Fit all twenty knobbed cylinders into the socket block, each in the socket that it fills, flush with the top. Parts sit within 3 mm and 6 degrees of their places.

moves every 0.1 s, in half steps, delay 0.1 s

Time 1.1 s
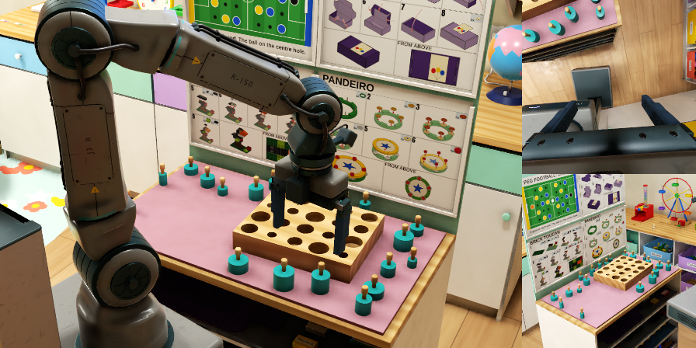C529 R520663495500600501578500438110e439572477

hold
B505500506
B518500521
B532501539
B541502550
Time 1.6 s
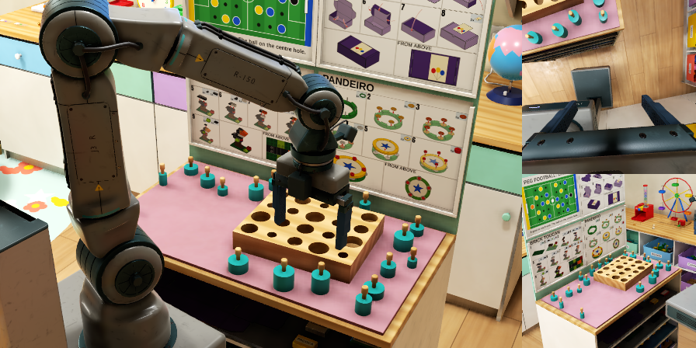C529 R522662504500600501582500442110e443572482

B538502547
B526501531
hold
hold
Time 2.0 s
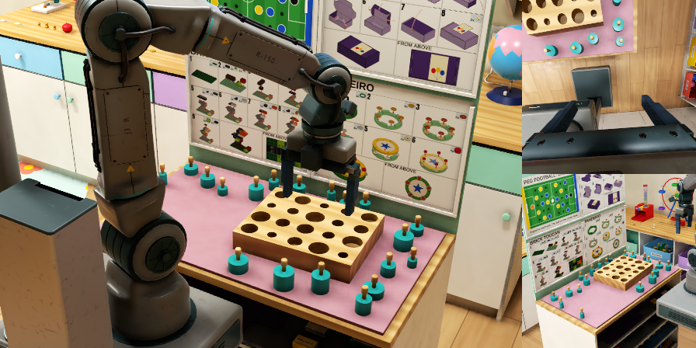C529 R525663523500600500587500451110e449572493

hold
hold
hold
hold
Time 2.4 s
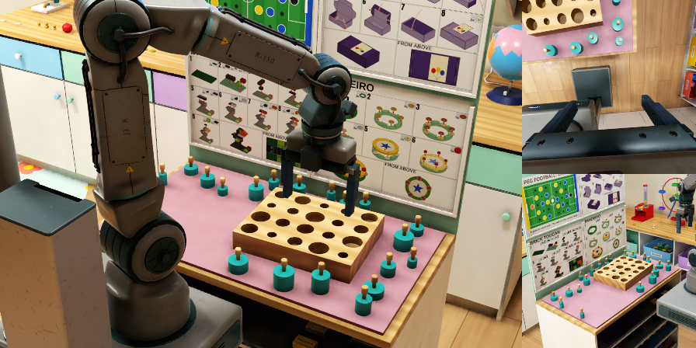C529 R525663522500600501587500450110e448572492

R497502530503500498460
R494506562505500496460
R492510589506500495460
R492512602508500497460
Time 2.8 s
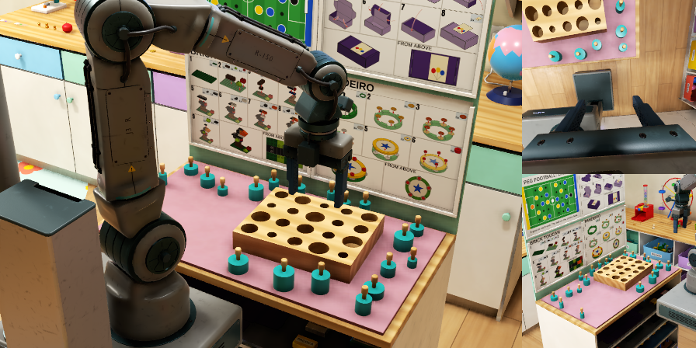C529 R524664532502600503587500450070e450572494

R491512610508500497460
R490510613506500495486
R489510611506500495500
R490512608508498497500
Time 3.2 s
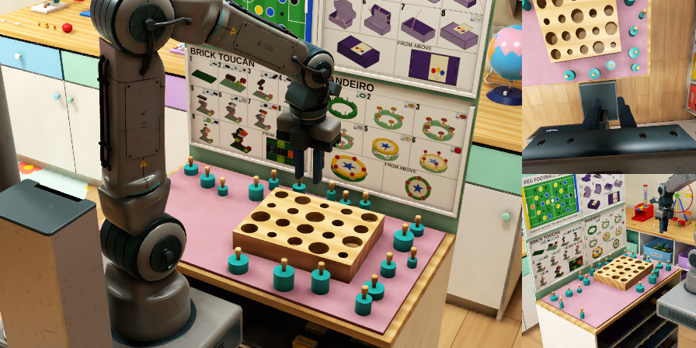C529 R522666555505600508587500450027e456572501

R492512609509498496500
R492510612509500496500
R489510611508500497500
R491512607508500497500
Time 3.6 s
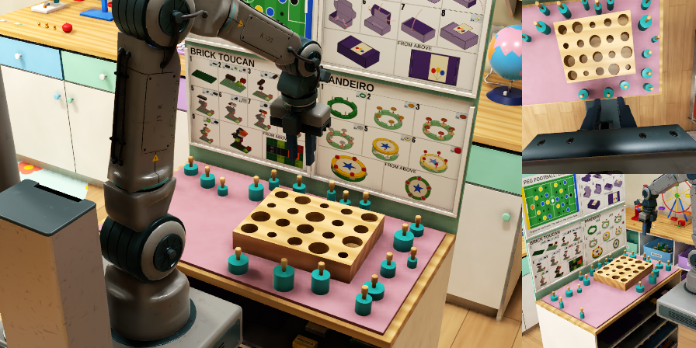C529 R520668578507599513587500450027e462573512

R491510594
R492508576
R495504544502500499500
R499502516
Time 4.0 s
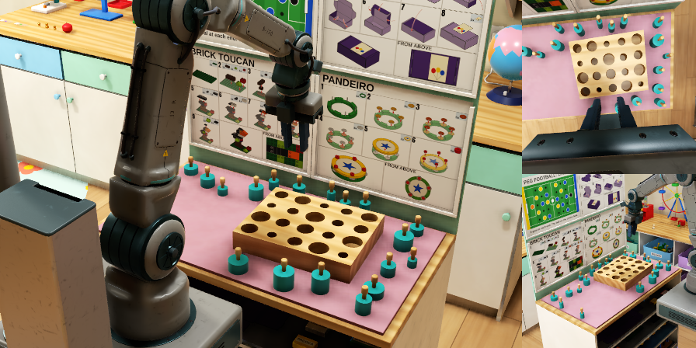C529 R518670594508599515587500450027e466576521

R500498500
hold
hold
hold
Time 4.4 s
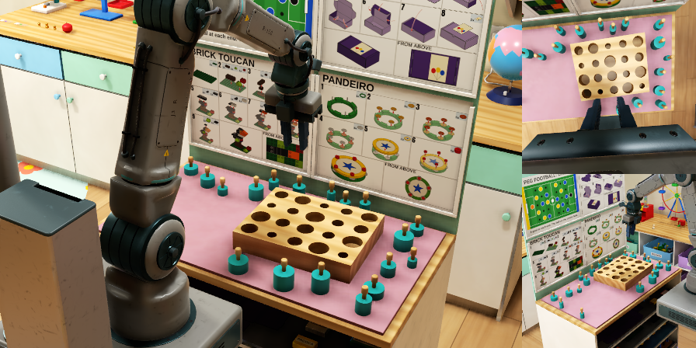C529 R518670595509598515587500450027e466576521

R521520491503500498500
R545542483505500496500
R566560478506500498500
R576568475508498497500
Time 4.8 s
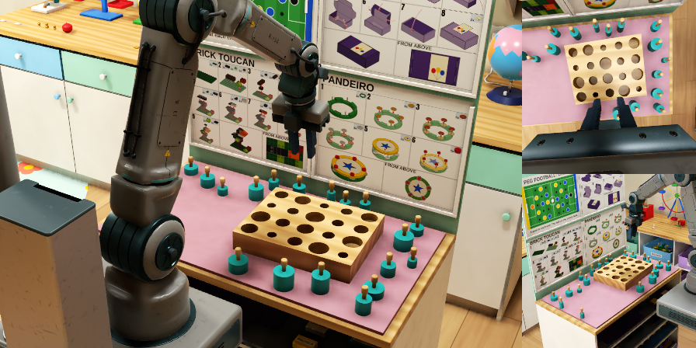C529 R526677592510598518587500451027e470577523

R579572472508498497500
R579574472506500495500
R579574472506500495500
R579574472509500496500
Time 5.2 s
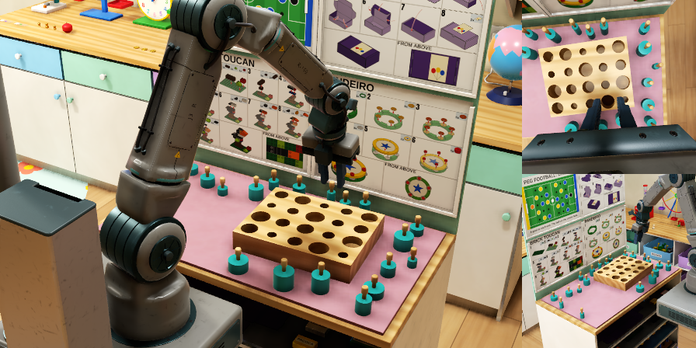C529 R543693586513597523587500451027e482582528

R579572472509500496500
R578572471506500495500
R579572472506498495500
R578572473508500497500
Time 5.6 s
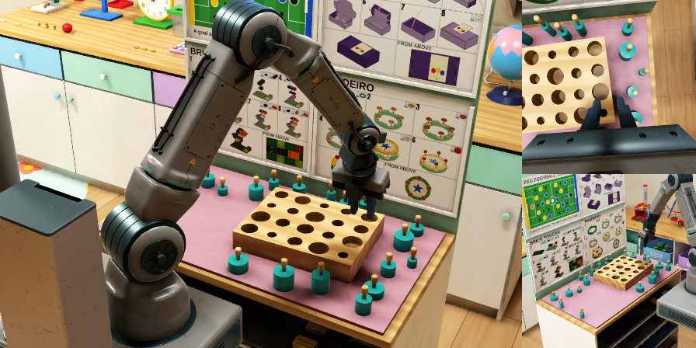C529 R560708580515595528588500452027e499590529

R571562474506500498500
R555550480
R532528489
R510512497
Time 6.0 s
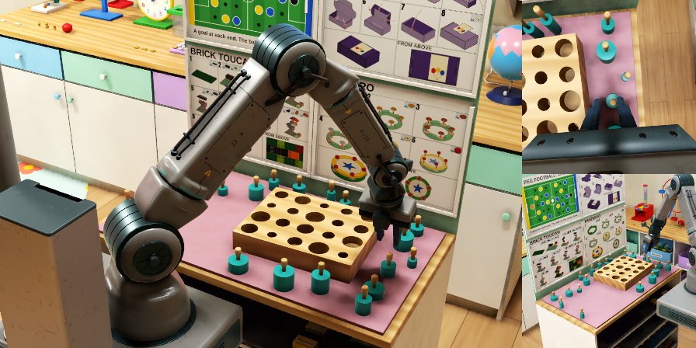C529 R572719576516594530588501452027e512599526

R500500500
hold
R500502500
R502518499
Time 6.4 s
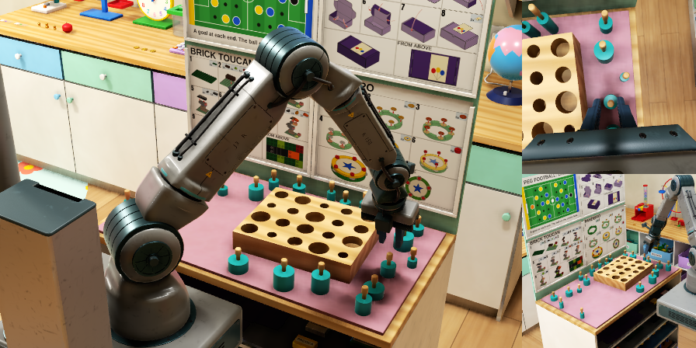C529 R572719576516594530588500452027e512599526

R502536499
R502544499
R502542499500502497500
R502532499
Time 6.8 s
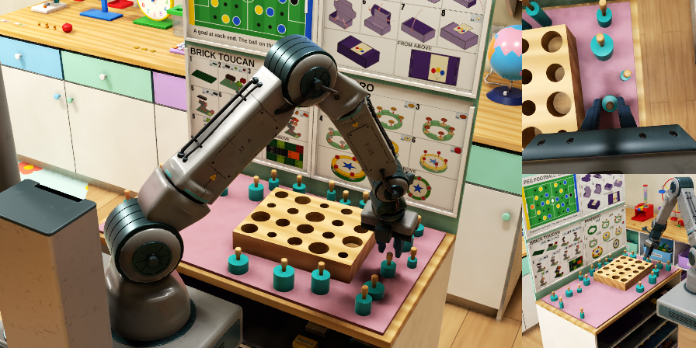C529 R572727576517594530587500451027e517604527

R500522500
R500510500
hold
hold
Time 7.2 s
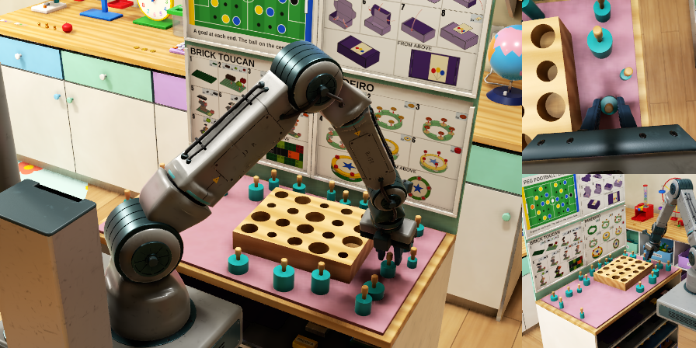C529 R572730576518594530587499451027e518605527

R500500500500500500473
hold
hold
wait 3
R500468500
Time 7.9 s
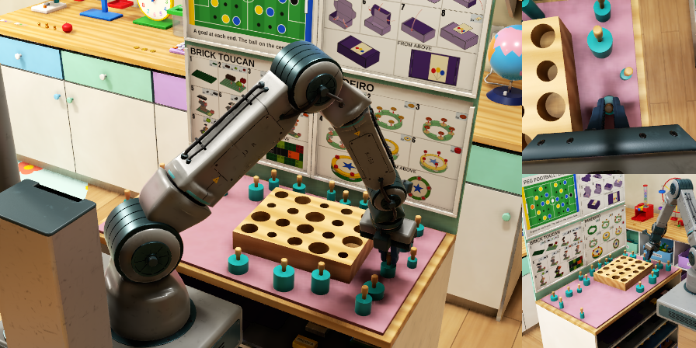C529 R572730576518594530587499451013e518605527

R498434504
R491406517498498501500
R482404536
R472428562
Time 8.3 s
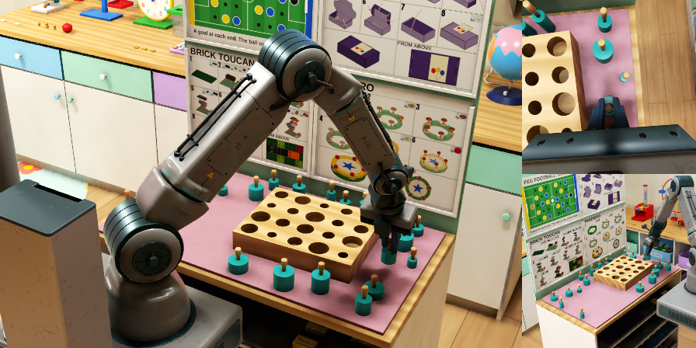C529 R571716578517594530587499452013e508596528

R461464580
R455502592
R458526590
R468536567
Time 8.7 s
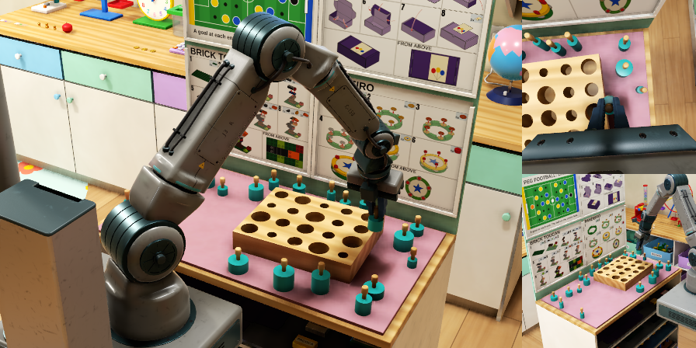C529 R563711595516594529588500452013e502597539

R482534539
R492520516
hold
R500500500
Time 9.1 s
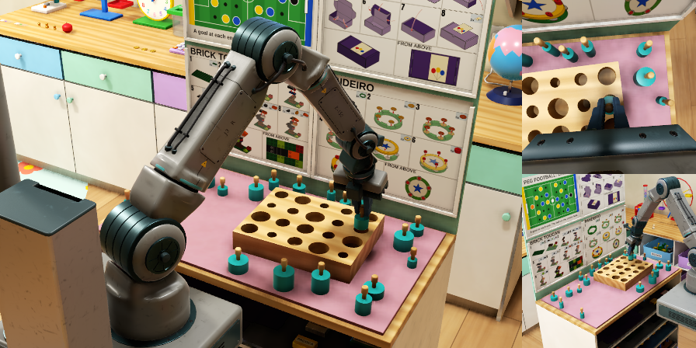C529 R559716602517594529588500452013e502600543

hold
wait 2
R499502498
R500504497
R502506499
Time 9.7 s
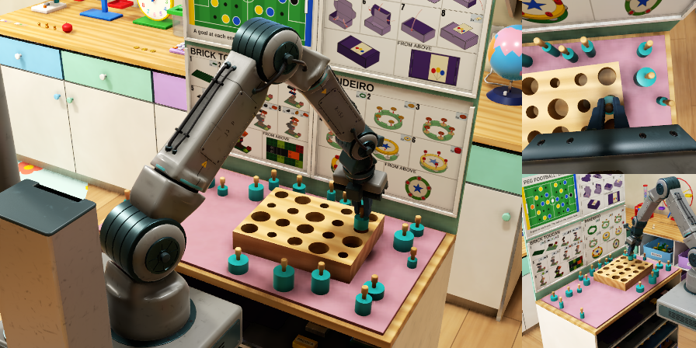C529 R559717602517594529588500452013e502600543

R502510499501500502500
R500512500
R500512500
R500512500
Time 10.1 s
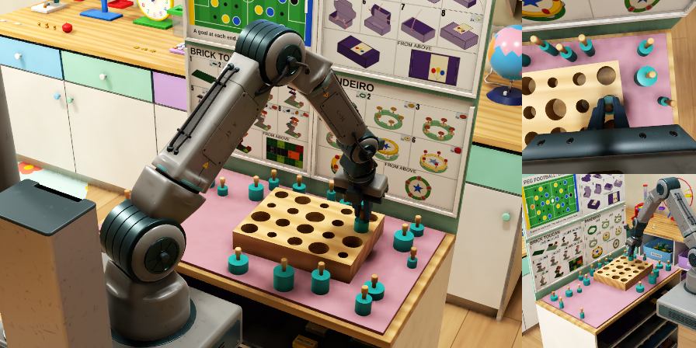C529 R559719602516594530588501452013e504601543

R500512500
R499512498
R500510500
R500510500
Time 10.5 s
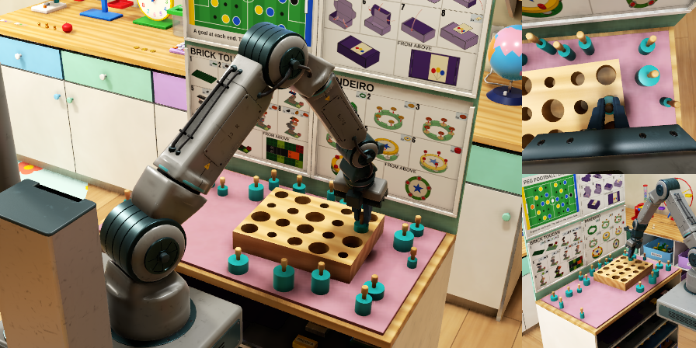C529 R559721602516594530588500452013e505602544

R500512500
R500512500
R500512500
R500510500
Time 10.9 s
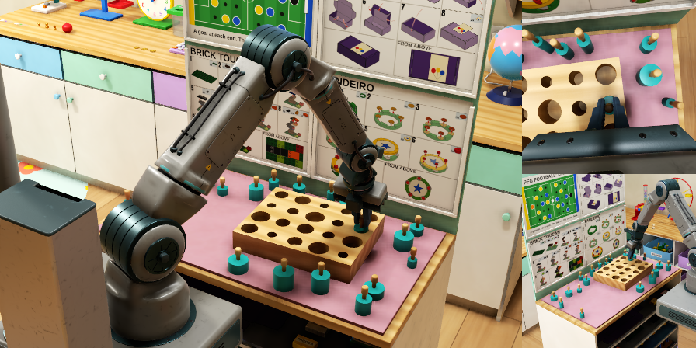C529 R559724602516594530588500452013e506604544

R500506500
hold
hold
R500502500500500500514
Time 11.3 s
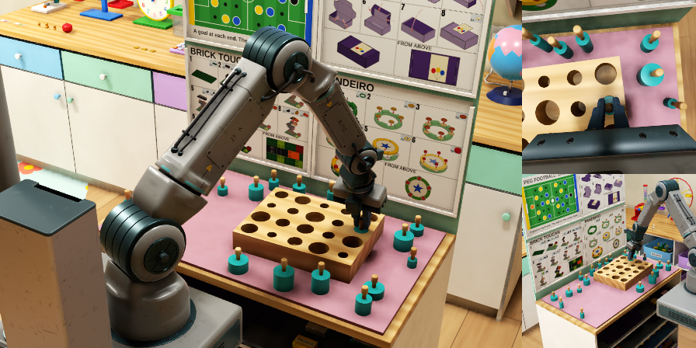C529 R559725602516594530588500452013e507604544

hold
hold
hold
R500492500
R500466500
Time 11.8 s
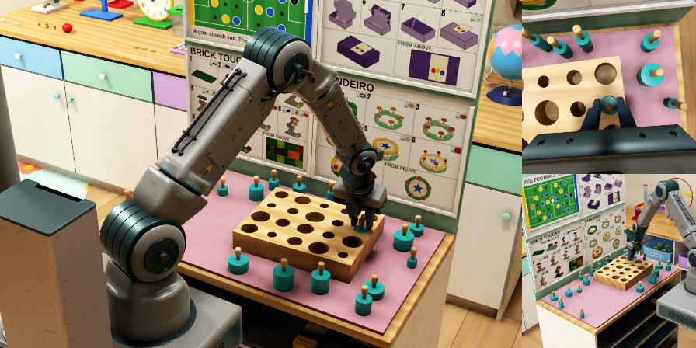C529 R559725602516594530588500452027e506604544

R504442499
R527440499
R554458499499500498500
R584494499
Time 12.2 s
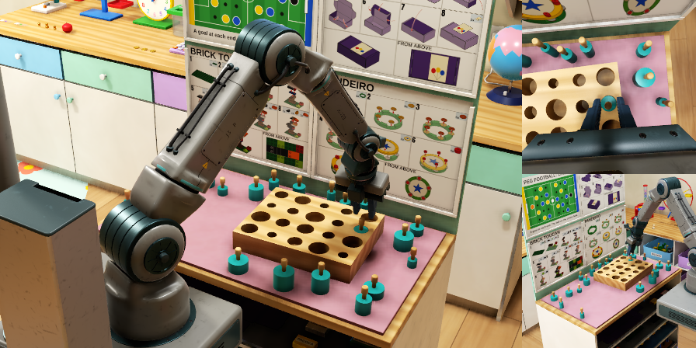C529 R563714602516594530588500452027e504601542

R596520500
R593532500
R573528500
R540516500
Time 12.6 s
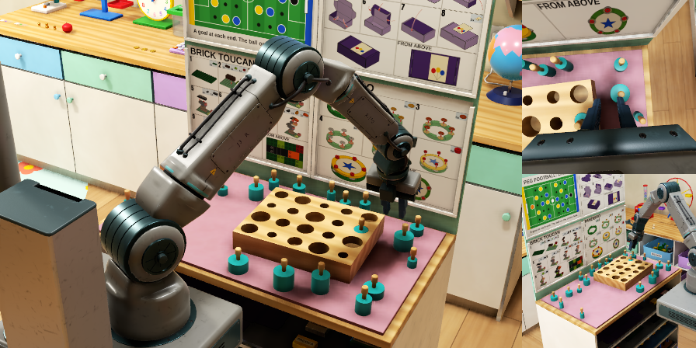C529 R581718602516594529588500452027e515612543

hold
hold
hold
hold
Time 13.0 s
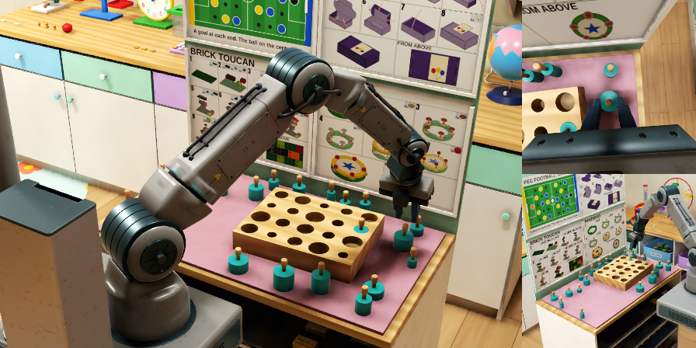C529 R585719602517594530588500452027e516613543

R501524502
R501546502500502500500
R502550503
R501534502
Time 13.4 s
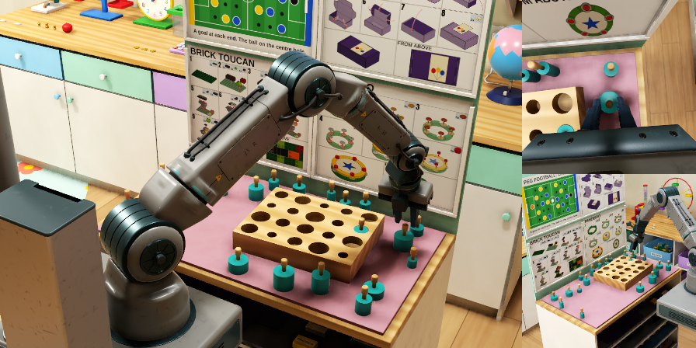C529 R585725602517594529587500451027e518617544

R500516500
hold
hold
R500500500500500500473
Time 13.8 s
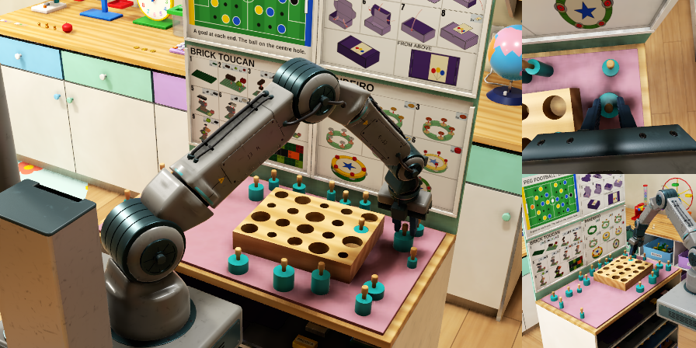C529 R585729602517594529587500451027e519618545

hold
R500500500
hold
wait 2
R499472498
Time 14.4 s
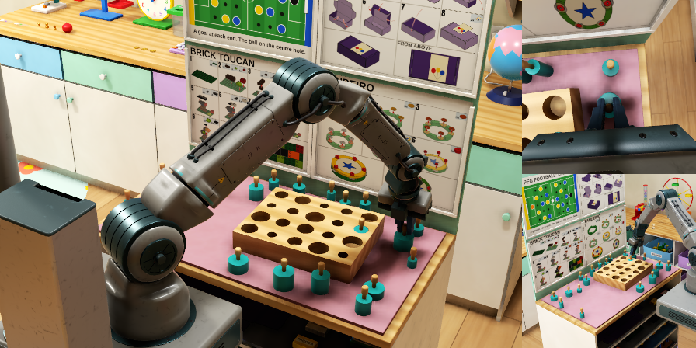C529 R585729602517594529587500451013e519619545

R496442498
R485416494e464446489
R472412489e455438484
R452420484e449432476
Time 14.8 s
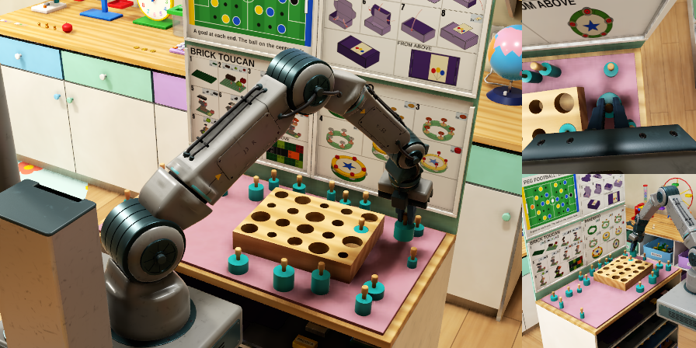C529 R583716601517594530587500451013e513608542

R435438474501500502500e445432471
R419462469
R408482465
R401498462
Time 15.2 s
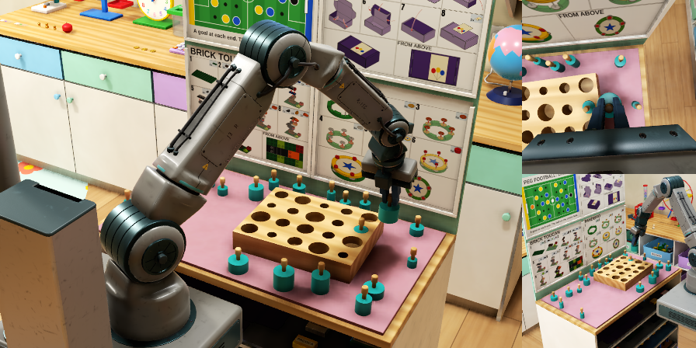C529 R569705596517594530587500451013e501595536

R401506462
R401510462
R404514463
R409520463
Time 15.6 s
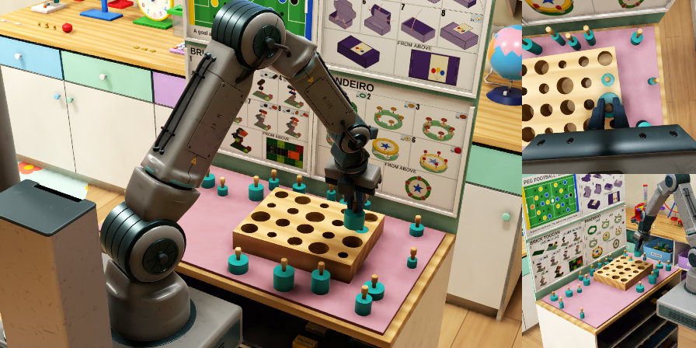C529 R548706588517594530587500451013e491587530

R421528469
R449534479
R474536489500498500500
R492524496
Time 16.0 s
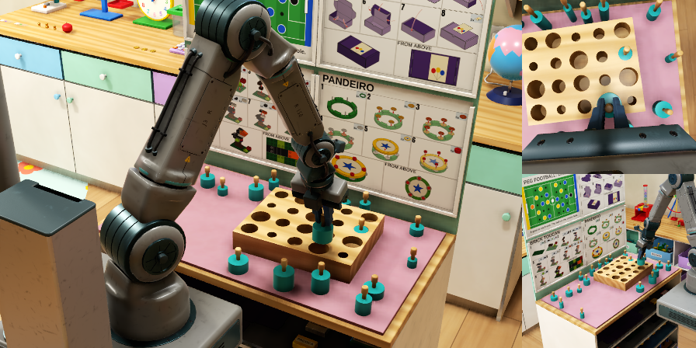C529 R534712582517594530587500451013e490585529

hold
hold
hold
R501500502
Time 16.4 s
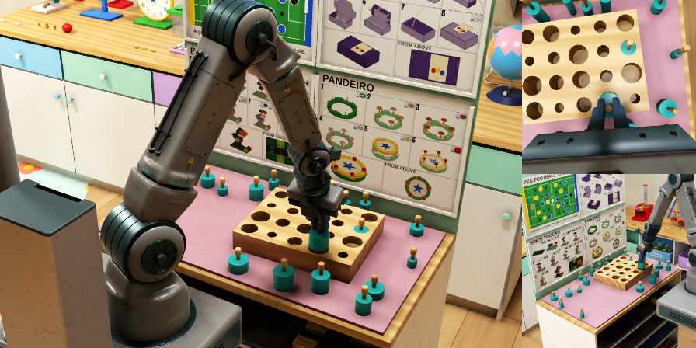C529 R534714582517594530587500452013e491586529

R500502503
R500506503
R501510502
R500512500
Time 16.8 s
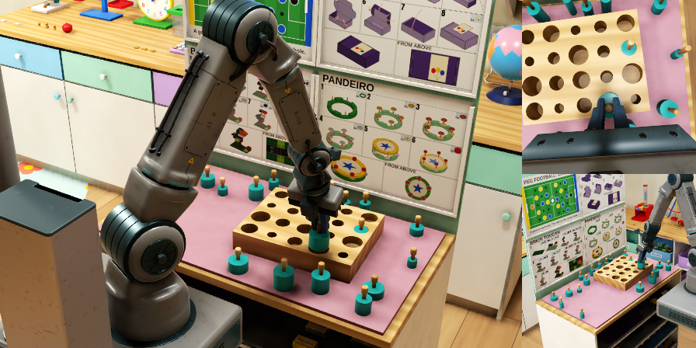C529 R534715583517594530588500452013e492587529

R500512500
R500510500
R500512500
R500512500
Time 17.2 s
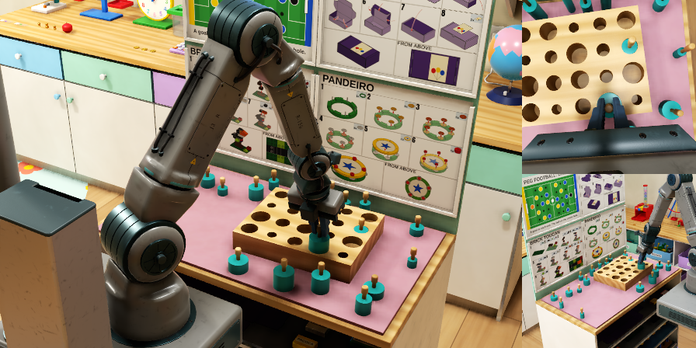C529 R534718582517594530587500451013e494588530

R500512500
R500510500
R500510500
R500512500
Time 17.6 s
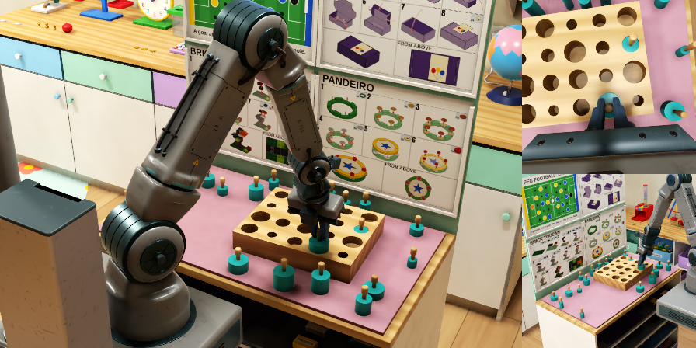C529 R534720582517594530587500452013e496589531

R500512500
R500512500
R500512500
R500512500
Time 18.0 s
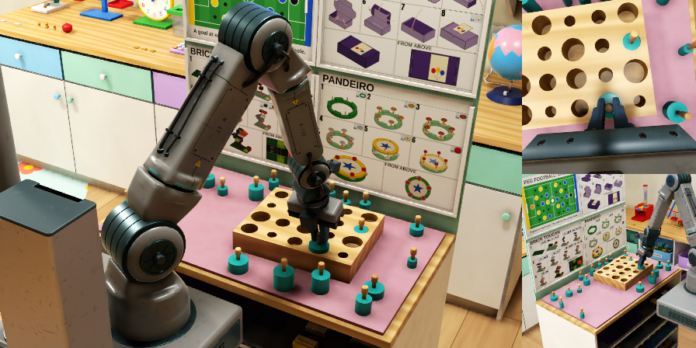C529 R534723582517594530587500452013e498591531

R500510500
R500508500
hold
hold
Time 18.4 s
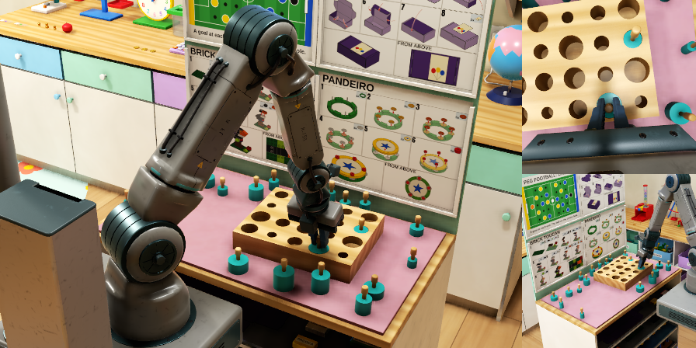C529 R534725582517594530587500452013e499592532

R500502500500500500514
hold
hold
hold
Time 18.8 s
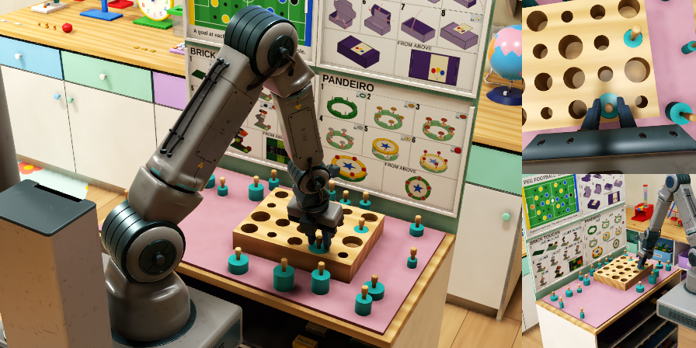C529 R534725582517594530588500452027e500592532

R500494500
R502470499
R505444496
R517442482
R536460468
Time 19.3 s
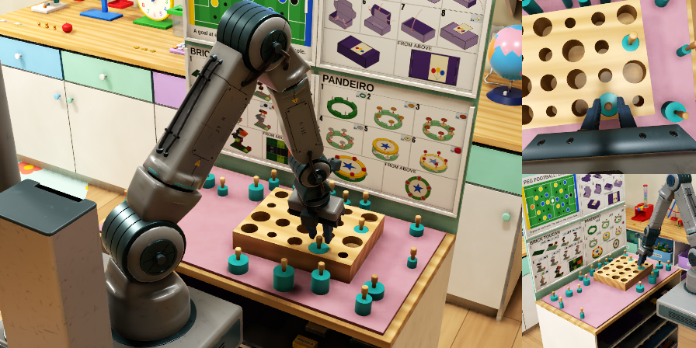C529 R534717582517594530588500452027e494587528

R560488450
R574510436
R582520425
R583520427
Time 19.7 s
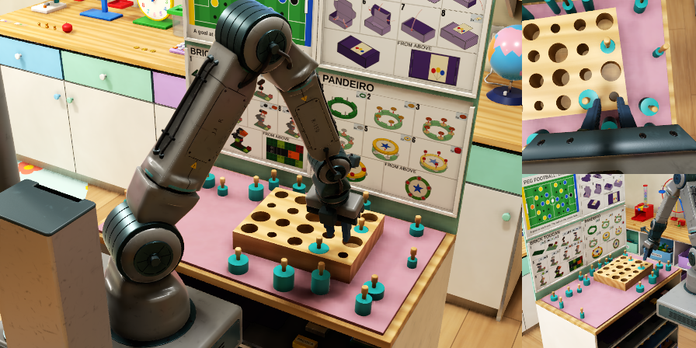C529 R547716571517594530588500452027e502589518

R572518436
R558514448
R535508471500502500500
hold
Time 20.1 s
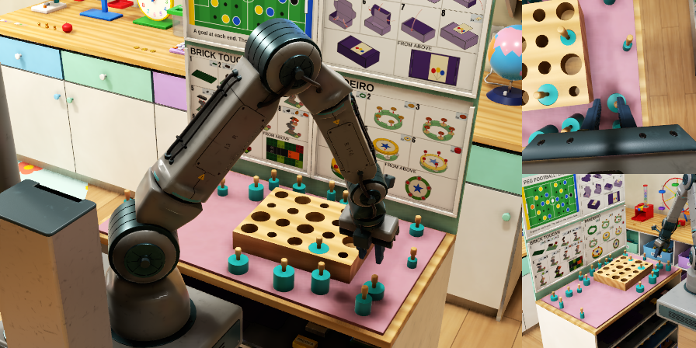C529 R561719558517594530587500451027e510593511

hold
hold
R499522498
R499544498498498501500
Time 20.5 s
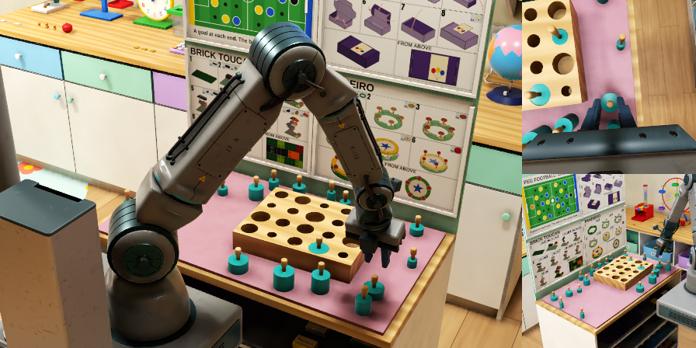C529 R562719558517594530587500451027e511594511

R500554497
R500546497
R498536497
R499524498
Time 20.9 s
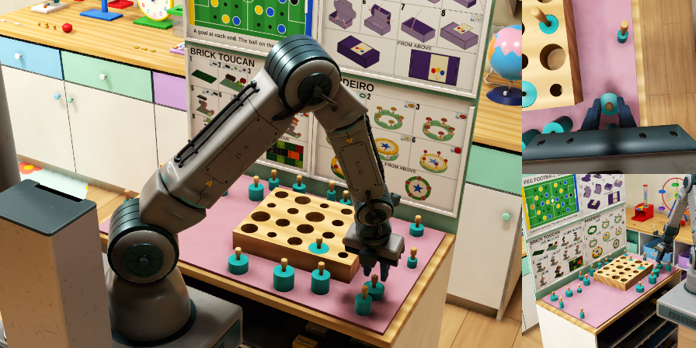C529 R562730557516594530588500452027e517600511

R500514500
hold
hold
R500498500500500500473
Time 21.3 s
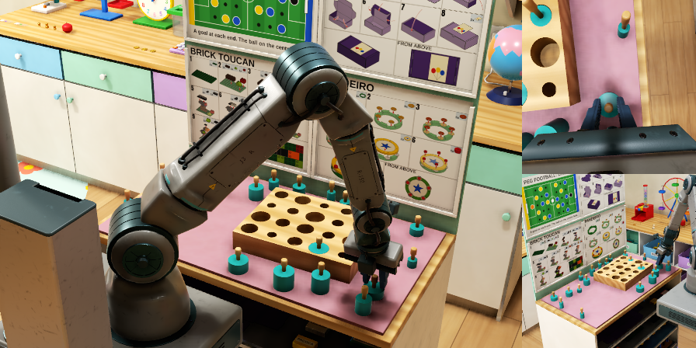C529 R562732557516594530588500452027e519601511

hold
hold
hold
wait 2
R498474501
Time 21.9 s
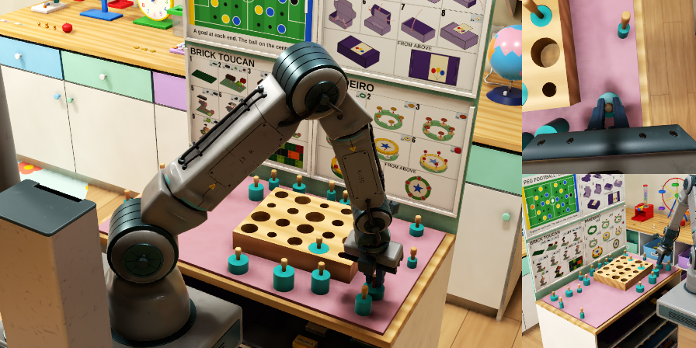C529 R562732557516594530588500452013e518601511

R498444504
R495418514
R494412525e431448522
R488426544499500498500
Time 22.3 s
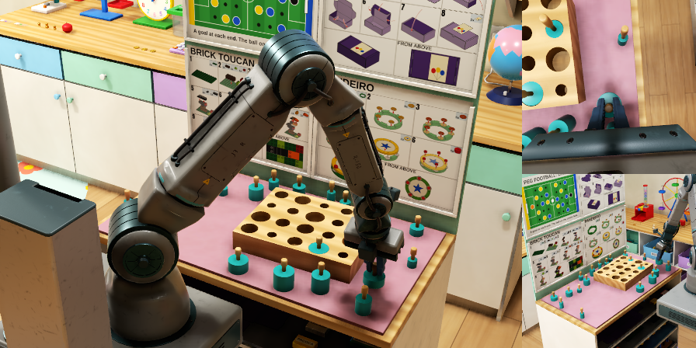C529 R561720559516594530588500452013e508592513

R483448563
R479478581
R476500591
R476518591502500499500
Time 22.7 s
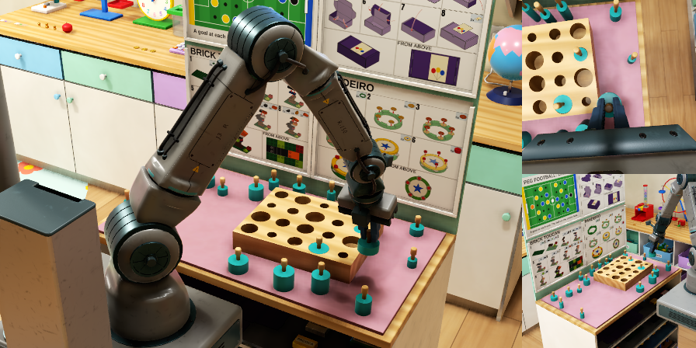C529 R557711573517594529588500452013e500590524

R479528581
R485532556
R491530534
R495518514
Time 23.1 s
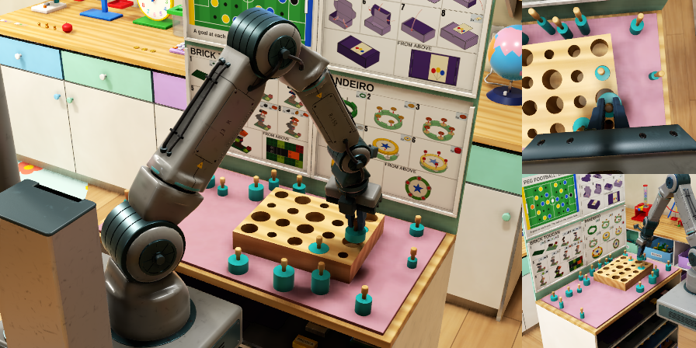C529 R553717588517594530588499452013e502594534

hold
hold
hold
hold
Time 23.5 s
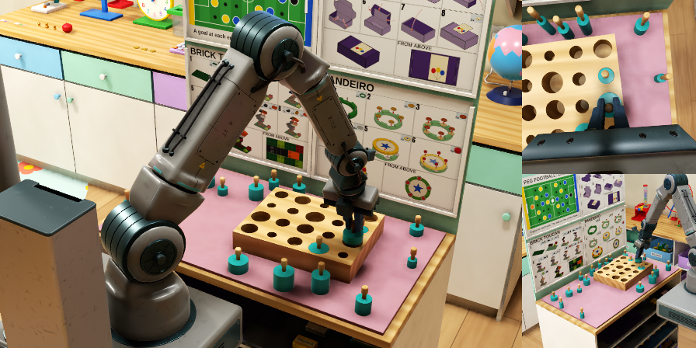C529 R553718589517594530588499452013e502595534

hold
R499504498
R500508500
R500510500
R500510500
R497512500
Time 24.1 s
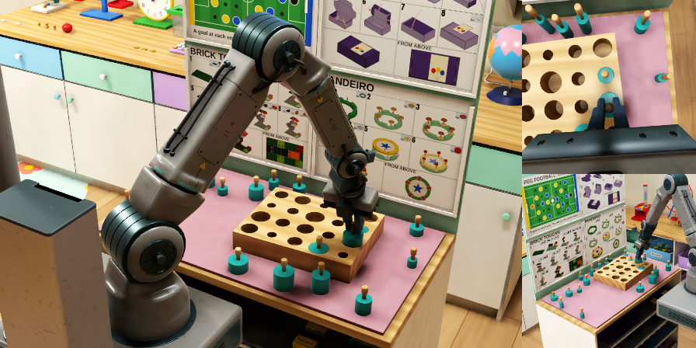C529 R553720589517594530588499452013e503596534

R498512501
R500512500
R500512500
R500512500
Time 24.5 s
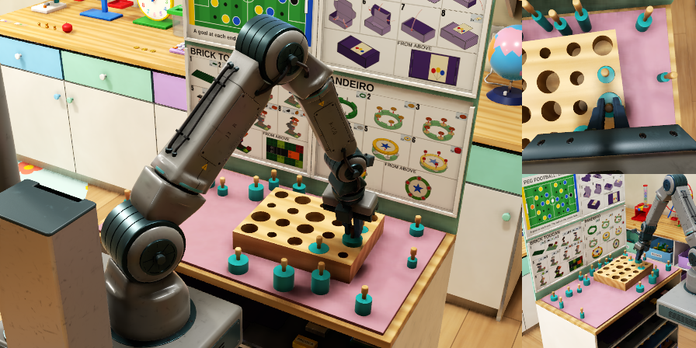C529 R553722589517594530588499452013e505597535

R500512500
R500510500
hold
R500502500
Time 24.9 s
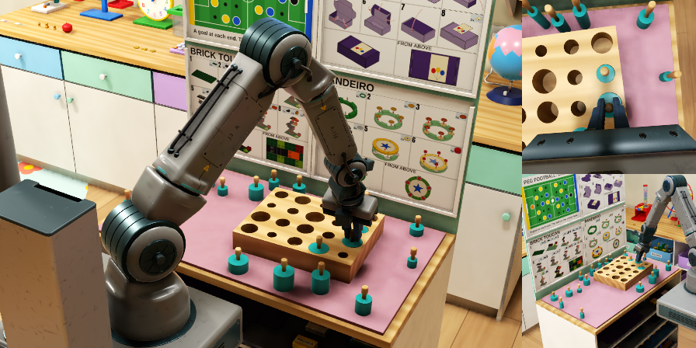C529 R553725589517594530588499452013e506598535

hold
hold
R500502500500500500514
hold
hold
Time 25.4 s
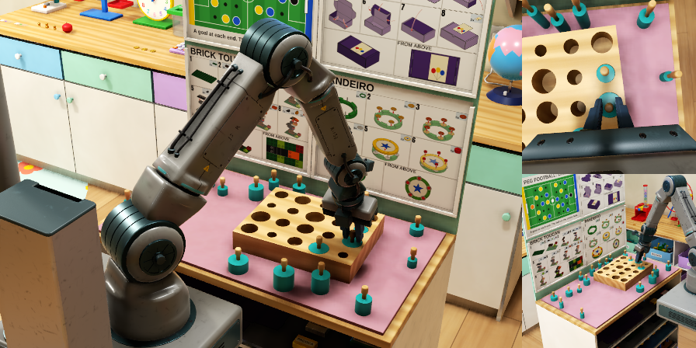C529 R553725589517594530588499452027e506598536

hold
R492494486
R476488465
R459478443
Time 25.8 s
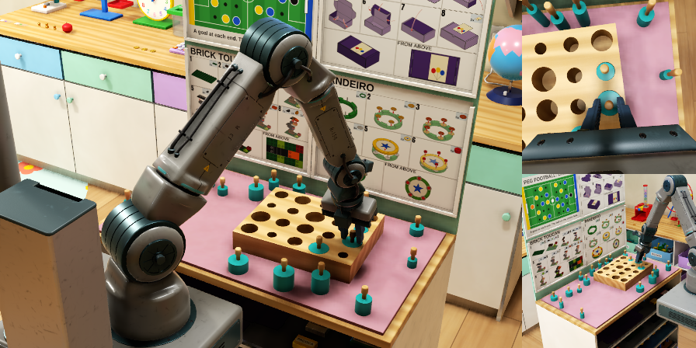C529 R551724586517594530587499452027e505596533

R446474426
R441472416500502503500
R440474415
R447486427
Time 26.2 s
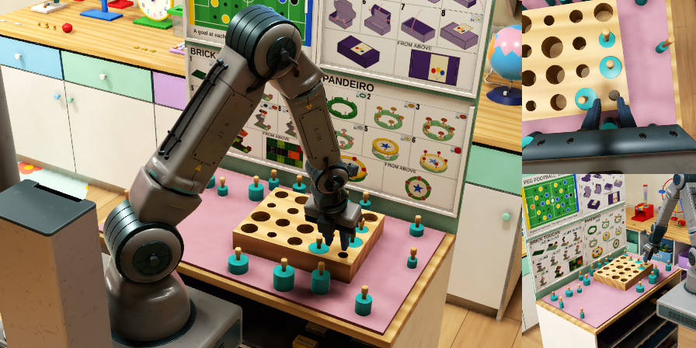C529 R539718569517594530587500451027e499587519

R460502445
R477512467
R492508486
R498502497
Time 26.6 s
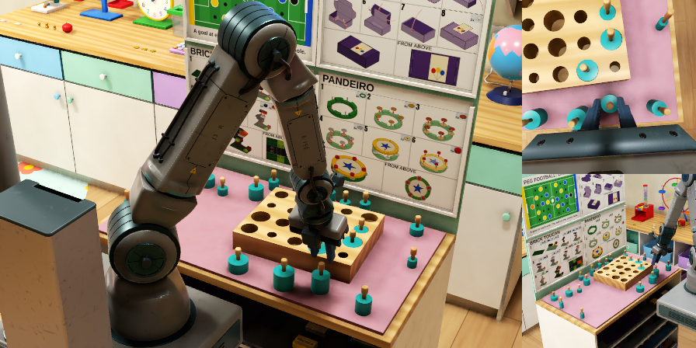C529 R533719561517594530587500451027e498586513

hold
hold
R502520499
R502540499
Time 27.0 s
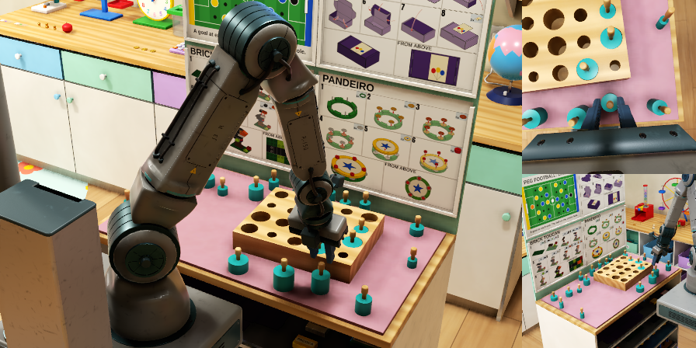C529 R533720561517594530587500451027e500586513

R502544499500498500500
R500530500
R500514500
R500506500
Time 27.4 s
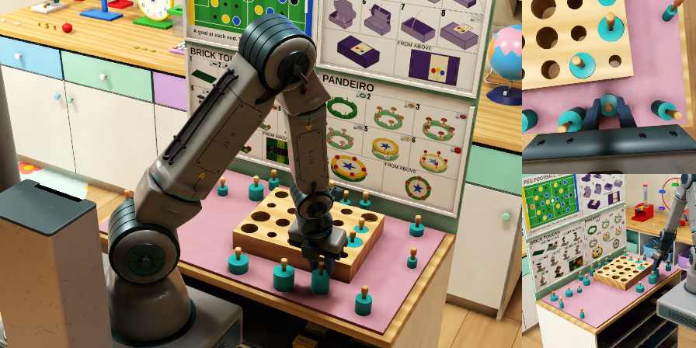C529 R534727561516594530588500452027e506591514

hold
R500500500500500500473
hold
hold
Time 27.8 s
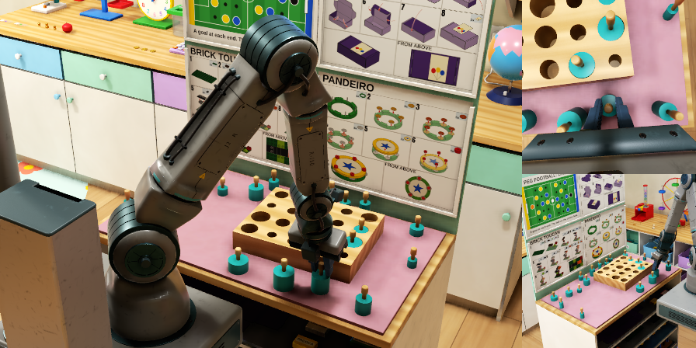C529 R534727561516594530588500452013e506591514

hold
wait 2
R500472500
R500442503
R497416510
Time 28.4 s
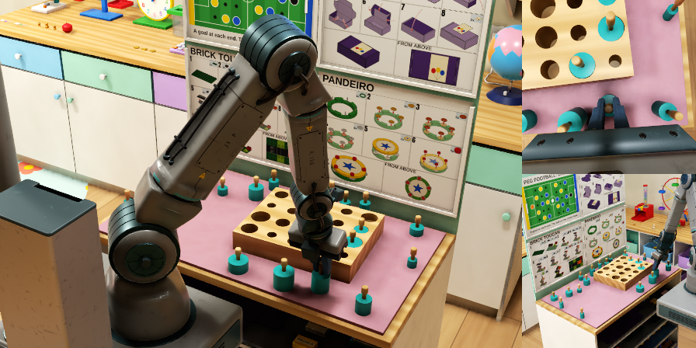C529 R534724561517594530588500452013e501587513

R495408524
R494416542
R490432560
R488458580
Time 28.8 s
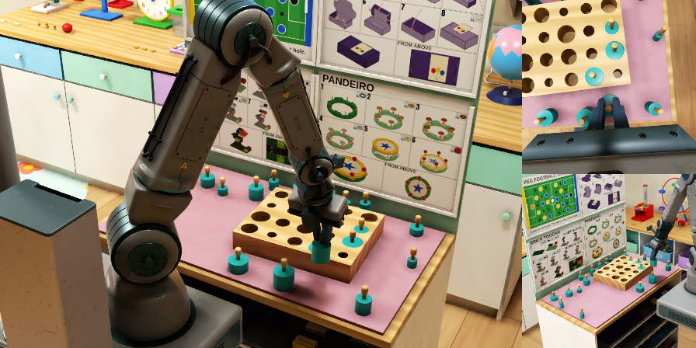C529 R532706567516594530588500452013e484579515

R486482594
R483504601
R483516601
R485528592
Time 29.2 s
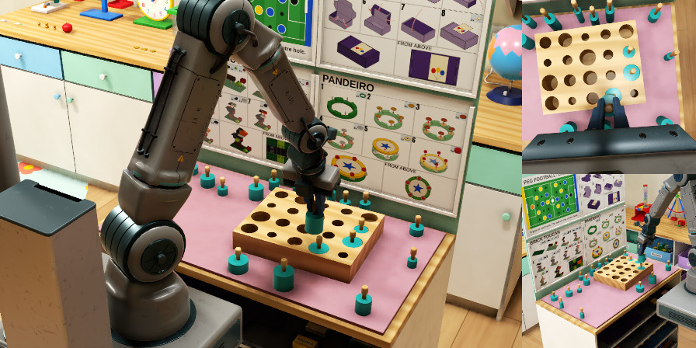C529 R529703587516594530588500452013e482582528

R486536581
R493540553502502499500
R497536525
R498522507
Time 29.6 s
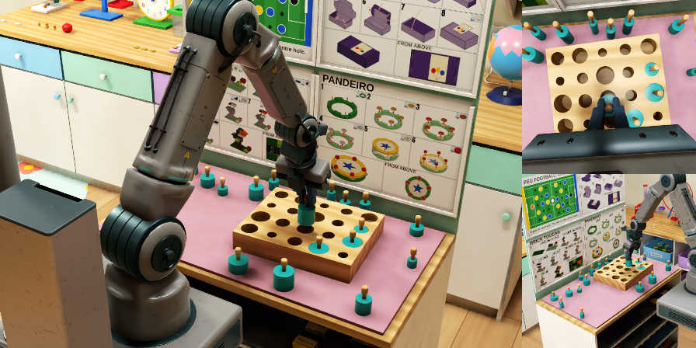C529 R527711601517594530587500451013e485588540

R498508501
hold
hold
hold
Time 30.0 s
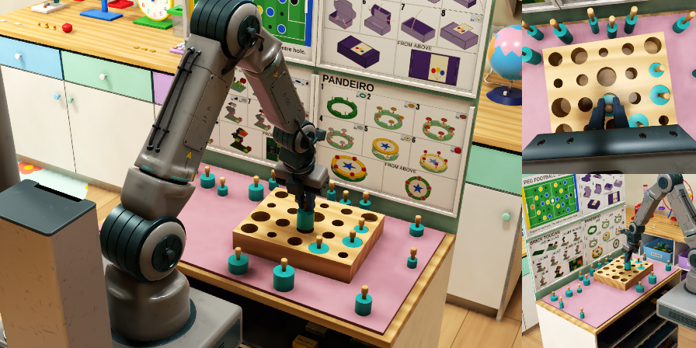C529 R527713602517594530587500451013e485588540

hold
R500500500
R503504500
R503508500
R501510502
R500510500
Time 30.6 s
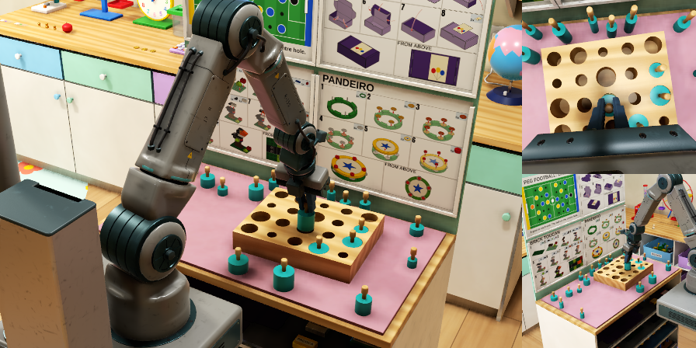C529 R527714602517594530587500451013e486589541

R500510500
R500512500
R500512500
R500512500
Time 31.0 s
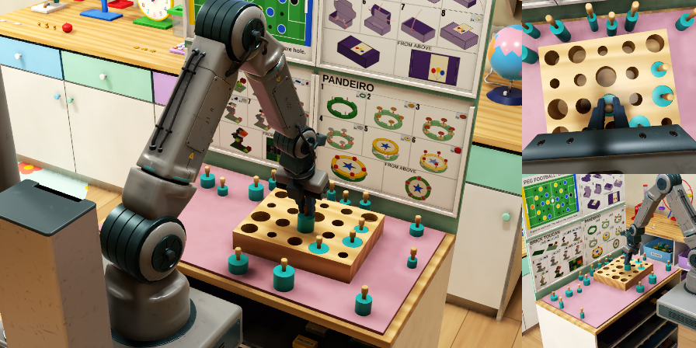C529 R527717602517594530587500451013e487590542

R499512498
R500512500
R500512500
R502512499
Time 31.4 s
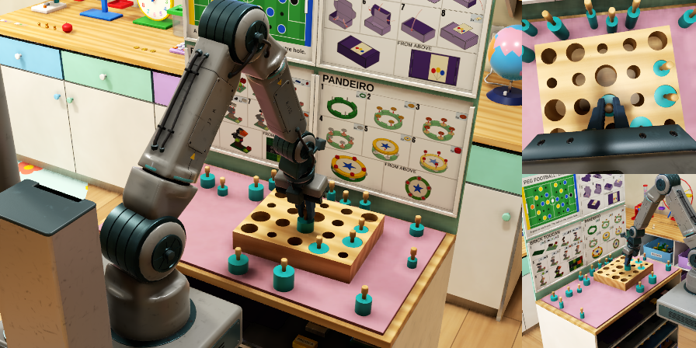C529 R527719602517594530587500451013e488592543

R500510497
R500510500
R500512500
R500512500
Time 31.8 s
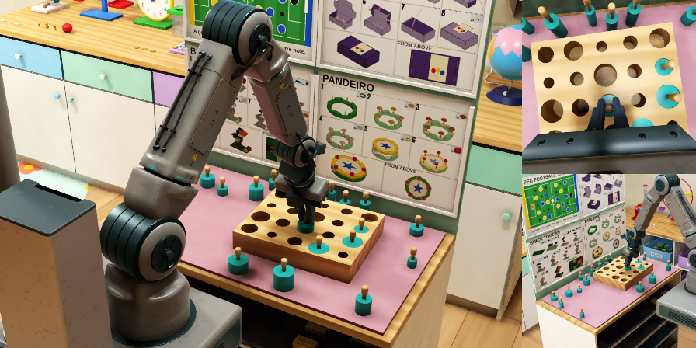C529 R527722602517594530587500451013e490593544

R500512500
R500512500
R500512500
R500510500
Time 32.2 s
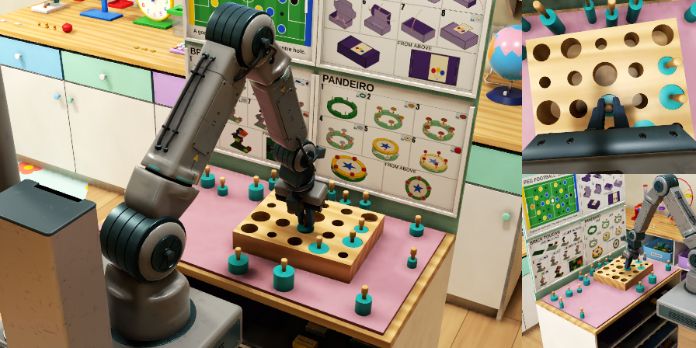C529 R527724602517594530587500451013e491594546

R500506500
hold
hold
R500500500500500500514
hold
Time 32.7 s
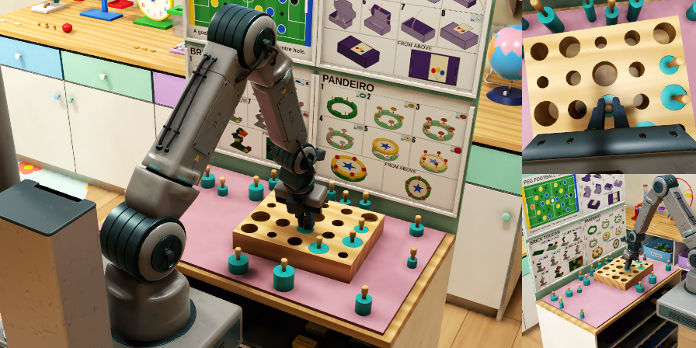C529 R527725602517594530587500451013e492595546

hold
hold
hold
R499480498498498501500
R498454494495498504500
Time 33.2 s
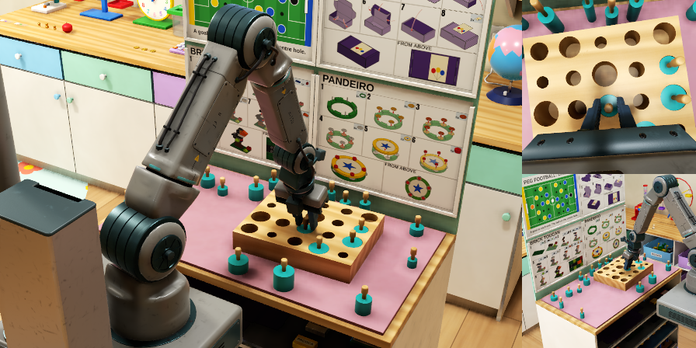C529 R527725602517594530587500451027e491594545

R493448475494500502500
R483466448492500503500
R472488421492500503500
R466502403494500505500
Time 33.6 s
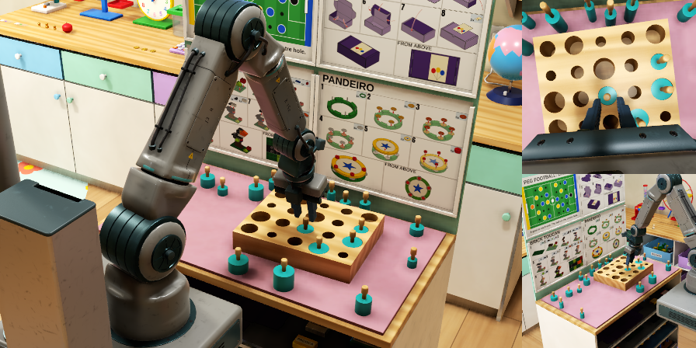C529 R525716595514596526588500452027e486587538

R463510395494500505500
R462512393494500505500
R466510403
R470508417
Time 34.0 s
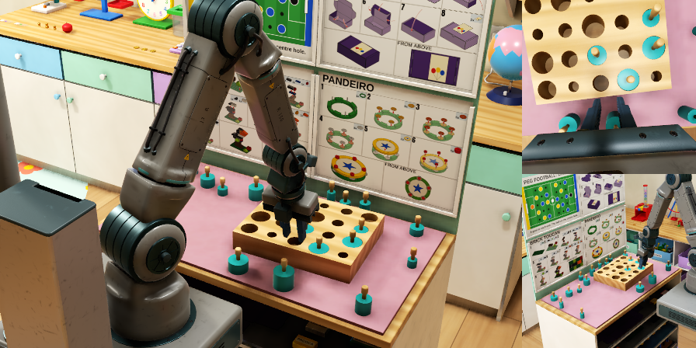C529 R517718573512597522588500452027e485583527

R480506447
R491502479
R498500497
hold
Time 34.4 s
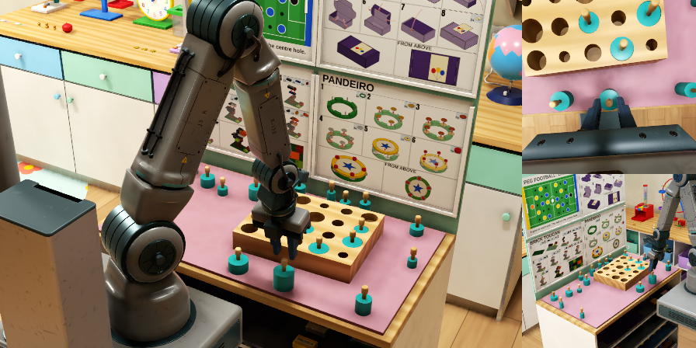C529 R514719564512597522588500452027e485582523

R502500499
R502514499
R500534500498500501500
R500542500
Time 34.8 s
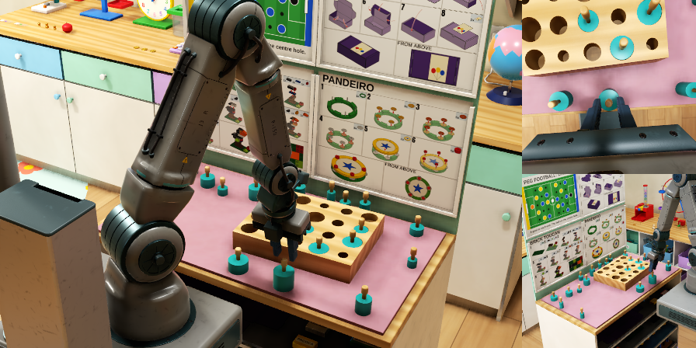C529 R514722563511597521588500452027e488583525

R501534502
R499518498
R499506498
hold
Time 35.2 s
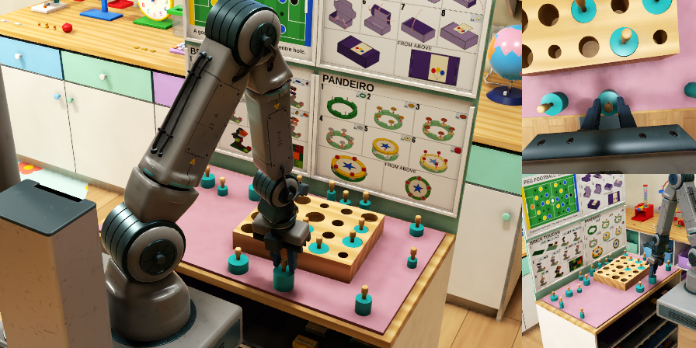C529 R514727563511597521588500452027e492586528

R500500500499500498473
hold
R500500500
hold
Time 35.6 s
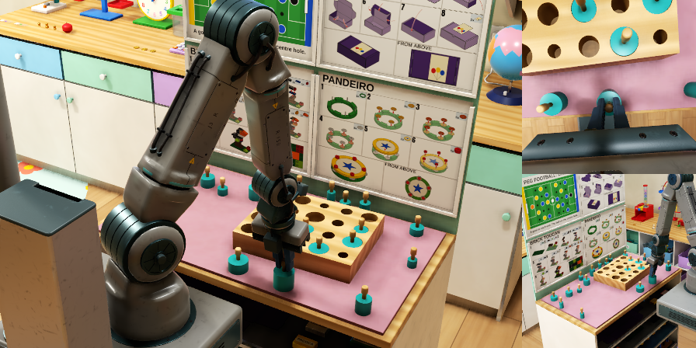C529 R514727563512597520588499452013e492586529

hold
hold
R500470503
R499438506
R495414516
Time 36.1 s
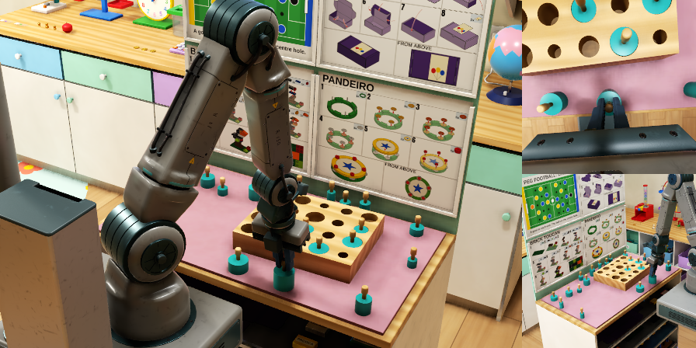C529 R514723564512597520588499452013e486583525

R491414532
R486430558500502500500
R482452582
R477480598
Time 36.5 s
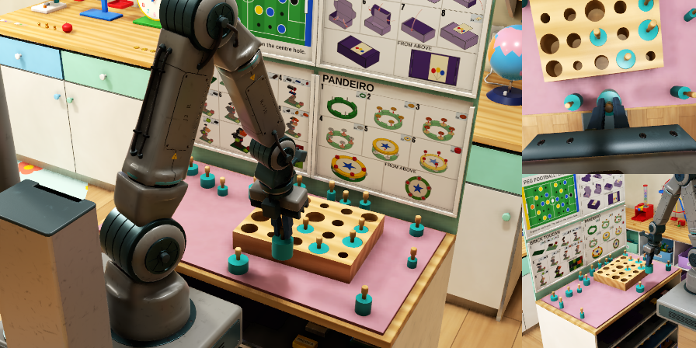C529 R511707573512597521587500451013e472578523

R474502605
R474516608
R474522608
R475526602
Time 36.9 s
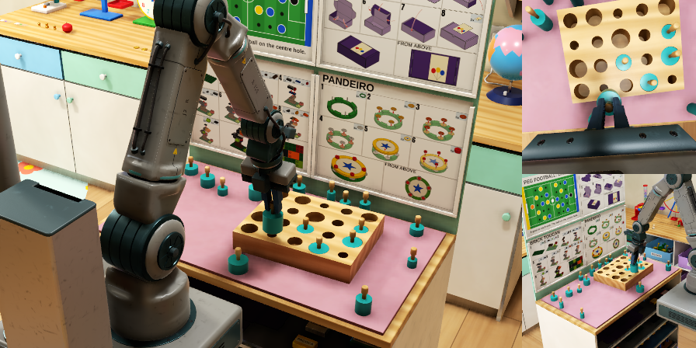C529 R506708594512597520587500451013e472583538

R476524594503500500500
R481518575
R487512552
R493506528
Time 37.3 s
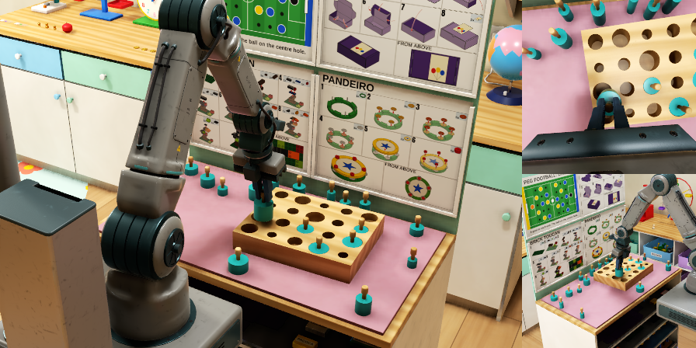C529 R501712612512597521587500451013e471589549

hold
R500498500
hold
hold
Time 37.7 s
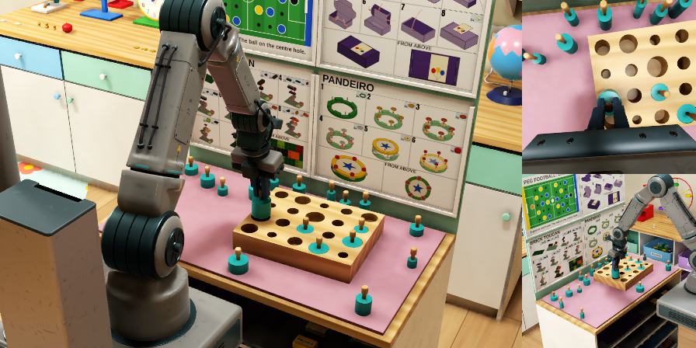C529 R501713615512597521587500451013e470589550

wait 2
R499504498
R499508498
R499510498
R499510498
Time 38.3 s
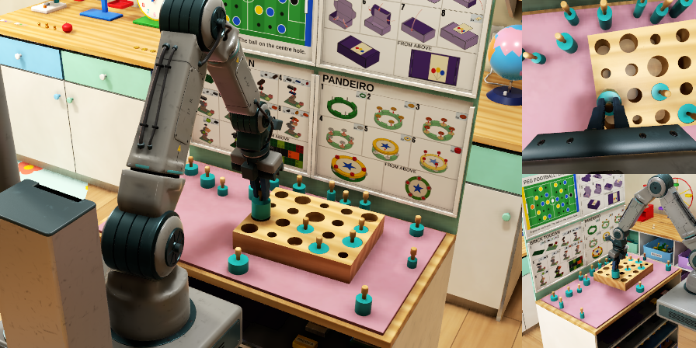C529 R501714614512597521587500451013e471590551

R499512498
R500512500
R500512500
R502510499
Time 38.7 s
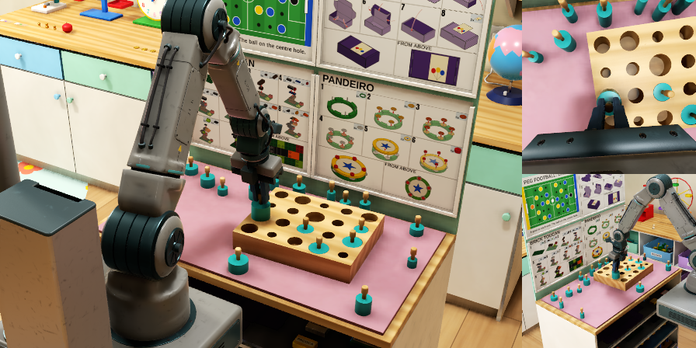C529 R501716614512597521587500451013e471591552

R502512499
R500512500
R500512500
R500510500
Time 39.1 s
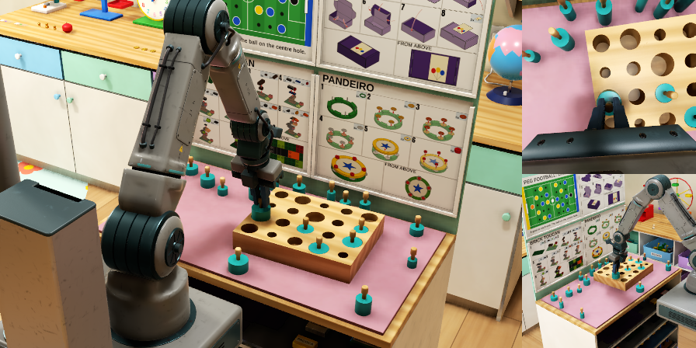C529 R501719614512597521587500451013e472592554

R500510500
R500512500
R499512498
R499512498
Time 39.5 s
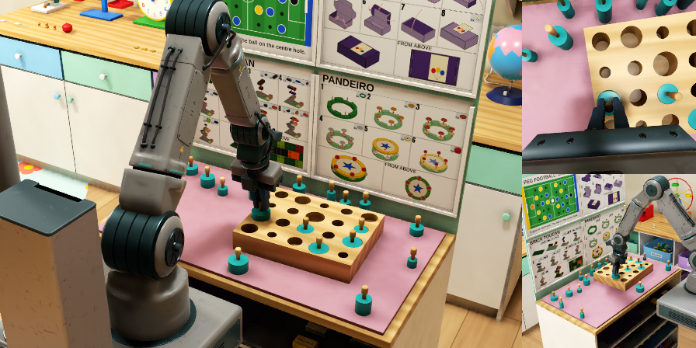C529 R501721614512597521587500451013e472593555

R500512500
R500512500
R500510500
R500508500
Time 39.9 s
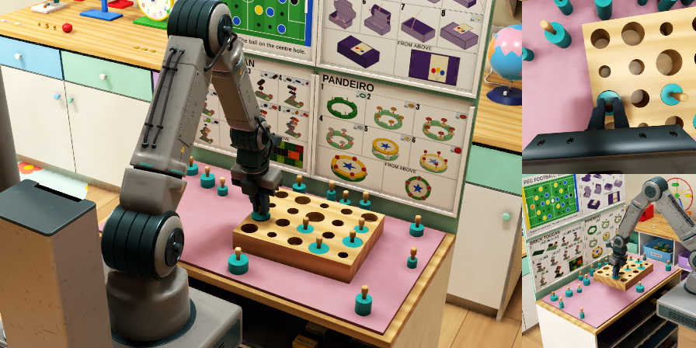C529 R501724614512597521587500451013e473595557

R502506499
hold
hold
R500502500500500500514
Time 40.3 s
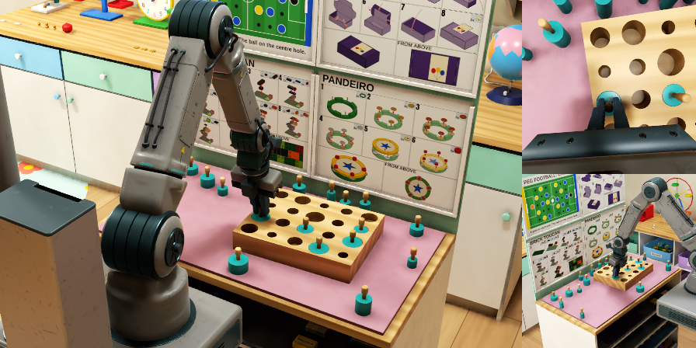C529 R501725614512597521587500451013e473595557

hold
hold
hold
R500494497
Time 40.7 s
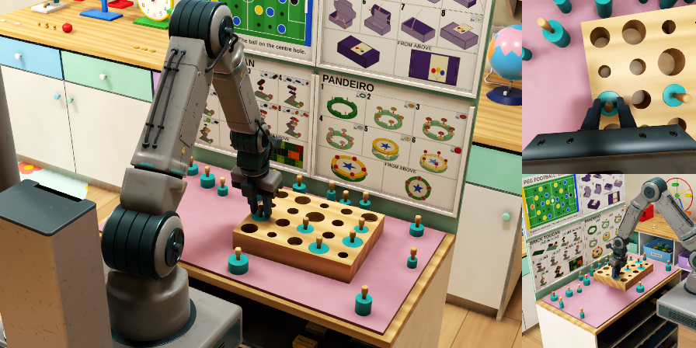C529 R501725614512597521587500451027e473595557

R499470496
R496452485
R488456464
R481476442
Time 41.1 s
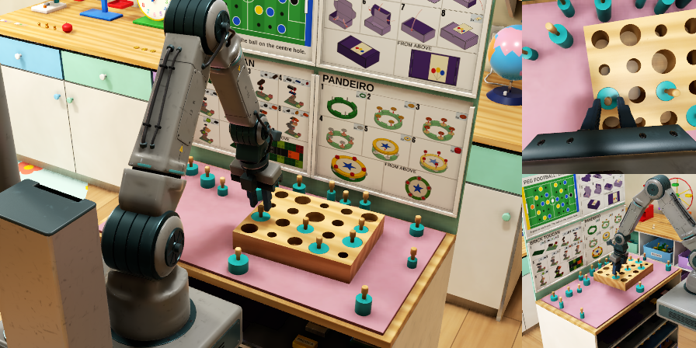C529 R500718611512597522587500451027e471590551

R474494419
R469504406
R467510400
R468510401497498500500
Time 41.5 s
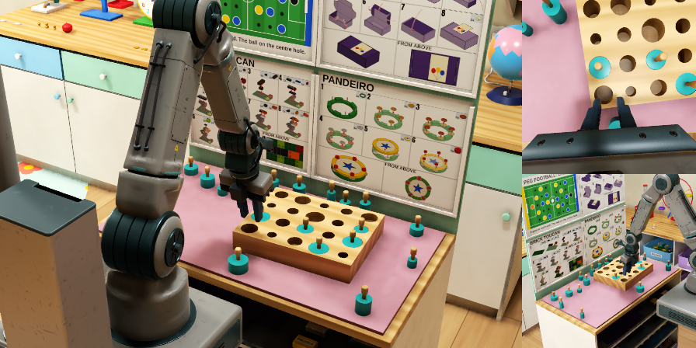C529 R493718592512597522587500451027e468584542

R472508413
R476506433
R487504462
R496502488
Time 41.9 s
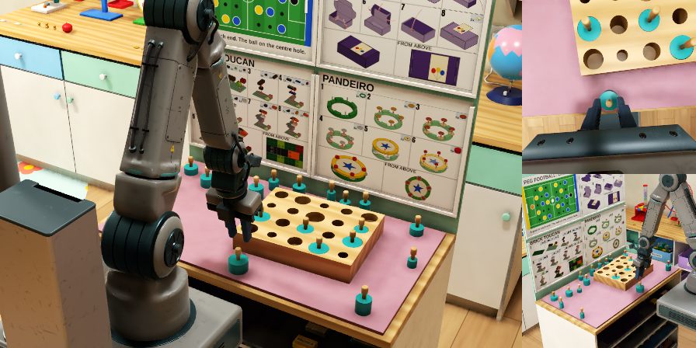C529 R489719578512597521588500452027e466581536

hold
hold
R500520500
R498538501501500502500
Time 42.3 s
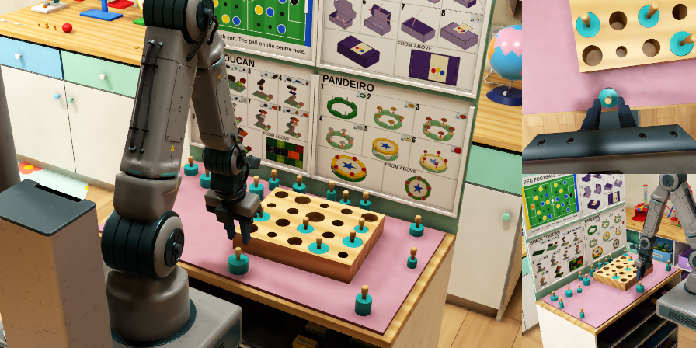C529 R489721578512597521588500452027e467582538

R500546503
R501540502
R500530500502502499500
R498522501
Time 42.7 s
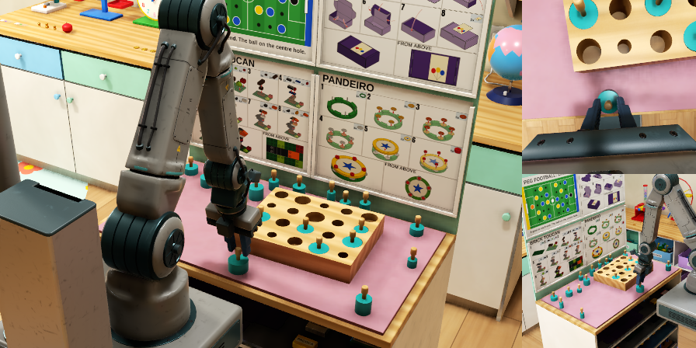C529 R489729578512597521587500451027e471587546

R500512500500500500500
R500504500
hold
R500498500500500500473
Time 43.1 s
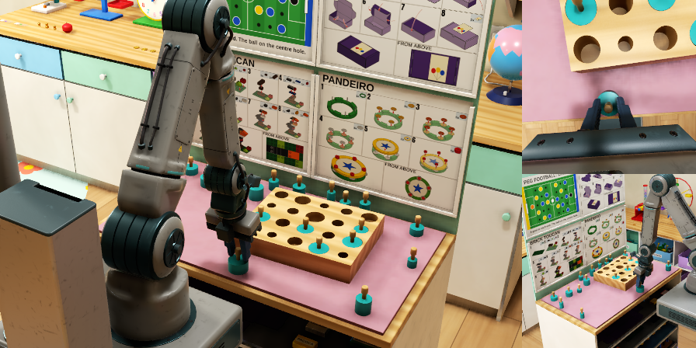C529 R489731578512597521587500451027e472588548

hold
R500500500
hold
hold
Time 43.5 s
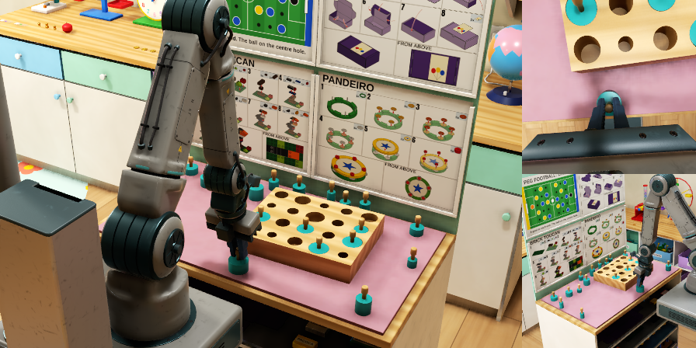C529 R489731579512597521587500451013e472588548

hold
R503468500
R507436502
R520412513
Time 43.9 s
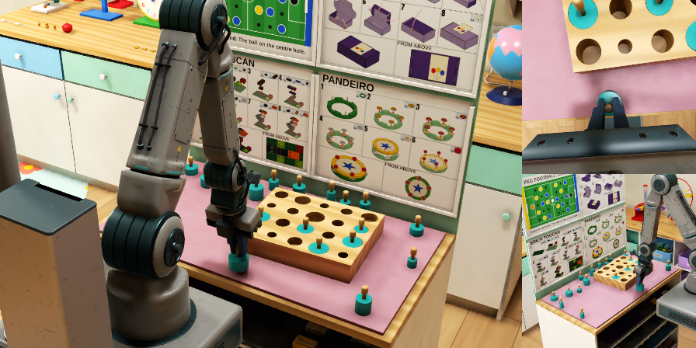C529 R489724579512597521587500451013e469584541

R535410529
R555422546
R571440557
R582464566
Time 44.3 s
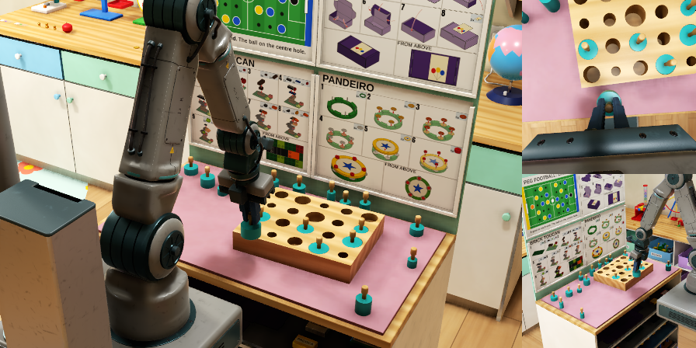C529 R499708587511597521587500451013e469579530

R587480572e533522537
R588490573e538528547
R588492573e545532546
R590496569e550536542
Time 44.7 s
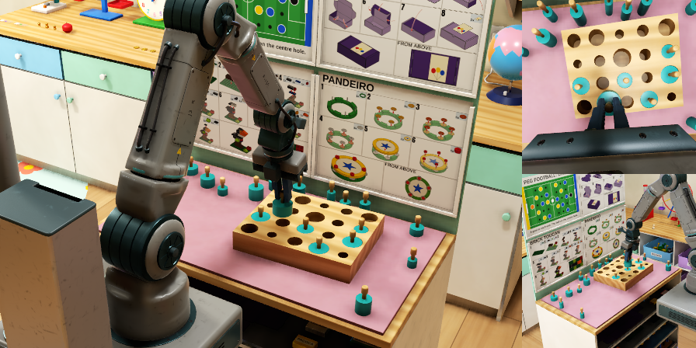C529 R518705602511597521587501451013e477585539

R586502567e548542544
R567524555e547546545
R546548538e541546544
R523558520e531538534
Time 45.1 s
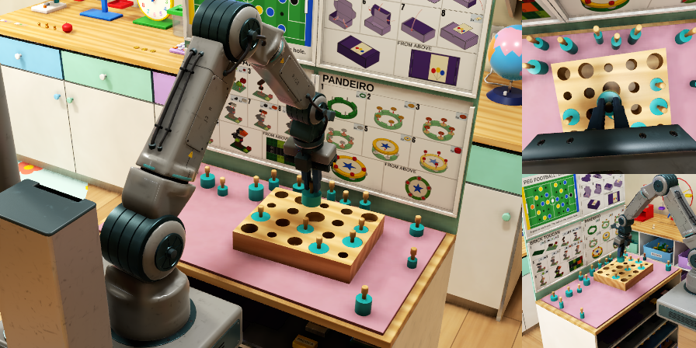C529 R532710614511597521587501451013e487594548

R508550507e520526523
R500528500e508512511
Re502504503
hold
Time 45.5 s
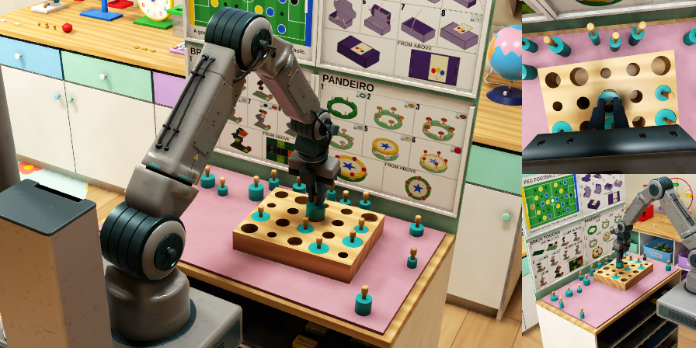C529 R533716615511597521587501451013e490598551

R500498500
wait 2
R500502500
R500504500
R500508500
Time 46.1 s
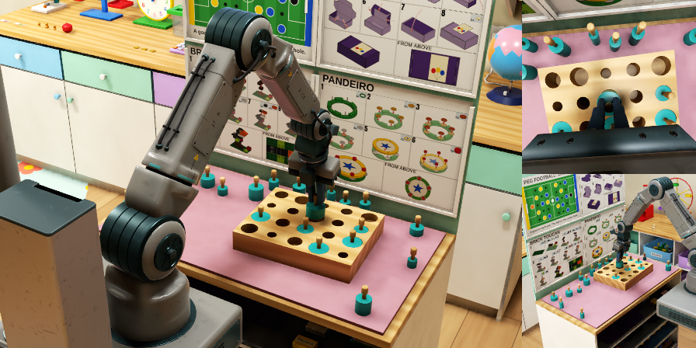C529 R533717615511597521587501451013e490598551

R500510500
R500510500
R500510500
R500512500
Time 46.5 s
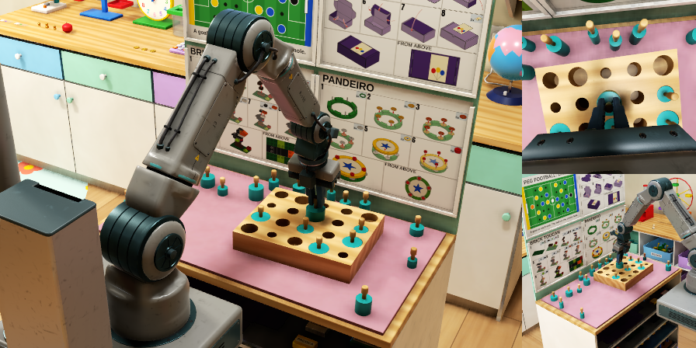C529 R533719615511597521587501451013e491599552

R500512500
R500512500
R500512500
R500512500
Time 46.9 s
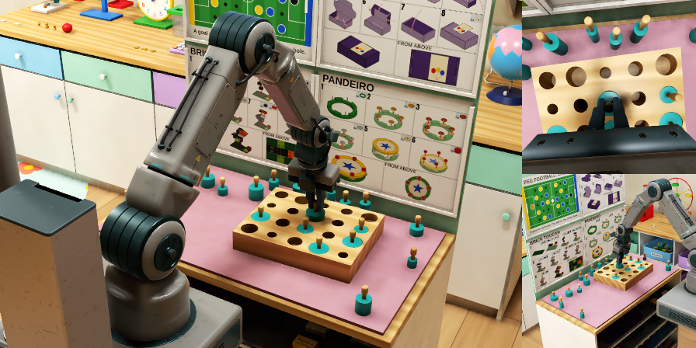C529 R533722615511597521587500451013e492600553

R500510500
R500510500
R500512500
R500512500
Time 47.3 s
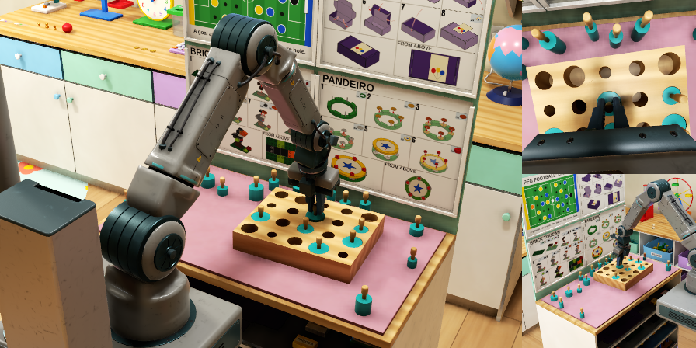C529 R533724615511597521587500451013e492601554

hold
R500502500
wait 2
R500502500500500500515
hold
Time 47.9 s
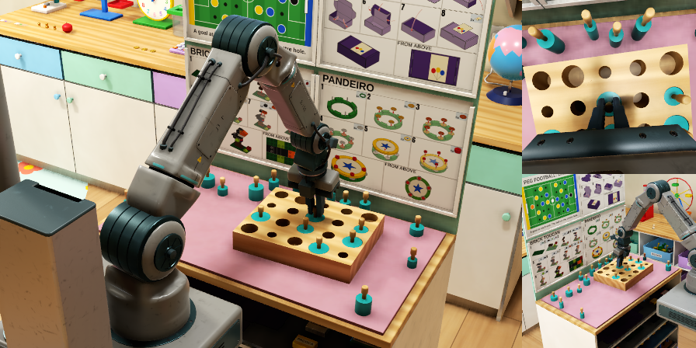C529 R533725615511597521587500451013e493602555

hold
hold
R500486500502500499500
R498458501
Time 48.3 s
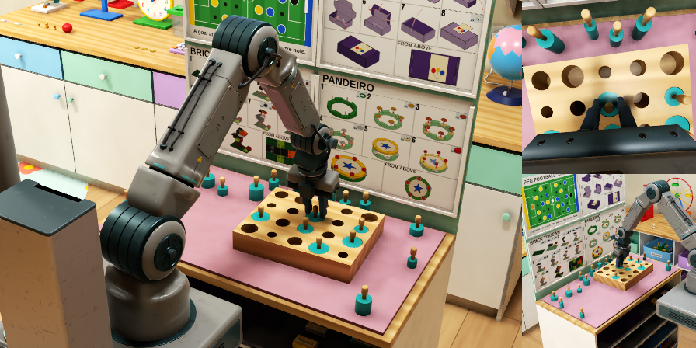C529 R533725615512597521587500451028e492602554

R493436508503500498500
R485430516505500496500
R471448532
R456480554503500498500
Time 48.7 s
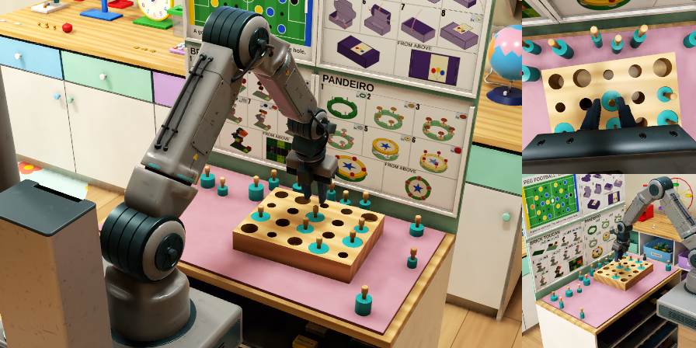C529 R531712617513596524587500451028e486595551

R442506569503500498500
R432518579505500496500
R431518580505500496500
R430520583505500496500
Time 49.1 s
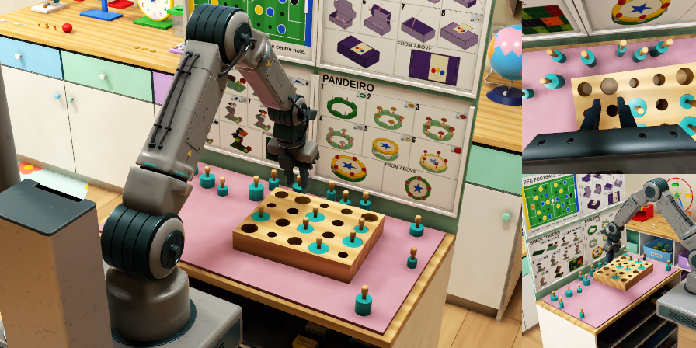C529 R519713632515595527587500451028e477599560

R430520583
R430518583504500499500
R435516577506500498500
R444514565
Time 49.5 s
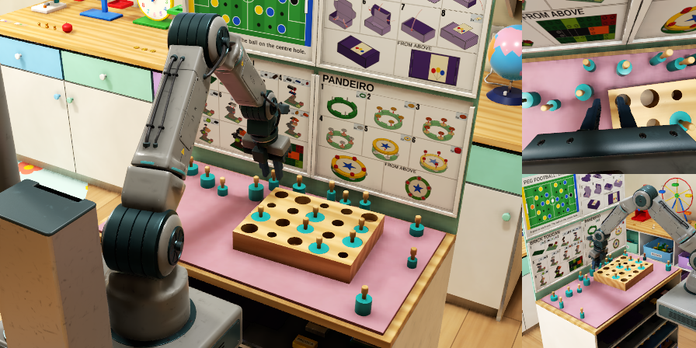C529 R504717649516594529587500451028e468606570

R458512547
R480506523
R495500506500500500500
hold
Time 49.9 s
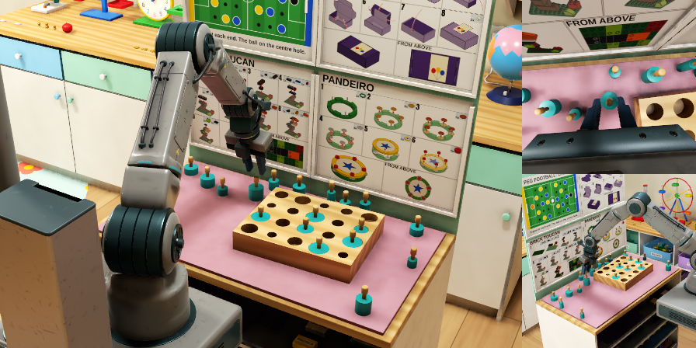C529 R497719657517594530587500451028e464610574

hold
R502524499
R504544499
R504548502
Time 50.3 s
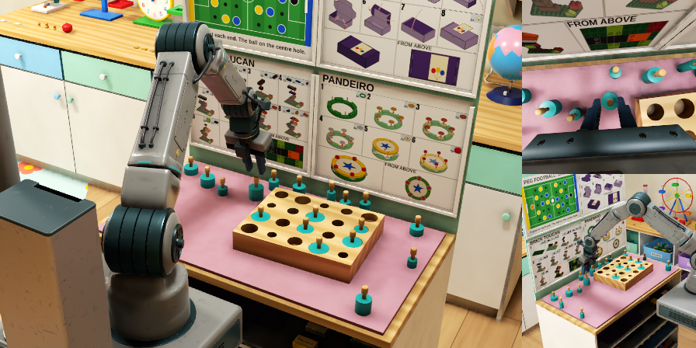C529 R497722657517594530587500451028e464612576

R502534503
R500518500
hold
hold
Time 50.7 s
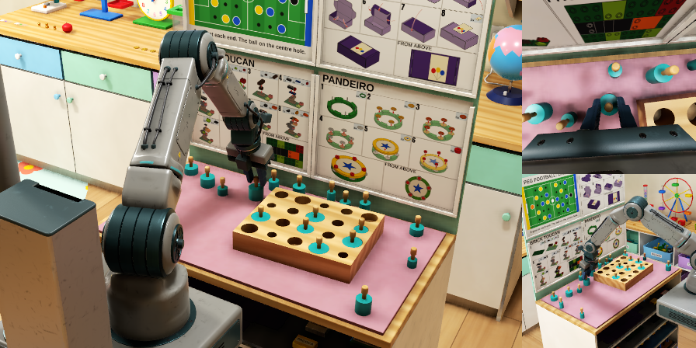C529 R498728658517594530587500451028e465615578

R499500498500498500473
hold
hold
hold
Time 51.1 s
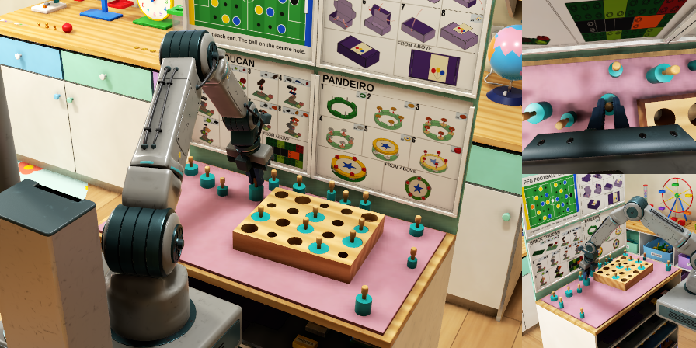C529 R497728657517594530588500452013e465615578

hold
hold
R502470499
R501438494
R500412480500502500500
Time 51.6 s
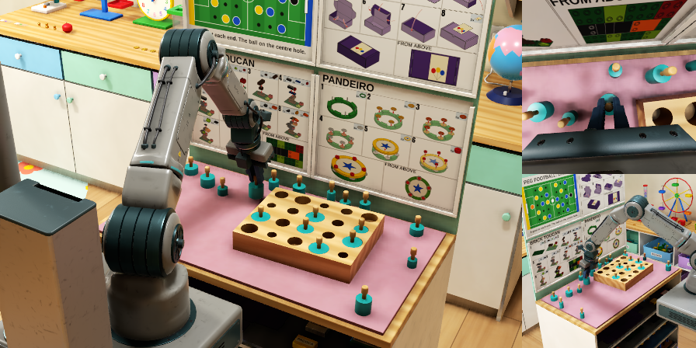C529 R498722657517594530588500452013e465611575

R498410464
R497426440
R496448415
R495470398
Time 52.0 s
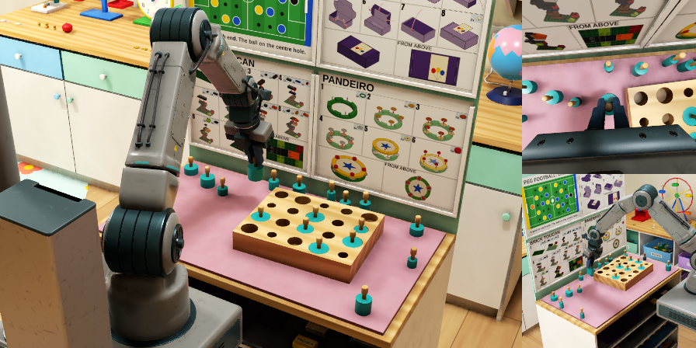C529 R497707645517594530587500451013e463597563

R495482394498500501500
R495488391
R495490391
R495492388
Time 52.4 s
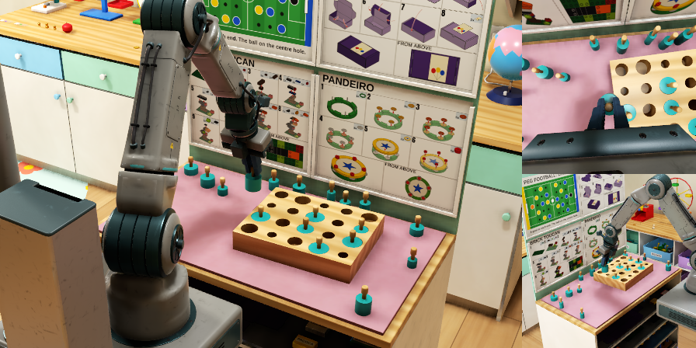C529 R496704623517594530587500451013e462586548

R495500394
R497522410
R496544432
R497552462
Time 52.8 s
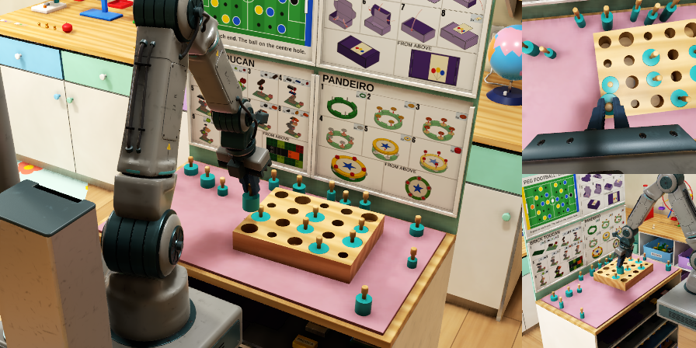C529 R495708604517594530587500451013e463582539

R498546484
R500528497
hold
R500500500501500502500
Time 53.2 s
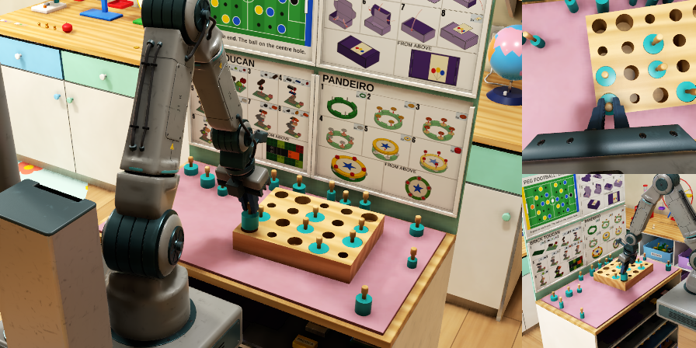C529 R495715602517594529587500451013e464584544

hold
hold
hold
R498502501
R498504501
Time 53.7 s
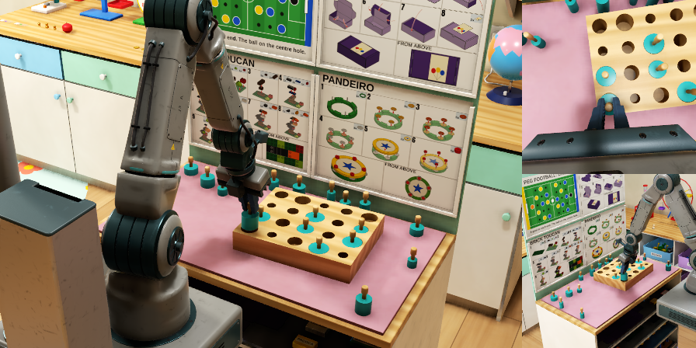C529 R495714602516594530587501451013e465584543

R498508501
R500510500
R500512500
R500512500
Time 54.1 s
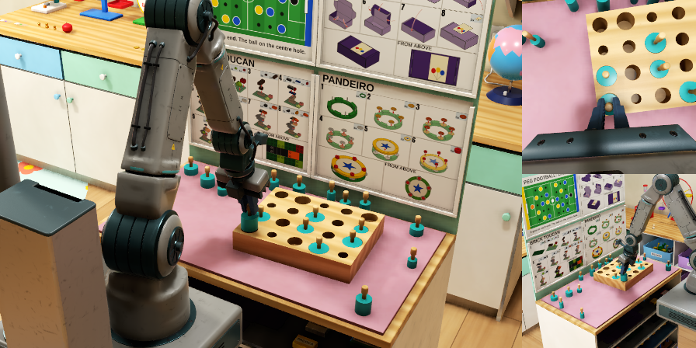C529 R494716602516594530587500451013e466585545

R500512500
R500512500
R500512500
R500512500
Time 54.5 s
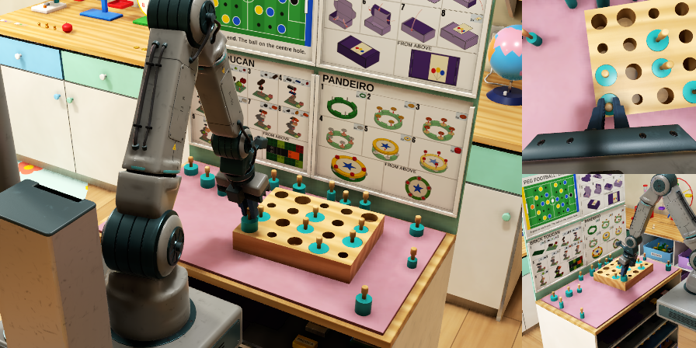C529 R494719602516594530587500451013e466586547

R500512500
R500512500
R500512500
R500512500
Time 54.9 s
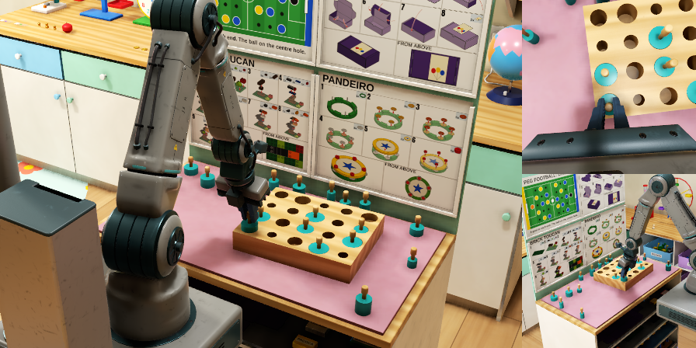C529 R494721602516594530587500451013e467588549

R500512500
R500512500
R500510500
R500506500
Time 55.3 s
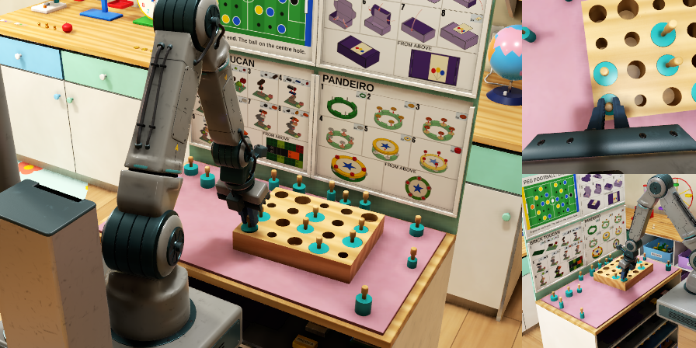C529 R494724602516594530587500451013e468589551

hold
hold
R500502500500500500514
hold
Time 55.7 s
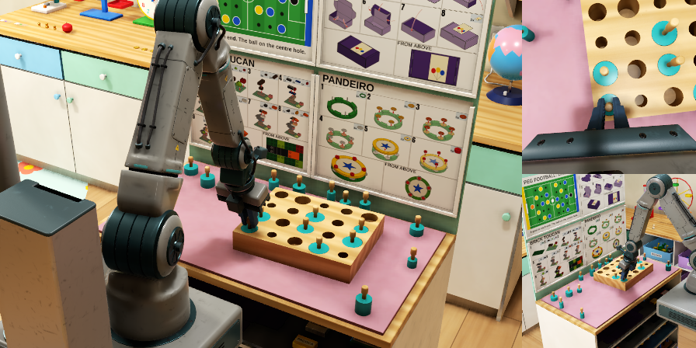C529 R494725602516594530587500451027e468589551

hold
hold
R501490502
R506468508
R515452524
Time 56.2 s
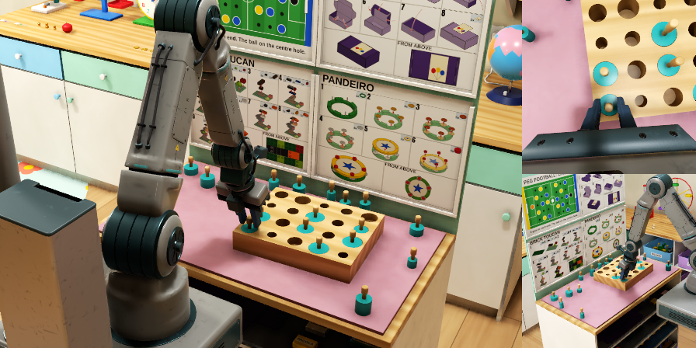C529 R495722602516594530587500451027e468588550

R530452550
R543468573
R551486587
R552498591
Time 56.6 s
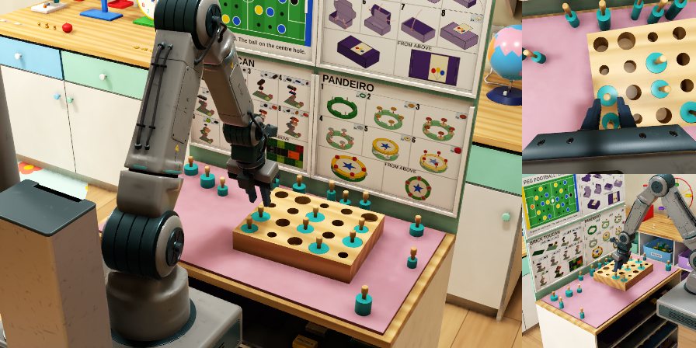C529 R503715616516594530587500451027e470589551

R552506591
R552510591500500497500
R553512590
R553510590
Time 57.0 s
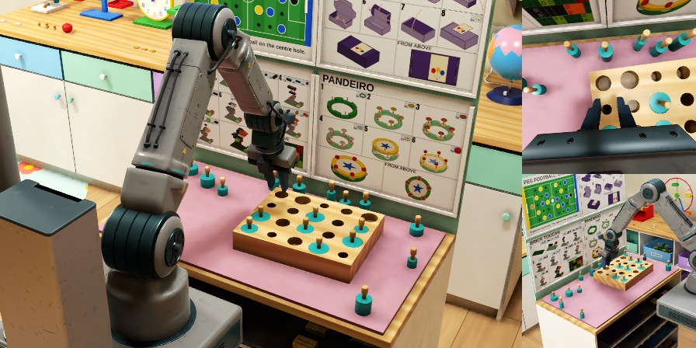C529 R513717635517594529587500451027e476600562

R555510589
R551510587
R542510576
R532508556
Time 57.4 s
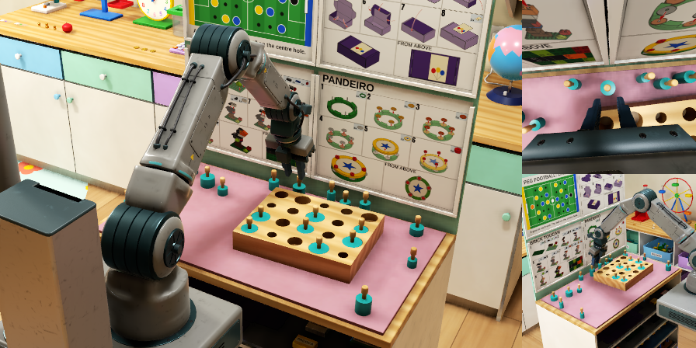C529 R524719653517594529587500451027e482613571

R516502528
hold
hold
hold
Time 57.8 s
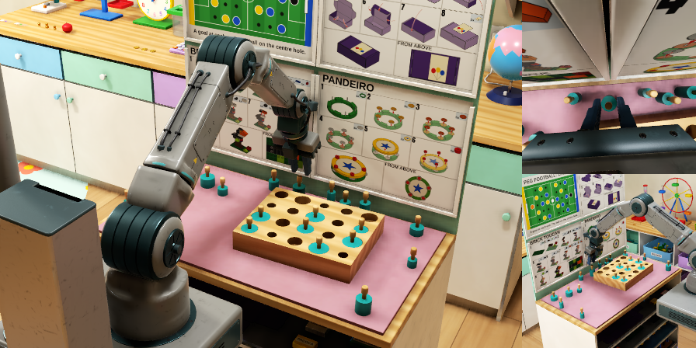C529 R526719656517594530587500451027e483616573

R499520498
R498538497
R496540498
R497528500
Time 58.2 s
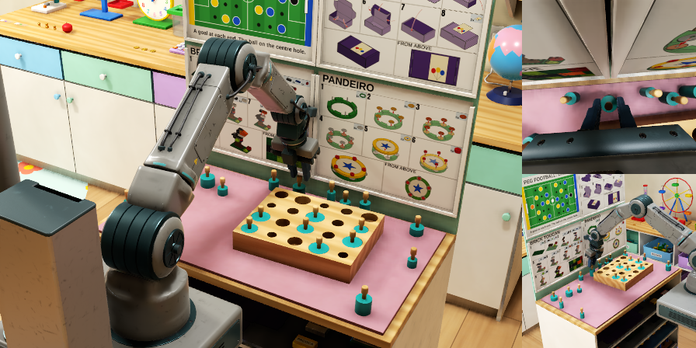C529 R526725656517594530587500451027e484619574

R499514498
hold
hold
R500500500501500502473
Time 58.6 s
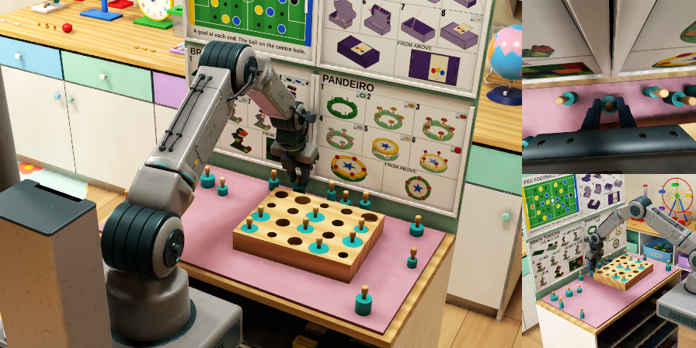C529 R525727656517594530587500451027e484620575

hold
hold
hold
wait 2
R500474500
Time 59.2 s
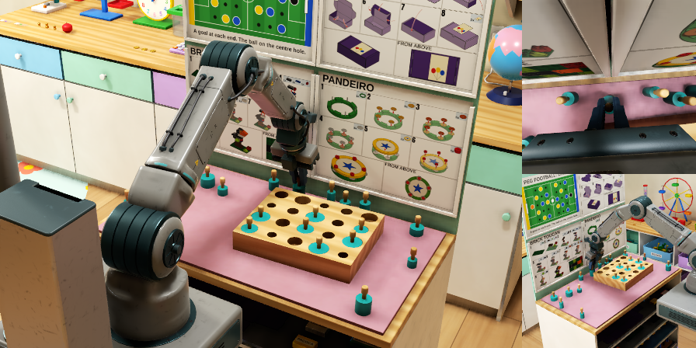C529 R525727656516594530587501451013e484620575

R499444498
R494418492
R487416480499498498500
R475430467
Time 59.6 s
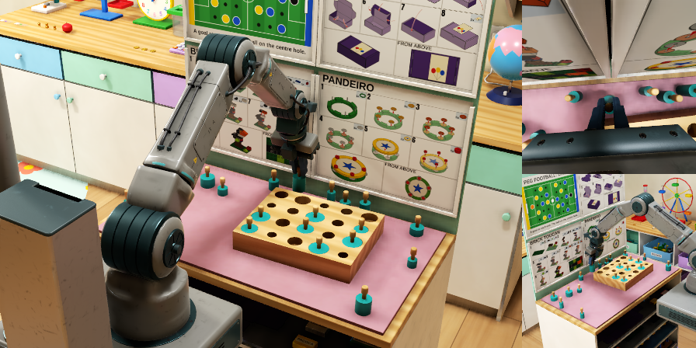C529 R525715655516594530587500451013e482611569

R465454454
R458486444
R456512443
R469530459
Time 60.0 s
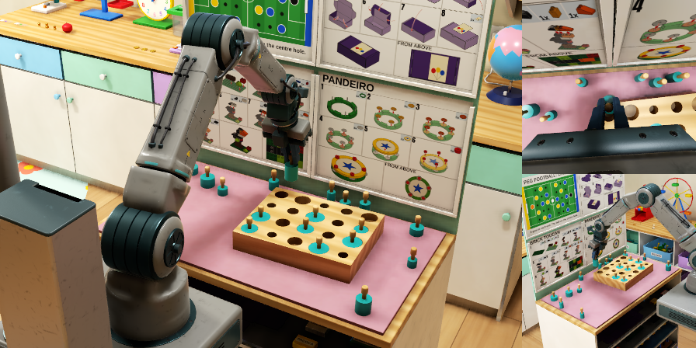C529 R517707645517594530588500452013e476600562

R484532479
R497524492
hold
hold
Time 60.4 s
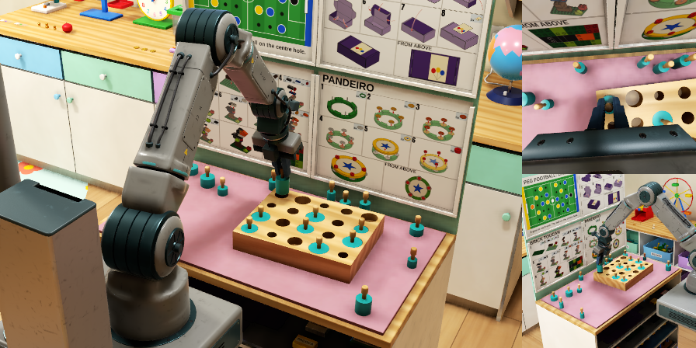C529 R514713641517594530588500452013e475600563

hold
hold
R500502503
R500506503
R498508501
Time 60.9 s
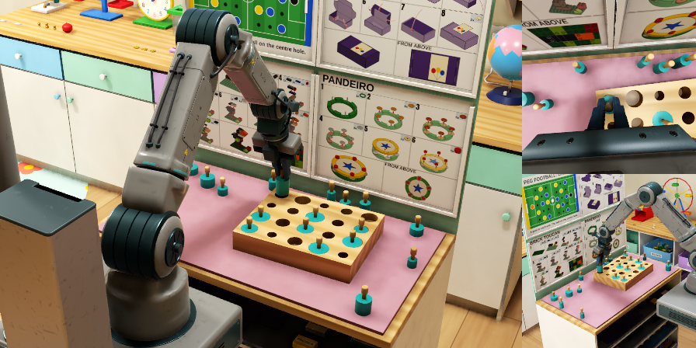C529 R514713641517594530588500452013e476601563

R500510500
R499512498
R500512500
R500514500
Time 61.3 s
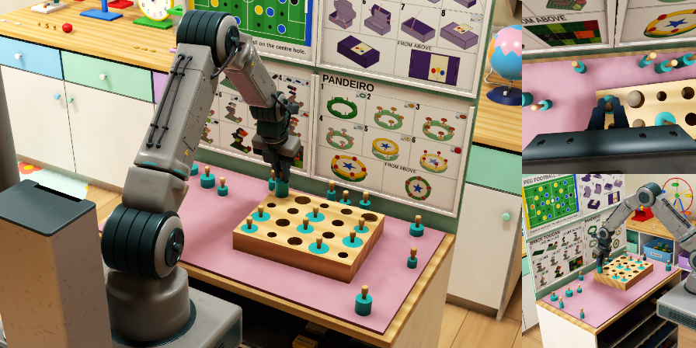C529 R514715641517594530588500452013e476602564

R501512502
R500510500
R500512500
R500512500
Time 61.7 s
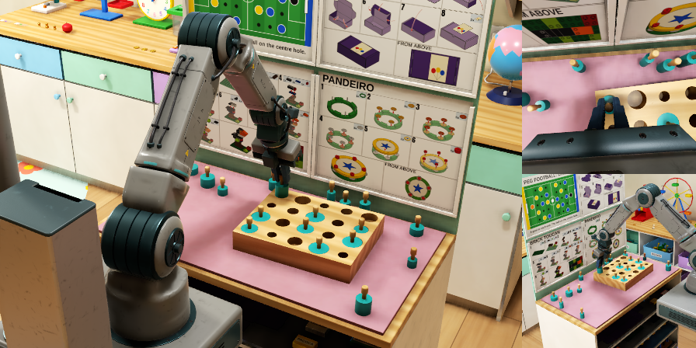C529 R514718641517594530588500452013e476603565

R500512500
R500512500
R500512500
R500512500
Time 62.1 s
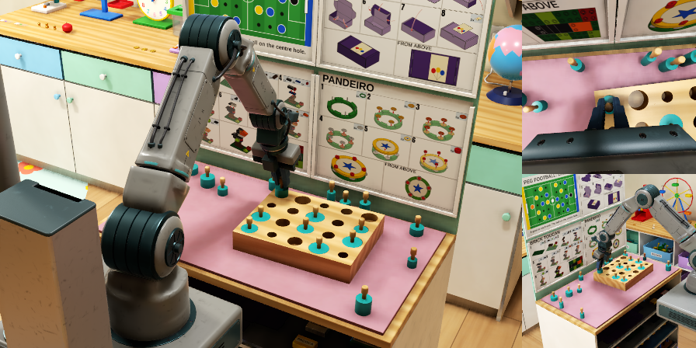C529 R514720641517594530588500452013e477604566

R500512500
R500512500
R500512500
R500512500
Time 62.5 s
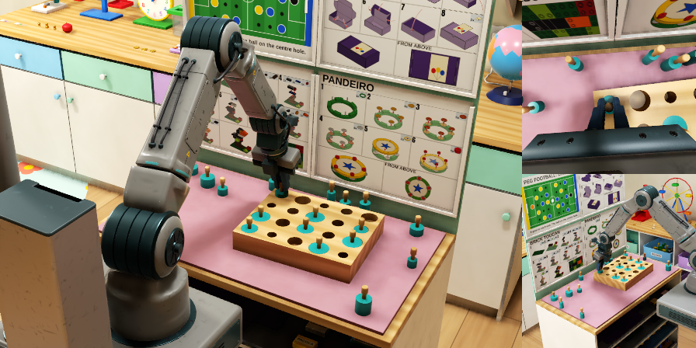C529 R514723641517594530588500452013e477606567

R500512500
R500510500
hold
hold
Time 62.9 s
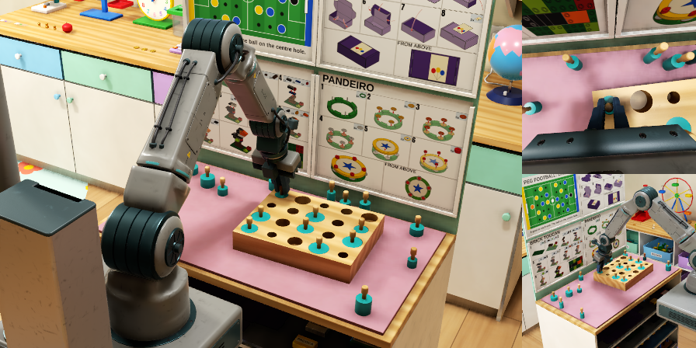C529 R514725641517594530588500452013e477607568

R500500500
hold
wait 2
R500500500500500500514
hold
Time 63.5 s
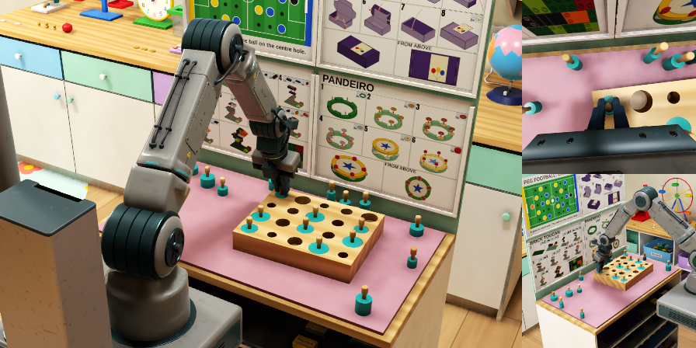C529 R514725641517594530588500452013e477607568

hold
hold
R500494500
R500474500
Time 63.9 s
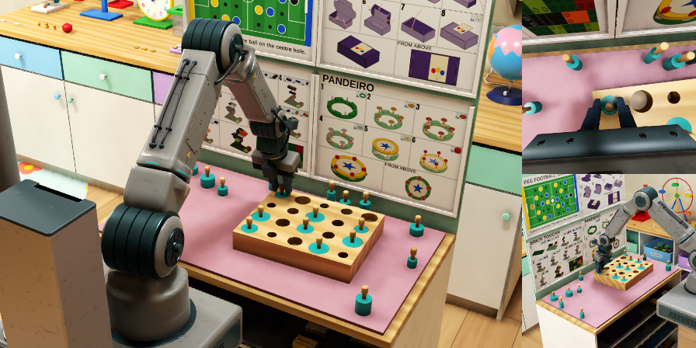C529 R514724641517594530588500452027e477606568

R501456504
R499450516
R495458536
R490480563500502500500
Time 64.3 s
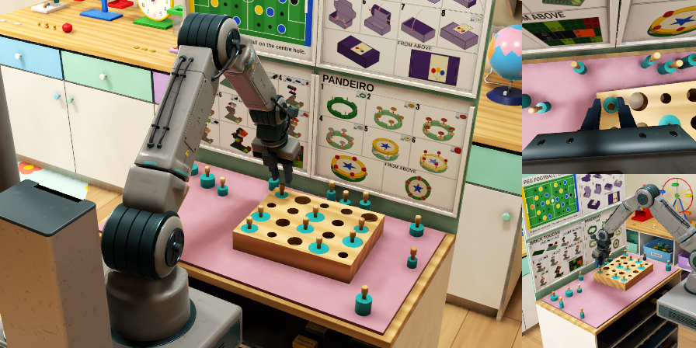C529 R513715644517594530588500452027e475603566

R487500582
R486516591
R487522588
R488522574
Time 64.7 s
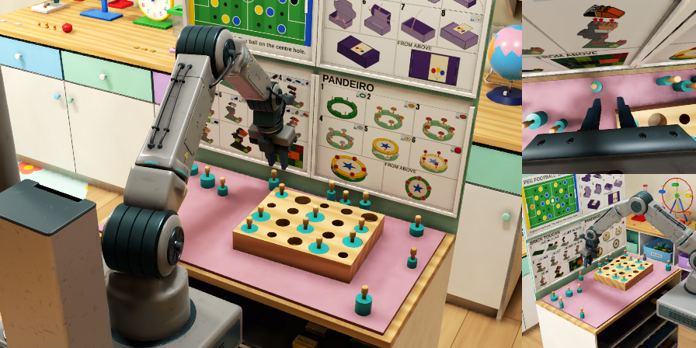C529 R510717662517594530587500451027e473615576

R491518554
R496508528
R499502508
hold
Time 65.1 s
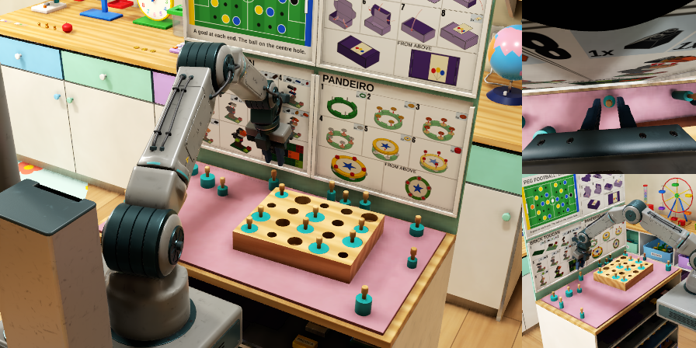C529 R509719670517594530587500451027e473622580

R500500500
R500504500
R500522500
R500538500
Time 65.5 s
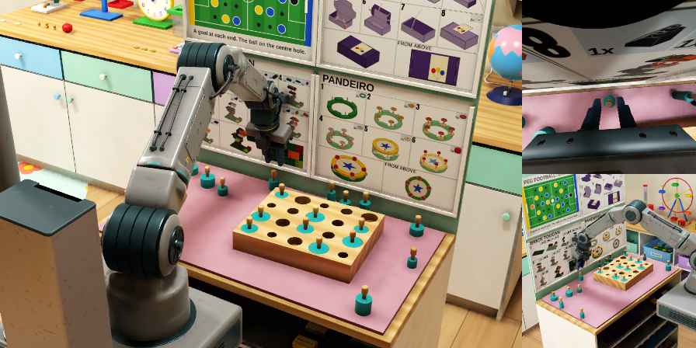C529 R509721670517594530587500451027e473622580

R500542500
R499536498
R499526498
R499520498
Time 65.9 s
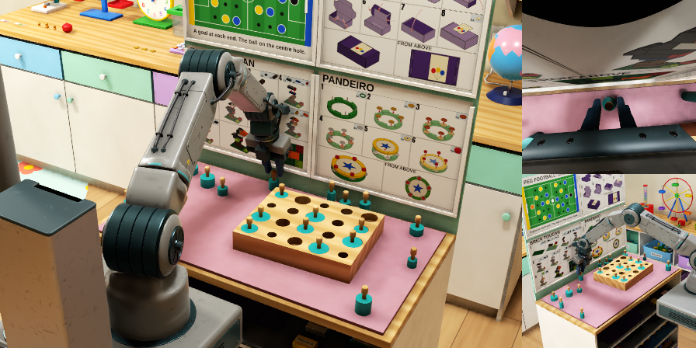C529 R509729669517594530587500451027e473626582

R500510500
hold
R500498500500500500473
hold
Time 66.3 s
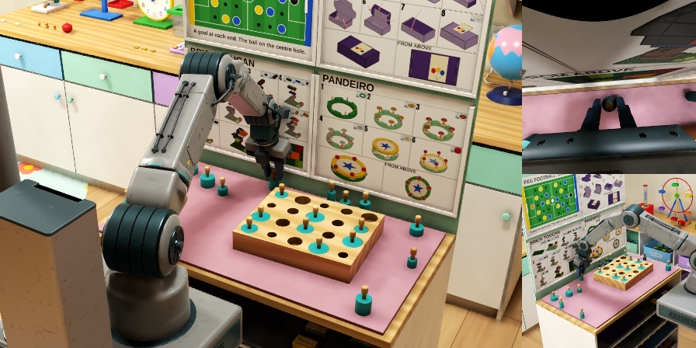C529 R509730669517594530587500451018e473627583

hold
hold
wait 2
R502468499
R505436496
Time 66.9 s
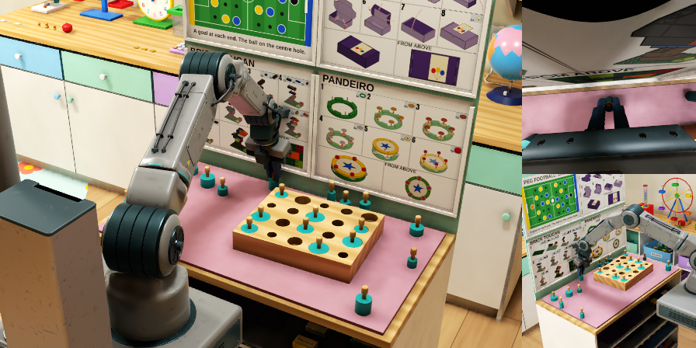C529 R509728670517594530587500451013e473626582

R515410484
R527410469
R545424451
R559446435
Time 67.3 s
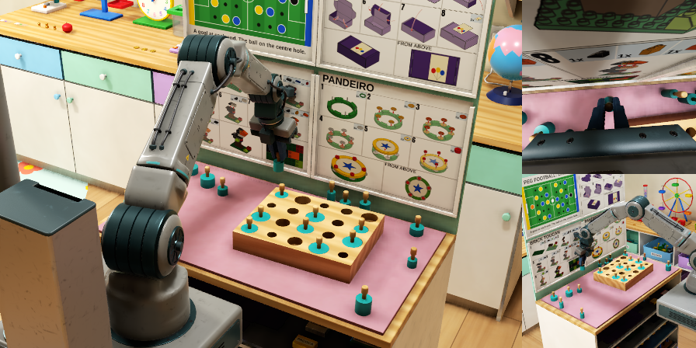C529 R514710664517594530587500451013e475614574

R570474424500500503500
R574494419
R577510416
R575514418
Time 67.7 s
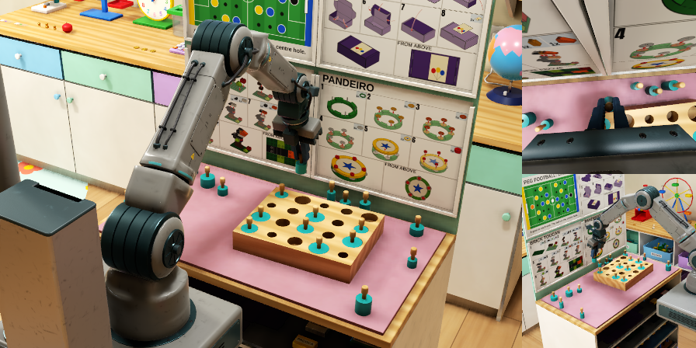C529 R530708647516594530587501451013e484606564

R577516416
R577516416
R574518419
R566520425
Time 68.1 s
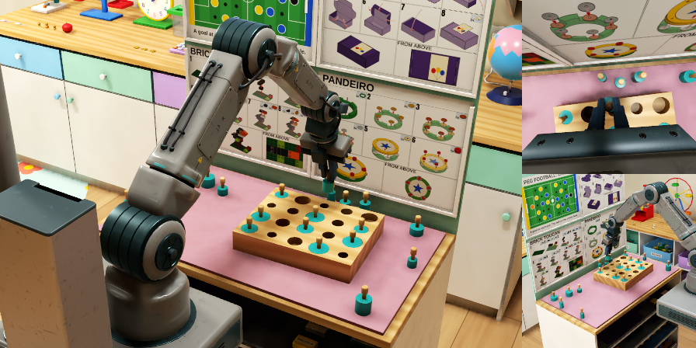C529 R546711630516594530587501451013e495604555

R549524445
R530526467
R512520486
hold
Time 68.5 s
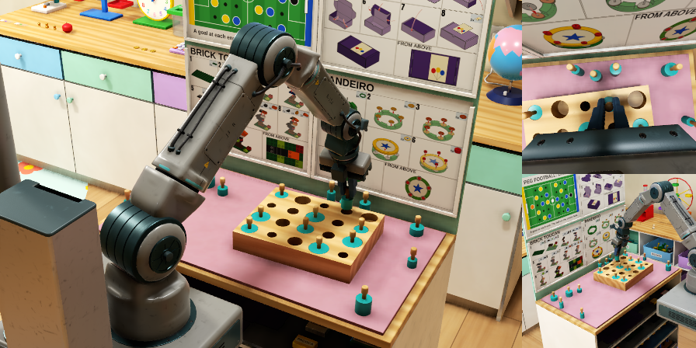C529 R553716622516594530587500451013e501605551

hold
hold
R500500500500498500500
R499502498
R499506498
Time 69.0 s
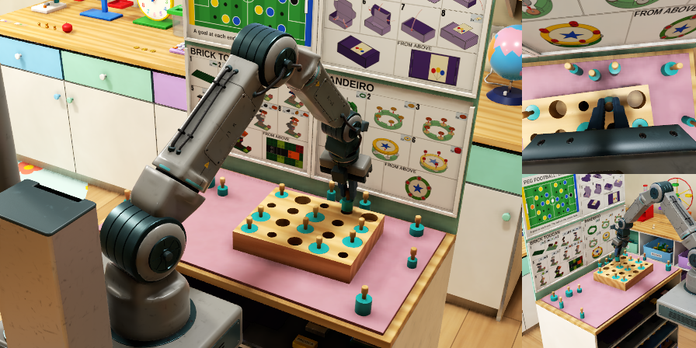C529 R553716622516594530588500452013e501605551

R499508498
R500510500
R500512500
R500512500
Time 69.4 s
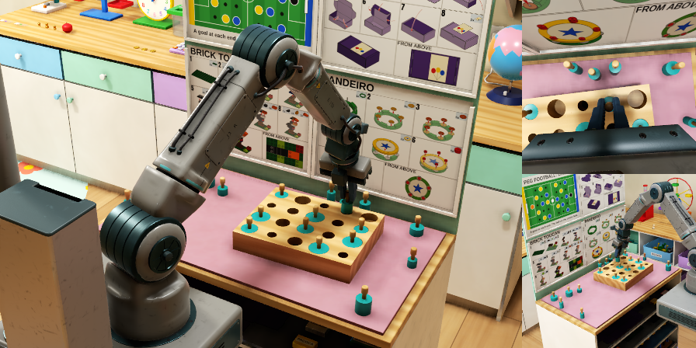C529 R553718621516594530588500452013e502606551

R500512500
R500512500
R500512500
R500512500
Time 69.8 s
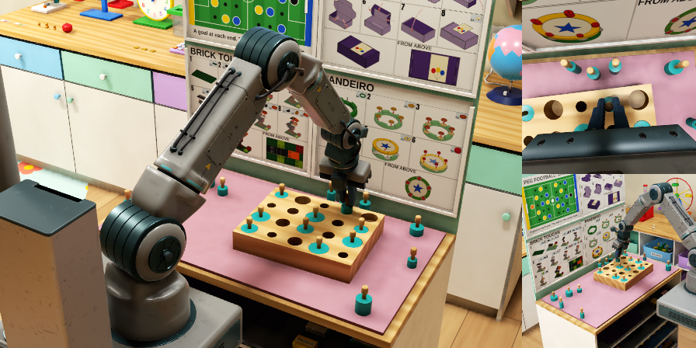C529 R553721621516594530588500452013e503607552

R500510500
R500512500
R500512500
R500512500
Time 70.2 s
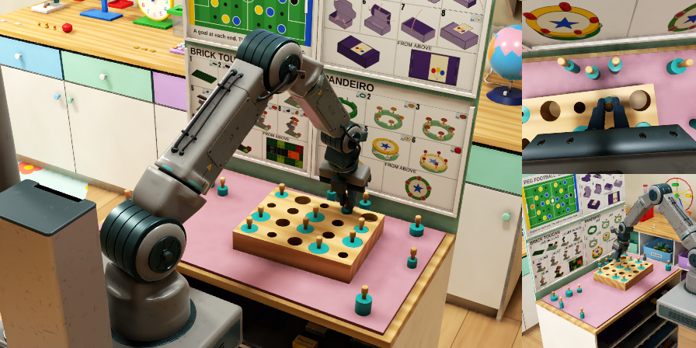C529 R553723621516594530588500452013e503608553

R500508500
hold
hold
R500502500500500500515
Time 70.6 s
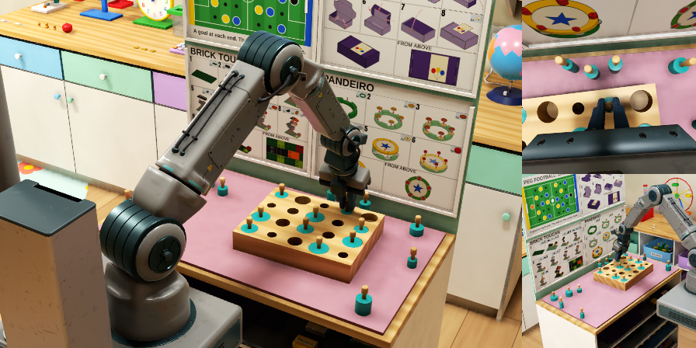C529 R553724621516594530588500452013e504609553

hold
hold
hold
R501486502
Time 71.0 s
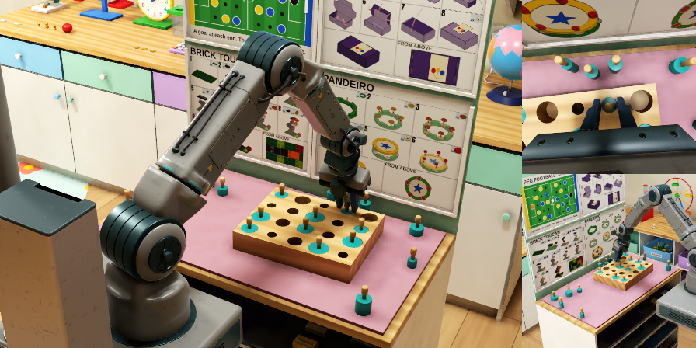C529 R553725621516594530588500452028e504609553

R500458507
R503444523500502500500
R506458554
R506488578
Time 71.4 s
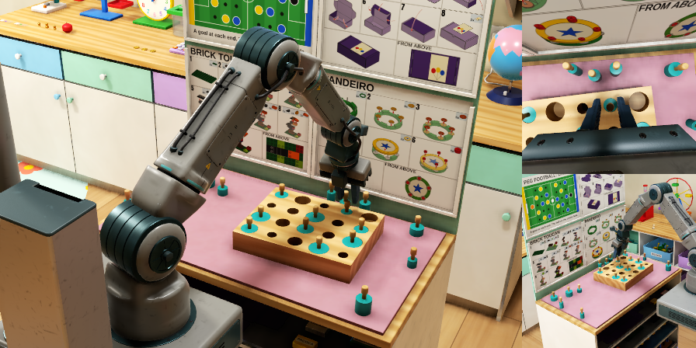C529 R553716625516594530587500451028e501607554

R507516582
R507524565499500498500
R504516535
hold
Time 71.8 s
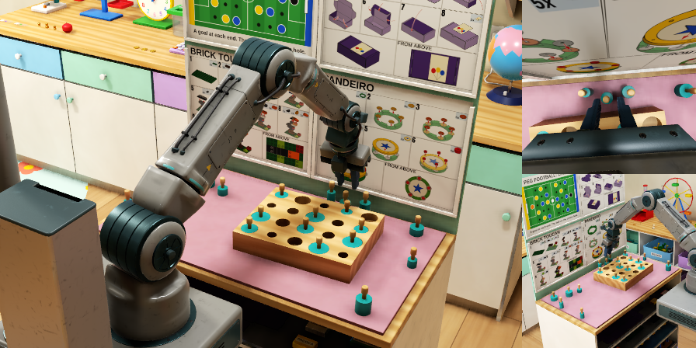C529 R554719640516594529587500451028e501617563

hold
hold
hold
R500516500
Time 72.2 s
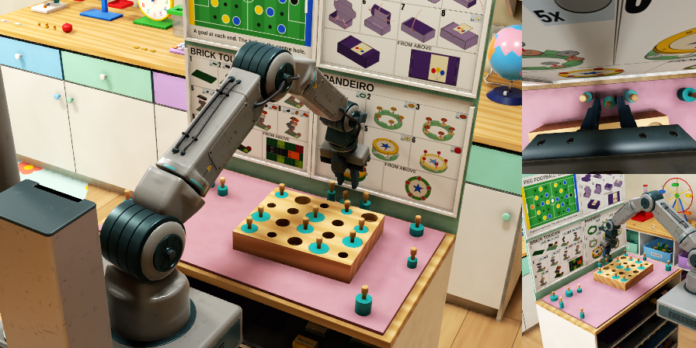C529 R554719640517594530587500451028e501616563

R500532500
R498540501
R497534500
R497526500
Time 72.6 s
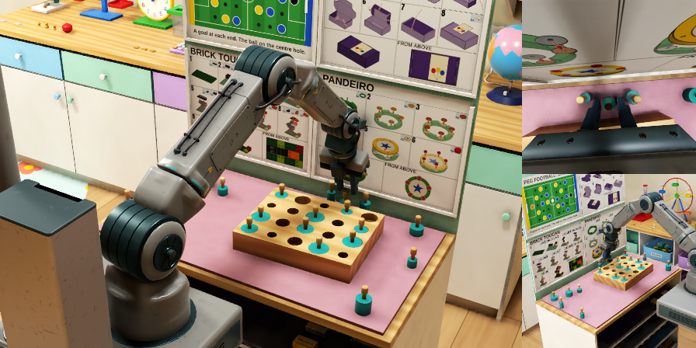C529 R554725640517594529587500451028e502620564

R500520500
R500512500
hold
hold
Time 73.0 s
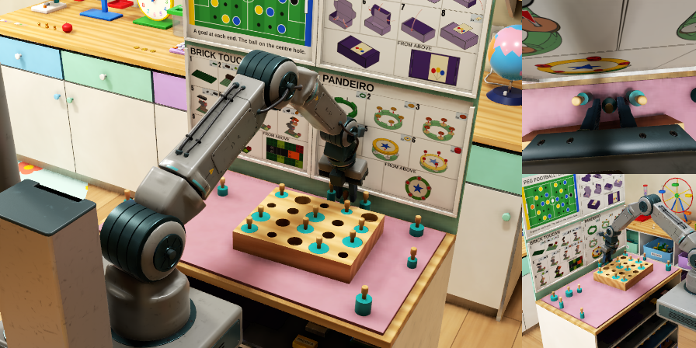C529 R554729640517594530587500451028e503622565

R500498500501500502473
hold
hold
R500500500
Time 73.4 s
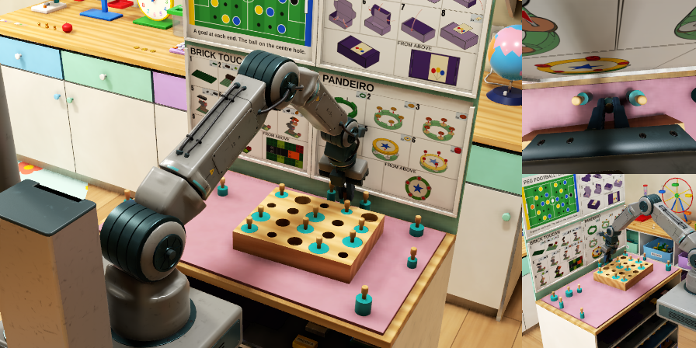C529 R554729640516594530587501451013e503622565

hold
hold
R500470500
R499438496
R496412485
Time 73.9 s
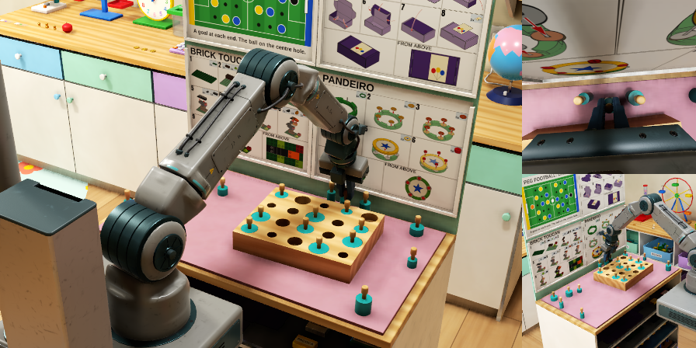C529 R554723640516594530587501451013e502618563

R491408472499500498500
R485418454
R478438434
R475466414
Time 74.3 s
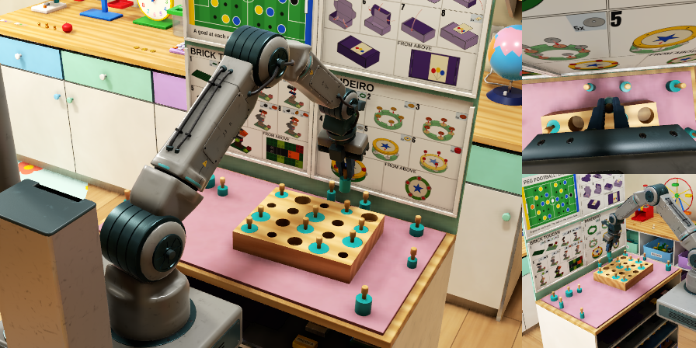C529 R551706631517594530587500451013e496604554

R469492403
R467512397
R468522399
R469528403
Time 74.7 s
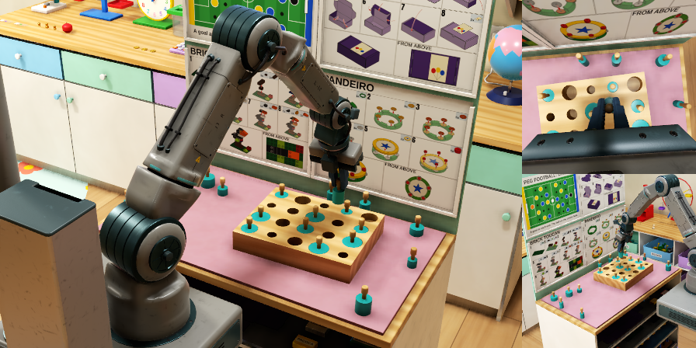C529 R545707610517594530587499451013e493593541

R471532412
R479532436
R488530461
R495520484500498500500
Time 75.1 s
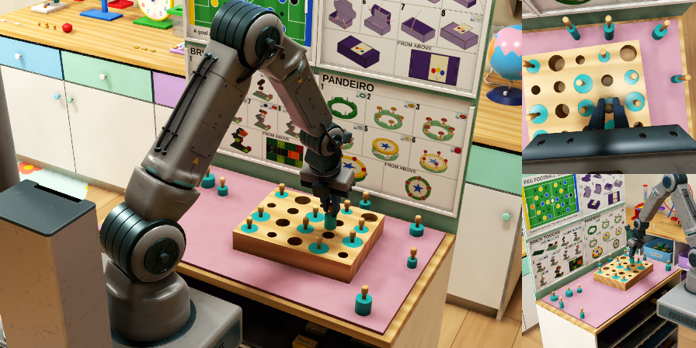C529 R540713596517594530587500451013e494590535

hold
hold
hold
hold
R500502503
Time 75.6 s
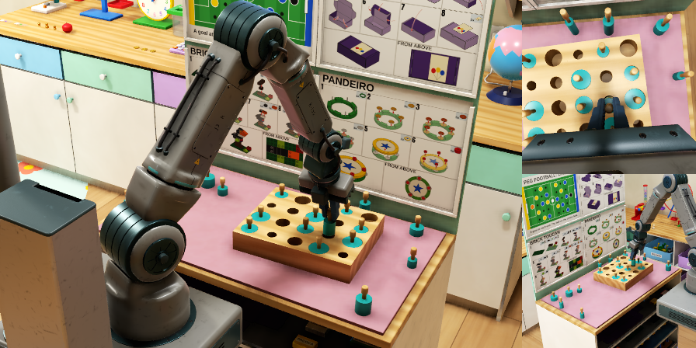C529 R540714595517594530588500452013e495591535

R498506504
R500510503
R500510500
R500510500
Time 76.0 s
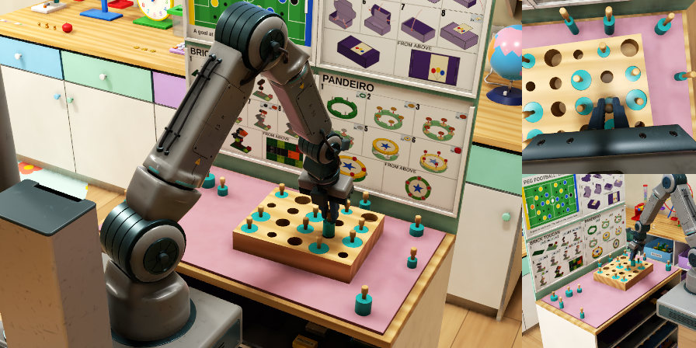C529 R540716596517594530588499452013e496592536

R499512498
R500512500
R500512500
R500512500
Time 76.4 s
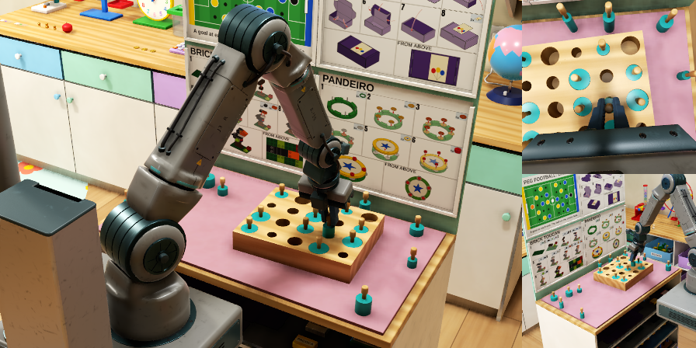C529 R540719596517594530588499452013e497593537

R500512500
R500512500
R500512500
R500512500
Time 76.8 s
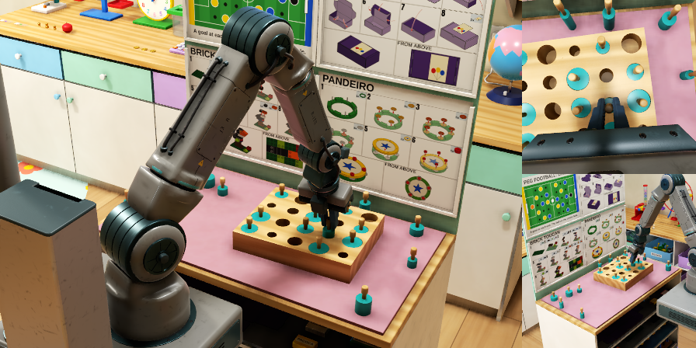C529 R540721596517594530588499452013e499594538

R500510500
R500510500
R500512500
R500512500
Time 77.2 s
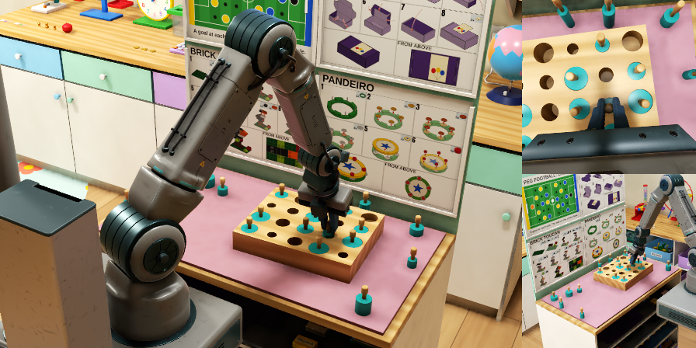C529 R540724596517594530588499452013e500596539

R500508500
hold
hold
R500500500500500500515
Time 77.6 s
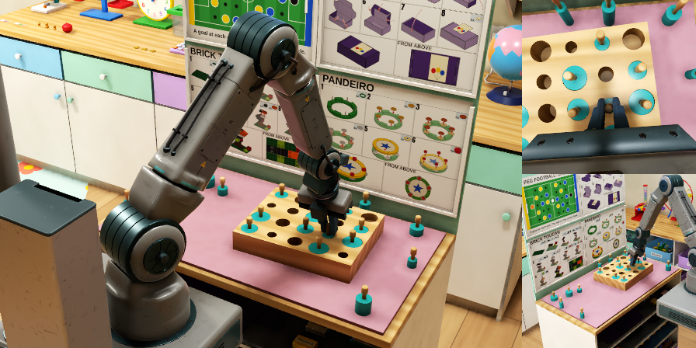C529 R540725596517594530588499452013e500596539

hold
hold
R504486505
R507466512
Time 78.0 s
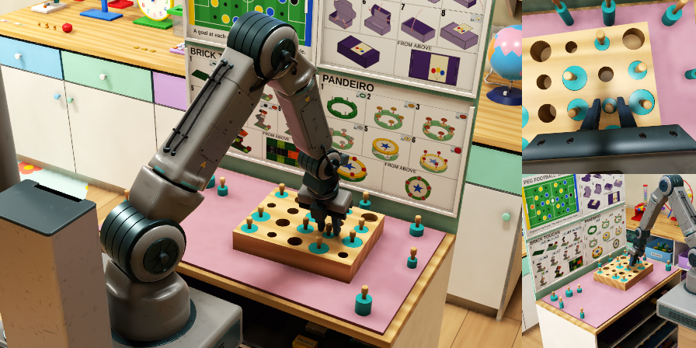C529 R540724596517594530588499452028e500596539

R521456531
R538462557
R551476577
R553486583498502501500
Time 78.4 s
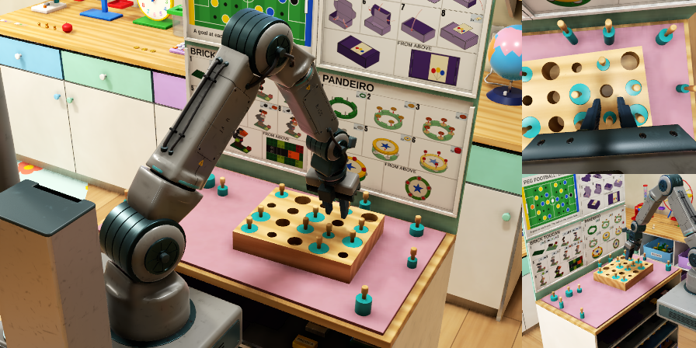C529 R547716607517594530588500452028e499597542

R554492584
R554496584
R554502584
R556504583
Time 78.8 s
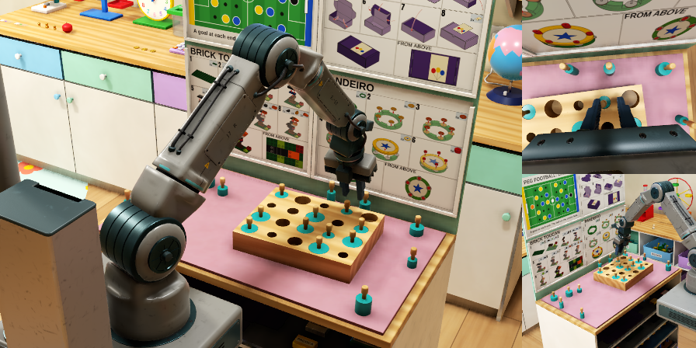C529 R558715624516594529587500451028e503608553

R546512571
R534522552
R519520528
R507510512
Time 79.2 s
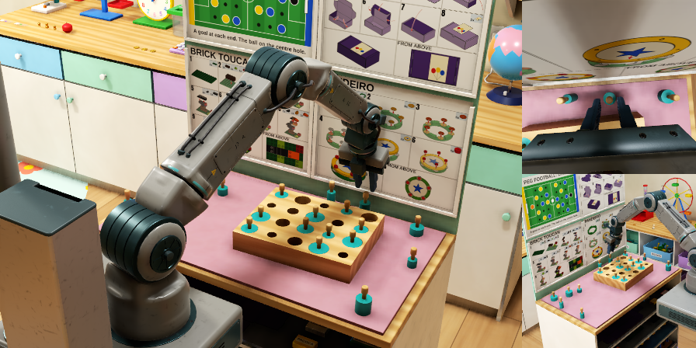C529 R566719636516594529587500451028e507620560

hold
hold
R500502500
R502518499
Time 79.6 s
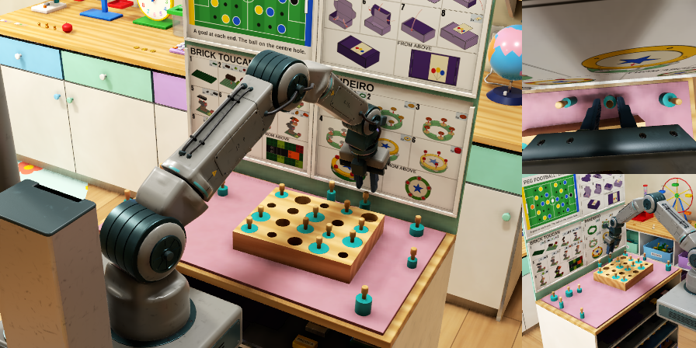C529 R566719636517594529587500451028e507620560

R502536499
R502540499
R500528500503500500500
R500514500
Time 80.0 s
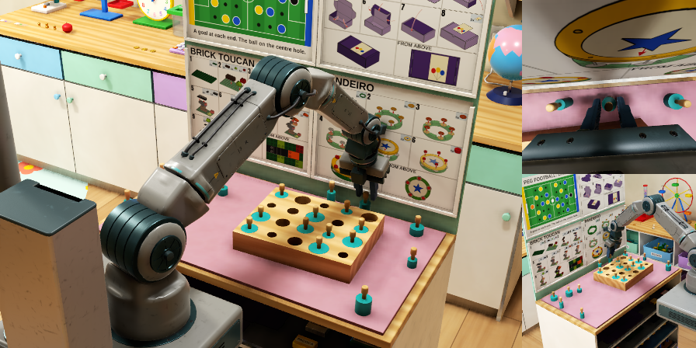C529 R566726636517594530587500451028e509624561

hold
hold
R500500500500500500473
hold
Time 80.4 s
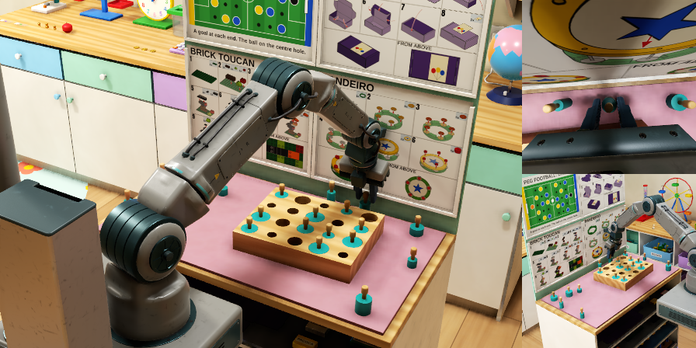C529 R566727636516594531587501451028e509624561

hold
hold
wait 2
R499468498
R496434495
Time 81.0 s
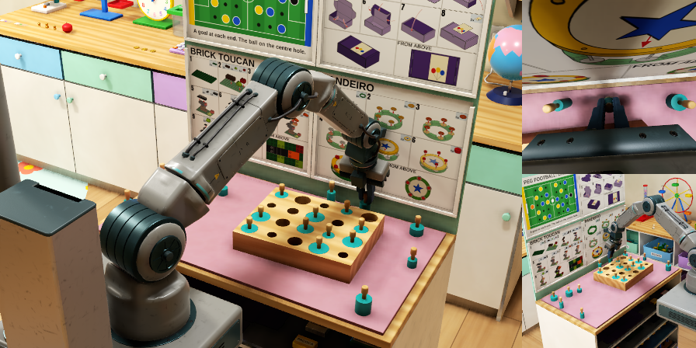C529 R566727636516594530587501451013e509623561

R492404486
R482402473
R467420453497500500500
R452448434
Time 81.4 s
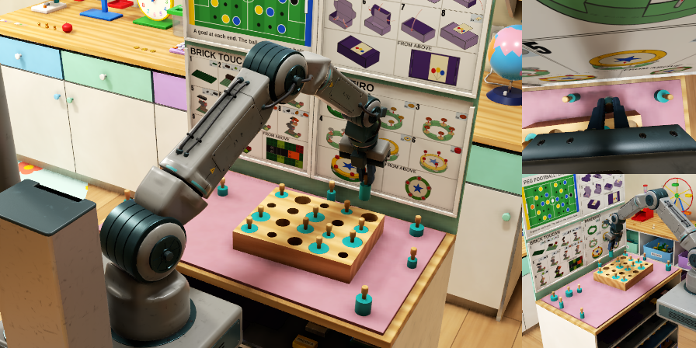C529 R563708632517594531587500451013e503609554

R441474419
R438494412
R443516418
R453534435
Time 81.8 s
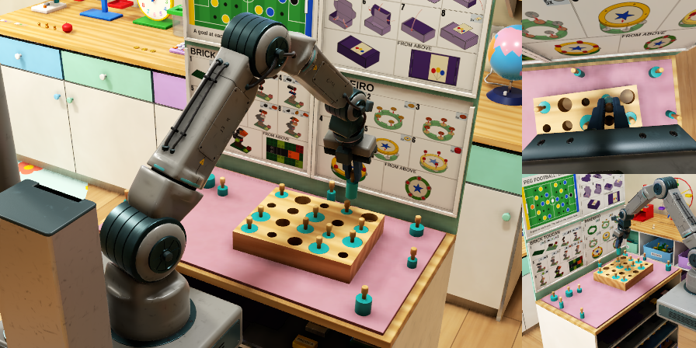C529 R551703615517594530587499451013e495595543

R471546462
R489544486
R498530497
R500512500500498500500
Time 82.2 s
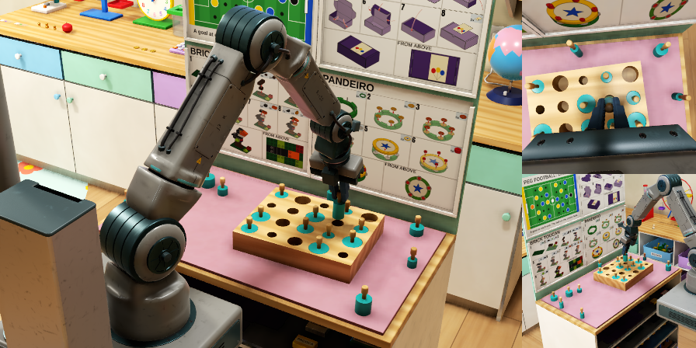C529 R546712608517594529587500451013e496596543

hold
hold
hold
R501502502
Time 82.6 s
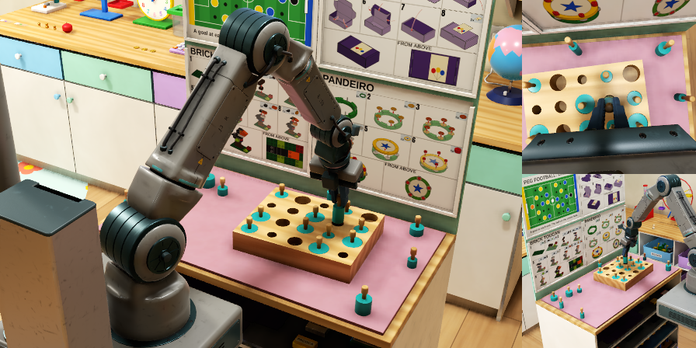C529 R546713608517594530588500452013e497596542

R501504502
R501508502
R500510500
R500512500
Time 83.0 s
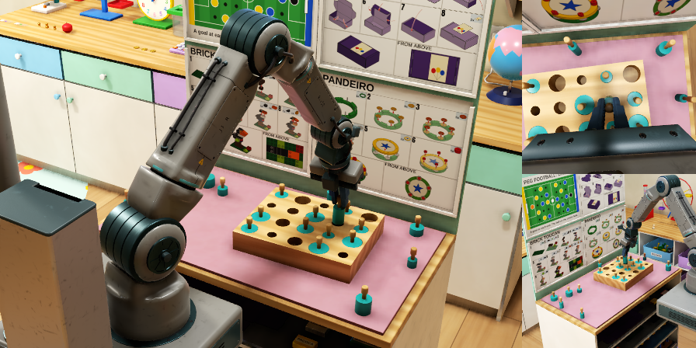C529 R546714608517594530588500452013e497597543

R500512500
R500512500
R500512500
R500512500
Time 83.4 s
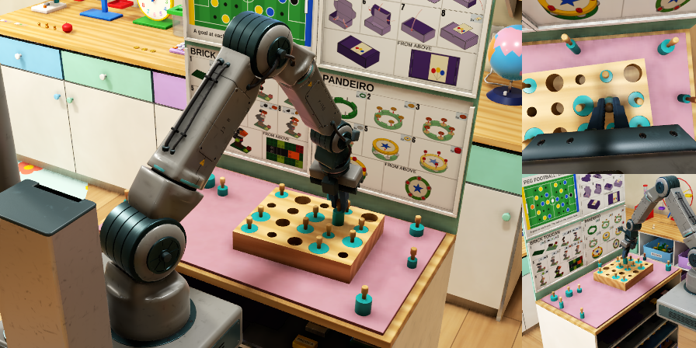C529 R546717608517594530588500452013e498598544

R500512500
R499512498
R499512498
R500510500
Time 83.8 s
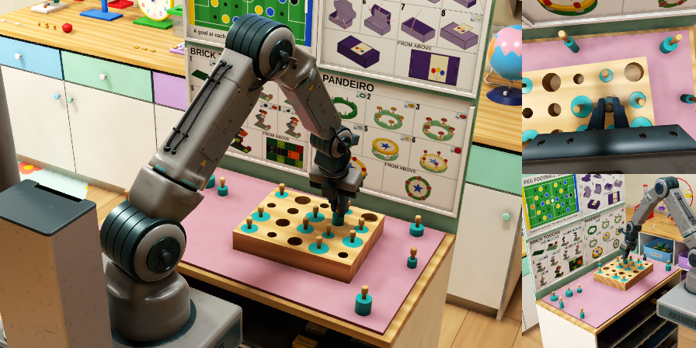C529 R546719608517594530588500452013e499599545

R500510500
R500512500
R500512500
R500512500
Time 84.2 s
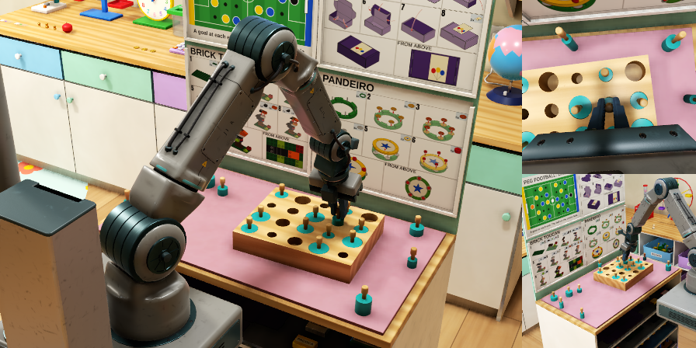C529 R546722608517594530588500452013e500600546

R500510500
R500512500
R500512500
R500508500
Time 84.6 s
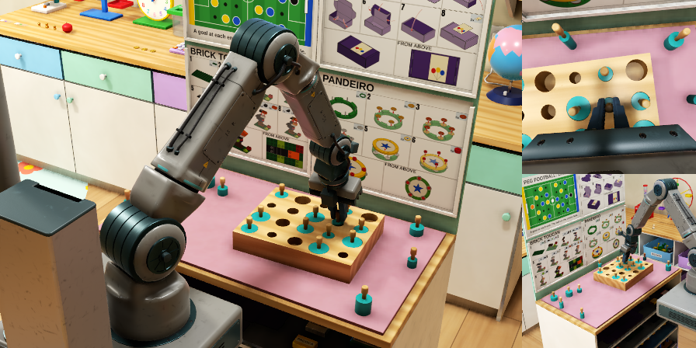C529 R546724608517594530588500452013e501602547

hold
hold
R500500500500500500514
hold
hold
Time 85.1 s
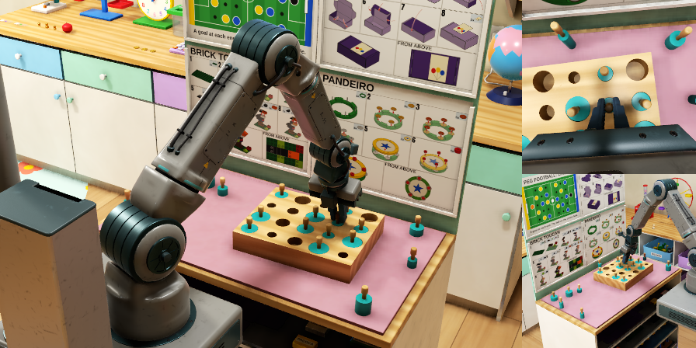C529 R546725608517594530588500452027e502602547

hold
R500488500
R501458504
R501440514
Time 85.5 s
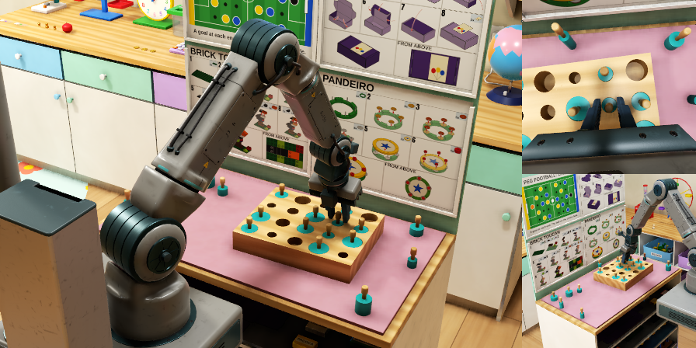C529 R546721609517594530588500452027e500600546

R499446538
R500472566
R500498593500502500500
R498514610
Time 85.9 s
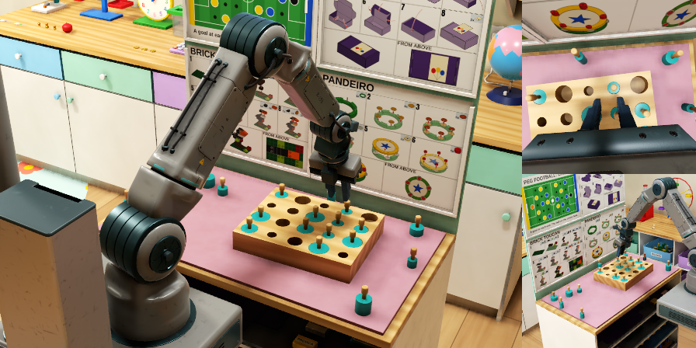C529 R546714621517594530587500451027e496601551

R498520617
R499520611
R498516597
R498512574
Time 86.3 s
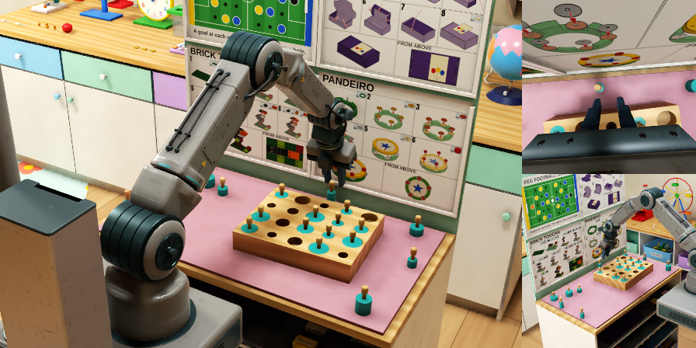C529 R546718644517594529587500451027e495615565

R499506538
hold
hold
hold
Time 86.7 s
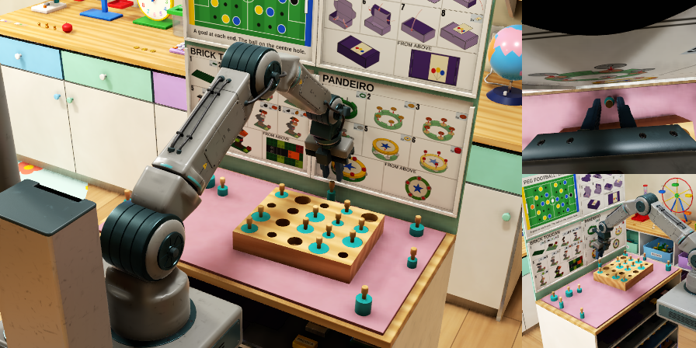C529 R546719649517594530587500451027e495618568

R500520500
R502536499
R502540499
R500528500
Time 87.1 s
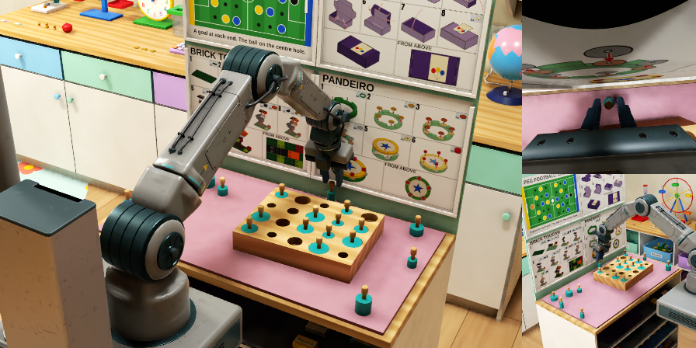C529 R546725649517594530587500451027e496621570

R500514500
R500504500
hold
R499500498500500500473
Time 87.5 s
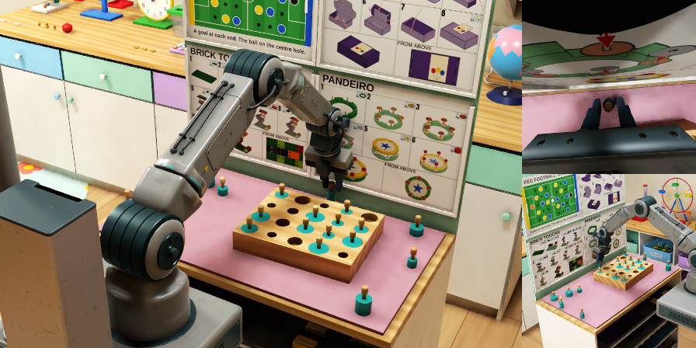C529 R546727649517594530587500451027e496622570

hold
hold
hold
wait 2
R500472500
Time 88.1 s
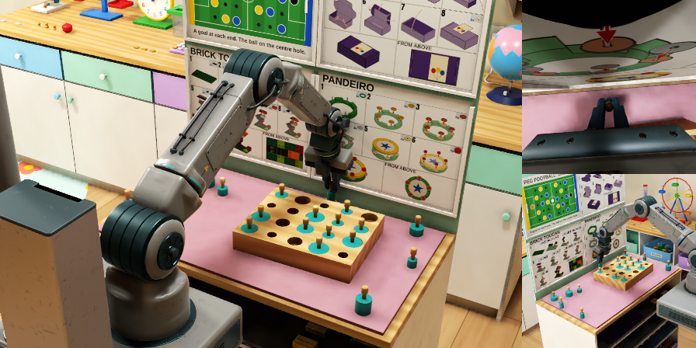C529 R546727649517594530587500451013e496622570

R497444500
R487420492
R474418485
R457426477
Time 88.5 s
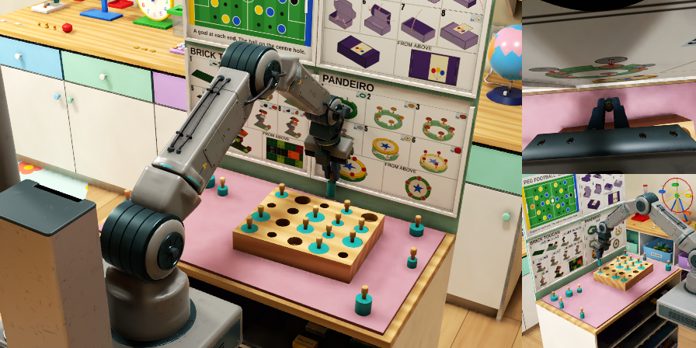C529 R544715648517594530587500451013e492613566

R440444468
R426468458
R415488454
R412508451
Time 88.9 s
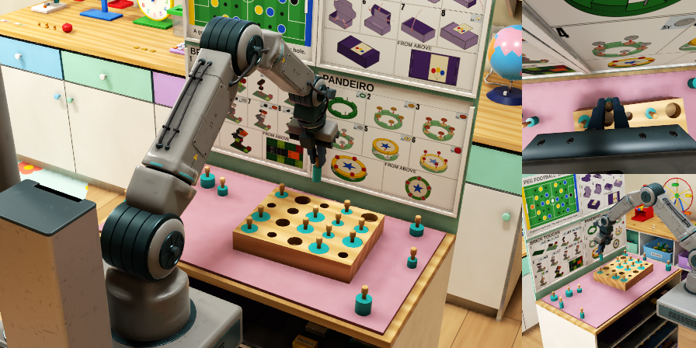C529 R531705641517594530587500451013e482600559

R412518451
R418522455
R426524458500498503500
R448526472
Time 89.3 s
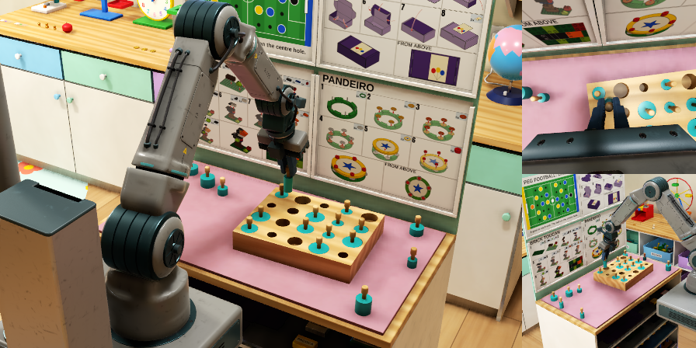C529 R513708631517594530587500451013e473593555

R469526483500500500500
R487518492
R496508498
hold
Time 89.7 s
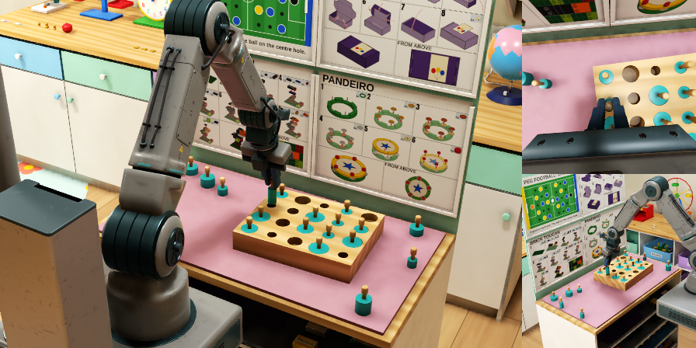C529 R507713628517594530587500452013e471593556

hold
hold
R500502500
R500506500
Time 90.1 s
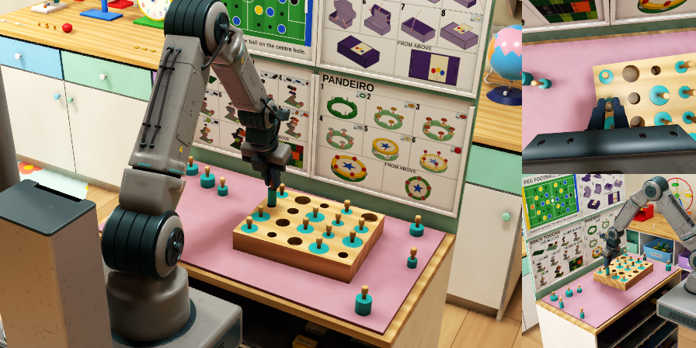C529 R507713628517594530587500451013e472593556

R500508500
R500510500
R500512500
R499512498
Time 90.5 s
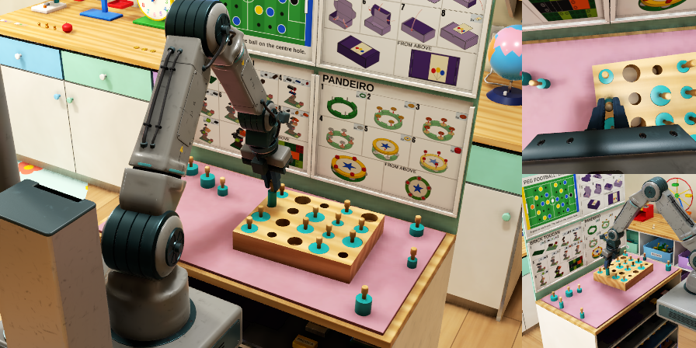C529 R507714628517594530587500452013e472594557

R500516500
R501518502
R500512500
R500510497
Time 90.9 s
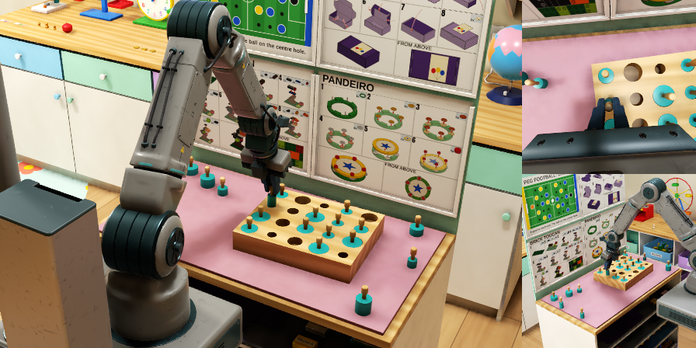C529 R507717628517594530587500451013e473596558

R500512500
R500512500
R500510500
R502510499
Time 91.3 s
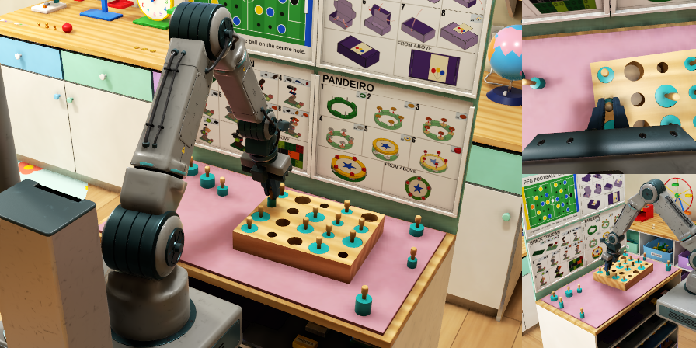C529 R507720628517594530587500451013e473597559

R500512500
R500512500
R500512500
R502512499
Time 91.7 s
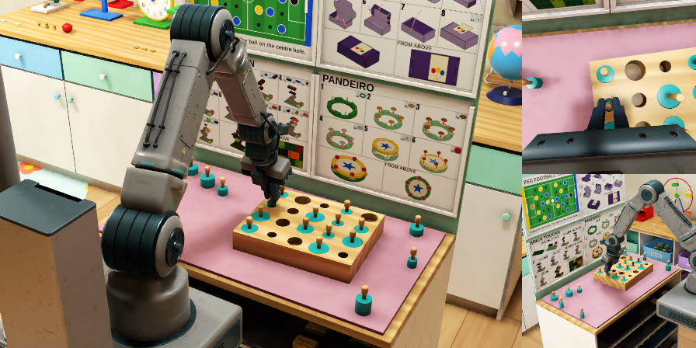C529 R507722628517594530587500451013e474598561

R502512499
R502512499
R502508499
hold
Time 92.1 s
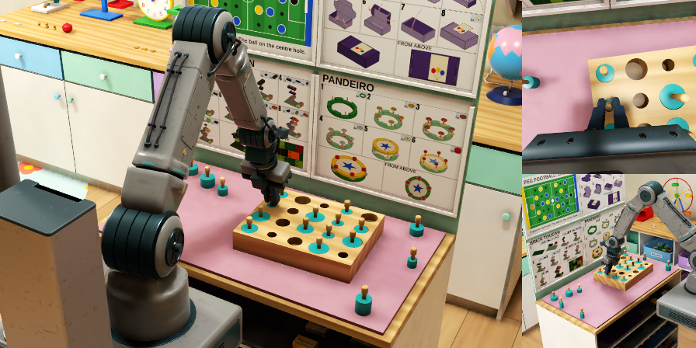C529 R507724628517594530587500452013e474599562

hold
R500502500500500500514
hold
hold
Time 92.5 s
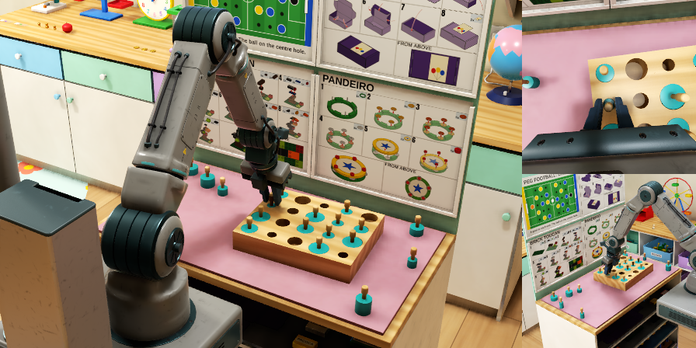C529 R507725627517594530587500452027e474599562

R500500500
R500492500
R500466500
R496444505
R482444519
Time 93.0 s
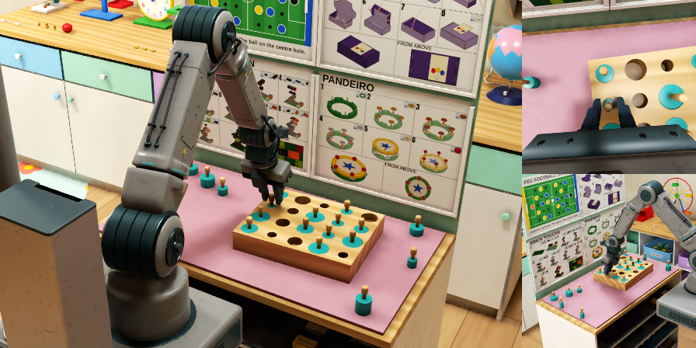C529 R507720628517594530587500451027e473596559

R465462537
R446488558
R434508572
R428516580
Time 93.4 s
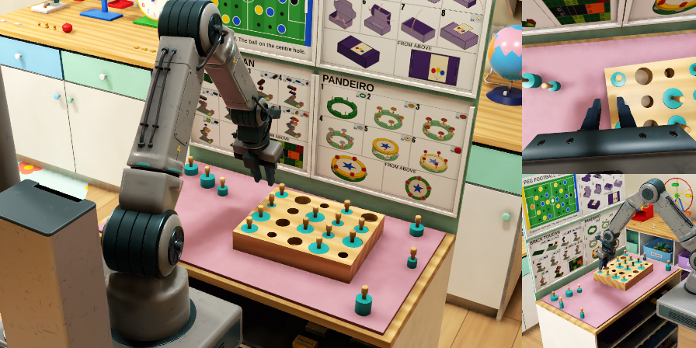C529 R499714636516594530588500452027e464598563

R428516580
R426514578500500500500
R430516576
R438514567
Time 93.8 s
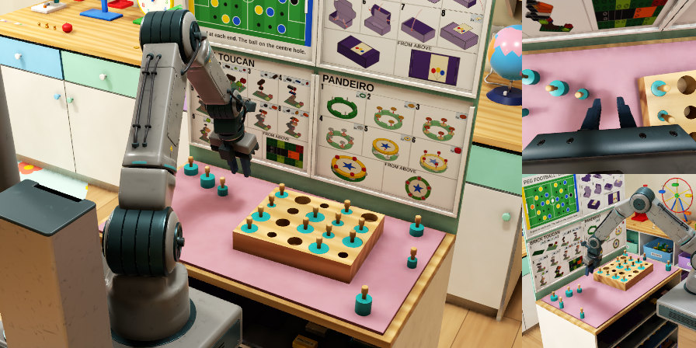C529 R484718653516594530587500452027e454607572

R453510551
R475504527500500500500
hold
hold
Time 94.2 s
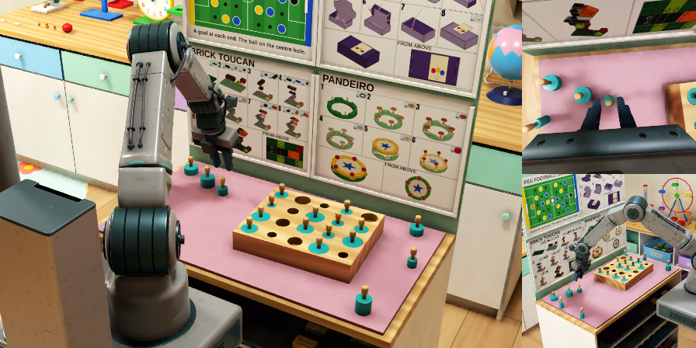C529 R475719662516594529587500452027e450611576

hold
hold
R500522500
R499542498
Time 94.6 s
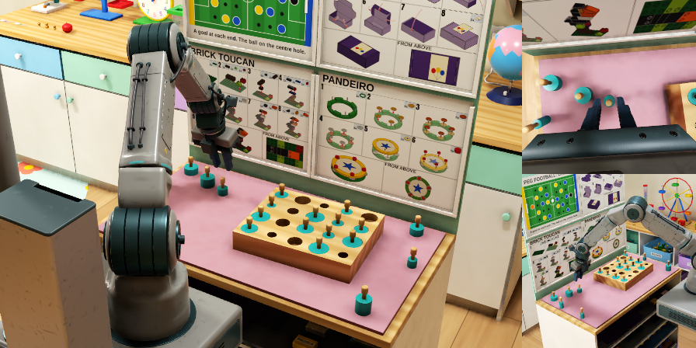C529 R475720662516594530587500452027e450612577

R497552500
R497546500502500499500
R500534500
R500526500
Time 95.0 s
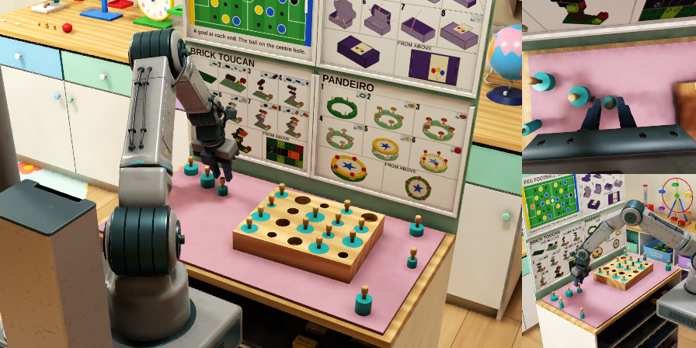C529 R475730662517594530587500451027e450617580

hold
hold
hold
R502500499500500500473
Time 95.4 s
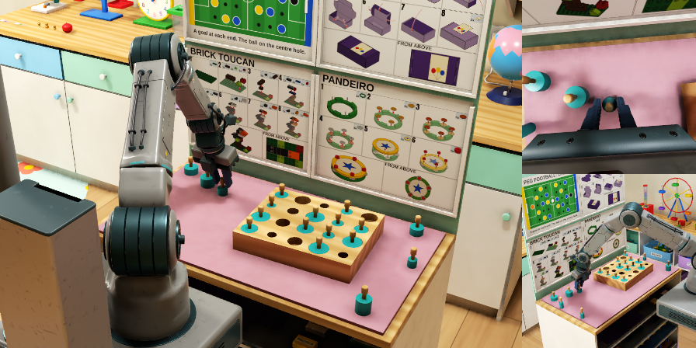C529 R475732662517594530587500451027e450618581

hold
hold
hold
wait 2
R500468497
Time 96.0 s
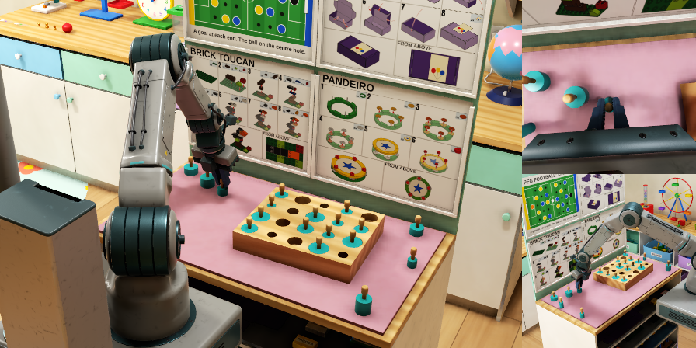C529 R475732662517594530587500451013e450618581

R504436495
R516408485
R534408472
R553428454
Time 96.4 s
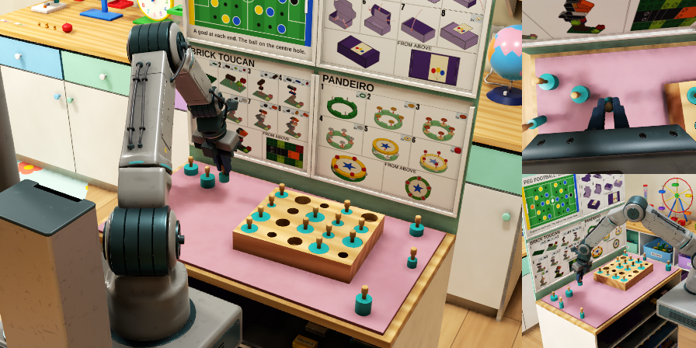C529 R478716659517594531587500452013e452607573

R570456437
R580476427498500501500
R585484423
R586488422
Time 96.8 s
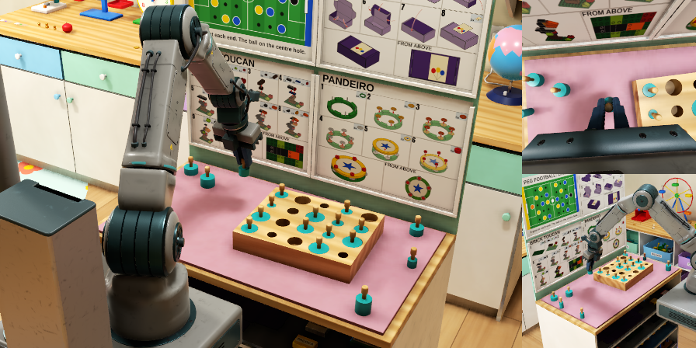C529 R494709645517594530587500452013e462598563

R586488422
R586490422
R583498424
R573520434
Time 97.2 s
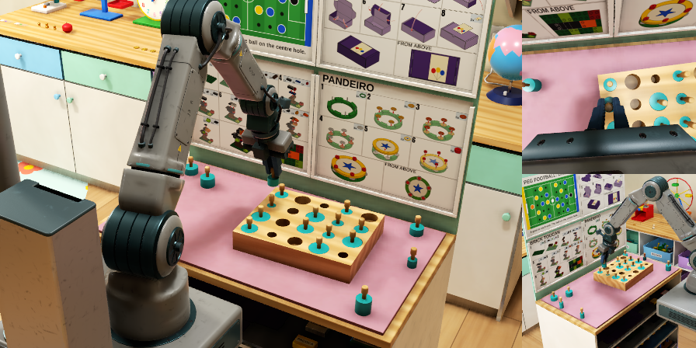C529 R512707629517594530587500451013e473592554

R558544448
R534554469
R513548488
R502528499
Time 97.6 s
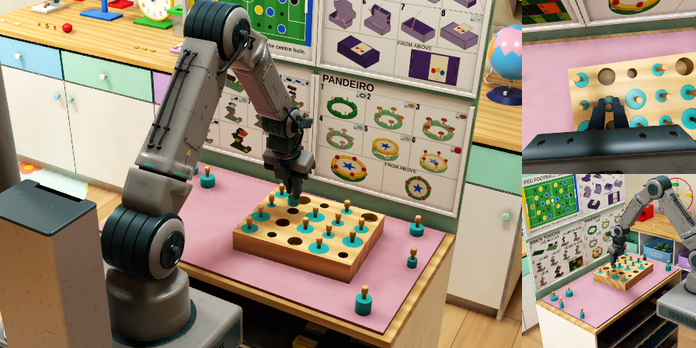C529 R521717621517594530587500451013e481595554

hold
hold
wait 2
R500500500
R500502500
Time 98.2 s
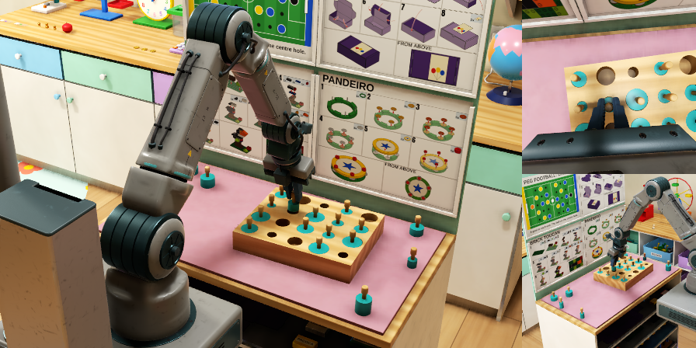C529 R520718621517594530587500451013e482596554

R498506501
R498510501
R500512500
R499512498
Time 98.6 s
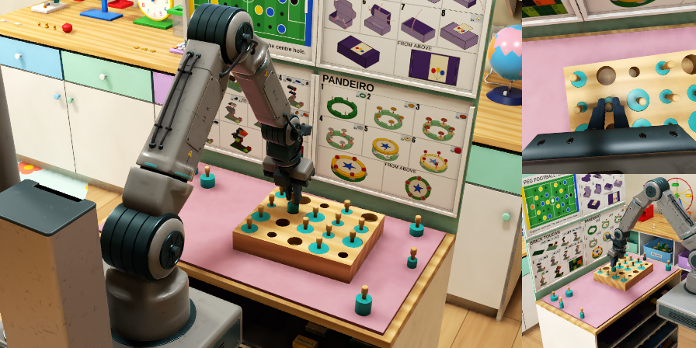C529 R520720622517594530587500451013e482597555

R499514498
R500514500
R500510500
R500510500
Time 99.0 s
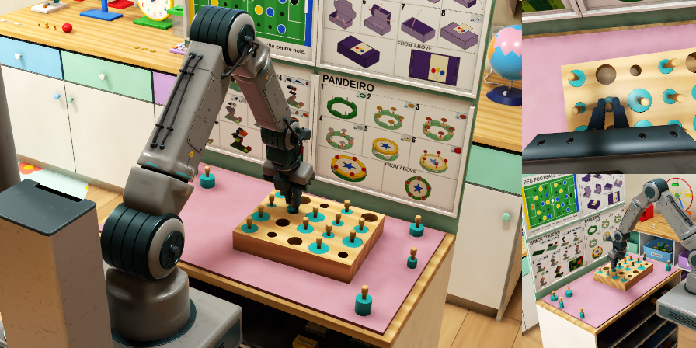C529 R520722621517594530587500451013e483598557

R500512500
R500512500
R500510500
hold
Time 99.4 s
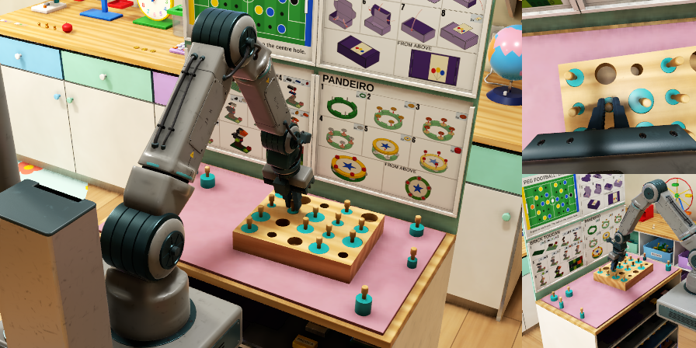C529 R520724621517594530587500451013e483599558

hold
R500500500
hold
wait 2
R500500500500500500515
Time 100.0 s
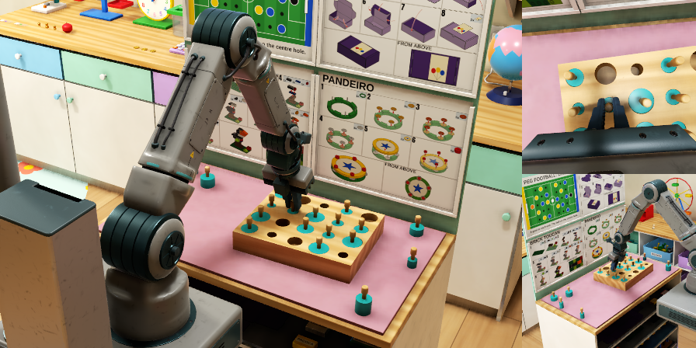C529 R520724621517594530587500451013e483599558

hold
hold
hold
R500488500
R502462499
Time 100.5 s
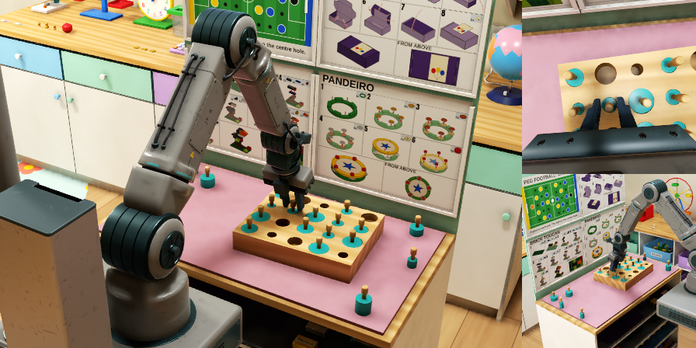C529 R520724621517594530587500451028e483599557

R512440499
R538434497
R568452496
R595480496
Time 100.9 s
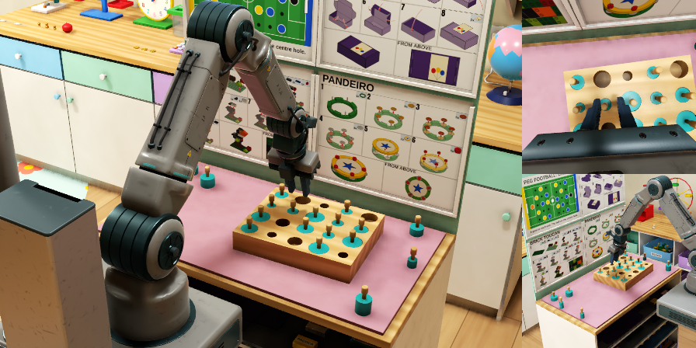C529 R527712621517594530587500451028e484594551

R609502495
R614514494
R615516493
R615514493500500500500
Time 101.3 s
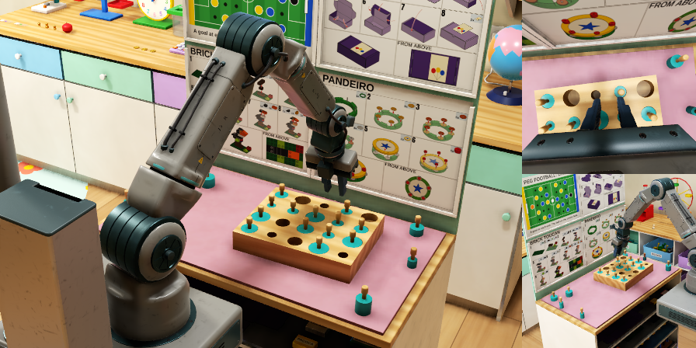C529 R550714620516594530587500452028e499602550

R615514493
R614514494
R612516492
R612516492
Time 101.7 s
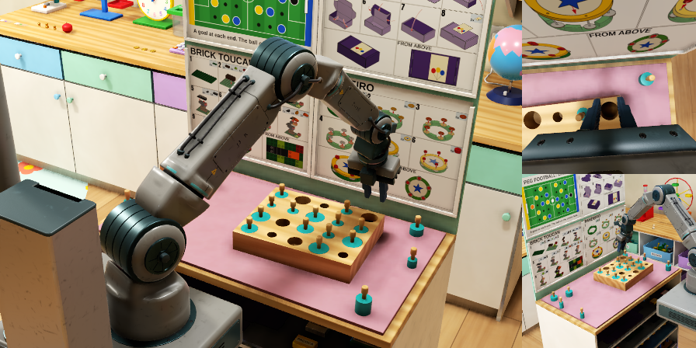C529 R574717618516594530587500452028e513614549

R608514493
R596512495
R572508496
R536504498
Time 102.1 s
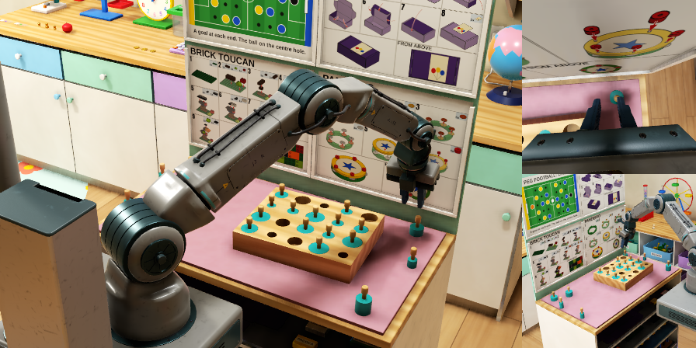C529 R594719617516594530588500452028e523628548

R510500500
hold
hold
R500522500
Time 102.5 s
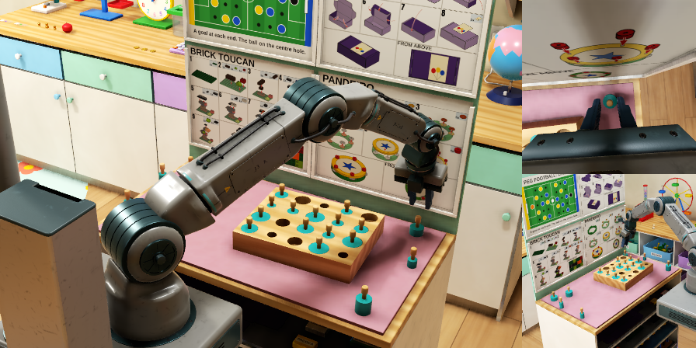C529 R595719617516594530588500452028e524629548

R500544500
R500554500
R500546500500502500500
R500534500
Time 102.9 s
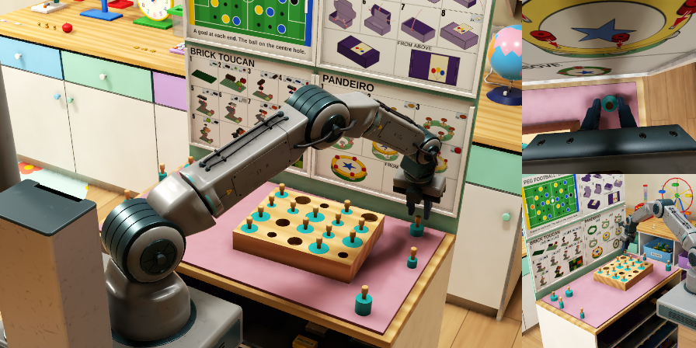C529 R595729617517594530587500451028e525634549

R500526500
R500514500
hold
hold
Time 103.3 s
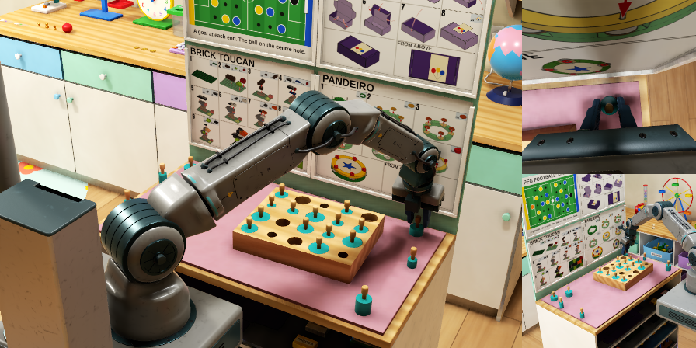C529 R595732617517594530587500451028e526636550

R500500500500500500473
hold
hold
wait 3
R499470498
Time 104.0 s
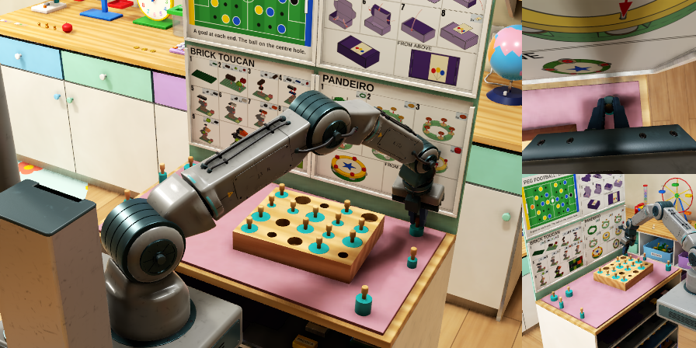C529 R595732617517594530587500451013e526636550

R496438498
R485410494
R469408489
R448416482
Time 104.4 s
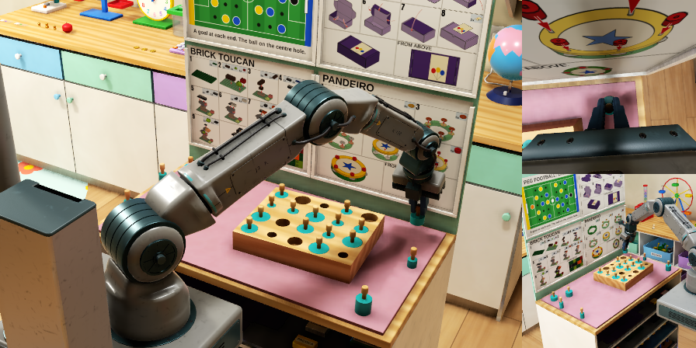C529 R593719616517594530587500451013e521624547

R428434472
R412458467
R402476464
R397492463498498501500
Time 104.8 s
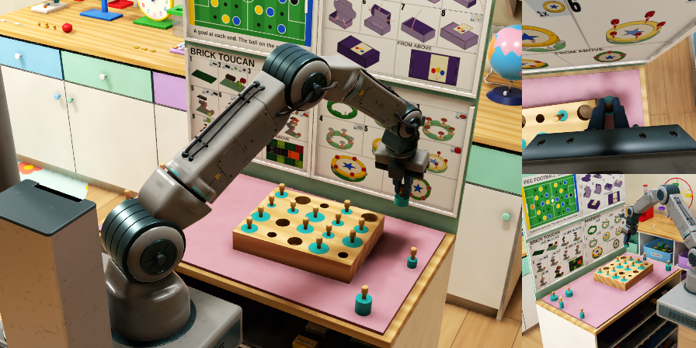C529 R578707610517594530587500451013e510605541

R395500461
R395504461
R395504461
R395504461
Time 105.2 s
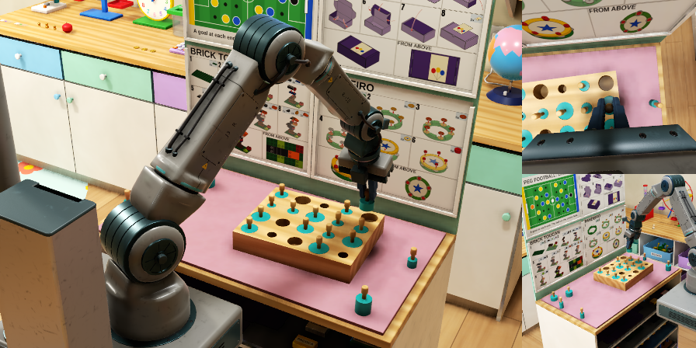C529 R556707602517594530587500451013e499593536

R397504460
R397506460
R398508462
R406522466500498500500
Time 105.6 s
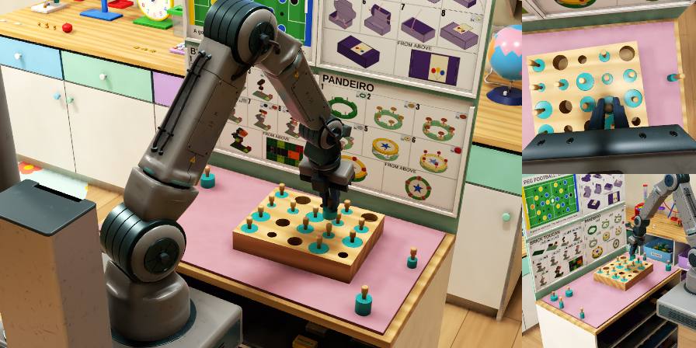C529 R534708594517594530587500451013e487585532

R421538469
R453546481
R480542493
R496526498
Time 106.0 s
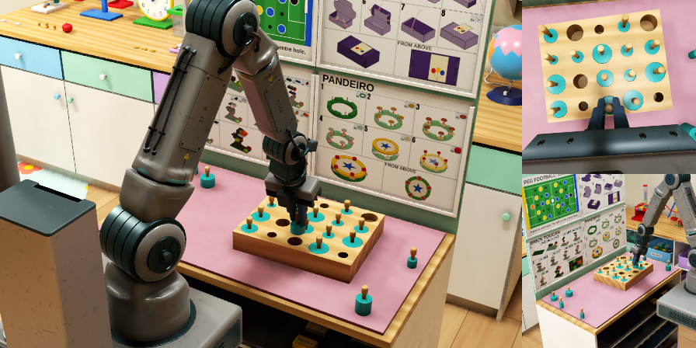C529 R521715589517594530588499452013e486586534

R500510500
hold
hold
hold
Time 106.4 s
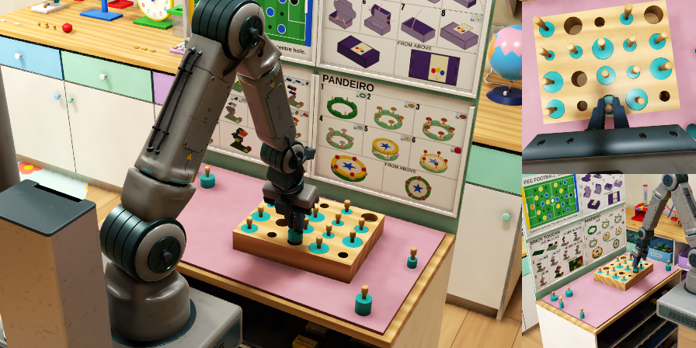C529 R521718589517594530588499452013e486586535

R500502500
R500506503
R500510503
R500510500
R499510498
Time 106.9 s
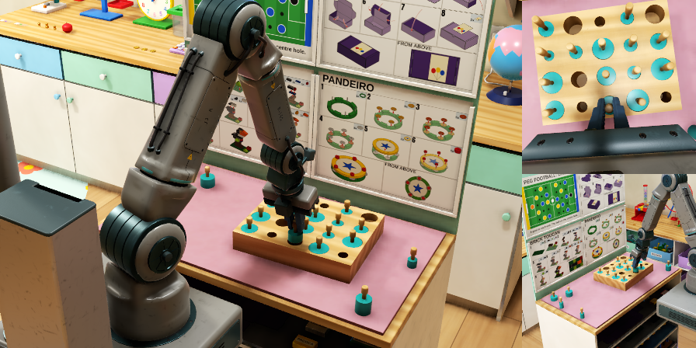C529 R521719589517594530588499452013e487587536

R500512500
R500512500
R500512500
R500512500
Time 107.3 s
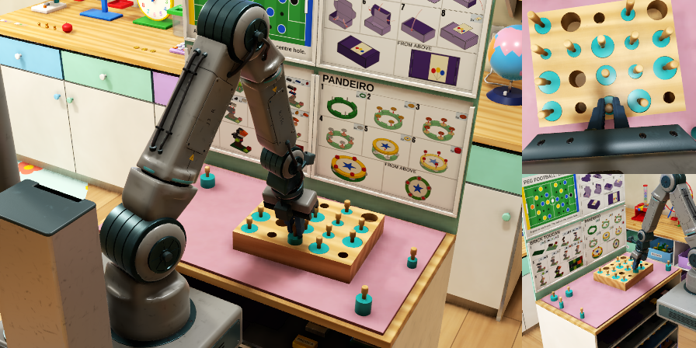C529 R521722589517594530588499452013e489589538

R500512500
R500512500
R500510500
R500508500
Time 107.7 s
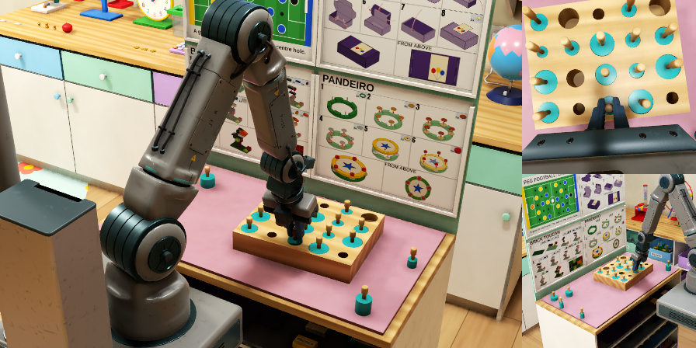C529 R520724589517594530588499452013e490590539

hold
hold
R500502500500500500515
hold
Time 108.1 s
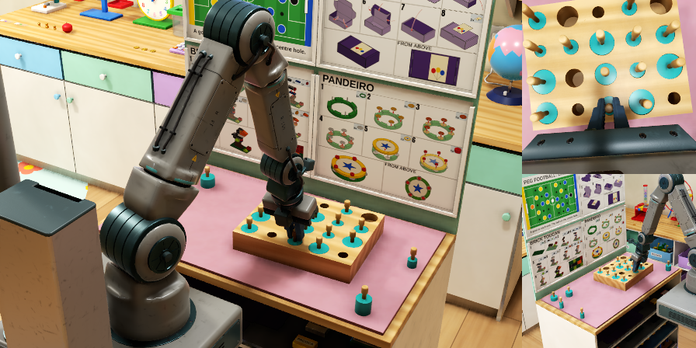C529 R521725589517594530588499452015e491590539

R500500500
hold
R500490500
R502466499
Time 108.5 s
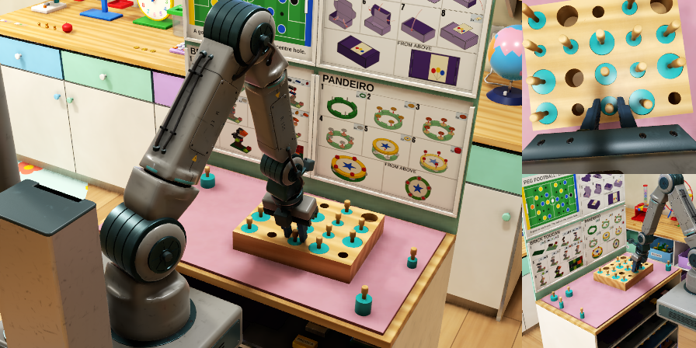C529 R520725589517594530588499452028e490590539

R505444494
R513442480
R527458462
R545484441501502502500
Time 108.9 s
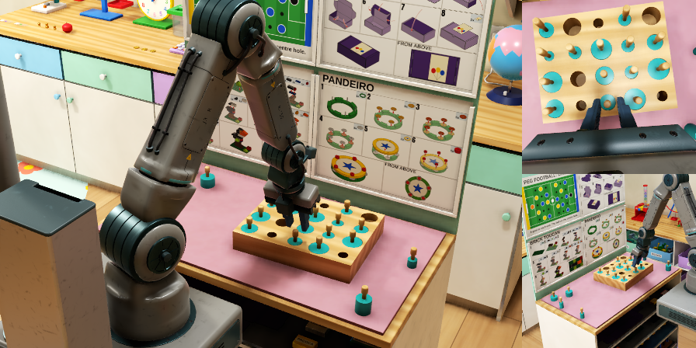C529 R522715586517594530588499452028e486584530

R558504424
R564512416
R564512416
R563512414
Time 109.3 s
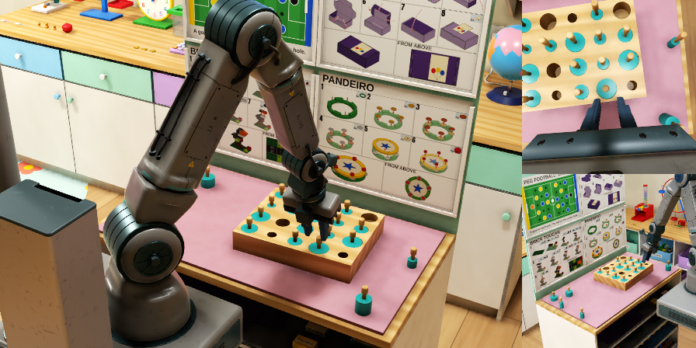C529 R534715571517594530587500451028e497585516

R563512414
R563514414
R561512418
R554510429
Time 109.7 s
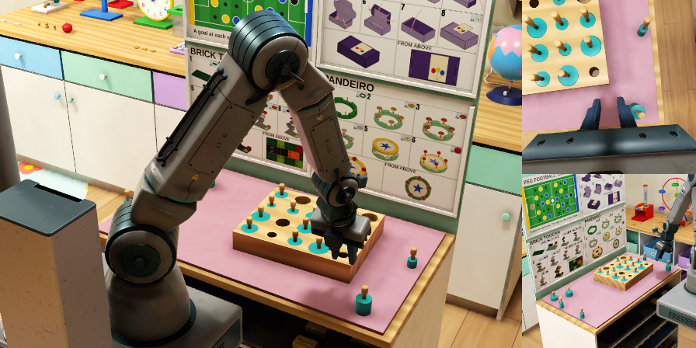C529 R547718553517594530587500451028e505589500

R540508444
R520506470
R507502492
hold
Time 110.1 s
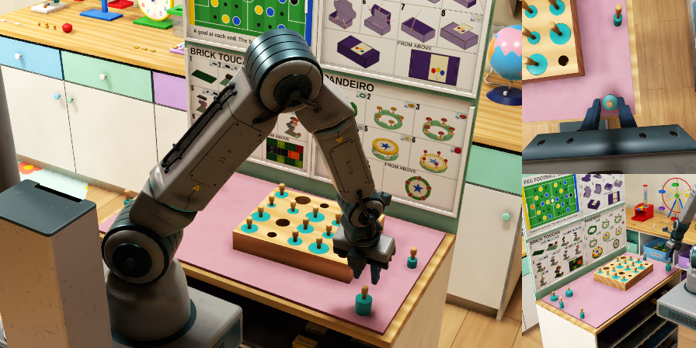C529 R554719543517594530587500451028e508591494

R500500500
R499504498
R500518500
R500532500
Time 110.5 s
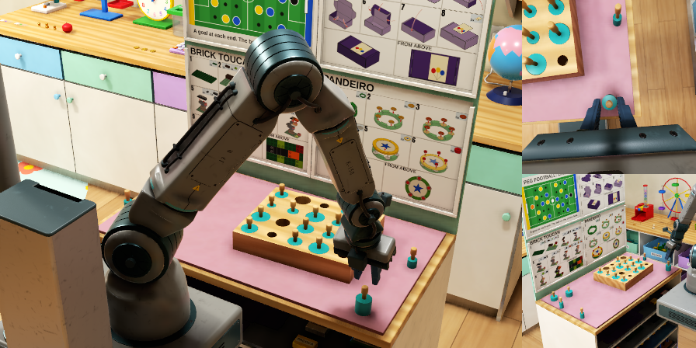C529 R554720543517594530587500451028e509591495

R500536500
R499532498
R499524498
R500518500
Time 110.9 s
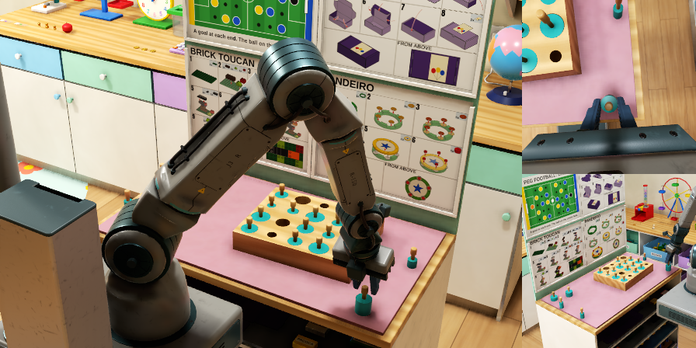C529 R554727543517594530587500451028e514595496

hold
hold
R500500500500498500473
hold
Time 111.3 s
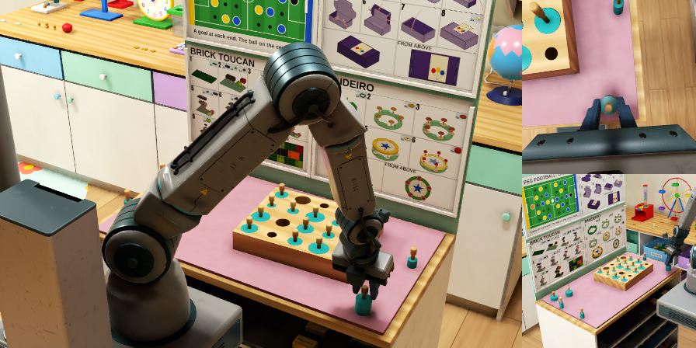C529 R554728543517594530587500451025e515596496

hold
hold
hold
hold
R498472501
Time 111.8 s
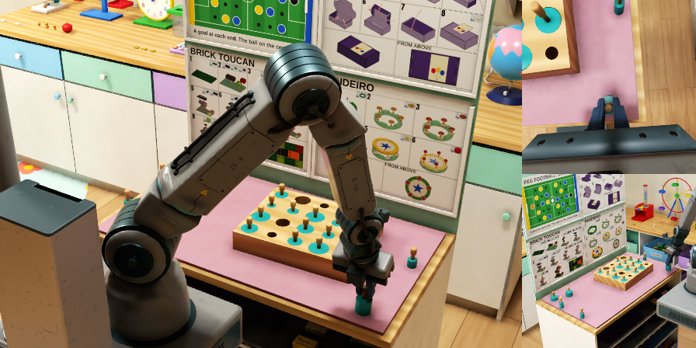C529 R554728543516594530588500452013e515596496

R496442505
R489418516
R480414530
R469424551
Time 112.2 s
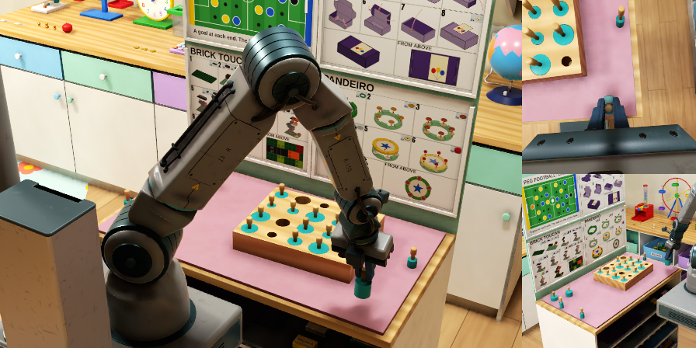C529 R552714546517594530587500452013e503587496

R458440570498500501500
R450460583
R447476588
R444488588
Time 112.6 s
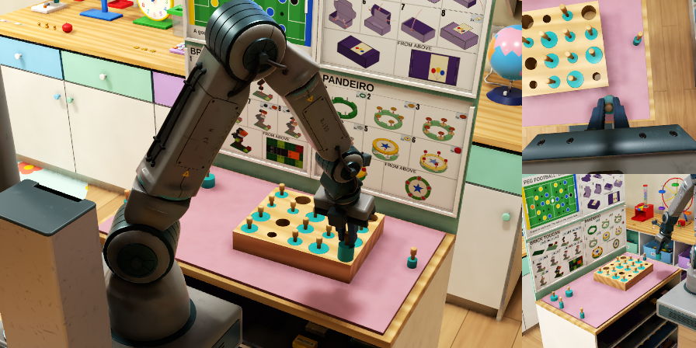C529 R542704563516594529587500452013e492582506

R443494591
R445496592
R445494592
R443494591502500499500
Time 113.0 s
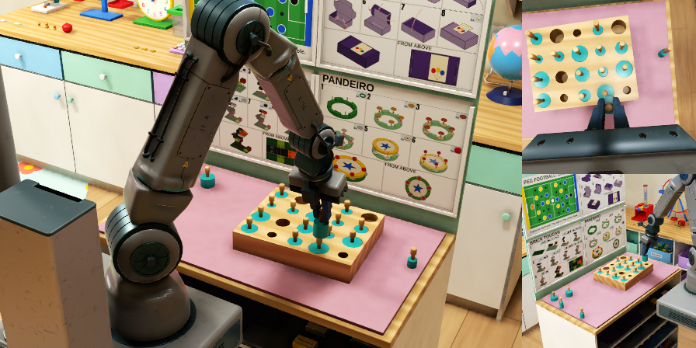C529 R531703582516594529588500452013e486581519

R443496591
R443500591
R445508587
R453530574
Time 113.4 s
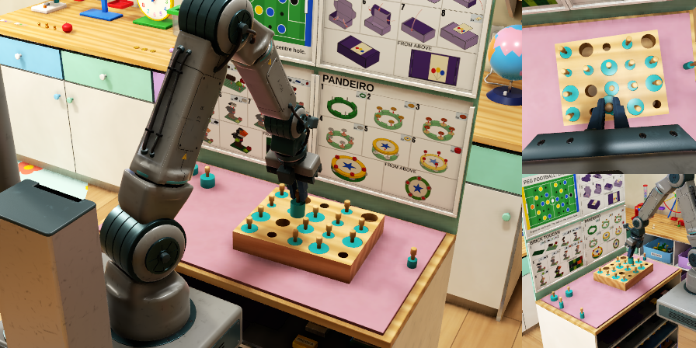C529 R519703600516594530587500451013e481583532

R465548557
R481554532
R493544510
R499526498
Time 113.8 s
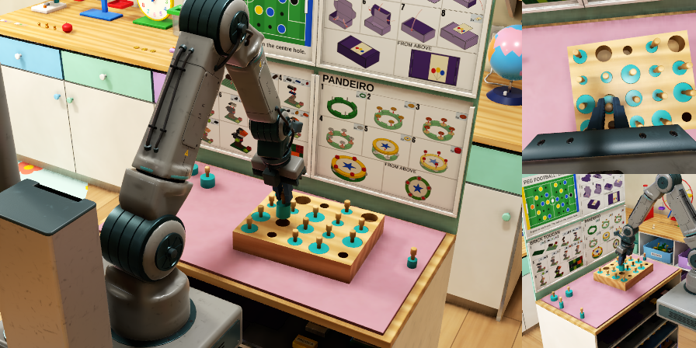C529 R514713608516594530587500452013e481588543

hold
hold
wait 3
R501502502500502500500
R501506502
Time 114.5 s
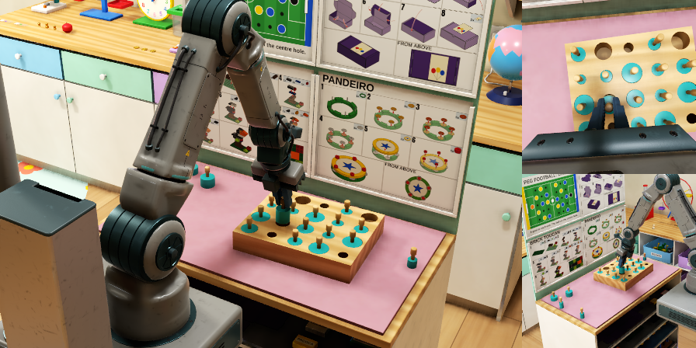C529 R514715608516594530587500451013e481589544

R501510502
R500510500
R500512500
R499512498
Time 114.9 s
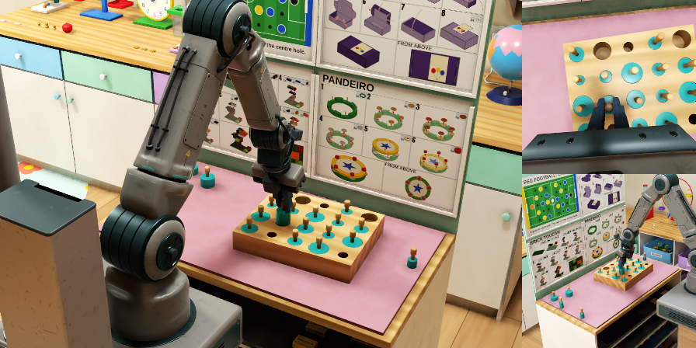C529 R514716608517594530587500451013e481590545

R500514500
R500512500
R500510500
R500510500
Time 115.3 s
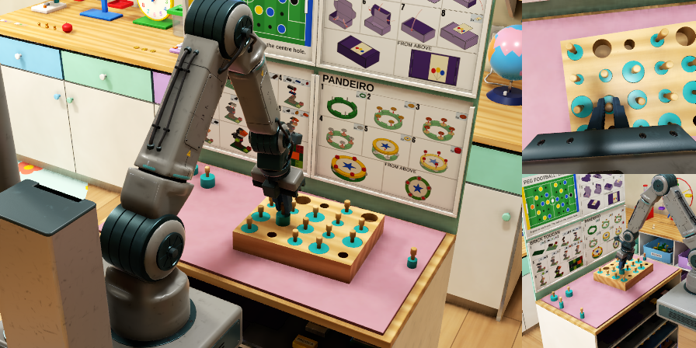C529 R514719608517594530587500451013e482591547

R500512500
R500512500
R500512500
R500512500
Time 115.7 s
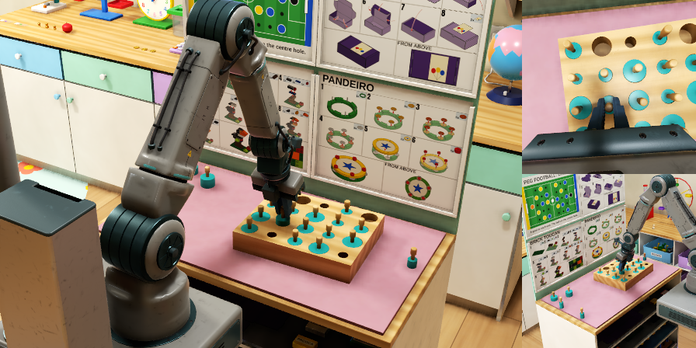C529 R514722608517594530587500451013e483592549

R500512500
R500512500
R500510500
R500508500
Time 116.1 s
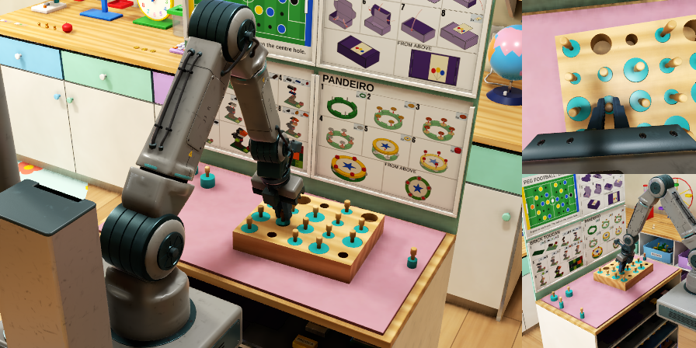C529 R514724608517594530587500451013e483594551

hold
hold
R500502500498500501514
hold
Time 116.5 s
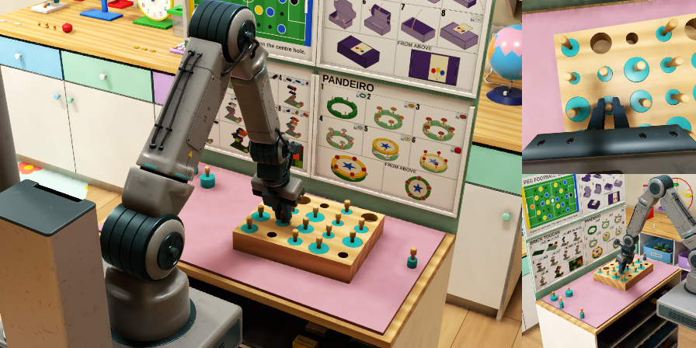C529 R514724608517594530587500451013e483594551

hold
hold
R500488500
R502458499
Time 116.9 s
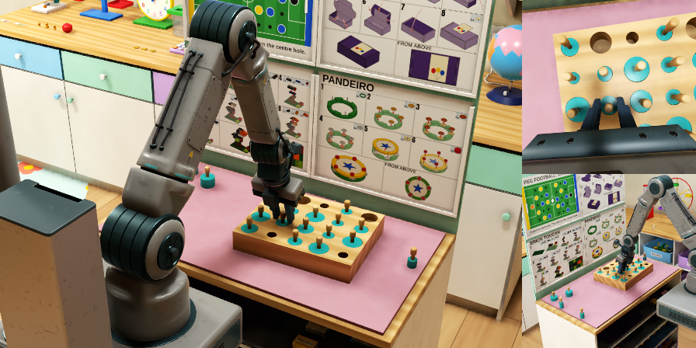C529 R514724608516594529587500451027e483594550

R512436496
R536434485
R566452478500498500500
R591480468
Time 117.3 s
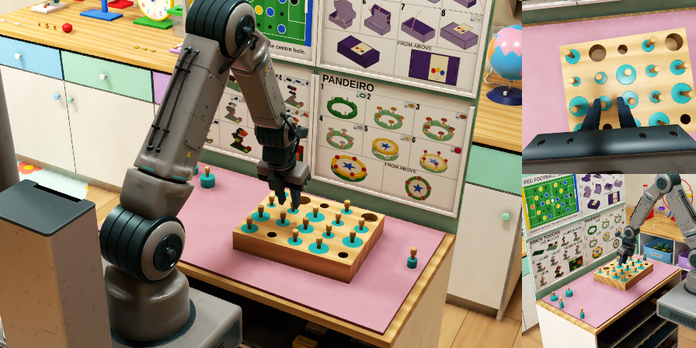C529 R521712606516594529587500451027e485588540

R606502465
R611514461
R611516461
R608514461
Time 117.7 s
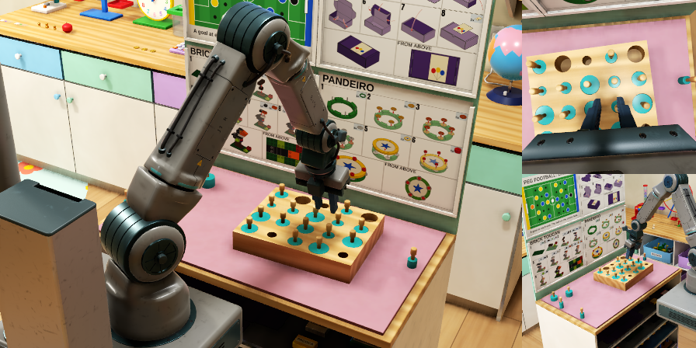C529 R544713598516594529587500452027e500593532

R609514462
R609514462
R611516461
R609514462
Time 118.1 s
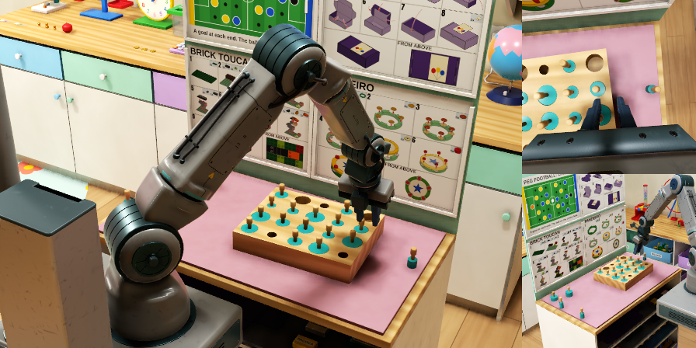C529 R567716590516594529588500452027e514601525

R605514463
R591512468
R569510475
R536504488
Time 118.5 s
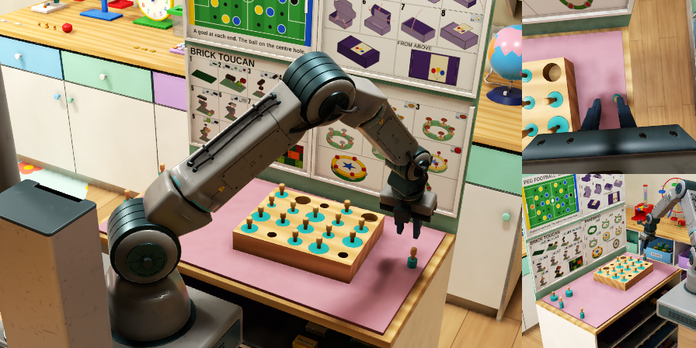C529 R586719583516594530588500452027e524610520

hold
hold
R498500501
hold
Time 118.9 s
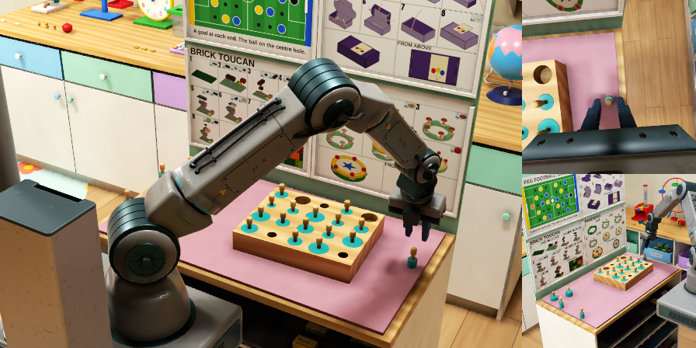C529 R587719583516594530587500452027e525610519

R498502501
R498518501
R498538501
R500550500
R500550500
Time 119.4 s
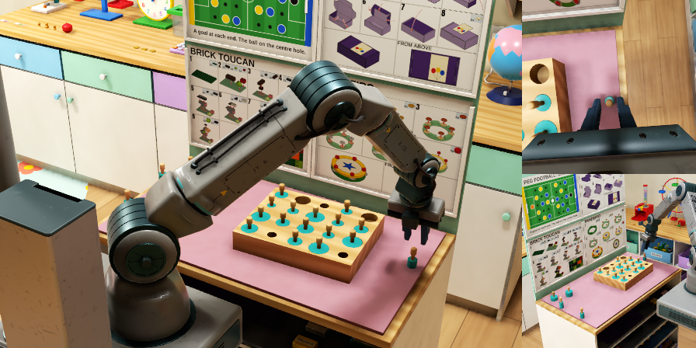C529 R587724583516594530588500452027e527614521

R500538500
R498528501
R500514500
hold
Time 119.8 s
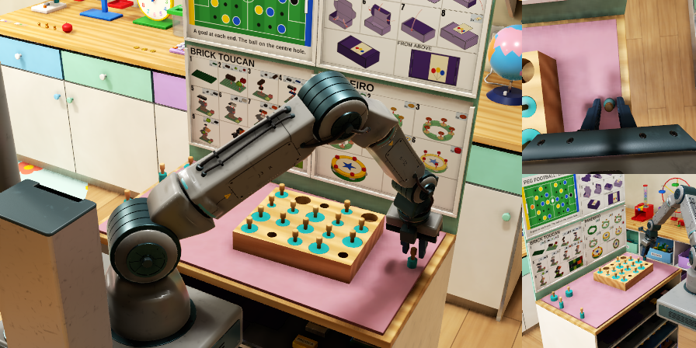C529 R587732583516594530587500452027e529617522

R500500500
R500500500500500500473
hold
hold
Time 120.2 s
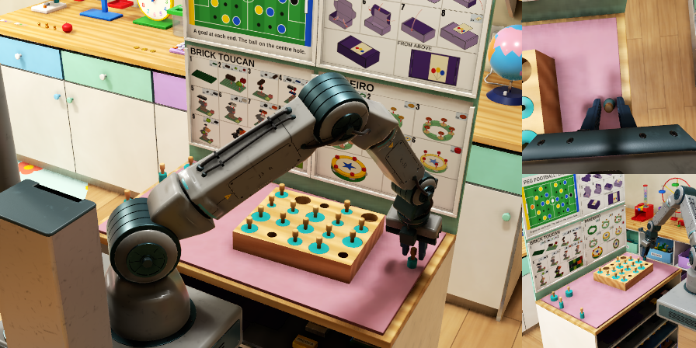C529 R587732583516594530587500452013e529617522

hold
hold
hold
R498470501
R494438502
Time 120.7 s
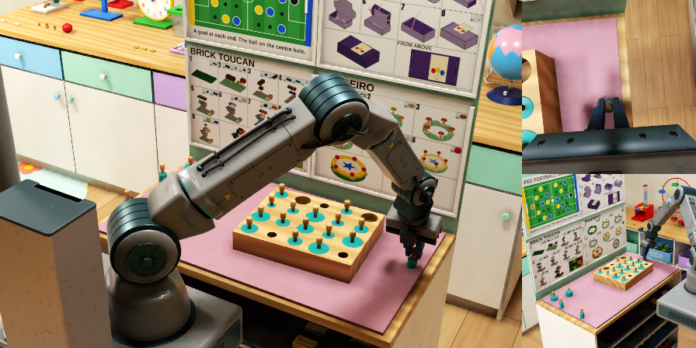C529 R587730583516594530587500452013e528616522

R482412503
R467408503
R445416507
R423434511500500500500
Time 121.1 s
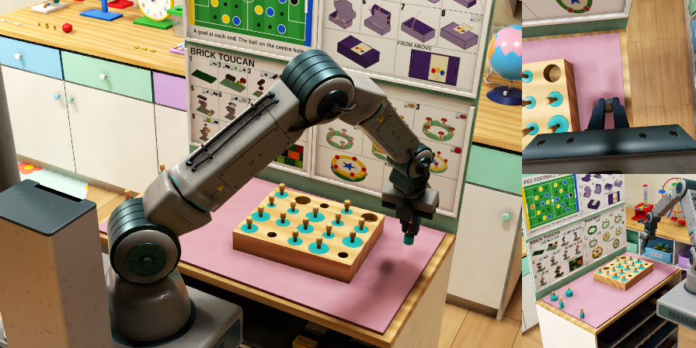C529 R580712584517594530587500451013e519603519

R407458516
R398478517500500500500
R392494517
R391500518
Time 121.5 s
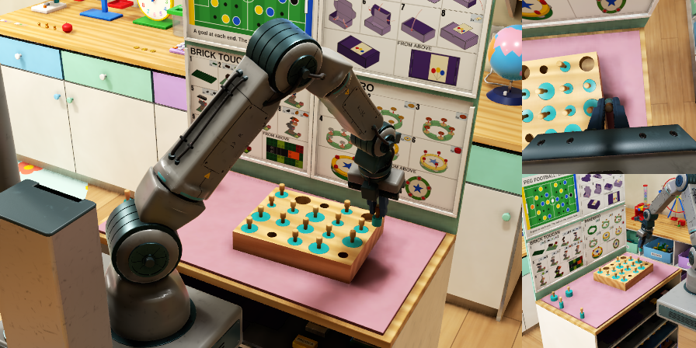C529 R559706587517594530587500451013e505592521

R391504518
R392504517
R391504515
R389504516
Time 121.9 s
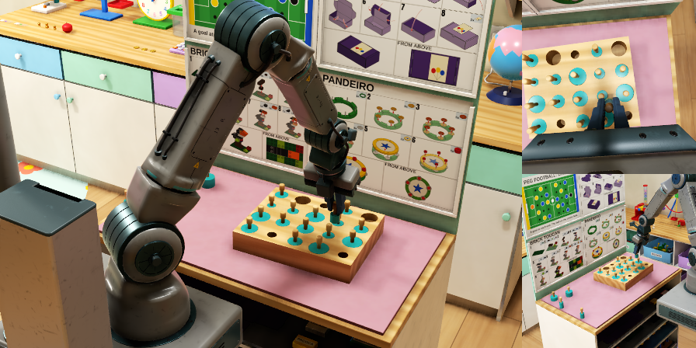C529 R536707591517594530587500451013e493586526

R389506516
R392510517
R402522514
R417536513
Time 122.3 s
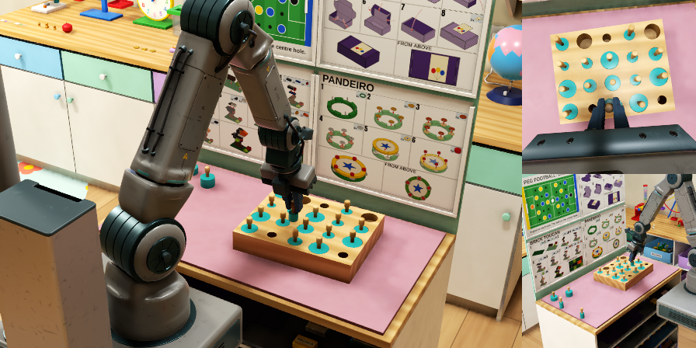C529 R514710594517594530587500451013e479583533

R449544509
R478542504
R497528500
hold
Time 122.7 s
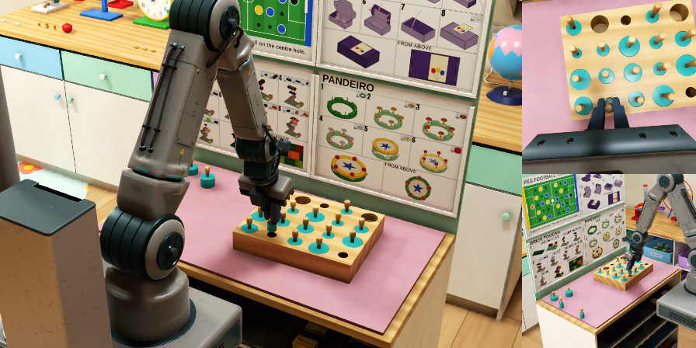C529 R507718595517594530587500451013e477586541

R500500500
hold
hold
R500502500
R500506500
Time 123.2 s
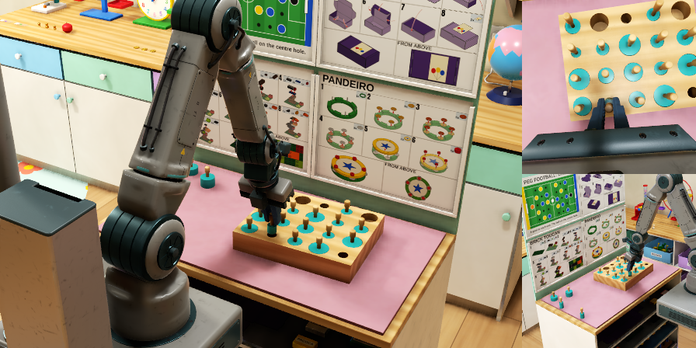C529 R507718595517594530587500451013e477586541

R500510500
R500510500
R500512500
R500512500
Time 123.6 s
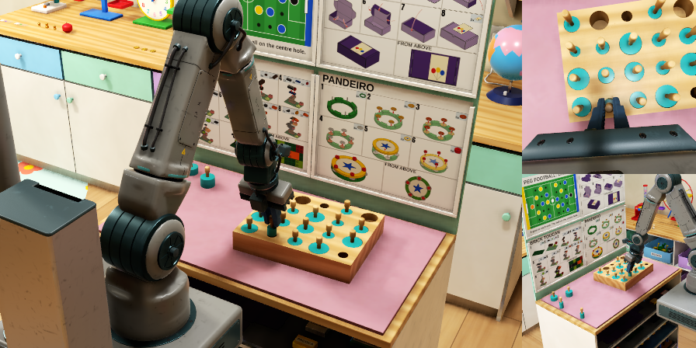C529 R507720595517594530587500451013e478587543

R500512500
R500510500
R500512500
R500512500
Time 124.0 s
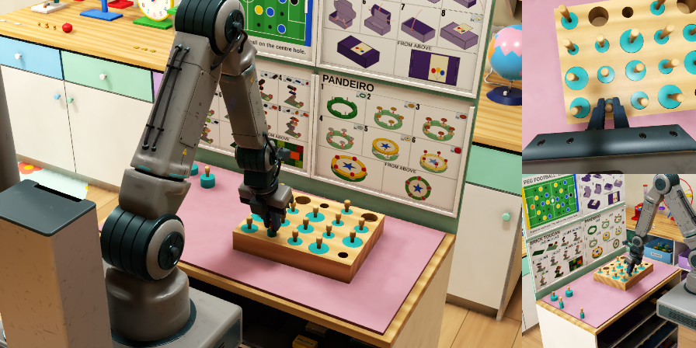C529 R507723595517594530587500451013e478588545

R500512500
R500510500
R500506500
hold
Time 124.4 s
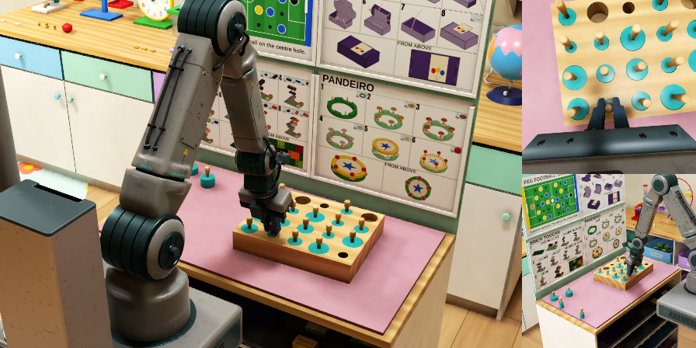C529 R507725595517594530587500451013e479589546

hold
R500502500500500500514
hold
R500500500
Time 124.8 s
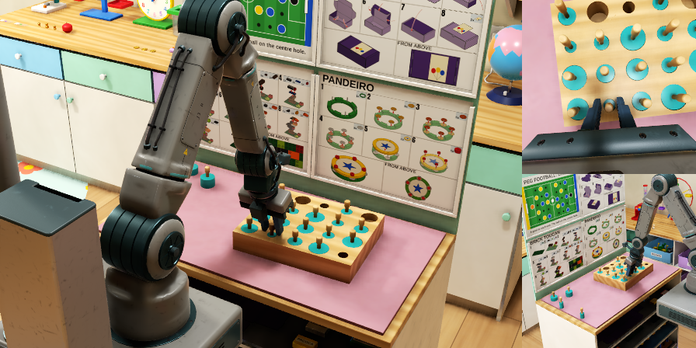C529 R507725596517594530587500451027e479590547

hold
R499482498
R500452500
R492432513
R479432539
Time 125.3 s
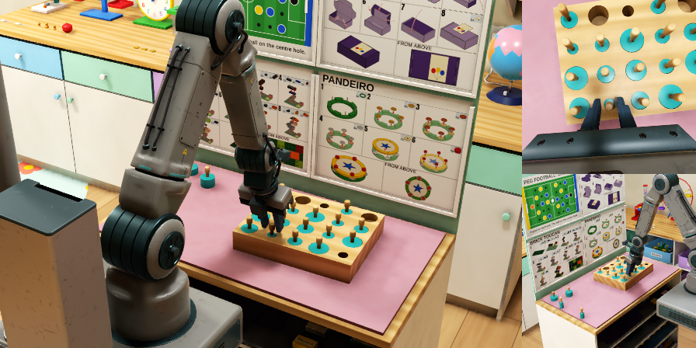C529 R507719596517594530587500451027e476585540

R465456567
R454484588
R447504598
R443512604
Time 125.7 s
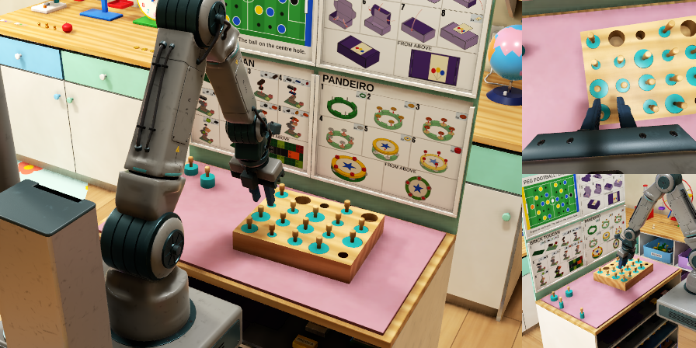C529 R499711610517594530587500451027e468586546

R445512602502500499500
R446512601
R443512601
R443514601
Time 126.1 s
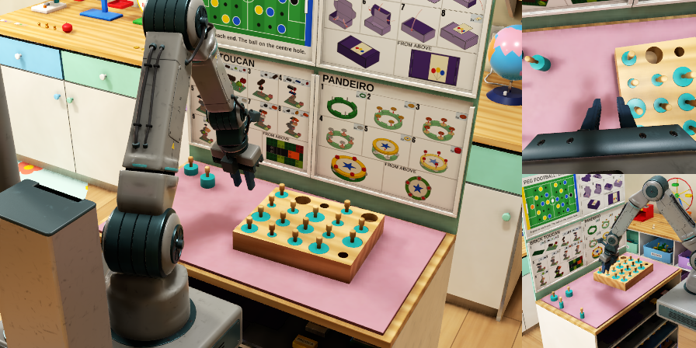C529 R488714632517594530587500451027e459594560

R445514602
R446512601
R445512602
R443512601e477562553
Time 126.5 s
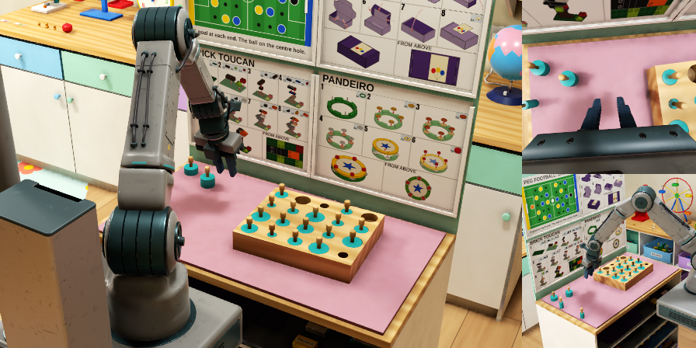C529 R476717653517594530587500451027e452605572

R449512594
R457510583
R468506557
R483502528
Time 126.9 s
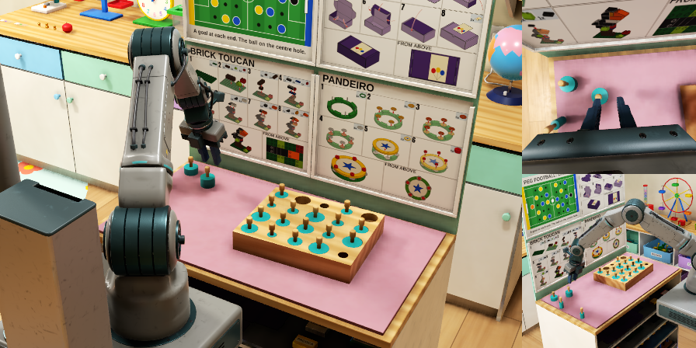C529 R466719672517594530587500451027e449618580

hold
hold
hold
hold
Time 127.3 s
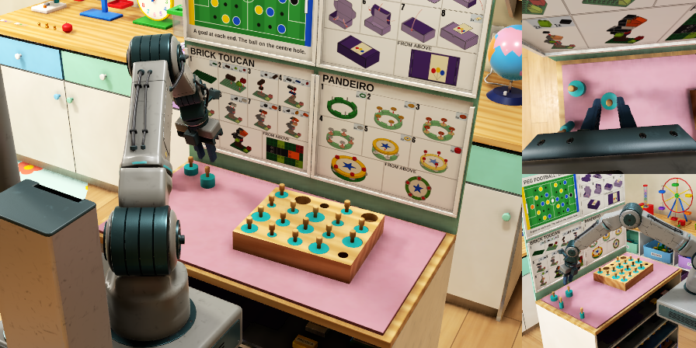C529 R464719673517594530587500451027e449618581

R500518500
R500538500
R500548500
R500540500
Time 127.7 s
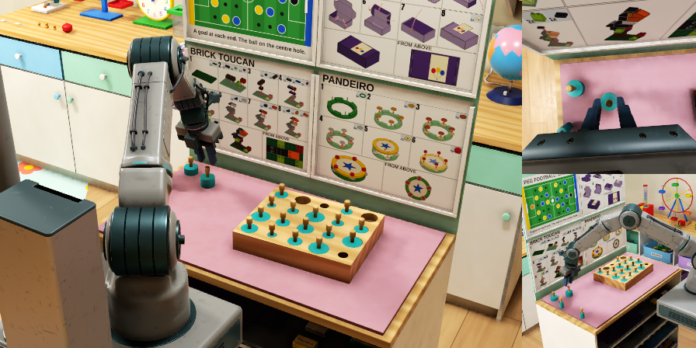C529 R464724673517594530587500451027e448621583

R502530499
R500522500
R500512500
hold
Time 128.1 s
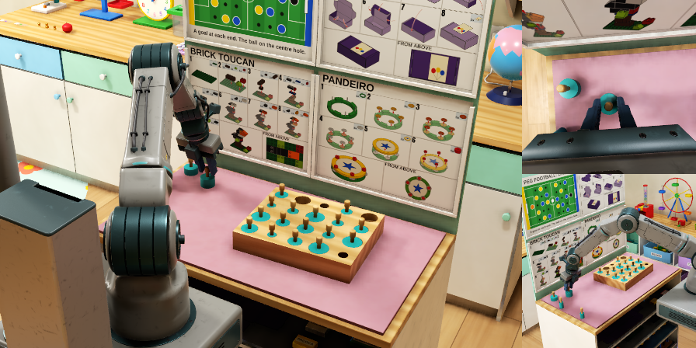C529 R464730673517594530587500451027e448624584

hold
R502500499500500500473
hold
hold
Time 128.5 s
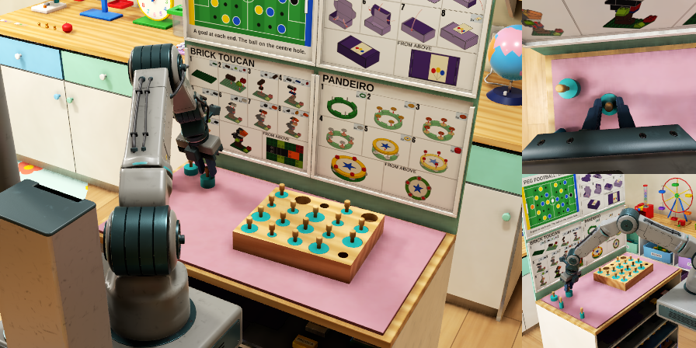C529 R464730673517594530587500452013e448624584

hold
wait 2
R502468499
R506434498
R519406488
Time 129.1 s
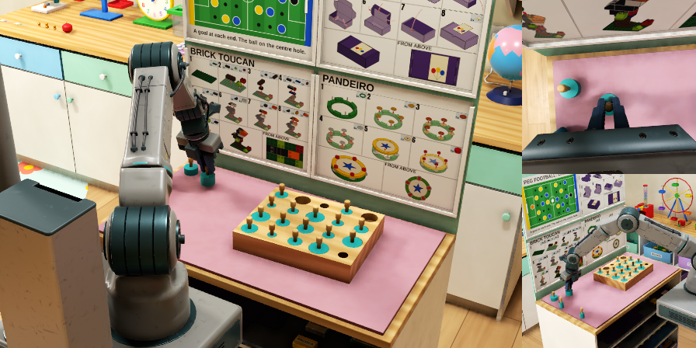C529 R465724673517594530587500452013e449620582

R537406477
R561428461
R580456450
R594478441
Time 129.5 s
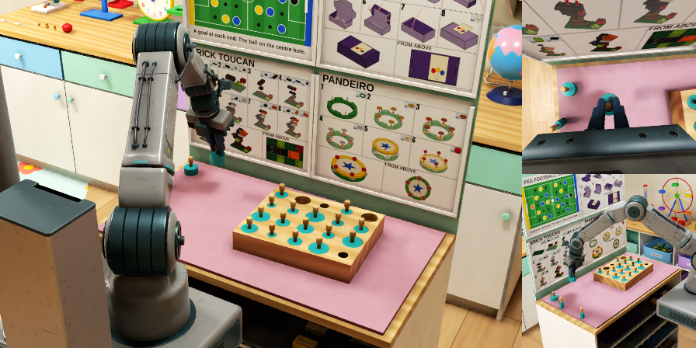C529 R476709666517594530587500452013e455608574

R597486439
R598490438
R598490438498500501500
R598490438
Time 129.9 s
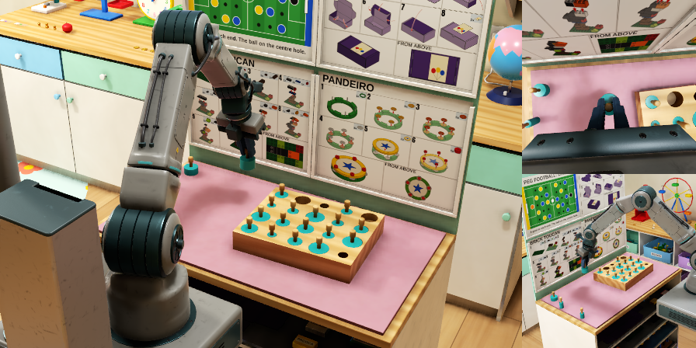C529 R497706653517594530587500452013e467601566

R598492438
R598494438
R597500439
R584520446
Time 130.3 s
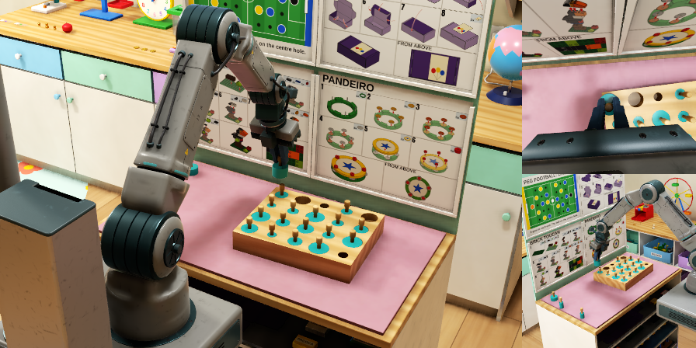C529 R517705640516594530587500452013e479598558

R569542458
R539554475
R516548491
R502528499
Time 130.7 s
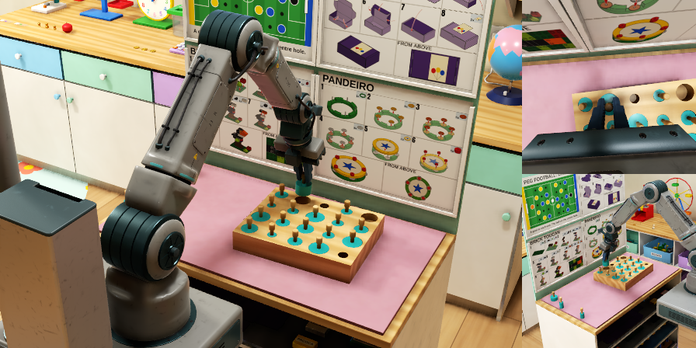C529 R527715634516594530587500452013e487601558

hold
R500500500
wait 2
R497502500
R496506498
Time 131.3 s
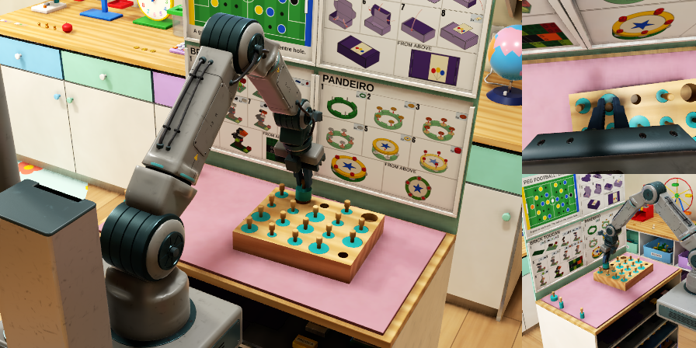C529 R527716634517594530587500452013e487602559

R497510500
R500510500
R500512500
R499512498
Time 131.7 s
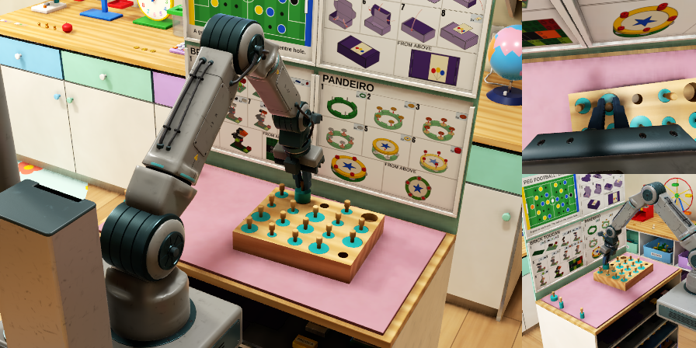C529 R527718634517594530587500451013e487603560

R499514498
R500512500
R500512500
R500510500
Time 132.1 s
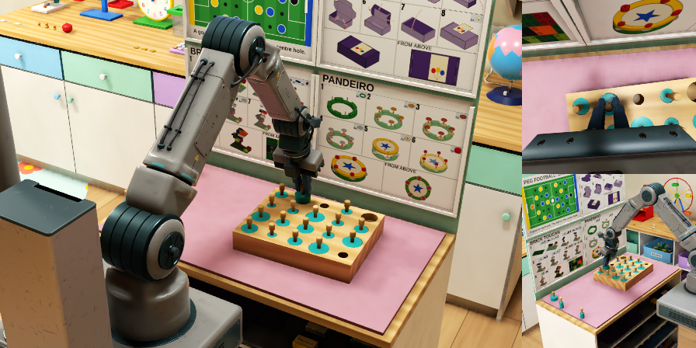C529 R527721634517594530587500451013e488604561

R500510500
R500512500
R500512500
R500512500
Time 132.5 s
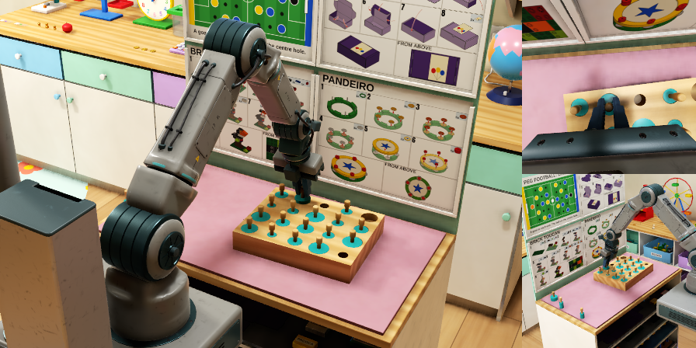C529 R527723634517594530587500451013e488606562

R500510500
hold
hold
R500502500500500500515
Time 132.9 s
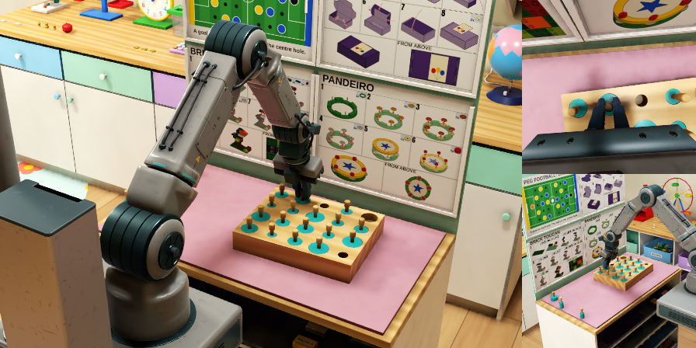C529 R527724634517594530587500451013e488606562

hold
hold
hold
R500488500
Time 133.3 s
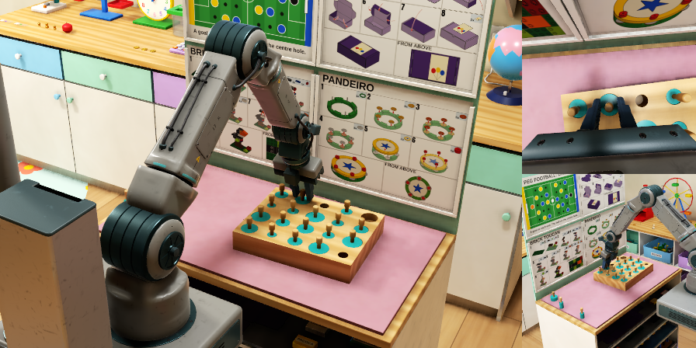C529 R526725634517594530587500451028e488606562

R498460501
R494436505
R482428513
R463444528
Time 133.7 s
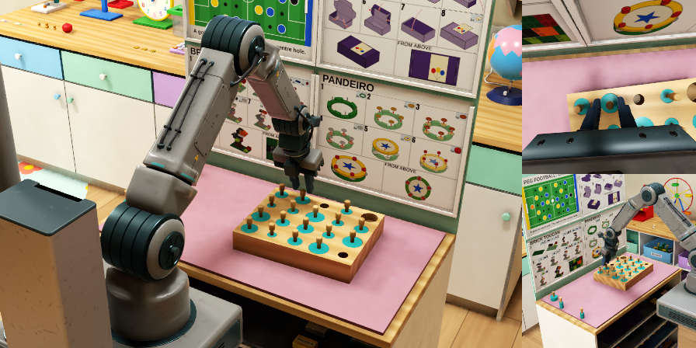C529 R526716635517594530587500451028e485601559

R441474545
R424500558
R414512565
R412512567
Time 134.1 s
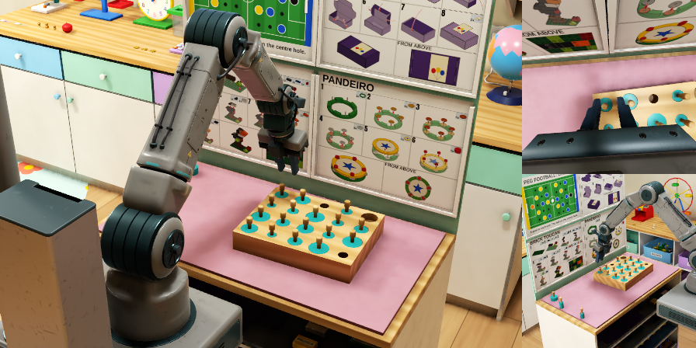C529 R513711645516594530587500452028e475602564

R411512568
R411512568
R411512568
R412510567
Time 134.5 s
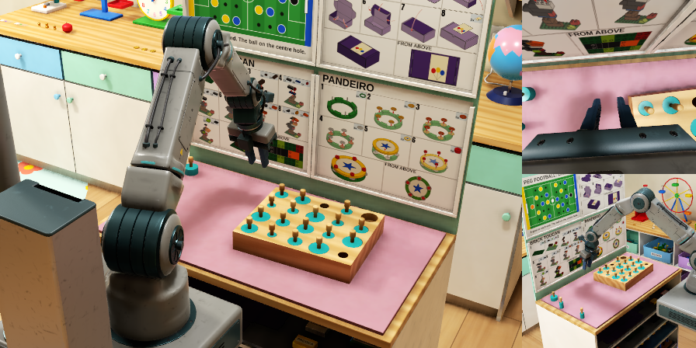C529 R494714659516594529587500452028e464609573

R411510568
R411512568
R411512568
R411512568
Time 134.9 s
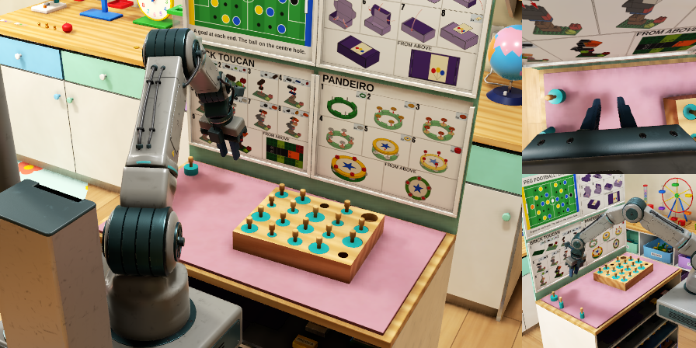C529 R475716673516594529587500452028e453619581

R411512568
R416512564
R427508556
R446506541
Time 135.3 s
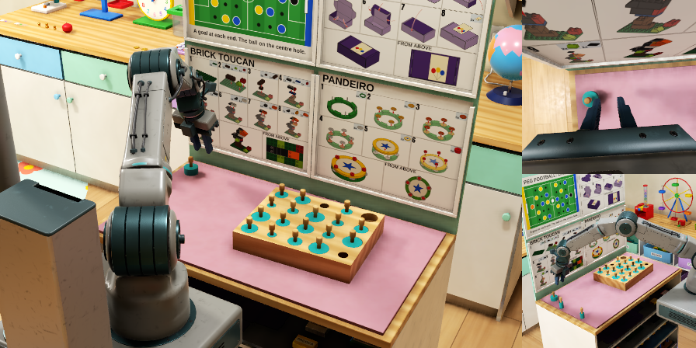C529 R457719687516594529588500452028e445633588

R473504521
hold
hold
R500498500
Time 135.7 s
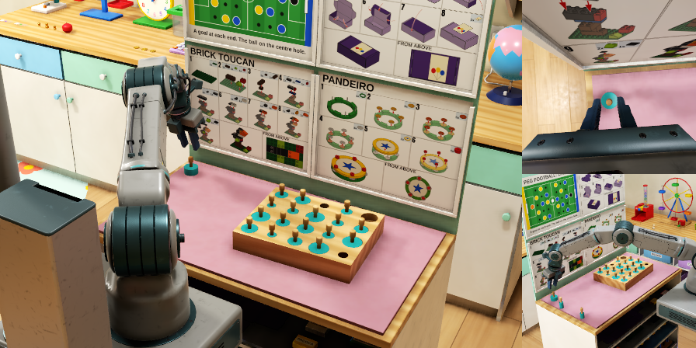C529 R452719690516594529588500452028e443637589

R500508500
R500528500502502499500
R501544502
R498550501
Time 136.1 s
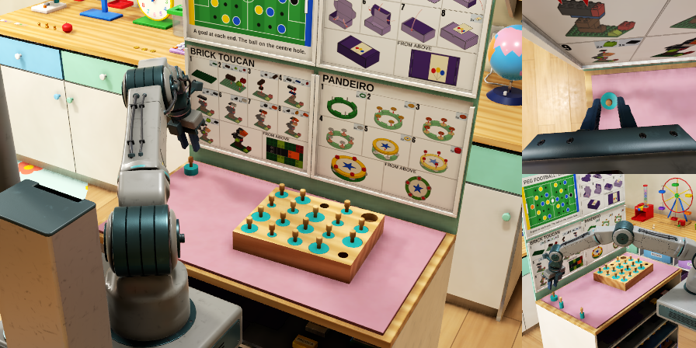C529 R452723691517594530587500451028e442640590

R501544502
R500532500
R502520499
hold
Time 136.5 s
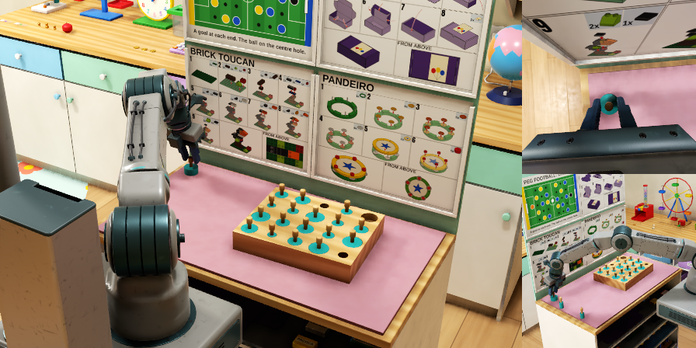C529 R452731691517594530587500451028e442644591

hold
R500500500500500500473
hold
hold
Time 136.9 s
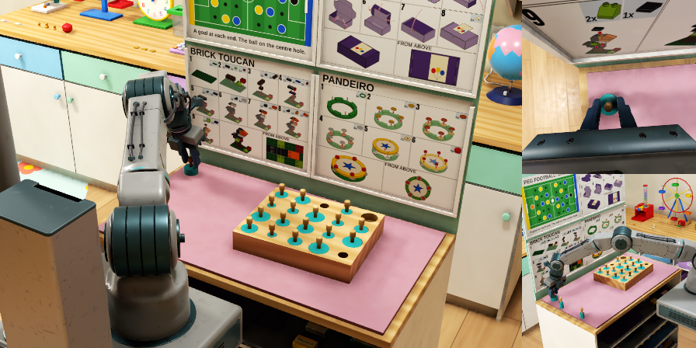C529 R452732691517594530587500451014e442645591

hold
hold
hold
R502468499
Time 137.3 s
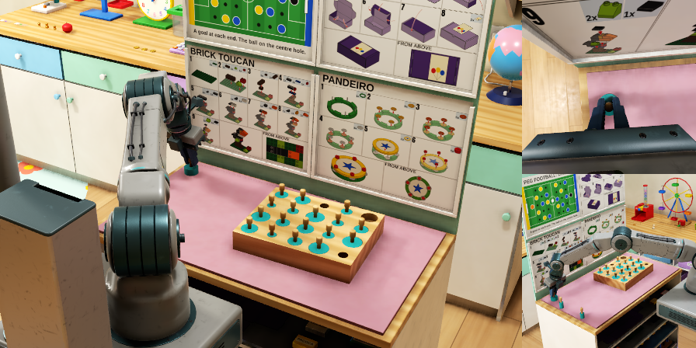C529 R452732691517594530587500451013e442645591

R505436496
R516408491
R530406480
R550416467
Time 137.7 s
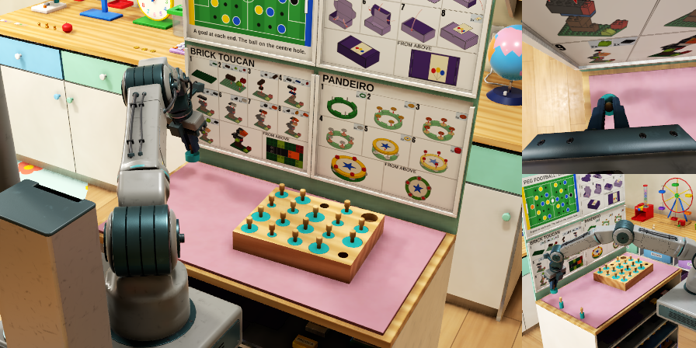C529 R455716689517594530587500451013e444633588

R568434454
R583458444
R590478439
R594494436
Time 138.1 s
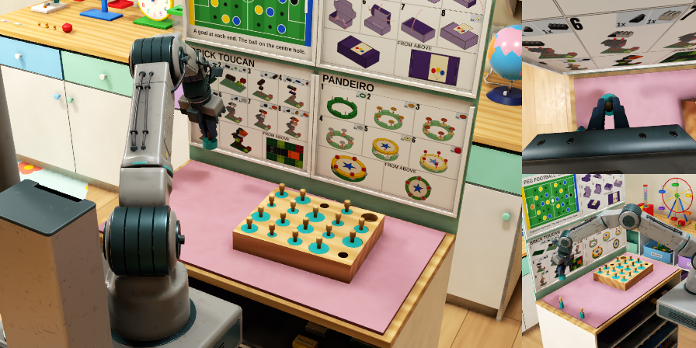C529 R471706678517594530587500451013e452617580

R594500436
R596502437
R596502437
R594502436
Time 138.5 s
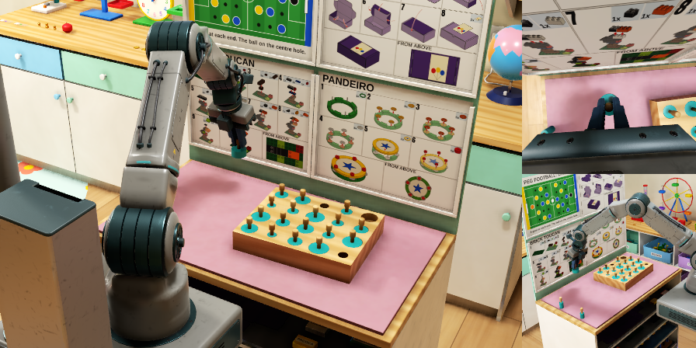C529 R491706665517594530587500451013e462608573

R594502436498500501500
R593502437
R594502439
R596502437
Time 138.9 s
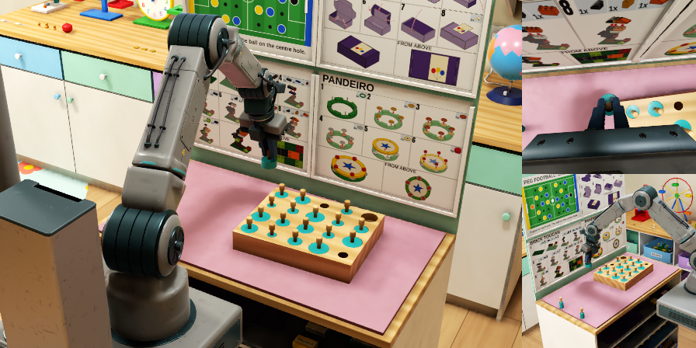C529 R511707652517594530587500451013e474603566

R594502436
R594502436
R594502439
R596502437
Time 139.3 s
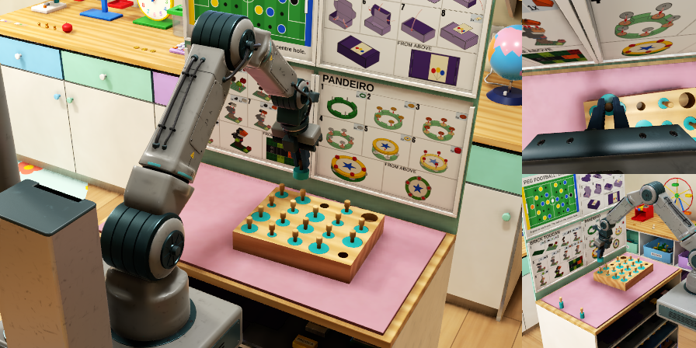C529 R530707639517594530587500451013e486601558

R594502436
R594502436
R593504437
R594502439
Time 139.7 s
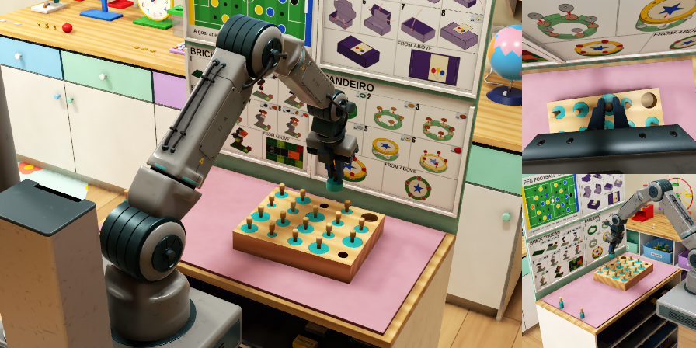C529 R550708625517594530587500451013e498602550

R589504442
R569518455501498502500
R544536469
R521546484500500500500
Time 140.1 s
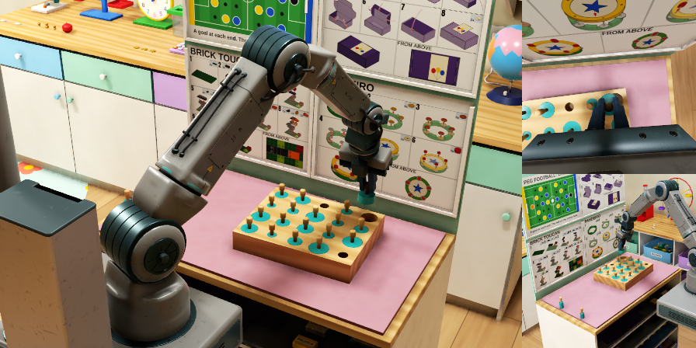C529 R565712616516594530588501452013e508605544

R506544495
R500528500
hold
hold
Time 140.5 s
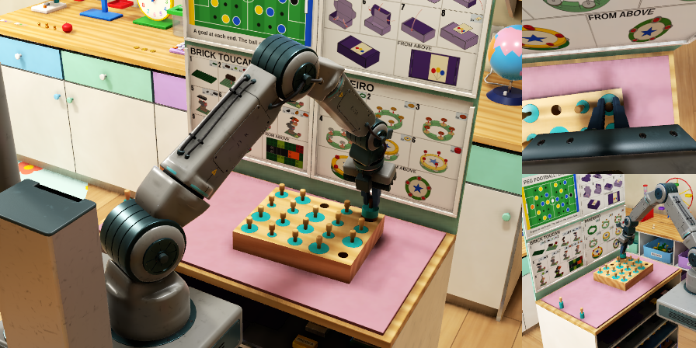C529 R566718615516594530587500451013e510608546

hold
hold
R499502498
R499506496
R500510497
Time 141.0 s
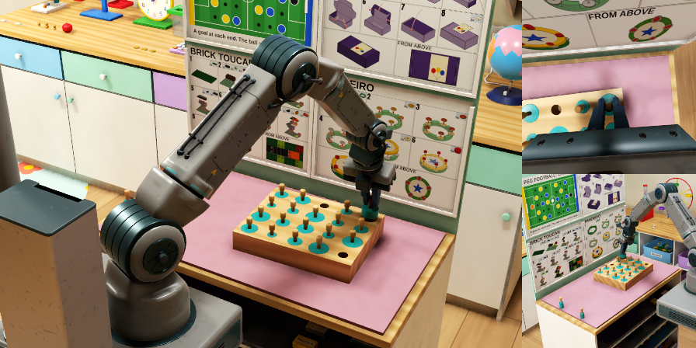C529 R566718615516594530587500451013e510609546

R500510500
R500510500
R500510500
R500512500
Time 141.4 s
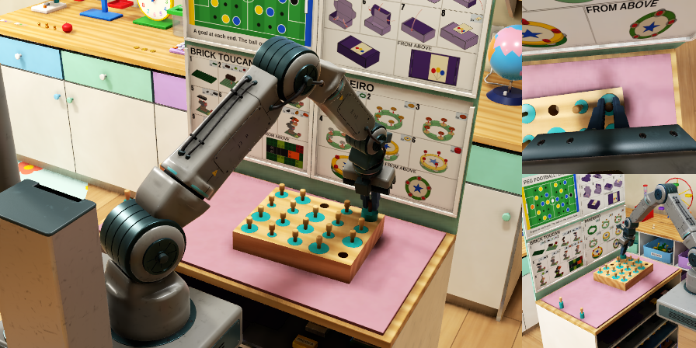C529 R566721615516594530587500451013e511610546

R500512500
R500512500
R499512498
R500512500
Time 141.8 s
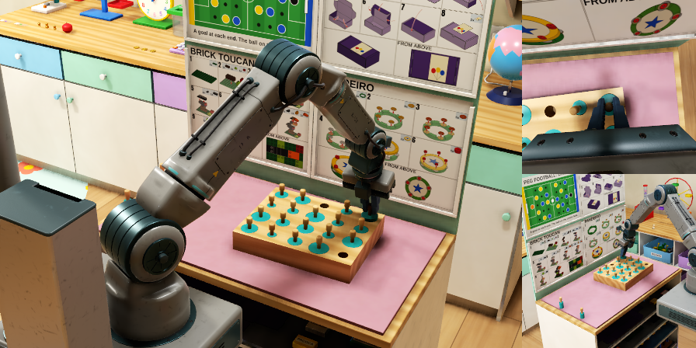C529 R566723615516594530587500451013e511611547

R500510500
R500506500
hold
hold
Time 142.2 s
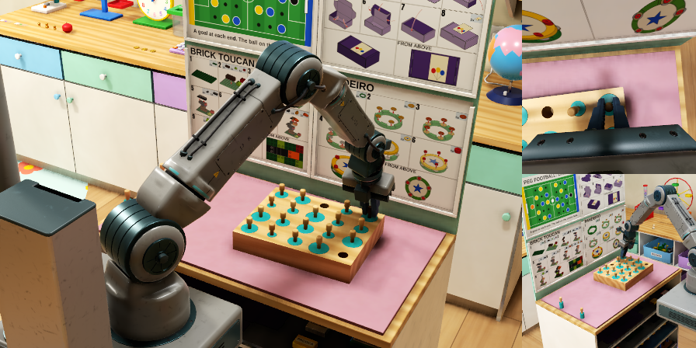C529 R566724615517594530587500451013e512612547

R500502500500500500515
hold
hold
hold
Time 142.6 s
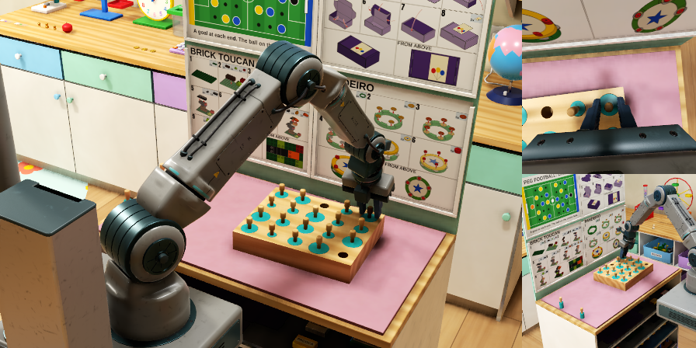C529 R566725615517594530587500451028e512612547

R500492500
R500466500
R494440502
R473430511
R448442524
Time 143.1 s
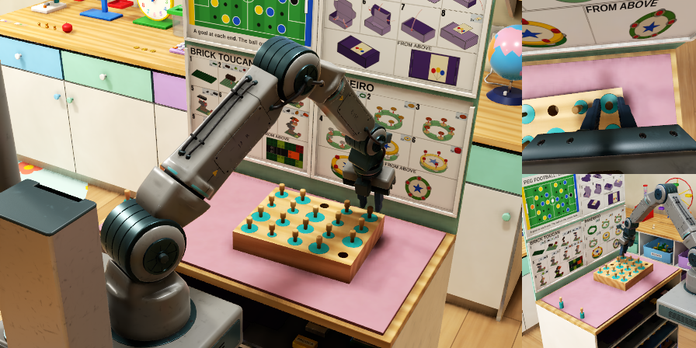C529 R565716615517594530587500451028e508606545

R421468538
R404490543
R398504545
R397508546
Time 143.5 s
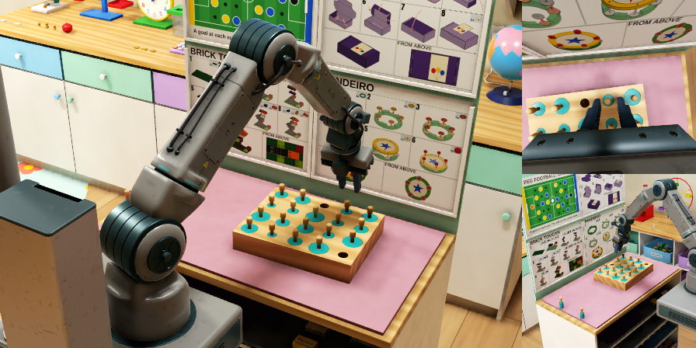C529 R548711623517594530587500451028e496600550

R397508546
R397506546
R398508545
R398508545
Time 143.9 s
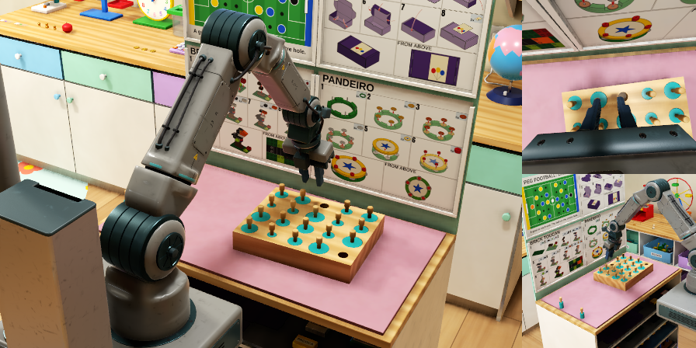C529 R526712632517594530587500451028e483599558

R397508546
R397508546
R398508545
R398508545
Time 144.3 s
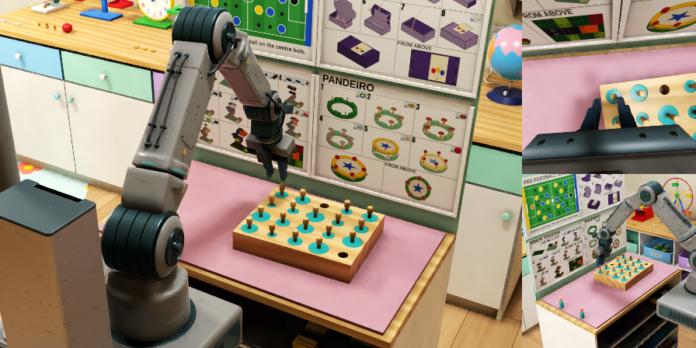C529 R505714642517594530587500451028e469600564

R397506546
R398506547
R398508545
R398508545
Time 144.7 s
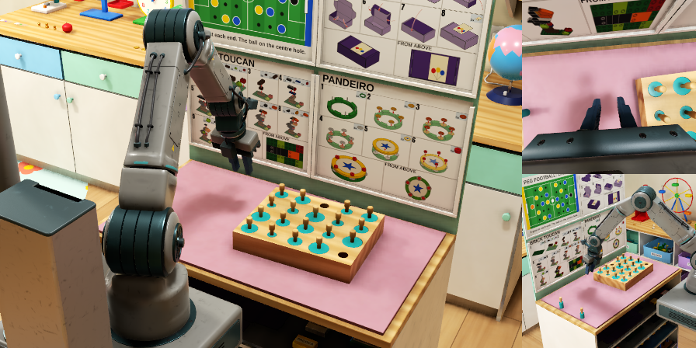C529 R483716651516594530587500451028e455604570

R398508545
R397506546
R399508546
R399508546
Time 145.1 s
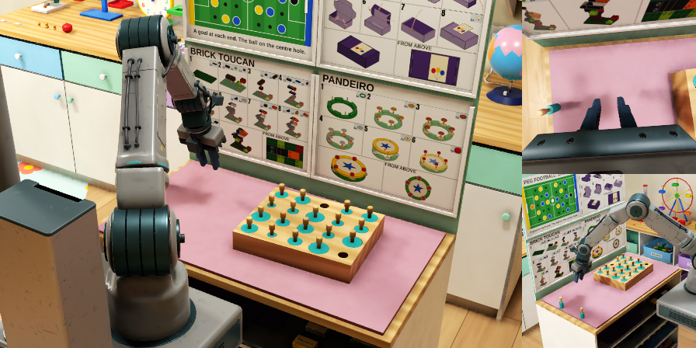C529 R462717661516594530587500451028e441610574

R399508546
R400506543
R411506538
R430504530
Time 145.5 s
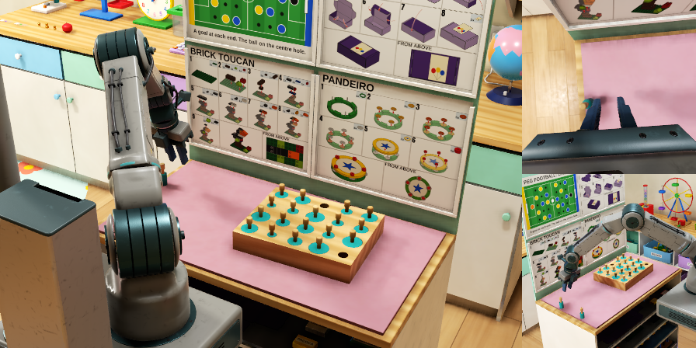C529 R441719670516594530587500451028e430618578

R463502518
R489500506500500500500
hold
hold
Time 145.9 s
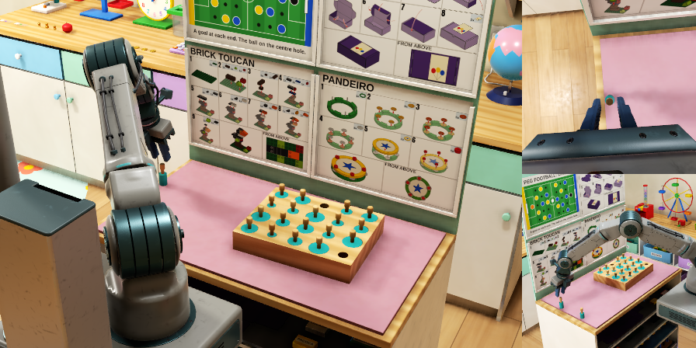C529 R434719673516594530587500451028e428621579

R501524502
R502546503
R504550505
R502534503
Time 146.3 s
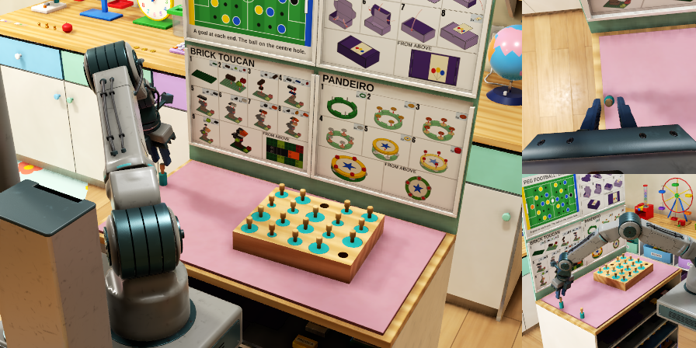C529 R434725674516594530587500451028e428625581

R501516502
hold
hold
R502498499500500500473
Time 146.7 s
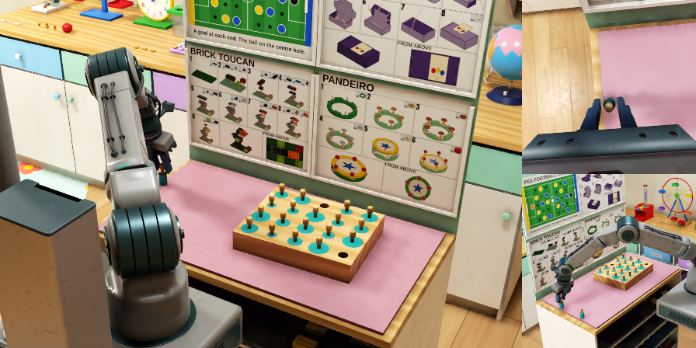C529 R434729674516594530587500451028e427627582

hold
hold
hold
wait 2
R500466497
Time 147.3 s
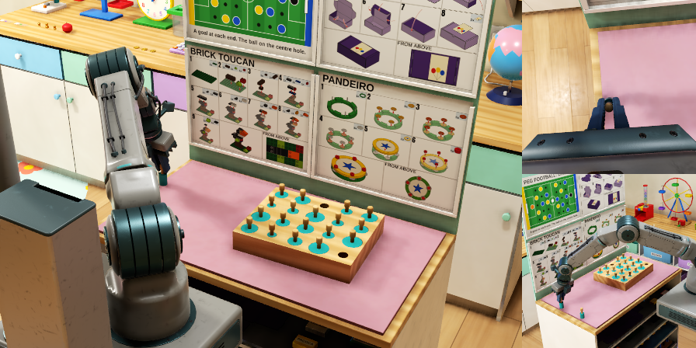C529 R434728674516594530587500451013e428627582

R504432495
R516406485
R532404473
R552416456
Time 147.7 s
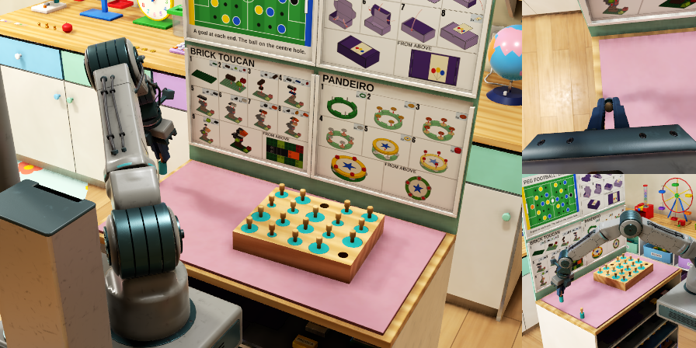C529 R436714672516594530587500451013e430615576

R568436441
R580464430
R586484425499500498500
R589496422
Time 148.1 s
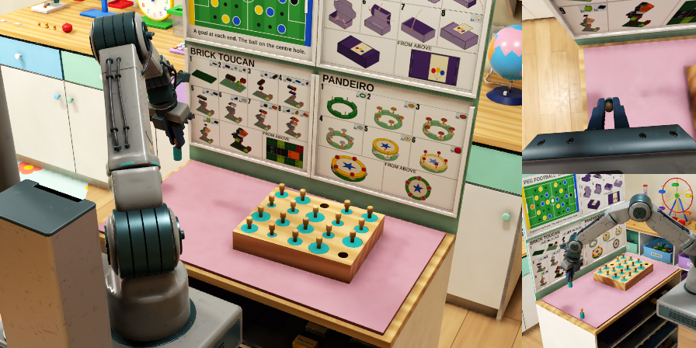C529 R451703659516594530587500451013e438600566

R591500421
R589502419
R589502419
R588502421
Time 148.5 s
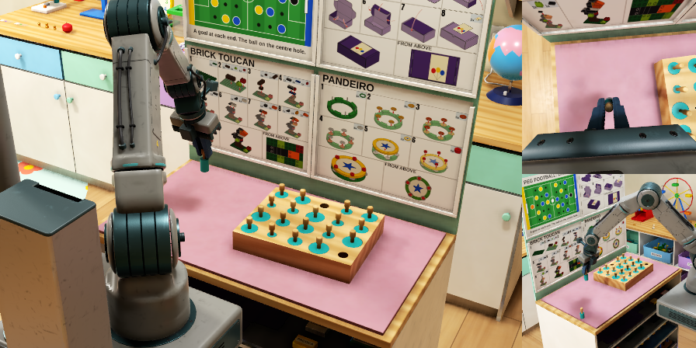C529 R470703643517594530587500452013e448592557

R589502422
R589502422
R589502422
R589502422
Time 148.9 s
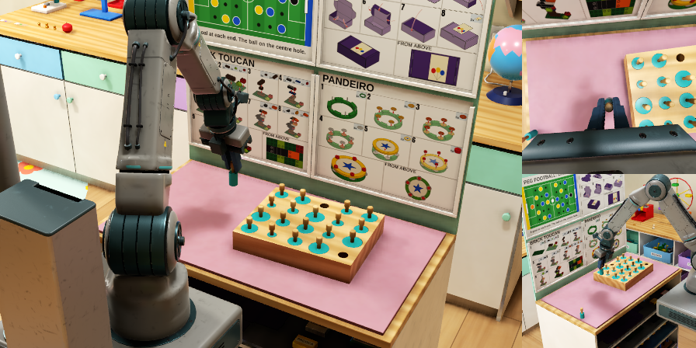C529 R488703626517594530587500452013e459586548

R589502422
R591502421
R589502419
R588502421
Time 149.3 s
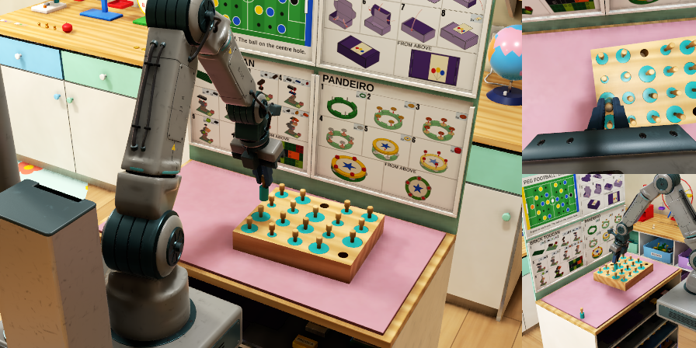C529 R507704610517594530587499451013e471583539

R589502422
R589502422
R589502422
R589502422
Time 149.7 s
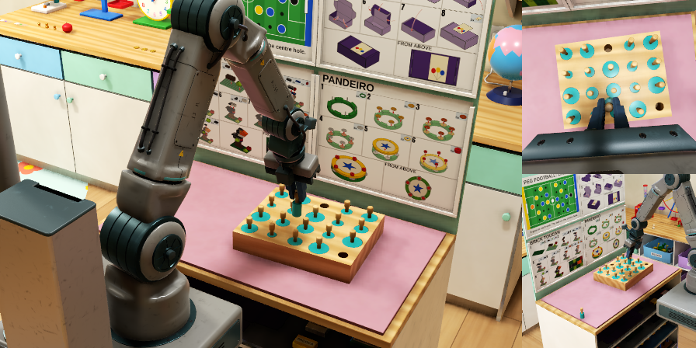C529 R526704594517594530587499451013e483582529

R588506423
R578518431
R565534443
R540546467500500500500
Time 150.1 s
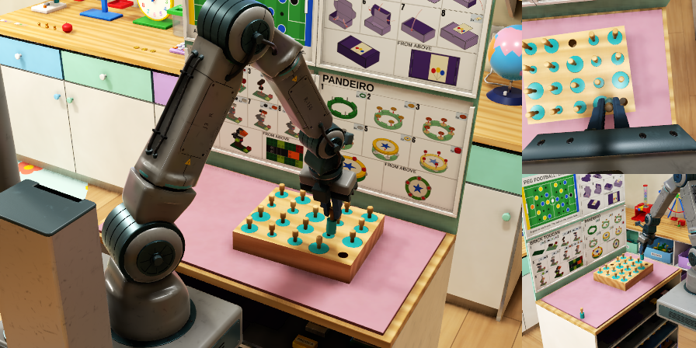C529 R543707579517594530587499451013e494585521

R516546485
R500530497
R497510500500500500500
hold
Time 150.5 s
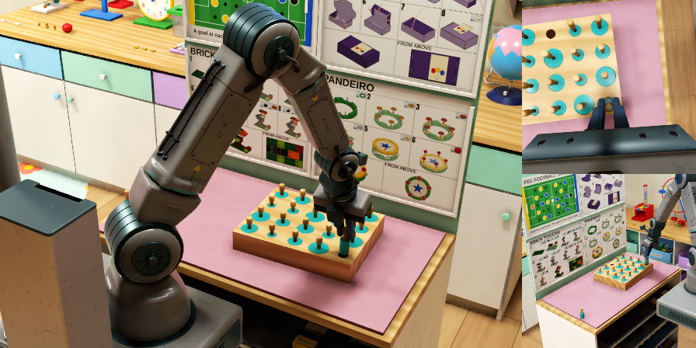C529 R547715576517594530587499451013e500588521

hold
R501500502
R501502502
R500506503
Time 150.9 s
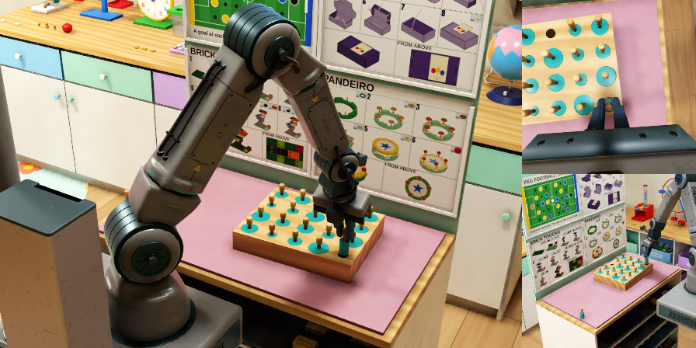C529 R547715576517594530587500451013e500588521

R498508501
R500510500
R500512500
R500512500
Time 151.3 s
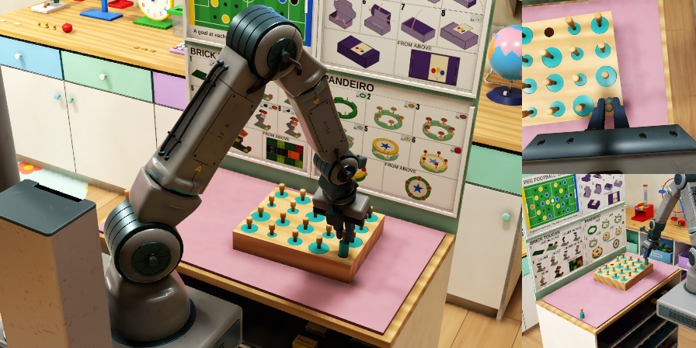C529 R547716576517594530587499452013e501589522

R500516500
R501518502
R500512500
R500510500
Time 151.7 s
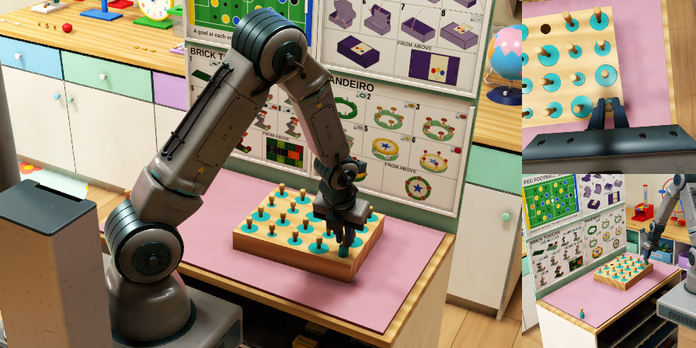C529 R547719576517594530587499451013e503591523

R500512500
R500512500
R500512500
R500512500
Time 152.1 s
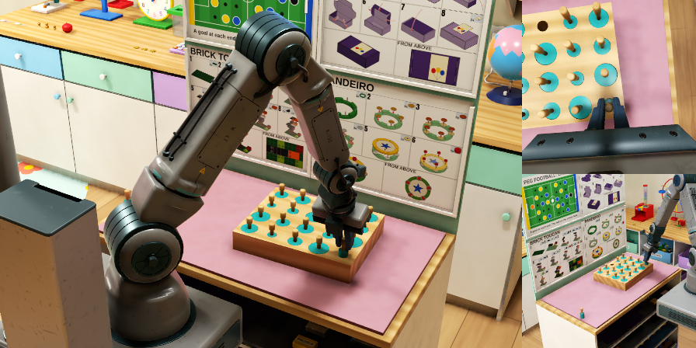C529 R546722576517594530587499451013e505592523

R500512500
R500512500
R500512500
hold
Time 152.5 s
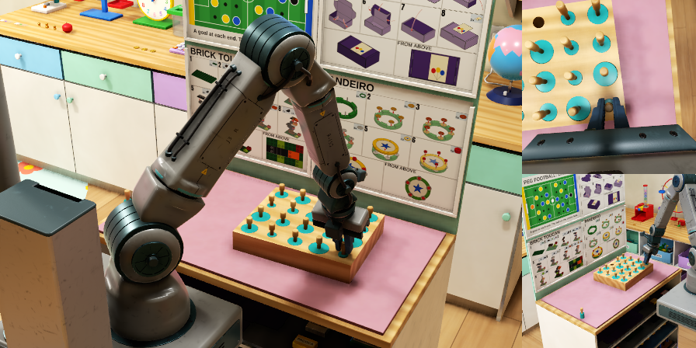C529 R547724576517594530587500451013e507594524

R500502500
hold
hold
R500502500500500500514
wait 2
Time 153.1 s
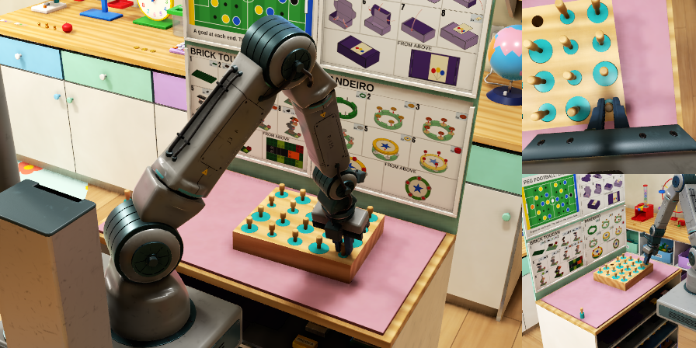C529 R546725576517594530587499451027e507594524

hold
R500488500
R500460500
R491440504
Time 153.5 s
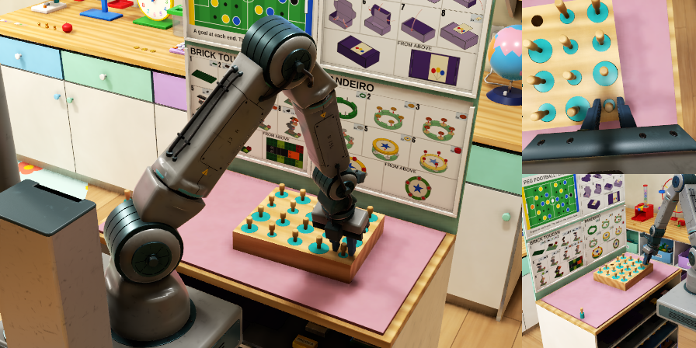C529 R547723576517594530587499451027e505592523

R470444513
R445464527
R422484539
R404498545
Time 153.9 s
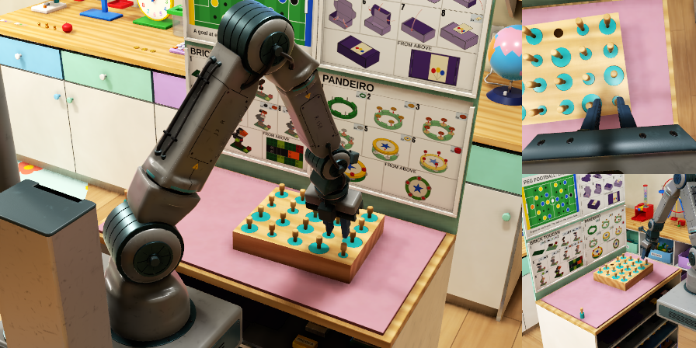C529 R539713580517594530587500451027e493586525

R398506547
R399506549
R399506549
R399504549
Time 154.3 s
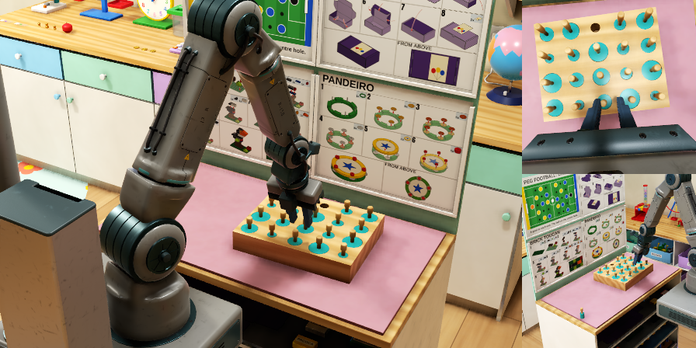C529 R518714590517594530587500451027e480584535

R398504547
R399504549
R399506549
R399506549
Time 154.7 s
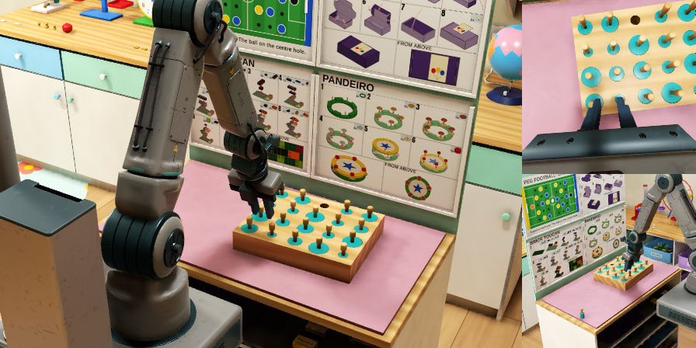C529 R497715600517594530587500451027e463584544

R398506547
R398506547
R398506547
R399504549
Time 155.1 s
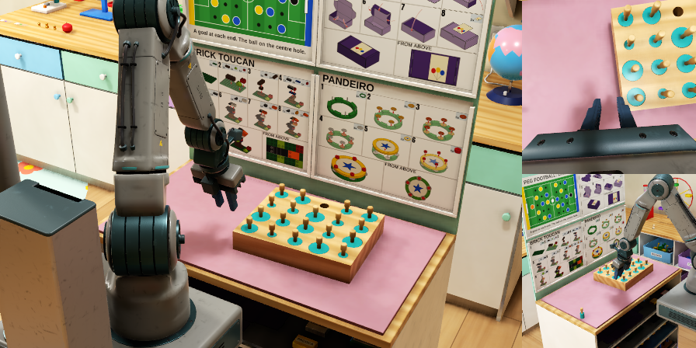C529 R475716610517594530587500451027e444587550

R399504549
R399506549
R399506549
R399506549
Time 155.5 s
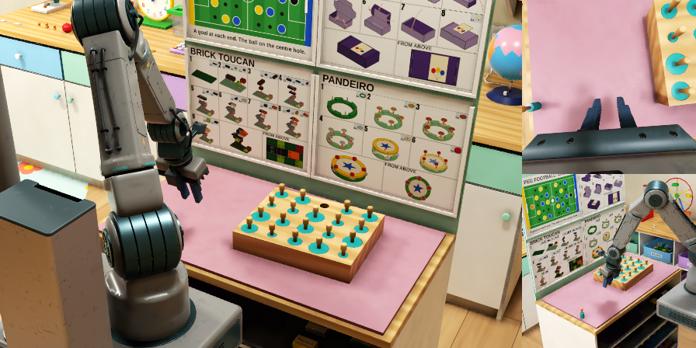C529 R454717620517594530587500451027e426593553

R399504546
R399504546
R399504549
R405506547
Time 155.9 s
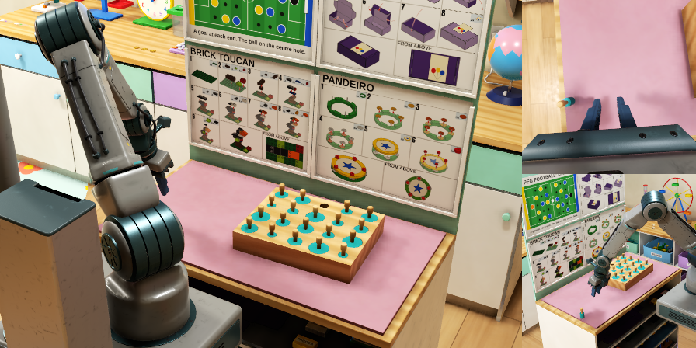C529 R433718630517594530587500452027e410600553

R416506541
R437502530
R469500516
R491500504
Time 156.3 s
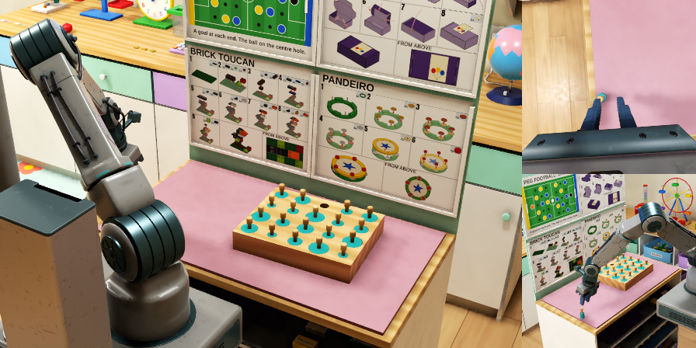C529 R417719638517594530588500452027e403606554

hold
hold
R500518510
R501536517
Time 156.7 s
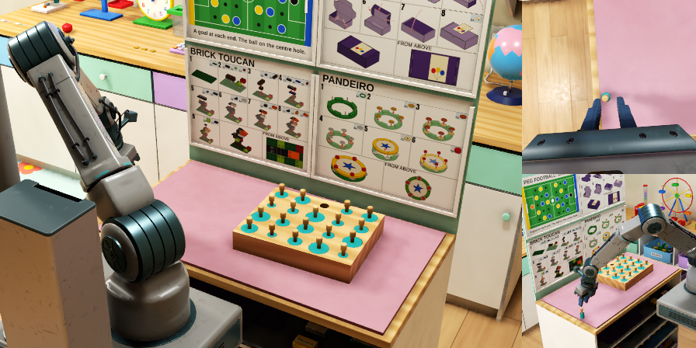C529 R417719638517594530588500452027e403607555

R499546516
R500540510
R498530504
R500522503
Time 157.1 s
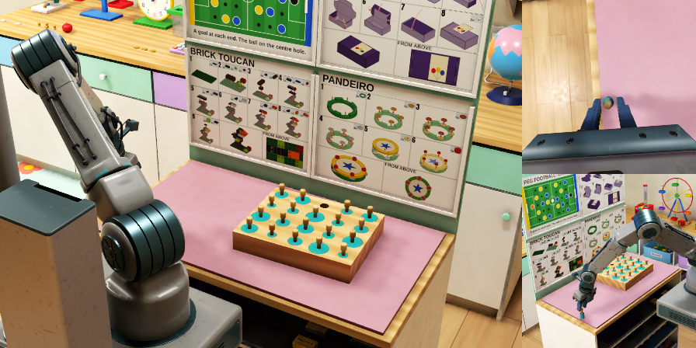C529 R417728641517594530588500452027e402613560

R500512500
hold
hold
R500500500500500500473
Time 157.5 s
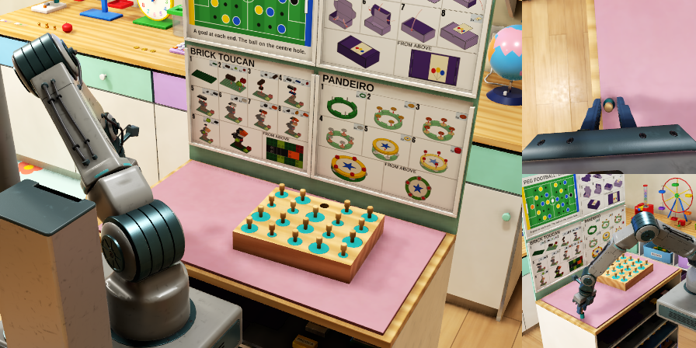C529 R416730641517594530588500452027e401614561

hold
hold
hold
hold
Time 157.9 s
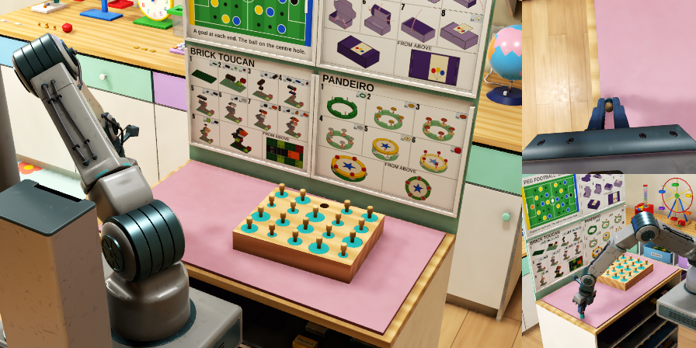C529 R416730641517594530588500452013e401614561

hold
R502466499
R507432500
R522406496
R541404494
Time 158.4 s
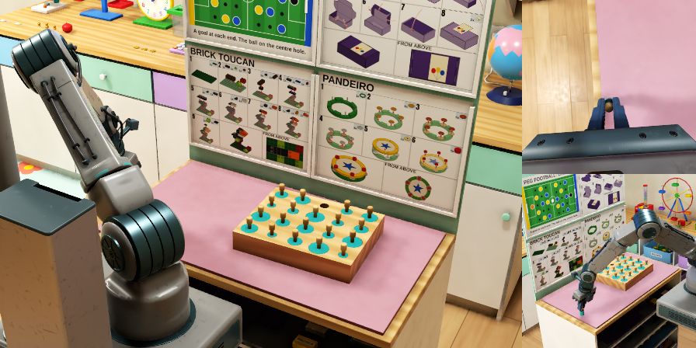C529 R417721641516594530588500452013e404607556

R568416494
R590438489e554454484
R607464489e559464495
R613482487e565472506
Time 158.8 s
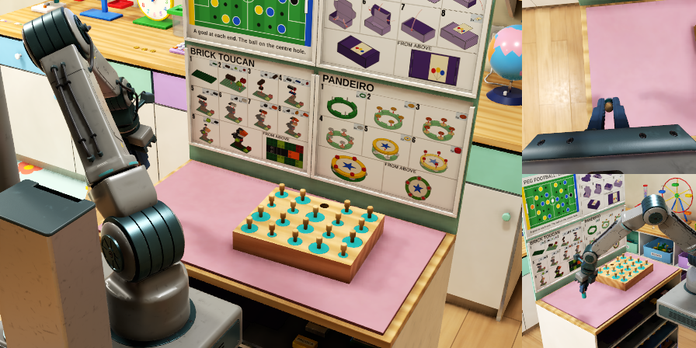C529 R432706639516594530588500452013e415597552

R618496486498502501500e567478512
R619500488
R619504488
R618504486
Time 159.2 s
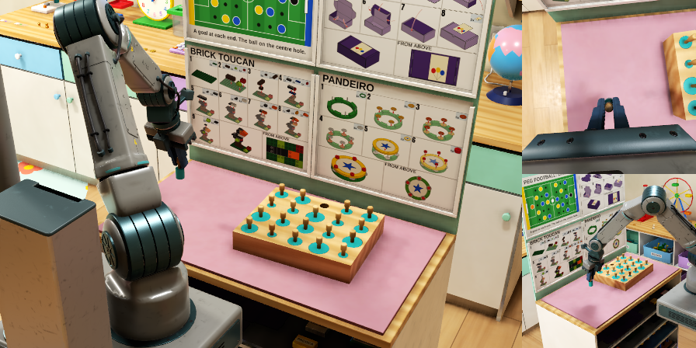C529 R457705637516594530587500451013e430593555

R618502486
R618502486
R618502486
R618502486
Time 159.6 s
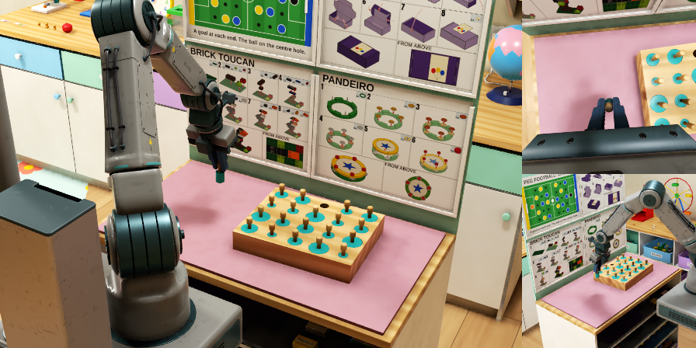C529 R482706634516594530587500451013e446592557

R619502488
R619502488
R618502486
R618502486
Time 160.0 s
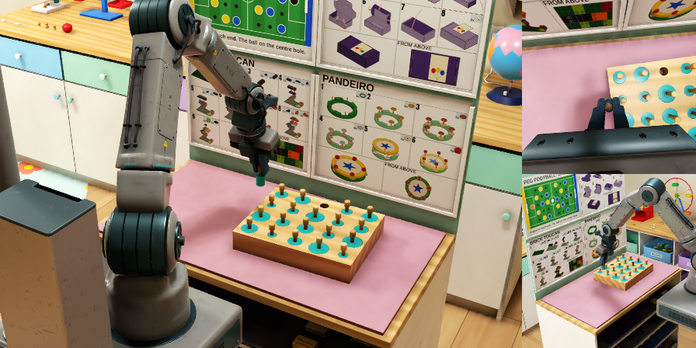C529 R506706631516594529587500451013e462593558

R619504488e572520506
R616506487e569524505
R603518487e566530508
R584532489e561534511
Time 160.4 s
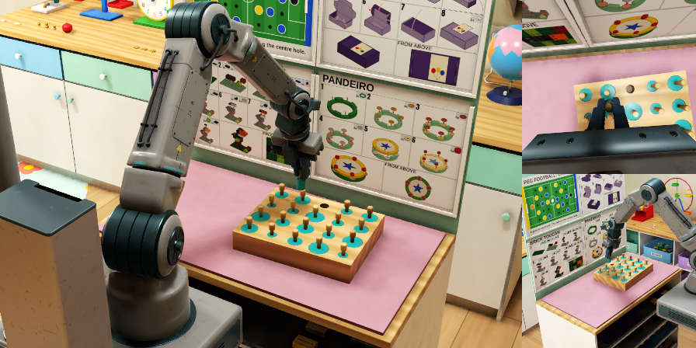C529 R531707629516594529587500451013e477598560

R551544494e545532513
R520546500e528526514
R503530500e513514510
Re505504504
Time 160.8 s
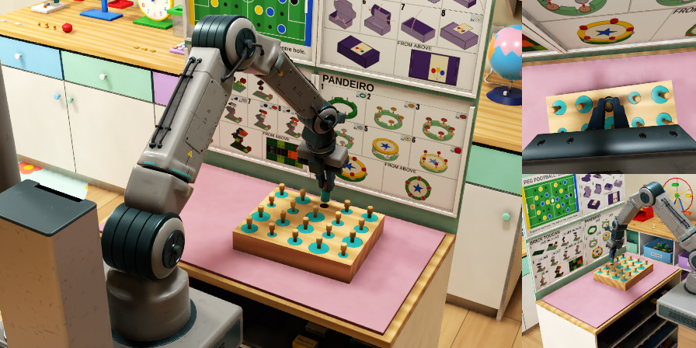C529 R540716628517594530587500451013e484604562

R499500498
R499500498
hold
R498502501
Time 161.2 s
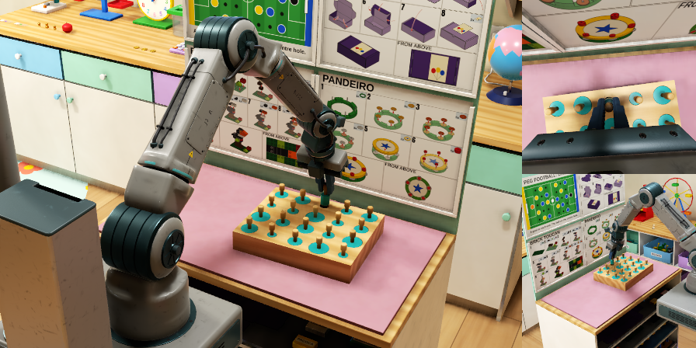C529 R540716628517594530587500451013e484604562

R497506500
R498510501
R500512500
R500510500
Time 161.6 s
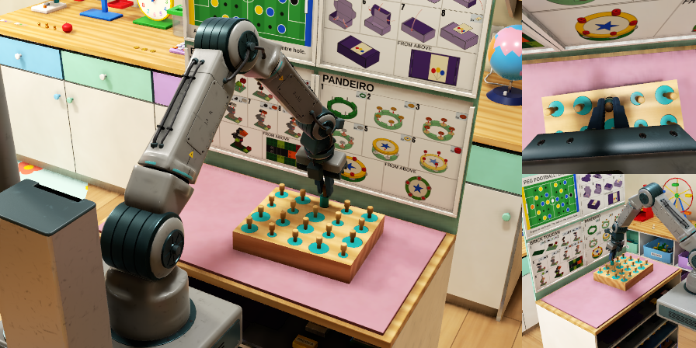C529 R540718628517594530587500451013e485605563

R500510500
R500512500
R500512500
R500512500
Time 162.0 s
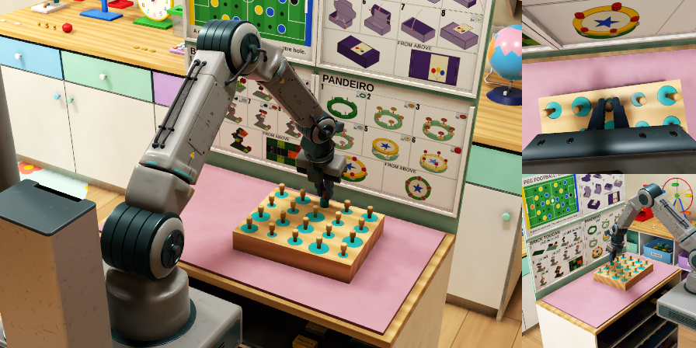C529 R540721628517594530587500451013e485606563

R499512498
R500512500
R500512500
R500510500
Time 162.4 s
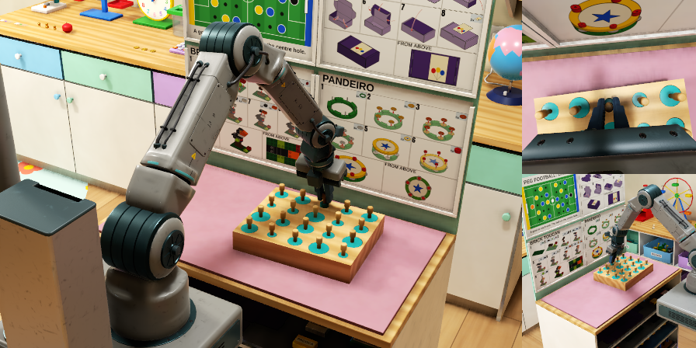C529 R540723628517594530587500451013e486607564

R500510500
R500508500
R500506500
hold
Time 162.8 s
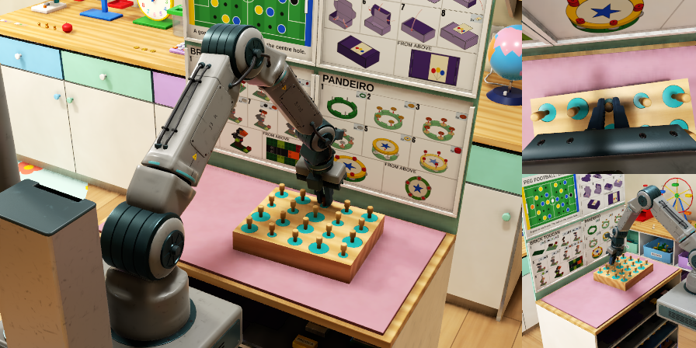C529 R540725628517594530587500451013e487608565

hold
R499502498501500502515
hold
hold
R500502500
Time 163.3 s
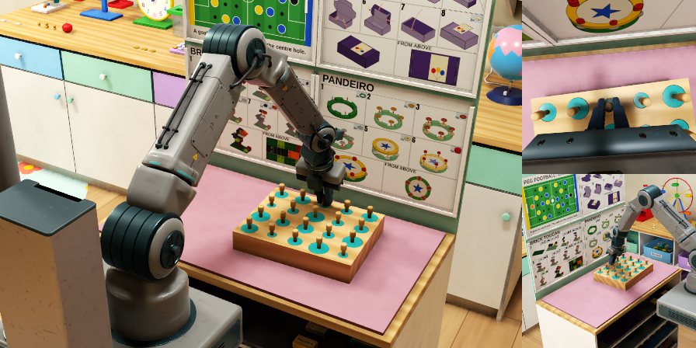C529 R540725628516594530587501451013e488608564

hold
hold
R500484500
R500458500
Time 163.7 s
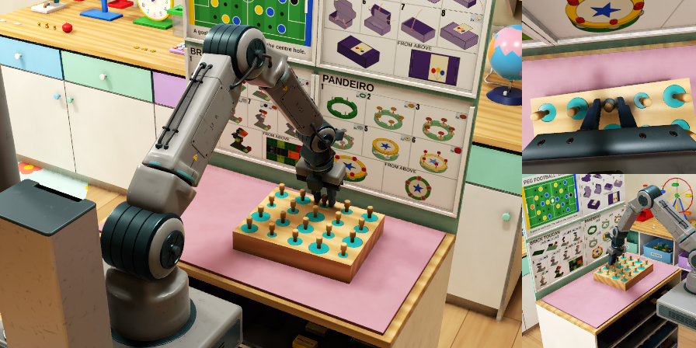C529 R540724628516594530587501451028e487607564

R496432491
R490416477
R479414459498500501540
R471424439497500500540
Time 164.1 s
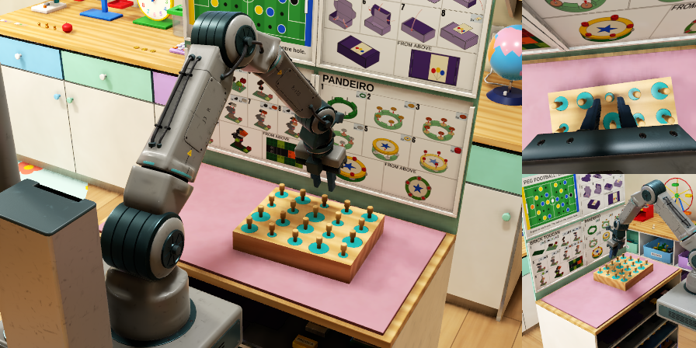C529 R537708623516594530587501451048e481597556

R464436427499500498540
R461444419500500500540e455442431
R460450417500500500534
R459452416
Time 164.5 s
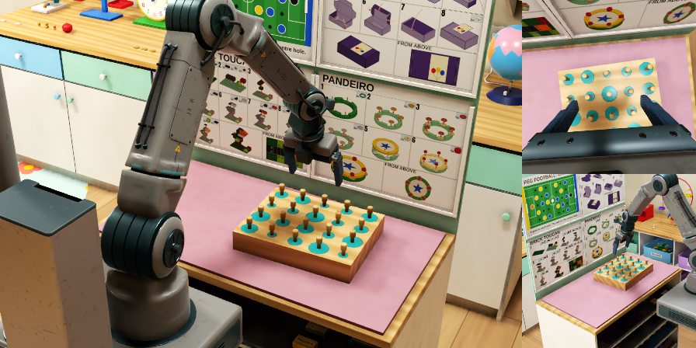C529 R530696607517594530587500451110e472584542

R461456422
R466464433
R477476453
R490490477498500501500
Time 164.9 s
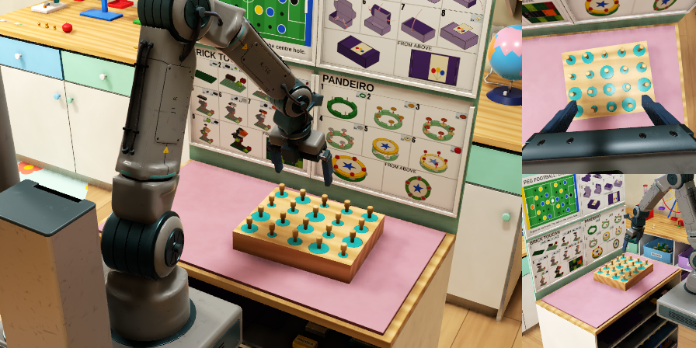C529 R523688593517594530587500451110e465577527

hold
hold
hold
hold
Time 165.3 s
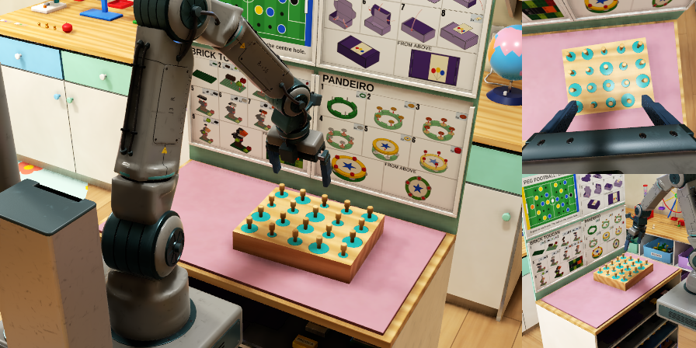C529 R522688593517594530587500451110e465577527

hold
hold
hold
hold
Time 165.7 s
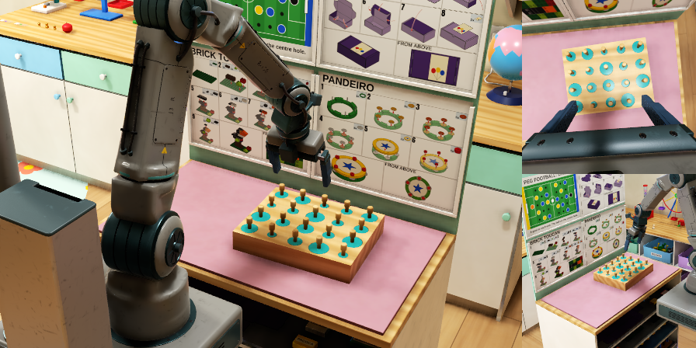C529 R522688593516594530587500451110e465577527

hold
hold
hold
hold
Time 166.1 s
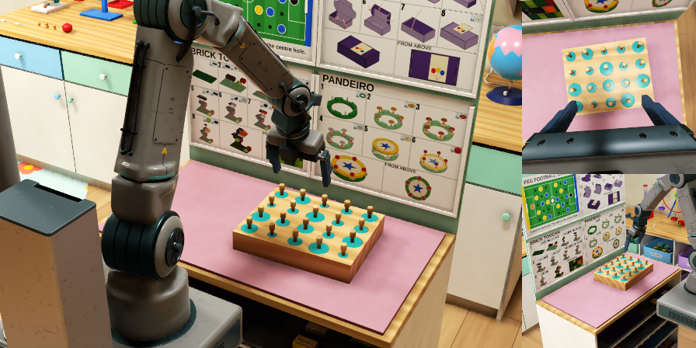C529 R522688593516594530587500451110e465577527

done
